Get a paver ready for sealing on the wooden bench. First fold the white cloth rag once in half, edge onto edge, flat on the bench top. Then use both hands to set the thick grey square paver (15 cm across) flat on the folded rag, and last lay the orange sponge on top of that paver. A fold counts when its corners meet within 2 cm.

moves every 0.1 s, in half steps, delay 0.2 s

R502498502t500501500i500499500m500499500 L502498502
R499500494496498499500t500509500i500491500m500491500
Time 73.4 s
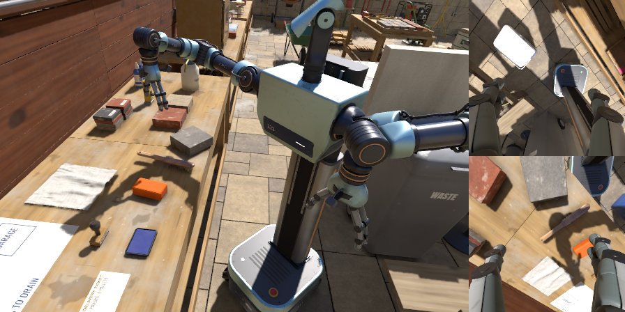C537 R426625510500600500563500423126t500425646i512574647m488574647e470595570 L567633364500600500437500577126t500575645i512426647m488426647e645560367

R495502485490494500500t500512500i500488500m500488500e500504500
R488504465475488498500t500511500i500489500m500489500e491532493
R478508441459480499500t500508499i500490499m500490499e493514495 L502500500
R467502422445476501500t500506500i500489500m500489500e495516497
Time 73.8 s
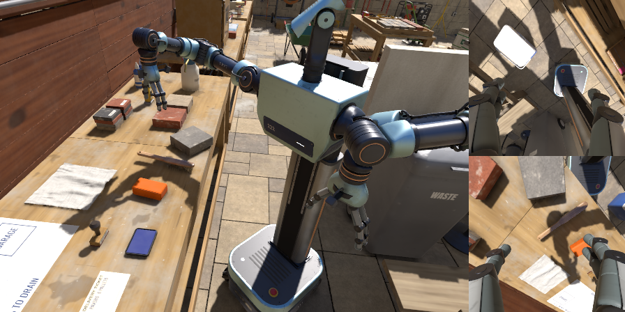C537 R425626507501600494566495425111t500435646i512563647m488563647e471594570 L567633364500600500437500578126t500575645i512426647m488426647e645559367

R458490410434474507500t500506500i500489500m500489500e483556483
R449476403427476512500t500506500i500488500m500488500e478574477
R444464406428482516500t500507500i500489500m500489500e482566477
R439450415427490522500t500508500i500489500m500489500e486548476
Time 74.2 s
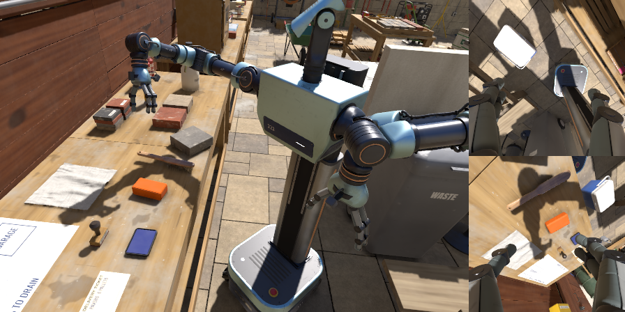C537 R417625489504588453579469447091t500443646i512551647m488551647e468602568 L567633364500600500437500578126t500575645i512426647m488426647e645560367

R434440424427496526500t500508500i500488500m500488500e488548478
R427428439428502528500t500509500i500488500m500488500e490548475
R420422457430510530500t500509500i500488500m500488500e489544473
R410418471430520532500t500509500i500488500m500488500
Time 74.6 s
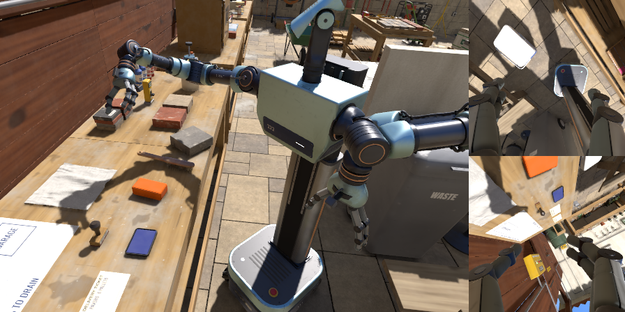C537 R403614470496552415588461473068t500452646i512537647m488537647e465615563 L567633364500600500437500578126t500575645i512426647m488426647e645560367

R407420489436530531500t500511500i500487500m500487500
R402424508442538530500t500512500i500493500m500493500
R399430525445546525500t500512500i500494500m500494500
R399446541450550518500t500513500i500496500m500496500
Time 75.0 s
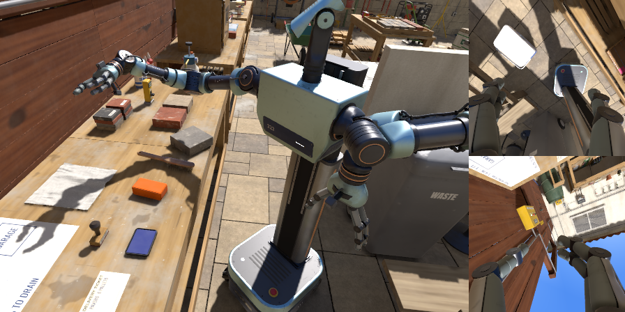C537 R382595465474502403592470475042t500464646i512523647m488523647e462624556 L567633364500600500437500578126t500575645i512426647m488426647e645560367

R396462556456556514500t500502499i500498499m500498499
R398480568463560506500t500509497i500491497m500491497
R405496575469560499500t500505500i500499500m500499500
R410518580476560490500t500508498i500495499m500495499
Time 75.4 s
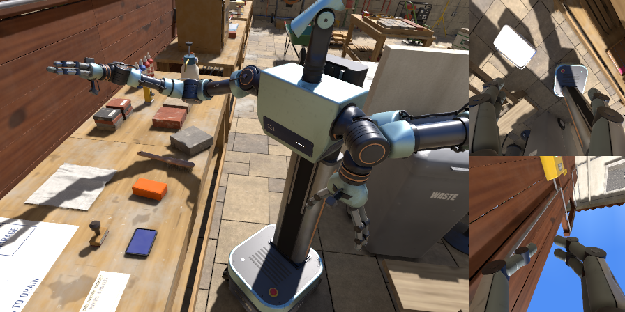C537 R358584475443465426582469451027t500475645i512518646m488518646e460632548 L567633364500600500437500578126t500575645i512426647m488426647e645560367

R416536581479562483500t500514495i500491497m500491497
R428556577484560474500t500500501i500503501m500503501
R439578571490556465500
R452596563495550456500
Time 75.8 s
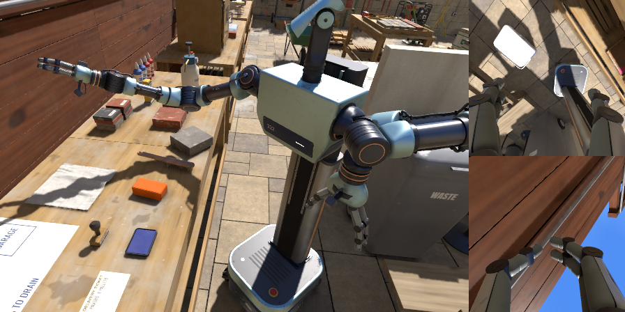C537 R337590493414462465550453428007t500487642i512511644m488511644e459637540 L567633364500600500437500578126t500575645i512426647m488426647e645560367

R466604552498544452500
R480614538501538447500i500501500m500501500
R496620523503532443500
R511622506504522440500
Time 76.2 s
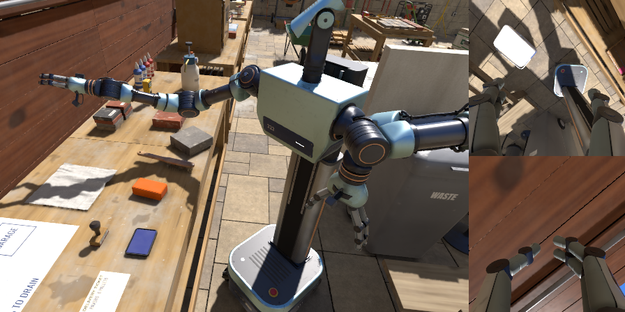C537 R327613507400493499505442419020t500481646i512518647m488518647e458640532 L567633364500600500437500578126t500575645i512426647m488426647e645560367

R525616494506514438500
R539614481506508436500
R554608469505500434500
R564600459505492434500
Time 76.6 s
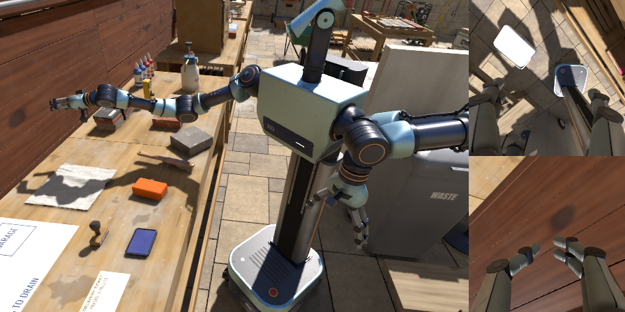C537 R330640508408537515467451419020t500481646i512518647m488518647e456641524 L567633364500600500437500578126t500575645i512426647m488426647e645560367

R573586453506488436500
R582572448504482437500
R593562440501476435500
R599546439502470437500
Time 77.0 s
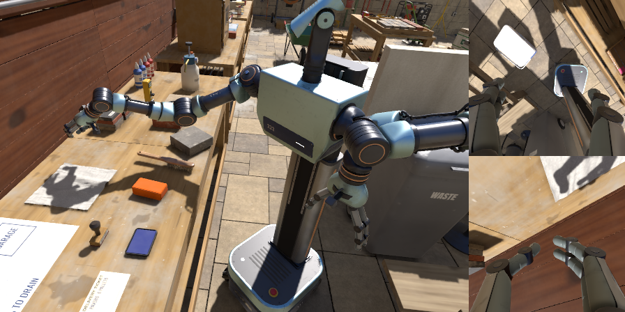C537 R345663498435575512455475414020t500481646i512518647m488518647e455641517 L567633364500600500437500578126t500575645i512426647m488426647e645560367

R603532440500466439500
R598518445497464446500
R589506453494466452500
R569498466496474462500
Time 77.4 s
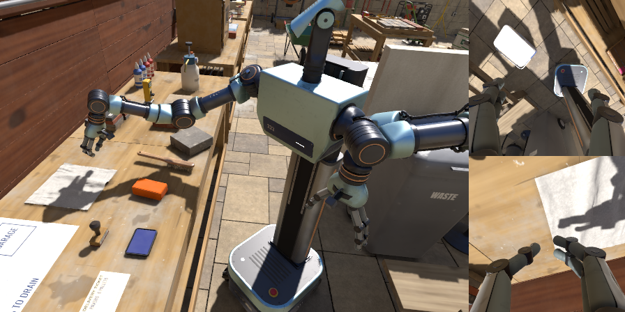C537 R367673483474597501470493405020t500481646i512518647m488518647e454639509 L567633364500600500437500578126t500575645i512426647m488426647e645560367

R545494480498482476500
R525496490498490488500
R510498498
hold
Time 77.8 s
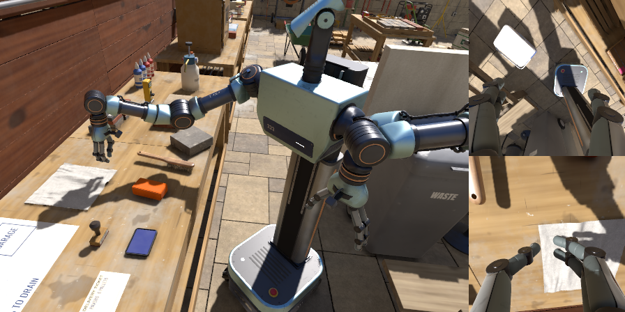C537 R381674476498600496487496401020t500481646i512518647m488518647e454637505 L567633364500600500437500578126t500575645i512426647m488426647e645560367

hold
hold
R502498502
R503496504
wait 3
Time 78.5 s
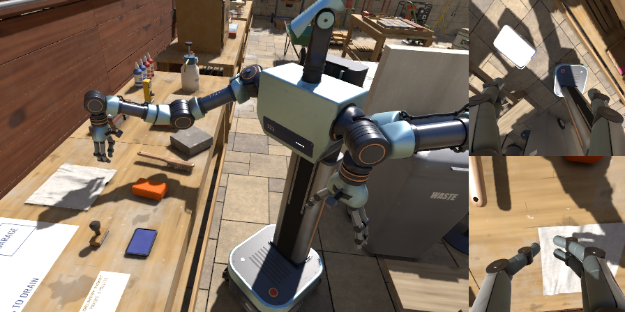C537 R381673476499600496487496401020t500481646i512518647m488518647e454638505 L567633364500600500437500578126t500575645i512426647m488426647e645560367

R502506500
R502514500
R502528500
R500538498
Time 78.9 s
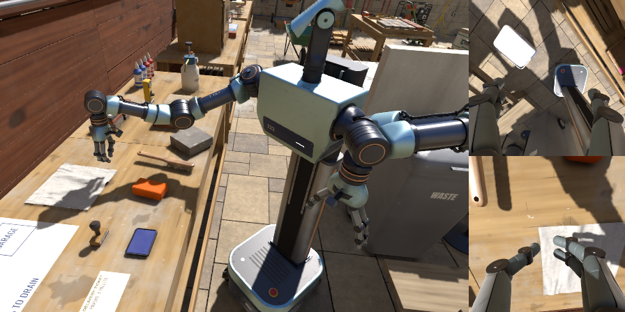C537 R381674476499600496487496401020t500481646i512518647m488518647e454638505 L567633364500600500437500578126t500575645i512426647m488426647e645560367

R499546496
R499548496500498500500
R502540498
R502530500
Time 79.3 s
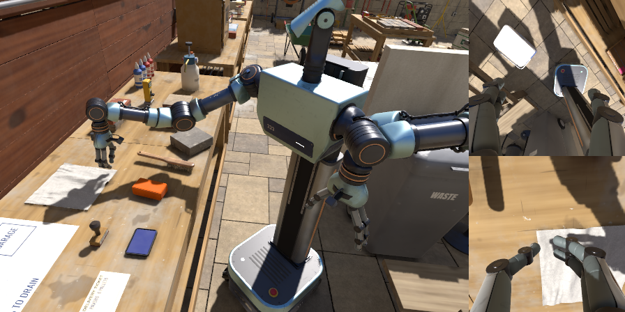C537 R381682476499600496487496401020t500481646i512518647m488518647e455640504 L567633364500600500437500578126t500575645i512426647m488426647e645560367

R502522502
R502514502
R502506502
hold
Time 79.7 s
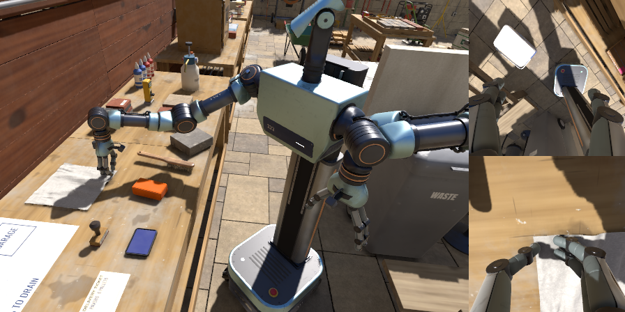C537 R381690475499600496488496401020t500481646i512518647m488518647e456641504 L567633364500600500437500578126t500575645i512426647m488426647e645560367

hold
R500504498t500504500i500496500m500496500
R501502494i500495500m500495500
R501502492t500504500i500495500m500495500
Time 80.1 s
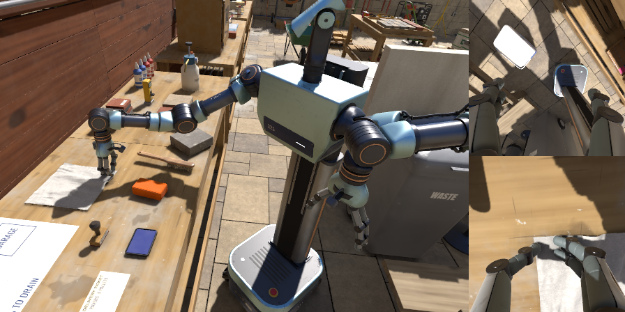C537 R381691475499600496488496401019t500481645i512518647m488518647e456642504 L567633364500600500437500578126t500575645i512426647m488426647e645560367

R501502492t500504500i500495500m500495500
R501502494t500504501i500495500m500495500
R501502494i500495500m500495500
Rt500504501i500495500m500495500
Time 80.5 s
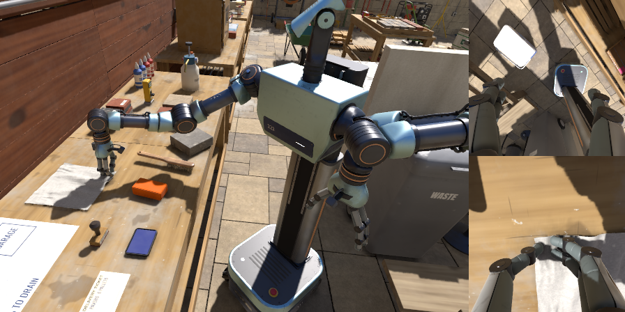C537 R381691474499600496488496401009t500486645i512513647m488513647e456641502 L567633364500600500437500578126t500575645i512426647m488426647e645560367

Rt500505500i500495500m500495500
Rt500505500i500494500m500495500
Rt500506500i500493499m500494500
Rt500501500i500492499m500494500
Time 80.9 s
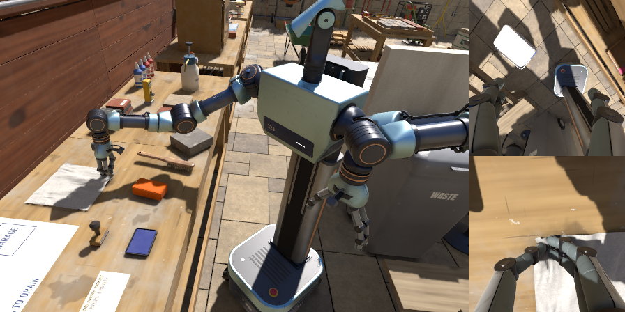C537 R381690473499600496488496401000t500491646i512509647m488507647e456640502 L567633364500600500437500578126t500575645i512426647m488426647e645560367

Rt500505498i500495498m500496498
Rt500508496i500494497m500493496
hold
Rt500508497m500493497
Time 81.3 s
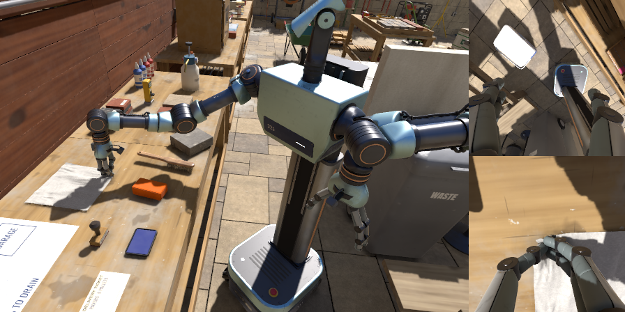C537 R380690473499600496488496401000t500493646i512503647m488505648e456640502 L567633364500600500437500578126t500575645i512426647m488426647e645560367

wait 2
Ri500498499
R500500500
R494494501496500503500
R484486501495500507500
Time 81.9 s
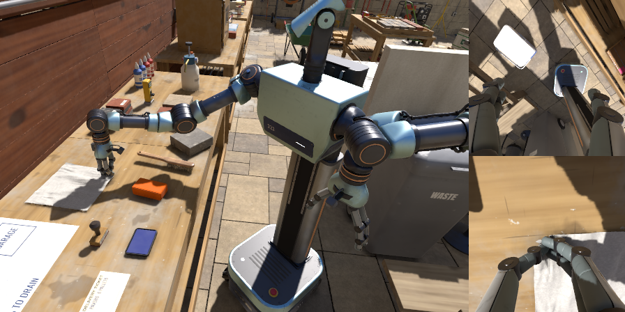C537 R380691473499600496488496401000t500494646i512500645m488505648e456641502 L567633364500600500437500578126t500575645i512426647m488426647e645560367

R474474500492500512500
R473472498492500512500
R486482500
hold
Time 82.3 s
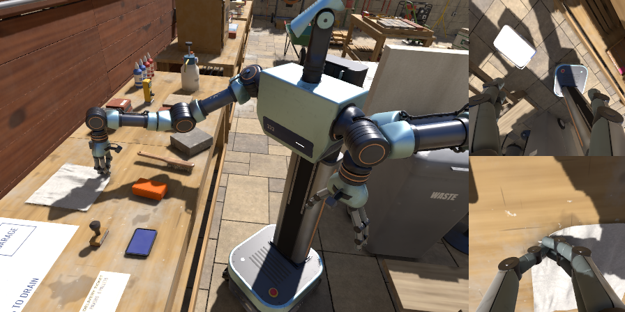C537 R377688472494600492488492401000t500495646i512501646m488506648e455639503 L567633364500600500437500578126t500575645i512426647m488426647e645560367

hold
hold
hold
R483490493499500508500
R463484484498502514500
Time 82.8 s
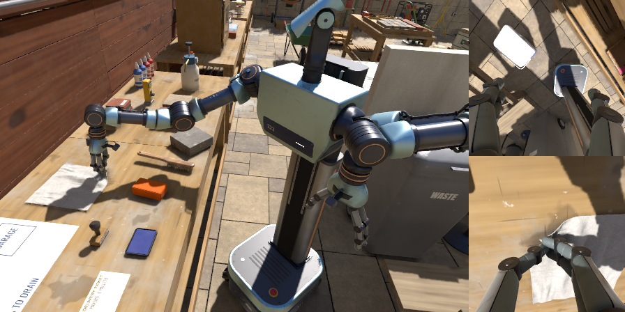C537 R374686472492599491488490401000t500495646i512501646m488506648e454638503 L567633364500600500437500578126t500575645i512426647m488426647e645560367

R458484477499502516500
R459488470501500518500
R465490463501500520500
R471490460501500520500
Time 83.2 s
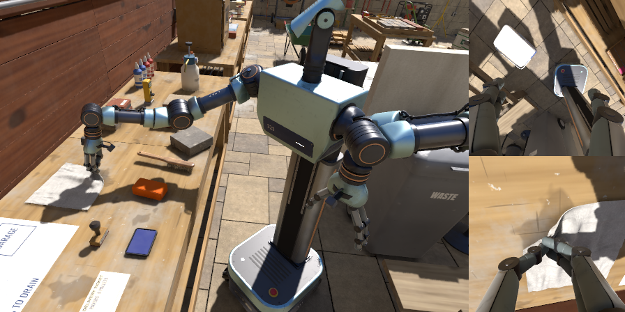C537 R368684469484598490488488401000t500495646i512501646m488506648e453634499 L567633364500600500437500578126t500575645i512426647m488426647e645560367

R480492453501500520500
R489494449501502518500
R499494447500502514500
R505492446502500510500
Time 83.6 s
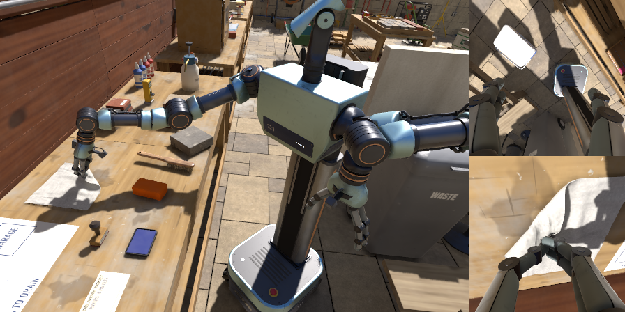C537 R360682460470595491490488401000t500495646i512501646m488506648e453631492 L567633364500600500437500578126t500575645i512426647m488426647e645560367

R512490449
R520490450
R527488453502500498500
R531484456503502495500
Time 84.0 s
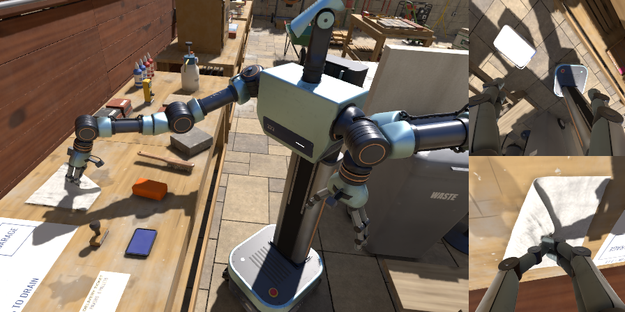C537 R360681448463593493491488401000t500495646i512501646m488506648e455630485 L567633364500600500437500578126t500575645i512426647m488426647e645560367

R534482462507502491500
R535482470507500491500
R529484479505500493500
R520490488505502493500
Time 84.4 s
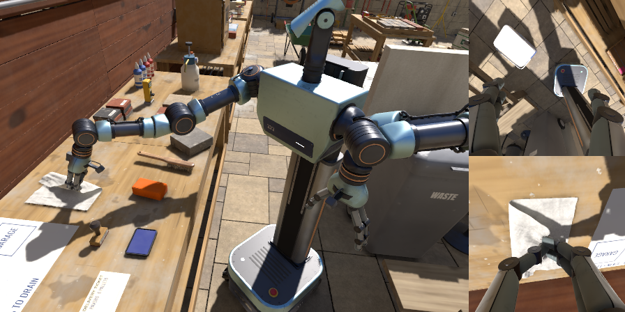C537 R366679438466594496489492401000t500495646i512501646m488506648e457627478 L567633364500600500437500578126t500575645i512426647m488426647e645560367

hold
R506496501
hold
hold
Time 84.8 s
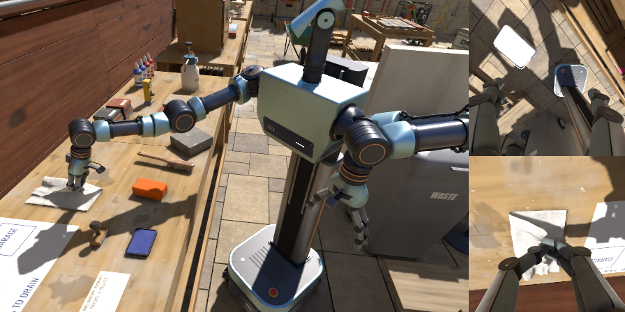C537 R371676434471596499488495401000t500495646i512501646m488506648e457623474 L567633364500600500437500578126t500575645i512426647m488426647e645560367

hold
R507490505499500496500
R513482508499498492500
R522470512498498486500
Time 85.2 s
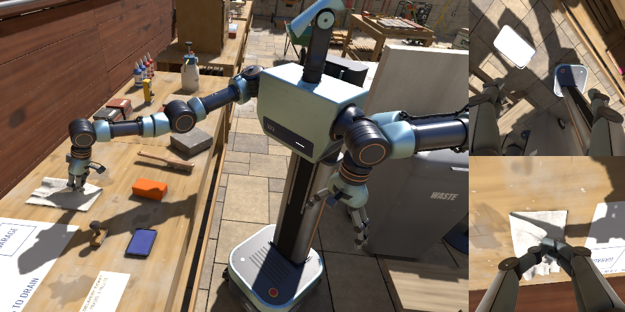C537 R371676434471596499488495401000t500495646i512501646m488506648e457623474 L567633364500600500437500578126t500575645i512426647m488426647e645560367

R527464516499500482500
R522466512497500484500
R518478509498500490500
R511488506
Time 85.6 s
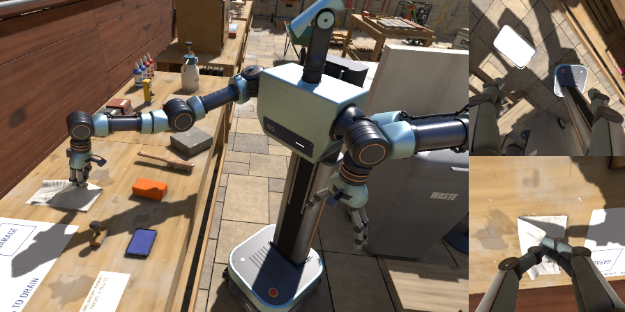C537 R375671436480598498489496401000t500495646i512501646m488506648e456622476 L567633364500600500437500578126t500575645i512426647m488426647e645560367

R505494505500500498500
R503498504
hold
hold
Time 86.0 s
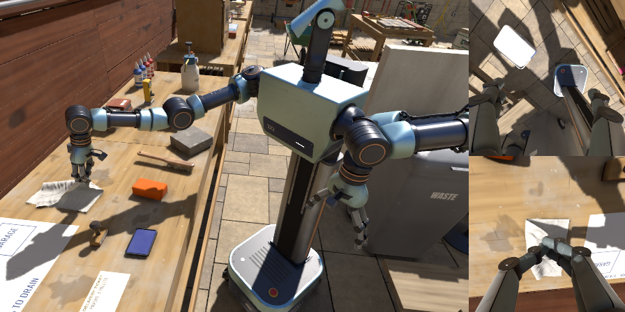C537 R377668437484599497488495401000t500495646i512501646m488506648e456621476 L567633364500600500437500578126t500575645i512426647m488426647e645560367

hold
hold
R496504501496500503500
R490512500492500503500
R484518501487500506500
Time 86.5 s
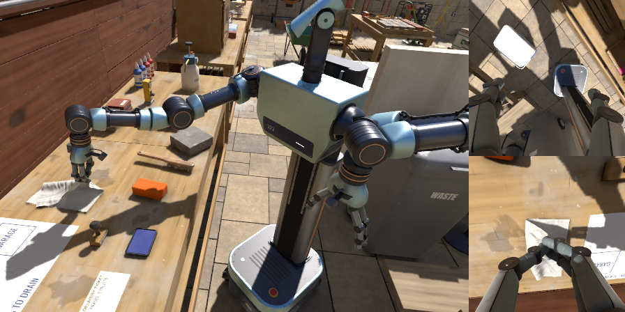C537 R377668437484599497489495401000t500495646i512501646m488506648e455621476 L567633364500600500437500578126t500575645i512426647m488426647e645560367

R478522500483500507500
R475526498481498507500
R477524498481498509500
R484522499485498509500
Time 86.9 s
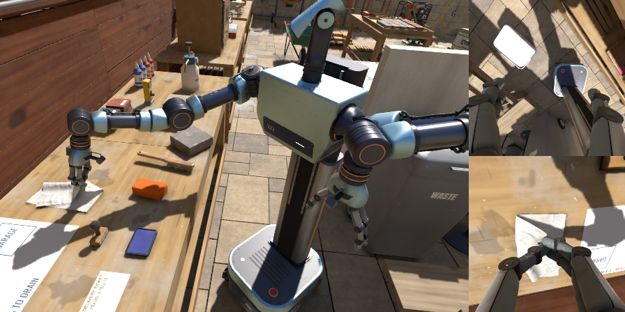C537 R372673436480597487489484402000t500495646i512501646m488506648e455623479 L567633364500600500437500578126t500575645i512426647m488426647e645560367

R488514500489500506500
R494506501492500503500
hold
R502498502500500500500
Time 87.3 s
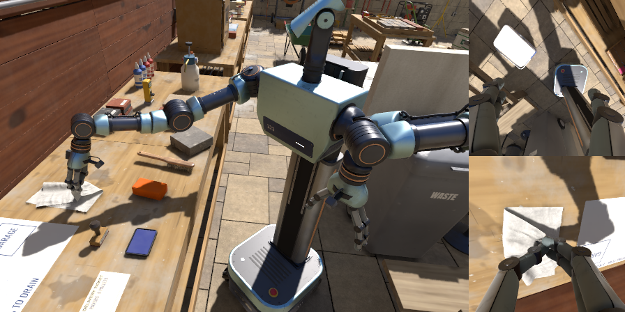C537 R368677435476594477491474404000t500495646i512501646m488506648e455626482 L567633364500600500437500578126t500575645i512426647m488426647e645560367

hold
hold
hold
hold
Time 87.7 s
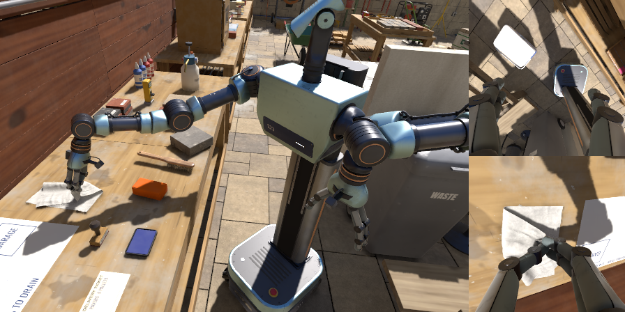C537 R368677435476594477491474404000t500495646i512501646m488506648e454626482 L567633364500600500437500578126t500575645i512426647m488426647e645560367

hold
R504498501
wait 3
R510496498502500498500
R517494495503500495500
R525494490507500493500
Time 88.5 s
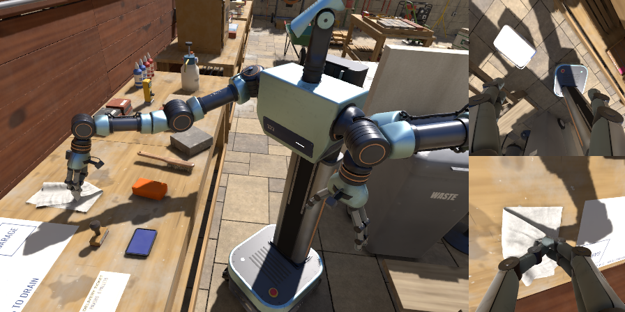C537 R368677435476594477491474404000t500495646i512501646m488506648e455627482 L567633364500600500437500578126t500575645i512426647m488426647e645560367

R529494489509500490500
R527492489507500493500
R521494492503500493500
R512498498501500496500
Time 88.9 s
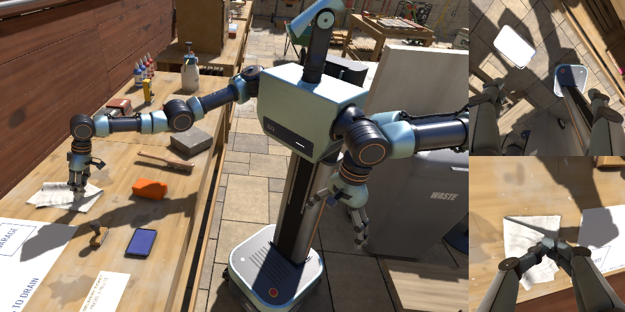C537 R373677432481596481490479403000t500495646i512501646m488506648e455625479 L567633364500600500437500578126t500575645i512426647m488426647e645560367

hold
hold
hold
Rt500504498i500499500m500495498
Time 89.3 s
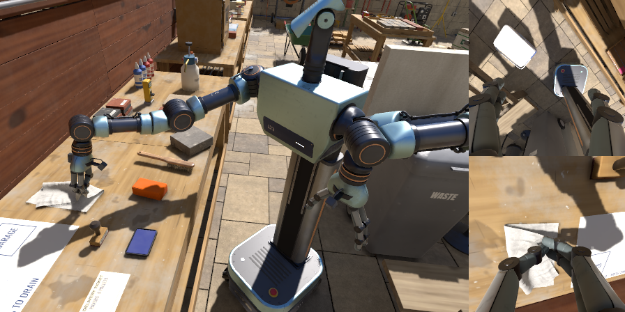C537 R375676431484597483489481402000t500495646i512501646m488506648e456624478 L567633364500600500437500578126t500575645i512426647m488426647e645560367

Rt500495500i500509501m500504499
Rt500485500i500517501m500514499
Rt500482500i500517500m500517499
Ri500515500
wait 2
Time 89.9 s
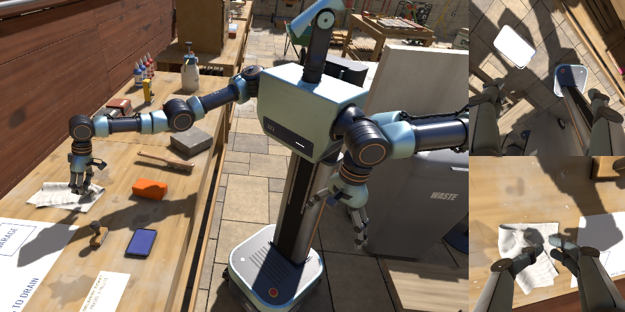C537 R375676431484597483489481402015t500483646i512514646m488515647e456624478 L567633364500600500437500578126t500575645i512426647m488426647e645560367

hold
hold
Ri500501500
hold
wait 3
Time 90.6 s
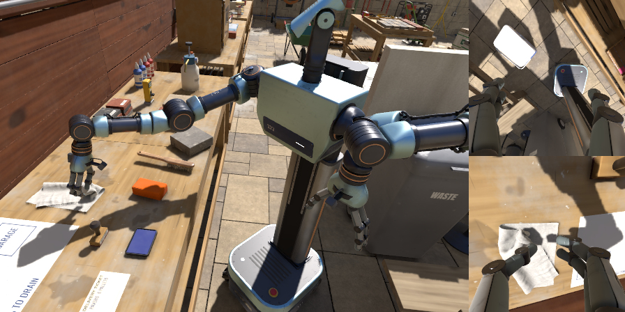C537 R375676431484597483489481402030t500476645i512523646m488523646e456624478 L567633364500600500437500578126t500575645i512426647m488426647e645560367

R507494505502500500500t500491500i500508500m500509500
R513490508504500497500t500483500i500517500m500517500
R524484512505500493500t500476500i500524500m500524500
R533480517507500493500t500475500i500526500m500526500
R539482518506502497500
R545486517502504502500
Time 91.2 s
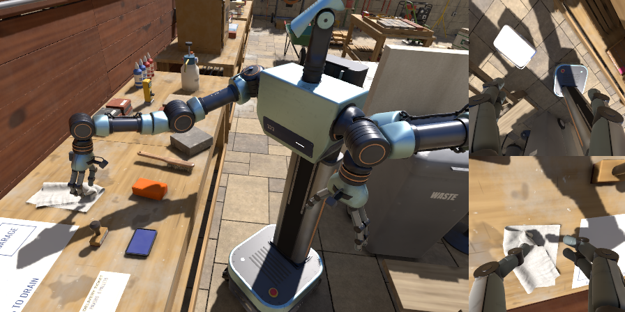C537 R378675432486598485489483402059t500461646i512537647m488537647e456626478 L567633364500600500437500578126t500575645i512426647m488426647e645560367

R550490518501506506500
R550492520500506510500
R554494521498506514500
R558496521499508518500
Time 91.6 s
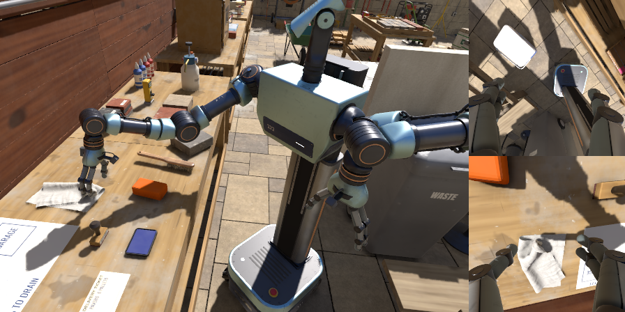C537 R387672436485598488486486402094t500444646i512555647m488555647e461639482 L567633364500600500437500578126t500575645i512426647m488426647e645560367

R567496523497508521500
R577494526496510523500
R582492529496512525500
R582494527496510525500
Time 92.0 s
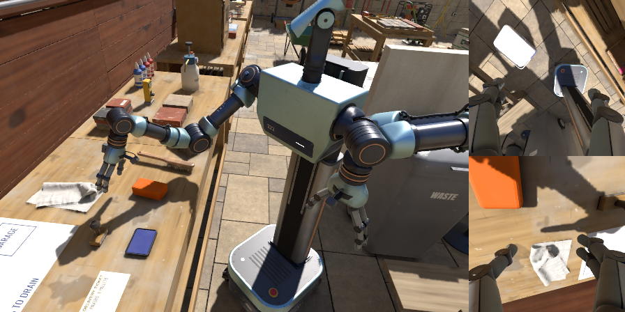C537 R400671440470595488483482403095t500444646i512555647m488555647e471657489 L567633364500600500437500578126t500575645i512426647m488426647e645560367

R580496527496510525500
R573496524498510523500
R560496520497508519500
R545496517498506514500
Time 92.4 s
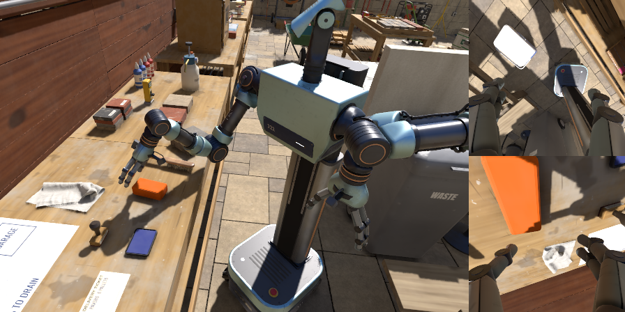C537 R417670446452587488479475405095t500444646i512555647m488555647e490671493 L567633364500600500437500578126t500575645i512426647m488426647e645560367

R533498513500506510500
R518498509499504506500
R509498507
hold
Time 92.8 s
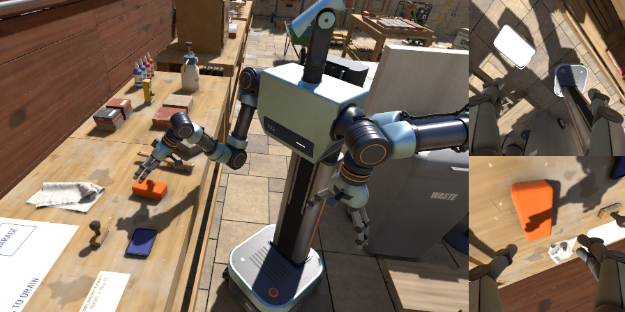C537 R428669449441580490477471407095t500444646i512555647m488555647e508677490 L567633363500600500437500578126t500575645i512426647m488426647e645560367

hold
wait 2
R498500502
hold
hold
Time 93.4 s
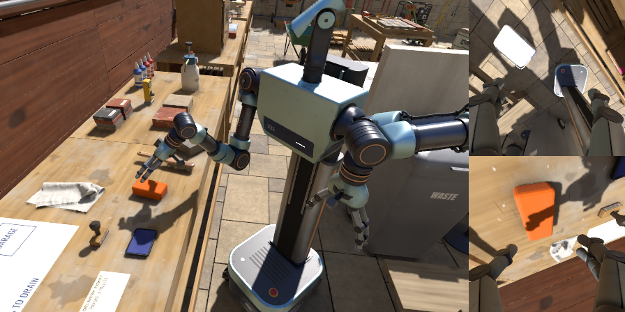C537 R429669450440580490477471407095t500444646i512555647m488555647e511677489 L567633363500600500437500578126t500575645i512426647m488426647e645560367

R500498502
hold
R500498502
R500502502t500507500i500495500m500495500
R500508502502500498500
R500518500505500495500i500495500m500495500
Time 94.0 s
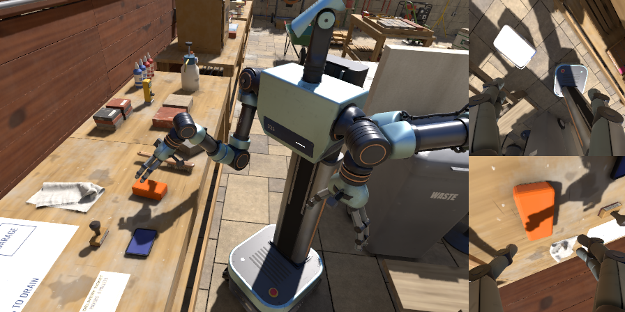C537 R429669450440580490477471407095t500444646i512555647m488555647e510677489 L567633363500600500437500578126t500575645i512426647m488426647e645560367

R500530500507500493500t500501500i500496500m500496500
R500540500507500491500
R500546500507500491500t500501500
R500544500t500502500i500496500m500496500
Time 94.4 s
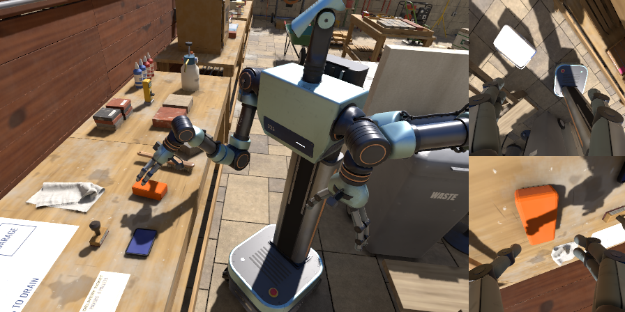C537 R429673450443582492476475406083t500450646i512550647m488550647e511677489 L567633363500600500437500578126t500575645i512426647m488426647e645560367

R500542502502500498500t500500499i500499500m500499500
R500534502t500503500i500496500m500496500
R500524502t500499500i500501500m500501500
R500514502t500500501
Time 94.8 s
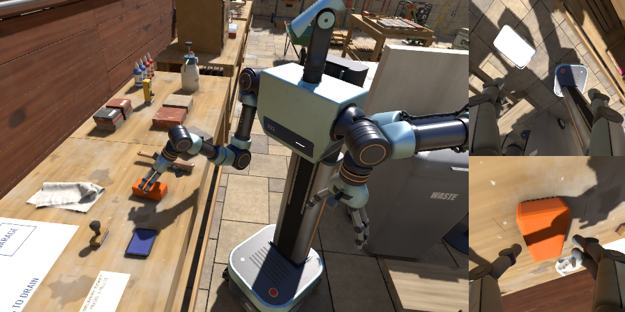C537 R429684449447585495475479405079t500451646i512547646m488547647e512678492 L567633363500600500437500578126t500575645i512426647m488426647e645560367

Rt500499500
hold
hold
Rt500508500i500492500m500492500
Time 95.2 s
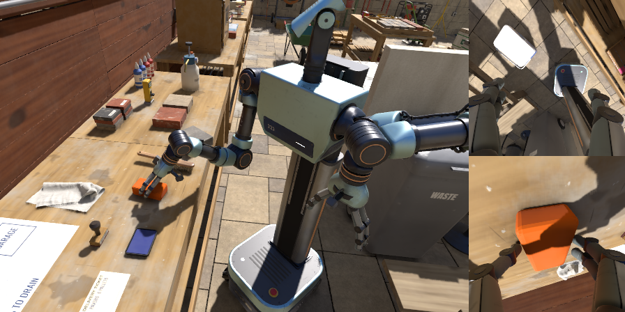C537 R429687449447585495475479405080t500451646i512547647m488548647e514679493 L567633363500600500437500578126t500575645i512426647m488426647e645560367

Rt500503500i500498500m500498500
Rt500513499i500490500m500490500
Rt500503500i500495500m500495500
Rt500504500i500495500m500495500
Rt500506500i500495500m500495500
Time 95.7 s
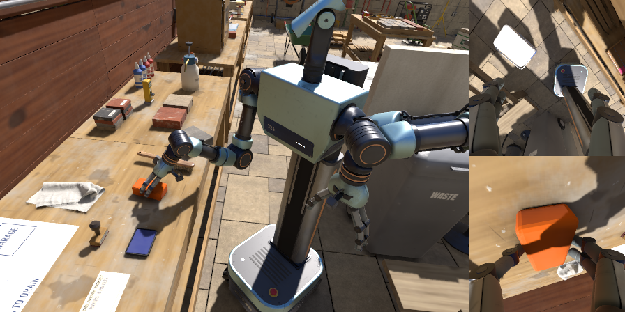C537 R429687449447585495475479405065t500459645i512541647m488541647e514679493 L567633363500600500437500578126t500575645i512426647m488426647e645560367

Rt500515498i500489499m500489499
Rt500523495i500483497m500483497
Rt500518496i500485498m500486498
Rt500511498i500490499m500491499
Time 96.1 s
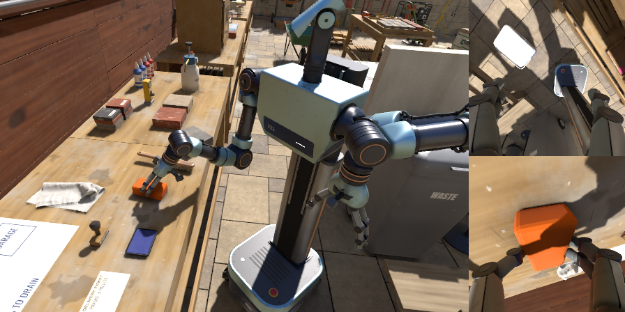C537 R429687449447585495475479405053t500466645i512536646m488535647e514679493 L567633363500600500437500578126t500575645i512426647m488426647e645560367

Rt500506500
Rt500504500i500495500m500496500
Rt500503500i500496500m500497500
Rt500503500i500497500m500498500
Rt500502500i500497500
Ri500497500m500498500
Ri500497500
Rt500503499i500497499
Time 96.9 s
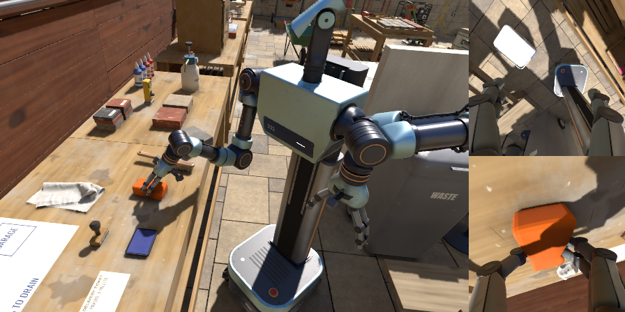C537 R429687449447585495475479405047t500468646i512532647m488532647e514679493 L567633363500600500437500578126t500575645i512426647m488426647e645560367

Ri500497499
R500496502m500498499
R496488503i500497500m500498500
R488474502t500504500
R476458504500504500500
R457454511500510500500
R435458523500520500500t500504499
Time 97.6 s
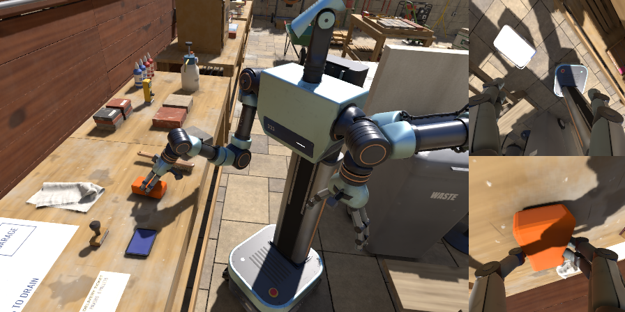C537 R427684449447585495475479405050t500466646i512533647m488533647e511678492 L567633363500600500437500578126t500575645i512426647m488426647e645560367

R417466534500528500500
R408472542500530500500
R409476548500530500500
R414480557498528500500
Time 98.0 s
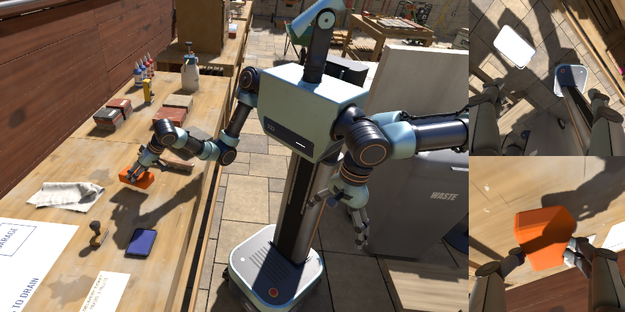C537 R414676453447585503462480410051t500466646i512533647m488533647e494673494 L567633363500600500437500578126t500575645i512426647m488426647e645560367

R424484567498522500500
R432490580500518502500
R444496587500516502500
R447498592500514500500
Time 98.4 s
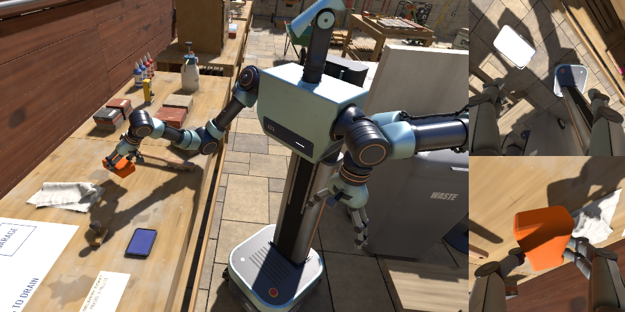C537 R395672466449585514444479420051t500466646i512533647m488533647e476664502 L567633363500600500437500578126t500575645i512426647m488426647e645560367

R452500591500510500500
R456500590500510502500
R463504591500512500500
R473508592500512500500
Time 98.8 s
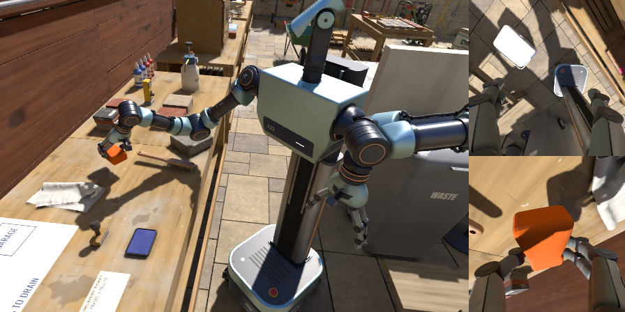C537 R383672486451585519436479426051t500466646i512533647m488533647e468657518 L567633364500600500437500578126t500575645i512426647m488426647e645560367

R481512594500512500500
R495516588500512500500
R502518587500512502500
R508520586500512502500
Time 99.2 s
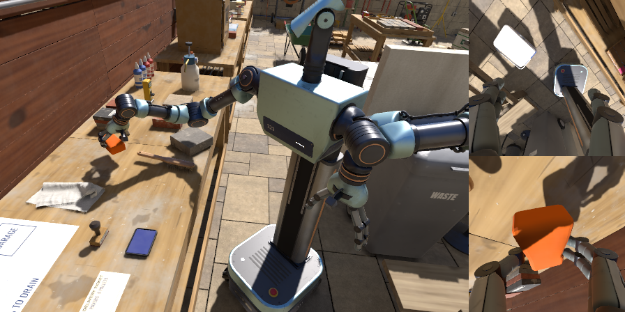C537 R376674506453585524429480432051t500466646i512533647m488533647e466651534 L567633364500600500437500578126t500575645i512426647m488426647e645560367

R510520584500510500500
R510520584500510500500
R510522573500510500500
R509528555500508500500
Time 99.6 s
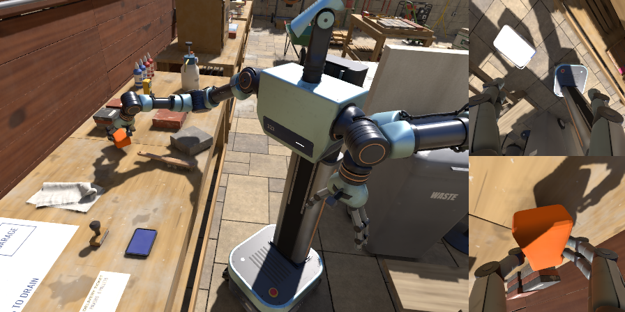C537 R377679525454585528424479439051t500466646i512533647m488533647e469642552 L567633364500600500437500578126t500575645i512426647m488426647e645560367

R505530532500506500500
R503526516
R503516504
hold
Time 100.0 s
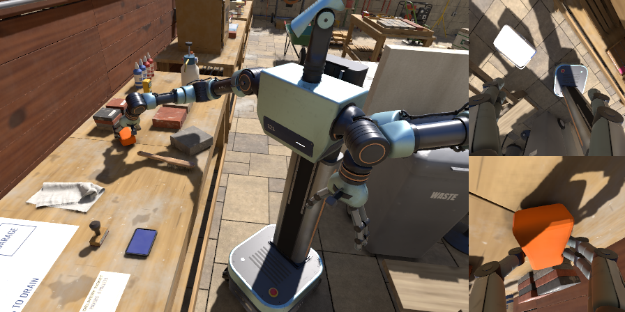C537 R378685537456585531420479444051t500466646i512533647m488533647e472636561 L567633364500600500437500578126t500575645i512426647m488426647e645560367

R504500499
hold
hold
Rt500503499i500498499m500498499
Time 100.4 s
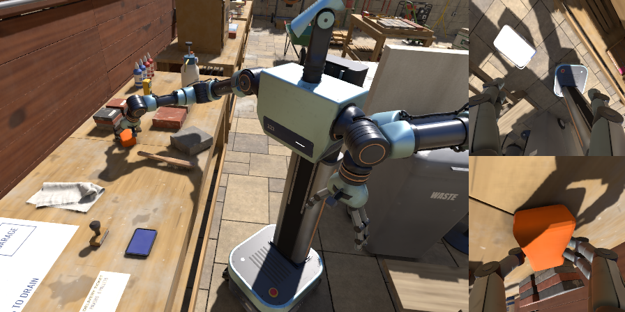C537 R378687538456584531420479444051t500466646i512533647m488533647e472637560 L567633364500600500437500578126t500575645i512426647m488426647e645560367

Rt500497500i500503500m500504500
Rt500489500i500510500m500511500
Rt500488500i500512500m500513500
Rt500489499i500511499m500511499
Rt500494499i500506499m500506499
Rt500498500m500502500
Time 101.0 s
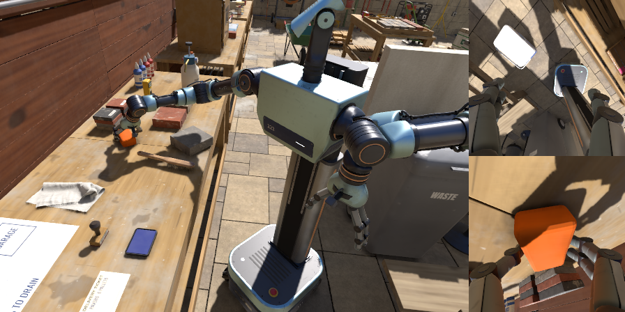C537 R378687538456585531420479444068t500457646i512542647m488542647e472637560 L567633364500600500437500578126t500575645i512426647m488426647e645560367

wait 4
Ri500499500
R500492500
R500484500
R497470496
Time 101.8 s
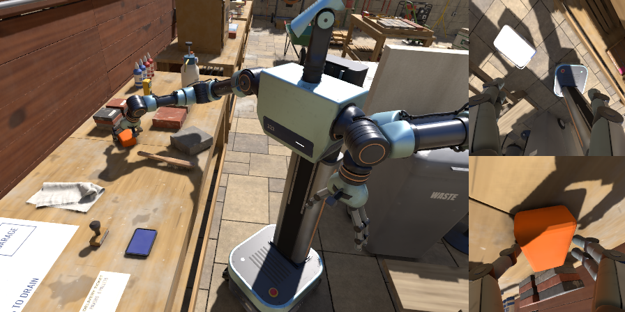C537 R378688538456585531420479444079t500451646i512547646m488548647e472637560 L567633364500600500437500578126t500575645i512426647m488426647e645560367

R495448493
R492438479500496498500
R488440453499490496500
R487456425499482496500
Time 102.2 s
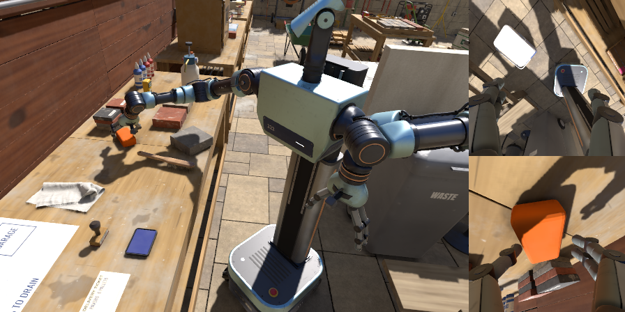C537 R377681537456585531420479444079t500452646i512547646m488547647e471635560 L567633364500600500437500578126t500575645i512426647m488426647e645560367

R488478405501478496500
R488492394503476493500
R490496394501474494500
R490494392501474494500
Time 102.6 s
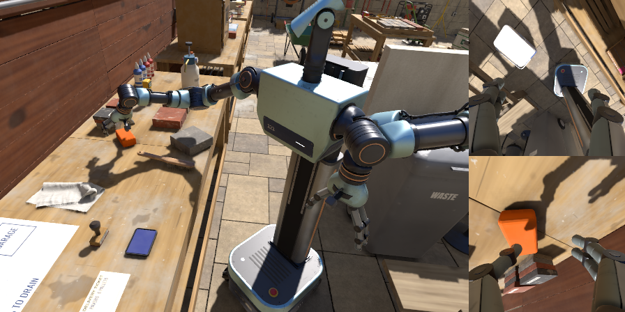C537 R374672522456586525427482434079t500452646i512547646m488547647e466642547 L567633364500600500437500578126t500575645i512426647m488426647e645560367

R491496396501474494500
R493496396501474494500
R497498395501474494500
R501500396501476494500
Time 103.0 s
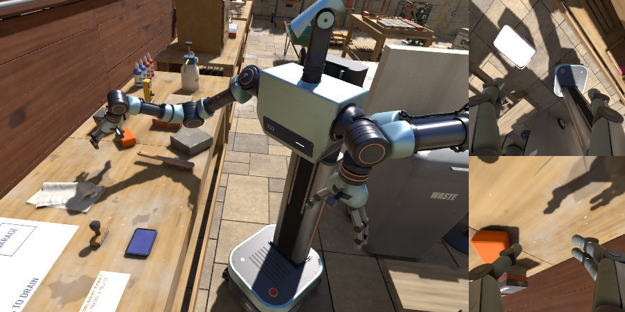C537 R371672498457588518440486421079t500452646i512547646m488547647e462649524 L567633364500600500437500578126t500575645i512426647m488426647e645560367

R505502396501476494500
R508502393501474494500
R509504397501474494500
R511504395501474494500
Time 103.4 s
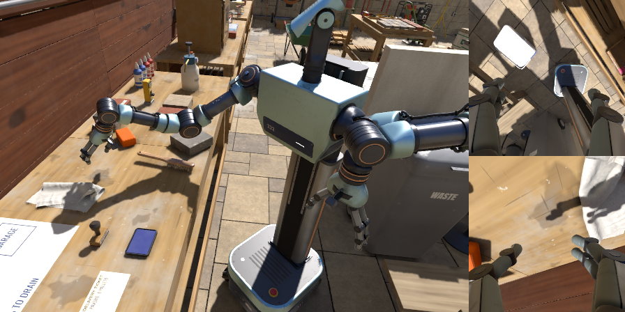C537 R371672474459591510456490411079t500452646i512547646m488547647e460648503 L567633364500600500437500578126t500575645i512426647m488426647e645560367

R511504397501476494500
R510502405499478494500
R509502421499480494500
R508502442499484496500
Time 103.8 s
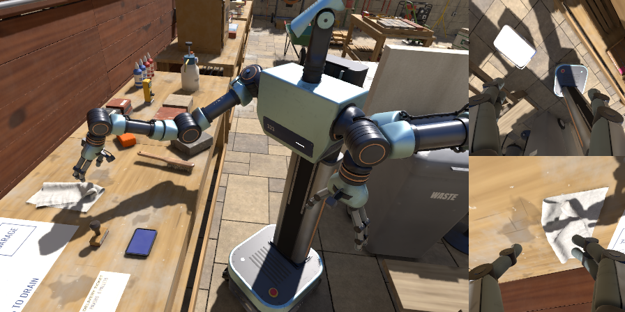C537 R373674451462593504473493404079t500452646i512547646m488547647e461643486 L567633364500600500437500578126t500575645i512426647m488426647e645560367

R506500463500490498500
R503498481500494500500
hold
hold
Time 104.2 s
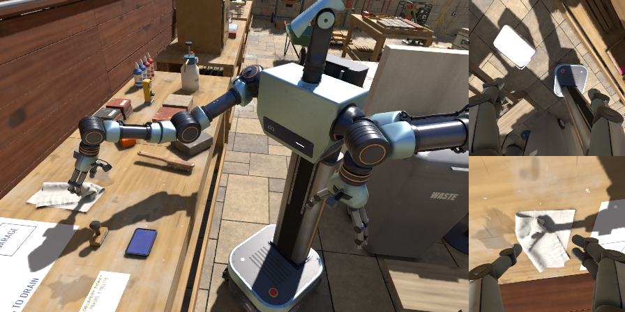C537 R374674437465594500484494401079t500452646i512547646m488547647e461636478 L567633363500600500437500578126t500575645i512426647m488426647e645560367

hold
hold
hold
R503508504
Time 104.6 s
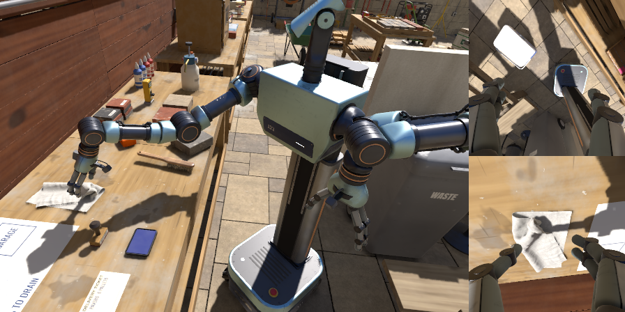C537 R374674436465594500486494401079t500452646i512547646m488547647e461636477 L567633364500600500437500578126t500575645i512426647m488426647e645560367

R503522504
R505538505
R507550505
R505552505
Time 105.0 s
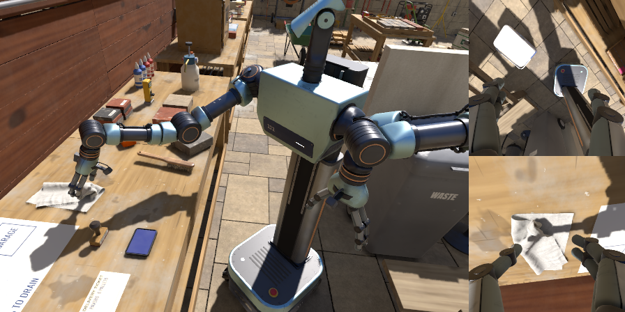C537 R374678436465594500486494401079t500452646i512547646m488547647e461637477 L567633364500600500437500578126t500575645i512426647m488426647e645560367

R503542504
R503532504
R502520502
R502508502
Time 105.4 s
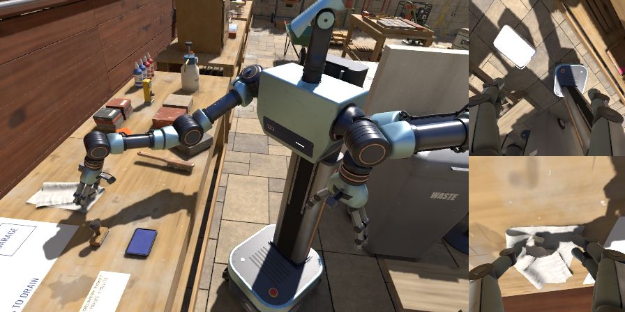C537 R375689437465594500486494401079t500452646i512547646m488547647e463640478 L567633364500600500437500578126t500575645i512426647m488426647e645560367

hold
R509502503
R514502502
R528500497t500501500
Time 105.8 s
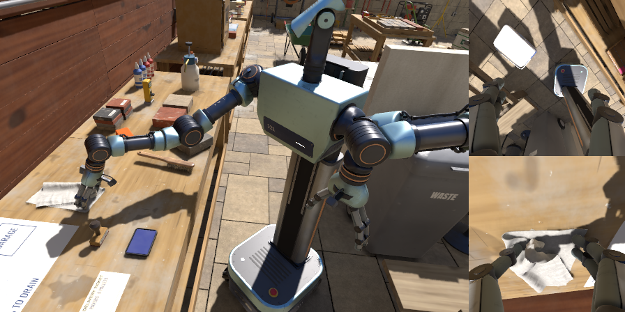C537 R375690436465594500486494401079t500451646i512547646m488547647e463641478 L567633364500600500437500578126t500575645i512426647m488426647e645560367

R540500495
R550502494
R560502492
R564500493
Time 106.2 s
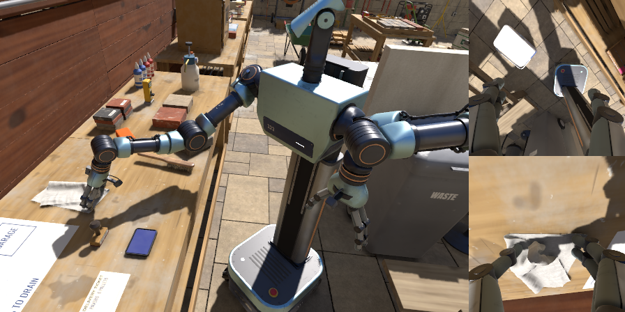C537 R382690436465594500486495401078t500452646i512547646m488547647e467646479 L567633364500600500437500578126t500575645i512426647m488426647e645560367

R566500493
R565500491
R563502491
R566502493
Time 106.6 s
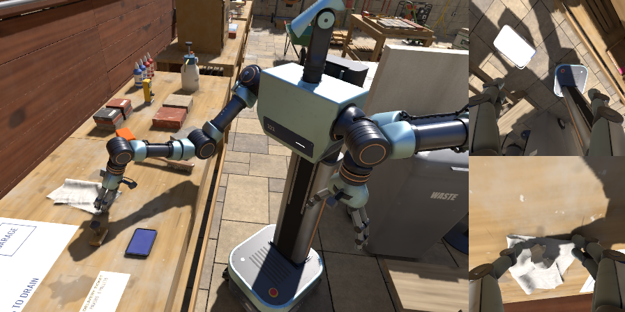C537 R395690434465594500486494401078t500452645i512547646m488547647e475656480 L567633364500600500437500578126t500575645i512426647m488426647e645560367

R564502493
R563502491
R561502492
R554500493
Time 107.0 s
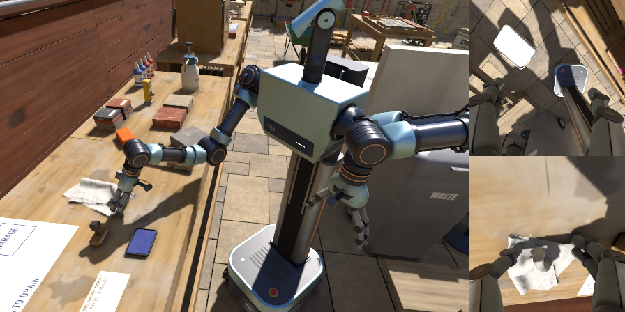C537 R409690431465593500486494401078t500452645i512547646m488547647e485663479 L567633364500600500437500578126t500575645i512426647m488426647e645560367

R544500495t500499500
R532500499
R520500501
hold
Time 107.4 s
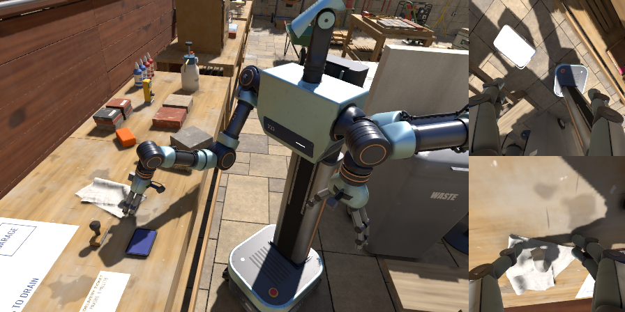C537 R419690430465594500486494401078t500452645i512547646m488547647e495667477 L567633363500600500437500578126t500575645i512426647m488426647e645560367

R502500502
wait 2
R500492500
R498480498
R496458499
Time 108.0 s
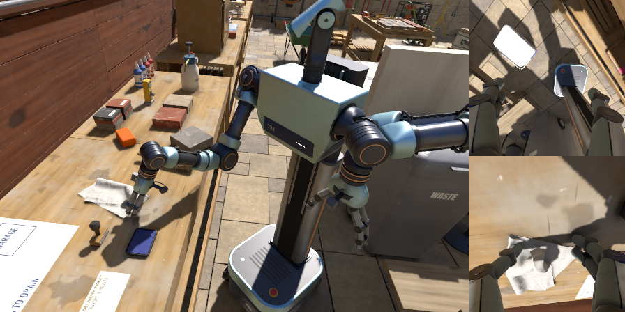C537 R421690430465594500486495401079t500452645i512547646m488547647e497668476 L567633363500600500437500578126t500575645i512426647m488426647e645560367

R491444497498498500500
R480446499498488500500
R470458503500476502500
R464476506500468502500
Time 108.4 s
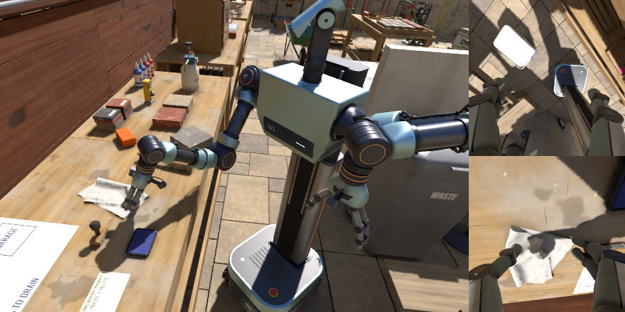C537 R420683429465594499486494401079t500451645i512547646m488547647e494665474 L567633363500600500437500578126t500575645i512426647m488426647e645560367

R463492506498466502500
R463498506498464502500
R464498506498464502500
R464500506499464504500
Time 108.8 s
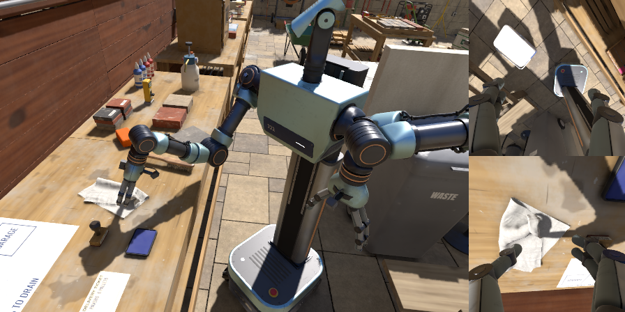C537 R412677429465593491508494401079t500451645i512547646m488547647e486663477 L567633363500600500437500578126t500575645i512426647m488426647e645560367

R463500506499464504500
R464500506498464502500
R465500508498466502500
R463498506499466504500
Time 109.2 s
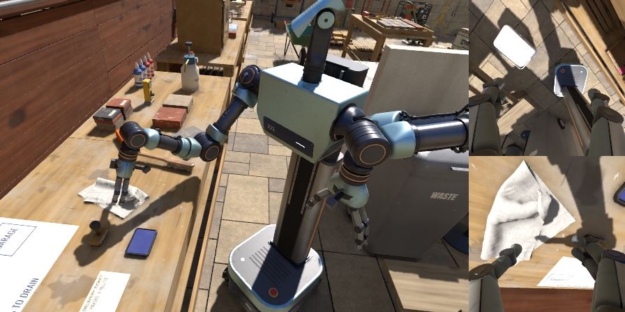C537 R404677429466592481535494407079t500451645i512547646m488547647e479661484 L567633363500600500437500578126t500575645i512426647m488426647e645560367

R463498506499464504500
R464500506498464502500
R464500506498464502500
R464500506498466502500
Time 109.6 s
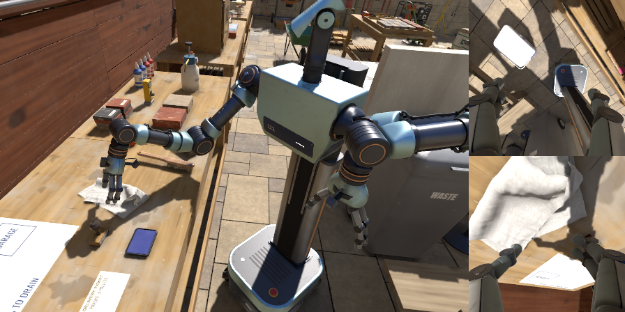C537 R396678430471592473559495420079t500451645i512547646m488547647e472657489 L567633364500600500437500578126t500575645i512426647m488426647e645560367

R466498506498468502500
R472498505499472504500
R483498505498482502500
R490498504498490502500
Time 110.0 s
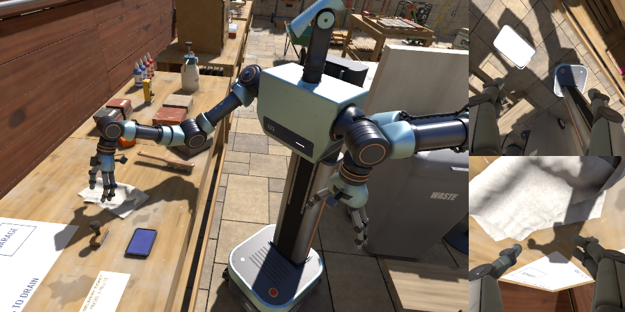C537 R388678431478591465578495438079t500451645i512547646m488547647e465651491 L567633364500600500437500578126t500575645i512426647m488426647e645560367

hold
R502498502500500500500
hold
R502500502
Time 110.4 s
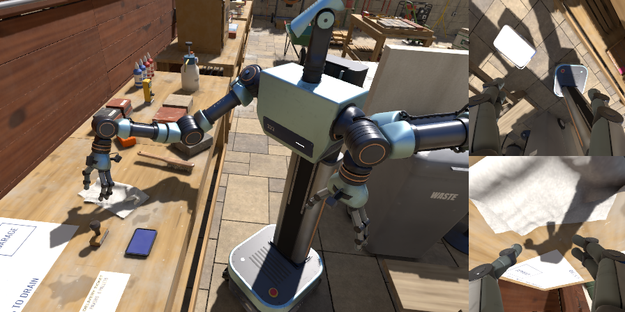C537 R385678431480590462584496446079t500451645i512547646m488547647e463648492 L567633364500600500437500578126t500575645i512426647m488426647e645560367

R500508502502500500500
R496516501504498499500
R494528501504498497500
R492540501505496495500
R494540503
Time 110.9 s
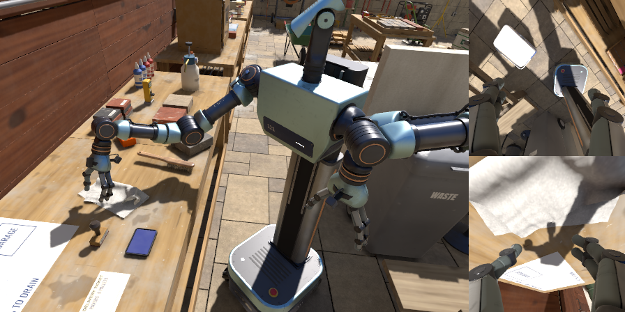C537 R385680431481591463584496446079t500451645i512547646m488547647e463648491 L567633364500600500437500578126t500575645i512426647m488426647e645560367

R498532502502500500500
R500526502502500500500
R502516502
R502506502
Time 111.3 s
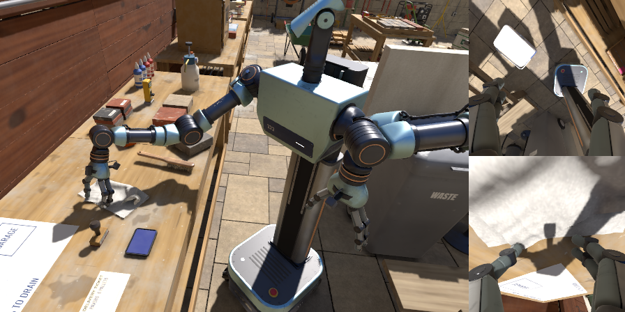C537 R384689431484593466585496447079t500451645i512547646m488547647e462646489 L567633364500600500437500578126t500575645i512426647m488426647e645560367

Rt500501500
Rt500501500
Ri500501501
Rt500496500i500505501m500504500
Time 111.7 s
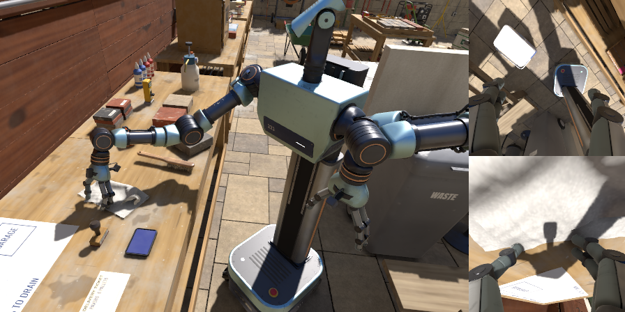C537 R383690431483593466585496447079t500451645i512547646m488547647e462646489 L567633364500600500437500578126t500575645i512426647m488426647e645560367

R501504504500502500500t500486500i500516500m500512500
R499506504t500475499i500527499m500520500
R497506507500504500500t500475498i500526498m500519500
R497504509502504500500i500516498
R495504509500504500500t500490497i500502500m500505499
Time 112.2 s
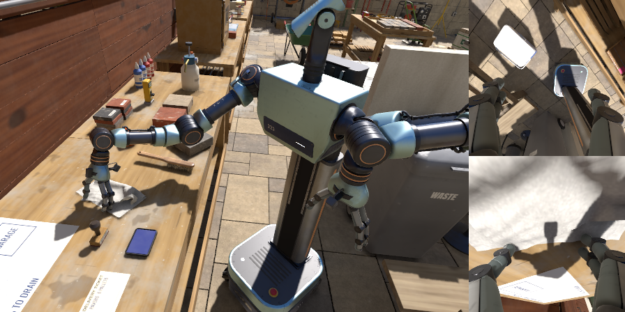C537 R383690432483592466584496447113t500435646i512566647m488562647e462646489 L567633364500600500437500578126t500575645i512426647m488426647e645560367

R495502507t500497499i500497501
R497500509500502500500t500501500i500495501
R497500509500504500500t500503501
R497500509t500504502i500497501
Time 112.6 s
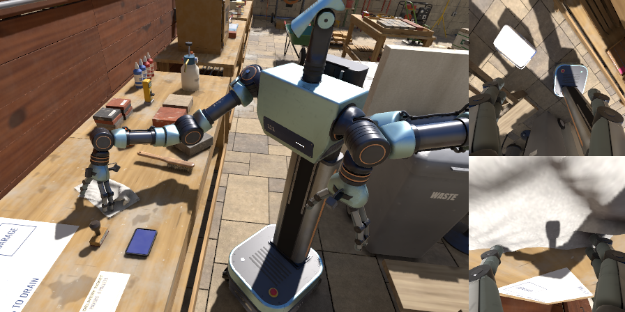C537 R382691433481593467583497445126t500422643i512574646m488570647e462647489 L567633364500600500437500578126t500575645i512426647m488426647e645560367

R495500509t500504502
R495500509500502500500t500504502
R495502509500504498500i500498501
R495502507t500503501
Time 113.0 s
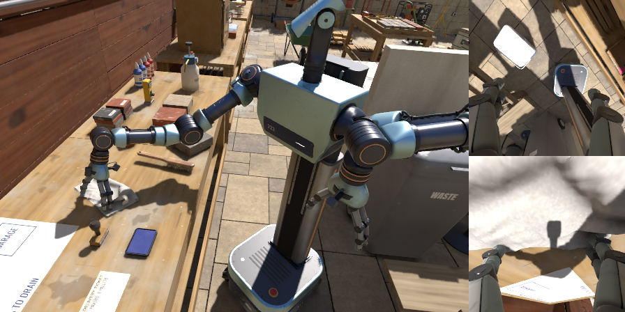C537 R381691434480592467582497443126t500426645i512571646m488571646e462646490 L567633364500600500437500578126t500575645i512426647m488426647e645560367

R495502509500502500500
R495504509500502500500i500501500
R495504509
R499504506500502498500
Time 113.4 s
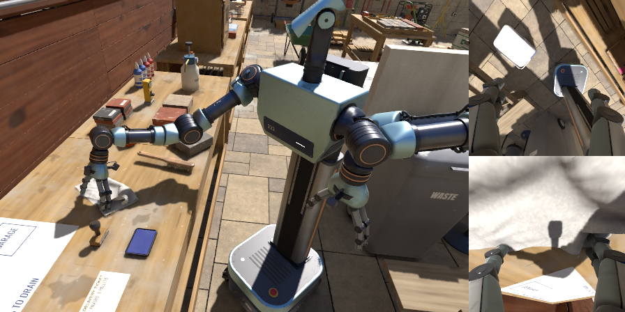C537 R380690435479592468581498442125t500429646i512570647m488571646e462646490 L567633364500600500437500578126t500575645i512426647m488426647e645560367

hold
Ri500499500
hold
R501502504t500499500
R501496504i500499500
R501488504
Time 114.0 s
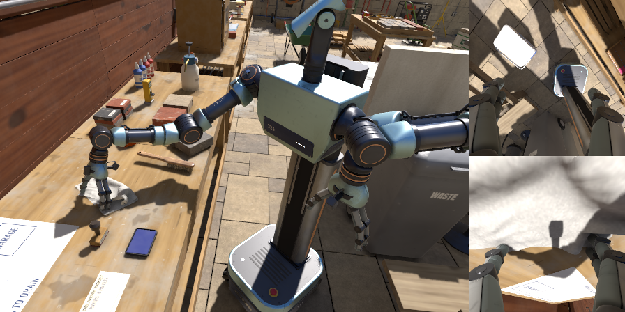C537 R379690435479593468581498441125t500429646i512572647m488571646e462646490 L567633363500600500437500578126t500575645i512426647m488426647e645560367

R498482498492500499500
R495478495482500503500
R495484495476502504500
R495494495476502502500
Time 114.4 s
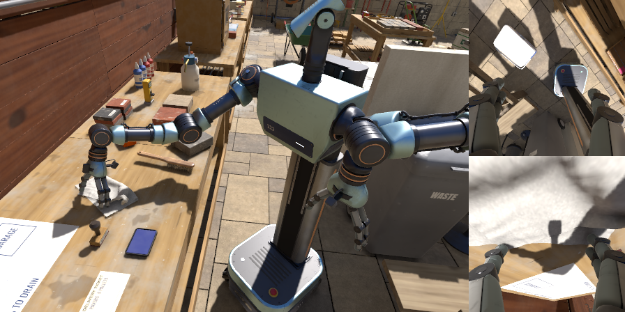C537 R379688435480591465581495441126t500428646i512571647m488571646e461646491 L567633363500600500437500578126t500575645i512426647m488426647e645560367

R497506496482500501500
R500514498492500501500
R500514500
R502510500
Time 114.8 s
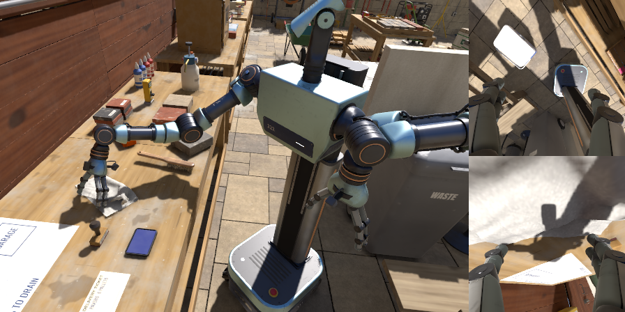C537 R378688434478585452580488442126t500428646i512571647m488571646e462648496 L567633364500600500437500578126t500575645i512426647m488426647e645560367

hold
R501506504
R497506507t500501500
R492506512t500501500
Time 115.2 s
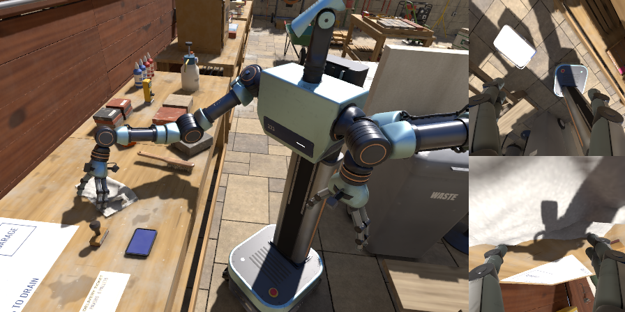C537 R378689433477585452580489442126t500427645i512571647m488571646e462649496 L567633364500600500437500578126t500575645i512426647m488426647e645560367

R487506516
R481506519
R483506519
R488506514
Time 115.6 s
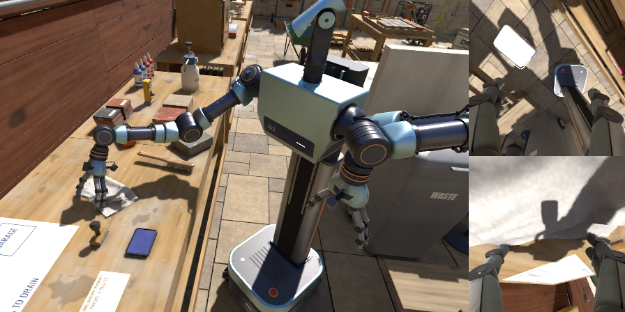C537 R375689435476585452581490442124t500430646i512571647m488571646e461648496 L567633363500600500437500578126t500575645i512426647m488426647e645560367

Rt500498499
R499506506
Rt500497499
hold
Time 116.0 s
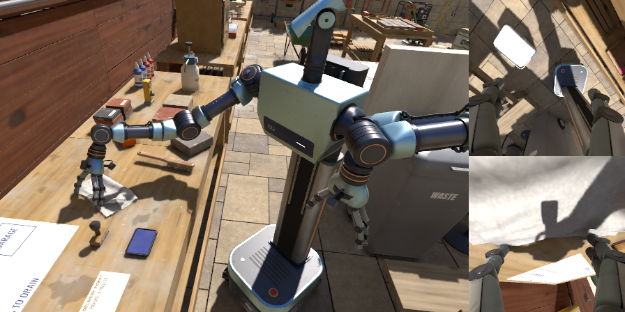C537 R373689437476585452581490442124t500429645i512571647m488571646e459645496 L567633363500600500437500578126t500575645i512426647m488426647e645560367

Rt500497500
hold
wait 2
Rt500498499
R499506506
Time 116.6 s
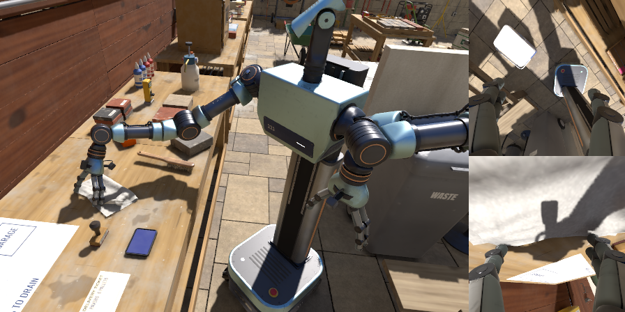C537 R373689437476585452581490442126t500428646i512571647m488571646e459645496 L567633363500600500437500578126t500575645i512426647m488426647e645560367

R497506509
R494506511
R490506514t500499500
R490504514
R490504514t500500499
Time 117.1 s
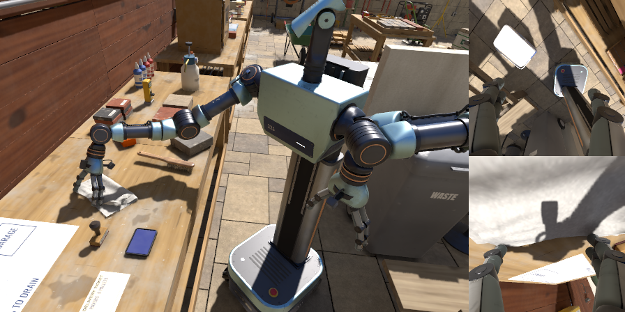C537 R372689438476585452581490442126t500427645i512571647m488571646e459644497 L567633363500600500437500578126t500575645i512426647m488426647e645560367

R490506514t500500499
R490506516
R492506515t500499500
R494504515
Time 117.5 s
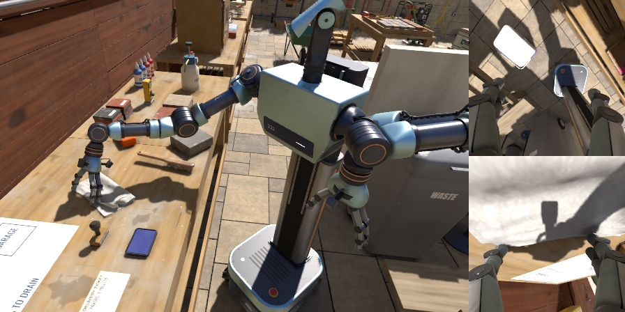C537 R369689440476585452581490442126t500428645i512571647m488571646e457642497 L567633364500600500437500578126t500575645i512426647m488426647e645560367

R494504513
R496506513t500499500
R498506511
R501506508
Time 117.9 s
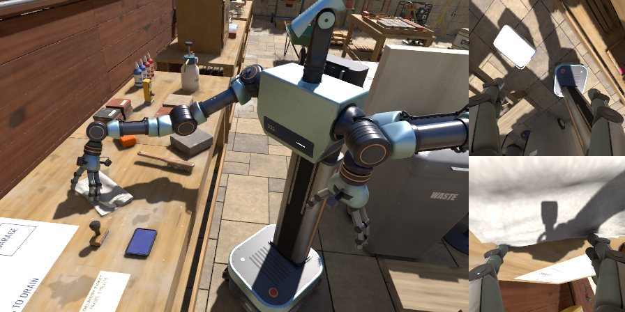C537 R367689442476585452581490442126t500428645i512571647m488571646e456640497 L567633364500600500437500578126t500575645i512426647m488426647e645560367

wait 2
R503500506t500508500i500492500m500491500
R503494506t500512500i500488500m500488500
R501486504t500512500i500489500m500488500
R502476502t500508500i500489500m500488500
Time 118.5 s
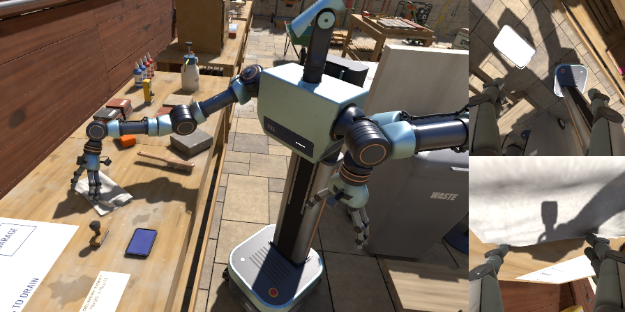C537 R367689443477585452581489442117t500432646i512566647m488566647e456640497 L567633364500600500437500578126t500575645i512426647m488426647e645560367

R504470501t500505500i500489500m500488500
R506470501500504498500t500505500i500489500m500488500
R510472496501510496500t500506500i500489500m500488500
R515476491503516493500t500507500i500489500m500488500
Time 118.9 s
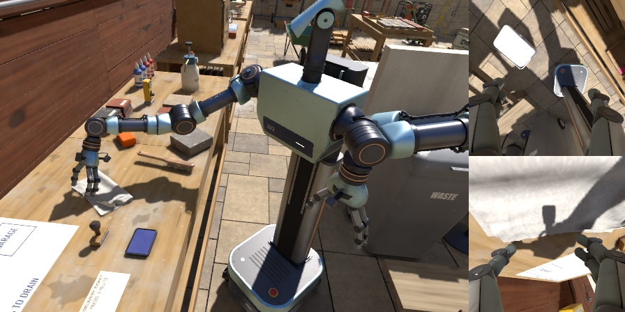C537 R367685443477585452580488441091t500443646i512552647m488551647e456639498 L567633364500600500437500578126t500575645i512426647m488426647e645560367

R520482488505520491500t500509500i500488500m500488500
R520486488507522491500t500509500i500488500m500488500
R520486486507522491500t500509500i500488500m500488500
R520488486505522491500t500509500i500488500m500488500
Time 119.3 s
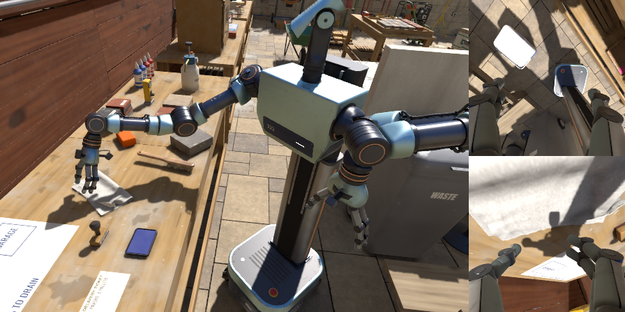C537 R370680441476588458571486431069t500452646i512538647m488537647e457641497 L567633364500600500437500578126t500575645i512426647m488426647e645560367

R520488488504522489500t500510500i500488500m500489500
R522490488504522489500t500512500i500494500m500495500
R520490488505524491500t500512500i500494500m500496500
R520492488507524491500t500513500
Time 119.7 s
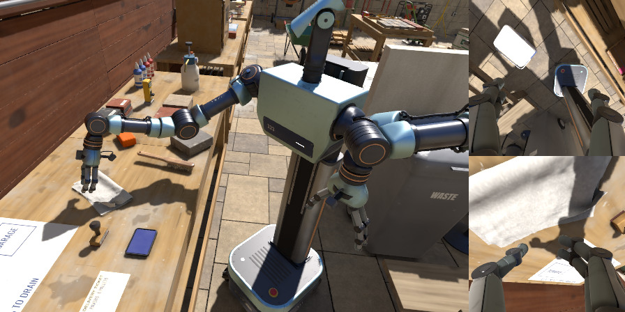C537 R375678438476591465557484419044t500463646i512525647m488523647e458642493 L567633364500600500437500578126t500575645i512426647m488426647e645560367

R520492488506522489500t500506499i500494499m500494499
R522492488504522489500t500517494i500485495m500485495
R523496490505522491500t500503499i500498499m500498499
R521496490507522491500t500510497i500495498m500495498
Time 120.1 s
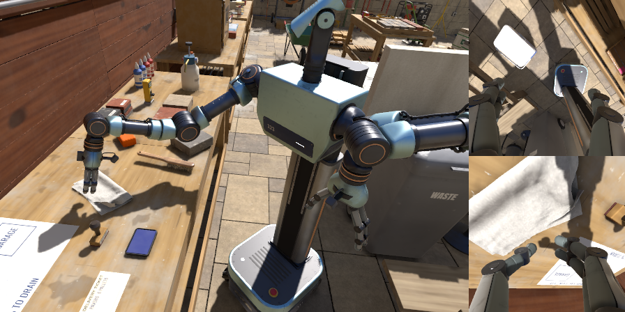C537 R379677435478594473540484410026t500476645i512519646m488519646e460642488 L567633364500600500437500578126t500575645i512426647m488426647e645560367

R523496490506524489500t500496503i500507503m500508503
R523496492505524491500i500506502m500506502
R523498492505522491500
R521500492504522489500
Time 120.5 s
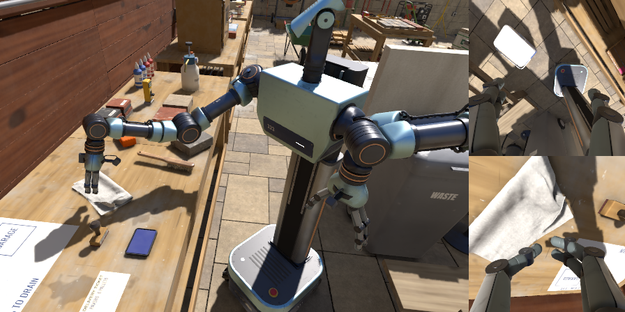C537 R384676433481596481522485404017t500482644i512516646m488516646e461641483 L567633364500600500437500578126t500575645i512426647m488426647e645560367

R523500492504524489500
R523502494507524491500
R523502492507522491500
R523502494504522489500
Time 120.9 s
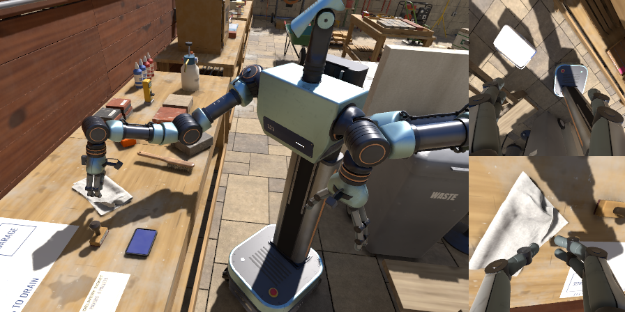C537 R388677431486598488504488401023t500479646i512520647m488520646e462640480 L567633364500600500437500578126t500575645i512426647m488426647e645560367

R523502494504522489500
R523502494507522491500
R521502494505522491500
R520502497505520491500
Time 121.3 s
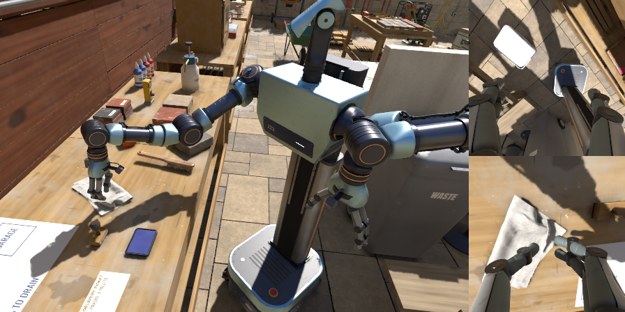C537 R393678429492599494486493401024t500479646i512520647m488520646e463638476 L567633364500600500437500578126t500575645i512426647m488426647e645560367

R516502497503514493500
R512500498501510496500
R506500501502506498500
R502498502
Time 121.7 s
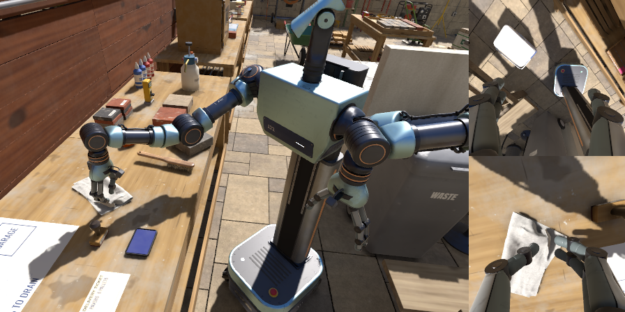C537 R397679428497600497473497404024t500479646i512520647m488520646e464637473 L567633363500600500437500578126t500575645i512426647m488426647e645560367

hold
hold
R500504502
R500512502
R500520502
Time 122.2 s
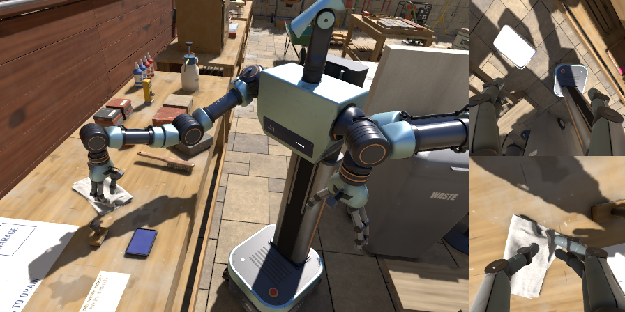C537 R398679428497600498471498404024t500479646i512520647m488520646e464636473 L567633364500600500437500578126t500575645i512426647m488426647e645560367

R500524502
R500526502
R500526502
R501522504
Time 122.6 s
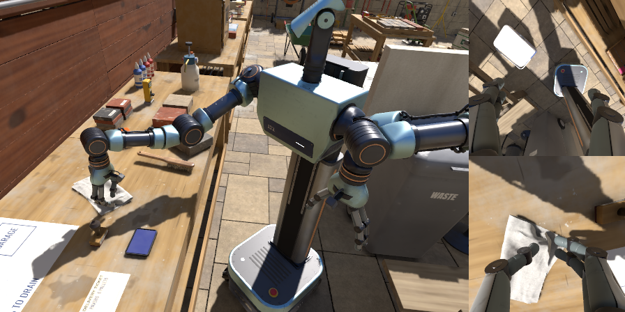C537 R397683427497600498471498404024t500479646i512520647m488520646e464637473 L567633364500600500437500578126t500575645i512426647m488426647e645560367

R501514504
R501508504
hold
hold
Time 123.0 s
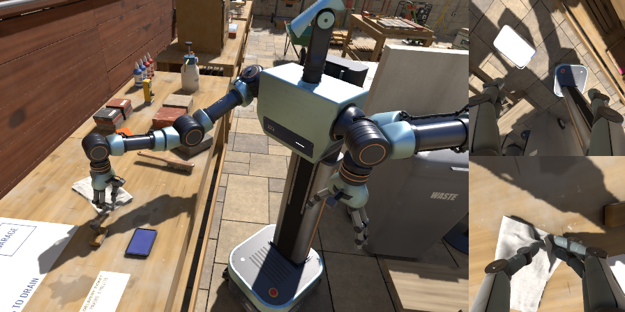C537 R397688428497600498471497404024t500479646i512520647m488520646e464638473 L567633364500600500437500578126t500575645i512426647m488426647e645560367

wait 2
Rt500505500i500496500m500496500
Ri500495500
Rt500506500i500495500m500495500
Rt500506500i500495500m500495500
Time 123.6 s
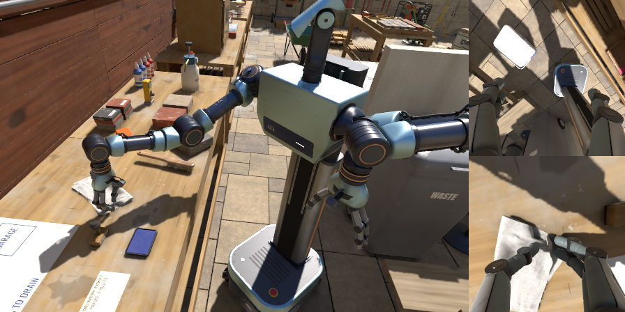C537 R397688428497600498471497404022t500480646i512519647m488519646e464638473 L567633364500600500437500578126t500575645i512426647m488426647e645560367

Rt500505500i500495500m500495500
Rt500505500i500495500m500495500
Rt500506500i500495500m500495500
Rt500505500i500495500m500495500
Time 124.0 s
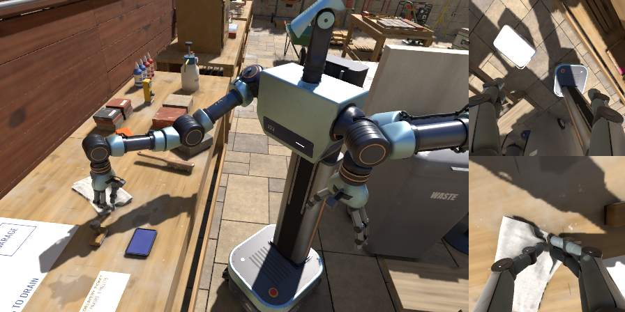C537 R397688428497600498471497404009t500487646i512513647m488513647e464638473 L567633364500600500437500578126t500575645i512426647m488426647e645560367

Rt500506500i500495500m500495500
Rt500506500i500494500m500495500
Rt500505500i500494500m500495500
Ri500494500m500495500
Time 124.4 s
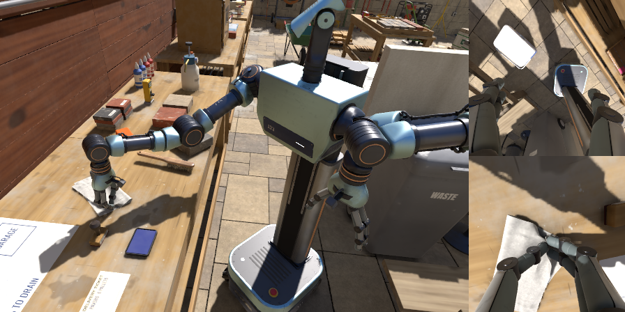C537 R397688428497600498471497404000t500494646i512508647m488508647e464638473 L567633364500600500437500578126t500575645i512426647m488426647e645560367

Rt500503499i500498499m500499499
R502498502t500507497i500495497m500496498
Rt500509496i500493497m500495498
Rm500494498
hold
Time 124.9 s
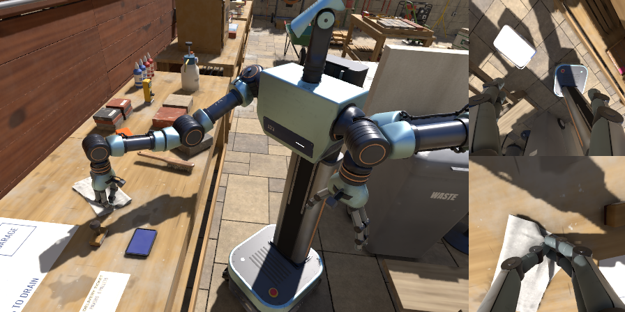C537 R397688428497600498471497404000t500497646i512504647m488504647e464638473 L567633364500600500437500578126t500575645i512426647m488426647e645560367

hold
Ri500494497
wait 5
R500494502498504500500
R498490500498508500500
R496486501496514503500
R494480501496520503500
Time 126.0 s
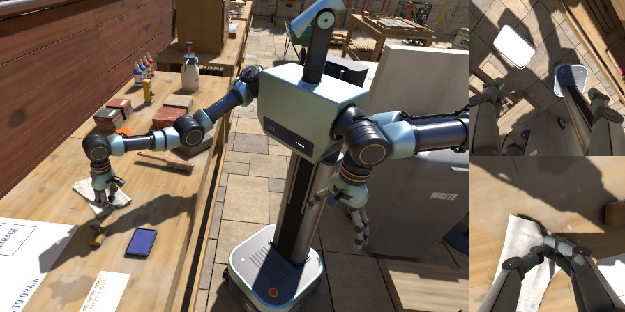C537 R397688427497600497469497405000t500498646i512503647m488504647e464638473 L567633364500600500437500578126t500575645i512426647m488426647e645560367

R494478499496526503500
R491474495494528503500
R491480493494526503500
R490484491496524503500
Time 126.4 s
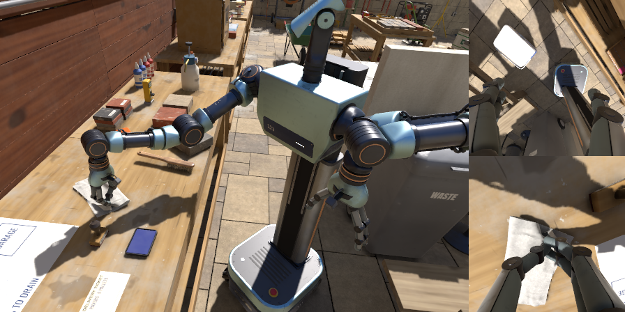C537 R395684427495600495454493411000t500498646i512504647m488504647e464637474 L567633364500600500437500578126t500575645i512426647m488426647e645560367

R495490493496516503500
R497492494498510502500
hold
Rt500497499i500500499m500500499
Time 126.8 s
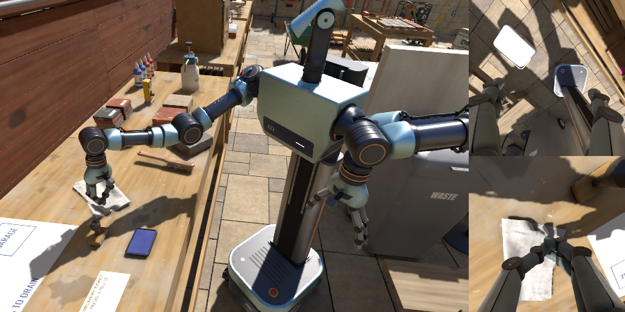C537 R393681425492599493441490420000t500498646i512504647m488504647e463635473 L567633363500600500437500578126t500575645i512426647m488426647e645560367

hold
hold
Rt500501499i500499499m500499500
Rt500503499i500498499m500498500
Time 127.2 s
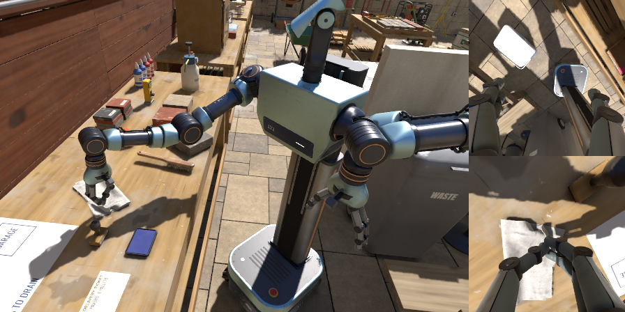C537 R393681424492599494440490420000t500495645i512504646m488504646e463635472 L567633364500600500437500578126t500575645i512426647m488426647e645560367

hold
hold
Rt500502500i500499500
Rm500499500
Rt500501500i500499500
Rt500500499i500499500m500500499
Ri500499500m500500499
hold
Rt500502499i500499499m500499500
Ri500498499m500498500
Rt500503499
Rt500502499
Ri500499499
Rm500499499
hold
hold
Rt500503499m500498499
hold
hold
hold
hold
hold
hold
hold
hold
hold
hold
hold
hold
hold
hold
hold
hold
hold
hold
hold
hold
hold
hold
hold
hold
hold
hold
hold
hold
hold
hold
hold
hold
hold
hold
hold
hold
hold
hold
hold
hold
hold
hold
hold
hold
hold
hold
hold
hold
hold
hold
Rt500501500m500499500
hold
hold
hold
Ri500499500
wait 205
R501498504498496500500t500500499i500500499m500500499 L495496497501498504500
R501498508498490500500t500488502i500512502m500512502 L487494492502496510500
R502498512500482502500t500472502i500529502m500529502 L474490480503494518500
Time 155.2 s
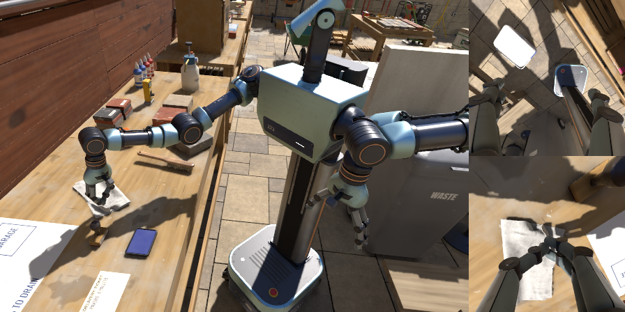C537 R393681424492599494441490420000t500495646i512504647m488504647e463635472 L567633364500600500437500578126t500575645i512426647m488426647e645560367

R500498514501476506500t500462500i500541500m500540500 L460486468506492525500
R500498514501474506500t500469499m500531499 L448482454510486533500
R501500516501474504500t500480498i500520498m500521498 L440480447513482538500
R501500516501476504500 L442482447515482538500
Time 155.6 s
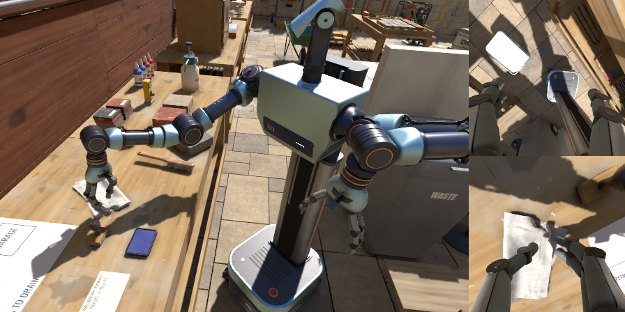C537 R393681426490599492451489413040t500471648i512528649m488527649e464637474 L560631359487599503434489574126t500575645i512426647m488426647e647569362

R502498512501480504500 L454486453514484532500
R502498512501480504500 L456488455515484530500e486604474
R500498514501478504500 L449492448520482535500e471610474
R501500516501474504500 L441498439527478538500e464614480
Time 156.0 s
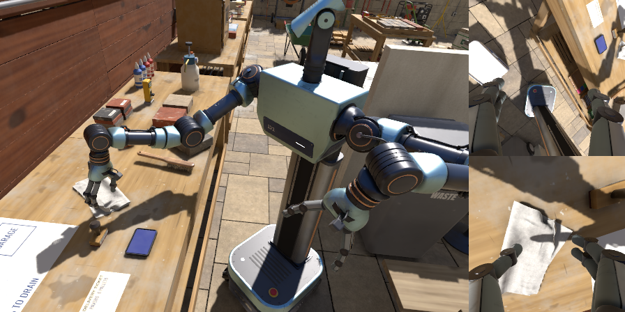C537 R393681429489599491468488406079t500452646i512547647m488547647e464641477 L547628347461591510431463563126t500575645i512426647m488426647e647590355

R499500516501472504500 L434508436533476539500e447628485
R499498516501474504500 L432520443534476535500e430628492
R501498516501474504500 L425532452538478530500
R501500518501472504500 L417540463541480530500
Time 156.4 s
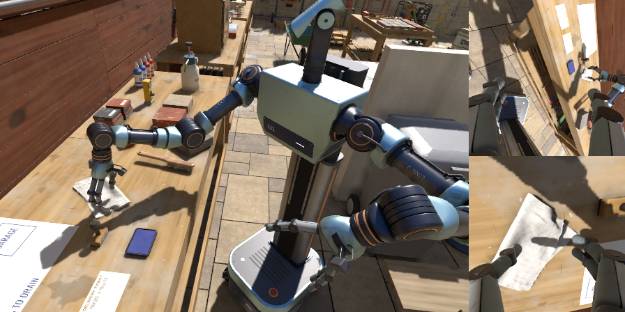C537 R393681431487599490487488402080t500451646i512548647m488548647e465644480 L533627334435573519437434541126t500575645i512426647m488426647e639616350

R501500518501470504500 L413548478543484525500
R501500516501472506500 L412552495542486519500
R499498518501472506500 L410552509541490515500
R499498518501472504500 L410550521538494512500
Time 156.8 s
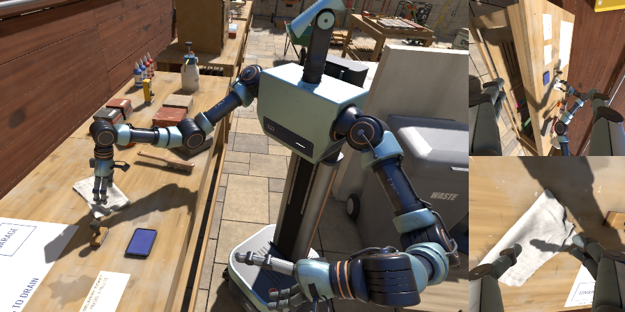C537 R393681434486598488509489401080t500451646i512548647m488548647e465647483 L515635325418550528450414509126t500575645i512426647m488426647e620641352

R501498516501472504500 L414544533534498509500
R501498516501472504500 L414544543532500507500
R501500518501472504500 L417538550531502505500
R501500518501472506500 L418534556529502503500
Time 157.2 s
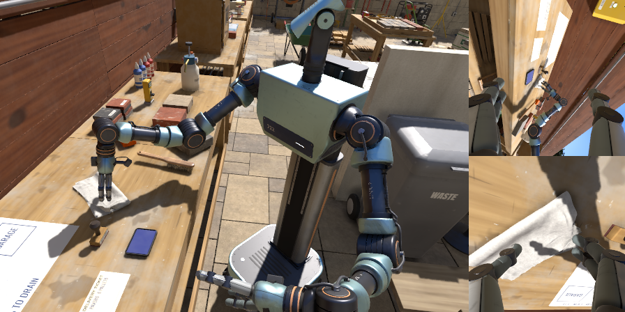C537 R392681438485598486530490405080t500451646i512548647m488548647e465649487 L495647329413533537458411480126t500575645i512426647m488426647e599656360

R501500516501472506500 L421528562527504502500
R501502516501472504500 L426524567526506500500
R501506516501472504500 L429520573524508500500
R500508514499474504500 L431516574522508500500
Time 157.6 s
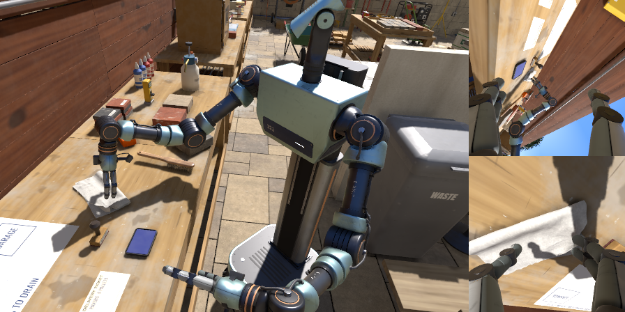C537 R392682441485597483550493414080t500451646i512548647m488548647e465651491 L477654341413521545460417461126t500575645i512426647m488426647e582662369

R502514512499478504500 L434512578522508498500
R502520510501484504500 L439508581520510499500
R501522506500490502500 L445504580518510499500
R503522504 L448502580516510499500
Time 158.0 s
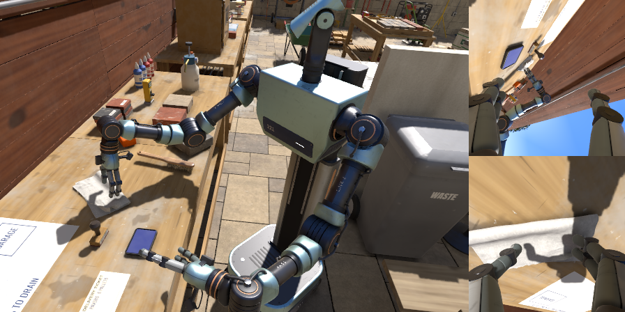C537 R392684444486597480566495425080t500451646i512548647m488548647e465652495 L461658358417512554456426449126t500575645i512426647m488426647e568663379

R502518502 L457500570514510498500
R502512500 L469498558510508498500
R504506499 L482496539508506499500
R504500499 L490496524
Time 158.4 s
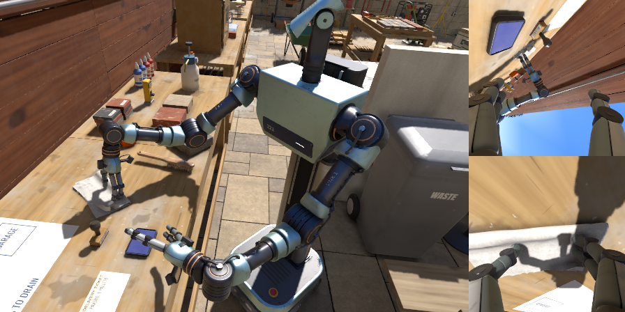C537 R392689445486597480570495428080t500451646i512548647m488548647e466654496 L449659375421505562451433444126t500575645i512426647m488426647e558662388

L498496511
hold
L502498502
hold
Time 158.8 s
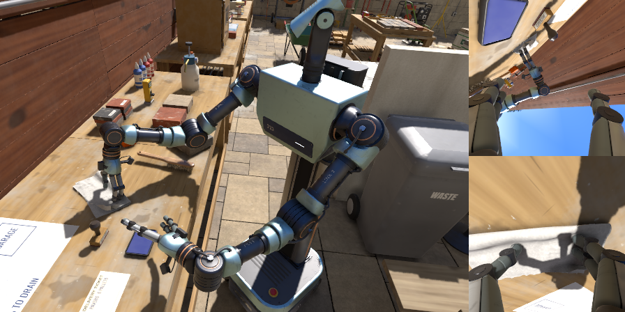C537 R392690445486597480570496428080t500451646i512548647m488548647e466654496 L446659382423504564449436443126t500575645i512426647m488426647e555662392

hold
hold
L504496499
hold
L504496501
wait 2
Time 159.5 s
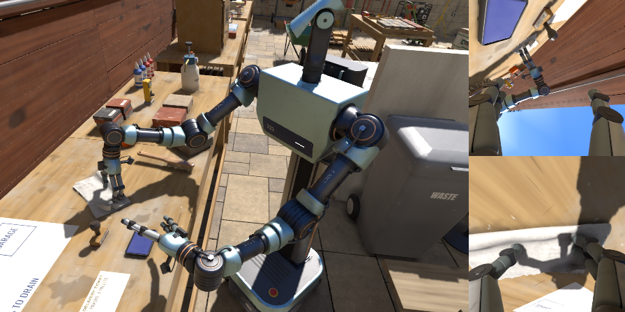C537 R392690445486597480569496428080t500451646i512548647m488548647e466654496 L446659382423504564449435443126t500575645i512426647m488426647e555662392

hold
R506498499500502500500
R512498498500504500500
R524498496498506500500
R532498495498508500500
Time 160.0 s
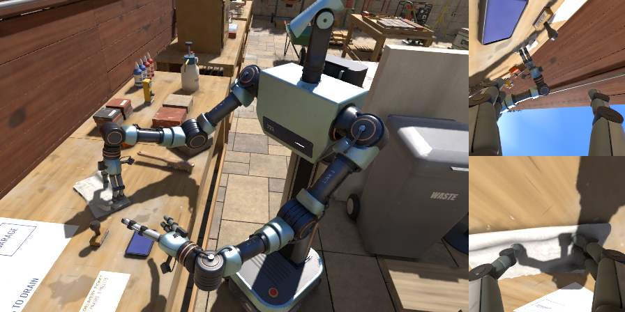C537 R392690444485597480569496428080t500451646i512548647m488548647e467654496 L446659382423504564449436443126t500575645i512426647m488426647e555662392

R539498491498510500500
R543498489498512502500 L504498499
R546498486498514502500
R548498484498514500500
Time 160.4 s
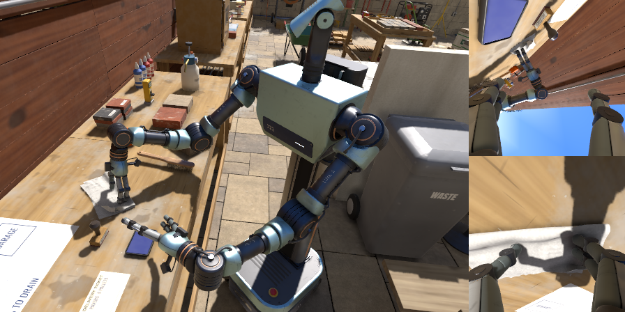C537 R399690443483597480564495423080t500451646i512548647m488548647e471659497 L446659382423504564449435443126t500575645i512426647m488426647e555662392

R546498484498514500500
R546498484498514502500
R548498484498514502500
R548498482498512502500
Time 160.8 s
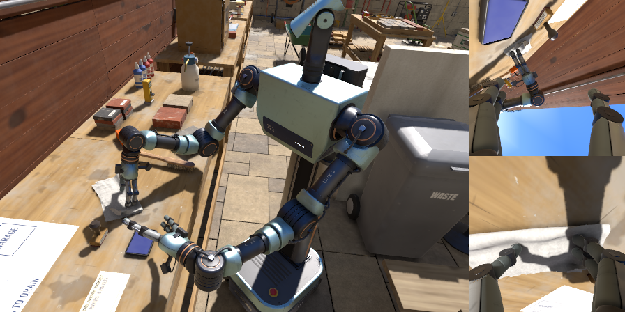C537 R409690439480596481555495417080t500451646i512548647m488548647e478664496 L446659382423504564449436443126t500575645i512426647m488426647e555662392

R545500480498512500500
R545498478498514500500
R543498479500514502500
R541500479500512502500
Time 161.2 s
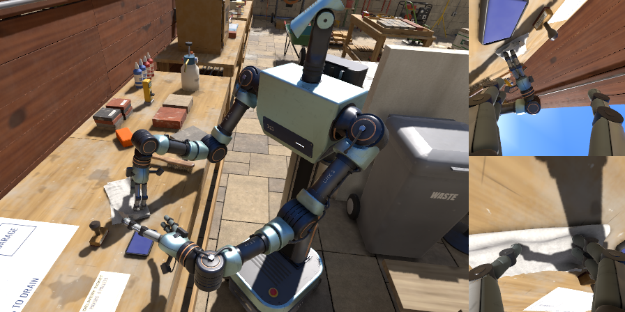C537 R418690435477595482547495412080t500451646i512548647m488548647e487669492 L446659382423504564449436443126t500575645i512426647m488426647e555662392

R535500482498510500500
R530498485498508500500
R522498488500506500500
R513500494500504500500
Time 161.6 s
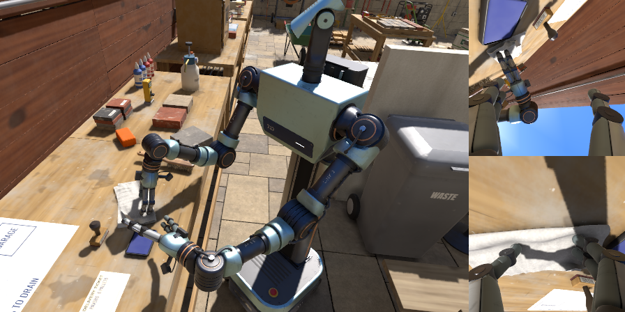C537 R426690431474595483539495408080t500451646i512548647m488548647e496671485 L446659381423504564449436443126t500575645i512426647m488426647e555662392

R506500499
hold
hold
hold
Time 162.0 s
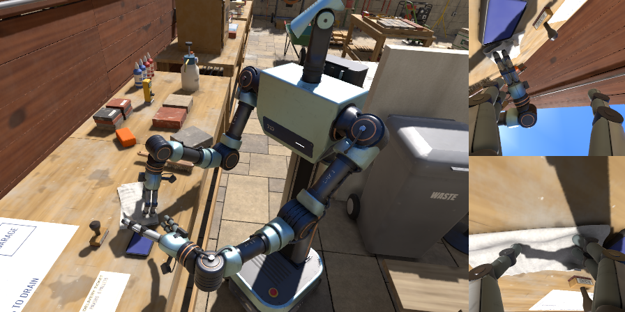C537 R429690429473595484537495407080t500451646i512548647m488548647e499672483 L446659381423504564449436443126t500575645i512426647m488426647e555662392

Lt500505498i500495498m500495498
Lt500514492i500486493m500486493
Lt500522484i500477486m500477486
Lt500521482i500477484m500477484
Lt500515487i500484488m500484488
hold
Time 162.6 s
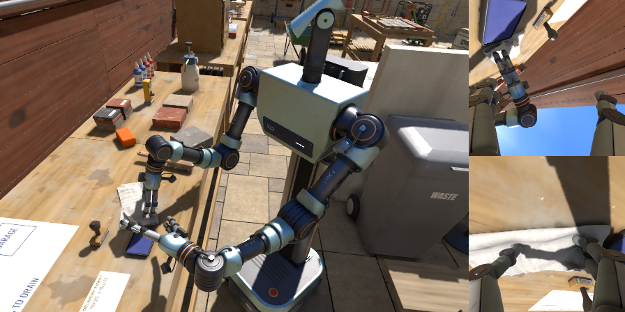C537 R429690429473595484537495407080t500451646i512548647m488548647e499672483 L446659381423504564449436443126t500587638i512414641m488414641e555662392

Rt500501500
hold
hold
hold
hold
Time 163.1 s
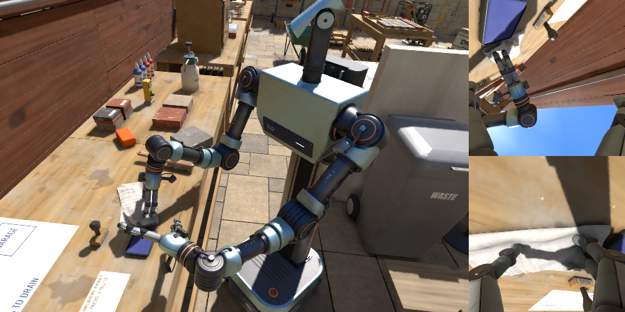C537 R429690429473595484537495407080t500451645i512548647m488548647e499672483 L446659382423504564449436443126t500602626i512398629m488398629e555662392

R502492500498500502500t500505500i500496500m500496500 L503498504504502497500
R500482498t500512500i500488500m500488500 L503496506505504495500
R497470496496502503500 L506496509509506490500
R497464494494508503500t500509500i500488500m500488500 L508496511514510486500
R498468490494518499500t500511500i500488500m500488500 L511496514517512481500
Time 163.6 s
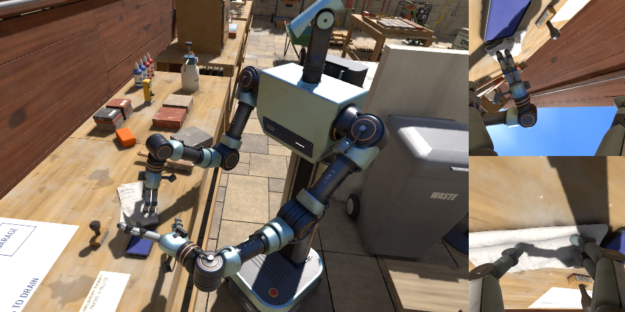C537 R428688429472595484537495407066t500458646i512541647m488542647e499672482 L446659382425504565446439442126t500602626i512398629m488398629e555662391

R498476486495526497500t500511500i500488500m500488500 L513496516518514477500
R498484486497530494500t500512500i500488500m500488500 L513496516520514474500
R500490486497530492500t500512500i500489500m500488500 L513496516518514475500
R498492486497530492500t500512497i500491498m500491498 L513496518518514475500
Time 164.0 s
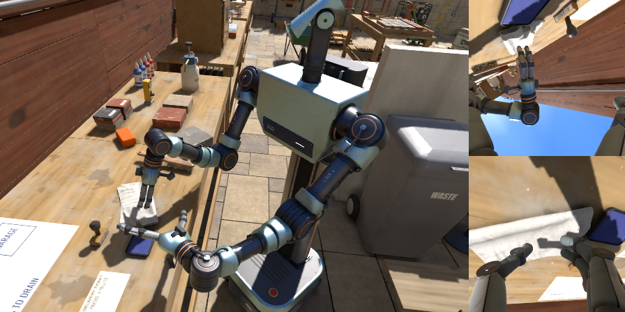C537 R427682426471594484522491403040t500471646i512527647m488528647e498669478 L449658385432506573432456441126t500602626i512398629m488398629e553660390

R498494486497530492500t500503500i500497500m500497500 L513496518518514475500
R500496488497530492500t500506498i500495498m500495498 L515498518518514473500
R500496488495530493500t500514495i500489496m500488496 L515498516516512473500
R500498488496532490500t500502500i500498500m500498500 L515498516514512473500
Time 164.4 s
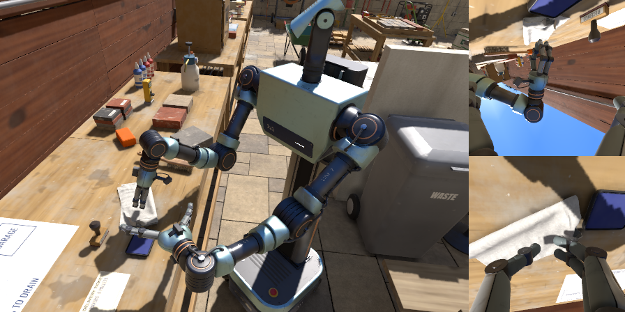C537 R427681423473596488499488401021t500481645i512518646m488519646e496666474 L451658389441508581420480444126t500602626i512398629m488398629e551657389

R500498488496530490500t500495503i500503502m500503502 L515498518514512473500
R500498488497530492500t500491504 L515500518515512471500
R500496486497530492500 L515500518515512469500
R500496486497530492500t500498500 L515500518513512471500
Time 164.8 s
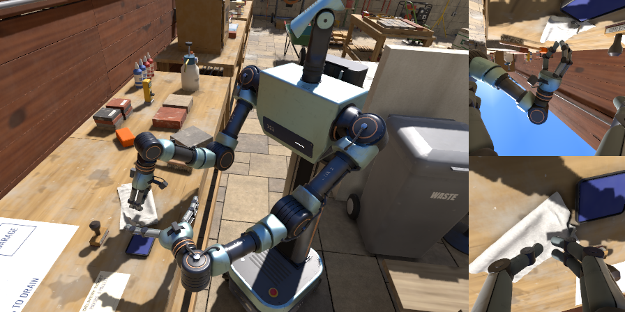C537 R426681420478597491475486404015t500484645i512516646m488516646e493663471 L454658393451510587413504450126t500602626i512398629m488398629e549655388

R500496488497530492500i500501500m500501500 L515502520511512472500
R500498488496530490500 L516502522511512470500
R500496488496530490500 L514502524511512470500
R498498488497530492500 L513506526511512470500
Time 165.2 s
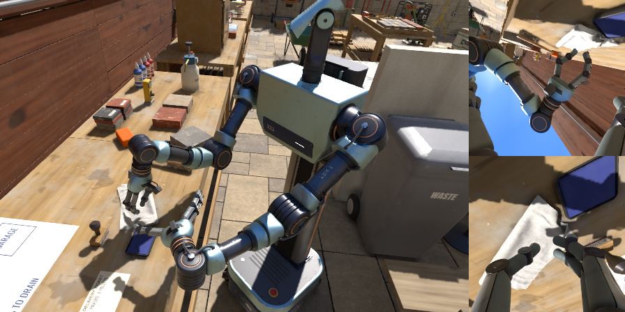C537 R426681417482598494452486413020t500481645i512518647m488518647e491660468 L458659396461511592413528460126t500602626i512398629m488398629e547652388

R498498488497530492500 L513508528509512470500
R500498488497530492500 L514512532509512470500
R500496488497532492500 L511516541509512470500
R500496488497530492500 L503524556506512477500
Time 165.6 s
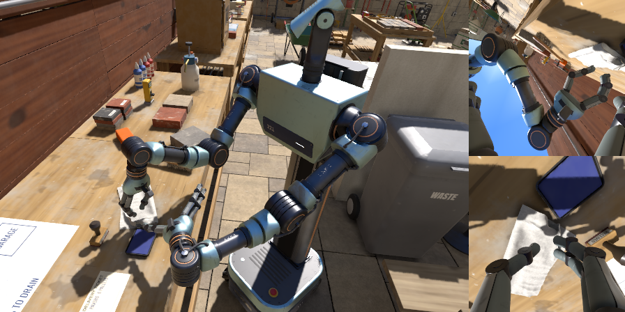C537 R426681414487599495433488427020t500481645i512518647m488518647e488656466 L460661402472511595419551471126t500602626i512398629m488398629e544650389

R498496490495528493500 L497530565504510485500
R501498492497522492500 L491534568
R501498496497514496500 L489534557500500500500
R502496498498508498500 L494534537
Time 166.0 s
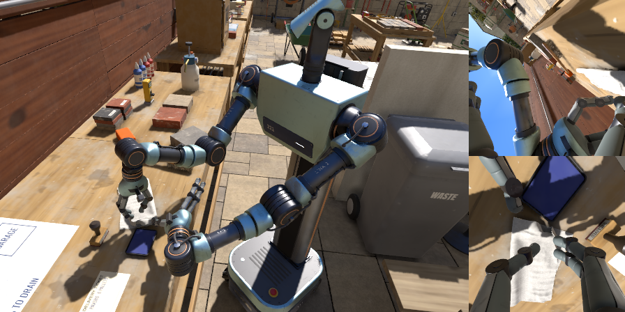C537 R425681411492600495418490444020t500481645i512518647m488518647e485653464 L460667414482510598426564479126t500602626i512398629m488398629e541650394

L499532516498498500500
L501524506
L503514504
L504508501
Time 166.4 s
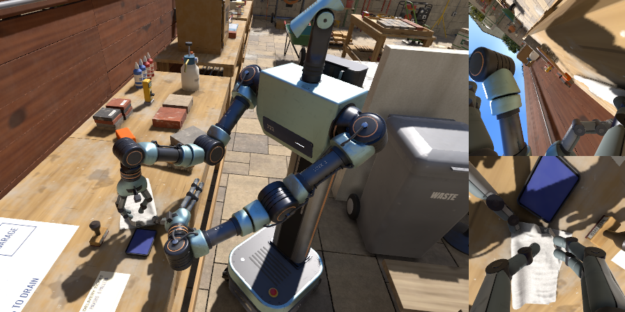C537 R425680411493600494415491449020t500481645i512518647m488518647e484652464 L458675421481511598426564479126t500602626i512398629m488398629e540650398

L504504501
hold
hold
R500502500502494500500 L504500501502500498500
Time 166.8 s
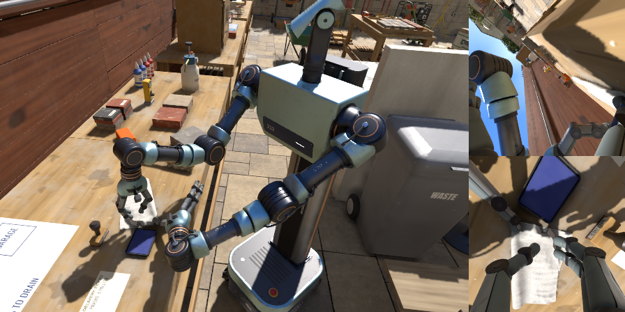C537 R425680411493600494415491448020t500481645i512518647m488518647e484652464 L458677421481511597426563478126t500601626i512398629m488398629e540649397

R496504499504486497500
R491508495505476495500 Lt500502498
R491510495505472495500
R493516497505476495500
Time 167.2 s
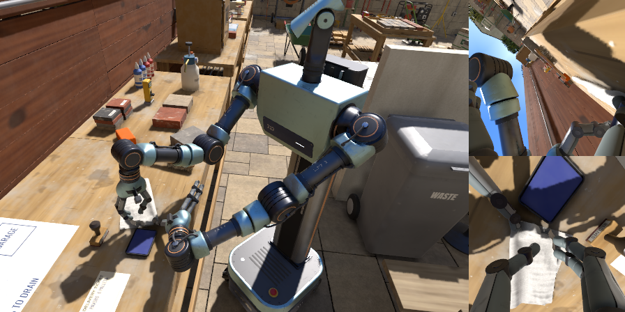C537 R424681411495600496419494442020t500481645i512518647m488518647e483651464 L458677421480511597425563478126t500601626i512398629m488398629e540649397

R495520497504482497500 Lt500502498
R498524498
R500522500
R500518502500500500500 Lt500503498
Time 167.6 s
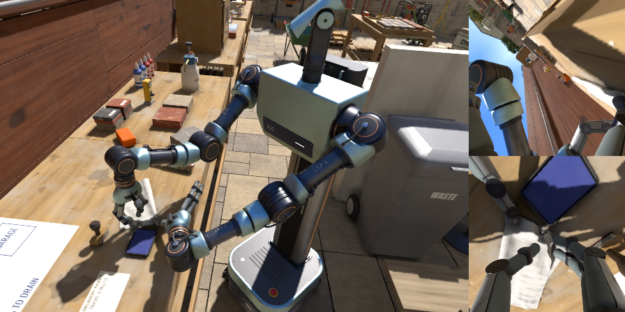C537 R423686409499600499429498429020t500481645i512518647m488518647e480647463 L458677421480511597425563478126t500601626i512398629m488398629e540650397

R500512502 L505500503t500503497
R502506502
hold
R502498502
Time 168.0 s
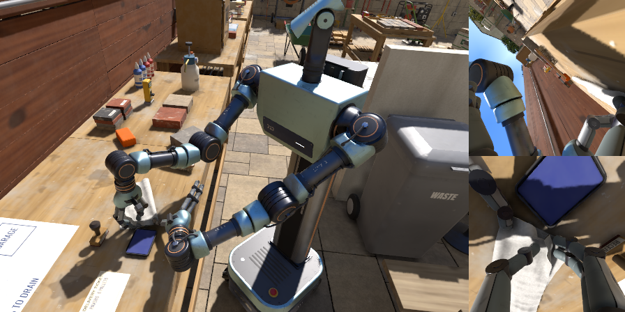C537 R423690409499600499429498429020t500481645i512518647m488518647e480648463 L458677421480511597425563478126t500601626i512398629m488398629e540650397

Lt500504496
hold
Lt500505495
Rt500505500i500495500m500495500
hold
Rt500505500i500495500m500495500 Lt500506494
Rt500505500i500495500m500495500 Lt500507494
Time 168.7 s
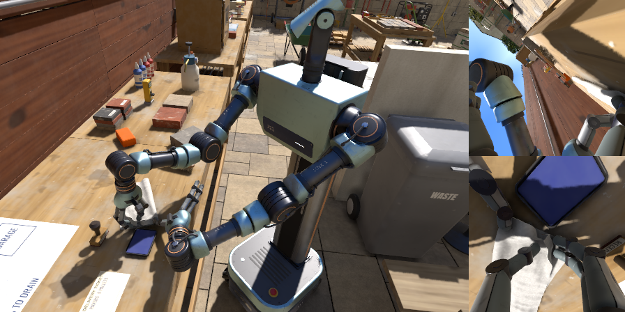C537 R423690410499600499429498429019t500482645i512517647m488517647e481648463 L458677421480511597426563478126t500600627i512398629m488398629e540650397

Rt500505500i500495500m500495500
Rt500505500i500495500m500495500 Lt500507493
Rt500505500i500495500m500495500
Rt500505500i500495500m500495500
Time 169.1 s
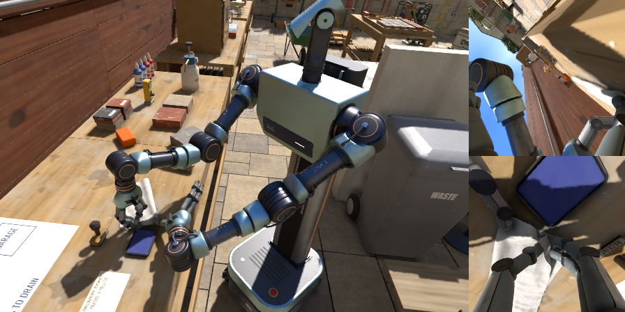C537 R423690410499600499429498429006t500488645i512511647m488511647e481648464 L458677421481511597425563478126t500601627i512398629m488398629e540650397

Rt500505500i500495500m500494500 Lt500507493
Rt500505500i500494500m500494500 Lt500508492
Rt500506499i500494499m500494499
Rt500506498i500495498m500495498
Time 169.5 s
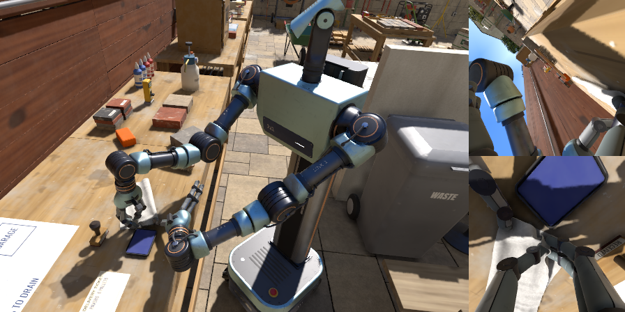C537 R423690410499600499429498429000t500493646i512506647m488506647e481648463 L458677421481511597425563478126t500601627i512398629m488398629e540650397

Rt500510496i500492496m500492496 Lt500508492
hold
Lt500508492
Lt500508492
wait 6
Lt500507492
hold
hold
R500496500500502500500
R500492500500506500500 Lt500508492
R498490500500508500500
R498490498498508502500
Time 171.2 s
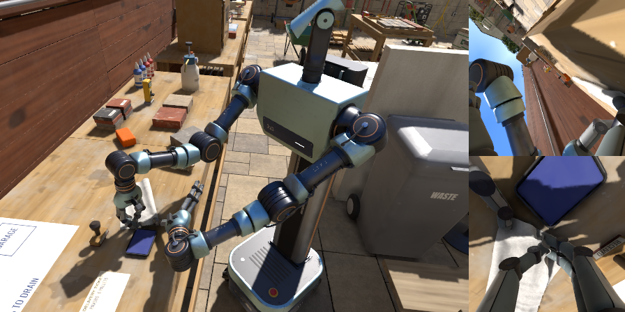C537 R422689409499600499429498430000t500493647i512506648m488506648e480648463 L458677421481511598425563478126t500601626i512398629m488398629e540649397

R498488498498510502500 Lt500508492
R498488498498512500500
R496488499500512500500 Lt500509492
R498488498500510500500
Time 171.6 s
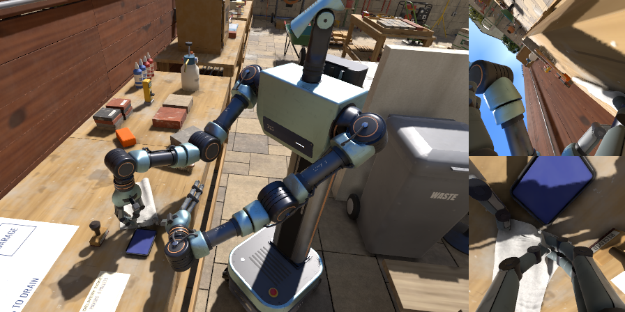C537 R422687409498600498424497436000t500493647i512506648m488506648e480647463 L458677422481511598425563478126t500601626i512398629m488398629e540649397

R500490498498508500500
R500492498498506502500
R500496500500504502500
Lt500507493
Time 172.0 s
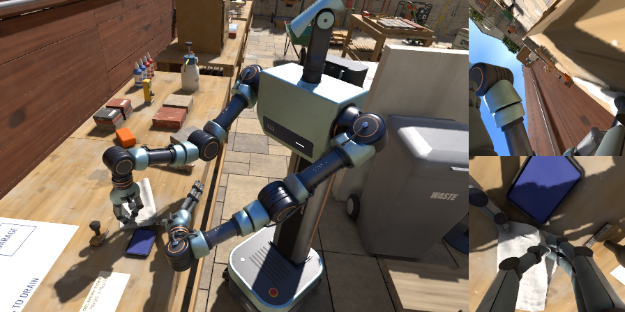C537 R421685408497600497419496441000t500493647i512506648m488506648e479646463 L459676422481511598425563479126t500603625i512398629m488398629e540649397

Lt500506493
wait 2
L504494501
L504486501
L506480499
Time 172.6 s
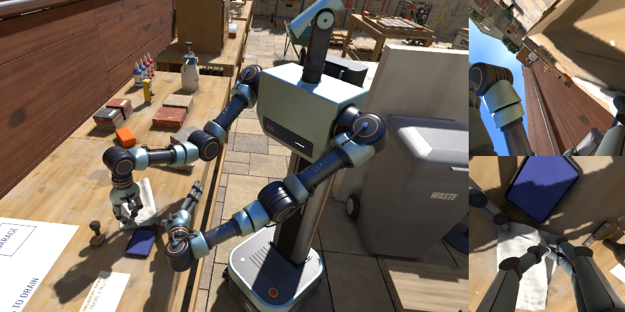C537 R421685408497600498418496442000t500493647i512506648m488506648e479646463 L458677421481511598425563478126t500602626i512398629m488398629e540649397

L508476497t500502498
R500498502500504500500 L511476492t500501500
R498498502500508500500 L514478489t500500499
R498496500498510500500 L514484489t500500499
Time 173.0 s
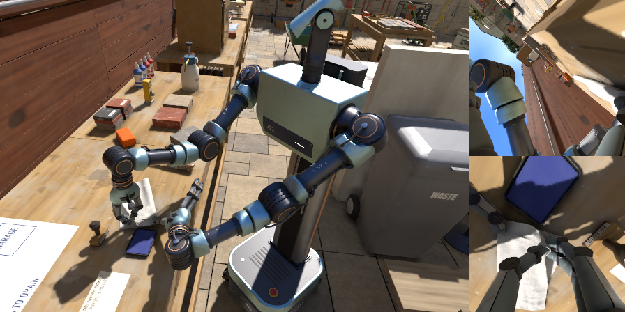C537 R421685408497600498418496442000t500493647i512506648m488506648e479646463 L459673421481511598426564478126t500602625i512398629m488398629e541651398

R496496501498512500500 L511490492t500499500
R494496501498516500500 L507492495
R494496501498520500500
R494496501498518500500
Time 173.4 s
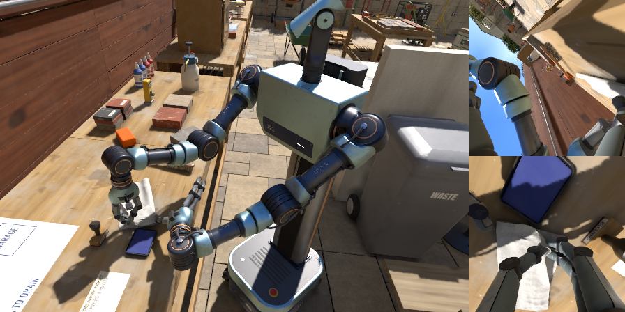C537 R420685408497600497414496448000t500493647i512506648m488506648e479645463 L461670418481511598426564478126t500601626i512398629m488398629e543653398

R496496501498514500500
R498496500500510502500
R498498500500508502500
hold
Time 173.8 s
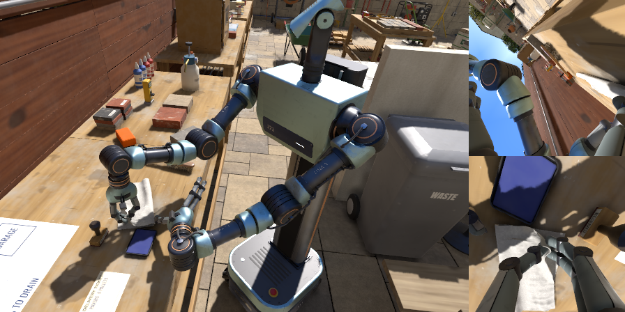C537 R418685408497600496408495460000t500493647i512506648m488506648e477645463 L461670418481511598426564478126t500601626i512398629m488398629e543653398

hold
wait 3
R504496501
hold
R504498501
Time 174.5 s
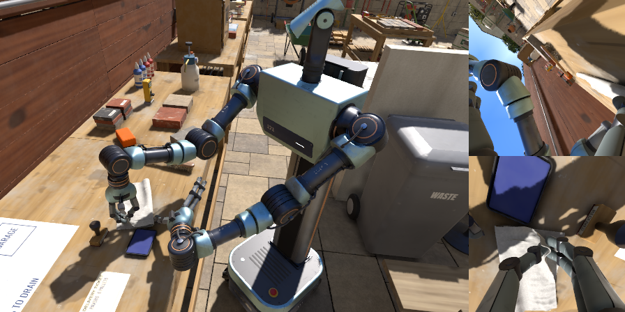C537 R417685408496600497407495463000t500493647i512506648m488506648e477644463 L461670418481511598426564478126t500601626i512398629m488398629e543653398

hold
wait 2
R504492501498502500500
R505488503
R505484505498504502500
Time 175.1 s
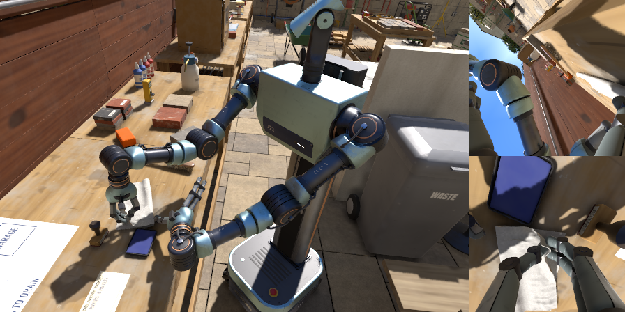C537 R418685408496600497407495463000t500493647i512506648m488506648e478645463 L461670418481511598426564479126t500601626i512398629m488398629e543653398

R507478505497504505500
R509474505495504505500
R509474505495504505500
R509474505497504505500
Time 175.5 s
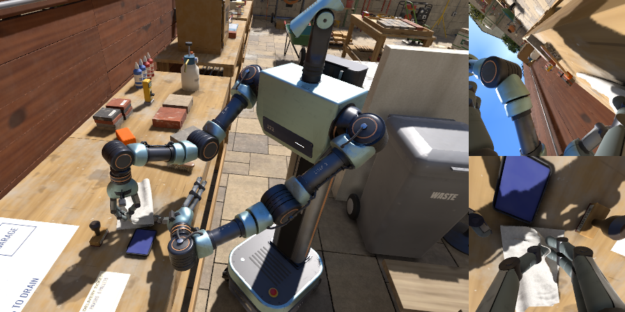C537 R419681409493600494406492466000t500493647i512506648m488506648e479646463 L461670418481511598426564479126t500601626i512398629m488398629e543653398

R509476507497504505500
R509478507497502505500
R509480507
R509480505498500502500
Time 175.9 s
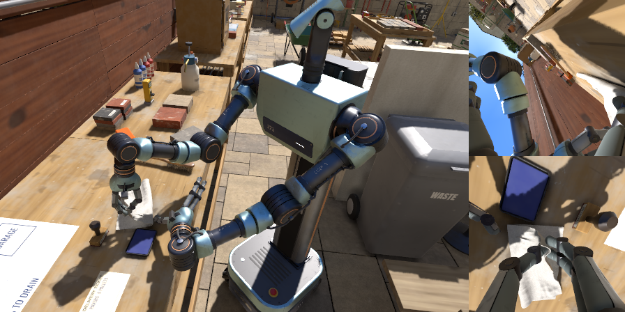C537 R420676410490599491406487469000t500493647i512506648m488506648e481649464 L461670418481510598426564479126t500601626i512398629m488398629e543653398

R509482505497500505500
R507484505
R507488503
hold
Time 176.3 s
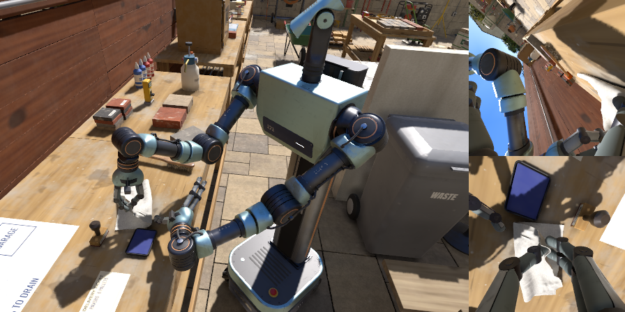C537 R421672411487599489406484469000t500493647i512506648m488506648e482650464 L461670418481510598426564479126t500601626i512398629m488398629e543653398

L502498502
hold
hold
R500502500
R497506496
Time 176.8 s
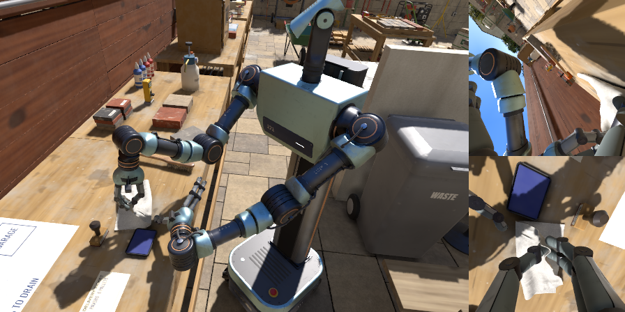C537 R422671411487599490406484469000t500493647i512506648m488506648e482650464 L461670418481511598426564478126t500601626i512398629m488398629e543653398

R495510493502500498500
R492516491501502496500
R490518491503502495500
R490518489
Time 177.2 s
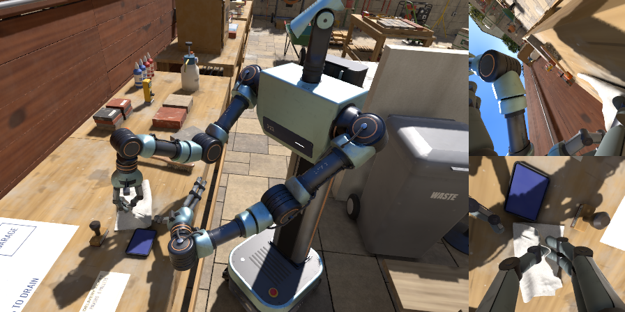C537 R421674410488599490406486470000t500493647i512506648m488506648e482649464 L461670418481511598426564478126t500601626i512398629m488398629e543653398

R494518491502500498500
R496518490504498497500
R497516492504498497500
R497516492502498498500
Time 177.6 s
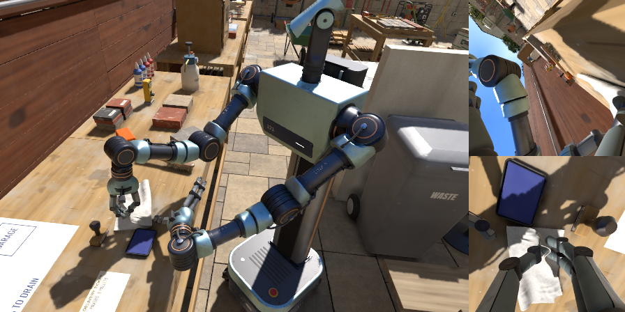C537 R419678407491599493405489470000t500493647i512506648m488506648e480647463 L461670418481511598426564478126t500601626i512398629m488398629e543653398

R497516494502498498500
R497514494502498498500
R499512496502498498500
R501508496
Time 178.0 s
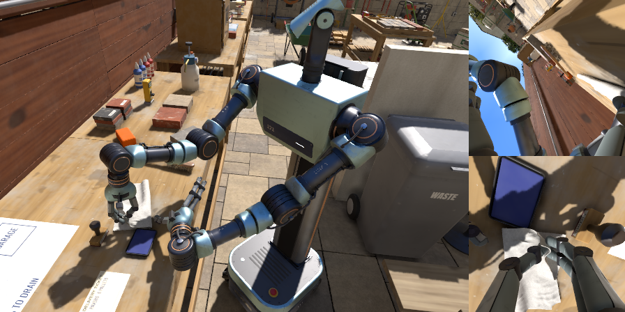C537 R417683406494600495406492468000t500493647i512506648m488506648e478644462 L461670418481511598426564478126t500601626i512398629m488398629e543653398

hold
hold
R502498502
hold
Rt500509496
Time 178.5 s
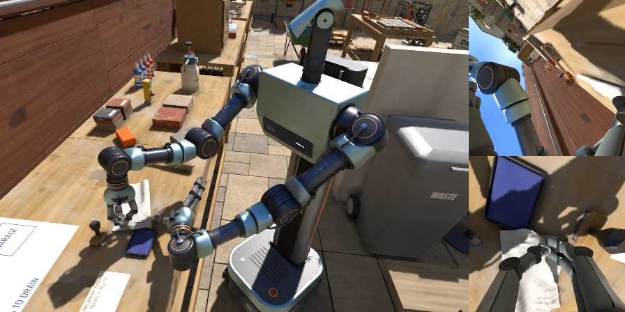C537 R417684405494600495406493467000t500493647i512506648m488506648e477642461 L461670418481511598426564478126t500601626i512398629m488398629e543653398

Rt500503497i500497498m500497498
Rt500494499i500506499m500506499
Rt500488499i500513499m500513499
Rt500487499i500514499m500514499
Rt500491500i500509500m500509500
Rt500496500
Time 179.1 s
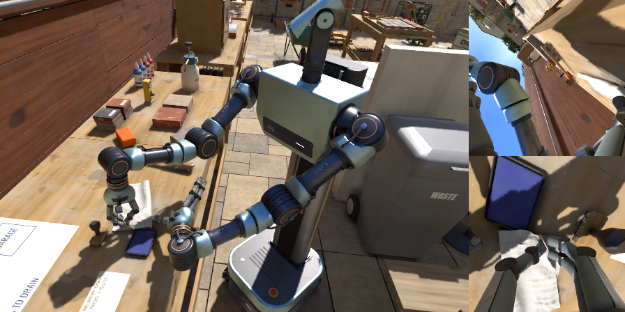C537 R417684405494600495406493467005t500488646i512510647m488510647e477642461 L461670418481511598426564479126t500601626i512398629m488398629e543653398

hold
hold
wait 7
R505488503498496502500t500502499i500498499m500498499
R507480505497490505500t500508497i500494498m500494498
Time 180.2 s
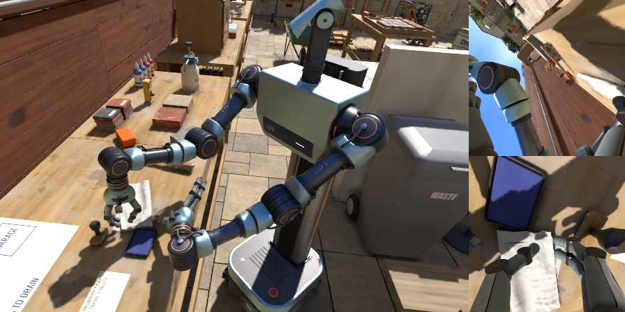C537 R417684405494600495406493467022t500480646i512519647m488519647e477642461 L461670418481511598426564478126t500601626i512398629m488398629e543653398

R503476516497480505500t500503499i500498499m500498499
R495478529497470505500t500508497i500494498m500494498
R486488539501466504500t500498502i500501501m500501501
R481496542503466504500t500502500i500498500m500498500
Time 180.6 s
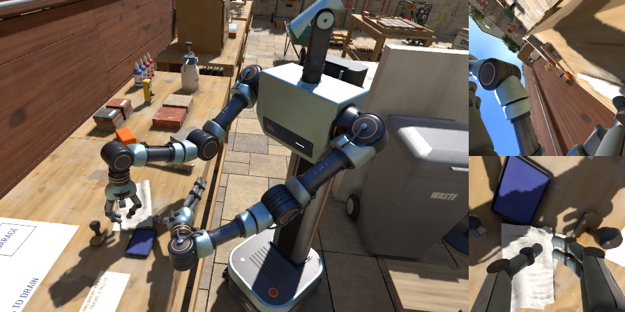C537 R417681407492599492410490457014t500485644i512515645m488515645e478645462 L461670418481510598426564479126t500601626i512398629m488398629e543653398

R479500544505466503500t500496502i500503502m500503502
R479498544505464503500i500502501m500502501
R477498544505464503500
R477498544505466503500
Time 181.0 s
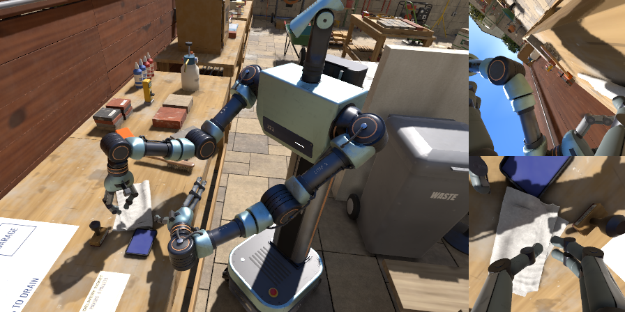C537 R412680416491599492425488435013t500485645i512515646m488515646e476648468 L461670418481511598426564479126t500601626i512398629m488398629e543653398

R479498544505466503500
R479498544504464501500
R477498544505464503500
R479498542503466504500
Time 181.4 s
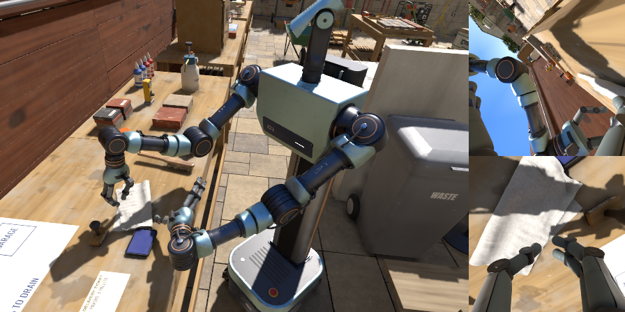C537 R407680426491599493446490417016t500483645i512516646m488516647e472650474 L461670418481511598426564478126t500601626i512398629m488398629e543653398

R479500542503466504500
R479500544505466503500
R479498544505464503500
R480498540504466501500
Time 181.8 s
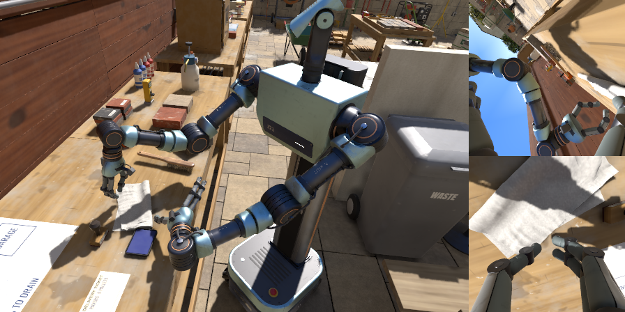C537 R402681435491599494470491405016t500483645i512516646m488516647e469650481 L461670418481511598426564478126t500601626i512398629m488398629e543653398

R483498533502474502500
R490496522502482502500
hold
R502498502500498502500
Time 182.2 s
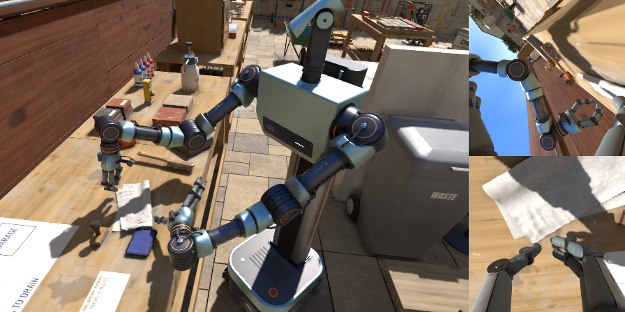C537 R397681443491599494493493401016t500483645i512516646m488516647e466650487 L461670418481511598426564478126t500601626i512398629m488398629e543653398

hold
hold
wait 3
R502496500
hold
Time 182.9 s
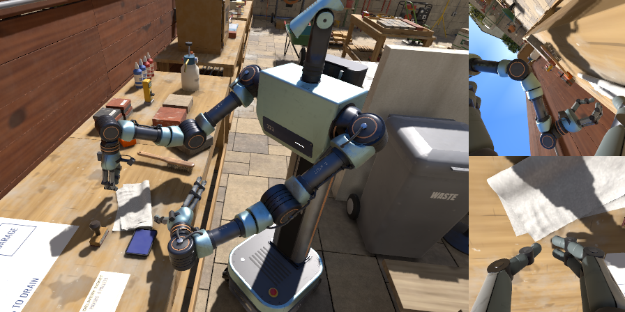C537 R397681444490599494495494400016t500483645i512516646m488516647e466650488 L461670418481511598426564478126t500601626i512398629m488398629e543653398

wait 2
R504500499500494498500
R504502501497488496500
R505506503497480494500
R505510505497472494500
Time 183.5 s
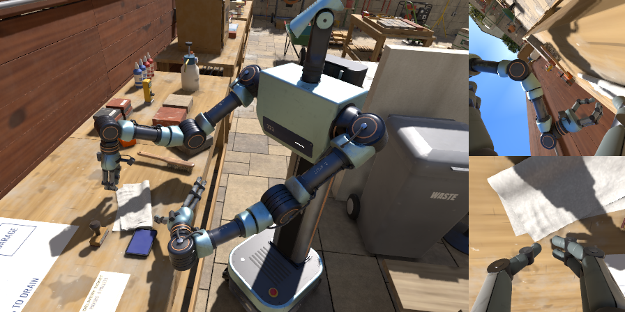C537 R397681444491599494498493400016t500483645i512516646m488516647e465650488 L461670418481511598426564478126t500601626i512398629m488398629e543653398

R505510505497470494500
R505512505497470492500
R505514503497470492500
R505518503497474492500
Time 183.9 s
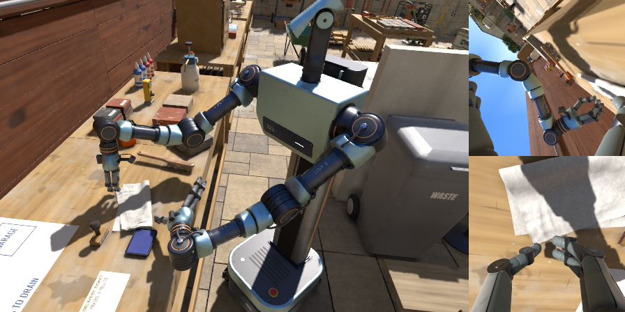C537 R398684445498600490518491402016t500483645i512516646m488516647e464649490 L461670418481511598426564478126t500601626i512398629m488398629e543653398

R505520503497484496500
R502520502500494500500
R504518501500498500500
R504512499
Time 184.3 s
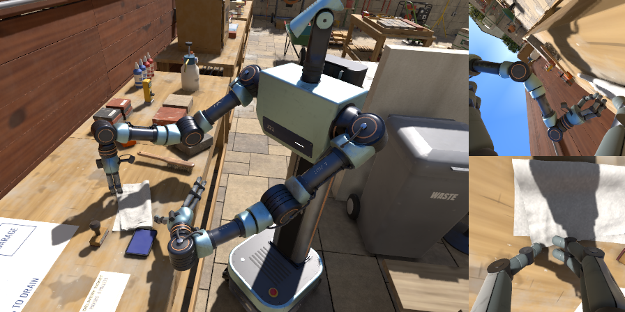C537 R398688445504599488533488406016t500483645i512516646m488516647e463648491 L461670418481511598426564478126t500601626i512398629m488398629e543653398

R502506500
hold
Rt500499501
hold
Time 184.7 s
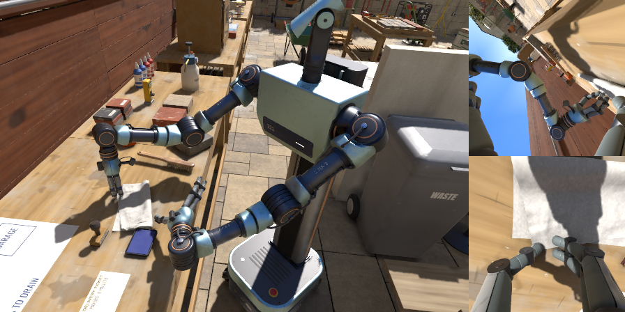C537 R398690445504599488533488406016t500484645i512516646m488516647e464649491 L461670419481511598426564478126t500601626i512398629m488398629e543653398

hold
R504504497498500498500t500503501i500495500m500495500
R505504495496500499500
R505504495495500497500t500504501i500495500m500495500
R505504495495500497500t500504501i500495500m500495500
R505504495t500504501i500495500m500495500
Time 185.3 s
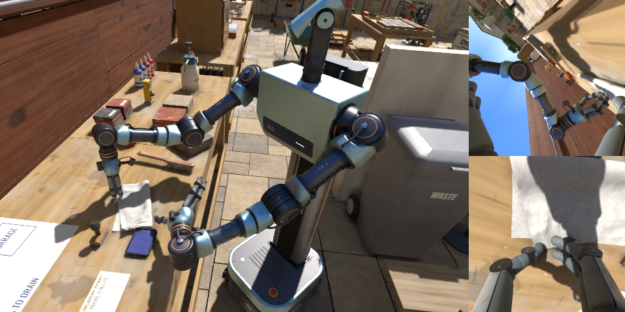C537 R398690445504599487533487407009t500487645i512513647m488513647e464649491 L461670418481511598426564478126t500601626i512398629m488398629e543653398

R507504495t500504501i500495500m500495500
R507504493t500504501i500495500m500495500
Rt500504501i500495500m500495500
R506504497t500504501i500495500m500494500
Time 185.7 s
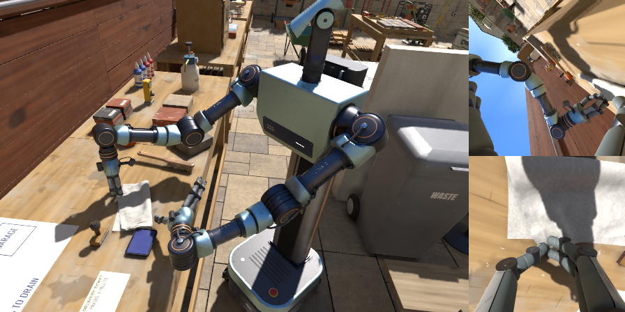C537 R398691444505599485533484407000t500494645i512508647m488508647e463649491 L461670418481511598426564478126t500601626i512398629m488398629e543653398

Rt500501500i500498499m500498499
Rt500504498i500495498m500494498
Rt500507497i500493497m500493497
hold
Rm500493497
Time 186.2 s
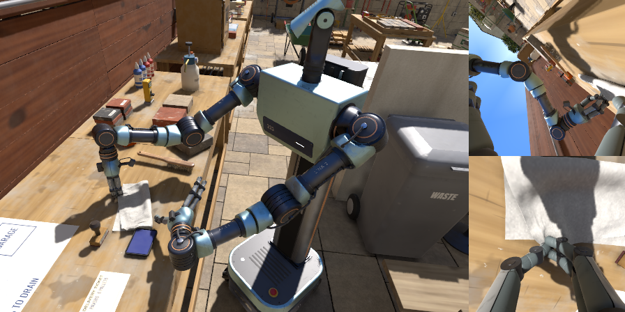C537 R398691443505599485533484407000t500498645i512504647m488505648e464649490 L461670418481511598426564478126t500601626i512398629m488398629e543653398

hold
R504502501
R504498501
R504494501
R504488499
R504482499502500502500
hold
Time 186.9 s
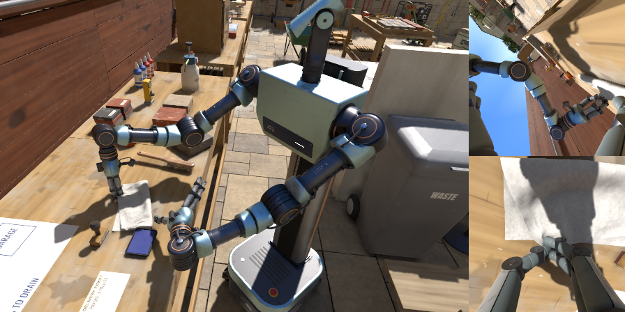C537 R399690443506599485533484407000t500498645i512502646m488505648e464649490 L461670418481511598426564478126t500601626i512398629m488398629e543653398

hold
hold
hold
hold
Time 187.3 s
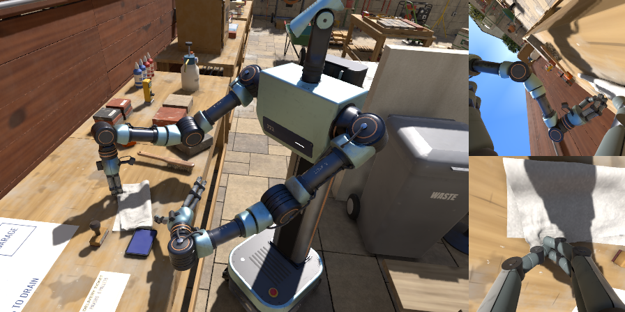C537 R399688443505599486533485407000t500498646i512502646m488505648e464648490 L461670418481511598426564478126t500601626i512398629m488398629e543653398

Rt500497500i500502500m500499499
hold
R504492499503498504500t500496500i500503500m500501499
R504484497507496507500t500491500i500508500m500506499
R505482495512494508500t500486501i500513501m500511500
R505480495513494508500t500487500i500513500m500512500
R505482495513494508500i500509500
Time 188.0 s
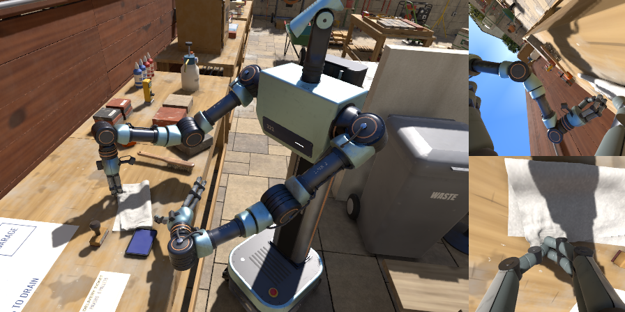C537 R399687443503599489535488407000t500494645i512505646m488506647e464649489 L461670418481511598426564478126t500601626i512398629m488398629e543653398

R504486497509496507500
R504492499505498505500
hold
hold
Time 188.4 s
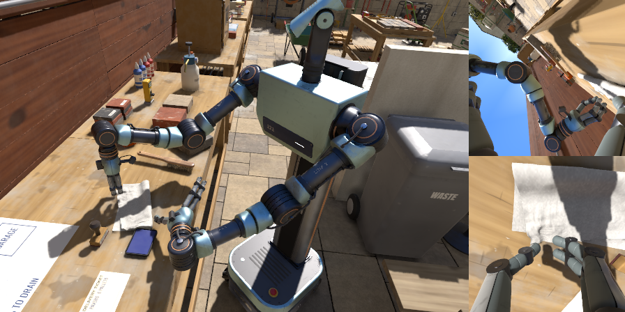C537 R399684442498600498539499408019t500481645i512517646m488518647e465648485 L461670418481511598426564479126t500601626i512398629m488398629e543653398

R502496502500502500500
R500498502498506500500
R500500502496514503500
R501504504495522505500
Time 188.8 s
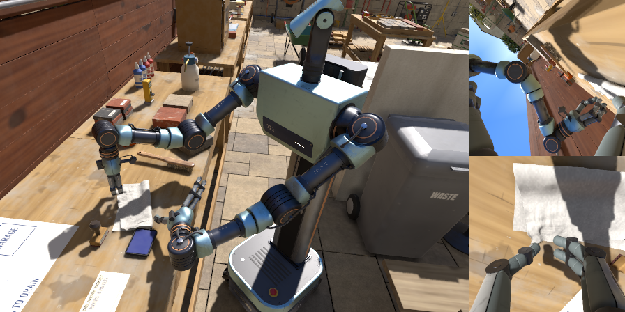C537 R399684442497600498539500408020t500481645i512518646m488518647e466648484 L461670418481511598426564478126t500601626i512398629m488398629e543653398

R499506504493530505500
R499510506493534505500
R499512506493532507500
R501516504495524505500
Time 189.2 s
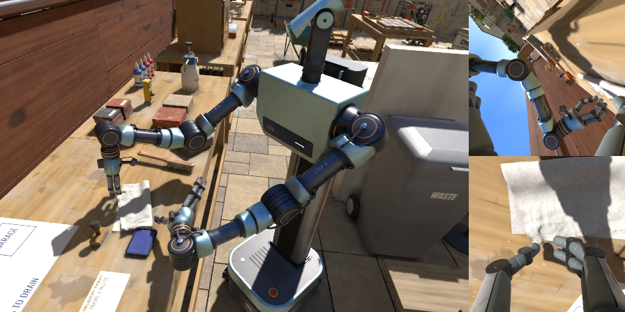C537 R398685443493600495524497403020t500481645i512518646m488518647e466651487 L461670418481511598426564478126t500601626i512398629m488398629e543653398

R500518502496514503500
R502520502498506502500
R502516500
R502508500
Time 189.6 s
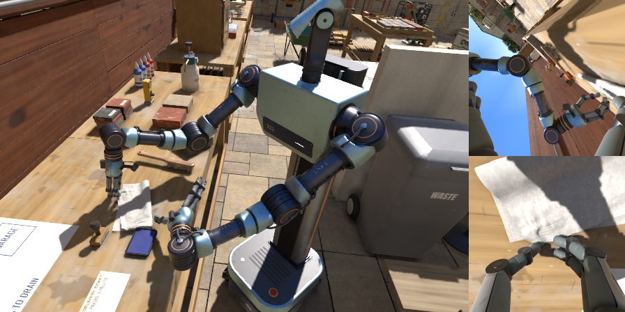C537 R398689444489599493506494400020t500481645i512518646m488518647e468654489 L461670418481511598426564478126t500601626i512398629m488398629e543653398

hold
hold
R504504497498500498500t500503501i500496500m500496500
R503504495m500495500
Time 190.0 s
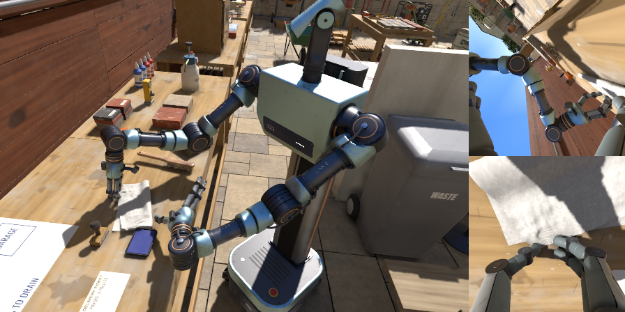C537 R398691444488599493505494400020t500481645i512518646m488518647e469654490 L461670418481511598426564478126t500601626i512398629m488398629e543653398

R503506493496500499500t500504500i500496500m500495500
R505506491494500499500t500505500i500495500m500495500
R505506493t500505500m500495500
R505506493i500495500m500495500
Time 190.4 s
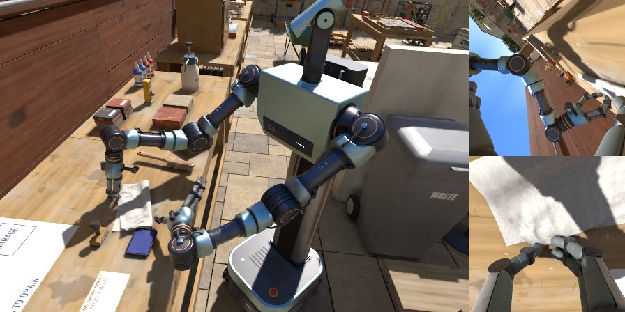C537 R397690443488599491505491400013t500484645i512514646m488514647e469654490 L461670418481511598426564478126t500601626i512398629m488398629e543653398

R505504491t500504501i500495500m500495500
R505504491t500504501i500495500m500494500
R503504495t500504500i500495500m500494499
Rt500505500i500495500m500494500
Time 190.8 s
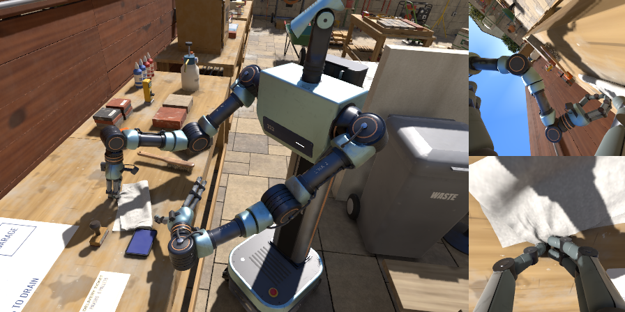C537 R398690441488599490504490401001t500490645i512509646m488508647e469654489 L461670418481511598426564478126t500601626i512398629m488398629e543653398

Rt500504500i500495500m500495500
Rt500504500i500495500
Rt500502500i500499500m500498499
Rt500505497i500496498m500495497
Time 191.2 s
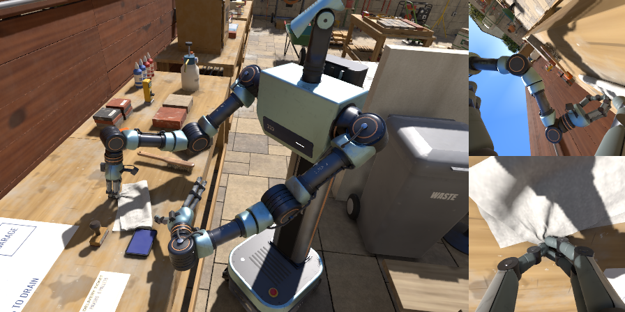C537 R398690441488599489505490401000t500494646i512505647m488503648e469654489 L461670418481511598426564478126t500601626i512398629m488398629e543653398

Rt500507497i500494498m500493497
R504502501t500507497i500494498
R505498503
R505492503
R507486503
R509482503
R509480503502500502500
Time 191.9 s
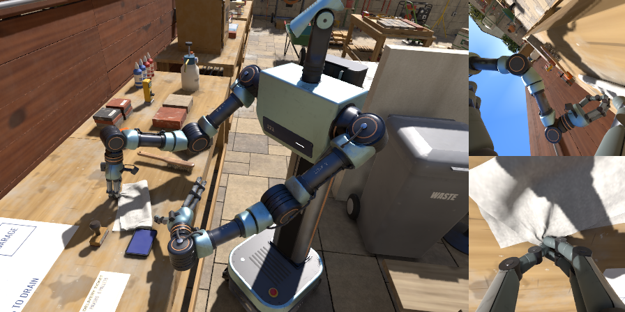C537 R398690441489599489504490401000t500495645i512502646m488502647e469654489 L461670418481511598426564478126t500601626i512398629m488398629e543653398

R511482504
R513482504502500502500
R515484506504500501500
R517484507504500501500
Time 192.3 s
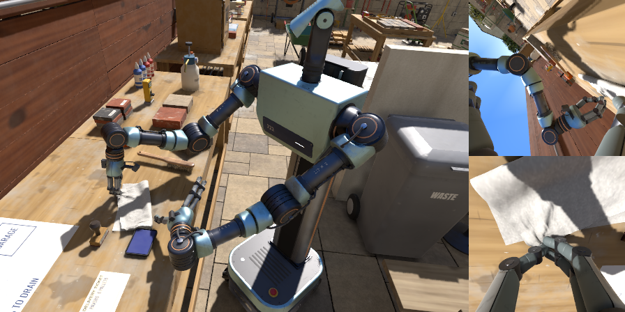C537 R399686442488599490505491401000t500495646i512502646m488502647e469655489 L461670418481511598426564479126t500601626i512398629m488398629e543653398

R517486507505500503500t500499500i500502500m500502499
R517484505507500503500
R517484505
R517484507504500501500t500502499i500499500m500499499
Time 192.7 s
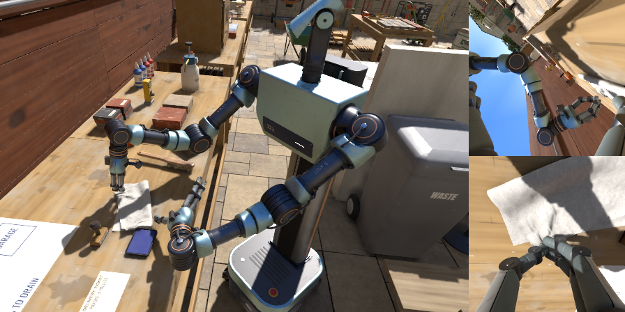C537 R402684443486599494505494400000t500495646i512502646m488503647e471656489 L461670418481511598426564479126t500601626i512398629m488398629e543653398

R515488508504500501500t500503499m500498499
R513488506504500501500
R511488504504500501500t500502499
R511490502
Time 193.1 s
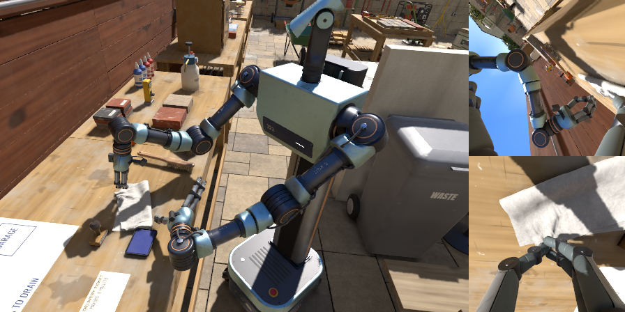C537 R406681444485599497505498400000t500495645i512503647m488504646e472658489 L461670418481511598426564478126t500601626i512398629m488398629e543653398

hold
hold
hold
hold
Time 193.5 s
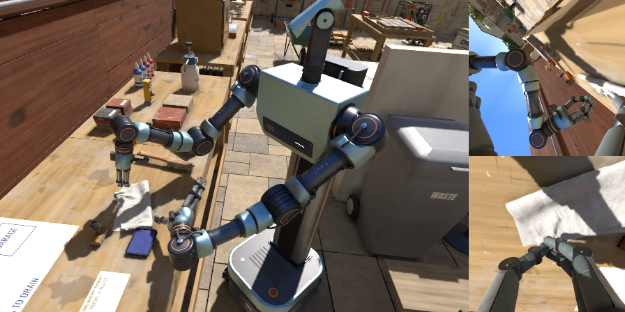C537 R407679445485599499505500400000t500495645i512503647m488504646e473658488 L461670418481511598426564478126t500601626i512398629m488398629e543653398

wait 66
R503496493500502500500t500501500i500500499m500499500
R505496483498506498500t500495500i500506500m500505500
R508496464493510497500t500486500i500515500m500514500
R509496448491516495500t500482500i500518500m500517500
R513494435490520491500t500485500i500515500m500514500
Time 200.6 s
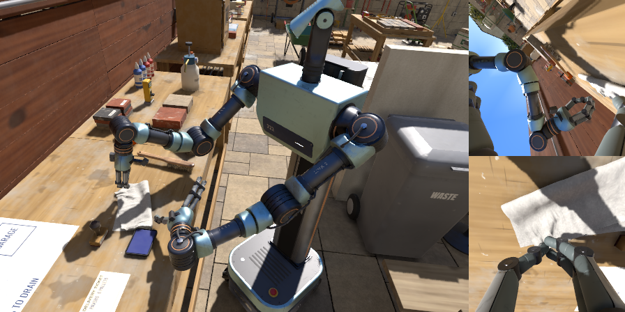C537 R407679442486599498502498400000t500493645i512506646m488506646e473657487 L461670418481511598426564478126t500601626i512398629m488398629e543653398

R518494426490522491500t500492500
R521498421493522493500m500504500
R525500421497522492500i500501500
R529500420501520492500
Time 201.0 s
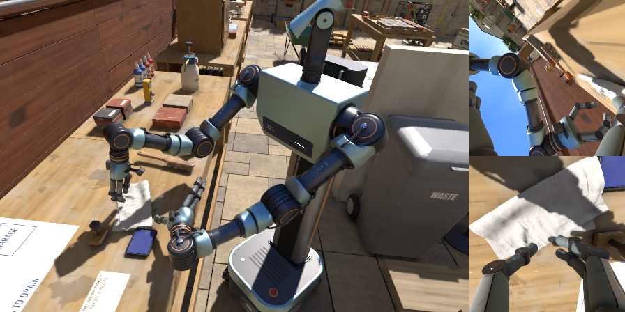C537 R410679427491599493486492401029t500476645i512522646m488522646e473653477 L461670418481511598426564478126t500601626i512398629m488398629e543653398

R532500426503518491500
R530502434503516493500
R524502447503514495500
R518500464501510496500
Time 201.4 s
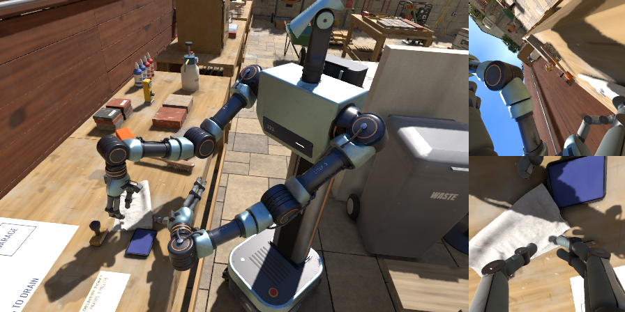C537 R416680410497600495471494405030t500476645i512523646m488523646e475644465 L461670418481511598426564478126t500601626i512398629m488398629e543653398

R513498480502506498500
hold
hold
R502498502
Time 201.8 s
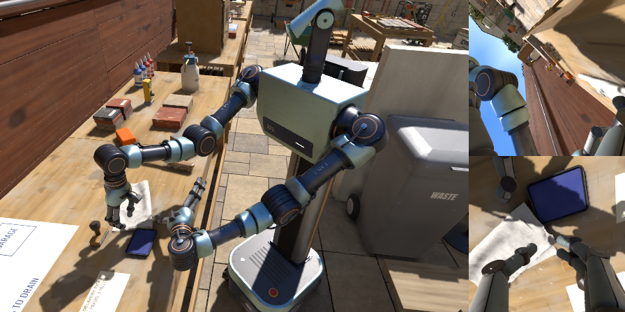C537 R419680403499600497464497407030t500476645i512523646m488523646e476638459 L461670418481511598426564478126t500601626i512398629m488398629e543653398

hold
hold
R502504500
R502512498
R502520498
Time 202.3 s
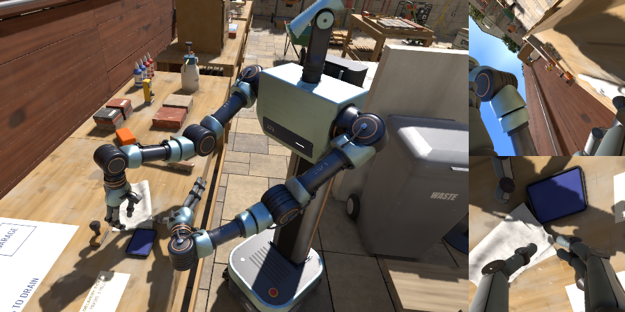C537 R419680402499600497465497407030t500476645i512523646m488523646e476638459 L461670418481510598426564479126t500601626i512398629m488398629e543653398

R500526498
R502528500
R502524500
R502520502
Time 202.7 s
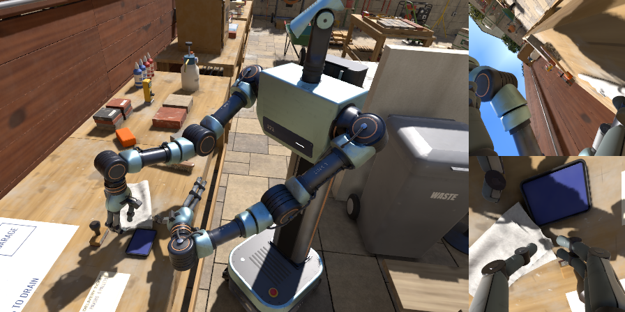C537 R419686402499600497465497407030t500476645i512523646m488523646e476637459 L461670418481511598426564478126t500601626i512398629m488398629e543653398

R503512504
R503506504
hold
hold
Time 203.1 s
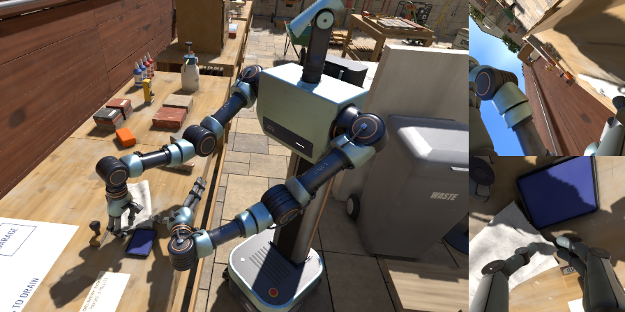C537 R419690402499600497465497407030t500476645i512523646m488523646e476638459 L461670418481511598426564478126t500601626i512398629m488398629e543653398

hold
hold
hold
R502496502
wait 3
R503496504t500505500i500495500m500495500
hold
R505498505t500505500m500495500
R505498505t500505500i500495500m500495500
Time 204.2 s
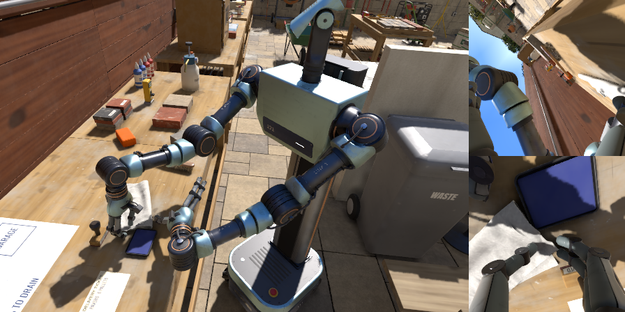C537 R419690402499600497465497407028t500477645i512522646m488522647e476638459 L461670418481511598426564479126t500601626i512398629m488398629e543653398

Rt500505500m500495500
R503496504t500505500i500495500m500495500
Rt500505500i500495500m500495500
R503498506t500505500i500495500m500495500
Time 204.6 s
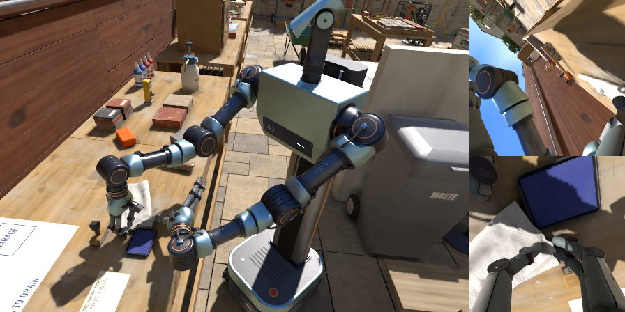C537 R419690402499600497465497407016t500484645i512516646m488516647e477639460 L461670418481511598426564478126t500601626i512398629m488398629e543653398

Rt500505500i500495500m500495500
Rt500505500i500495500m500495500
Rt500505500i500495500m500495500
Rt500505500i500495500m500495500
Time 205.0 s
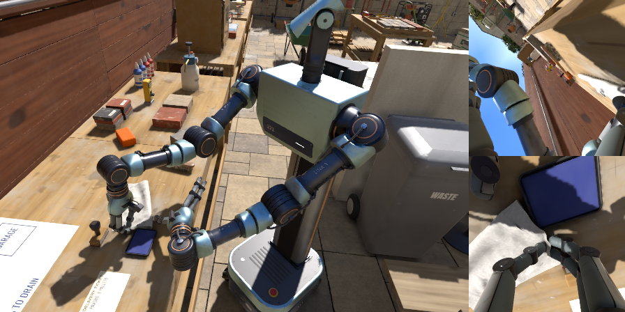C537 R419690403499600497465497407004t500490645i512511647m488510647e477640460 L461670418481511598426564478126t500601626i512398629m488398629e543653398

Rt500505500i500495500m500495500
Rt500506500i500494500m500494500
Rt500502499i500493499m500493499
Rt500506497i500495498m500494497
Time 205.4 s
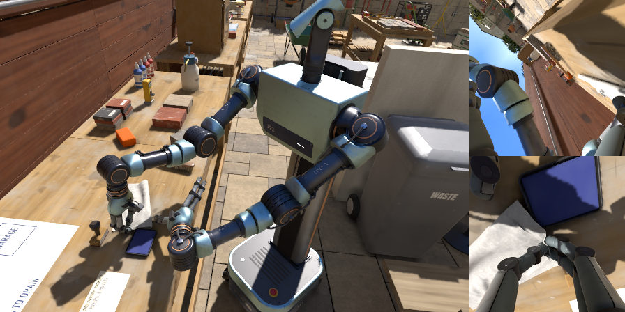C537 R419690403499600497465497407000t500493646i512507647m488507648e477640460 L461670418481511598426564478126t500601626i512398629m488398629e543653398

Rt500510495i500492496m500491496
hold
hold
R505492503498502502500
R507486507498504502500
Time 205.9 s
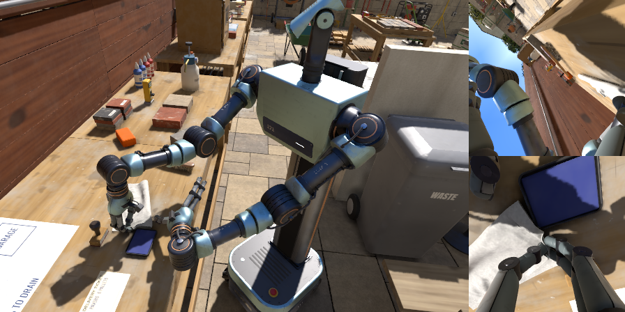C537 R419690403499600497465497407000t500493647i512504647m488505648e477640460 L461670418481511598426564479126t500601626i512398629m488398629e543653398

R508480513497506505500
R509472517497510507500
R511468518495512507500
R512466520493514507500
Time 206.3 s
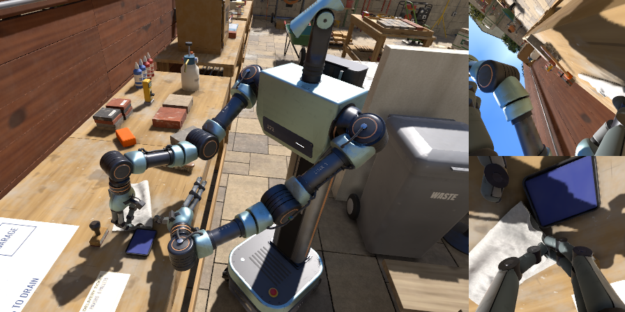C537 R420687405496600495461494408000t500493647i512504647m488505648e478643461 L461670418481510598426564479126t500601626i512398629m488398629e543653398

R514468524491516510500
R516470524492516512500
R516470522490518512500
R516470522490518512500
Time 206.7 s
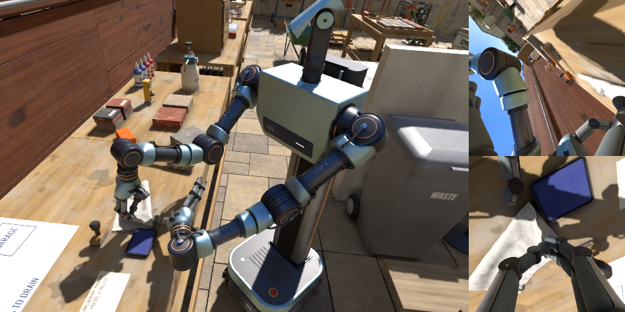C537 R422680409488599490452486414000t500493647i512504647m488505648e483651464 L461670418481510598426564479126t500601626i512398629m488398629e543653398

R516470522488518512500
R515470520488518510500
R515470518489516508500
R513472514491514508500
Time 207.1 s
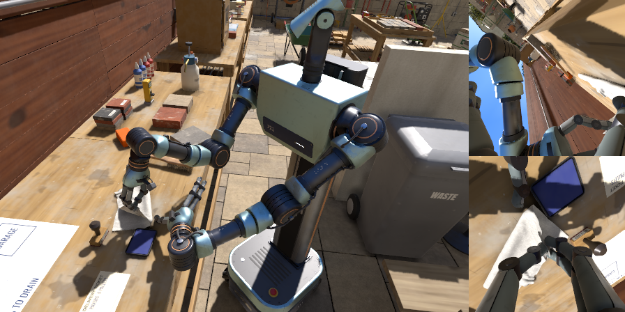C537 R425673413478596484442473423000t500493647i512504647m488505648e489658467 L461670418481510598426564479126t500601626i512398629m488398629e543653398

R510480509493510507500
R507486505495508505500
R503492504
hold
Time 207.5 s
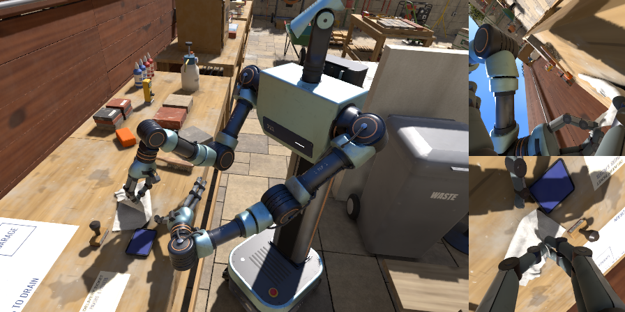C537 R427669416471594480437465430000t500493647i512504647m488505648e493661468 L461670418481510598426564479126t500601626i512398629m488398629e543653398

hold
hold
R500498500499502496500 L499494496497498496500
R498500500497504494500 L492490491496494490500
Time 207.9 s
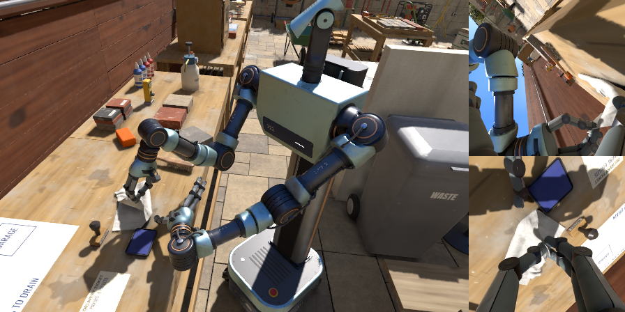C537 R427668416470593480436465431000t500493647i512504647m488505648e494661468 L461670418481511598426564478126t500601626i512398629m488398629e543653398

R496502501495506493500 L483486485493490483500
R494506499494508489500 L475484482490486477500
R491506497494510487500 L465484486488486478500
R491506497492512487500 L456486493488486480500
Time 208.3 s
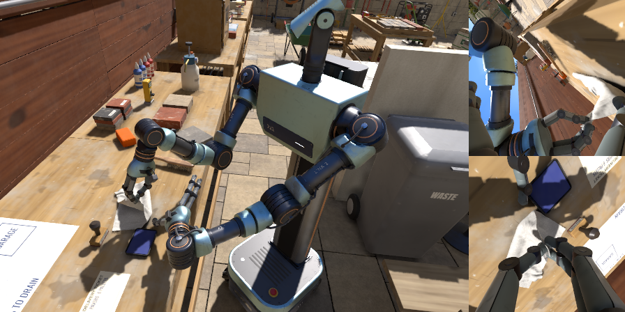C537 R426669416474594478432466435000t500493647i512504647m488505648e491661469 L458668415477517596434570472126t500601626i512398629m488398629e542652397

R491504497492512487500 L453490500491488481500
R494504499494510489500 L456494503493488483500
R496502499494508491500 L459496511493490485500
R498502498495506495500 L469502519494494489500
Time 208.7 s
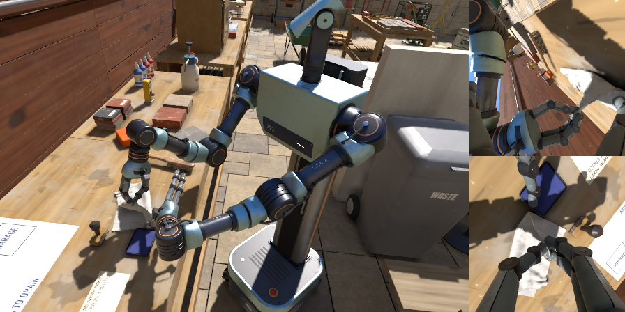C537 R424670415482595475424470443000t500493647i512504647m488505648e486659471 L448666414471528592449577461126t500601626i512398629m488398629e537646396

L482506525
L494508527
L502512524500498500500
L507516515
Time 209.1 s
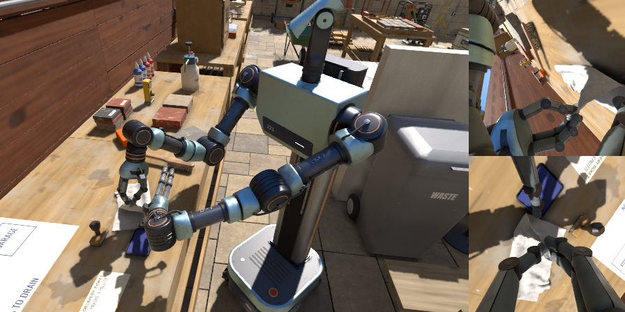C537 R423671415484595473421472446000t500493647i512504647m488505648e484659473 L441668418470533590456578456126t500601626i512398629m488398629e532637396

L508518509
L507518507
L507514505
L507508503
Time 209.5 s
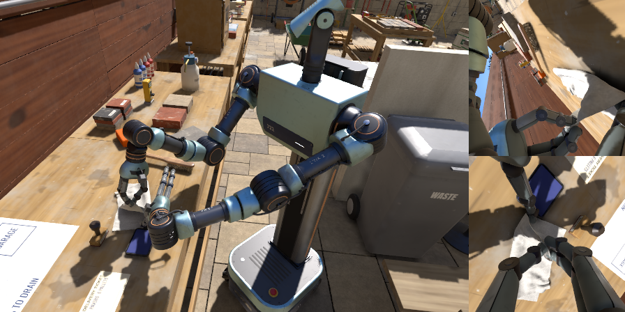C537 R423671415484595473421471446000t500493647i512504647m488505648e484659473 L441672421469533589456578456126t500601626i512398629m488398629e533640398

hold
L506502501t500502500
Lt500502499
hold
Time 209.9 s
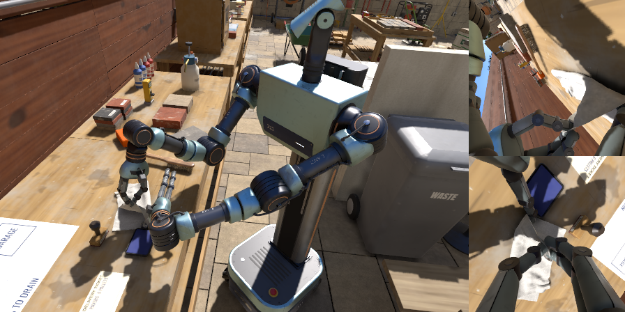C537 R423671415484595473421471446000t500493647i512504647m488505648e484659473 L442674421469533589456578456126t500601626i512398629m488398629e533640398

hold
Lt500503497
R500498500 Lt500504497
R500500500
Lt500504496
Lt500504496
R502498500 Lt500505496
Lt500505496
R500498498 Lt500505495
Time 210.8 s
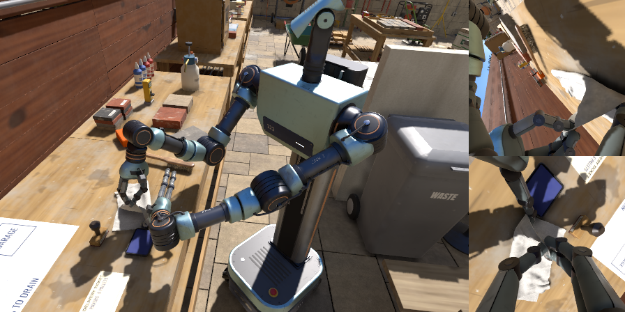C537 R423671415484595473421471446000t500493647i512504647m488505648e484659473 L442674421468533589456578455126t500600627i512398629m488398629e533640398

R497500496500498500500 L506502501t500505495
R497504492502496502500 L508502501502502498500
R494508491503494506500 L512500502502504498500t500506494
R494510489503494506500 L517500503504504497500
R494512489501494506500 L519500503504504497500t500506494
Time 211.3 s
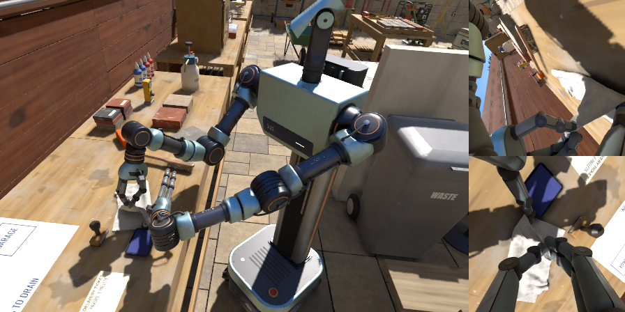C537 R422672414484595474422472445000t500493647i512504647m488505648e484658472 L442674421469533589455578456126t500600627i512398629m488398629e533640398

R494510491501494506500 L517500503504504497500t500507493
R495514493501496506500 L517500503504504497500
R495512493499496506500 L516500501503504495500t500507493
R495512495501496504500 L516500501503504495500t500507493
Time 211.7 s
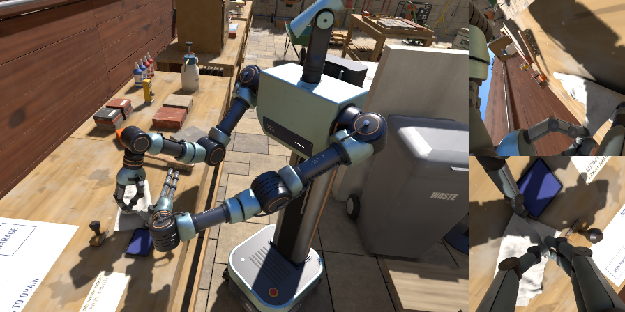C537 R420675411481595475426469441000t500493647i512504647m488505648e485658471 L444673422472532590454578458126t500601627i512398629m488398629e534641398

R495512495501498504500 L514500502
R497508496499498504500 L512502502
R500504498 Lt500507493
Lt500507493
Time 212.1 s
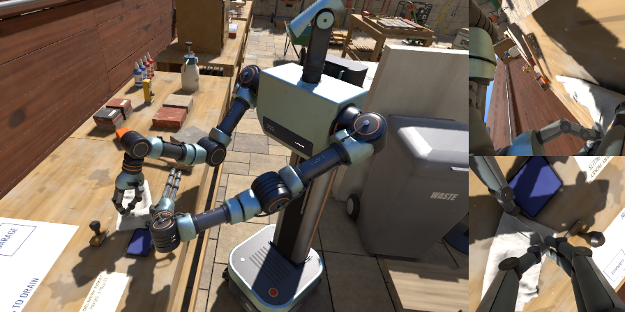C537 R418678410478594474428467439000t500493647i512504647m488505648e485658471 L446673422474532591453579460126t500602626i512398629m488398629e534642398

Lt500507492
hold
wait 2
R500500498504500497500
R499502492505500495500
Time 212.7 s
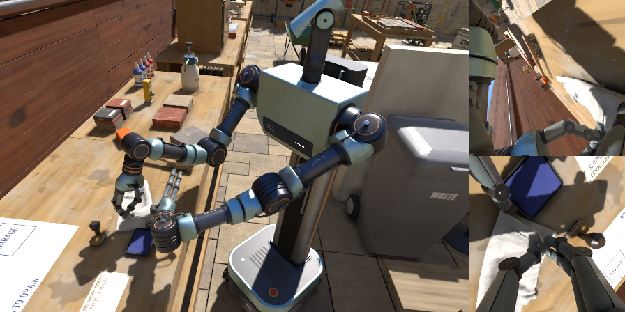C537 R418679409478594474429466438000t500493647i512504647m488505648e486659471 L446673422474532591453579460126t500601626i512398629m488398629e534643399

R498506486507502491500
R497508484510502488500
R495508483510502488500
R495508485509502490500 Lt500508492
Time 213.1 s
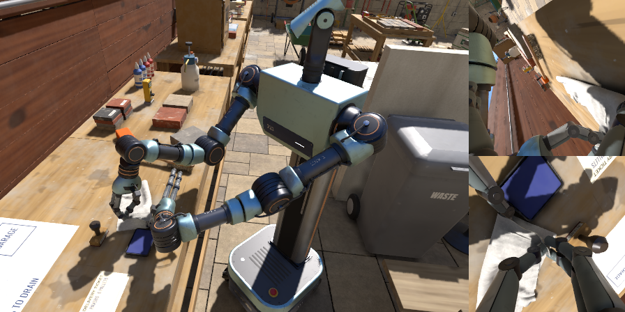C537 R417680407483596478427473438000t500493647i512504647m488505648e484656469 L446673422474532591453579460126t500601626i512398629m488398629e534643399

R496510487509502490500
R494510487509502490500
R494510489507500491500
R494510491505500493500
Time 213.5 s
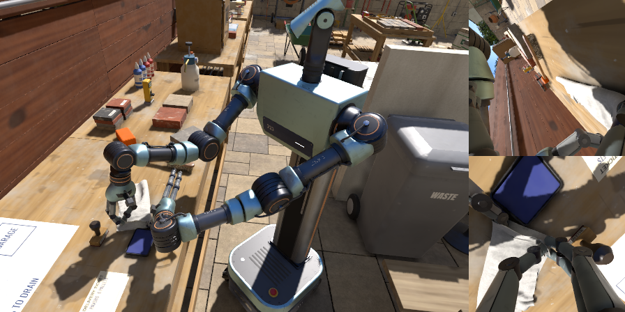C537 R416683404491599486424484437000t500493647i512504647m488505648e479648464 L446673422474531591453579460126t500602625i512398629m488398629e534643399

R495508493503502495500 Lt500508492
R497504496503502495500
hold
hold
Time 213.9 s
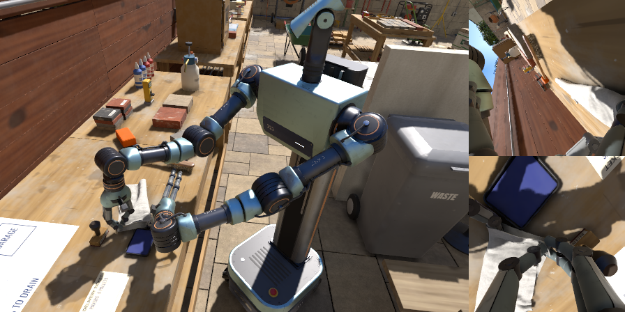C537 R415685402496599490423490437000t500493647i512504647m488505648e475640462 L446673422475531591453579460126t500602625i512398629m488398629e534643399

hold
R500500502498498502500 L508498499
R500502502497498505500 L508492497
R503502504495498507500 L511488492502500498500
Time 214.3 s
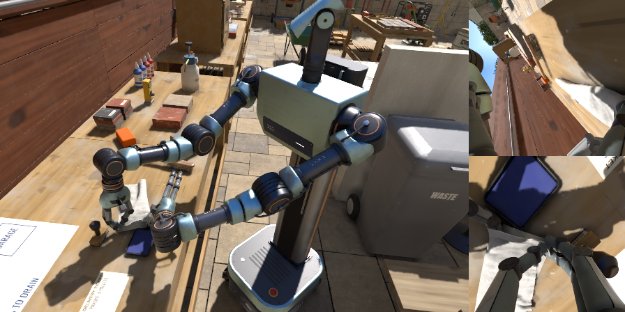C537 R414686402497599490423491437000t500493647i512504647m488505648e475639461 L446673422475531591453579460126t500602625i512398629m488398629e534643399

R503502504495496507500 L512482488
R503502506495496507500 L514480486
R503502506493496509500 L516478485
R503504506493496507500 L514476489
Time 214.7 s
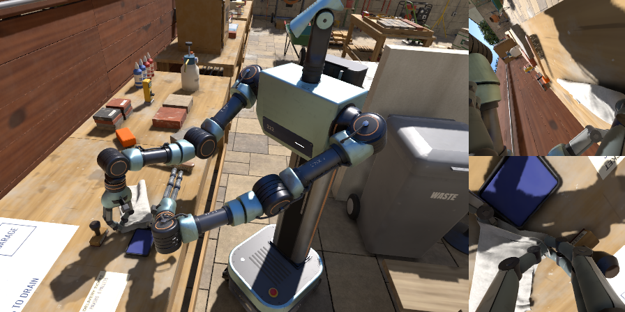C537 R414686402492599487425485435000t500493647i512504647m488505648e476643463 L448671419475531592454579460126t500603625i512398629m488398629e535644398

R503504506495496507500 L513472492t500507493
R503502504495496507500 L511478494t500502498
R503502504497496505500 L510486496t500500499
R502498502498498502500 L506492501t500499500
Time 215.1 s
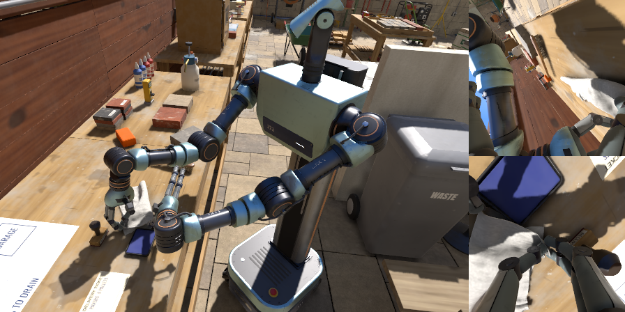C537 R414688403487597482428478434000t500493647i512504647m488505648e479649465 L450666417475531592454580460126t500603625i512398629m488398629e537646398

R502498502
L502496502
hold
hold
hold
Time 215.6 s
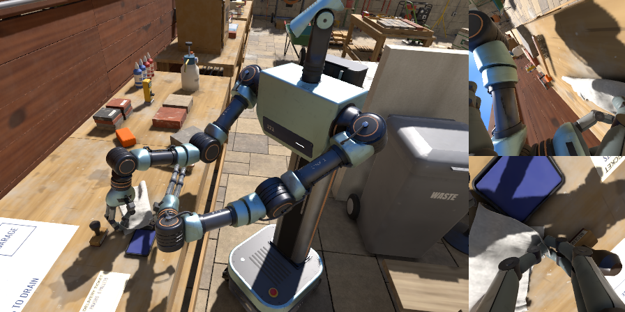C537 R414688403486597480429476433000t500493647i512504647m488505648e480651466 L451665417475531592454580460126t500601626i512398629m488398629e537647399

R506496499500498500500 L508500499503502504500
R508494497502496500500 L516500497503504508500
R511490494504496499500 L522502496504504513500
R515488493504494499500 L526502496507506515500
R517490493504492499500 L530502495507508517500
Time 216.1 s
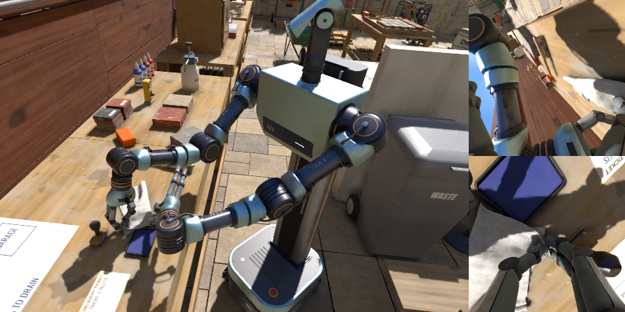C537 R414688403486597481430477432000t500493647i512504647m488505648e480650466 L452665416476529592451579462126t500601626i512398629m488398629e538648398

R517490493506492501500 L530502495507508519500
R519494495506492501500 L528502495507506517500
R520496497506492499500 L528502495507506517500
R518498497504492499500 L528502495507508517500
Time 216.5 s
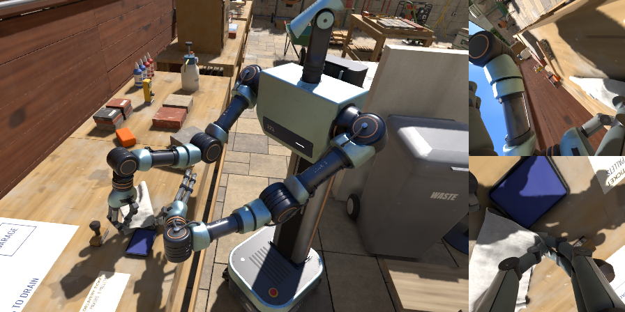C537 R417686401488598484434480428000t500493647i512504647m488505648e481649463 L457666415477521595440574469126t500601626i512398629m488398629e541652398

R512498498502494500500 L528502495507508517500
R506498501502496500500 L524502496506506513500
L516500499504504510500
L510498500
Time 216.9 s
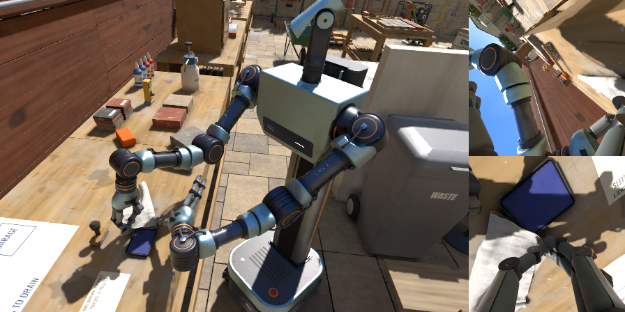C537 R421686401489598486438482424000t500493647i512504647m488505648e483649462 L463666414480513597429566476126t500601626i512398629m488398629e544654397

R502498502
L502498502
hold
hold
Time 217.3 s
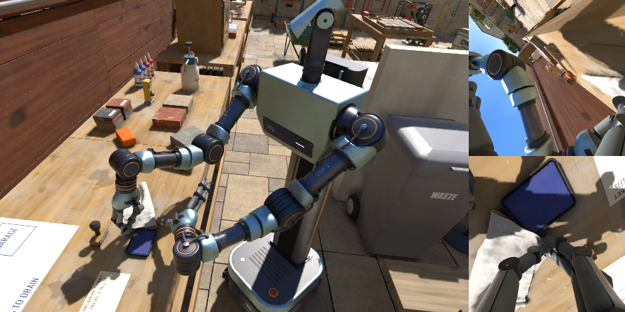C537 R421686401489598487439483423000t500493647i512504647m488505648e483649462 L465666413481511598426564478126t500601626i512398629m488398629e545655397

hold
hold
L503498504
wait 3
R500498500t500508497i500496498m500494497
R500498498t500498498i500505499m500504498
R497496496t500487499i500515500m500514499
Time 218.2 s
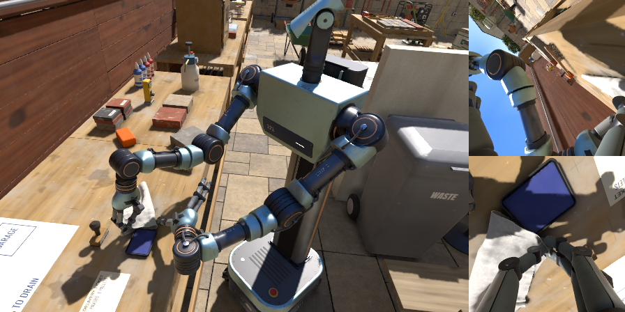C537 R421686401489599487439483423000t500493647i512504647m488505648e483649462 L465667413481511598426564478126t500601626i512398629m488398629e545655397

R497496496t500483499i500518499m500517499
R497496496t500485500i500515500
R499496496i500508500
R497496494t500497500
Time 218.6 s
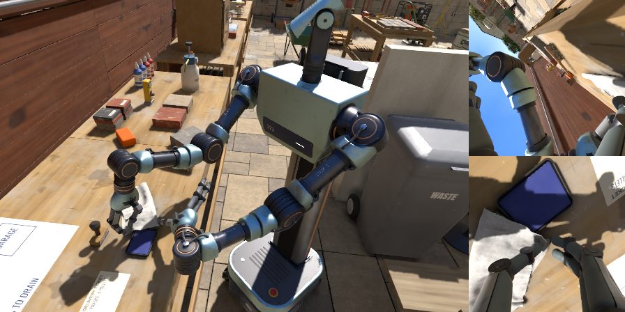C537 R420685400489598487439483423020t500481646i512518646m488518647e482647461 L465667413481511598426564478126t500601626i512398629m488398629e545655397

R497496494
R497496496
R500496498
R500496498
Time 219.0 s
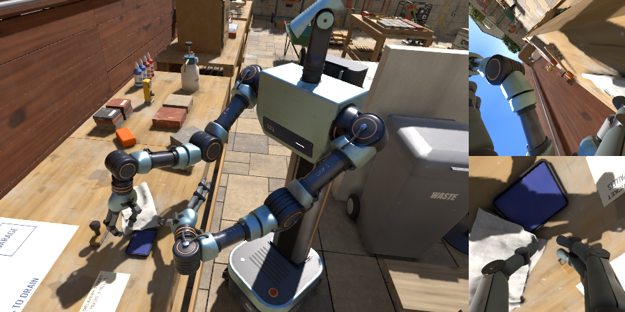C537 R419685398489599487438483423030t500476645i512523647m488523647e481645460 L465667413481511598426564478126t500601626i512398629m488398629e545655397

hold
R500492502500500502500
R501484504501500504500
R501478508501498506500
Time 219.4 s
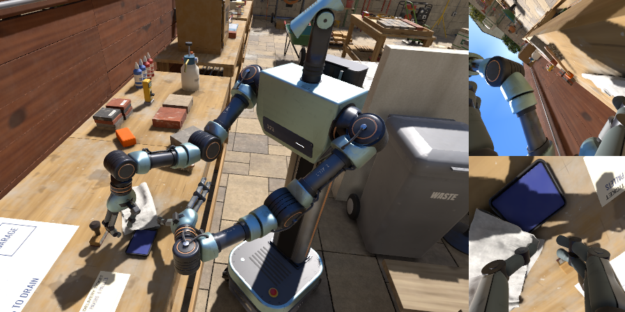C537 R418685398489598487438483423030t500476645i512523647m488523647e481644460 L465667413481511598426564478126t500601626i512398629m488398629e545655397

R502474510499496506500
R501476508499496504500
R501482506501498504500
R501490504
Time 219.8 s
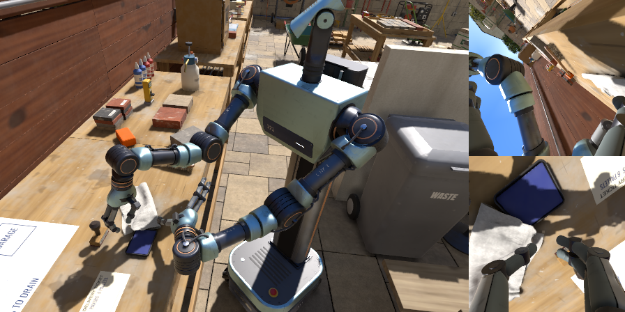C537 R418680399485598486441480422030t500476645i512523647m488523647e482646460 L465667413481511598426564478126t500601626i512398629m488398629e545655397

hold
hold
R501496506t500492500i500509500m500508500
R500494514500502498500t500483500i500517500m500517500 L500498502
R500490524502504498500t500479500i500521500m500521500 L497496505500498498500
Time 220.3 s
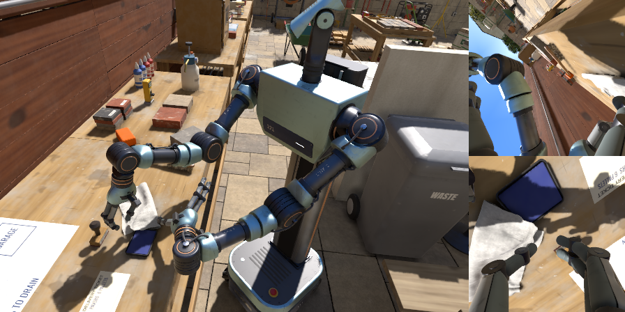C537 R418679399484598487441480422030t500476645i512523647m488523647e482646460 L465667413481511598426564478126t500601626i512398629m488398629e545655397

R496488535502506498500 L491494508501496496500
R489488544501508496500 L486494511501494494500
R480490552501508496500 L480494512499492492500
R468494552501508496500 L474492513498492490500
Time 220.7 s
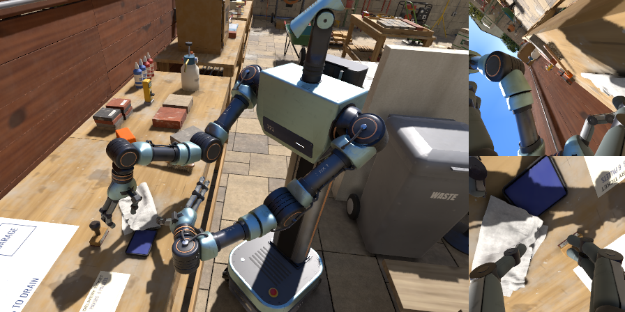C537 R417677404485598488439481423069t500456646i512542647m488542647e481647462 L464666414480511597428565478126t500601626i512398629m488398629e545655397

R461500545501508496500 L472492515498492490500
R456502540499506496500 L472494515498490490500
R453504536499506496500 L474494513498490490500
R453506534500506498500 L476498512499492492500
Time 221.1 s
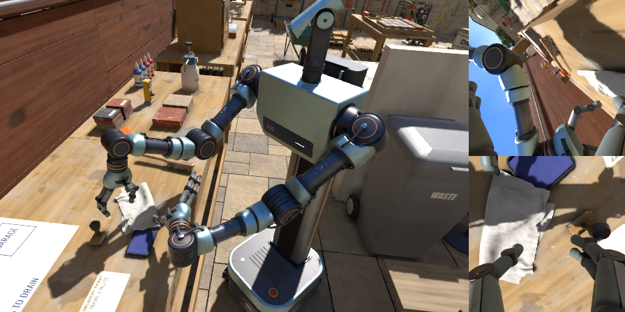C537 R410677415488599490434484427074t500454646i512545647m488545647e475647469 L458665417475513596434570473126t500601626i512398629m488398629e543653399

R457508532500506498500 L475504510499494494500
R459508531 L477510508499494494500
R463508531500502500500 L481514507499494496500
R472510527 L487516506499496496500
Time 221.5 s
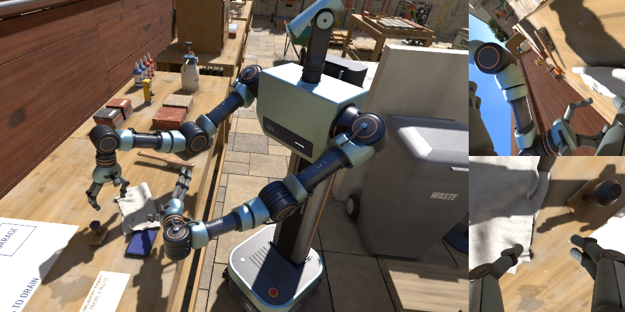C537 R400678422490599490430486430074t500454646i512545647m488545647e468643474 L451666419470516594440574468126t500601626i512398629m488398629e540651400

R478510524 L490518504
R485506517 L496518503
R492502512 L502518500
R499498506 L504514499
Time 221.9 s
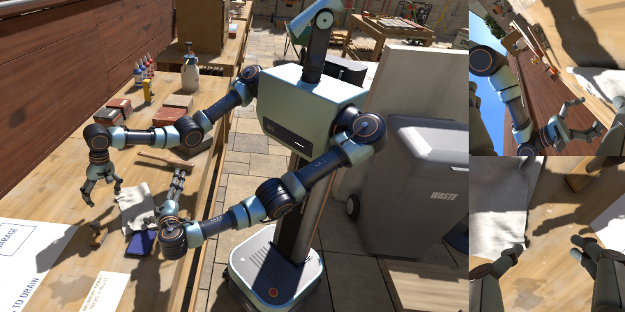C537 R392681428490599490429486431074t500454646i512545647m488545647e464640477 L447670420468517593443575467126t500601626i512398629m488398629e538647399

L504510499
hold
hold
hold
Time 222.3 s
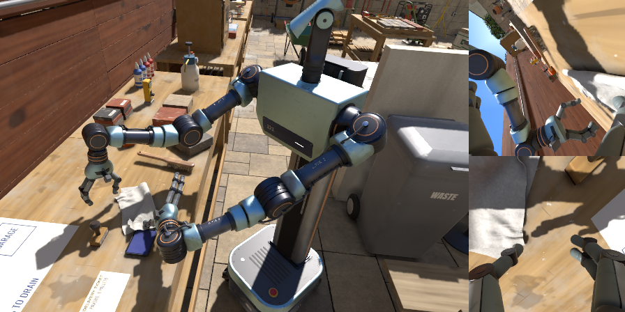C537 R391682430490599490429486431074t500454646i512545647m488545647e463640478 L446673420468517593443575467126t500601626i512398629m488398629e537645397

hold
L506498501t500502499
hold
hold
L506498499
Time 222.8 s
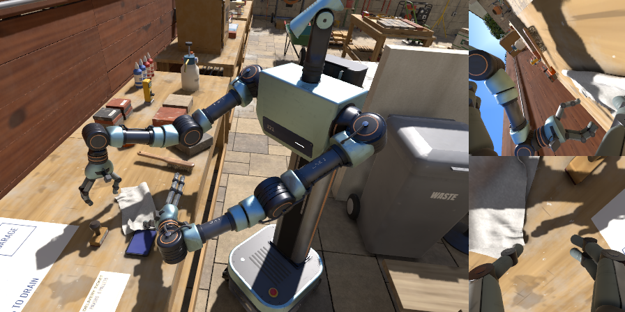C537 R391682430490599490429486431074t500454646i512545647m488545647e463640478 L446674420468517593443575466126t500601626i512398629m488398629e537645397

R504498499
hold
Lt500502498
R504502501
R504510501 L504500501
R504518501
R504524501 L504502501
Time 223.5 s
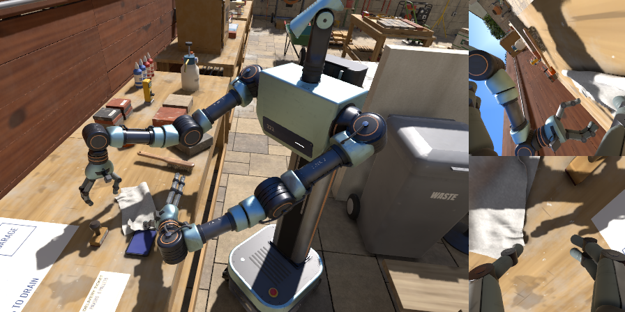C537 R391682430490599490429486431074t500454646i512545647m488545647e463640478 L447674420468517593443575466126t500602626i512398629m488398629e537646397

R502526502
R502522500 Lt500503497
R502516500
R502510502
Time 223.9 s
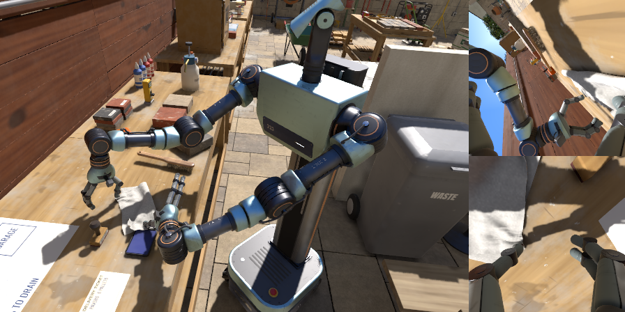C537 R391687430490599490429486431074t500454646i512545647m488545647e464642478 L447674420468518593443575466126t500601626i512398629m488398629e537645397

R503506504 Lt500504496
R501506508 Lt500505496
R500506510 L504500501
R498506512 Lt500505495
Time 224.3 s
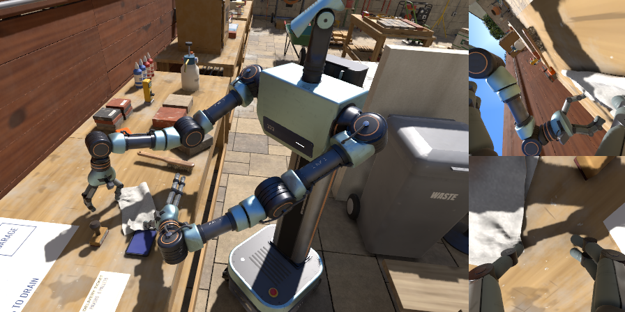C537 R391689430490599490429486431074t500454645i512545647m488545647e464642478 L447674420468518593443575466126t500600627i512398629m488398629e537645397

R498504514 Lt500505495
R497504519t500498500
R497504521 Lt500506494
R497504519500500500500t500497501
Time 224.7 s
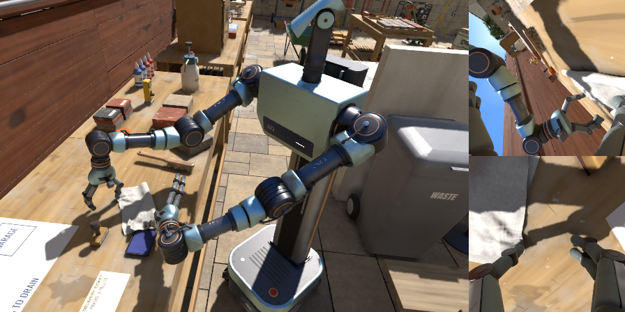C537 R391689432490599490429486431073t500455645i512545647m488545647e464643480 L447674420468518593443575466126t500600627i512398629m488398629e537645397

R498506514 Lt500507493
R500506512
R500506512 Lt500507493
R500506512t500497500
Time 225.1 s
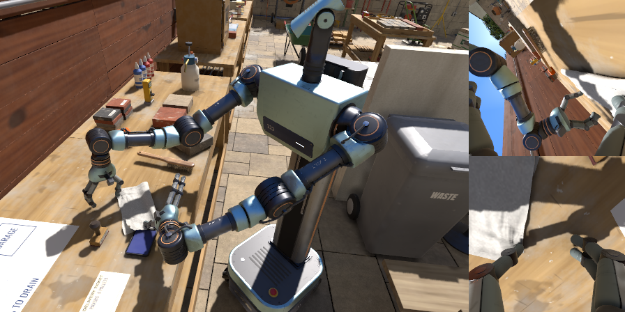C537 R390689435491599490429486431074t500454646i512545647m488545647e463643482 L447674420468518593443575466126t500600627i512398629m488398629e537645397

Lt500507492
R501506506 Lt500508492
Rt500497500
Lt500508492
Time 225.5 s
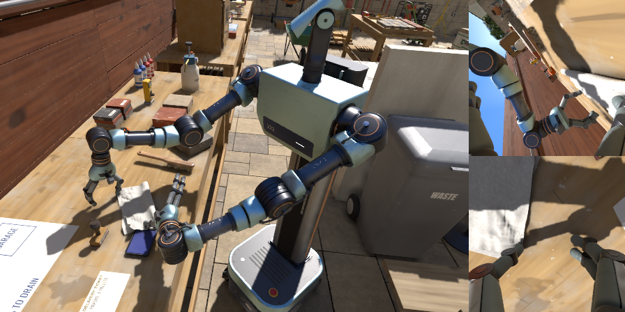C537 R390689437491599490429487431074t500454646i512545647m488545647e463644483 L447674420468517593443575466126t500601627i512398629m488398629e537645397

hold
R501504508
R502504510
R500504512
R500504514
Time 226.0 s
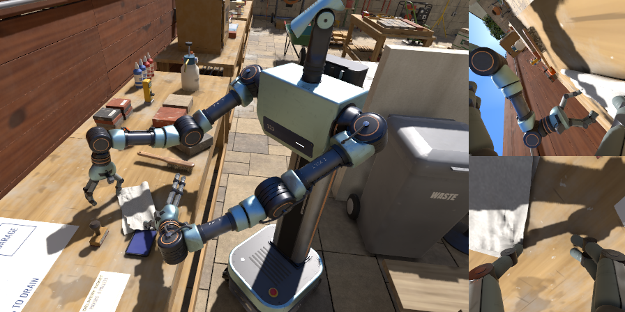C537 R390689437491599490429487431075t500453646i512545647m488545647e463644483 L447674420468517593443575466126t500601626i512398629m488398629e537645397

R500504512 L504494501
R500504512 L504488501
R502504512 L504482499
R502504512t500498500 L506476499t500502498
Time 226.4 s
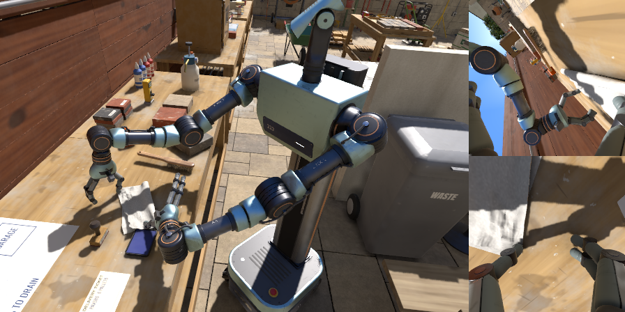C537 R389689439491599490429487431075t500453645i512545647m488545647e463644484 L447673420468518593443575466126t500602626i512398629m488398629e537646397

R502504512 L508472499t500501500
R502504512 L510470496t500501500
R502504510 L511472494
R501504508 L513474492t500499500
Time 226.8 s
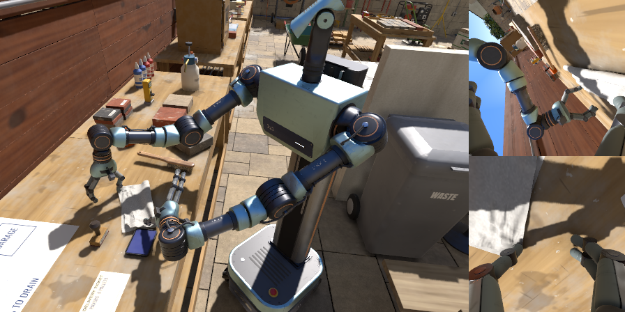C537 R389689441491599490429487431075t500453645i512545647m488545647e463645486 L448669419468518593443575466126t500602625i512398629m488398629e538648399

R501504508t500499500 L511478492
R501504508 L508484497
hold
hold
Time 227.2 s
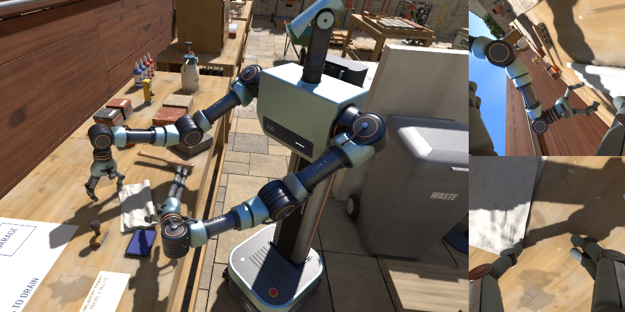C537 R389689442491599490429487431075t500453645i512545647m488545647e463646487 L450664418468518593443575466126t500602626i512398629m488398629e540650399

R501504504 L502498502
hold
R501502504
R501496504
R502486502t500499501
R508474497501490504500
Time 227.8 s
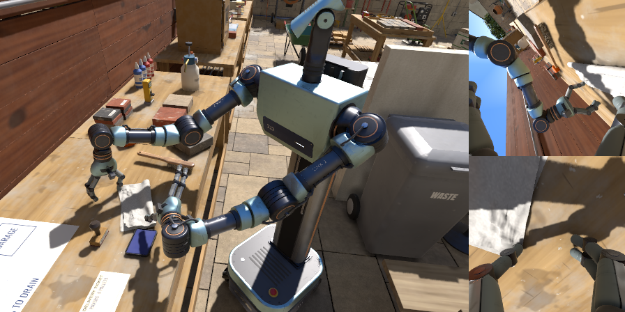C537 R389689443491599491429487431075t500453645i512545647m488545647e463646487 L450663418468517593443575467126t500601626i512398629m488398629e540651400

R513464492503480506500t500501500
R518466489505472505500
R520470486505470505500
R516478489503474504500
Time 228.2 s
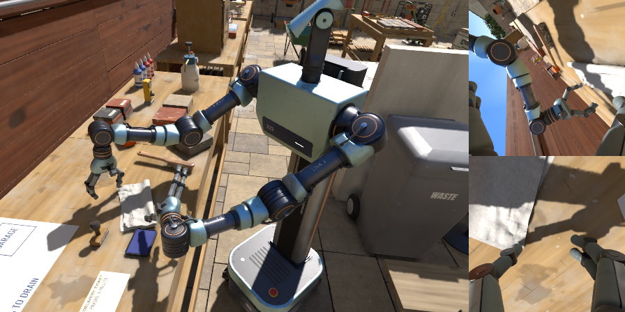C537 R390685442490599491435486426076t500452646i512545647m488545647e463646487 L449663418468517593443575466126t500601626i512398629m488398629e540651400

R511484494502482502500
R508490497502492502500
R504494499
hold
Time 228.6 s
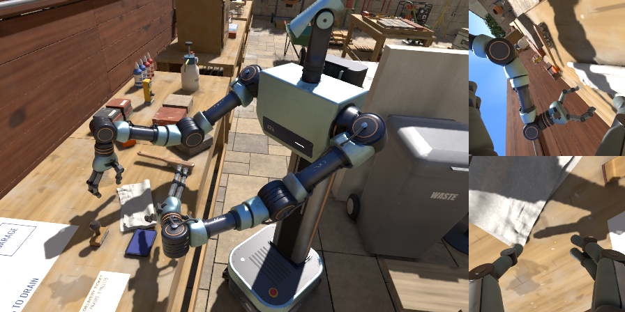C537 R392681440489599491450487414075t500453646i512545647m488545647e464647485 L450663418468517593443575467126t500601626i512398629m488398629e540651400

hold
Ri500501500m500501500
Rt500491500i500509500m500509500
Rt500472497i500528497m500528497
Rt500458489i500546488m500546488
Rt500457481i500545483m500545483
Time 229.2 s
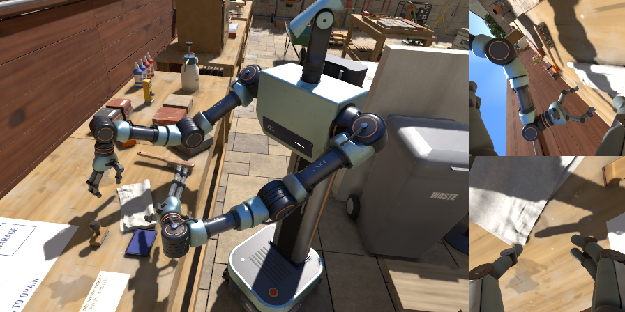C537 R393680440488599492451487414079t500451646i512547647m488547647e464647485 L450663418468517593443575466126t500601626i512398629m488398629e540651400

Rt500470483m500528486
Rt500484489i500515490m500515490
Rt500491493m500507495
Rt500495495
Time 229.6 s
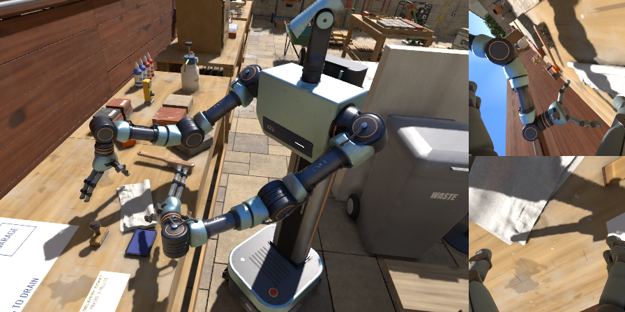C537 R393680440488599492451487414126t500407633i512596633m488595633e464647485 L450663418468517593443575466126t500601626i512398629m488398629e540651400

hold
R504498499500498500500t500504503i500495503m500495503
R506498497500494502500t500511509i500488507m500488507
R509500494500488502500t500506504i500495503m500495503
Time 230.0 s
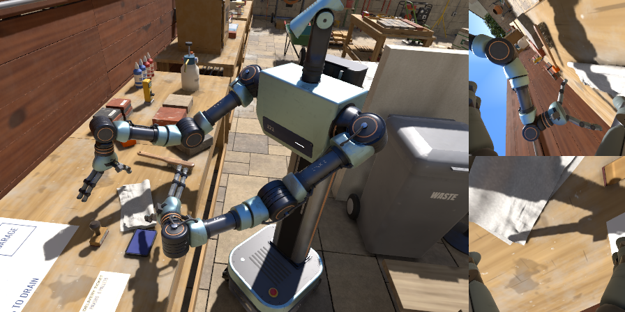C537 R393680440488599492451487414126t500398626i512601629m488602629e464647485 L450663418468517593443575466126t500601626i512398629m488398629e540651400

R512502490503480504500t500503502i500498501m500498501
R516502487505472505500t500503502i500497502m500497502
R518502485505468505500t500513509i500488507m500488507
R518502487505468505500t500502502i500496502m500496502
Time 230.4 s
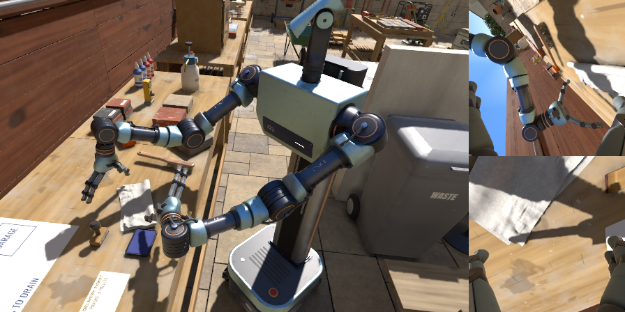C537 R394681439487599492459487410126t500406632i512594634m488594634e465648484 L450663418468517593443575466126t500601626i512398629m488398629e540651400

R518502487505470505500t500502502i500496502m500496502
R518502485505468505500t500496498i500503498m500503498
R516502485505470505500
R518502485505470505500
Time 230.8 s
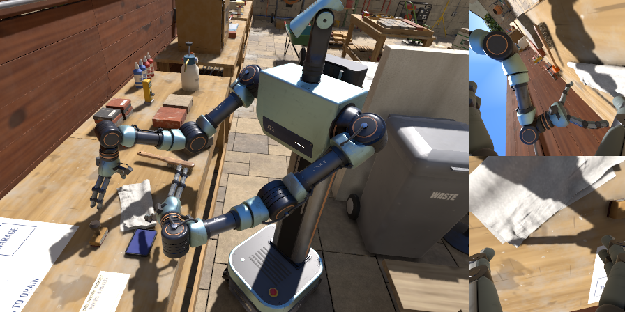C537 R397682435485599492483490402126t500411636i512587637m488587637e468650482 L450663418468517593443575467126t500601626i512398629m488398629e540651400

R518504485505468505500
R518504487505468505500
R518502487505470505500
R516502487505470505500
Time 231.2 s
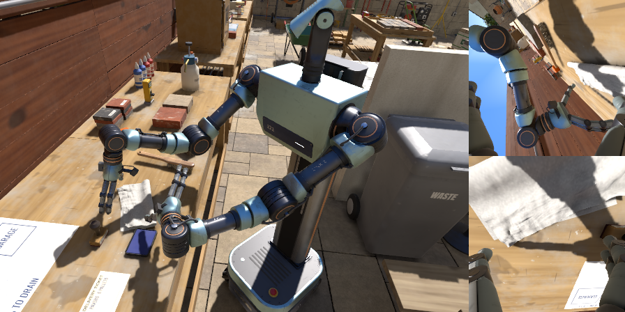C537 R400683432483598492507494400126t500409635i512589636m488589636e471652480 L450663418468517593443575467126t500601626i512398629m488398629e540651400

R512502490503478506500
R509500492501484504500
hold
R504498499
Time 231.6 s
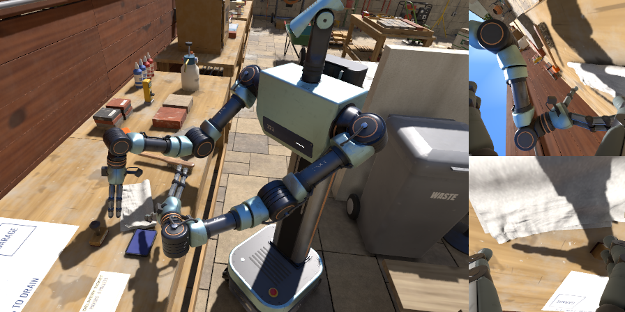C537 R403684429481598492528498404126t500409635i512589636m488589636e474654479 L450663418468517593443575467126t500601626i512398629m488398629e540651400

hold
hold
R502504500
R500512500
R500522502
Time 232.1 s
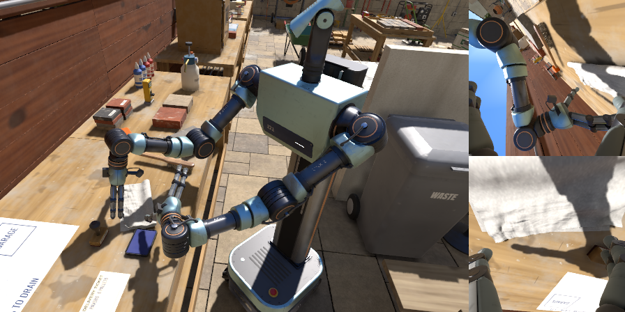C537 R403684429481598491531498405126t500409635i512589636m488589636e474655479 L450663418468517593443575467126t500601626i512398629m488398629e540651400

R500528502500502500500
R502528502
R502524502
R502518500
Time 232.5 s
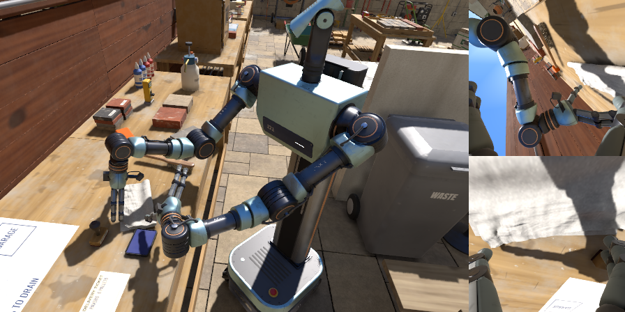C537 R403689429481598491531498405126t500409635i512589636m488589636e475656479 L450663418468517593443575466126t500601626i512398629m488398629e540651400

R502512500
hold
Rt500501501
Rt500502501 L502498500
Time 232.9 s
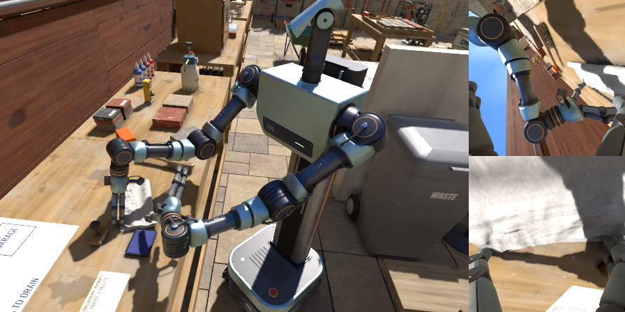C537 R403693429481598492531498405126t500408634i512589636m488589636e476657480 L450663418468517593443575466126t500601626i512398629m488398629e540651400

hold
Rt500497497i500506497m500506497
R501506506t500496496i500508496m500506496
R502508510500502500500t500495496i500507496m500505497
R502506510500504500500t500497497i500504497
R503502508
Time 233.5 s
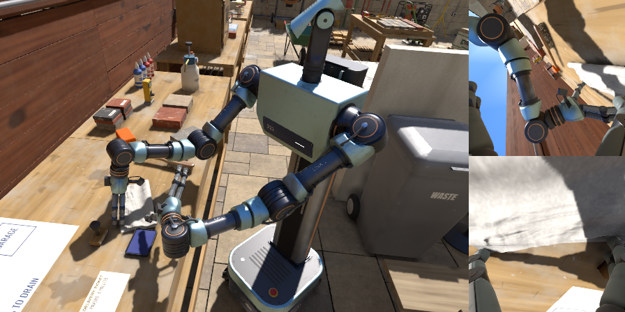C537 R403694429481598492531498405126t500405632i512595634m488593634e476657480 L450663418468517593443575467126t500601626i512398629m488398629e540650399

hold
Rt500502502i500499501m500498502
R502500502t500506504i500496503m500495503
R502500502500502500500t500509506i500492505m500492505
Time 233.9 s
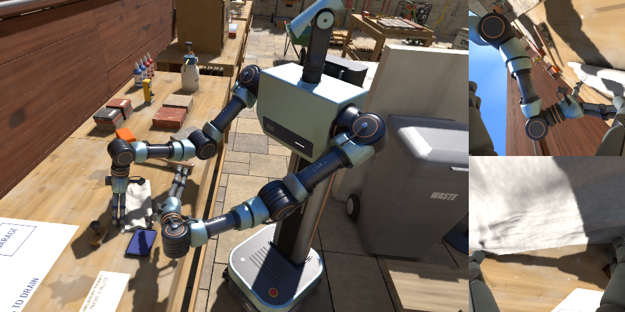C537 R403695430481598492529498404126t500402629i512598631m488595633e476657481 L450663418468517593443575466126t500601626i512398629m488398629e540651399

Rt500510507i500491506m500492505
Rt500509507i500491506m500493504
Rt500506505i500494504m500497501
Ri500495503
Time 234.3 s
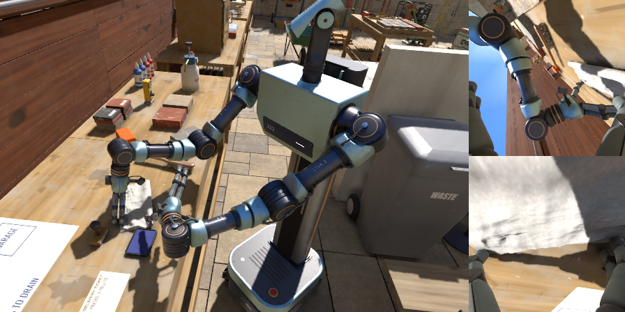C537 R403694430480598493528498404126t500406632i512595633m488588638e476657481 L450663418468517593443575467126t500601626i512398629m488398629e540650399

Rt500503502i500496502m500501499
R501508504t500501501i500498501m500504498
R501510506t500497498i500502499m500509495
Rt500495495i500505497m500512493
Rt500495496
Rt500497497i500503498
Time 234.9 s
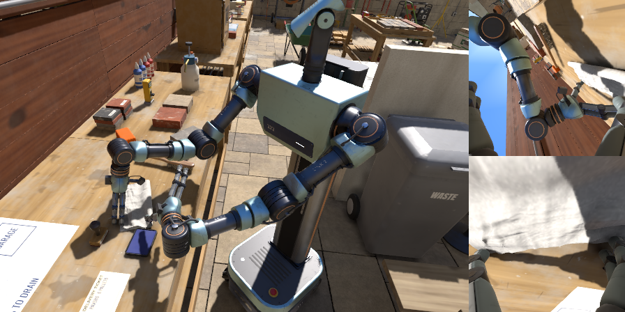C537 R403694431480598493528499404126t500405632i512595633m488589637e476657481 L450663418468517593443575467126t500601626i512398629m488398629e540650399

R502502502
Rt500499499m500501499
hold
hold
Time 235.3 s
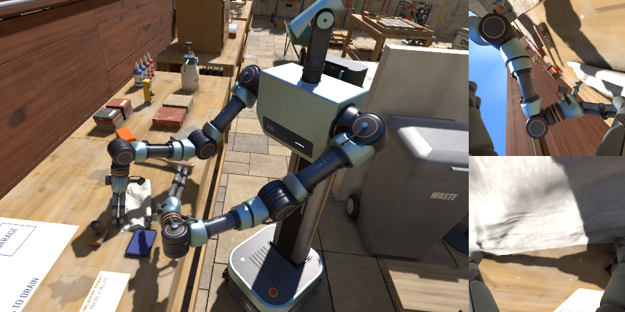C537 R403695431481598492528498404126t500400627i512600630m488598632e476658482 L450663418468517593443575466126t500601626i512398629m488398629e540650399

R502494502t500501501i500499500
R502486502
R504472501
R504460501t500501501
R504452501i500502499
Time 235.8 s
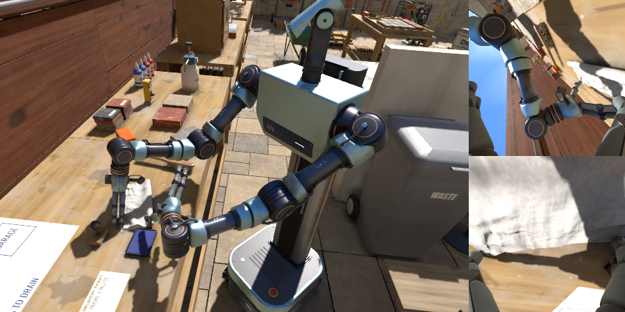C537 R403693431481598492528498404126t500400627i512597632m488597632e476657482 L450663418468517593443575467126t500601626i512398629m488398629e540651399

R505450503
R505460503i500502499
R504474501
R504486501
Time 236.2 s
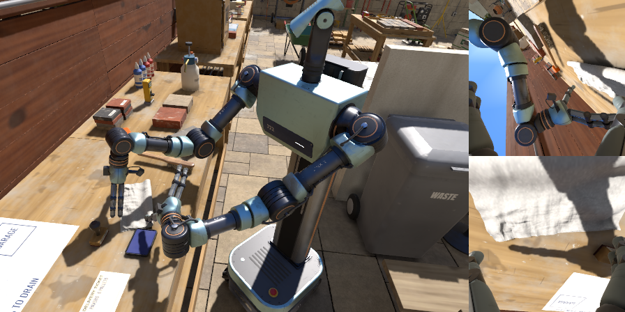C537 R403684432480598492528498404126t500401628i512599631m488597632e474656481 L450663418468517593443575467126t500601626i512398629m488398629e540651400

hold
hold
R502498498500496502500
R499498494503492506500
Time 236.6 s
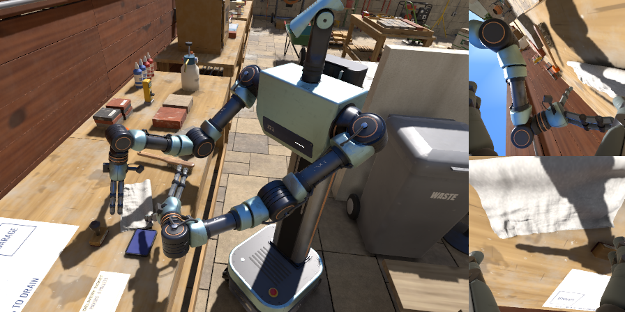C537 R403682432481598492528498404126t500401628i512599631m488597632e474655480 L450663418468517593443575467126t500601626i512398629m488398629e540651400

R498498488504486510500
R497496482504480513500
R494496479507474517500
R492498477509474519500
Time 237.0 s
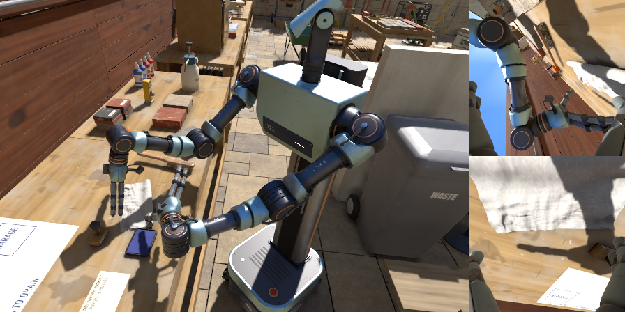C537 R402682430476597493536502407126t500401628i512599631m488597632e475655479 L450663418468517593443575466126t500601626i512398629m488398629e540651400

R494506477507476515500
R495514481504480513500
R498520486
R501522492
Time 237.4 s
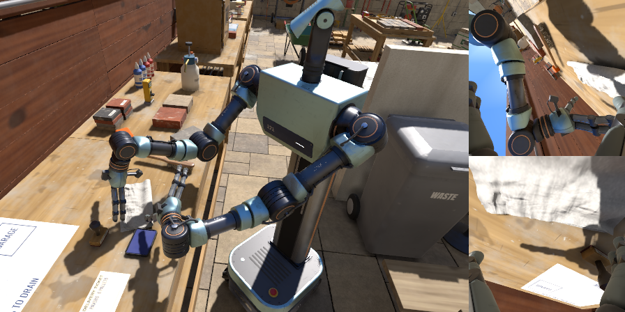C537 R400682425466594492552512415126t500401628i512599631m488597632e478656476 L450663418468517593443575467126t500601626i512398629m488398629e540651400

R499520494500500500500
R499516494
R499512494
R499508494
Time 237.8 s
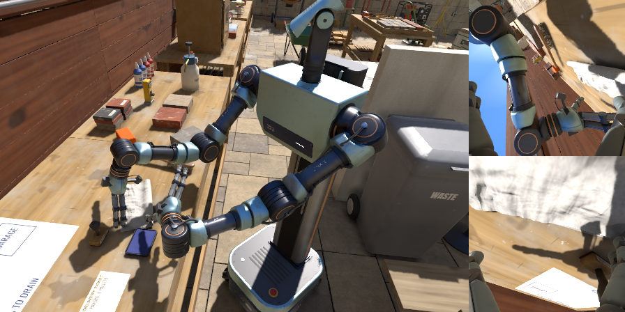C537 R399687423465593492554514417126t500401628i512599631m488597632e479657475 L450663418468517593443575466126t500601626i512398629m488398629e540651400

R499506494
R499504496
R502502498
hold
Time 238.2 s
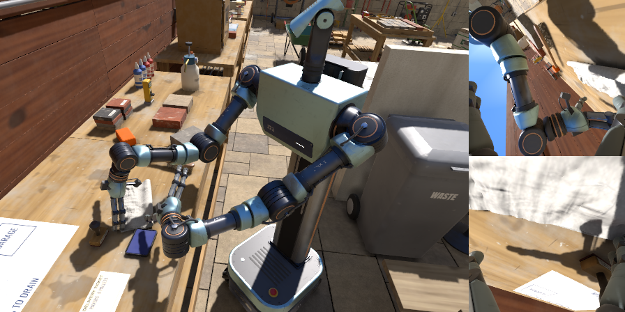C537 R399690421465593492554514417126t500401628i512599631m488597632e479656474 L450663418468517593443575466126t500601626i512398629m488398629e540651400

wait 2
R502490502
R502482502
R503472504
R504462510
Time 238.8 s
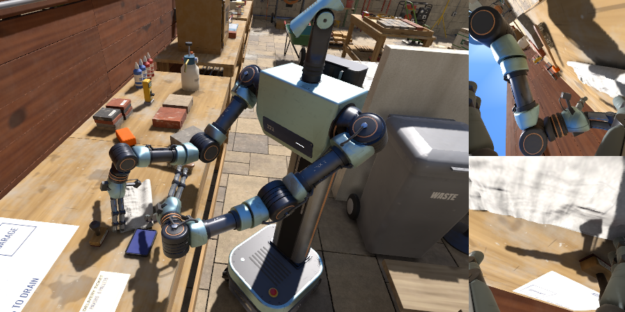C537 R399690421465593492554513417126t500401628i512599631m488597632e479656474 L450663418468517593443575467126t500601626i512398629m488398629e540651400

R504452513
R505452515
R504460513
R504472512
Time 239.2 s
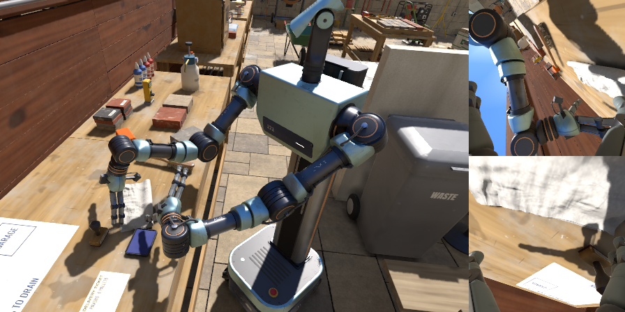C537 R399682423464593492554513417126t500401628i512599631m488597632e478655474 L450663418468517593443575467126t500601626i512398629m488398629e540651400

R503486506
R502494502
hold
hold
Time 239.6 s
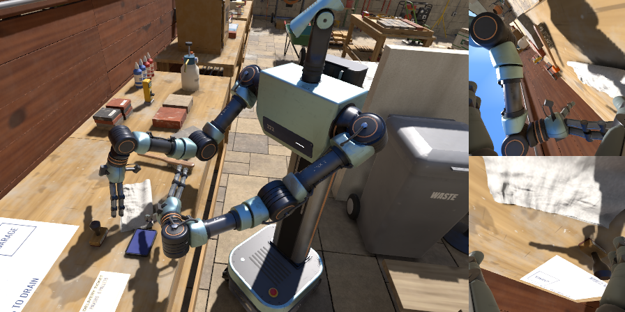C537 R399676425465593492554513417126t500401628i512599631m488597632e477654475 L450663418468517593443575467126t500601626i512398629m488398629e540651400

R502496502 L504494501
R502488502e500488498 L504488501e500488498
R502478500e500478498 L502480502e497476496
R504468499e500468498 L502470502e497464496
R504460501e500460498 L504460501e497458496
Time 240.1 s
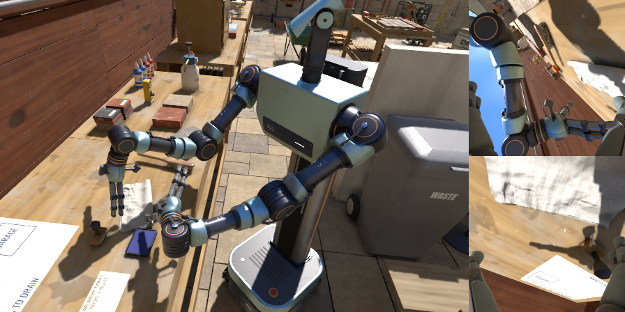C537 R399675425465593492554513417126t500401628i512599631m488597632e477654475 L450662418468517593444575467126t500601626i512398629m488398629e540650400

R502452502e498454498 L504450501e500456498
R502448502e497454496 L504446501e498456498
R502454500e497456496 L502454500e497456496
R502460500e500460498 L502460500e497458496
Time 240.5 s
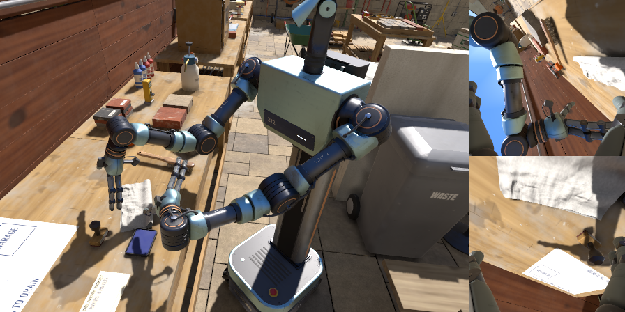C537 R399667425465593492554513417126t500401628i512599631m488597632e477646475 L450654418468517593443575466126t500601626i512398629m488398629e540642400

R502462500e500460498 L504462499e499458496
R502460502e500458498 L504460501e499458496
R504456501e500456498 L504456501e497456496
R504458501e500458498 L504458501e497456496
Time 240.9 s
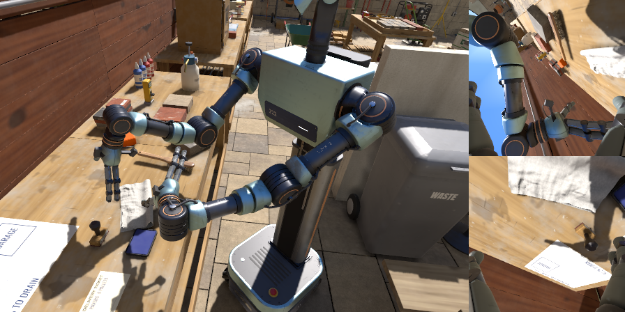C537 R399658425465593492554514417126t500401628i512599631m488597632e476637475 L450645418468517593443575466126t500601626i512398629m488398629e540634400

R502458500e500458498 L504460501e497456496
R502458500e498456498 L502458502e497454496
R502456502e498456498 L502456500e497454496
R502458502e500458498 L502458500e497456496
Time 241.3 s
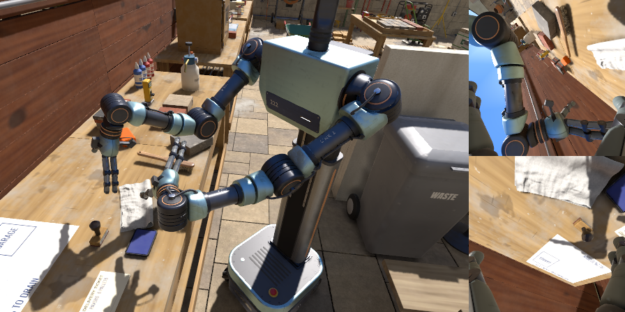C537 R399649425465593492554513417126t500401628i512599631m488597632e477628475 L450636418468517593443575466126t500601626i512398629m488398629e540625400

R502460502e500460498 L504462501e499458496
R504460499e500458498 L504460501e499458496
R504462499e500458498 L504460501e499456496
R502458502e500456498 L504458501e497454496
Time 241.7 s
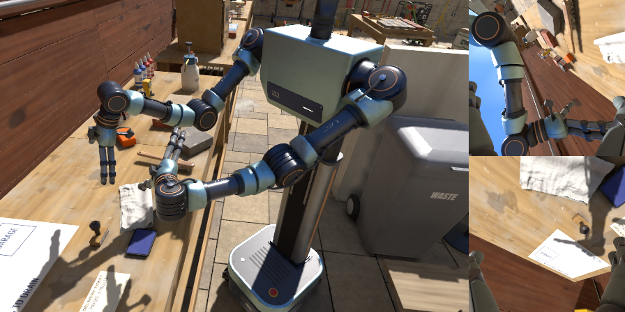C537 R399640425465593492554514417126t500401628i512599631m488597632e476620475 L450627418468517593443575466126t500601626i512398629m488398629e540616400

R502458502e500456498 L504458501e497454496
R502458502e500458498 L504458501e497456496
R504456499e500458498 L504458501e497456496
R504456499e500456498 L502458500e497454494
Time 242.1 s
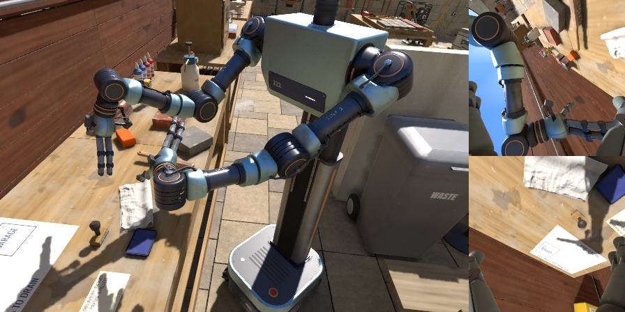C537 R399631425465593492554514417126t500401628i512599631m488597632e477611475 L450618418468517593443575466126t500601626i512398629m488398629e540608400

R502458502e500458498 L502458500e497454494
R502464502e500460500 L504462501e499458496
R502470502e502462500 L504470501e499458496
R504480499e502472500 L504482501e499466494
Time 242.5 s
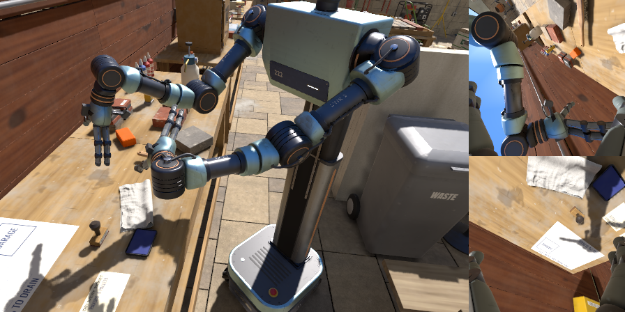C537 R399623425465593492554513417126t500401628i512599631m488597632e477602475 L450610418468517593443575467126t500601626i512398629m488398629e540599400

L504492499
hold
hold
R502496502
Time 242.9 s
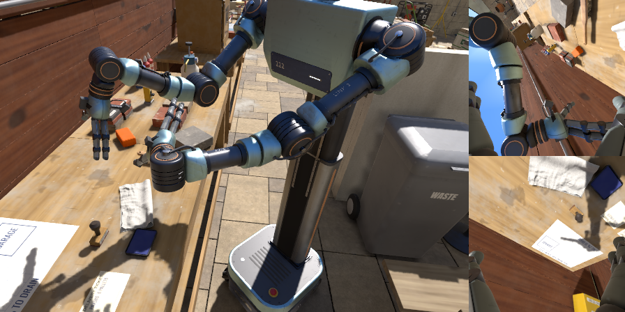C537 R399619425465593492554513417126t500401628i512599631m488597632e477597475 L450606418468517593443575466126t500601626i512398629m488398629e540593400

hold
Rt500504504i500496503m500495503
R503504508500502500500t500512510i500488508m500487509 L504494501499500504500
R505514515500506500500t500512510i500488508 L506494499497502509500
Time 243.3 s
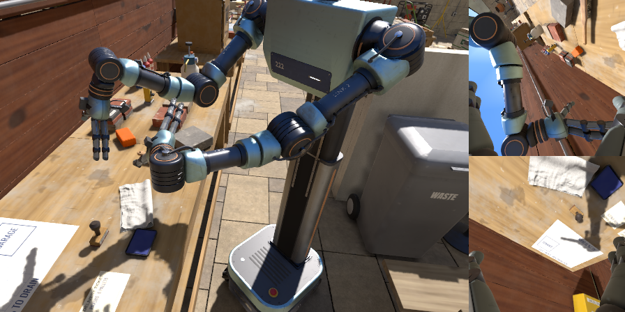C537 R399619425465593492554513417126t500401628i512599631m488597632e477597475 L449606417468517593443575466126t500601626i512398629m488398629e540593400

R509528527498512498500t500513510i500490506m500490507 L508492499496504515500
R511542539495516497500t500514509i500491506m500488508 L510490496493504521500
R515556554495522495500t500514507i500486508m500486507 L511488494492504528500
R519564566495526495500t500513504i500487507m500485505 L511486494491506534500
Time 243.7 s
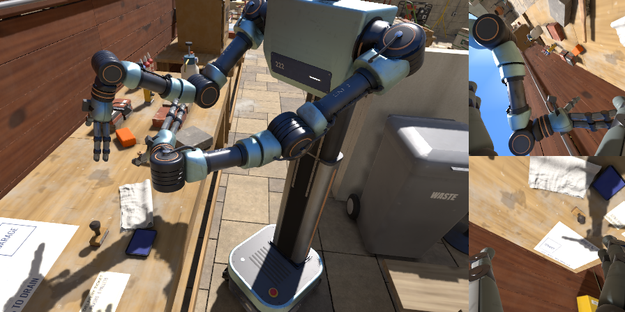C537 R400623428465593493550513414126t500413639i512588639m488586640e478600478 L450605417468517593438571466126t500601626i512398629m488398629e540593399

R524564569495526495500t500509501i500486504m500485502 L511488494491508534500
R526562569495526495500t500504500i500488501m500488500 L513488492491508534500
R530560568495528497500t500499500i500487501m500489500 L513488492491506534500
R534558569495528497500t500500501i500488500m500489500 L513486492491506534500
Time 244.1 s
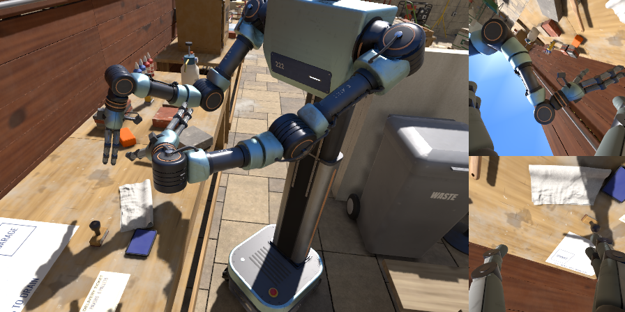C537 R403637442468595496534507406124t500429646i512573646m488568647e482608490 L452603416469515594422552465126t500601626i512398629m488398629e541594399

R538554571495526497500t500506500i500488500m500488500 L513486492491506534500
R543552574497526496500t500511500i500489500m500489500 L513486492491506534500
R547550573497526494500t500511499i500488500m500489500 L513488494491506534500
R551546573497526494500t500510500i500488500m500488500 L513488492492506536500
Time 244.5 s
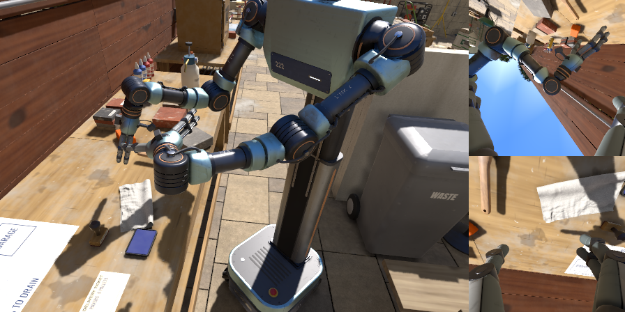C537 R410650457470595498514503401107t500431646i512557647m488554647e489615505 L454601414469513594410528467126t500601626i512398629m488398629e542594398

R555542572497526496500t500509500i500488500m500495500 L513488492492506536500
R559538571499524494500t500510500i500495500m500495500 L513488492491506534500
R562534569499524494500t500510500i500495500m500497500 L513488492491506534500
R564530566499524494500t500510500 L513486492492506536500
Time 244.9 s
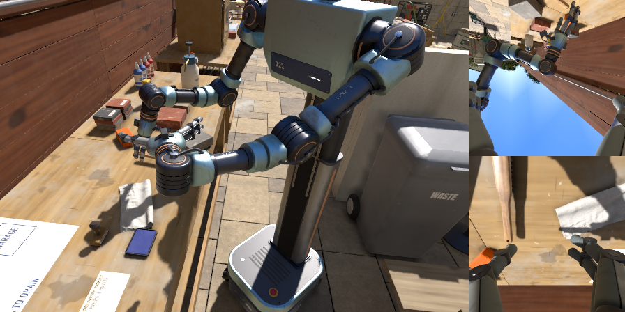C537 R421661473473596502494500400081t500445646i512543647m488541647e497618523 L455598412470511595405501470126t500601626i512398629m488398629e542595396

R560524557499520494500t500510500m500498500 L513486492492506536500
R552516546499516494500t500506499i500493499m500493499 L513488494491504534500
R540510532499510496500t500501500i500499500m500499500 L515488491491504534500
R525504518500506498500t500505500i500497500m500497500 L515490491493506534500
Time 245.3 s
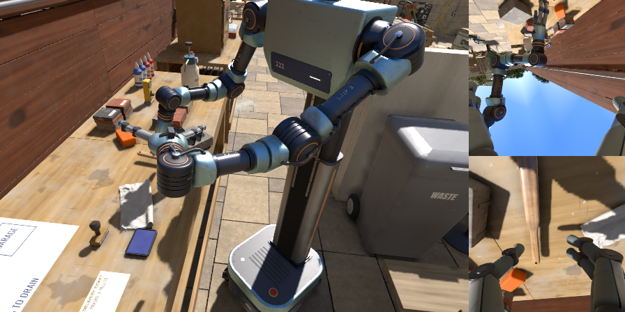C537 R434668487478597505478500403065t500457646i512539647m488539647e504616540 L458596410472510595407474475126t500601626i512398629m488398629e543595395

R511500506t500502500i500502500m500502500 L513490492493506534500
Ri500502500m500502500 L513488492491504534500
L513488492492504536500
Rt500499500 L515488493494506536500
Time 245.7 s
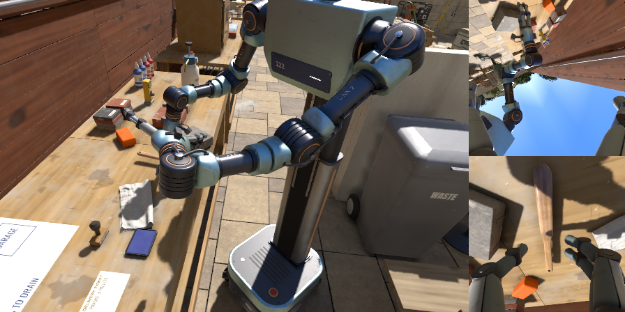C537 R440669492480598506472500404057t500462646i512536646m488536647e507614546 L460594409473508596416450481126t500601626i512398629m488398629e543595394

L515488493493506534500
L515488493492504536500
L515488493492504536500
L515490493493504534500
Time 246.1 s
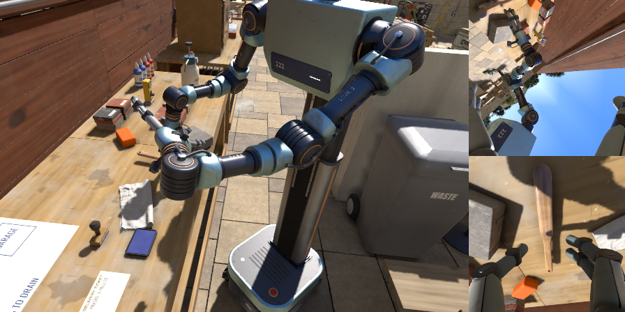C537 R440670492480598506472500404060t500461645i512538646m488538647e507614546 L462592407475507597432428487126t500601626i512398629m488398629e544595393

L513490494493504534500
L515490493494504536500
L515488491493504534500
L515488493493504534500
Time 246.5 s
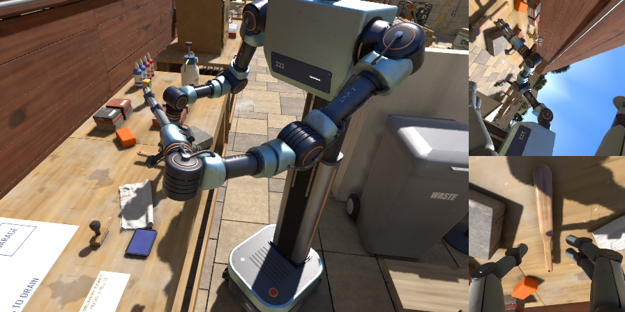C537 R440670492480598506472500404060t500461645i512538646m488538647e507614546 L465590405476506597453412493126t500601626i512398629m488398629e545596392

L515488493492504536500
L515490493492504536500
L515490493494504536500
L513490494495504533500
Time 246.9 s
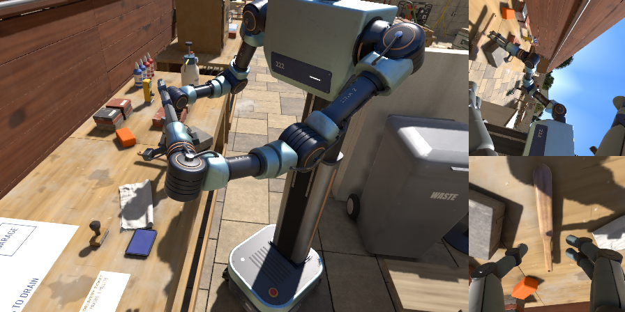C537 R440670491480598506472500404060t500461645i512538646m488538647e507614546 L467588404477505597478403500126t500601626i512398629m488398629e546596391

L513490494495504531500
L512492496494504525500
L510494496497502519500
L508494499498502512500
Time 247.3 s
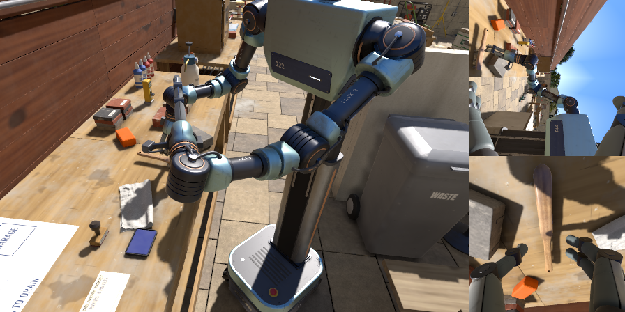C537 R440670491480598506472500404060t500461645i512538646m488538647e507614546 L469586402479503598503400504126t500601626i512398629m488398629e547596390

hold
hold
L504498499
hold
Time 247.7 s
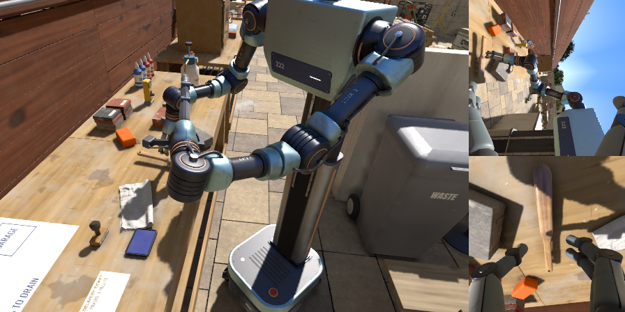C537 R440670491480598506472500404060t500461645i512538646m488538647e507614546 L470585402480504598513401506126t500601626i512398629m488398629e547596389

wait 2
R504506501t500505500i500495500m500495500
R506516501
R506532501t500505500i500495500m500495500
R506544501i500498500m500498500
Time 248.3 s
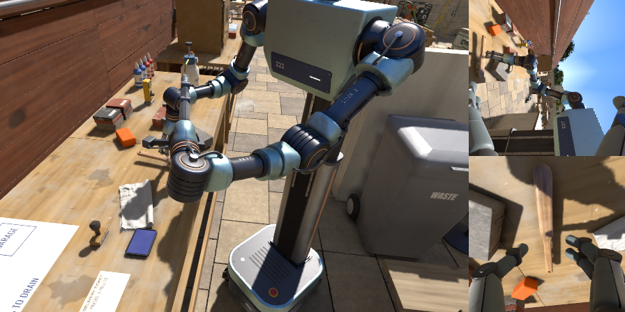C537 R440671492480598506472500404056t500463646i512536646m488536647e507614546 L470585402480504598513401506126t500601626i512398629m488398629e547596389

R508548501t500511498i500492499m500492499
R506542501t500504500i500497500m500497500
R504532499t500510498i500492499m500491499
R502520500t500496501i500502501m500502501
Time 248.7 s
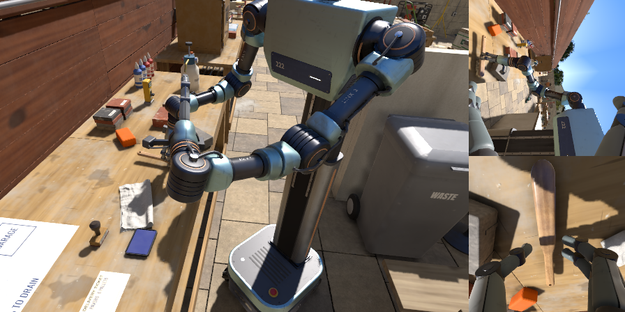C537 R441681492480598506472500404042t500471645i512530646m488530646e511617543 L470585402480504598513401506126t500601626i512398629m488398629e547596389

R502508500
Rm500504500
Ri500502500m500502500
hold
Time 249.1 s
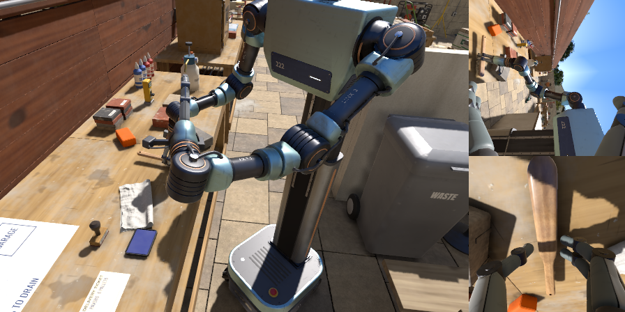C537 R441685492480598506472500404043t500469645i512530647m488530647e512618541 L470585402480504598513401506126t500601626i512398629m488398629e547596389

Rt500504500i500495500m500496500
Rt500505500m500495500
Rt500505500i500495500m500495500
Rt500505500i500494500m500495500
Rt500505500i500494500m500495500
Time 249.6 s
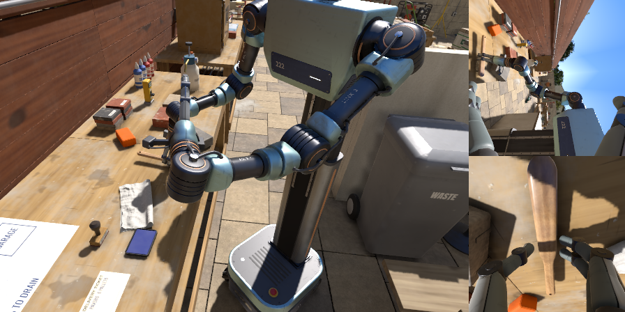C537 R441685492480598506472500404038t500472646i512527647m488527647e512618541 L470585402480503598513401506126t500601626i512398629m488398629e547596389

Rt500505500i500495500m500495500
Rt500505500i500494500m500495500
Rt500501500i500499500m500495500
Rt500503499i500497499m500498499
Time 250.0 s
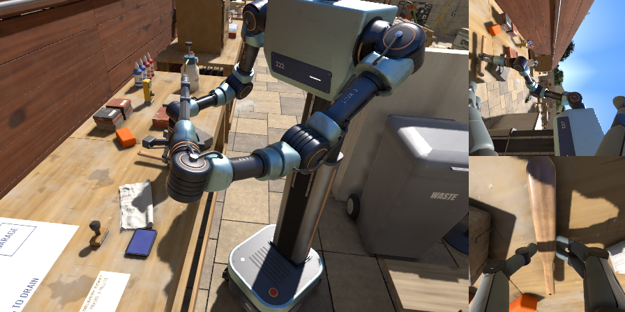C537 R441685492480598506472500404027t500477646i512522647m488521647e512618541 L470585402480503598513401506126t500601626i512398629m488398629e547596389

Rt500510497i500493498m500494498
Rt500516494i500488496m500490496
Rt500517493i500487495m500488496
Rt500517493i500486495m500488496
Rt500516494
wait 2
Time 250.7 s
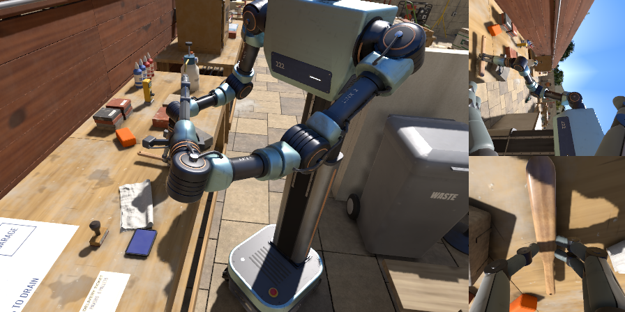C537 R441685492480598506472500404023t500479645i512521647m488519646e512618541 L470585402480503598513401506126t500601626i512398629m488398629e547596389

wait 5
R502500500
hold
R500500500
hold
hold
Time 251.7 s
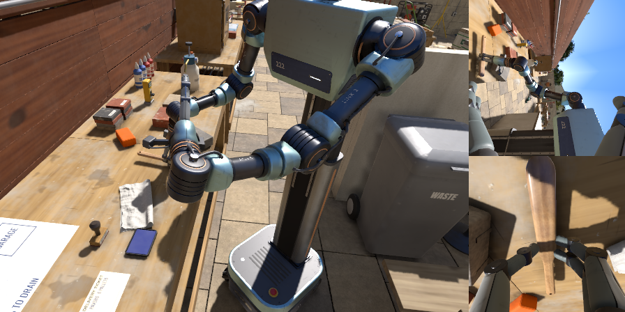C537 R441685492480598506472500404023t500479645i512520647m488518645e512618541 L471585402480503598513401506126t500601626i512398629m488398629e547596389

R502492502
R498482502
R485470505i500485494m500492498
R465466510i500489497m500493498
R442474518
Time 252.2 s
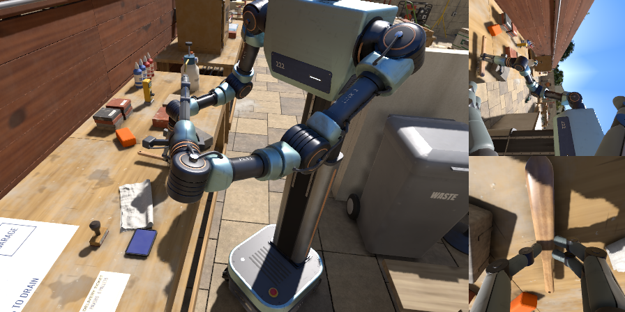C537 R441683492480598506472500404015t500484644i512518646m488515645e512617541 L470585402480503598513401506126t500601626i512398629m488398629e547596389

R425490523t500508497i500493498m500493498
R417498524t500505499i500495499m500495499
R421498523t500491506i500504504m500505504
R450496515t500493506i500503504m500503504
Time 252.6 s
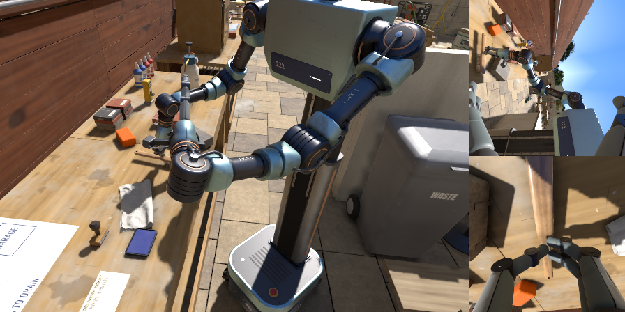C537 R428679495480598506472500404000t500495639i512507643m488508643e501614543 L470585402480504598513401506126t500601626i512398629m488398629e547596389

Rt500495505i500501503m500501503
Rt500501502i500497501m500497501
R504496499t500499500i500501500m500501500
R506496499500500500500t500489500i500512500m500512500
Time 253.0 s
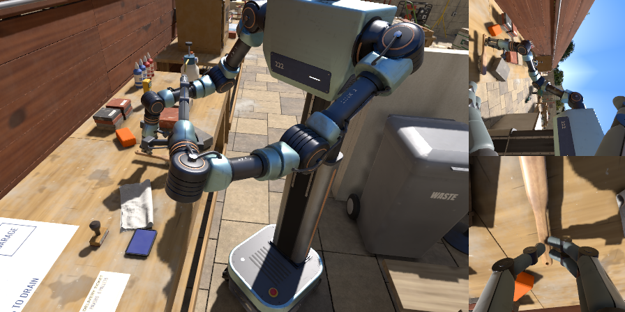C537 R417679499480598506472500404004t500489645i512509647m488510646e493611541 L470585402480504598513401506126t500601626i512398629m488398629e547596389

R512494498500500498500t500480500i500521500m500520500
R522492496500498498500t500480500i500521500m500521500
R532490495499498496500m500514500
R539488491499498496500
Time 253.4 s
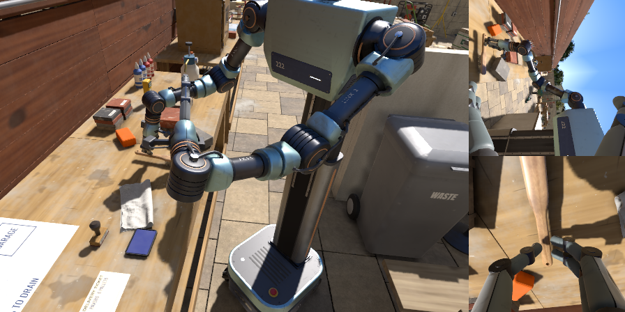C537 R418678498481598506472500404021t500480646i512518647m488518647e494611542 L470585402480503598513401506126t500601626i512398629m488398629e547596389

R541490493497498496500
R543494493497498496500
R544496495499498496500
R544498495499498494500
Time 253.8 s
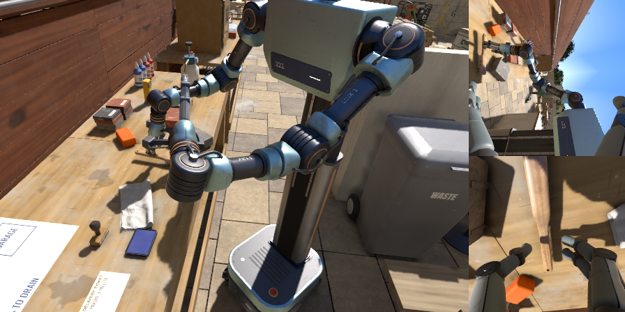C537 R425676497483598504474500403047t500467645i512531647m488532647e497611545 L470585402480503598513401506126t500601626i512398629m488398629e547596389

R544500495499498494500
R538506496499498496500
R532514495
R520520497
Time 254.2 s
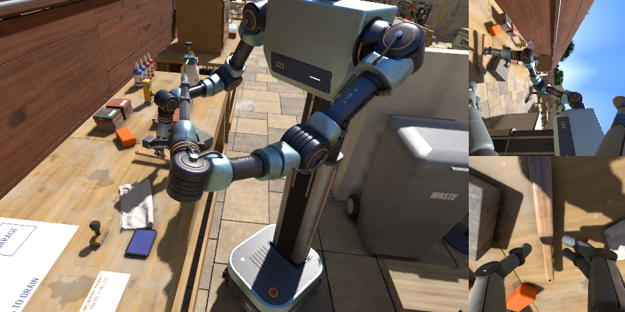C537 R434676496487599503475500403048t500467645i512532647m488532647e501612547 L470585402480503598513401506126t500601626i512398629m488398629e547596389

R510524500
R504526501
R502526500
R502522500
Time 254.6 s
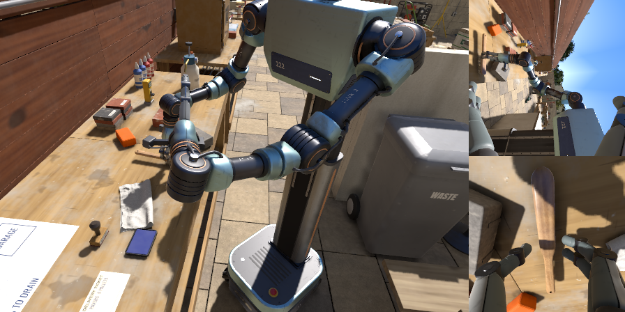C537 R439681495488599503476500403048t500467645i512532647m488532647e505614546 L470585402480504598513401506126t500601626i512398629m488398629e547596389

R502514500
R502506500
R502500500
hold
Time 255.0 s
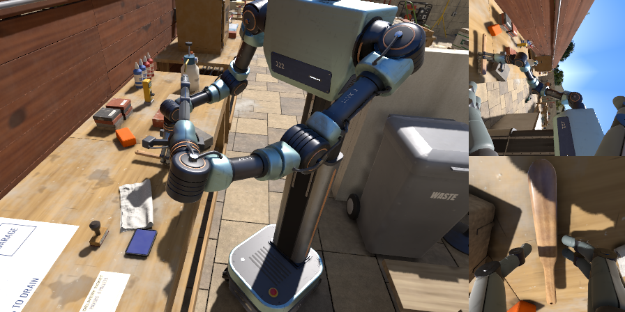C537 R439686495488599503476500403048t500467645i512532647m488532647e507615544 L470585402480504598513401506126t500601626i512398629m488398629e547596389

hold
Rt500505500i500495500m500495500
hold
Rt500505500i500495500m500495500
Rt500505500i500495500m500495500
Rt500505500i500495500m500495500
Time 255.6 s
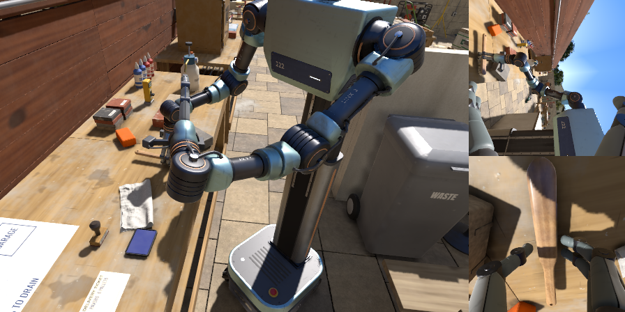C537 R439687495488599503476500403041t500471645i512529647m488529647e507615543 L470585402480504598513401506126t500601626i512398629m488398629e547596389

Rt500505500i500495500m500495500
Rt500505500i500495500m500495500
Rt500505500i500495500m500495500
Rt500501500i500499500m500499500
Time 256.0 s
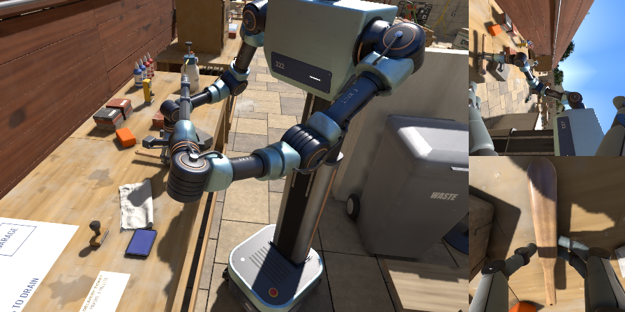C537 R439687495488599503476500403030t500476645i512523647m488523647e507615543 L470585402480504598513401506126t500601626i512398629m488398629e547596389

Rt500507497i500495498m500495498
Rt500513494i500490496m500490496
Rt500517494i500487496m500487496
Ri500488496m500488496
hold
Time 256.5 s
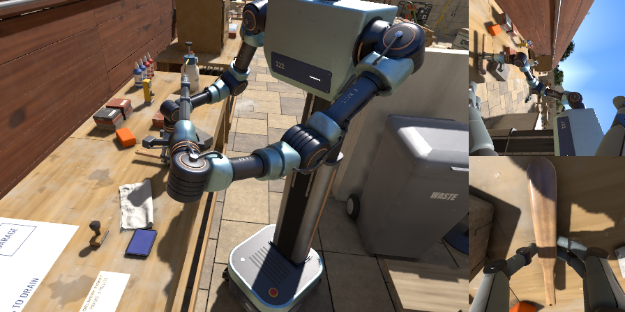C537 R439687495488599503476500403025t500479645i512521646m488521646e507615543 L470585402480504598513401506126t500601626i512398629m488398629e547596389

Rm500488496
hold
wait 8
R502488500
R500482500
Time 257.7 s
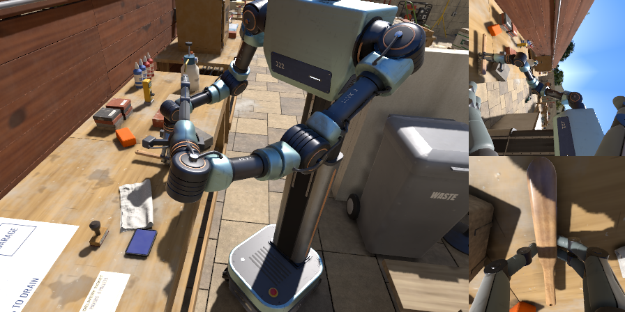C537 R439687495488599503476500403025t500479645i512521646m488521646e507615543 L470585402480504598513401506126t500601626i512398629m488398629e547596389

R487480504
R469482509
R449488513
R434492515
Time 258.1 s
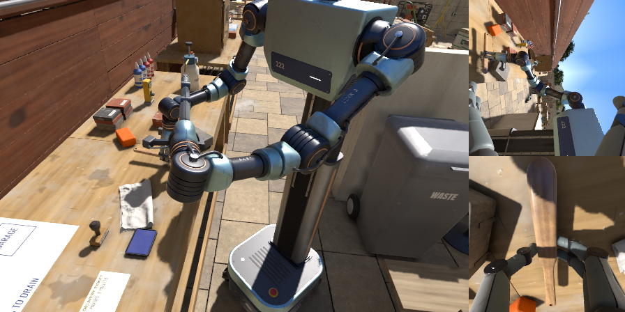C537 R436684495487599503476500403025t500479645i512521646m488521646e505614544 L470585402480503598513401506126t500601626i512398629m488398629e547596389

R430496518
R428496518
R430496518500500500500
R428494518
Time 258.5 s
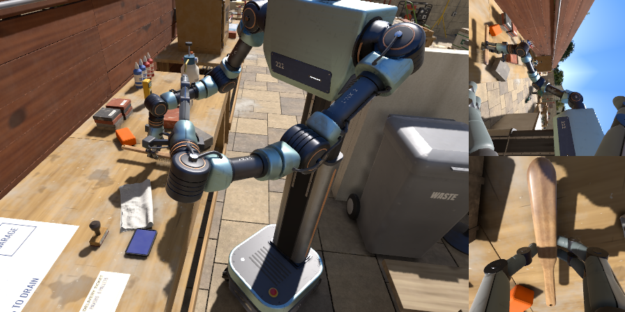C537 R421683499488599503476500403025t500479645i512521646m488521646e495612542 L470585402480504598513401506126t500601626i512398629m488398629e547596389

R430494518
R430496516
R432496516
R436498515
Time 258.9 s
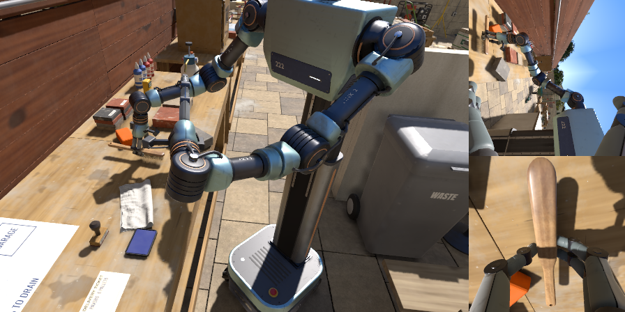C537 R405683503488599503476500403025t500479645i512521646m488521646e484609536 L470585402480504598513401506126t500601626i512398629m488398629e547596389

R453504512
R471508507
R487510504
R498508502
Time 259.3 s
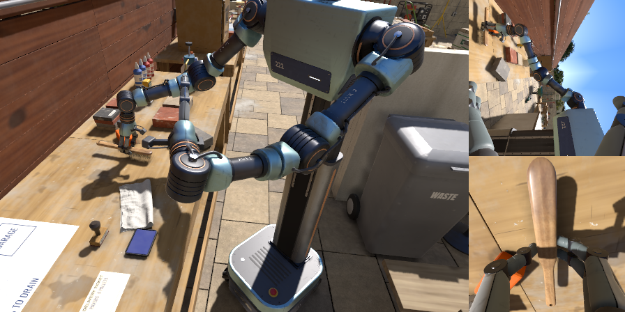C537 R392684506489599503476500403025t500479645i512521646m488521646e474604526 L470585402480504598513401506126t500601626i512398629m488398629e547596389

R504504501
hold
hold
Rt500512496i500491497m500491497
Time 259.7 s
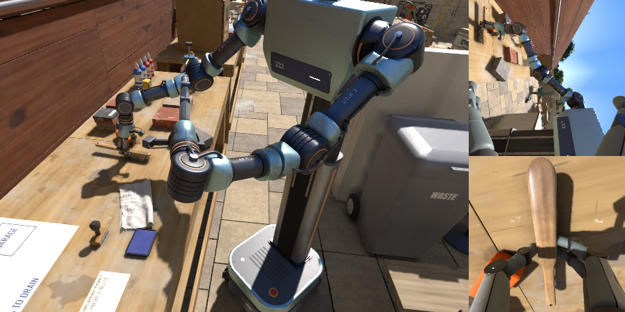C537 R391686507488599503476500403025t500479645i512521646m488521646e471603523 L470585402480504598513401506126t500601626i512398629m488398629e547596389

Rt500504499i500497499m500497499
Rt500499500i500501500m500501500
R504496499t500498500i500502500m500502500
Rt500497500i500503500m500503500
Rt500496500i500504500m500504500
Rt500488500i500511500m500511500
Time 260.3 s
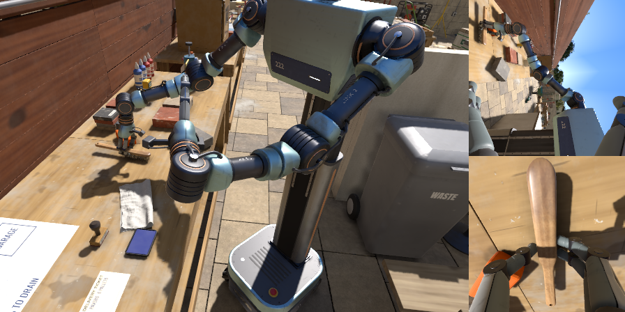C537 R391686507488599503476500403029t500477646i512522647m488523647e471603523 L470585402480504598513401506126t500601626i512398629m488398629e547596389

Rt500481500i500519500m500519500
Rt500475500i500525500m500525500
Rt500480500i500520500m500520500
hold
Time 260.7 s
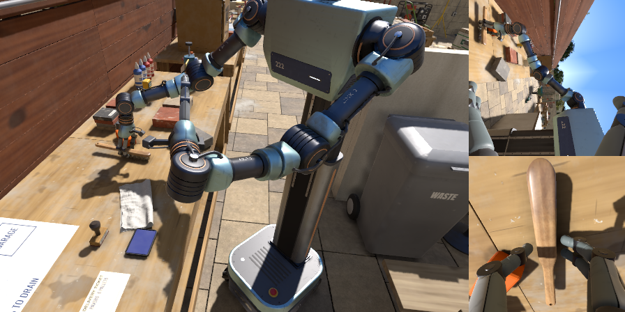C537 R391686507488599503476500403050t500466646i512533647m488533647e471603523 L470585402480504598513401506126t500601626i512398629m488398629e547596389

hold
hold
hold
Ri500501500
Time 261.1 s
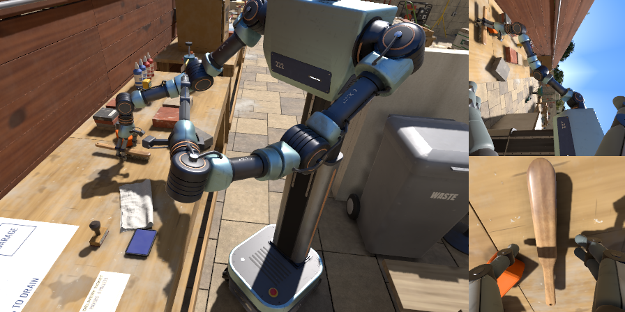C537 R391686507488599503476500403089t500446646i512552647m488552647e471603523 L470585402480504598513401506126t500601626i512398629m488398629e547596389

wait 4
R502486500
R502472498498500500500
R504452499
R511438504500498498500
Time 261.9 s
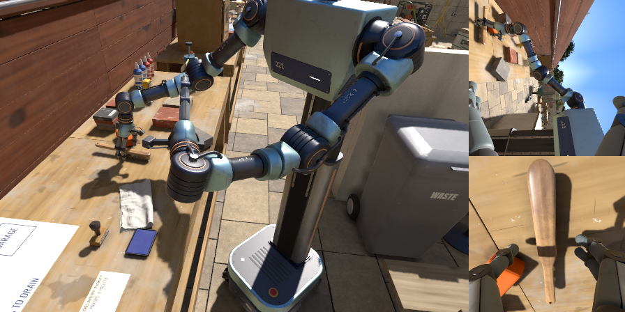C537 R390685506488599503476500403090t500446646i512553647m488552647e472603523 L470585402480503598513401506126t500601626i512398629m488398629e547596389

R531434517503488493500
R551440528506478489500
R566458531508472485500
R572472532507470483500
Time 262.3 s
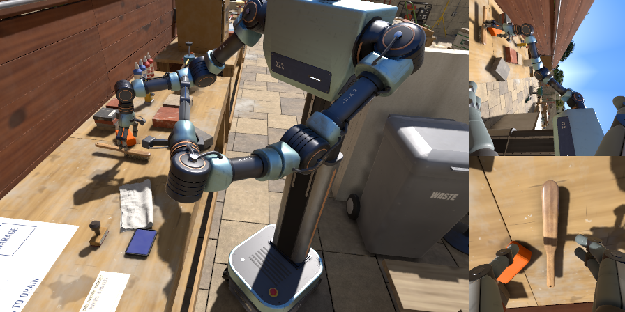C537 R395673509491600504482502402090t500446646i512553647m488553647e474602532 L470585402481503598513401506126t500601626i512398629m488398629e547596389

R575482534509472480500
R577486536509470480500
R575490536509470482500
R573492538511472482500
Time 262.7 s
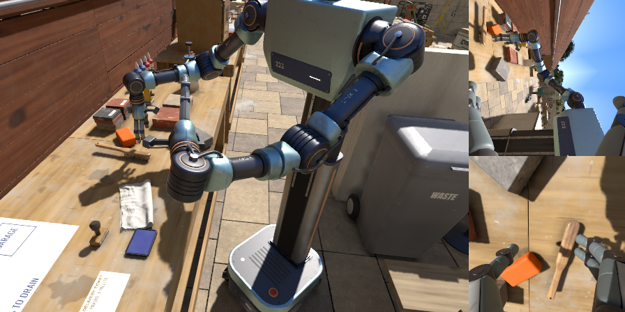C537 R411667516503600509505509401090t500446646i512553647m488553647e479600546 L470585402481503598513401506126t500601626i512398629m488398629e547596389

R572496543513472484500
R571498549514470486500
R569500549514472487500
R573504551516472489500
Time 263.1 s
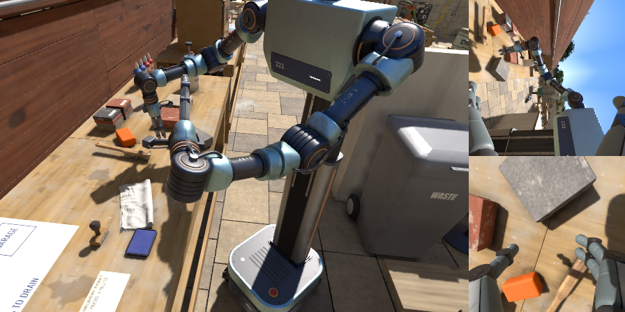C537 R427666525511597520529516406090t500446646i512553647m488553647e484596557 L470585402481503598513401506126t500601626i512398629m488398629e547596389

R576506552514470487500
R580506552514472486500
R584506551513472484500
R590508552511472482500
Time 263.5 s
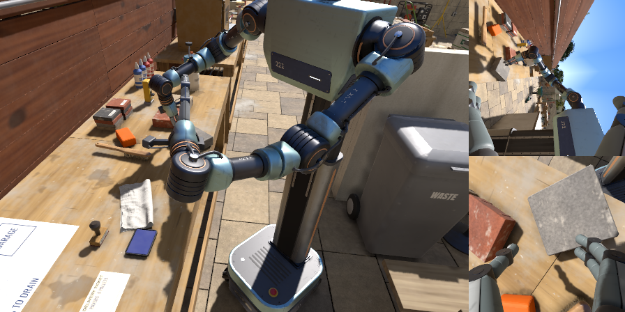C537 R442668537514593533551522417090t500446646i512553647m488553647e489589568 L470585402481503598513401506126t500601626i512398629m488398629e547596389

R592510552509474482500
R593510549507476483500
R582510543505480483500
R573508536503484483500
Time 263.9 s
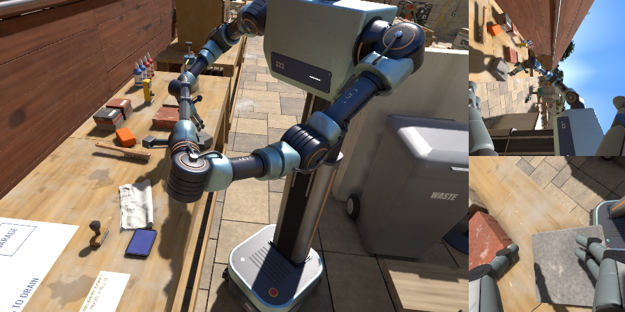C537 R462670548517588544570521431090t500446646i512553647m488553647e493579576 L470585402480503598513401506126t500601626i512398629m488398629e547596389

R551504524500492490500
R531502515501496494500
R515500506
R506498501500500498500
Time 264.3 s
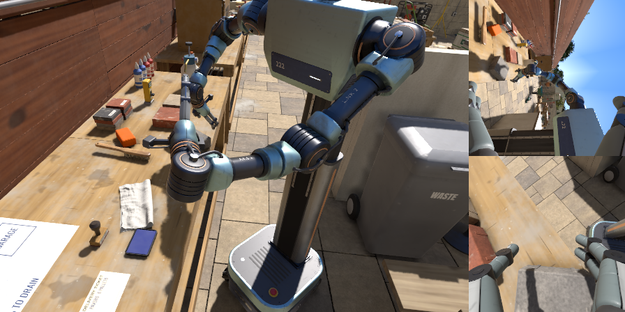C537 R475672555521585548578515439090t500446646i512553647m488553647e495572580 L470585402480504598513401506126t500601626i512398629m488398629e547596389

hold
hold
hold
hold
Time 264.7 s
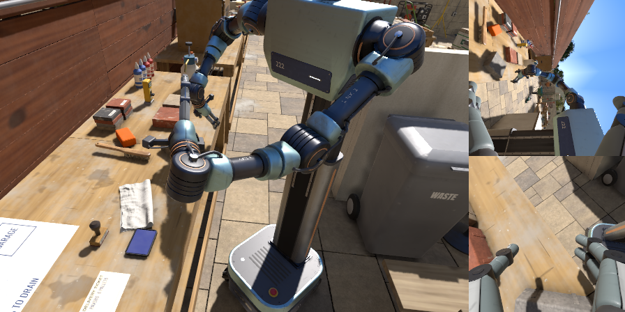C537 R476672556522585548579514440090t500446646i512553647m488553647e495572581 L470585402480504598513401506126t500601626i512398629m488398629e547596389

R496498503500506502500
R487496504502512502500
R474494502503522504500
R462492500501534506500
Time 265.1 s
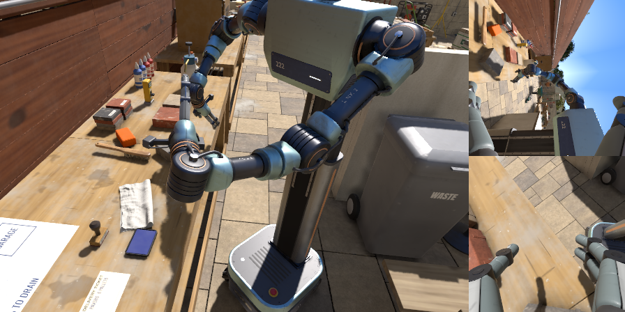C537 R476672556523585548577514437090t500446646i512553647m488553647e495572580 L470585402480504598513401506126t500601626i512398629m488398629e547596389

R451490498501542508500
R446488495500548510500
R446488491498550512500
R443488485499552516500
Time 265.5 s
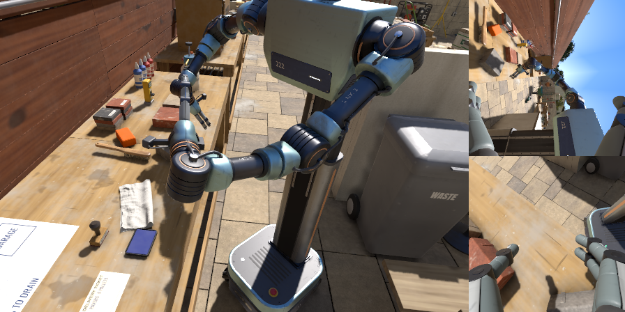C537 R466671556532585541556518419090t500446646i512553647m488553647e490571578 L470585402480504598513401506126t500601626i512398629m488398629e547596389

R442490483499552518500
R443490485499548520500
R441492488500546524500
R441496488501546528500
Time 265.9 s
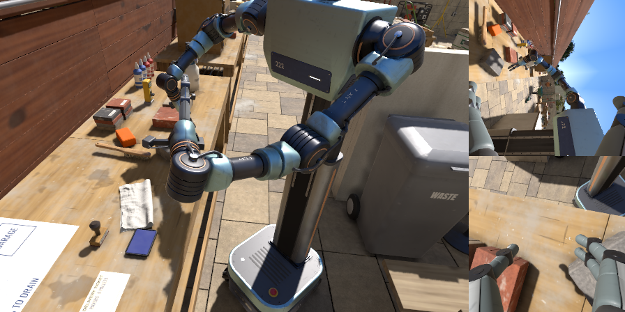C537 R453669552534590527519522404090t500446646i512553647m488553647e485570576 L470585402480504598513401506126t500601626i512398629m488398629e547596389

R447500487501546528500
R451502484498546527500
R456504479496548525500
R462508476494548523500
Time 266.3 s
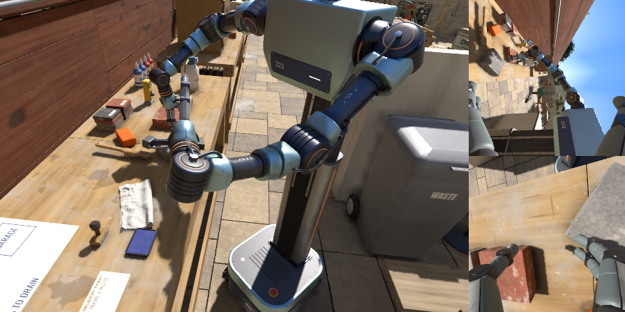C537 R440669549524596517480522405090t500446646i512553647m488553647e482569575 L470585402480504598513401506126t500601626i512398629m488398629e547596389

R465510473491548522500
R471510472489548520500
R479510471489542516500
R486510474490534512500
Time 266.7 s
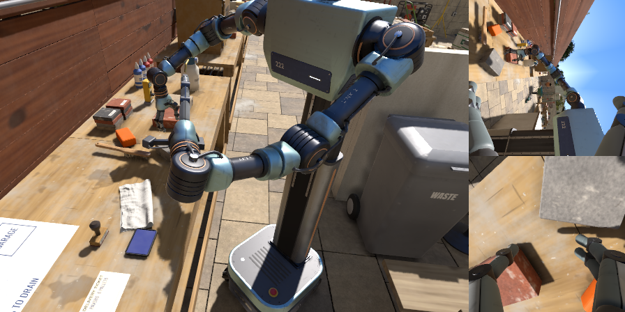C537 R430672544512599505443511418090t500446646i512553647m488553647e483571574 L470585402480504598513401506126t500601626i512398629m488398629e547596389

R490506479493524509500
R498502488495514505500
R501498494496506503500
hold
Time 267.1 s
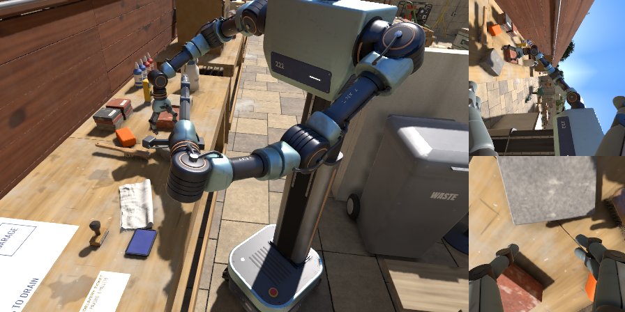C537 R426674538504600497425501433090t500446646i512553647m488553647e484574574 L470585402480504598513401506126t500601626i512398629m488398629e547596389

hold
hold
R504502499
R504508497
R501518494
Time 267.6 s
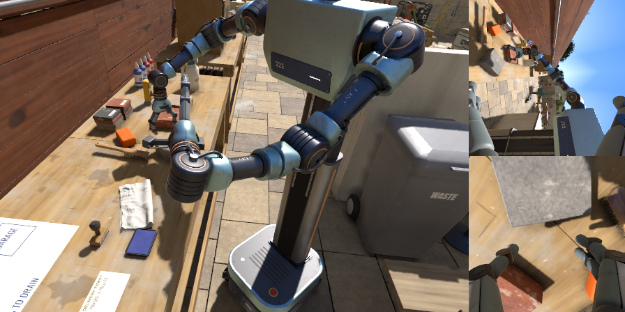C537 R426674538503600496424500434090t500446646i512553647m488553647e484574574 L470585402480504598513401506126t500601626i512398629m488398629e547596389

R500526490
R500532486500500498500
R501538484498500498500
R505532481
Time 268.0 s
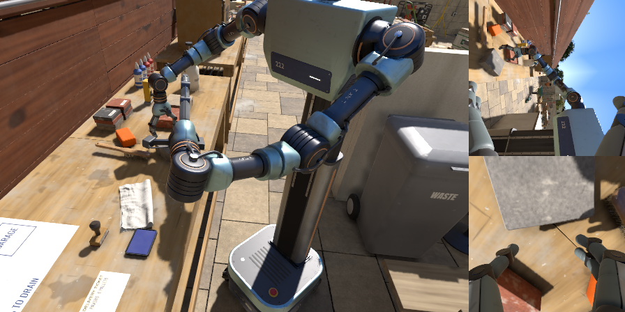C537 R426678537503600496425500434090t500446646i512553647m488553647e487582571 L470585402480504598513401506126t500601626i512398629m488398629e547596389

R511520482
R520508485500502500500
R528500485498508498500
R534498484498514498500
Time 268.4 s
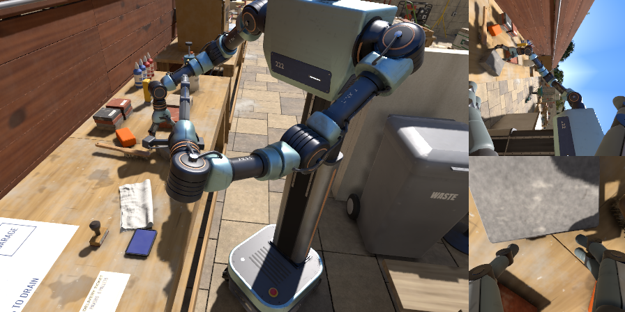C537 R426685533504600495425500434090t500446646i512553647m488553647e489592565 L470585402480504598513401506126t500601626i512398629m488398629e547596389

R545498478498520498500
R554496471498526498500
R557496466498530498500 L509498494
R555496464498532500500t500498500
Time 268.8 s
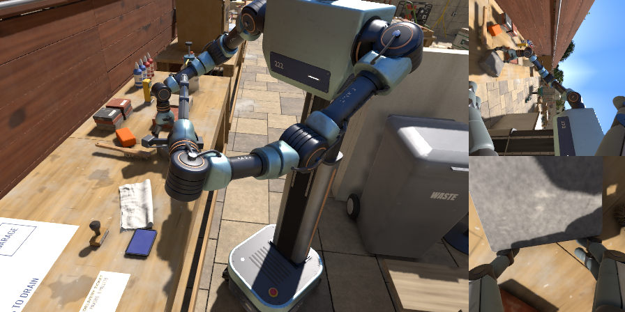C537 R431686531505600494420500440089t500447646i512553647m488553647e492590568 L470585403481504598513401506126t500601626i512398629m488398629e547596389

R549496465498532500500t500497499
R547496466498530500500
R543498468498530500500
R543496464498530498500
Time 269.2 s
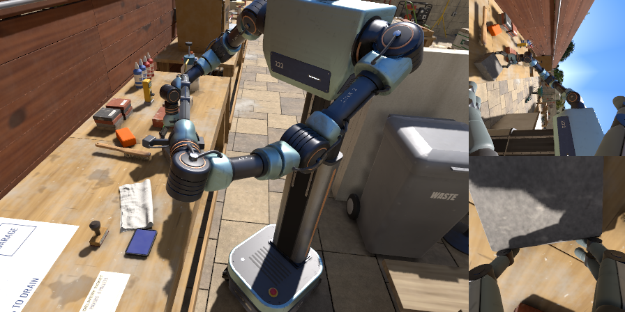C537 R441686526503600493409500458089t500447646i512553647m488553647e495589571 L470585402480504598513401506126t500601626i512398629m488398629e547596389

R540496461498530498500 L506498497
R539496457498532500500t500497500
R539496455498532500500i500500499
R536496449498530500500
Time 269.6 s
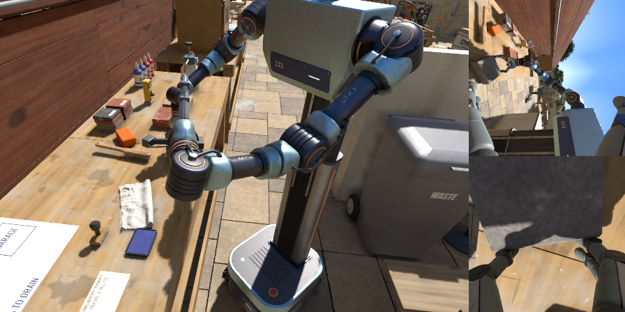C537 R448686521502600493403500475089t500446645i512553647m488553647e499589572 L470585403481504598513401506126t500601626i512398629m488398629e547596389

R531496446498528500500
R527496443496524501500
R523496441496522503500
R518496440498520502500
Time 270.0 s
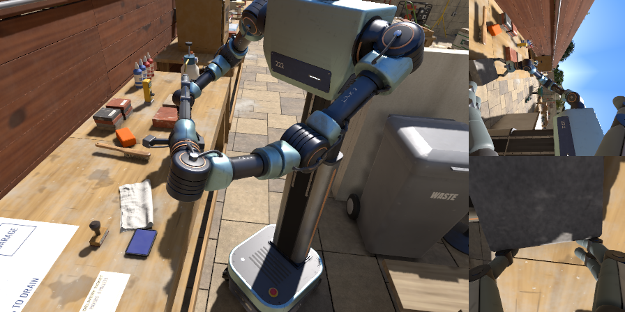C537 R455686514501600493400501495090t500446645i512553646m488553647e505595570 L470585402480504598513401506126t500601626i512398629m488398629e547596389

R514494439498516500500i500501501
R511494435496514501500
R507496436496512503500
R506496436
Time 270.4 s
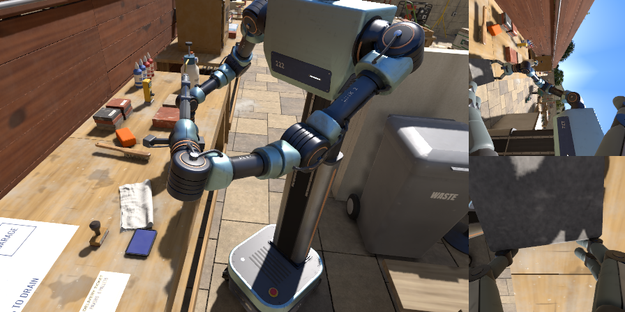C537 R459686505500600493400501506090t500445645i512553646m488553647e511603564 L470585402480504598513401506126t500601626i512398629m488398629e547596389

R504496437498504500500
R500496441
R499496447t500498500
R501496457
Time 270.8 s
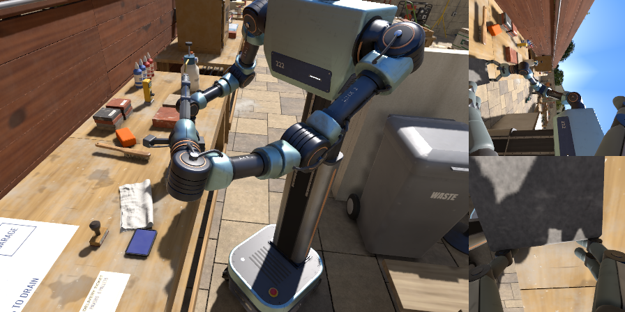C537 R460686495499600492401500511090t500446645i512553647m488553647e515612554 L470585402480504598513401506126t500601626i512398629m488398629e547596389

R500496465
R500496476
hold
Rt500499500
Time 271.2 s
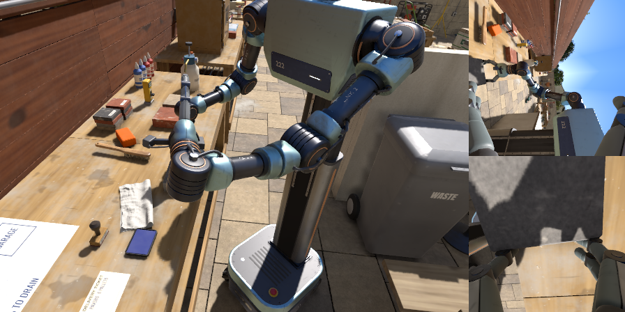C537 R459686489500600493401500512090t500446645i512553647m488553647e517615547 L470585402480504598513401506126t500601626i512398629m488398629e547596389

hold
R503496493
hold
hold
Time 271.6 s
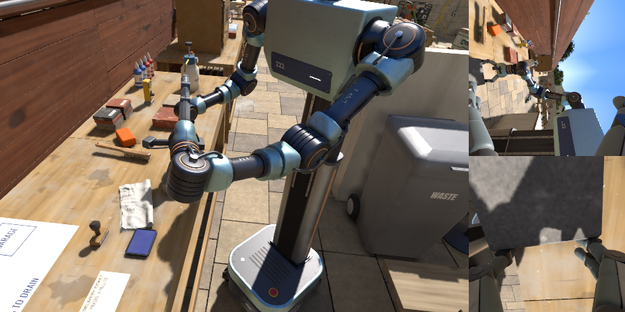C537 R459686487499600492401500512091t500445646i512553647m488553647e517616546 L470585402480504598513401506126t500601626i512398629m488398629e547596389

R501496492i500500499
R502496488
R501496480498498500500
R501496469t500500501
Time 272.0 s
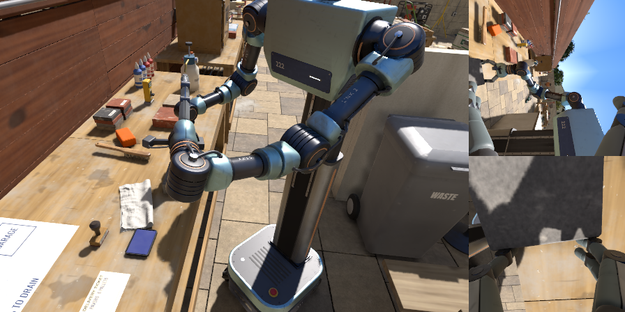C537 R459686487499600492401500512091t500445646i512553647m488553647e517616546 L470585402481504598513401506126t500601626i512398629m488398629e547596389

R499496458498496502500t500501500
R497496446496496503500t500499500
R498496438496496503500i500499501 L503500491
R497494436496494501500t500499500
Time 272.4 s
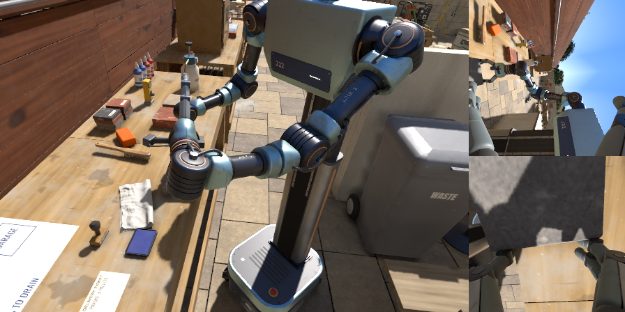C537 R459686485500600493401500511090t500446646i512554646m488553647e518618541 L470585403481504598513401506126t500601626i512398629m488398629e547596389

R497494436496494501500
R500496439496494503500
R500496441496494503500i500498501
R500496441496494501500t500499499 L506498499
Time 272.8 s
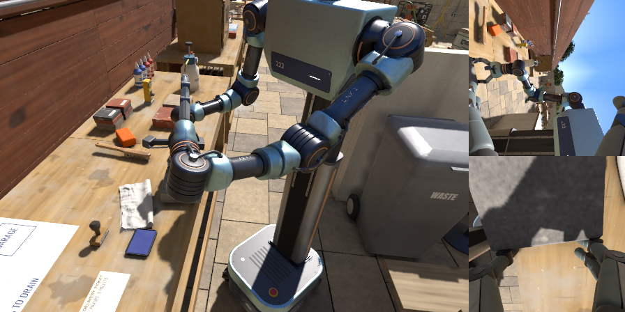C537 R458686475500600492400500507090t500446646i512554646m488553647e519622531 L470585402480504598513401506126t500601626i512398629m488398629e547596389

R502496437496492501500i500497500
R502496437496492501500t500498499i500497500
R502494437496492501500
R502494439496490501500
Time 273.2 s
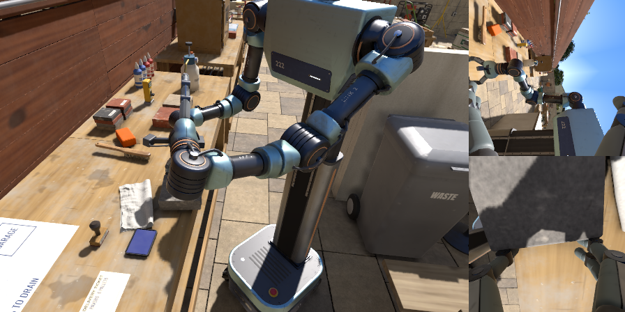C537 R458686466499600491400500503090t500447645i512555647m488553647e519624521 L470585403480504598513401506126t500601626i512398629m488398629e547596389

R502494441496490499500t500499500i500497500
R503494443496490499500
R503494443496488501500
R505494442496488501500i500497501
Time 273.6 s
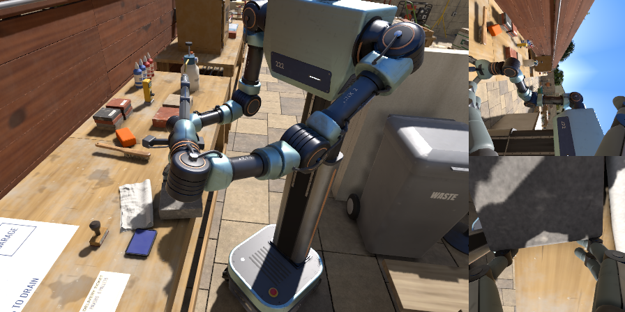C537 R457686456500600490400500497091t500446645i512553646m488553647e519624511 L470585402480504598513401506126t500601626i512398629m488398629e547596389

R506494448496490501500t500499501
R505494455496492501500
R504496465496494501500t500500501
R506496473496496499500
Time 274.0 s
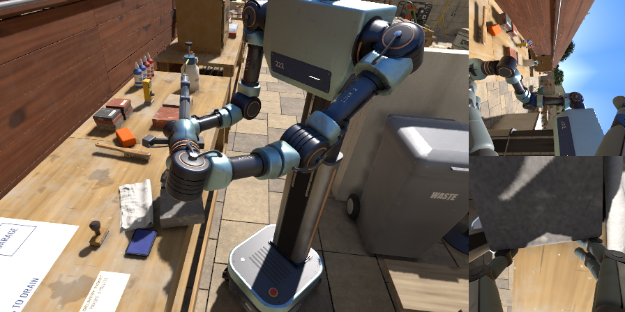C537 R457686447501599490400500490091t500445645i512553647m488553647e518624503 L470585402480504598513401506126t500601626i512398629m488398629e547596389

R507496479
R505496483498498500500
Ri500498500
hold
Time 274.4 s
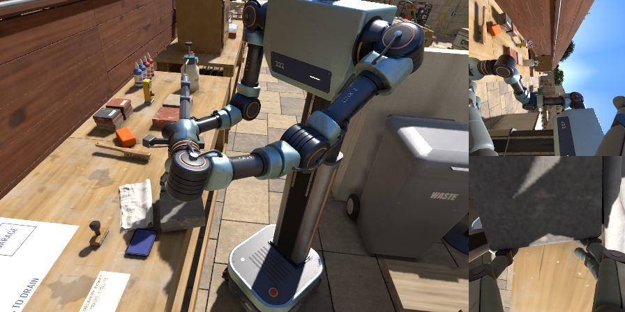C537 R457686444502599489401500488091t500445646i512553647m488553647e518623500 L470585402480504598513401506126t500601626i512398629m488398629e547596389

Rt500501500
Rt500501499 L504498499
hold
hold
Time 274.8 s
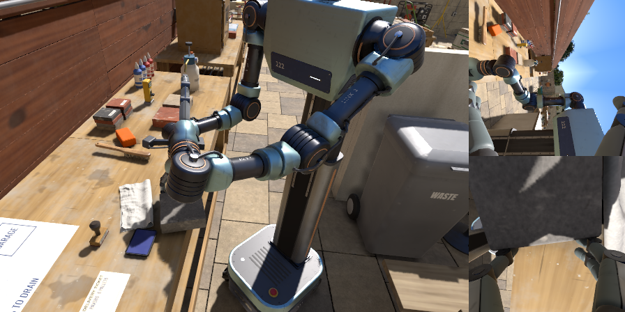C537 R457686443502599489401500487090t500445646i512553647m488553647e518623500 L470585402480504598513401506126t500601626i512398629m488398629e547596389

R501490506t500504500i500495500m500496500
R495482519498500500500t500512500i500488500m500488500
R483478543498500500500i500489500
R467476566498504500500t500509500i500489500m500488500
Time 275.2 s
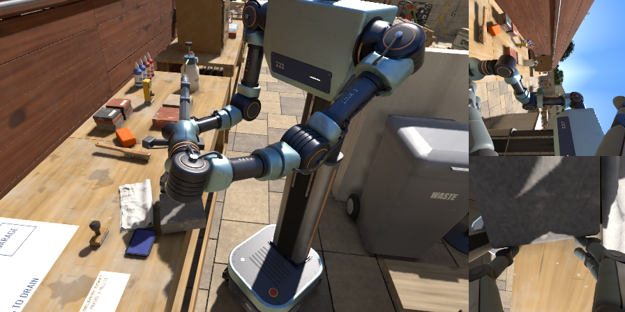C537 R457685444501599488401500487085t500448645i512550647m488551647e518623501 L470585402480503598513401506126t500601626i512398629m488398629e547596389

R445480580500522498500t500505500i500490500m500495500
R433484582502540498500t500504500i500495500m500495500
R431484572502552498500t500504500i500496500m500495500
R437482561502556498500t500505500
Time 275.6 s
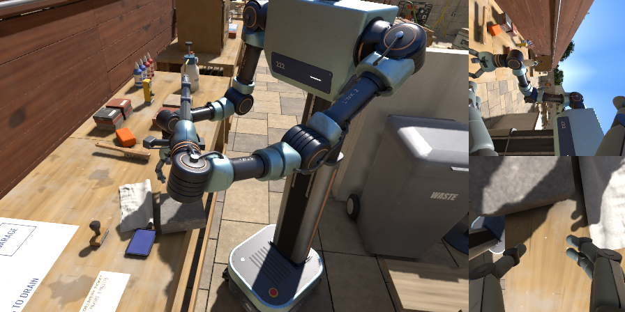C537 R448681458501599488400501498062t500459645i512537647m488539647e511623513 L471585402480503598513401506126t500601626i512398629m488398629e547596389

R444480552500558500500t500505499i500495499m500496499
R447480549500558500500t500517497i500486497m500487498
R449480547500558500500t500504500i500496500m500496500
R448480543500558502500t500497501i500504501m500503501
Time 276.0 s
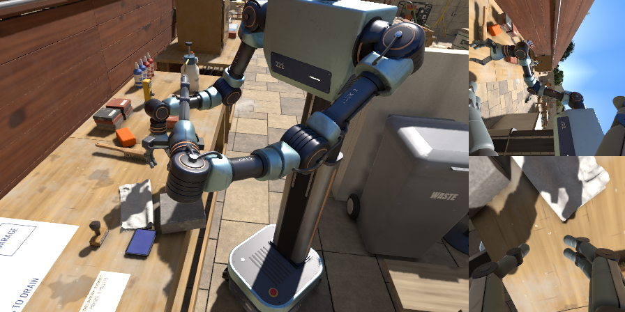C537 R434677471497599489408502540051t500465645i512533646m488534646e500619526 L470585402480503598513401506126t500601626i512398629m488398629e547596389

R448482541501556504500m500506501
R446482543501558504500
R441486546503556504500i500502500
R437490549503556504500m500501500
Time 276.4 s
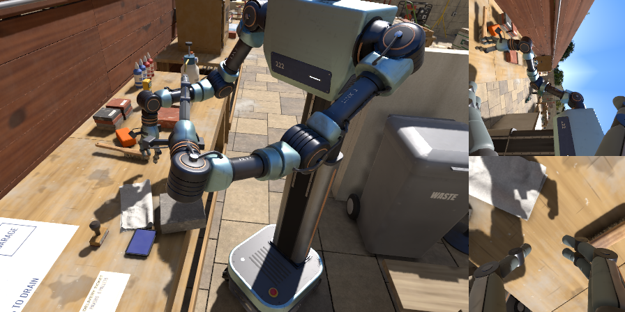C537 R421673481491599491434501575050t500466645i512533647m488533647e492614533 L470585402480504598513401506126t500601626i512398629m488398629e547596389

R434492552503556504500
R430496554503556504500
R434500556500556502500
R440502555500556502500
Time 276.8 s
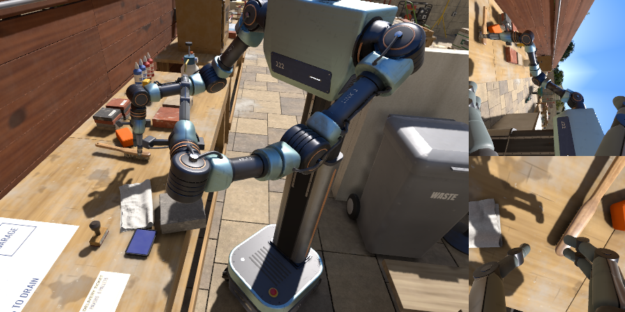C537 R406672493487599498472499596052t500465645i512534647m488534647e484609535 L470585402480504598513401506126t500601626i512398629m488398629e547596389

R449502549500552500500
R464504537498542498500
R478502524498530500500
R490500512500518500500
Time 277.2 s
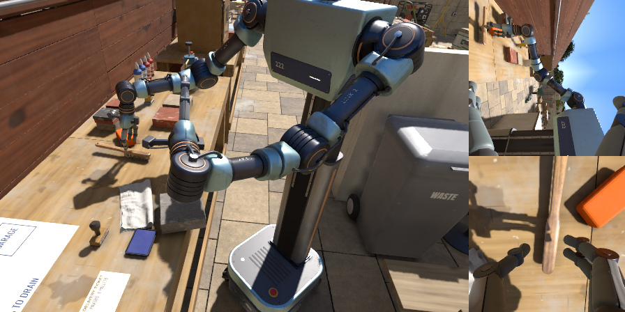C537 R393673504488599502512499599052t500465645i512534647m488534647e476604532 L470585402480504598513401506126t500601626i512398629m488398629e547596389

R497498505500508500500
hold
hold
R504504501
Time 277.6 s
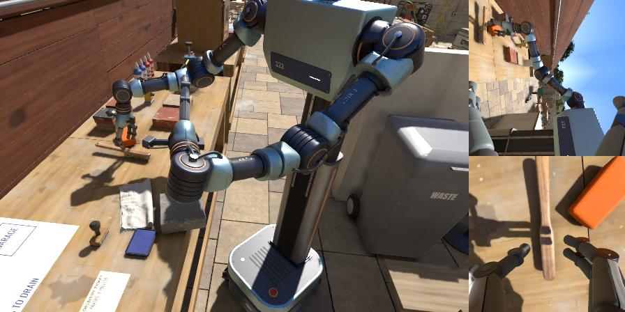C537 R391674507489599503524500597052t500465645i512534647m488534647e472602530 L470585402480504598513401506126t500601626i512398629m488398629e547596389

R504512499
R504526497
R504534497
R504538497
R502534500
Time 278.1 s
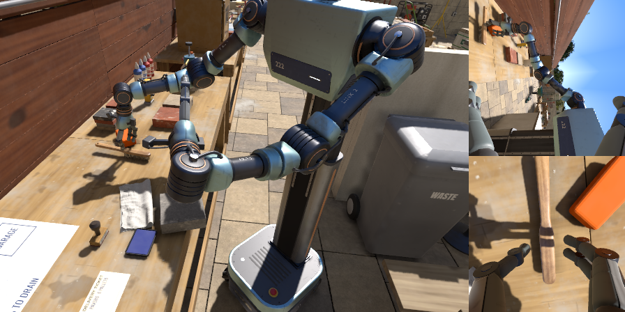C537 R391677507489599503524500597052t500465645i512534647m488534647e472602528 L470585402480504598513401506126t500601626i512398629m488398629e547596389

R504526499
R504514499
hold
R502498500
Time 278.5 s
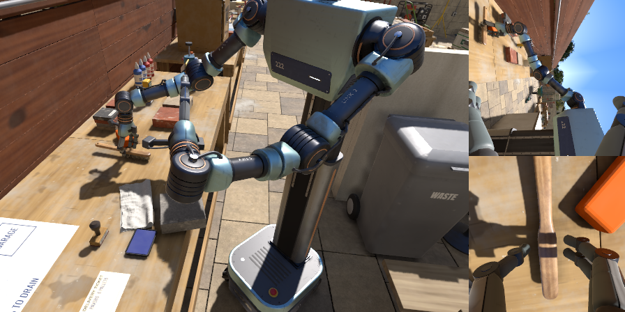C537 R391685506489599503524500597052t500465645i512534647m488534647e471602523 L470585402480504598513401506126t500601626i512398629m488398629e547596389

L504498501
hold
Rt500504500i500495500m500496500
Rt500505500m500495500
Rt500505500i500495500m500495500
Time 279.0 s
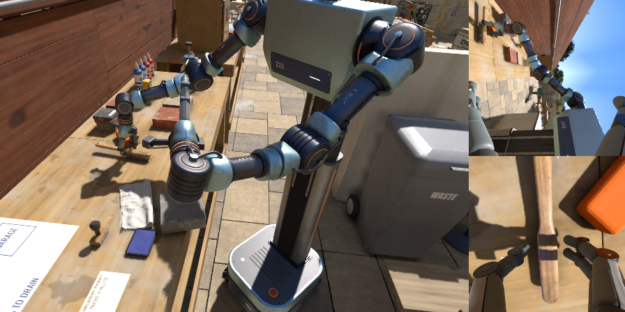C537 R391686506488599503524500597052t500465645i512534647m488534647e471602522 L470585402480504598513401506126t500601626i512398629m488398629e547596389

Rt500505500i500494500m500495500
Rt500505500i500494500m500495500
Rt500505500i500494500m500495500
Rt500505500i500494500m500495500
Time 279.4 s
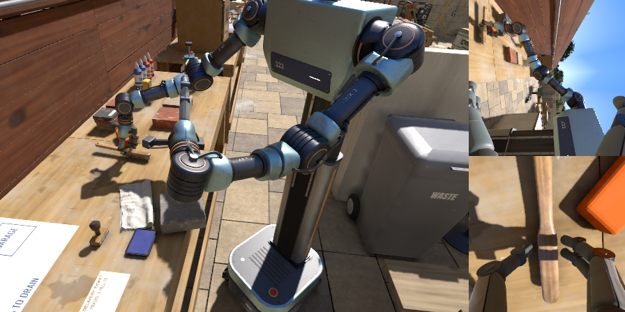C537 R390686506488599503524500597041t500470645i512528647m488529647e471602522 L470585402480504598513401506126t500601626i512398629m488398629e547596389

Rt500505500i500494500m500495500
Rt500505500i500494500m500495500
Rt500501500i500499500m500495500
Rt500503499i500497499m500498499
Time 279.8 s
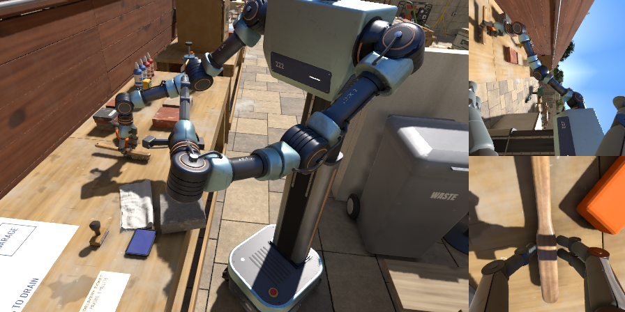C537 R390686506488599503524500597029t500476645i512522647m488523647e471602522 L470585402480504598513401506126t500601626i512398629m488398629e547596389

Rt500509497i500492497m500494498
Rt500516494i500488495m500490496
Rt500517494i500487496m500488496
R504496499i500487496
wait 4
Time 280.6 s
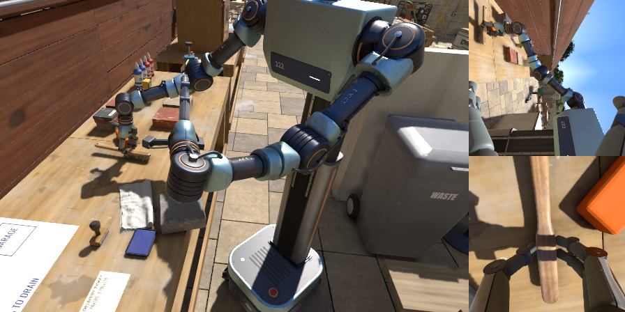C537 R391686506488599503524500597025t500478645i512520647m488520646e471602523 L470585402480504598513401506126t500601626i512398629m488398629e547596389

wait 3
R504490501
R506482499
R518478497
R533478492
R551484487500502502500
R564490483
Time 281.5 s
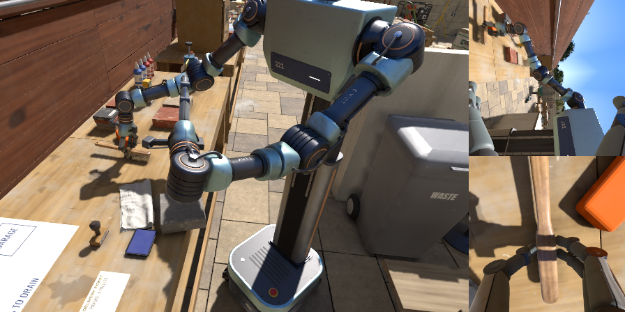C537 R392684506488599503524500597025t500478645i512520647m488520646e473603525 L470585402480504598513401506126t500601626i512398629m488398629e547596389

R570496480500502500500
R570496480
R570498480500502498500
R568498481
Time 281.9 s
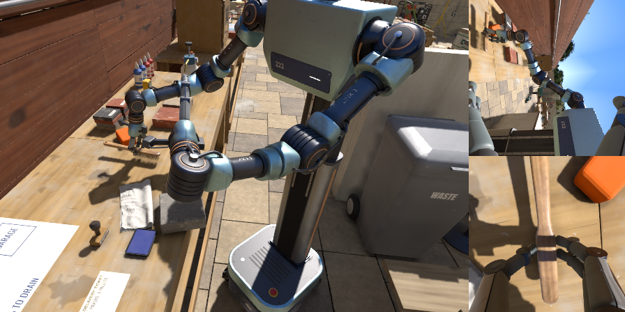C537 R404682502487599503525500597025t500478645i512520647m488520646e483608534 L470585402481503598513401506126t500601626i512398629m488398629e547596389

R570498480500502500500
R570498480
R572496480500502500500
R572496480
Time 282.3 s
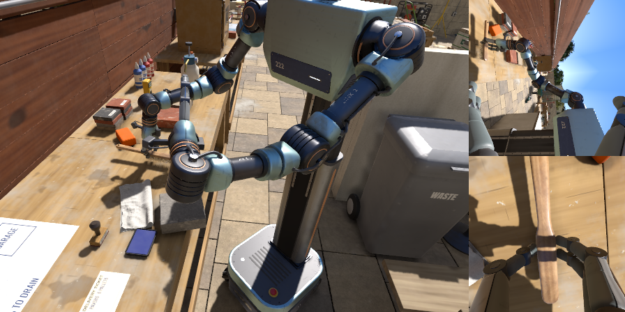C537 R419682498488599504526500597025t500478645i512520647m488520646e492612539 L470585402480504598513401506126t500601626i512398629m488398629e547596389

R566498481
R562500482500502498500
R548506486
R533514490
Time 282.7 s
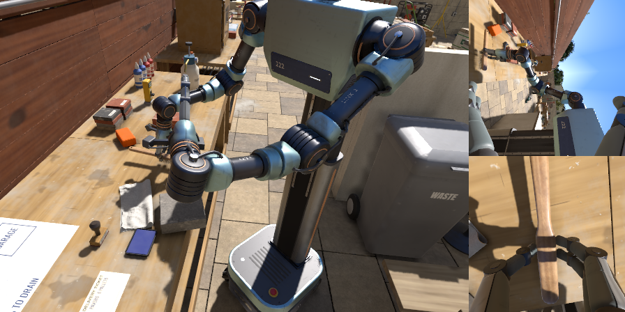C537 R434682493488599504527500596025t500478645i512520647m488520646e503615542 L470585402481503598513401506126t500601626i512398629m488398629e547596389

R517516495
R506512499
hold
R502500500
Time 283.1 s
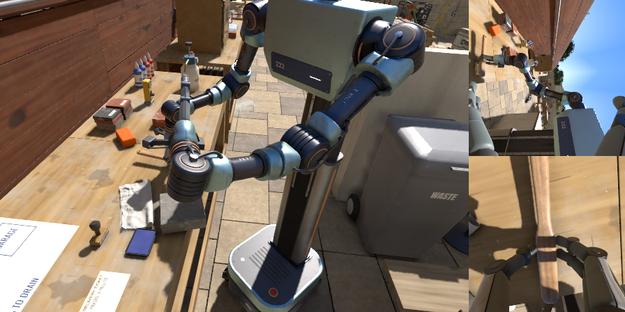C537 R441685491488599504528500596025t500478645i512520647m488520646e509617540 L470585402480503598513401506126t500601626i512398629m488398629e547596389

hold
hold
Rt500512496i500490497m500491497
Rt500504499i500497499m500497499
Rt500499500i500501500m500501500
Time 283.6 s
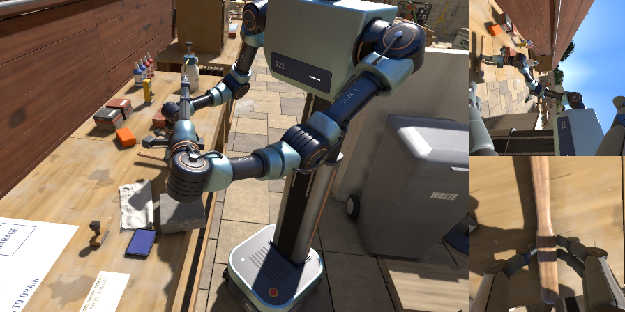C537 R441686491489599504528500596025t500478645i512520647m488520646e509617540 L470585402480504598513401506126t500601626i512398629m488398629e547596389

Rt500498500i500502500m500502500
Rt500497500i500503500m500503500
Rt500496500i500504500m500504500
Rt500489500i500512500m500511500
Rt500481500i500520500m500519500
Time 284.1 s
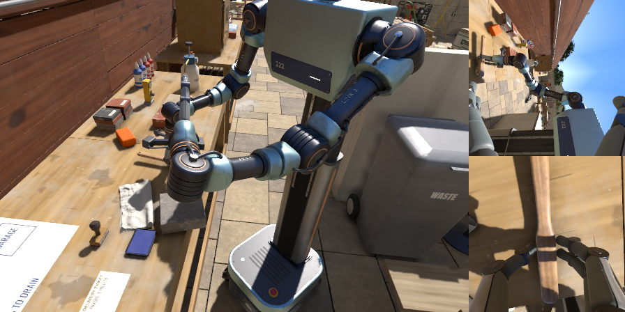C537 R441686491489599504528500596030t500476645i512522647m488523646e509617540 L470585402480503598513401506126t500601626i512398629m488398629e547596389

Rt500476500i500525500m500525500
Rt500473500i500527500m500527500
Rt500473500i500528499m500525500
Rt500474498i500524499m500524499
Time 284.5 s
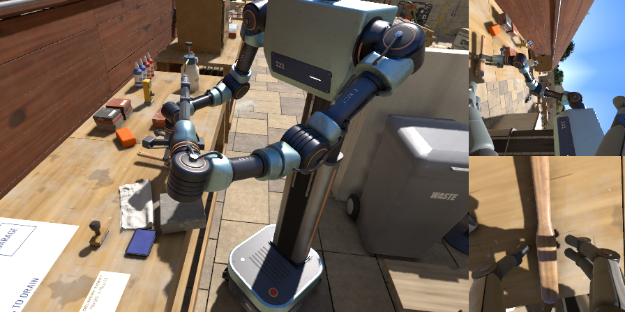C537 R441686491489599504528500596066t500458646i512540647m488540647e509617540 L470585402480503598513401506126t500601626i512398629m488398629e547596389

Rt500475494i500527493m500528493
Rt500476489i500528487m500529487
Rt500476484i500529483m500530483
Rt500481485
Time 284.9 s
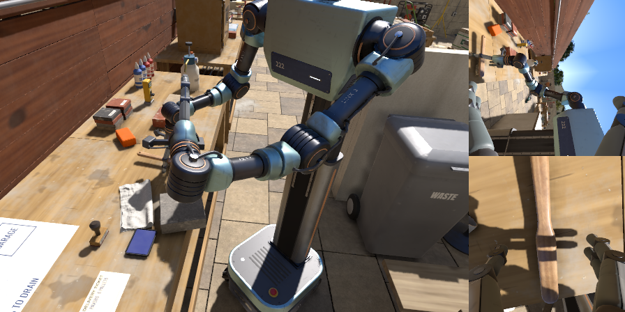C537 R441686491489599504528500596126t500425644i512573646m488572646e509617540 L470585402480503598513401506126t500601626i512398629m488398629e547596389

Rt500487489i500511492
Rt500494495
Rt500498498
hold
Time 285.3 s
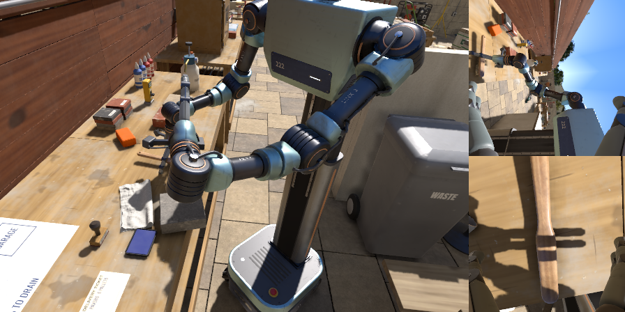C537 R441686491489599504528500596126t500400628i512601630m488601630e509617540 L470585402480503598513401506126t500601626i512398629m488398629e547596389

R502496502
R500484502500502502500
R500468500
R498440498498498500500
R497416494494494499500
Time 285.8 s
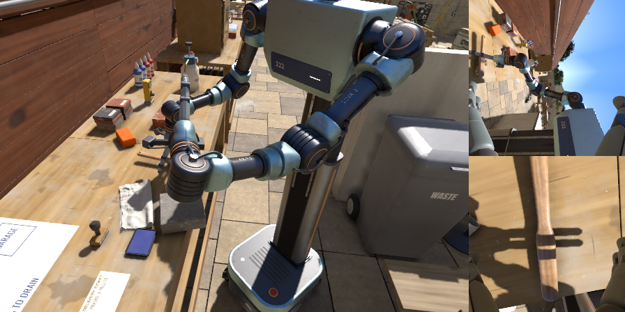C537 R441684491488599504529500596126t500398626i512602629m488602629e509617540 L470585402480503598513401506126t500601626i512398629m488398629e547596389

R503406481485482494500
R517408469476470488500
R532416460471464485500
R545428456470464481500
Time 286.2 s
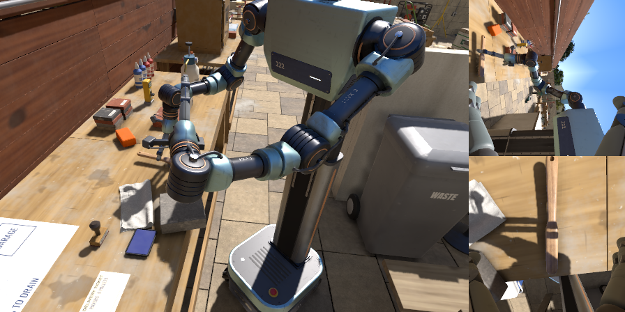C537 R441666488490599495519507598126t500398626i512602629m488602629e502612548 L470585402480503598513401506126t500601626i512398629m488398629e547596389

R551436455468466479500
R555440454466466479500
R557440454466468481500
R555438452462472482500
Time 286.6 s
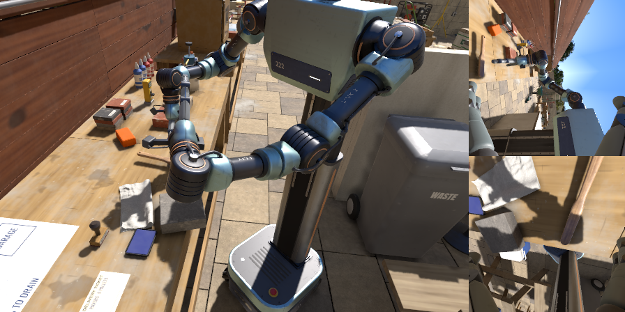C537 R451651478509596472495529596126t500398626i512602629m488602629e493600559 L470585402480503598513401506126t500601626i512398629m488398629e547596389

R555432450460474480500
R553428451458476481500
R545424452455480483500
R538420451453486486500
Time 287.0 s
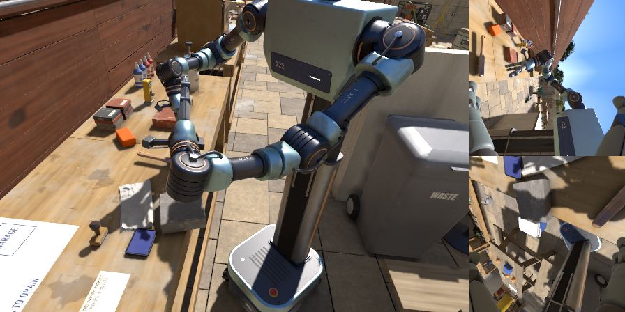C537 R463637466530582451482555581126t500398626i512602629m488602629e488592563 L470585402480503598513401506126t500601626i512398629m488398629e547596389

R532414452451492486500
R523410454451496486500
R510406454451502486500
R499404456451510488500
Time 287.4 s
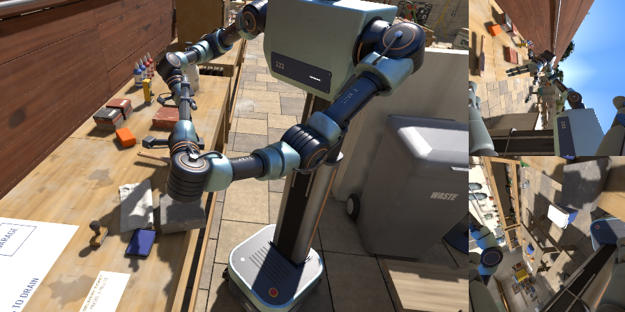C537 R471619455542557429482582555126t500398626i512602629m488602629e484585567 L470585402480503598513401506126t500601626i512398629m488398629e547596389

R483408460454516492500
R468412465456522491500
R461424472462526492500
R460442480471526495500
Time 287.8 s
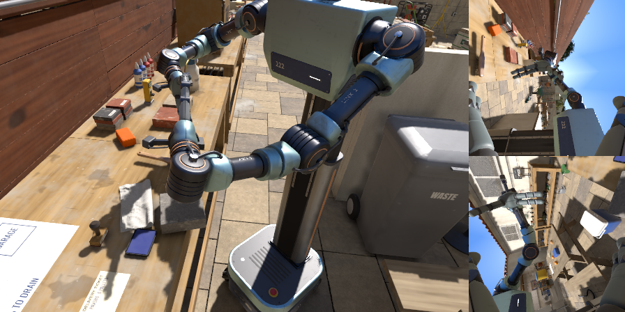C537 R468598445539525411492597524126t500398626i512602629m488602629e481580569 L470585402480503598513401506126t500601626i512398629m488398629e547596389

R467460487481520495500
R481478495489512498500
R494488499494506499500
hold
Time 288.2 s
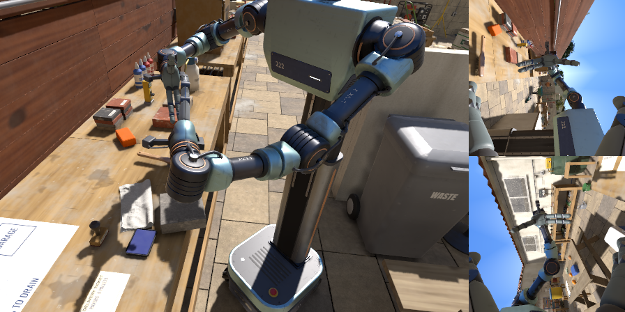C537 R459586441524507403498600507126t500398626i512602629m488602629e480577569 L470585402480504598513401506126t500601626i512398629m488398629e547596389

R504498501500502500500
hold
hold
hold
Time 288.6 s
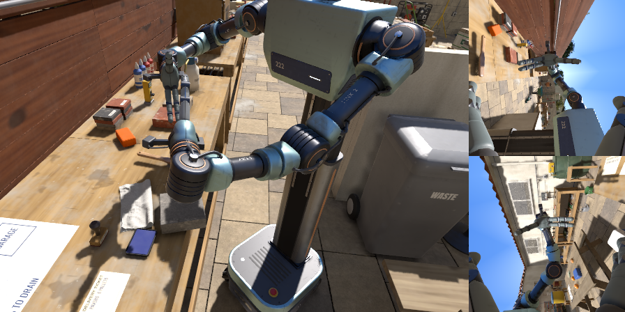C537 R458586441522505403499600505126t500398626i512602629m488602629e480577569 L470585402480504598513401506126t500601626i512398629m488398629e547596389

hold
hold
hold
R507498503
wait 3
R502498502 L504500499
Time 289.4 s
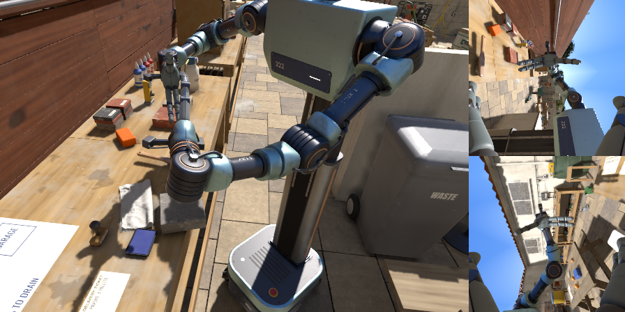C537 R459586441522505403499600505126t500398626i512602629m488602629e480576570 L470585402480504598513401506126t500601626i512398629m488398629e547596389

R502504502e500512498 L504506499e498506498
R504514501e500520498 L504514499e498516498
R504524501e500528500 L504524499e498524498
R504530501e500536498 L504530499e498532498
R504538501e502544498 L504538499e498538498
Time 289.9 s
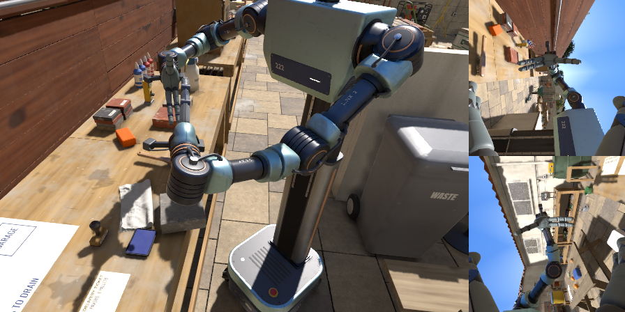C537 R459588441522505403499600505126t500398626i512602629m488602629e480578570 L470587402480504598513401506126t500601626i512398629m488398629e547598389

R504544501e506556497 L504546501e500540498
R504548501e509562494 L504550501e500540500
R504542501e506552497 L504542499e500538498
R504538501e500544498 L504538499e498538498
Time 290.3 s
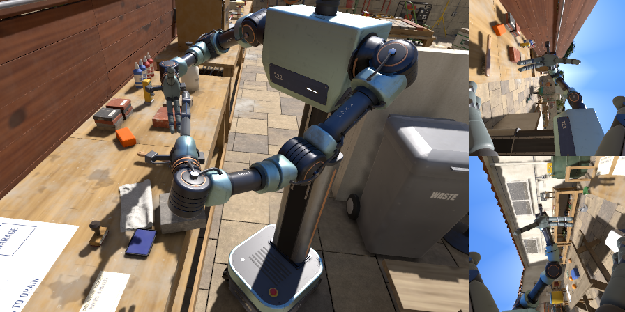C537 R459597441522505403499600505126t500398626i512602629m488602629e481588569 L470597402480504598513401506126t500601626i512398629m488398629e547606389

R504536501e498540498 L504536499e498538498
R504538501e500542498 L504540501e498538498
R502540502e502546498 L502540502e498538498
R502542502e502548498 L504542499e498540498
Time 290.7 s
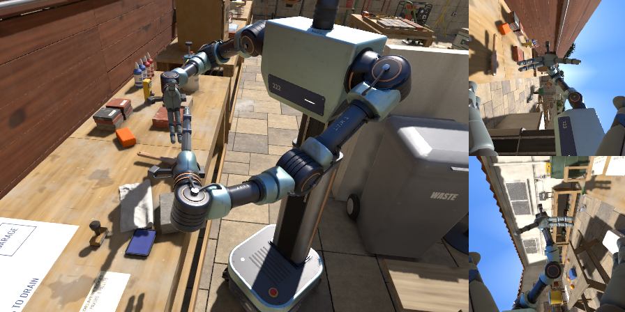C537 R459607441522505403499600505126t500398626i512602629m488602629e481598569 L470606402480504598513401506126t500601626i512398629m488398629e547616389

R504540501e502546498 L504540499e500540498
R504538501e500542498 L504538499e500540498
R504538501e500544498 L504538499e498538498
R504536501e500542498 L504538499e498538498
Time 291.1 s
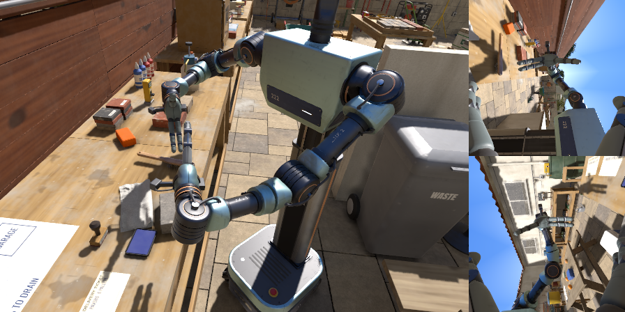C537 R459616441522505403499600505126t500398626i512602629m488602629e482608569 L470616402480504598513401506126t500601626i512398629m488398629e547625389

R504538501e500544498 L504540499e498538498
R504536501e498540500 L502536500e498538498
R502538502e498542500 L502538502e498540498
R502538502e500542498 L504538501e498540500
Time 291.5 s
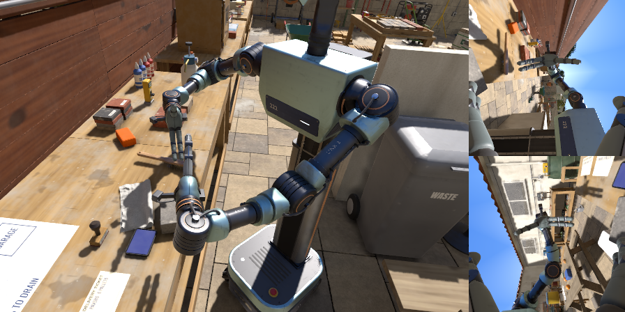C537 R459625441522505403499600505126t500398626i512602629m488602629e481617569 L470625402480503598513401506126t500601626i512398629m488398629e547634389

R504538501e502544498 L504540499e500538498
R504538501e500544498 L504538499e500538498
R504538501e500542498 L504538499e498538498
R504538501e500542498 L504538499e498538498
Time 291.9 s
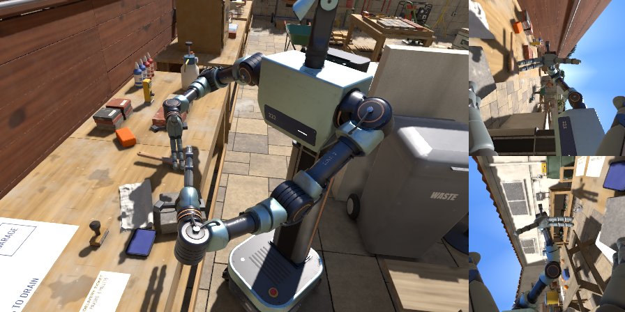C537 R459634441522505403499600505126t500398626i512602629m488602629e481626569 L470634402480503598513401506126t500601626i512398629m488398629e547643389

R502538502e500544498 L502538500e498538498
R502540502e500544498 L502540500e498540498
R504538501e498542500 L504540501e500542500
R504534501e496534501 L504534501e500540500
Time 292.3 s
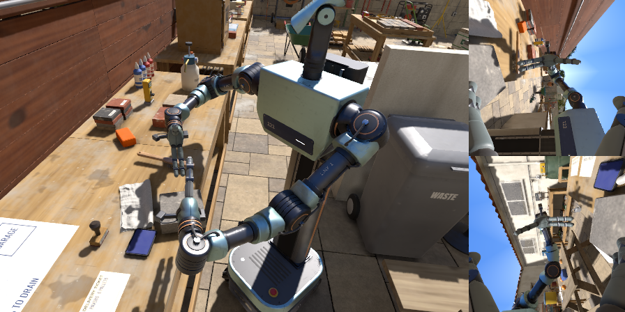C537 R459644441522505403499600505126t500398626i512602629m488602629e481635569 L470643402480504598513401506126t500601626i512398629m488398629e547652389

R504526501e490524502 L504528499e498536498
R504518501e494518501 L502518500e498524498
R502508502e498512500 L504508499e498510498
hold
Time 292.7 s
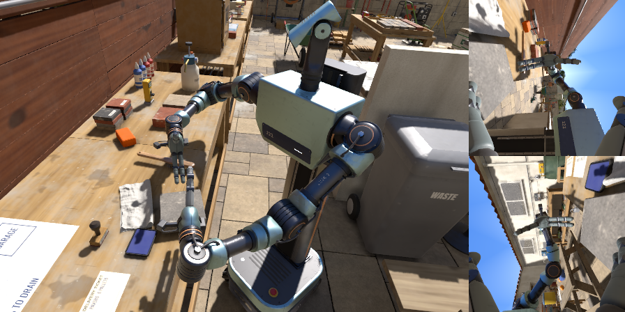C537 R459652441522505403499600505126t500398626i512602629m488602629e480642570 L470651402480503598513401506126t500601626i512398629m488398629e547661389

hold
hold
hold
R504504501 L504506501
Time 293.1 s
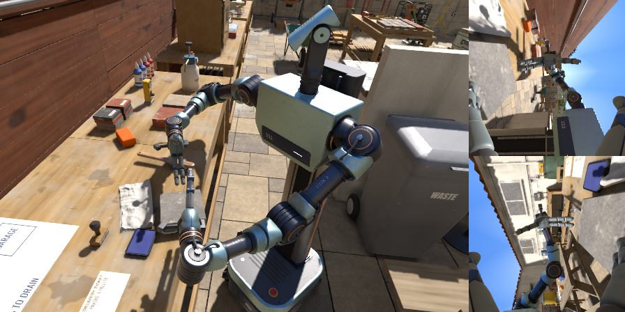C537 R459653441522505403499600505126t500398626i512602629m488602629e480643570 L471652402481504598513401506126t500601626i512398629m488398629e547663389

R504512501 L507512503499498504500
R505520503 L509518507499498506500
R505524503498498500500 L512524508499498506500
R506528497 L514530510499498508500
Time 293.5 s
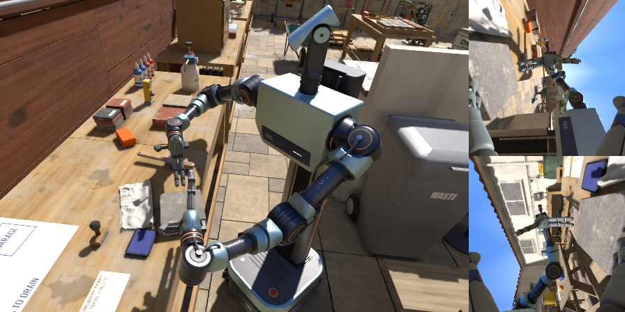C537 R459655441522505403499600505126t500398626i512602629m488602629e481645569 L471654402480504598515401507126t500601626i512398629m488398629e547664390

R505530491498500498500 L512532512498496511500
R507518483 L507524517
R508504476 L502512524
R510498474 L499502529500500502500
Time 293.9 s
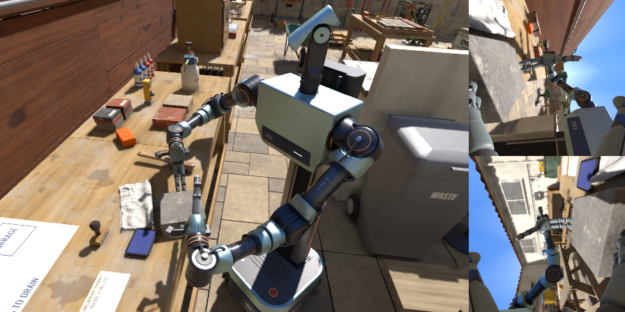C537 R459661440523503403500600503126t500398626i512602629m488602629e488658565 L473661405477503597521402508126t500601626i512398629m488398629e551669393

R510498474 L497500529
R513500467 L494500536
R512500463m500496503 L491502540i500503502m500503502
R510500464i500495504m500494505 L491502540m500504504
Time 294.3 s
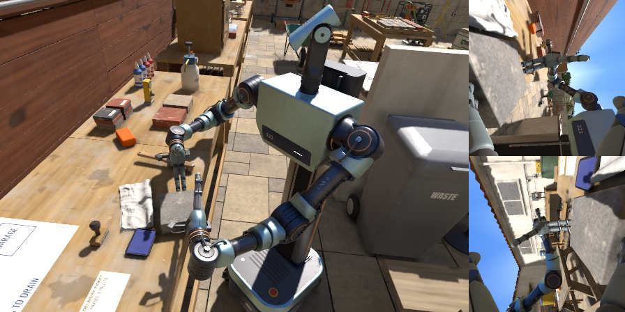C537 R460661436522508403498600507126t500398626i512605626m488606625e490665559 L473662409476508597521403513126t500601626i512395626m488395626e551670396

R510498466i500494505m500493505 L491502540i500505505m500506505
Ri500492506m500492506 Li500506505
Ri500491507m500491507 Li500508507m500509507
R508496472i500491507m500490507 Li500510508m500511508
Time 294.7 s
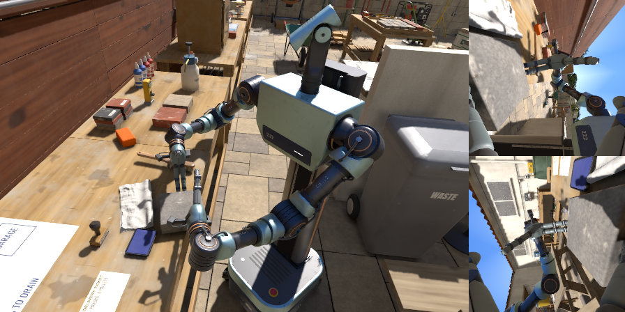C537 R461662434522515404496599515126t500398626i512607625m488607625e490668556 L472662411474515595519404520126t500601626i512392624m488392624e551671399

Ri500491507m500490507 Li500511509m500511509
Ri500490507m500489507 Li500511508m500512508
R510490474i500490507m500489507 L495496531i500511508m500512508
R509484472i500489507m500489507 L495490531i500512508m500512508
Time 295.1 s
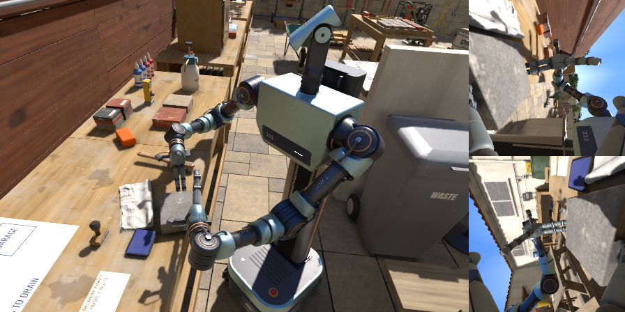C537 R461662433522517404496599516126t500398626i512605626m488605626e489668555 L472662411474516595518404521126t500601626i512394626m488394626e551671399

R509474472i500489507m500489507 L495480533m500512508
R512468474 L498472535i500512508
R514460473i500488508m500488508 L500464535m500513508
R516454477m500487508 L502458538i500513508
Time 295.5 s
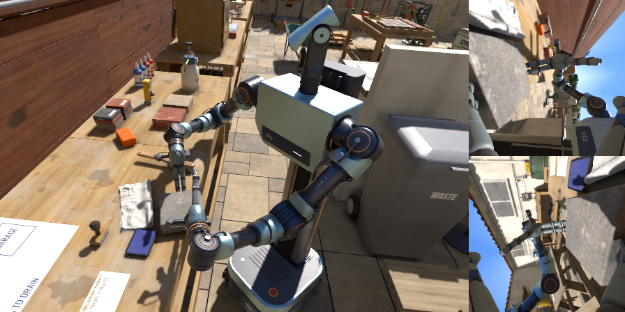C537 R460662433522517404497599517126t500398626i512605627m488605626e489667556 L471662410474516595516404521126t500601626i512396627m488395627e551671399

R519452479i500487508 L500458538i500514509m500514509
R517456479m500486509 L498462539
R514460477471500495500i500486509m500485509 L498464537i500515509m500515509
R514464475i500485509 L498468537
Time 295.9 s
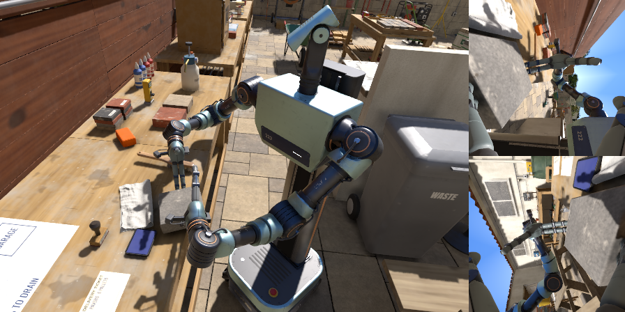C537 R460658433522516404497599516126t500398626i512605626m488605626e486664557 L472658410474516595516403521126t500601626i512395626m488395627e550671399

Rm500484510 Li500516510m500516510
R516474477i500484510
hold
Ri500484510
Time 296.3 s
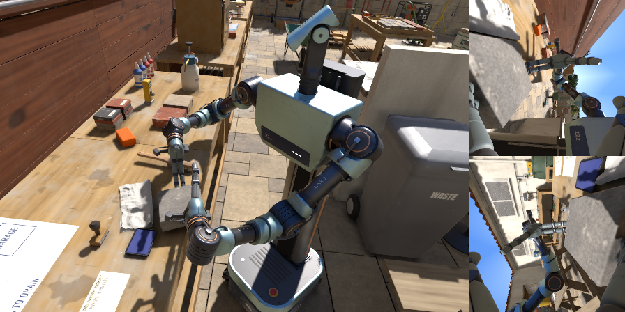C537 R460656433522517404496599516126t500398626i512604627m488605627e485663558 L471656410474516595516404521126t500601626i512396627m488396627e549670398

Rm500484510
R516476477469500497500 L500480538527510516500i500516510
R519474479468498501500 L501480540526510520500m500516510
R521474480468498505500i500483510 L503480542526510524500
R521474480469498507500 L505480542527510526500
R521472480468498505500m500483510 L503480542526510524500
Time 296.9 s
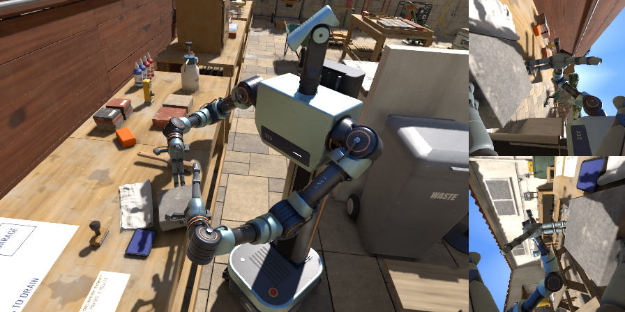C537 R460655433522516404494599515126t500398626i512604627m488605627e484662558 L472655410474517595518404522126t500601626i512396627m488396627e550670399

R521474480468498503500 L503480540526510522500i500517510
hold
R502496502502500498500i500483510 L504496501502500498500m500517510
hold
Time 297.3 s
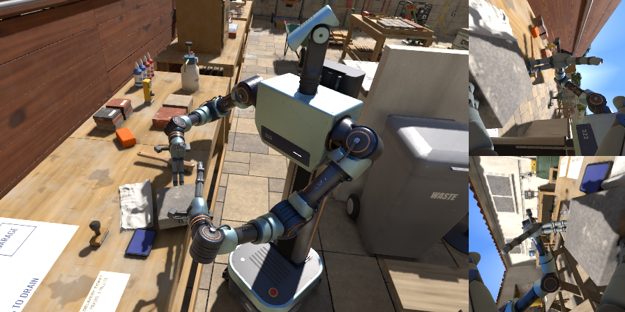C537 R461654434522517404486598514126t500398626i512604627m488604627e484660560 L473655411472516595526406524126t500601626i512396627m488396627e551671400

Ri500494504m500494504 Li500505503m500507504
Ri500509495m500509495 Li500492496m500491496
Ri500513493m500512493 Li500489494m500488494
Ri500511493m500510493 Li500490494m500489493
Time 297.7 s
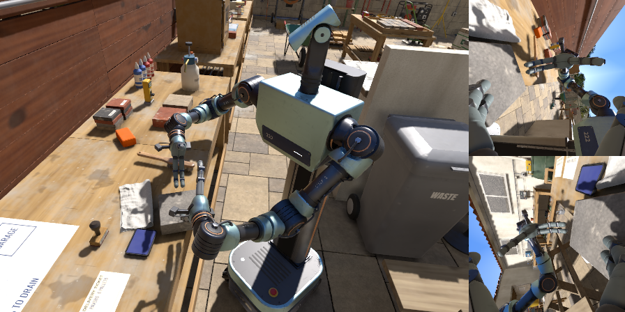C537 R461654434521521404486597518126t500398626i512589637m488589636e483659560 L473655411471519594524406526126t500601626i512411636m488412637e551671400

Rm500506496 Li500494496
R505496503498500500500 L504496497
R499496506495498497500 L501496492504500499500
R493494509493498493500 L500494486508502499500
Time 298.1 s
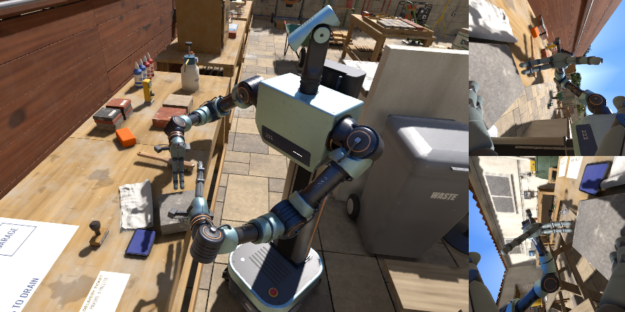C537 R461654434522517404487598515126t500398626i512601629m488599630e484660559 L473655411472516595525406523126t500601626i512399629m488399630e551671399

R490492512490498491500 L500492478512502498500
R488490514488496490500 L500488474514502498500
R487490516488496488500 L500488474516500497500
R487490516488498490500 L500490478514500498500
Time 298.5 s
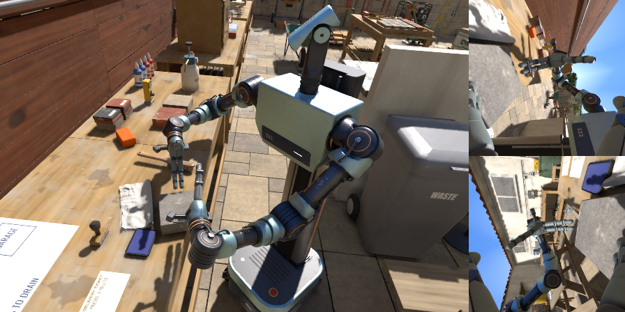C537 R460653436524511403491599510126t500398626i512602629m488602628e483658561 L472654408473511596524405518126t500601626i512398629m488398629e550670396

R490490512491498493500 L501492484512500498500
R495492509493498495500 L500494490
L501496496
R502498502
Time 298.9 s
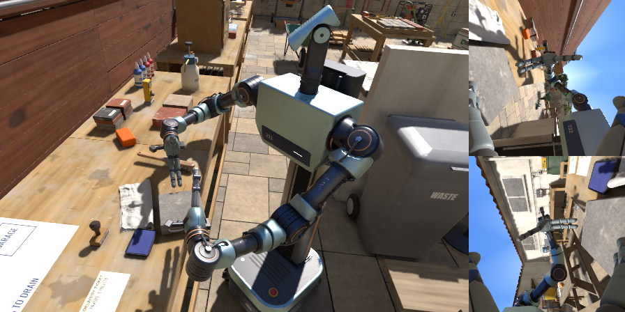C537 R456652439526502404499600501126t500398626i512602629m488602628e483656563 L472652403474502597522403508126t500601626i512398629m488398629e550668392

hold
L504498499
hold
hold
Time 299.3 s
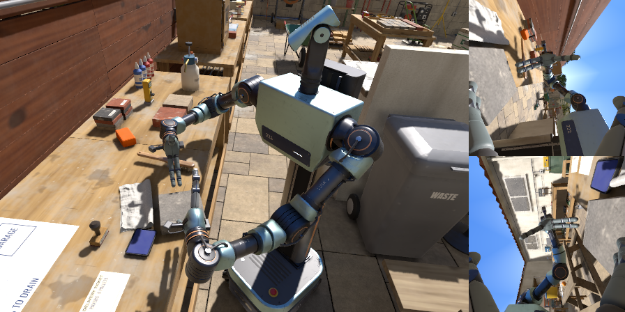C537 R456651439527500404500600500126t500398626i512602629m488602628e483657563 L472652402474501596522403507126t500601626i512398629m488398629e550668391

R504498499 L502498500
hold
R502498500
hold
hold
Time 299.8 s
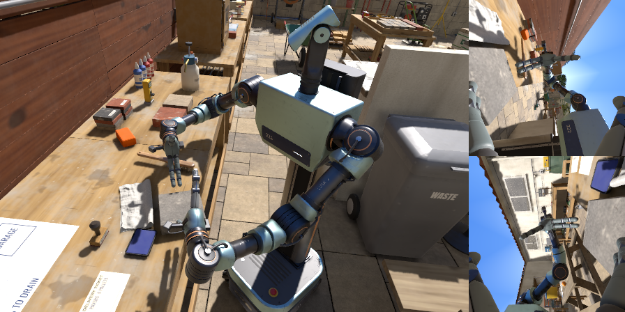C537 R456651439527500404500600500126t500398626i512602629m488602628e483657562 L471652402474501596522403507126t500601626i512398629m488398629e550668391

R504504501 L504504499
R506512501502500500500 L504512501
R507522503504500499500 L507522503
R507530503504500501500 L507530505498500500500
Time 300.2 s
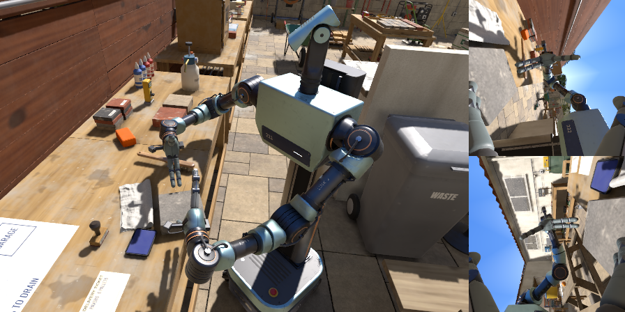C537 R456652439527500404500600500126t500398626i512602629m488602628e483658562 L471653402474501596522403507126t500601626i512398629m488398629e550668391

R508534499504502501500 L507534507
R509530494504502501500 L504532513498500500500
R510518484 L501518520
R510506476 L496504527
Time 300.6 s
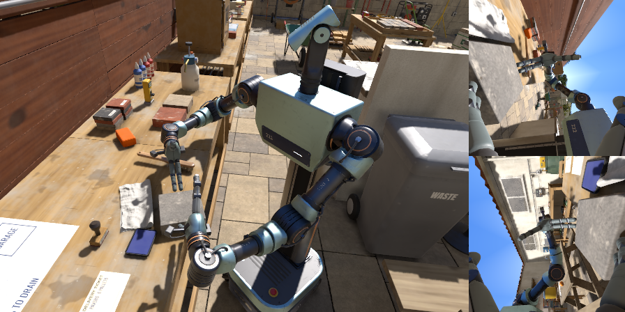C537 R457659439526502403500600502126t500398626i512602629m488602628e487661561 L472659403474502596522403508126t500601626i512398629m488398629e552670393

R509500472 L495500529
R513498467m500499501 L493500532
R512498465 L493500532m500503502
R511498468i500497503m500497503 L493502532i500504503m500504503
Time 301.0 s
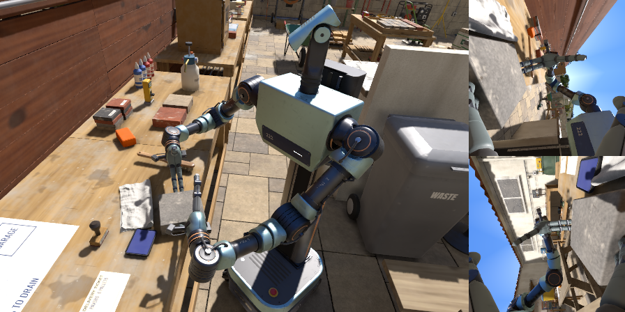C537 R458661436525506404499600506126t500398626i512604627m488604627e489667556 L472662407473506596521403512126t500601626i512396627m488395627e552671396

R509498472i500495504m500495504 L492502528m500505504
Rm500493505 Li500505504
Ri500492507m500492507 Li500505504m500506504
Ri500491507m500491507 Li500506504m500506505
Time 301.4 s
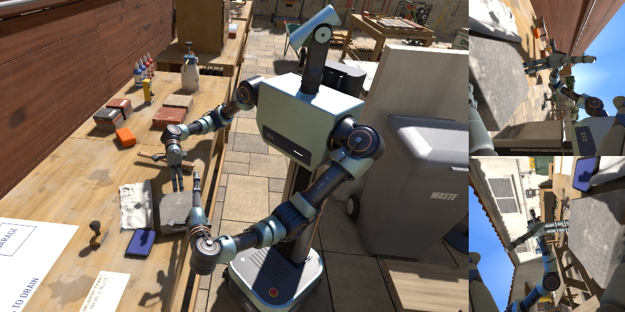C537 R459662433525513404496599513126t500398626i512607624m488607624e489670553 L471662409471511595519403518126t500601626i512395626m488395626e552671398

L496498525m500507505
R509490480i500490507m500490507 L496492525i500506504
R509480478i500490507m500490507 L496486525i500506504m500507505
R509468478i500490507m500490507 L498474525m500507505
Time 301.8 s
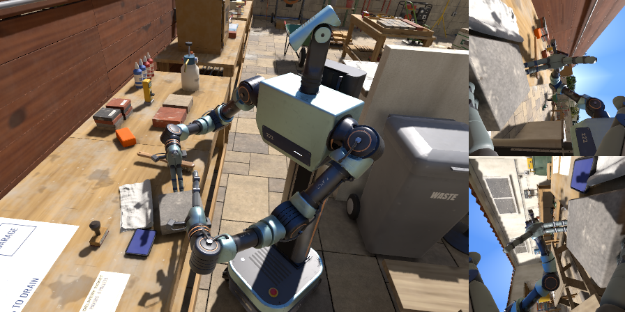C537 R459662433525515404497599514126t500398626i512605626m488605626e488669553 L471662409471513595519403519126t500601626i512396627m488396627e552671398

R511458480i500489507m500489507 L498462525i500506505
R515448481 L500452526i500508505m500509506
R517448483i500488508m500488508 L503450528i500509507m500510507
R515454483 L503456528i500511508m500511508
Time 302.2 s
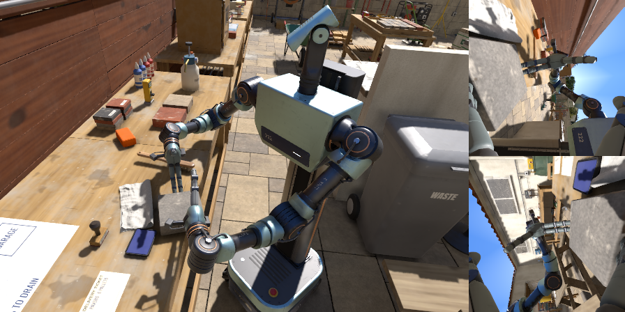C537 R458659433525514404497599514126t500398626i512605627m488605627e487668554 L470659409471512595517403518126t500601626i512394625m488394625e551671398

R511468484i500490506m500491506 L500468526520506509500i500506504m500513509
R505486493i500502498m500503498 Li500497498m500507505
Ri500508495m500507495 Li500494496m500496498
Rm500507495 Lm500493496
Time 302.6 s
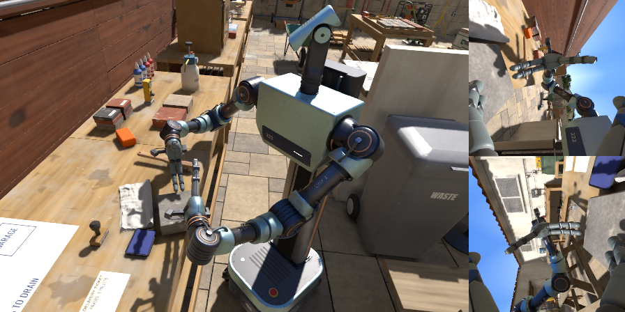C537 R460652431526507404498600506126t500398626i512593634m488594634e486668552 L471652412473506596521403512126t500601626i512404633m488404633e549670399

Ri500506496 Lm500495496
hold
Rm500503498 L504496499
R501498504 L504496497
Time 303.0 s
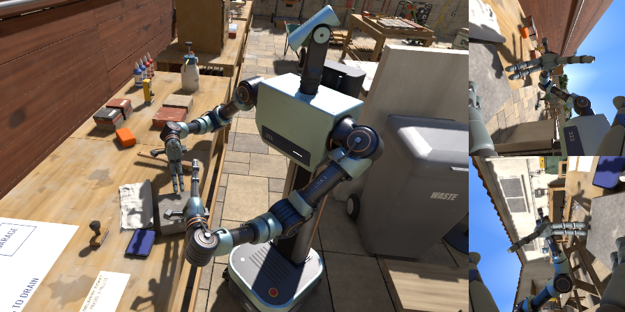C537 R459651430526504403499600504126t500398626i512601629m488600630e487669551 L470652412474503596521403509126t500601626i512398629m488398629e549670400

R499498508 L505496491
R495496517500498500500 L507496483
R492494526 L509496472500498500500
R488498535500498500500 L512500463
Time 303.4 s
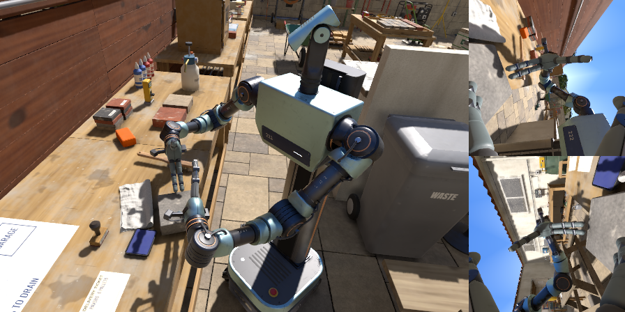C537 R459651432526504403499600503126t500398626i512602629m488603628e486668552 L471652411474503596522403509126t500601626i512398629m488399630e550670399

R486504539500496502500 L513504459500496500500
R489514532 L510514466
R498528512 L506528485
R504538499 L502538502
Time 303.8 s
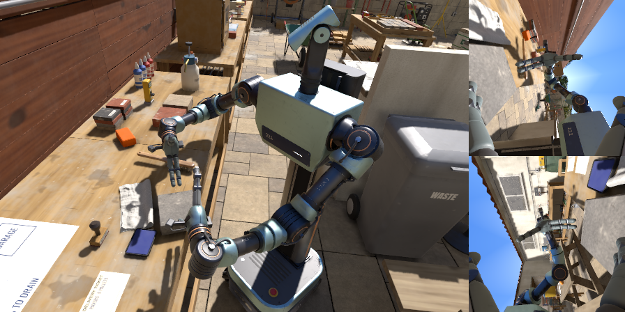C537 R456652439528504404499600504126t500398626i512602629m488603628e482657561 L472652403471503596521403509126t500601626i512398629m488399630e551669393

R505540495 L501540508
R506530489 L500530514
R509514478 L498516523
R511504472 L494506527
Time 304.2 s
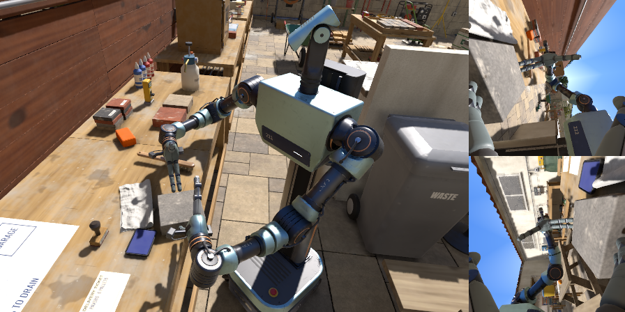C537 R456660439528504404499600503126t500398626i512602629m488603628e486662560 L472661403471503596521403509126t500601626i512398629m488399630e553671393

R513500471 L492498528
R515498469 L491498534m500499499
R514498463m500498502 L489500540
R514498461i500497503 L489500540i500503502
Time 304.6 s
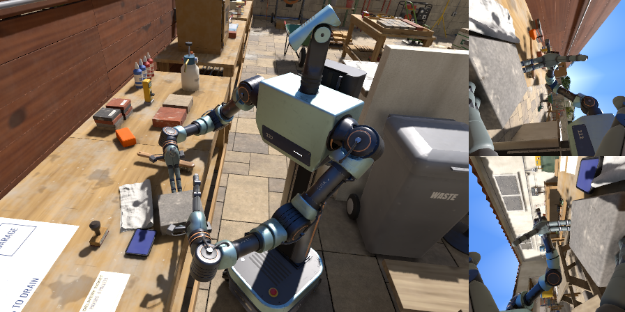C537 R457662435528507404497600507126t500398626i512604627m488604627e489669553 L471662407471507595520403513126t500601626i512396627m488397628e553672396

R514500461i500495504m500495504 L489502540i500504503m500503502
R498500502498500498500m500493506 L499500494502500500500i500505504m500504503
Ri500491508m500490508 L501500492506502501500i500506505m500505504
Ri500496503m500496503 Li500502502m500501501
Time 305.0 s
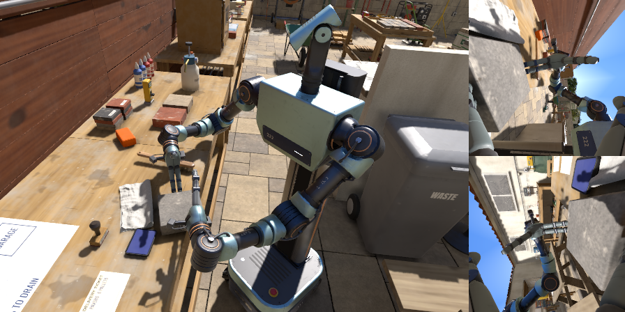C537 R458662432527516405495599516126t500398626i512607625m488607625e488672549 L471662409468515594517404521126t500601626i512395627m488395627e552672399

Ri500500499m500501500 Li500499500
R508496497i500499501 Lm500499500
R506496497491500497500m500499501 L506498499507502503500i500501501m500501501
R503496506487498496500m500498501 L507500491511502502500i500503502
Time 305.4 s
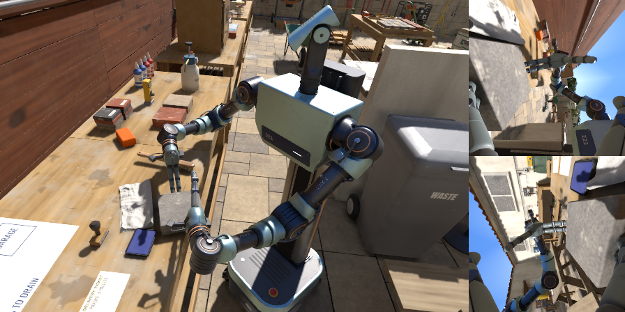C537 R457662433527515405495599514126t500398626i512602629m488603628e487669552 L470662409469513594518404519126t500601626i512396628m488397628e552672398

R502498514485498494500 L509502482513502504500m500503502
R501500520483498495500m500497502 L510502478513504504500i500503502m500503502
R501498520485500494500 L511500480513502504500
R500496510491500497500i500499501 Li500499500m500499500
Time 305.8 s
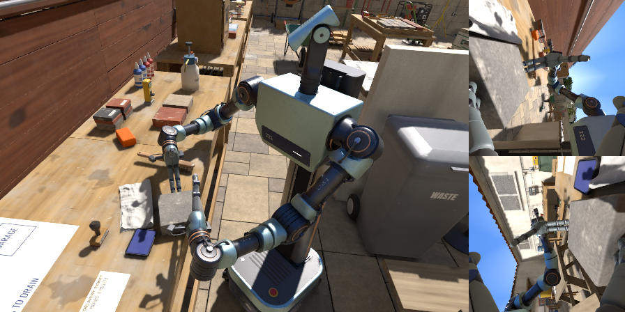C537 R456662436528508404497600507126t500398626i512603628m488602629e488668553 L471663406470507595520403513126t500601626i512398629m488398629e553672396

Rm500501499 L505500495i500499499
Ri500501500 Li500499499m500499499
hold
R506498499 L503496504
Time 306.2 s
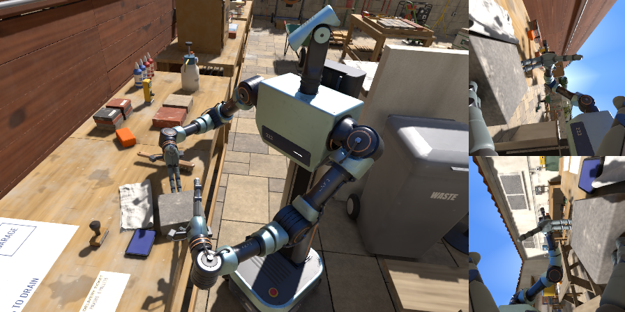C537 R456662437529502404499600502126t500398626i512602629m488601630e488667556 L472663404471502596521403509126t500601626i512398629m488397629e553671394

R509498492502500500500i500499500 L500494512
R510496484504502499500m500502499 L499494518498502500500
R511496480m500502499 L497496521
R512496476 L496498523
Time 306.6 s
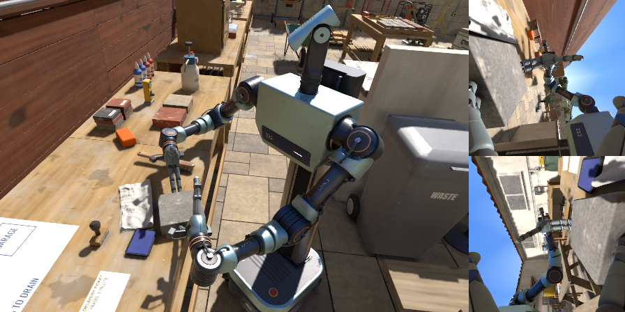C537 R456662437528503404499600503126t500398626i512603628m488601629e489668555 L472662406471503596521403509126t500601626i512398628m488398628e553672395

R512496476i500497502 L496498525i500501501m500501501
R512498474i500495503m500496503 L494498527
R511498472489498496500i500494504m500495505 L493500530i500503503m500503503
R513498471m500494505 L493502530i500505504m500505504
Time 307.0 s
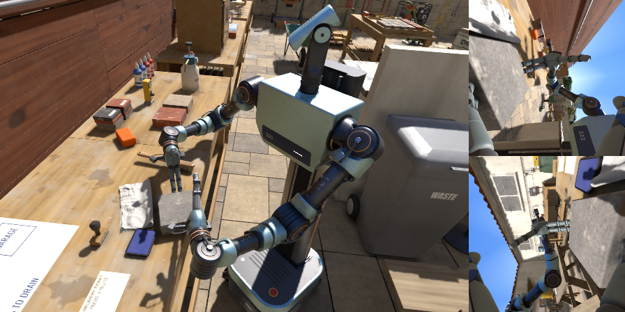C537 R457662434527509404497600509126t500398626i512606626m488607625e489670552 L471662408470508595520403514126t500601626i512395626m488395626e552672397

R513496469i500494504m500493505 L493502530m500507505
R513496469i500493505m500492506 L493504530i500508506m500508506
R513494469i500492505m500492506 L493502530i500508506m500508506
R515494467i500492505m500491506 L493500532i500508506m500508506
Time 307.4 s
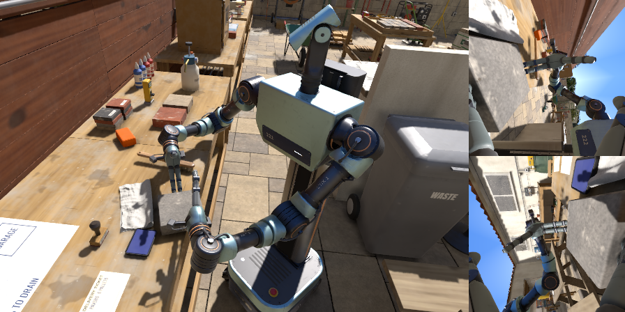C537 R458662433527514405496599514126t500398626i512605626m488606626e488671550 L471662410469513594518404519126t500601626i512394626m488394625e552672399

Ri500491506 Li500508506m500508506
R502498500498500500500i500491506m500490507 L502500498502500500500m500509506
Li500509506m500509507
Ri500499501m500499501 Li500503502m500503502
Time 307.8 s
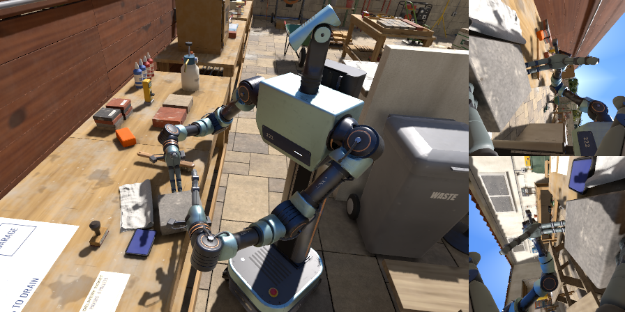C537 R457663433527519406495598518126t500398626i512602629m488602629e488671549 L470663410468517593516404523126t500601626i512397628m488397628e552672399

Ri500504498m500503498 L505498503511504504500i500497498m500497498
R507498493i500504498m500504498 Li500496498m500497499
R505498495i500502498m500503498 L504498501509502503500i500497498m500497498
R503498504489500496500 L505500495511502504500i500499499
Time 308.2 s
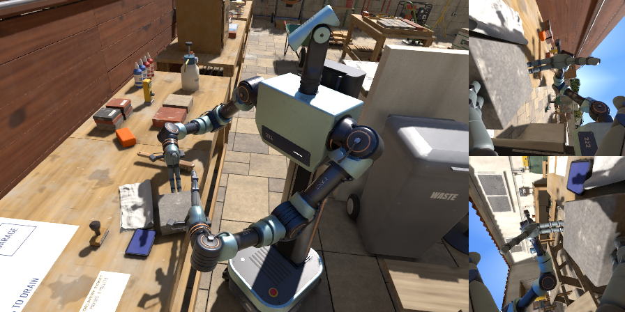C537 R457663433527519406494598518126t500398626i512601629m488600630e486669551 L470662409468517593517404523126t500601626i512400630m488400630e552672399

R500498512485498494500 L508500487513504504500
R497496519481498493500m500499501 L510500478515504504500
R498496523481498493500 L510500476515504506500m500501501
R499496518483500495500i500502499 L509500480513504506500
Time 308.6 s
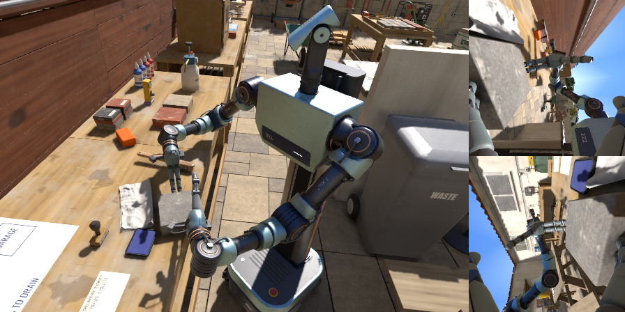C537 R457663435528512405497599511126t500398626i512601629m488603628e487669553 L471662407470510595519403516126t500601626i512398629m488397628e552672397

R498496512489500496500i500503498 L508498487
Ri500502499
hold
hold
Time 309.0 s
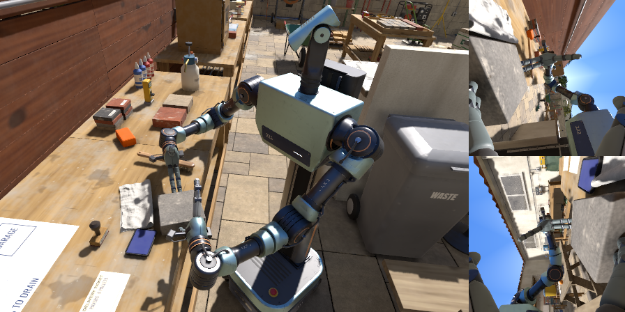C537 R456662438529501404500600501126t500398626i512603628m488602629e489667556 L472663403472502596522403508126t500601626i512398629m488398629e553671394

hold
Ri500499500
hold
L502500502
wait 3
R507496495502500502500 L501496508
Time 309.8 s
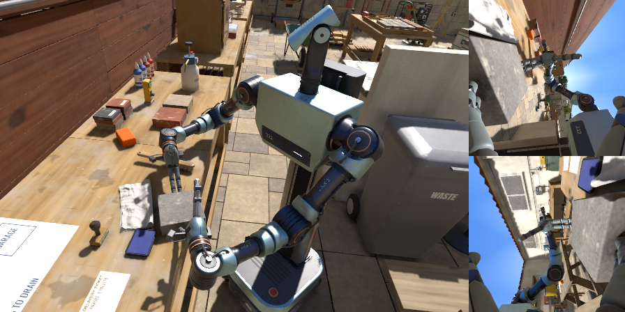C537 R456662438529501404500600501126t500398626i512601630m488602629e489667556 L472663404472502596522403508126t500601626i512398629m488398629e553671394

R512494486505500503500 L501494516500498498500
R512494478 L498494525
R513496471i500501499 L496496527
R516496465 L493498534
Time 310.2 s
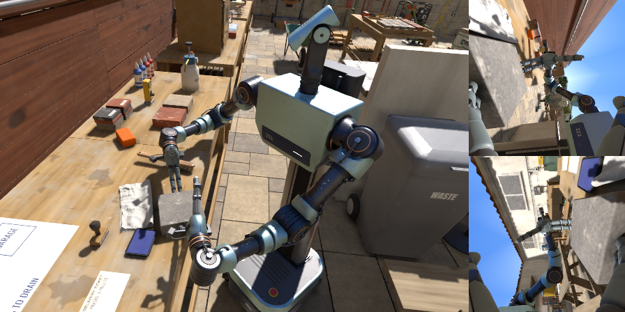C537 R457662436529504404499600504126t500398626i512602629m488603628e489668555 L472662406471503596521403509126t500601626i512398629m488397628e553672395

R517496459m500497502 L491496540i500502502m500503503
R515490459m500496503 L490492538m500505504
R500500498500500500500i500495504m500494505 L499500496500500500500i500506505m500507506
Ri500494505m500493506 Li500508507m500509508
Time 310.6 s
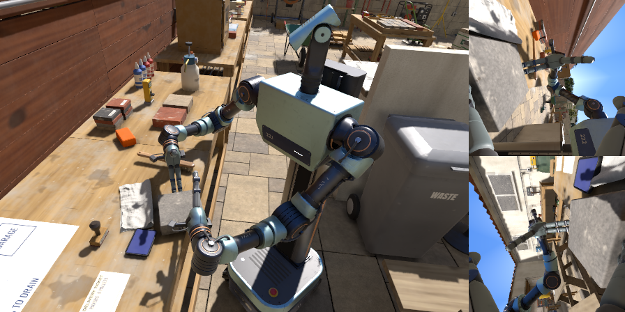C537 R458661433528513405496599512126t500398626i512606625m488606625e488670551 L471662410469511594519403517126t500601626i512392624m488392623e553672398

Rm500497502 Li500504503m500505504
Ri500501500m500500499 Li500501500m500501500
Ri500499501m500499501 L505498503i500500501m500501501
L505498503i500501500
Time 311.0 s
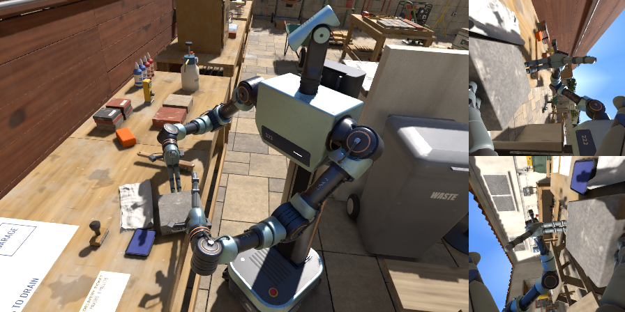C537 R457662433527515405495599514126t500398626i512603628m488602629e487669552 L470662408468512594518403519126t500601626i512398628m488397628e552672398

R509496492489500496500 L503498508511504502500i500501501
R512496488482498491500i500497502 L502500514517506503500i500502501
R515496479482498491500i500496503 L498500525517506503500
R518498464i500495504m500495504 L494502537i500504503m500505504
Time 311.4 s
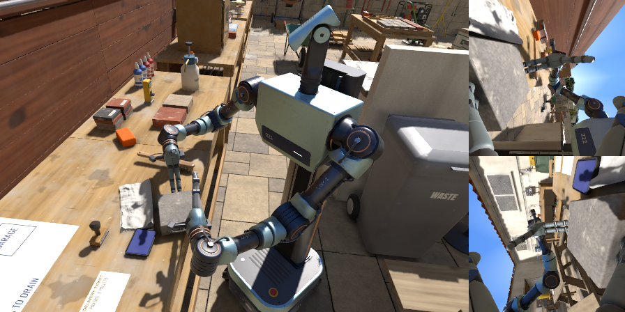C537 R457662433528512405496599511126t500398626i512605626m488605626e487669552 L471662408470510595519403516126t500601626i512395627m488395627e552672398

R520498462i500493505 L494502539i500505504
R500500500498500500500m500493506 L501500496502500500500i500507505m500507506
Ri500491507m500492507 L503500491506502501500i500508506m500508507
Rm500497502 Li500503502m500504503
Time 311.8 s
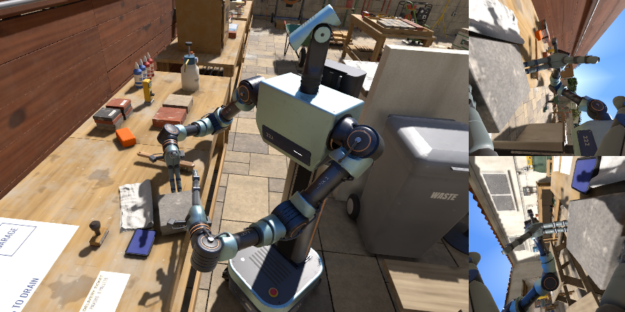C537 R458662432528517405494599516126t500398626i512605626m488606626e488671549 L471662410469514594518404521126t500601626i512395626m488394626e552672399

R508494497i500501499m500501499 Li500498499m500499500
Ri500501500 Li500498499m500500499
Ri500501500 Li500499499
R506498501491500493500 L506498497508502501500m500502501
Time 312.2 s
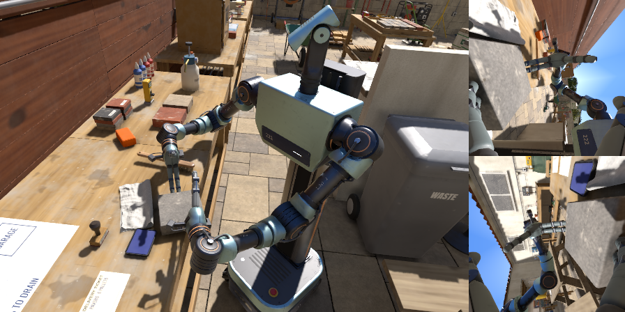C537 R456662433527516405494599515126t500398626i512601629m488602629e486669551 L470662408469513594519404520126t500601626i512398629m488397628e552672398

R505496507491500493500 L507498491510502500500
R505496515489498494500i500497502 L508498488511502502500
R503496520487498492500i500497502m500498501 L511498484511502502500
R501496520487500494500m500499501 L511498482511502502500
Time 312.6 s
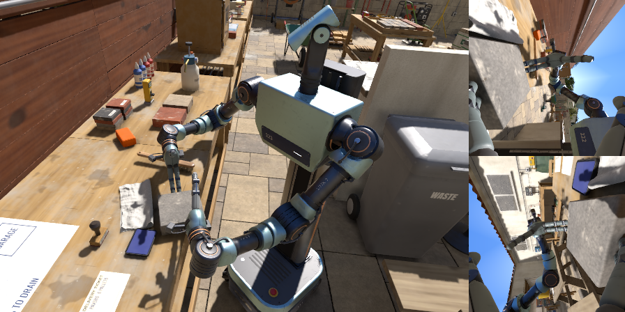C537 R457662434528512405496599511126t500398626i512604628m488603628e487669553 L471662407470510595519403516126t500601626i512398629m488398629e552672397

R501498516491500495500 L510500484508502501500m500499499
R502498510i500501499m500501499 L506500489
hold
hold
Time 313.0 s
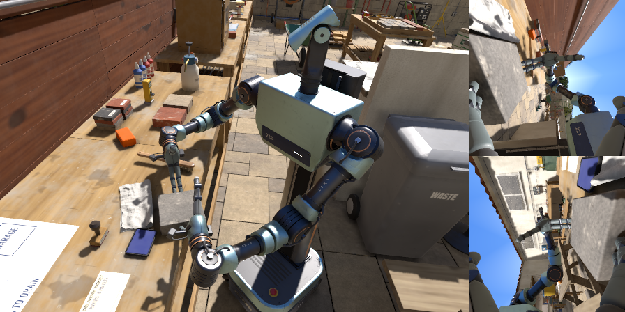C537 R456661438529504404500600504126t500398626i512601630m488602629e488666557 L472662404471503596520402509126t500601626i512399630m488399629e553671394

Rm500501499
L502498502
R503498493498502502500 L501498508
R506500485 L498498514500500502500
R507500481 L497498519
R509498478 L497498521
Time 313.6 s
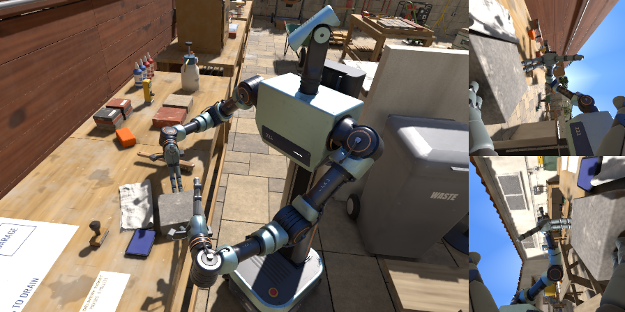C537 R456661438528503404500600503126t500398626i512601629m488601630e488666557 L472662405471503596520402509126t500601626i512399630m488399629e553671394

R510498474498500500500 L496498523i500499499
R511500472 L494500525
R511500472 L492500528
R511500472 L492502528
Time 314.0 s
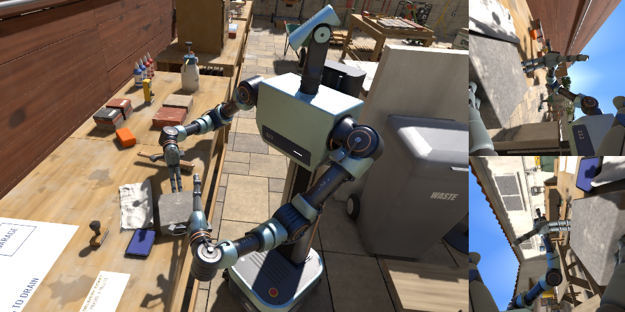C537 R457661435528508404498600507126t500398626i512603628m488603628e488669553 L472662407470507595520403513126t500601626i512397628m488397628e553672397

R511500472 L492502528
R509500472m500498502 L492502528i500502502m500502502
R509500472i500496503m500497502 L492502528m500503502
R509500472m500496503 Li500504503m500504503
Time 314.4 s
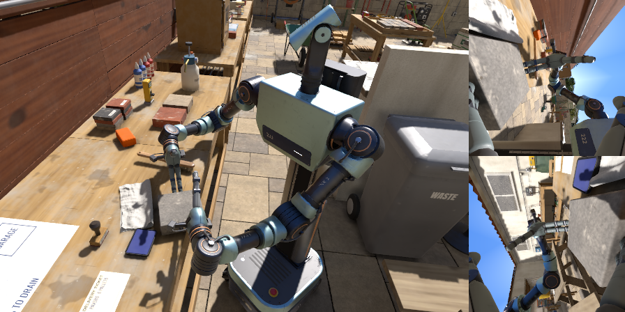C537 R458662433528513405496599512126t500398626i512605627m488604627e488670551 L471662409469511594518403518126t500601626i512396627m488396627e552672398

R510500474i500494504m500495504 L494504525m500506505
Ri500494505m500494505 Li500506505m500506505
Ri500493505 Li500506505m500507505
Rm500493505 Li500507505m500508506
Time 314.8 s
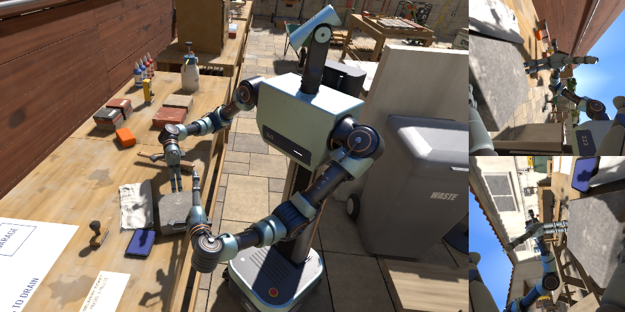C537 R458662433527515405495599514126t500398626i512605626m488605626e488671550 L471662410469513594518403519126t500601626i512395626m488394626e552672399

Ri500492506m500492506
Ri500492506m500492506 Li500508506m500508506
Ri500492506m500492506 Lm500508506
Ri500491506 Lm500508506
Rm500491506 Lm500509506
R510496474i500490507 L494498527i500508506
R511494472m500491506
R511490472 L495494529i500508506m500509506
R511486472m500491506 L495490529i500509506
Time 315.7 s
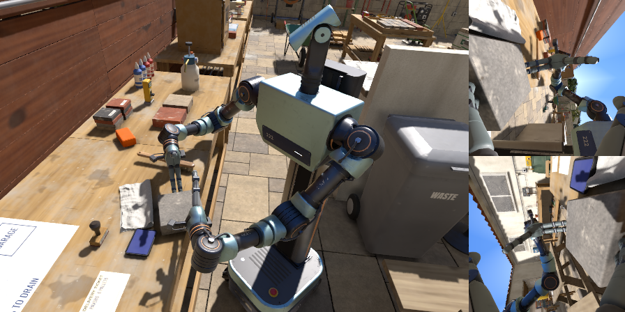C537 R458662433527516405496599515126t500398626i512603628m488603628e487670551 L471662409469514594517404520126t500601626i512396627m488396627e552672399

R511482472 L497486529
R512478474i500490507 L497480529m500510507
R514474473m500490507 L497478529
R514472475m500489507 L497476531i500510507
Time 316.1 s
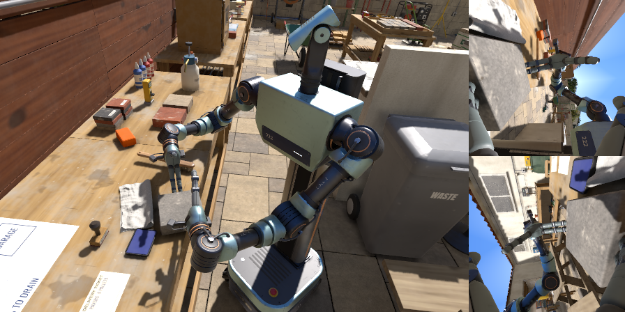C537 R457662433527517405496599516126t500398626i512604627m488604627e487670551 L470662409469514594516403520126t500601626i512396627m488396627e552672399

Ri500488508m500488508 L499476533m500512508
R517474481i500487509m500487509 L499476533i500512508m500513509
Ri500486509 Li500513509m500514509
R517478479m500486509
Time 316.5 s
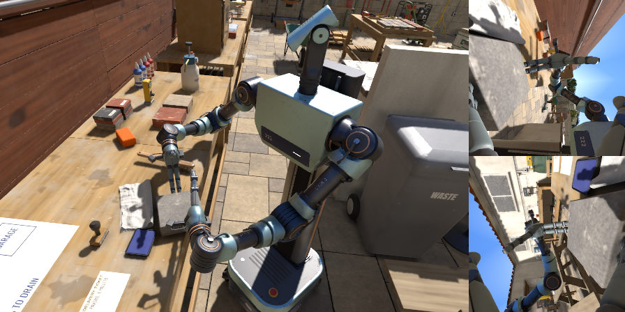C537 R457661432528515405496599514126t500398626i512605626m488605626e487670551 L470661409469514594515403520126t500601626i512395626m488395626e552672399

Ri500485510m500485510 Li500514509m500515510
Li500515510m500516510
Ri500484510m500484510
R517474479 L497476533i500516510m500516510
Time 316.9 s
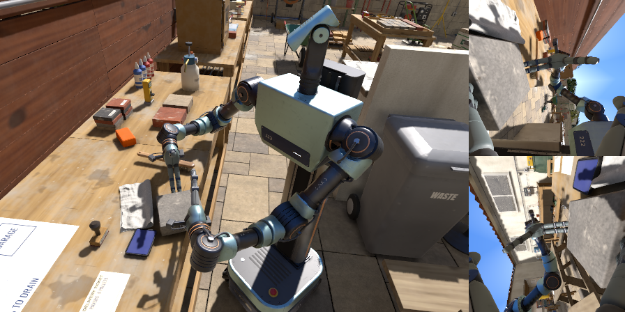C537 R457661432528515405496599514126t500398626i512605627m488605626e487670551 L470661409469514594515403520126t500601626i512395626m488395626e552672399

R518468477i500483510m500483510 L498472535m500516510
R518462477 L498466535
R516458477 L498462535i500516510m500516510
R516458477 L498458535
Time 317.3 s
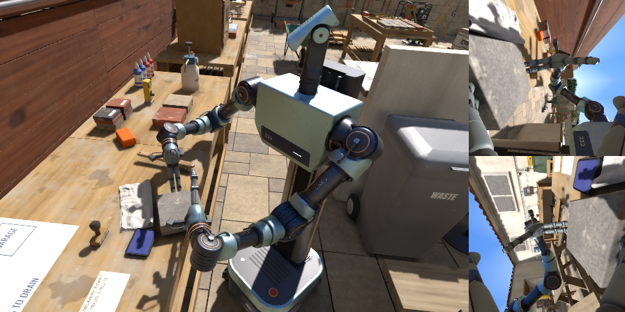C537 R457660432528515405496599515126t500398626i512604627m488604627e486669551 L470660409468515594515403520126t500601626i512396627m488396627e552672399

R516458477m500485509 L498460535
R516462477 L498464535
R516466477 L498468535m500517510
L496472535
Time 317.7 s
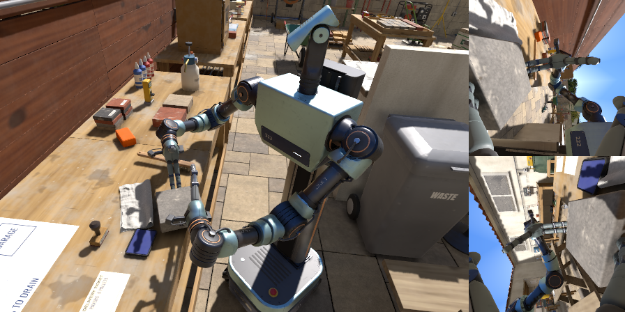C537 R457655432528516405496599515126t500398626i512602629m488602628e484667552 L470656409468515594515403521126t500601626i512396627m488396627e551671398

hold
R506496501500500500500 L506498501500500500500i500516510
hold
R507498495i500496503m500493504 Li500505503m500506504
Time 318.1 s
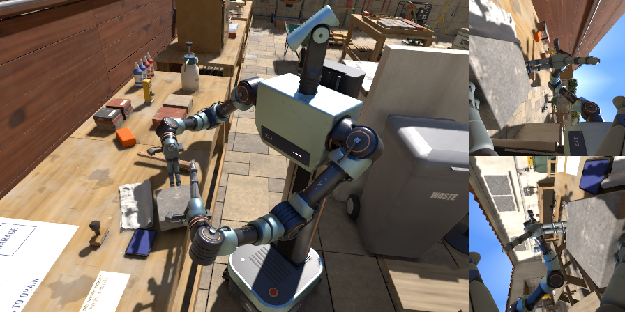C537 R457654432528516405496599515126t500398626i512602629m488602628e483666552 L470654409468515594515403521126t500601626i512396627m488397628e551671398

Ri500510495m500509495 Li500491495m500491496
Ri500512493m500512493 Li500488493m500488494
Ri500509494m500511493 Li500490494m500489493
Li500495496
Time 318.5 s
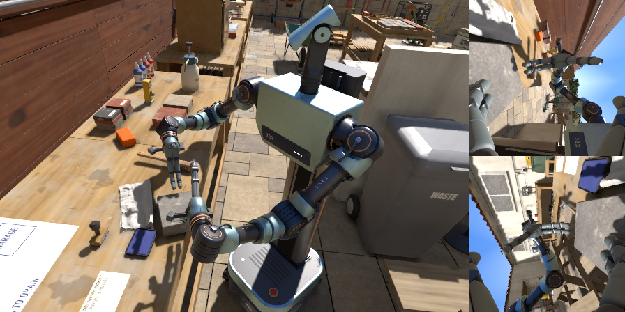C537 R457654432528517405495599516126t500398626i512593635m488591636e483666552 L471654409468517593514403522126t500601626i512408635m488408636e550671398

R501494508496498501500 L507494495503500504500
R498492514494498499500 L510492488505500505500
R496488525491496497500i500501499 L516488477509498505500
R495486533489492496500 L519488470513498506500
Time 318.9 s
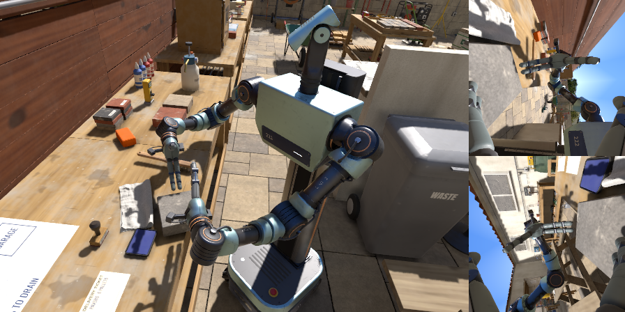C537 R457653433528515405496599514126t500398626i512601630m488601629e483666553 L471654408468514594515403520126t500601626i512398629m488398629e551671398

R494502527489494496500 L518504477513498508500
R499522516491496497500 L512526488509500505500
R501534506 L506536499505500503500
R504536497 L501536504
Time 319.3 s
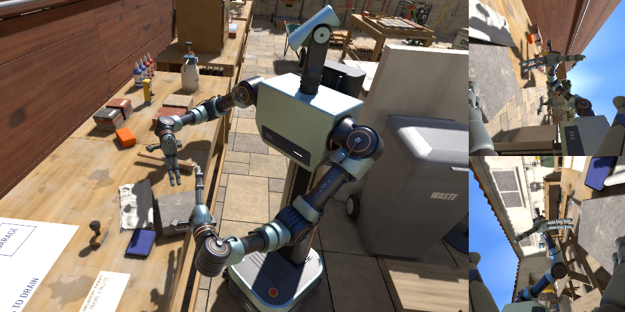C537 R456652438532507406498600507126t500398626i512601630m488601629e481659559 L474653403467505594519403512126t500601626i512399629m488398629e555672394

R505530495 L501528506
R506518497 L503516504
R504506499 L502506502
R504500499
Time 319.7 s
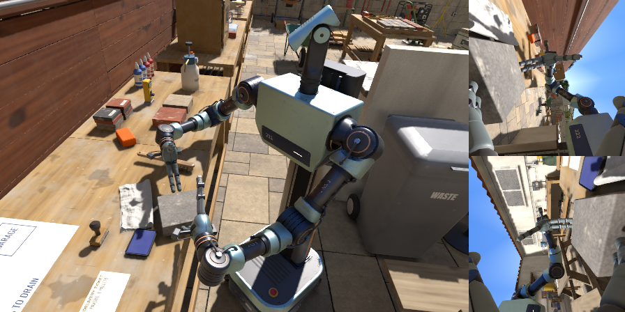C537 R456660439533505406498600505126t500398626i512601630m488601629e486665556 L474661404467503594521403510126t500601626i512399629m488398629e556674395

L502498500
hold
hold
hold
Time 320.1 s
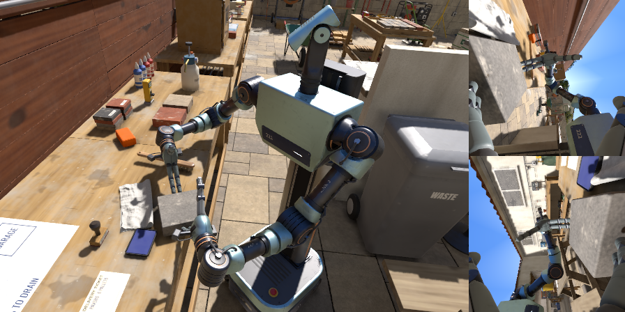C537 R456661438533505406498600505126t500398626i512601630m488601629e486666555 L474662404466503594521403510126t500601626i512399629m488398629e557674395

R505498491498500500500 L501500506
R507500483496500501500 L498502512500500498500
R510500476 L495500519
R510498476 L493498521
R512496476 L494498523
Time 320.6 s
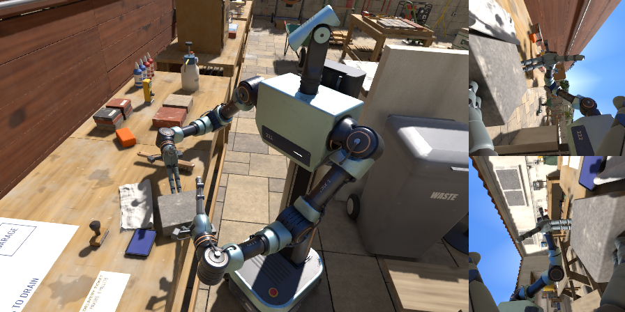C537 R456662436533504406498600503126t500398626i512601630m488601629e488669552 L473662405467504594520403511126t500601626i512398629m488398629e556674396

R513498471 L494500525
R511498472 L492500526m500503503
R511500472 L492500526m500504503
R511500472i500498502m500497502 L492502526i500504503m500506505
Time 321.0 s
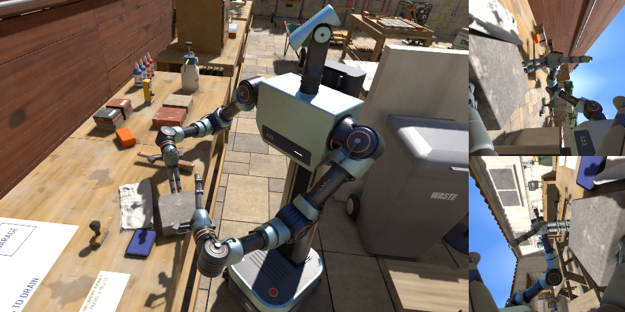C537 R457661433532510406496599509126t500398626i512604627m488604627e488672549 L472662408465509593518403516126t500601626i512395627m488394626e556675399

R511500472i500497503 L492502526m500507505
R511500472i500496503m500496503 L492502526i500505504
R512498474i500494505m500495504 L492500528i500505504m500508506
Ri500493506 Li500506504
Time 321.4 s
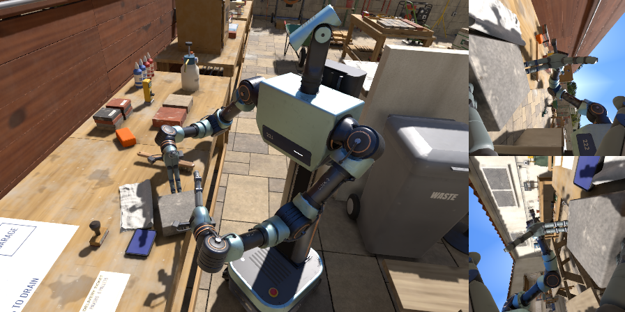C537 R458662432532514406495599513126t500398626i512606625m488605626e487672547 L472662409464513592517403520126t500601626i512395627m488395626e555675400

R512498476i500492506m500493505 Lm500508506
Li500506505m500509506
Ri500491507m500492506 Li500506505m500509506
Ri500491507m500492506 Lm500509506
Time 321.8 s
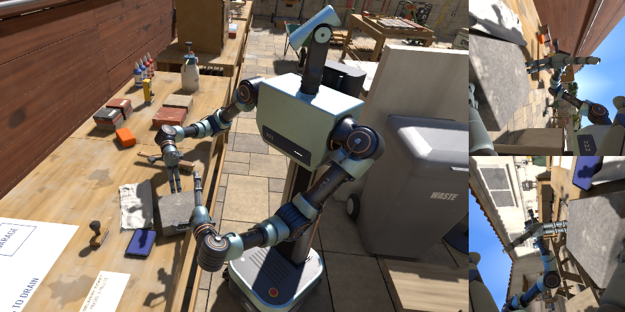C537 R458662432532516407494599515126t500398626i512605626m488605626e487673546 L472663409464514592516404521126t500601626i512396627m488395627e555675400

Ri500490507m500492506 Li500507505m500510506
Rm500491506
R512490476i500489507 L494490527m500510507
R512480476i500489507m500491506 L494482527i500507505m500510506
R514470475i500489507m500491506 L495472529
R516460475m500490507 L497462529
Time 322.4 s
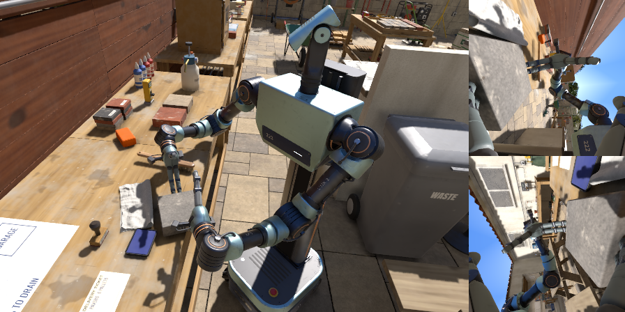C537 R458662432532516407495599516126t500398626i512604627m488604627e487672546 L472663409464515592515403521126t500601626i512397628m488396627e555675400

R518450477i500488508 L497452531i500509506m500511507
R519446481i500487508m500488508 L497448533m500512508
R509448482 L488450535i500510507m500513508
R495456483i500486509m500487509 L475456535i500511508
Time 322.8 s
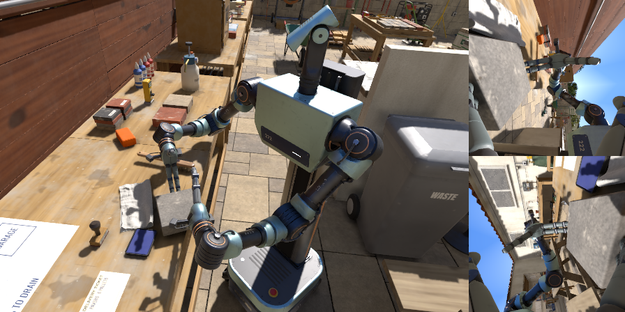C537 R457658431532515407495599514126t500398626i512605627m488605626e485671547 L471658409464515592513403521126t500601626i512395626m488395627e554674400

R481466483i500485509m500486509 L461468535525506514500m500514509
R473474484474498490500m500485509 L451476537i500512508
R469478485474496490500i500484509 L450480539523504516500i500513508m500515509
R469478485i500485509m500485509 L448478541523504516500i500513509
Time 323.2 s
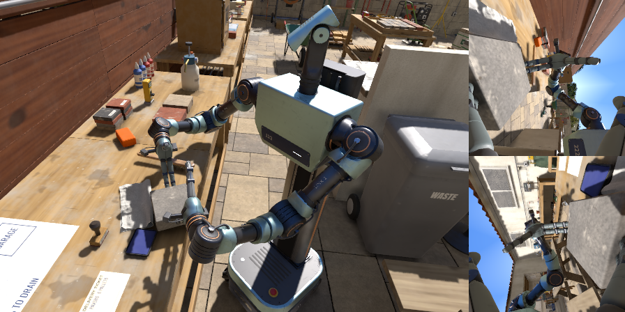C537 R451653432532515407495599514126t500398626i512604627m488604627e481668547 L466654409464514592513403520126t500601626i512395626m488395627e550671400

R469478483474496492500i500485508 L446478543523504514500i500514509
R469478483474494492500i500486508 L446478543523502514500m500516510
R468480481474494492500 L446478543525502516500
R466482481474494492500 L448478543525502516500i500514509
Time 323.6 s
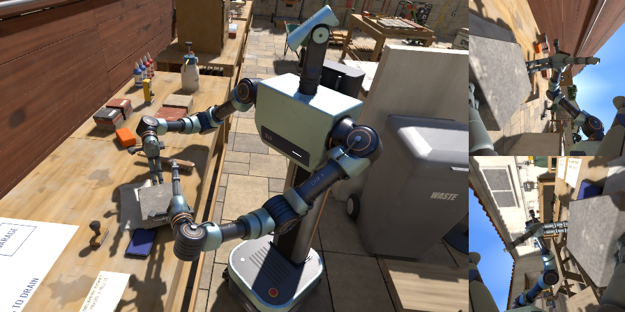C537 R440653434534515407495599514126t500398626i512602629m488602629e476667542 L455655411462514591513403520126t500601626i512396627m488396627e544665399

R466482479474492490500 L449478545523502516500
R470480479474492490500 L451478545523502514500
R472480478474494492500 L451476545523502514500i500514509
R526496500500502500500 L526494500500502502500i500515509
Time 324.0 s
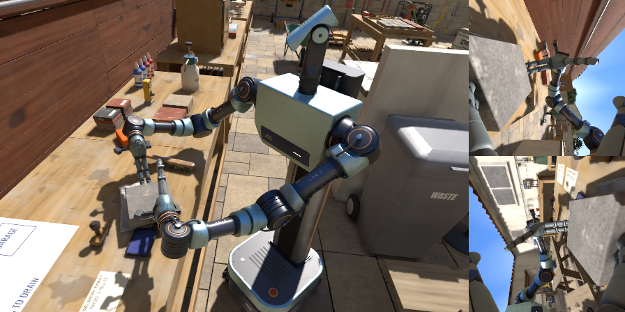C537 R428654435538515409495599514126t500398626i512602629m488601629e471666534 L444655412458513590514403520126t500601626i512397628m488396627e539659398

hold
R536492494i500493504m500494503 Li500505503m500508504
Ri500508496m500508496 Li500491495m500492495
Ri500512493m500511494 Li500489493m500488493
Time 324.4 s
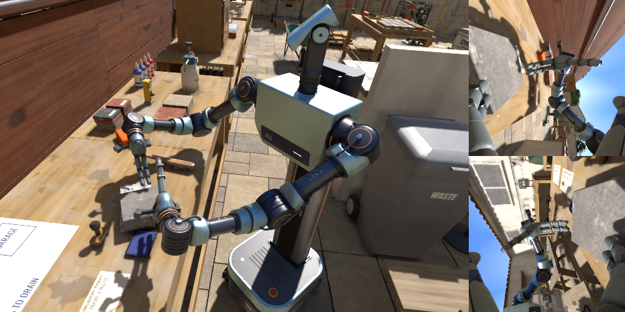C537 R430653436537519409493598517126t500398626i512589636m488590636e470665534 L446654413457516589513404523126t500601626i512410636m488410636e539659398

Ri500510494m500509494 Li500491494m500489493
R504496501m500504497
L508494501
hold
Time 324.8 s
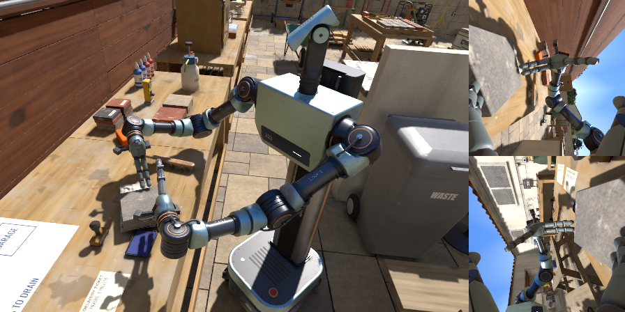C537 R429654435538515409495599514126t500398626i512600630m488600630e471666533 L445655412458512590514403520126t500601626i512400630m488400630e539659398

Ri500501499m500502498
R496498503498500500500 L501498496
R491496508 L500496490502500502500
R486494514494498499500 L500494486505500503500
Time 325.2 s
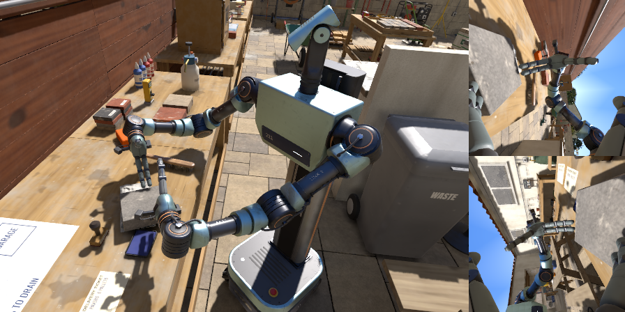C537 R430654435538515409495599514126t500398626i512602629m488600630e471666533 L445655412458512590514403520126t500601626i512399629m488400630e539659398

R481492517491498497500 L499494484507500505500
R475494520489498496500 L498494478507500505500
R473498521489498496500 L498494474509500507500
R482510513491498497500 L497504482509500507500
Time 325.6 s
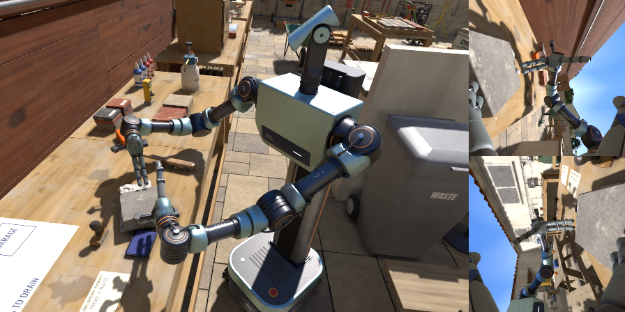C537 R425653438539509408496600509126t500398626i512602629m488600630e469665533 L444654409458507590517403516126t500601626i512399629m488400630e539657395

R494522503 L499516492
R502528498 L500518500502500502500
R505526495 L501514504
R506520497 L503512504
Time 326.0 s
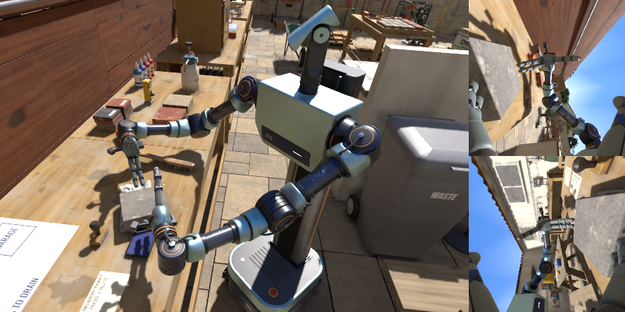C537 R421656441540504408498600503126t500398626i512602629m488600630e468665531 L443656406458502591520403511126t500601626i512399629m488400630e538653391

R506514497 L503508504
hold
hold
hold
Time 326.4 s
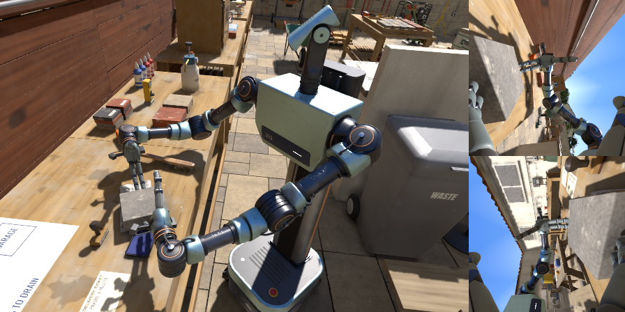C537 R422661440540504408498600503126t500398626i512602629m488600630e470666529 L443659406458501591520403511126t500601626i512399629m488400630e538653391

hold
hold
R502496500
L506496499
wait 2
L504496501
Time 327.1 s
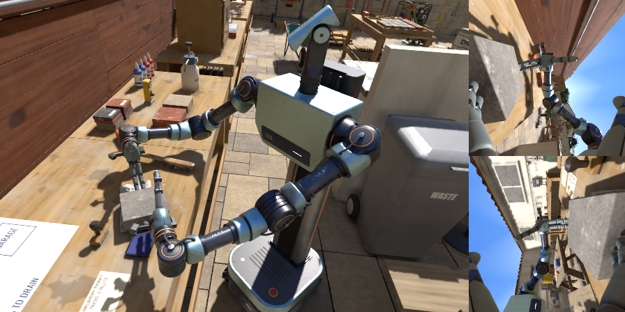C537 R422661440540504408498600504126t500398626i512602629m488600630e470666529 L443659406458501591520403511126t500601626i512399629m488400630e538653391

L503496504
R505498493 L500498510
R508500485500500498500 L494500515500502502500
R510498478 L493498519
R512498478 L493496521
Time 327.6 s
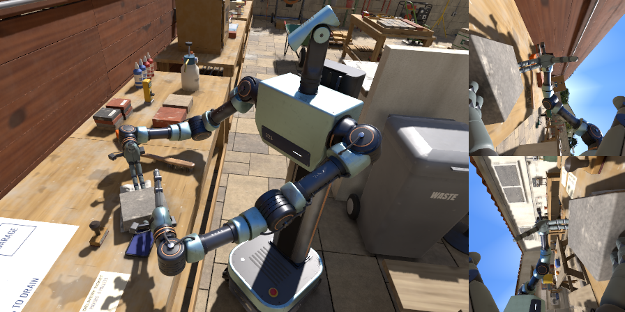C537 R422661439540504408498600504126t500398626i512602629m488600630e470667529 L442659408458501591520403511126t500601626i512399629m488400630e538653392

R516498473m500502499 L496498523502500500500m500498499
R517498469m500502499 L494498527i500499499
R517498469 L493500530
R515500471 L493502530
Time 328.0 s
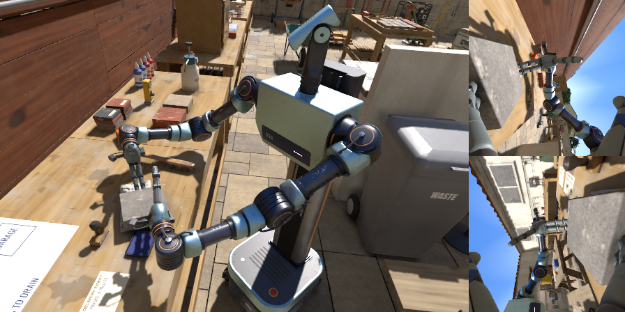C537 R423661436540508409497600508126t500398626i512604627m488604627e470667527 L441659410458504591519403513126t500601626i512397628m488396627e536652393

R515500471i500496504m500496504 L495502529m500504503
R515500471i500494505m500494505 L495502531i500502502m500505504
R514500473i500492506m500493506 L495502531m500506505
R514498475i500490508m500491508
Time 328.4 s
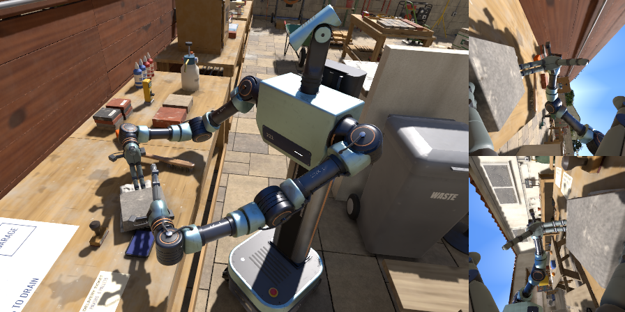C537 R424661434539513409495599512126t500398626i512608623m488608623e470667526 L440659412456508590517403517126t500601626i512396627m488394626e536653394

R514498473i500490508m500490508 L497498531i500504503m500507505
Ri500489508m500490508 Li500505504m500508506
Rm500489508
Ri500488508m500489508 Li500505504m500508506
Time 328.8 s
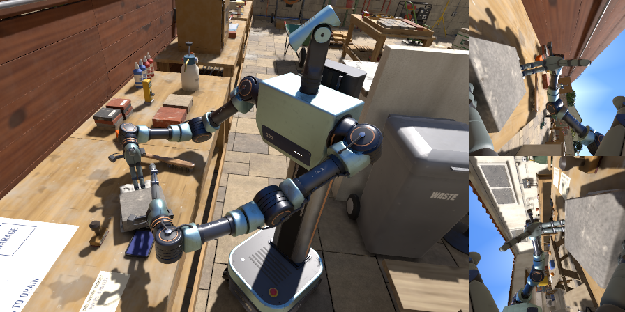C537 R424662434539514409495599514126t500398626i512606625m488606625e470667525 L439659412456510589515403519126t500601626i512395627m488395626e536653395

Ri500488508m500489508 Li500505504m500509506
Rm500489507 Li500506504
R518488473i500489507 Lm500509506
R518480473i500489507 L501488532m500509506
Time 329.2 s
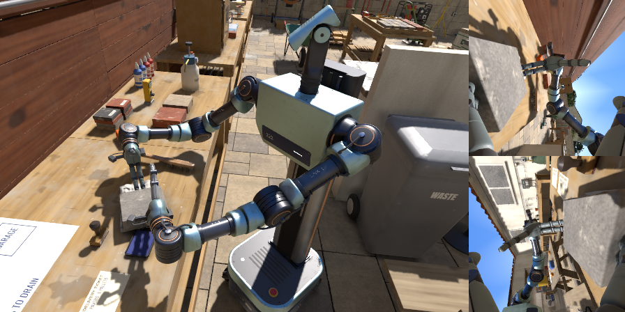C537 R424662434539515409495599515126t500398626i512604627m488604627e469667525 L439659412456511589515403519126t500601626i512396627m488396627e536653395

R518472473 L501480532i500504503
R516464475i500489507 L500474535
R514458477m500490507 L498470537m500509506
R509460482474496492500 L495472543521506515500
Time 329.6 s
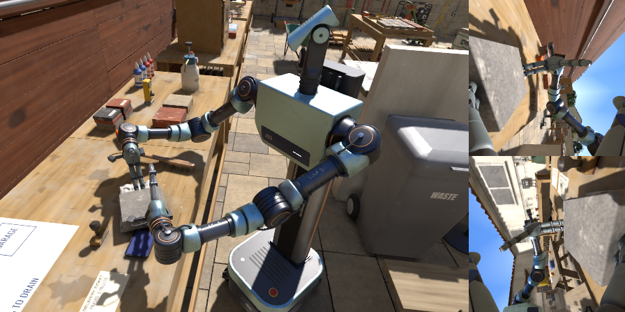C537 R423662434539515409496599514126t500398626i512603628m488603628e469667526 L438659411456511589514403519126t500601626i512397628m488396627e536653395

R506468487477494494500m500489507 L492476548521504515500i500507505m500512508
R502478489477494494500i500488508 L490482548
R500484488 L488486549520504513500i500508506m500514509
R505494483478496491500 L493492544i500509506
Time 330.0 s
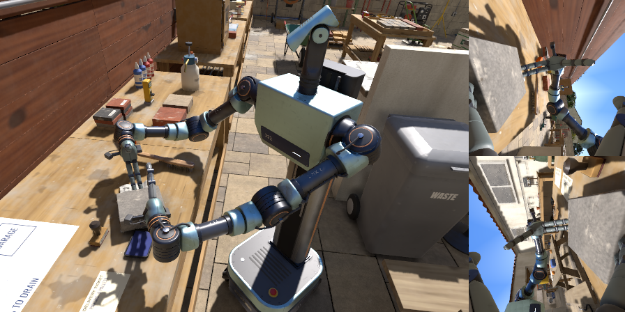C537 R421659435541514410495599513126t500398626i512603628m488603628e467665525 L436659412455511589514403519126t500601626i512395626m488394626e536653396

R511500480 L499500541520506513500m500515510
R513506482i500488508 L502504536i500509506
R511508484 L504504534m500513508
R507506491i500490506 L507502527
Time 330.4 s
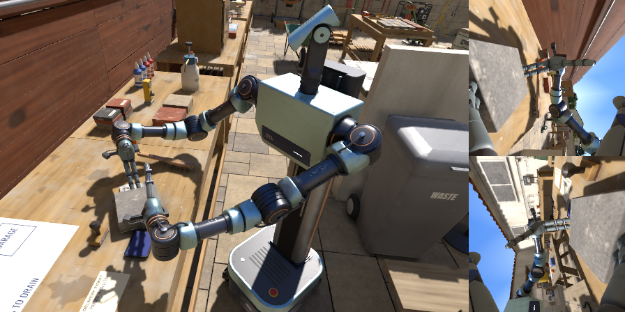C537 R419660437542514410495599513126t500398626i512601629m488601630e466664523 L435660413453511588515403520126t500601626i512399629m488398629e534650395

R502502500i500492505m500494504 L511498518i500504503
R499500508i500494503m500497502 L516496510i500502501m500508505
R496496515i500497502m500499501 L520494501i500500501m500506503
R495494519i500499501m500501500 L519490495i500499500m500504503
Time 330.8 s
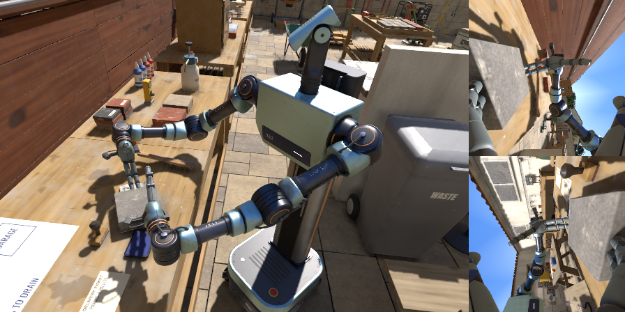C537 R418661439542510410496599509126t500398626i512596632m488596633e466664523 L436661411454508588517403518126t500601626i512403632m488403632e534649394

R495490521i500502500m500504498 L519488491i500497498m500501501
Ri500506497m500506496 L515492491i500496497
R503496504i500507495m500505496 Li500496497m500494496
Lm500493495
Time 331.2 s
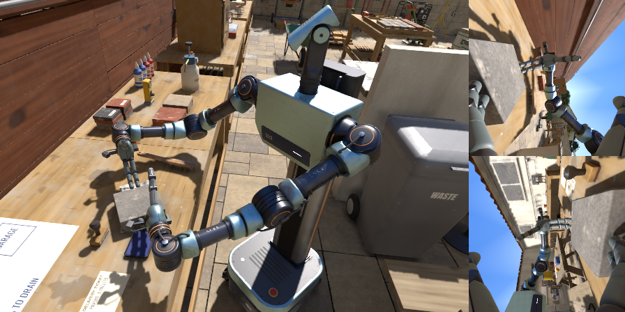C537 R416660443543504410499600504126t500398626i512596633m488598632e465663525 L438660410456502590520403511126t500601626i512401631m488406634e535650392

Lm500493496
hold
R502488500e497490494 L506486501m500498499e497484496
R502472500e497474494 L506472501e497468496
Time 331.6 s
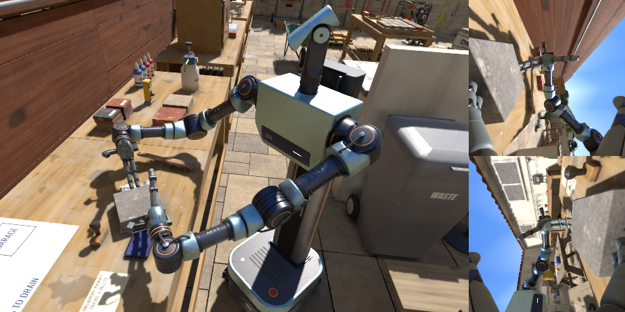C537 R416660443543503410499600503126t500398626i512601629m488600630e465663525 L438660409456500590520403510126t500601626i512398629m488398629e535650392

R504456499e497460496 L506458501e497456496
R506446501e498454498 L506448501e498452498
R504442501e498454498 L504442501e498454498
R502452500e497458494 L504452501e498454498
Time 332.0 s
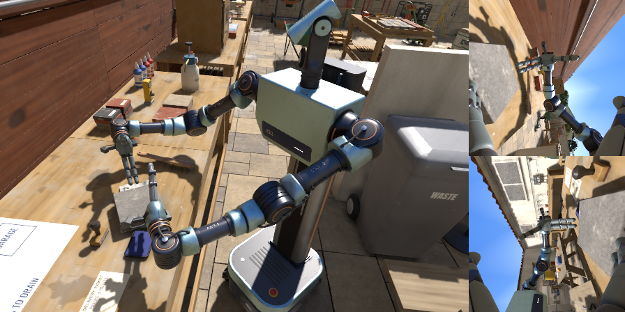C537 R416653443543503410499600503126t500398626i512601629m488600630e465658525 L438653409456500590520403510126t500601626i512398629m488397629e535645392

R502458500e499460494 L504458501e497454496
R504460499e499460494 L504458501e497454496
R504466499e501460494 L506464501e497450496
R504482499e501472492 L506482501e497460494
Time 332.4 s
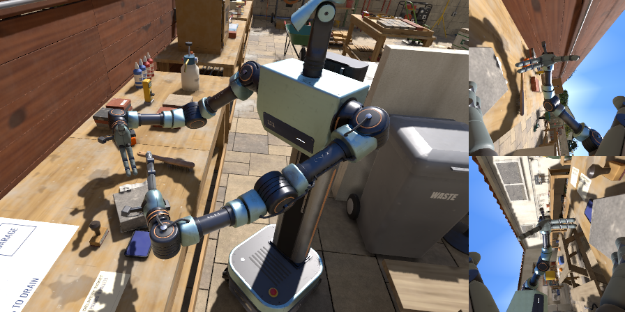C537 R416643443543503410499600503126t500398626i512601629m488600630e465649525 L438643409456500590520403510126t500601626i512398629m488397629e535636392

Le497480494
hold
R502496500
hold
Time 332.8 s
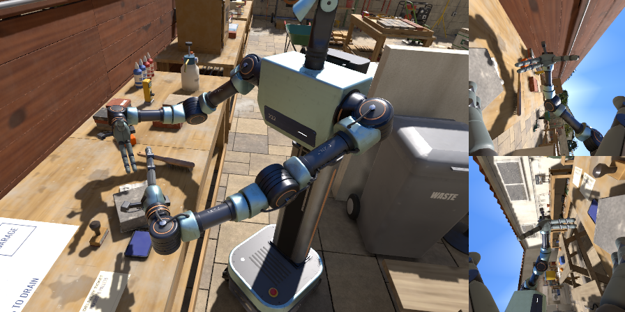C537 R416640443543503410499600503126t500398626i512601629m488600630e465643525 L439640409456500590520403510126t500601626i512398629m488397629e535629392

Rt500503502i500497502m500497502
R503498506504500501500t500511510i500488508m500488508 L508494499
R500502512510500500500t500512510i500487508m500487508 L509494494
R496508523520502501500t500513510i500488508m500488508 L512496486502498502500
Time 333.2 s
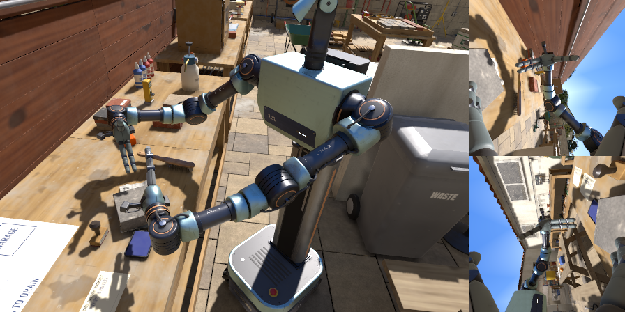C537 R416640443543504410499600504126t500399627i512599631m488599631e465643525 L438640409456500590520403510126t500601626i512398629m488397629e535630392

R493514534530502499500t500514510i500491506m500491506 L517496479
R488520547540504499500t500513508i500487508m500487508 L525494469502498502500
R483522556546508498500t500512507i500487507m500487507 L530490462504496501500
R480522560548512498500t500511504i500487505m500487505 L537492457504494501500
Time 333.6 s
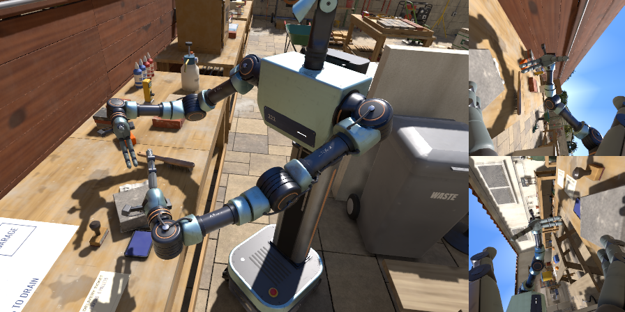C537 R414644449542520411500598522126t500416640i512585640m488585640e464641528 L440640405455499589521403509126t500601626i512398629m488397629e537631391

R478524562548514498500t500508502i500489502m500489502 L543492454504496501500
R476524565549516500500t500506501i500489501m500488501 L549492455504498501500
R474524565547520500500t500503500i500487500m500488500 L553492455502498502500
R472522565544522499500t500504500i500488500m500489500 L556492458502498502500
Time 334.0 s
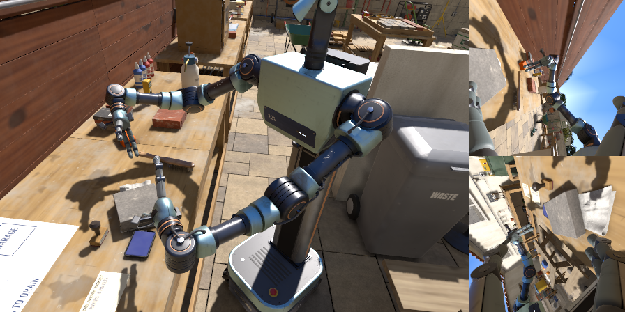C537 R408650463534550421505583555123t500429646i512569646m488569647e462635535 L448638396452496588521402507126t500601626i512398629m488397629e543637388

R470522566544526499500t500509500i500495500m500495500 L558492462502498502500
R468522564545528501500t500510500i500496500m500496500 L559494468
R470522562541530503500t500508500i500499500m500499500 L562494471
R469522560539532504500t500503501i500492501m500493501 L563492477498502502500
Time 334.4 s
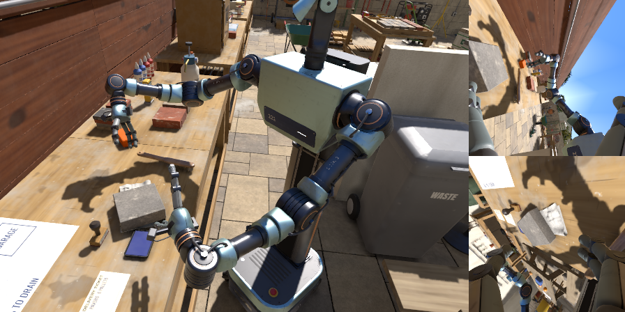C537 R401656478522575437518560578104t500436646i512558646m488557647e462631541 L460637386450495587521403506126t500601626i512398629m488397629e551644385

R468524562539534504500t500497499i500499500m500499500 L566492481
R470522562537532506500t500501500i500498500m500498500 L566494485498504500500
R470522566537534506500t500513500i500492500m500492500 L569494488498506498500
R473520567536534508500t500504500i500502500m500502500 L562492494498506498500
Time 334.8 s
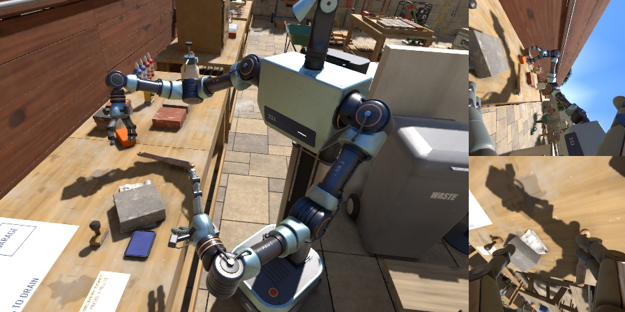C537 R393662492507591459538536585097t500440646i512553647m488554647e461628543 L473636382451495587522403507126t500601626i512398629m488397629e561650382

R475520571536534510500m500503500 L554494497496506499500
R476516575537534512500 L547496500
R479512579537534512500 L537498502498504498500
R481508580537532514500 L527498502
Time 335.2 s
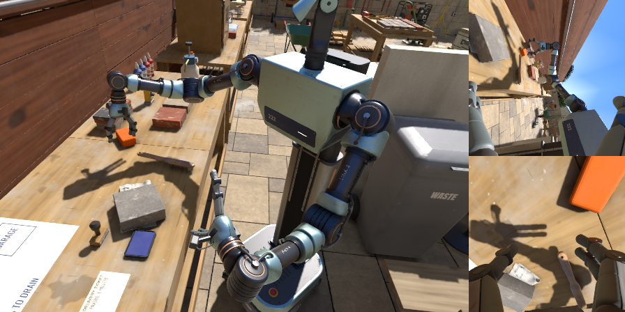C537 R386668508494599485558516580092t500445646i512554647m488554647e462628545 L486635380454499589521403510126t500601626i512398629m488397629e570654380

R481506578537530516500 L516496501
R484502574533528517500 L510496500500502500500
R489498565529524515500 L504498499
R493494546522516510500
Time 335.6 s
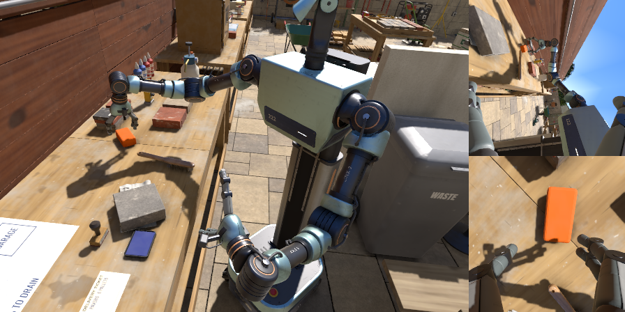C537 R381670526483598515575503566094t500444646i512555647m488555647e463628546 L491635381456500590520403510126t500601626i512398629m488397629e574656379

R497494529515510508500
R500496512
R503498504502502502500 L504498499
hold
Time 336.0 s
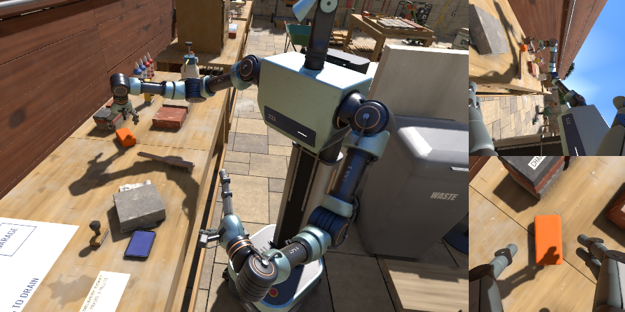C537 R379669536479593530582500557094t500444646i512555647m488555647e464629547 L491635381456500590520403510126t500601626i512398629m488397629e574656379

R504496499
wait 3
L502500500
hold
hold
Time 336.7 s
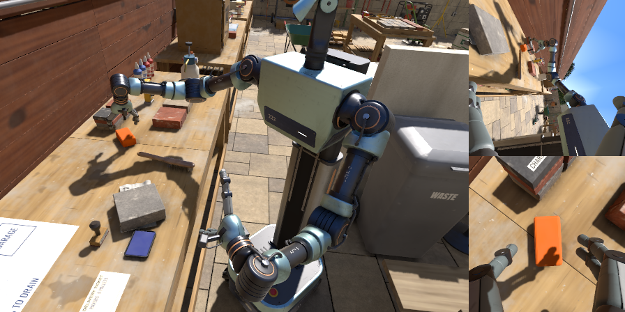C537 R379669536479593531582500557094t500444646i512555647m488555647e464629547 L491635381456500590520403510126t500601626i512398629m488397629e574656379

R502504502t500503500i500498500m500498500
R502514502t500506500i500495500m500496500 L504498499
R501528504
R499538506i500495500m500496500
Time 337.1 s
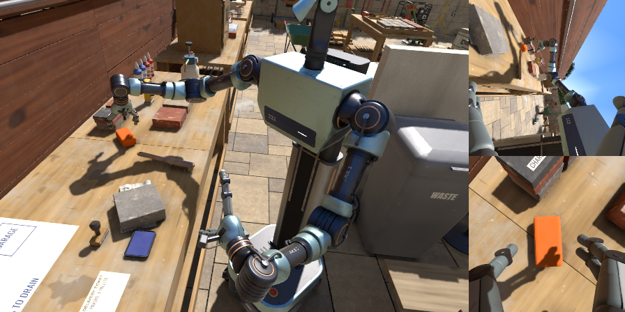C537 R379670536479593531582500557092t500445646i512555647m488554647e464629547 L490635381456500590520403510126t500601626i512398629m488397629e574655379

R499542506i500496500m500496500
R501544504
R500544502t500499500i500499500m500501500
R502538502t500504500i500495500m500496500
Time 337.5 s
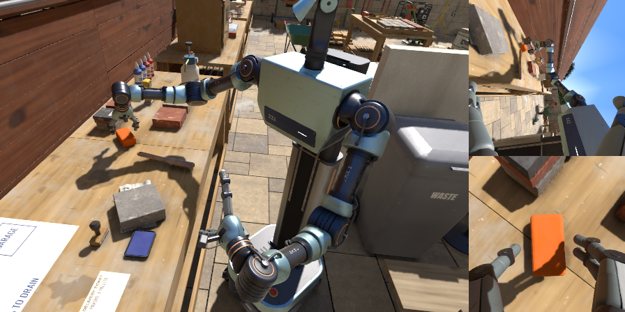C537 R378679537479593531582500557083t500449646i512549647m488549647e465632546 L490635381456500590520403510126t500601626i512398629m488397629e574655379

R504526499t500502500i500499500m500499500
R504516501t500505500i500496500m500495500
R502506502t500499500i500502500m500501500
R502500500m500501500
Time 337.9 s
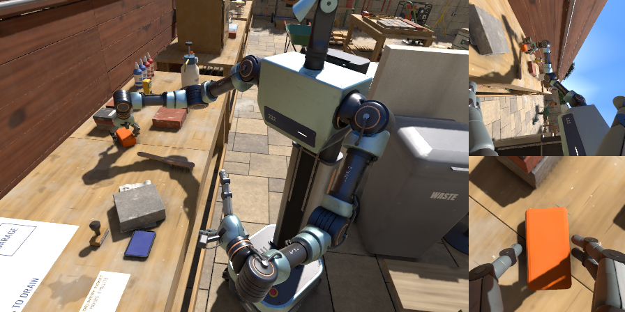C537 R378687538479593531582500557078t500451646i512546647m488547647e466635543 L490635380456500590520403510126t500601626i512398629m488397629e574655379

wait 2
Rt500504500i500496500m500496500
Rt500507500i500494500m500495500
Rt500509500i500494500m500494500
Rt500501500i500497500m500498500
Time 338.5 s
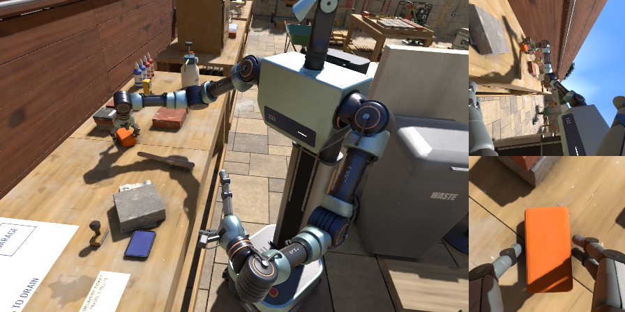C537 R377688538479593531582500557077t500453646i512546647m488546647e466636543 L491635380456500590520403510126t500601626i512398629m488397629e574655379

Rt500504500i500495500m500495500
Rt500504500i500495500m500495500
hold
Rt500509498i500493499m500493499
Rt500518496i500486498m500486498
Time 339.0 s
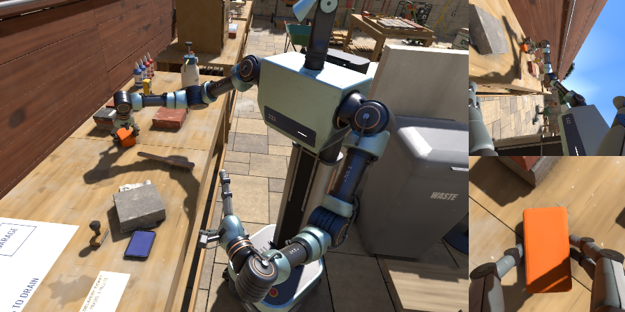C537 R377688538479593531582500557064t500459646i512540647m488540647e466636543 L491635381456500590520403510126t500601626i512398629m488397629e574655379

Rt500522495i500483497m500483497
Rt500515497i500487498m500487498
Rt500509499i500491499m500491499
Rt500505500i500494500m500494500
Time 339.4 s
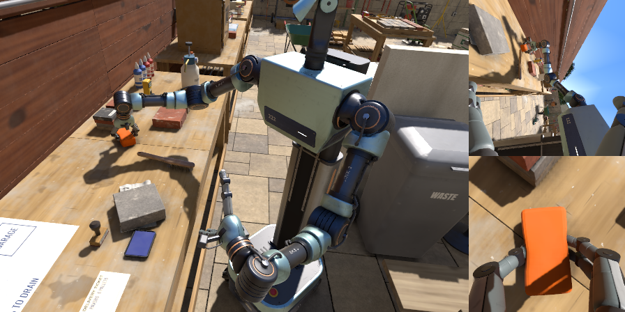C537 R377688538479593531582500557046t500469644i512532646m488533646e466636543 L490635381456500590520403510126t500601626i512398629m488397629e574655379

Rt500503500i500496500m500496500
Rt500503500m500497500
Rt500502500i500497500m500497500
Rm500498500
Rt500503500i500498500
Rt500503500
hold
Rt500503499m500498499
R504494499
R502486500500502500500
R500472498i500498500m500497500
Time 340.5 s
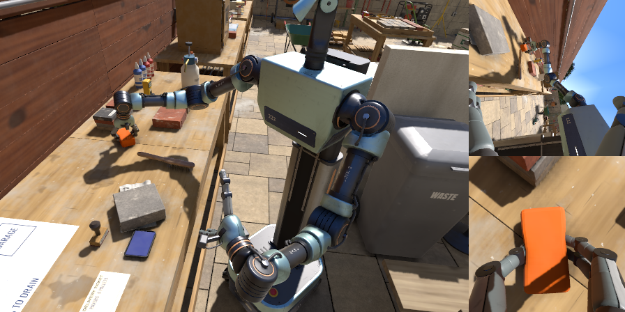C537 R377688538479593531582500557049t500466646i512532647m488532647e466636543 L490635381456500590520403510126t500601626i512398629m488397629e574655379

R499448494
R501430484500498500500
R510430454500486500500
R522444423502474502500
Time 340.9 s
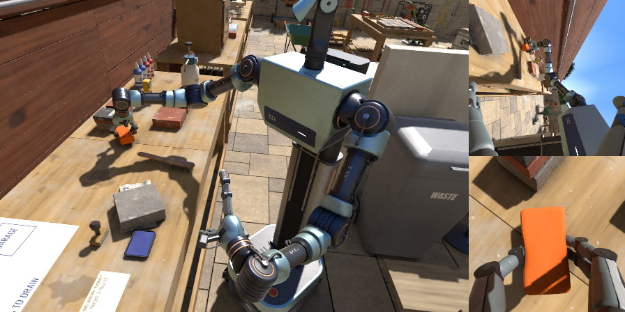C537 R377683537479593531583500556051t500465646i512532647m488533647e465634543 L490635381456500590520403510126t500601626i512398629m488397629e574655379

R527458408502468502500
R531466406500466502500
R533468405499464504500
R536472411497464507500
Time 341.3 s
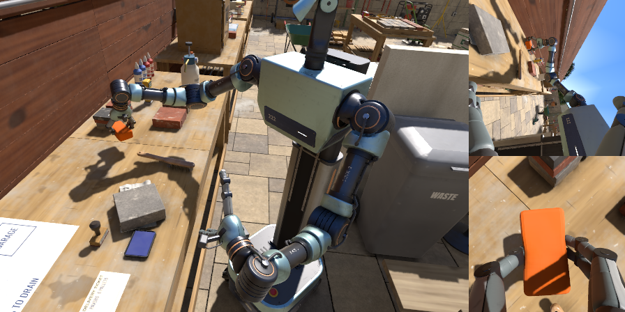C537 R380670523474592528572500569051t500465646i512533647m488533647e465635541 L491635380456500590520403510126t500601626i512398629m488397629e574655379

R540476410497464505500
R542480412497464505500
R544484413497464505500
R547490415496464503500
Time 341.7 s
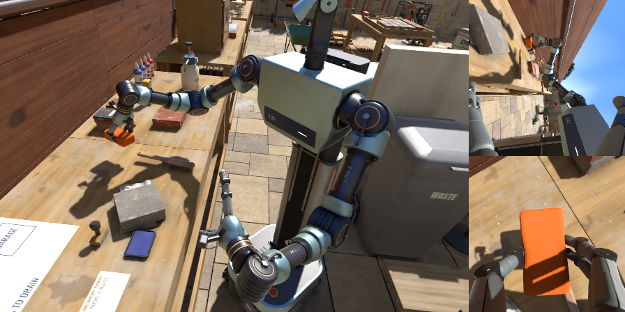C537 R387664502464591518551503586051t500465646i512533647m488533647e467640536 L491635381456500590520403510126t500601626i512398629m488397629e574655379

R543504420498466498500
R541518420499466494500
R536522425501466494500
R534520423501464496500
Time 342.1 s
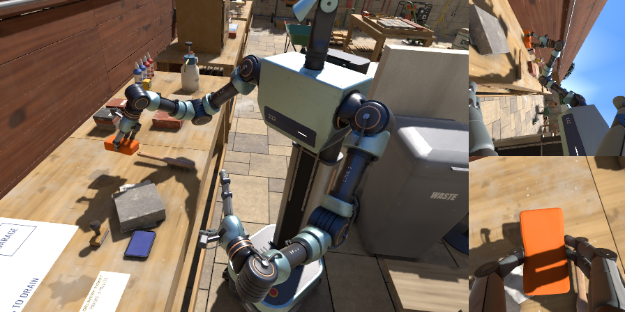C537 R396663482459591506525505597051t500465646i512533647m488533647e471648528 L491635380456500590520403510126t500601626i512398629m488397629e574655379

R532512424502464498500
R535506421502464500500
R537502421502464500500
R537498419502464502500
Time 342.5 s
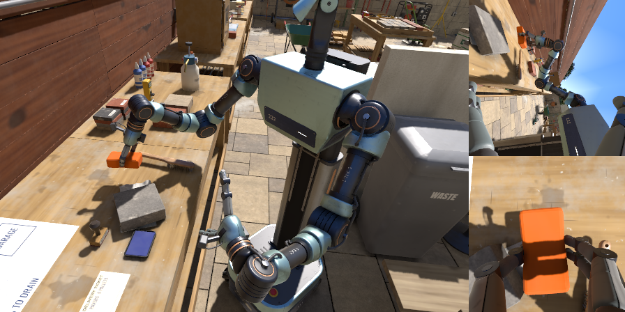C537 R403668465462592496499503600051t500465646i512533647m488533647e476654514 L491635380456500590520403510126t500601626i512398629m488397629e574655379

R540496414502464502500
R546494413502464502500
R549492415502468502500
R548494423502476500500
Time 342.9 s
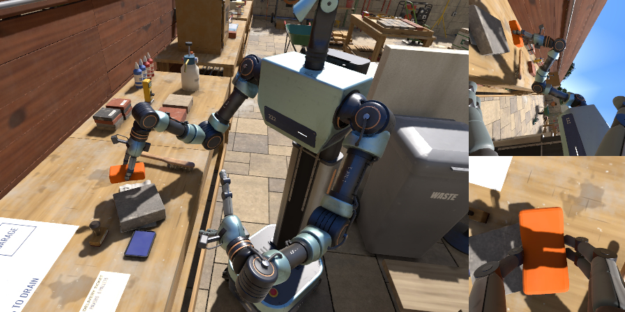C537 R411668447463592488472501596051t500465646i512533647m488533647e483658497 L491635380456500590520403510126t500601626i512398629m488397629e574655379

R544502436500484498500
R536512451500492498500
R524524472
R511530484
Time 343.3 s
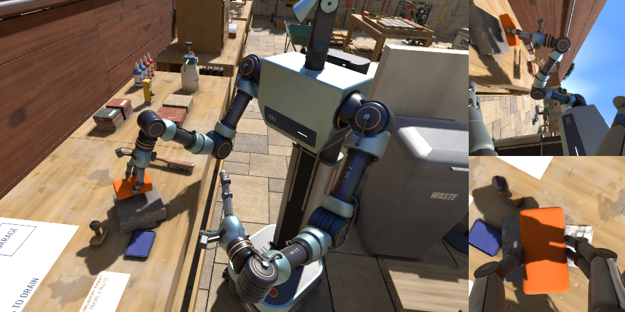C537 R421668429466593483454500589051t500465646i512533647m488533647e492658481 L491635380456500590520403510126t500601626i512398629m488397629e574656379

R505526491
R504514497
R502506500
hold
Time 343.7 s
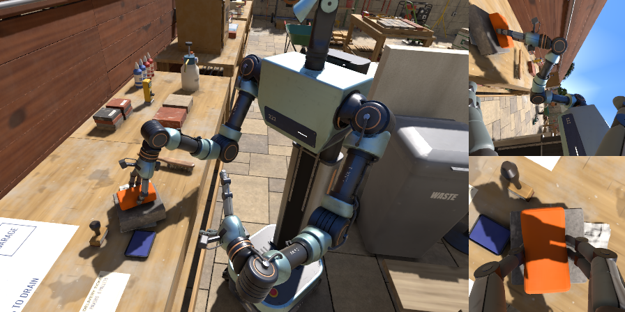C537 R424673424467593483454500589051t500465646i512533647m488533647e498659478 L491635380456500590520403510126t500601626i512398629m488397629e574656379

hold
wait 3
R501498504
hold
hold
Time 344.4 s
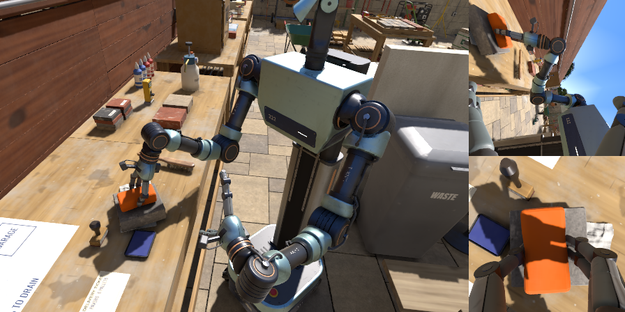C537 R424675424467593483454500589051t500465646i512533647m488533647e498659478 L491635380456500590520403510126t500601626i512398629m488397629e574656379

R500498502
hold
Rt500503500
Rt500496501i500504501m500504501
R502500502t500483501i500518501m500517501
Rt500476499i500526499m500525499
Rt500479498i500522498m500522498
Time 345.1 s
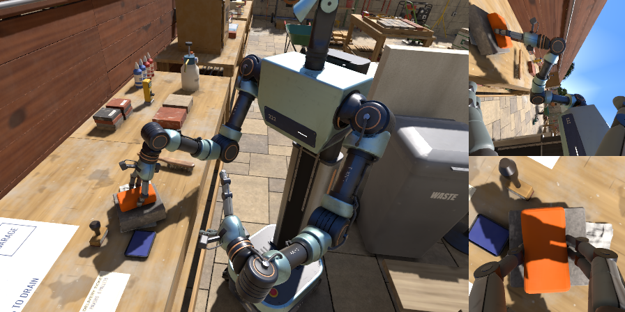C537 R424675424467593483454500589057t500462647i512536648m488536648e498659478 L491635380456500590520403510126t500601626i512398629m488397629e574656379

hold
hold
Rt500498500m500502500
hold
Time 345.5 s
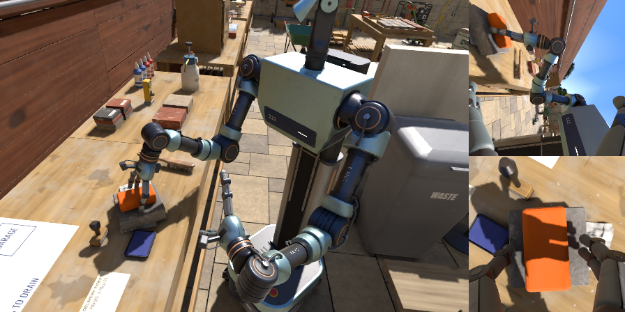C537 R424675424467593483454500589103t500439645i512559647m488560647e498659478 L491635380456500590520403510126t500601626i512398629m488397629e574656379

hold
hold
R500488500500498502500
R502474500
R504454499501500504500
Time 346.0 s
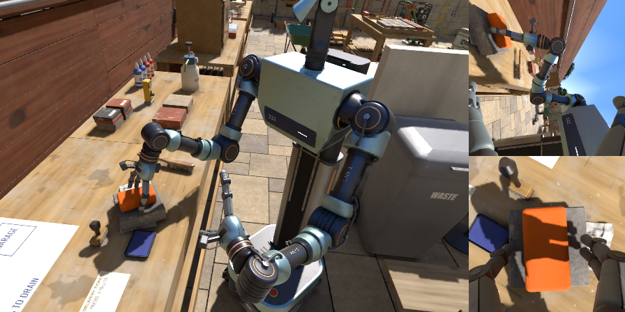C537 R424675424467593483454500589106t500438645i512560646m488561647e498659478 L491635380456500590520403510126t500601626i512398629m488397629e574656379

R503436504499500508500
R498420512492500513500
R490412526487502516500
R479426546484504513500
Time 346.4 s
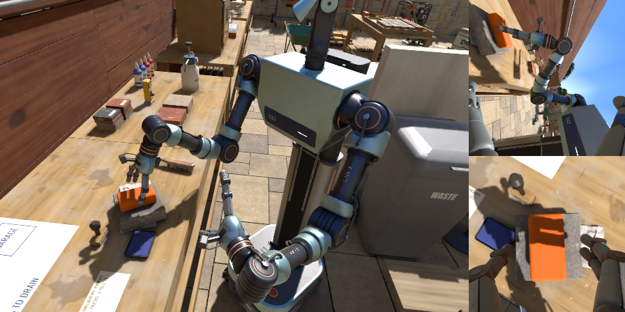C537 R424666424464591482453498588106t500438645i512560646m488561647e497657475 L491635380456500590520403510126t500601626i512398629m488397629e574655379

R473446557481504509500
R475464559485500505500
R485476555488498500500
R493484554491498497500
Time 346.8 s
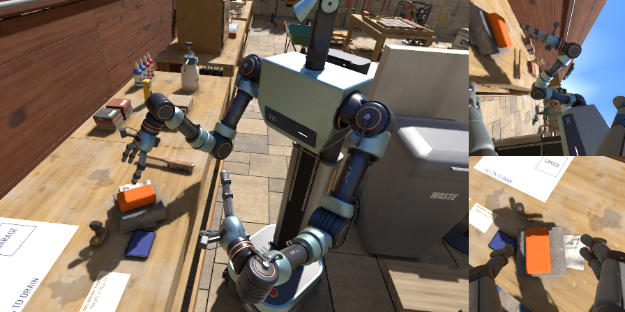C537 R420650432454584473455504589106t500438645i512560646m488561647e490658484 L491635380456500590520403510126t500601626i512398629m488397629e574656379

R501488553495498495500
R508494545497498492500
R510496537499496492500
R508498525499498494500
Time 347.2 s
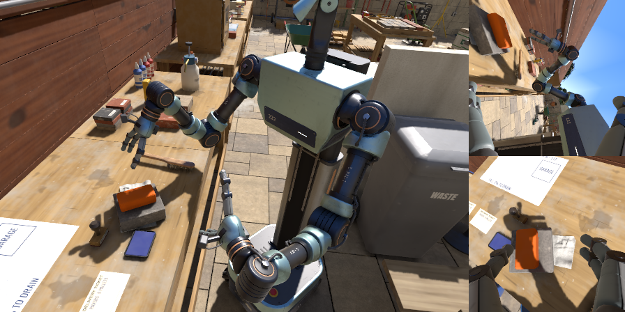C537 R418646444456583466454511588106t500438645i512560646m488561647e479656504 L491635380456500590520403510126t500601626i512398629m488397629e574656379

R505498515499500496500
R503498508
hold
hold
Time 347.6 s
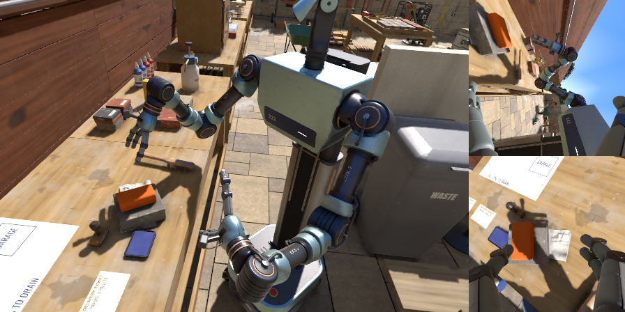C537 R420646450460585465453514587106t500438645i512560646m488561647e475654515 L491635380456500590520403510126t500601626i512398629m488397629e574655379

hold
hold
hold
hold
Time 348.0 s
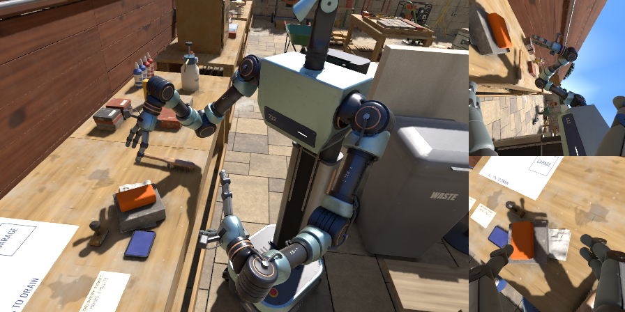C537 R420646450460585465453514587106t500438645i512560646m488561647e475653516 L491635380456500590520403510126t500601626i512398629m488397629e574655379

hold
hold
hold
hold
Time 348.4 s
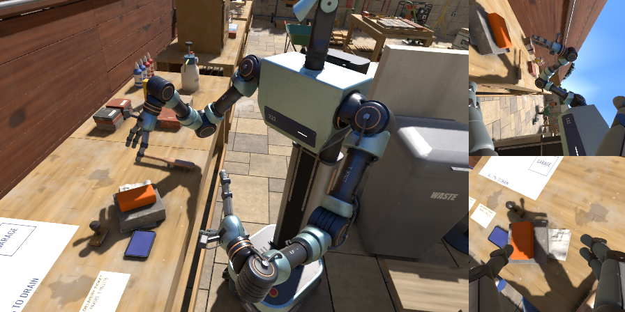C537 R420646450460585465453514587106t500438645i512560646m488561647e475653516 L491635380456500590520403510126t500601626i512398629m488397629e574655379

done
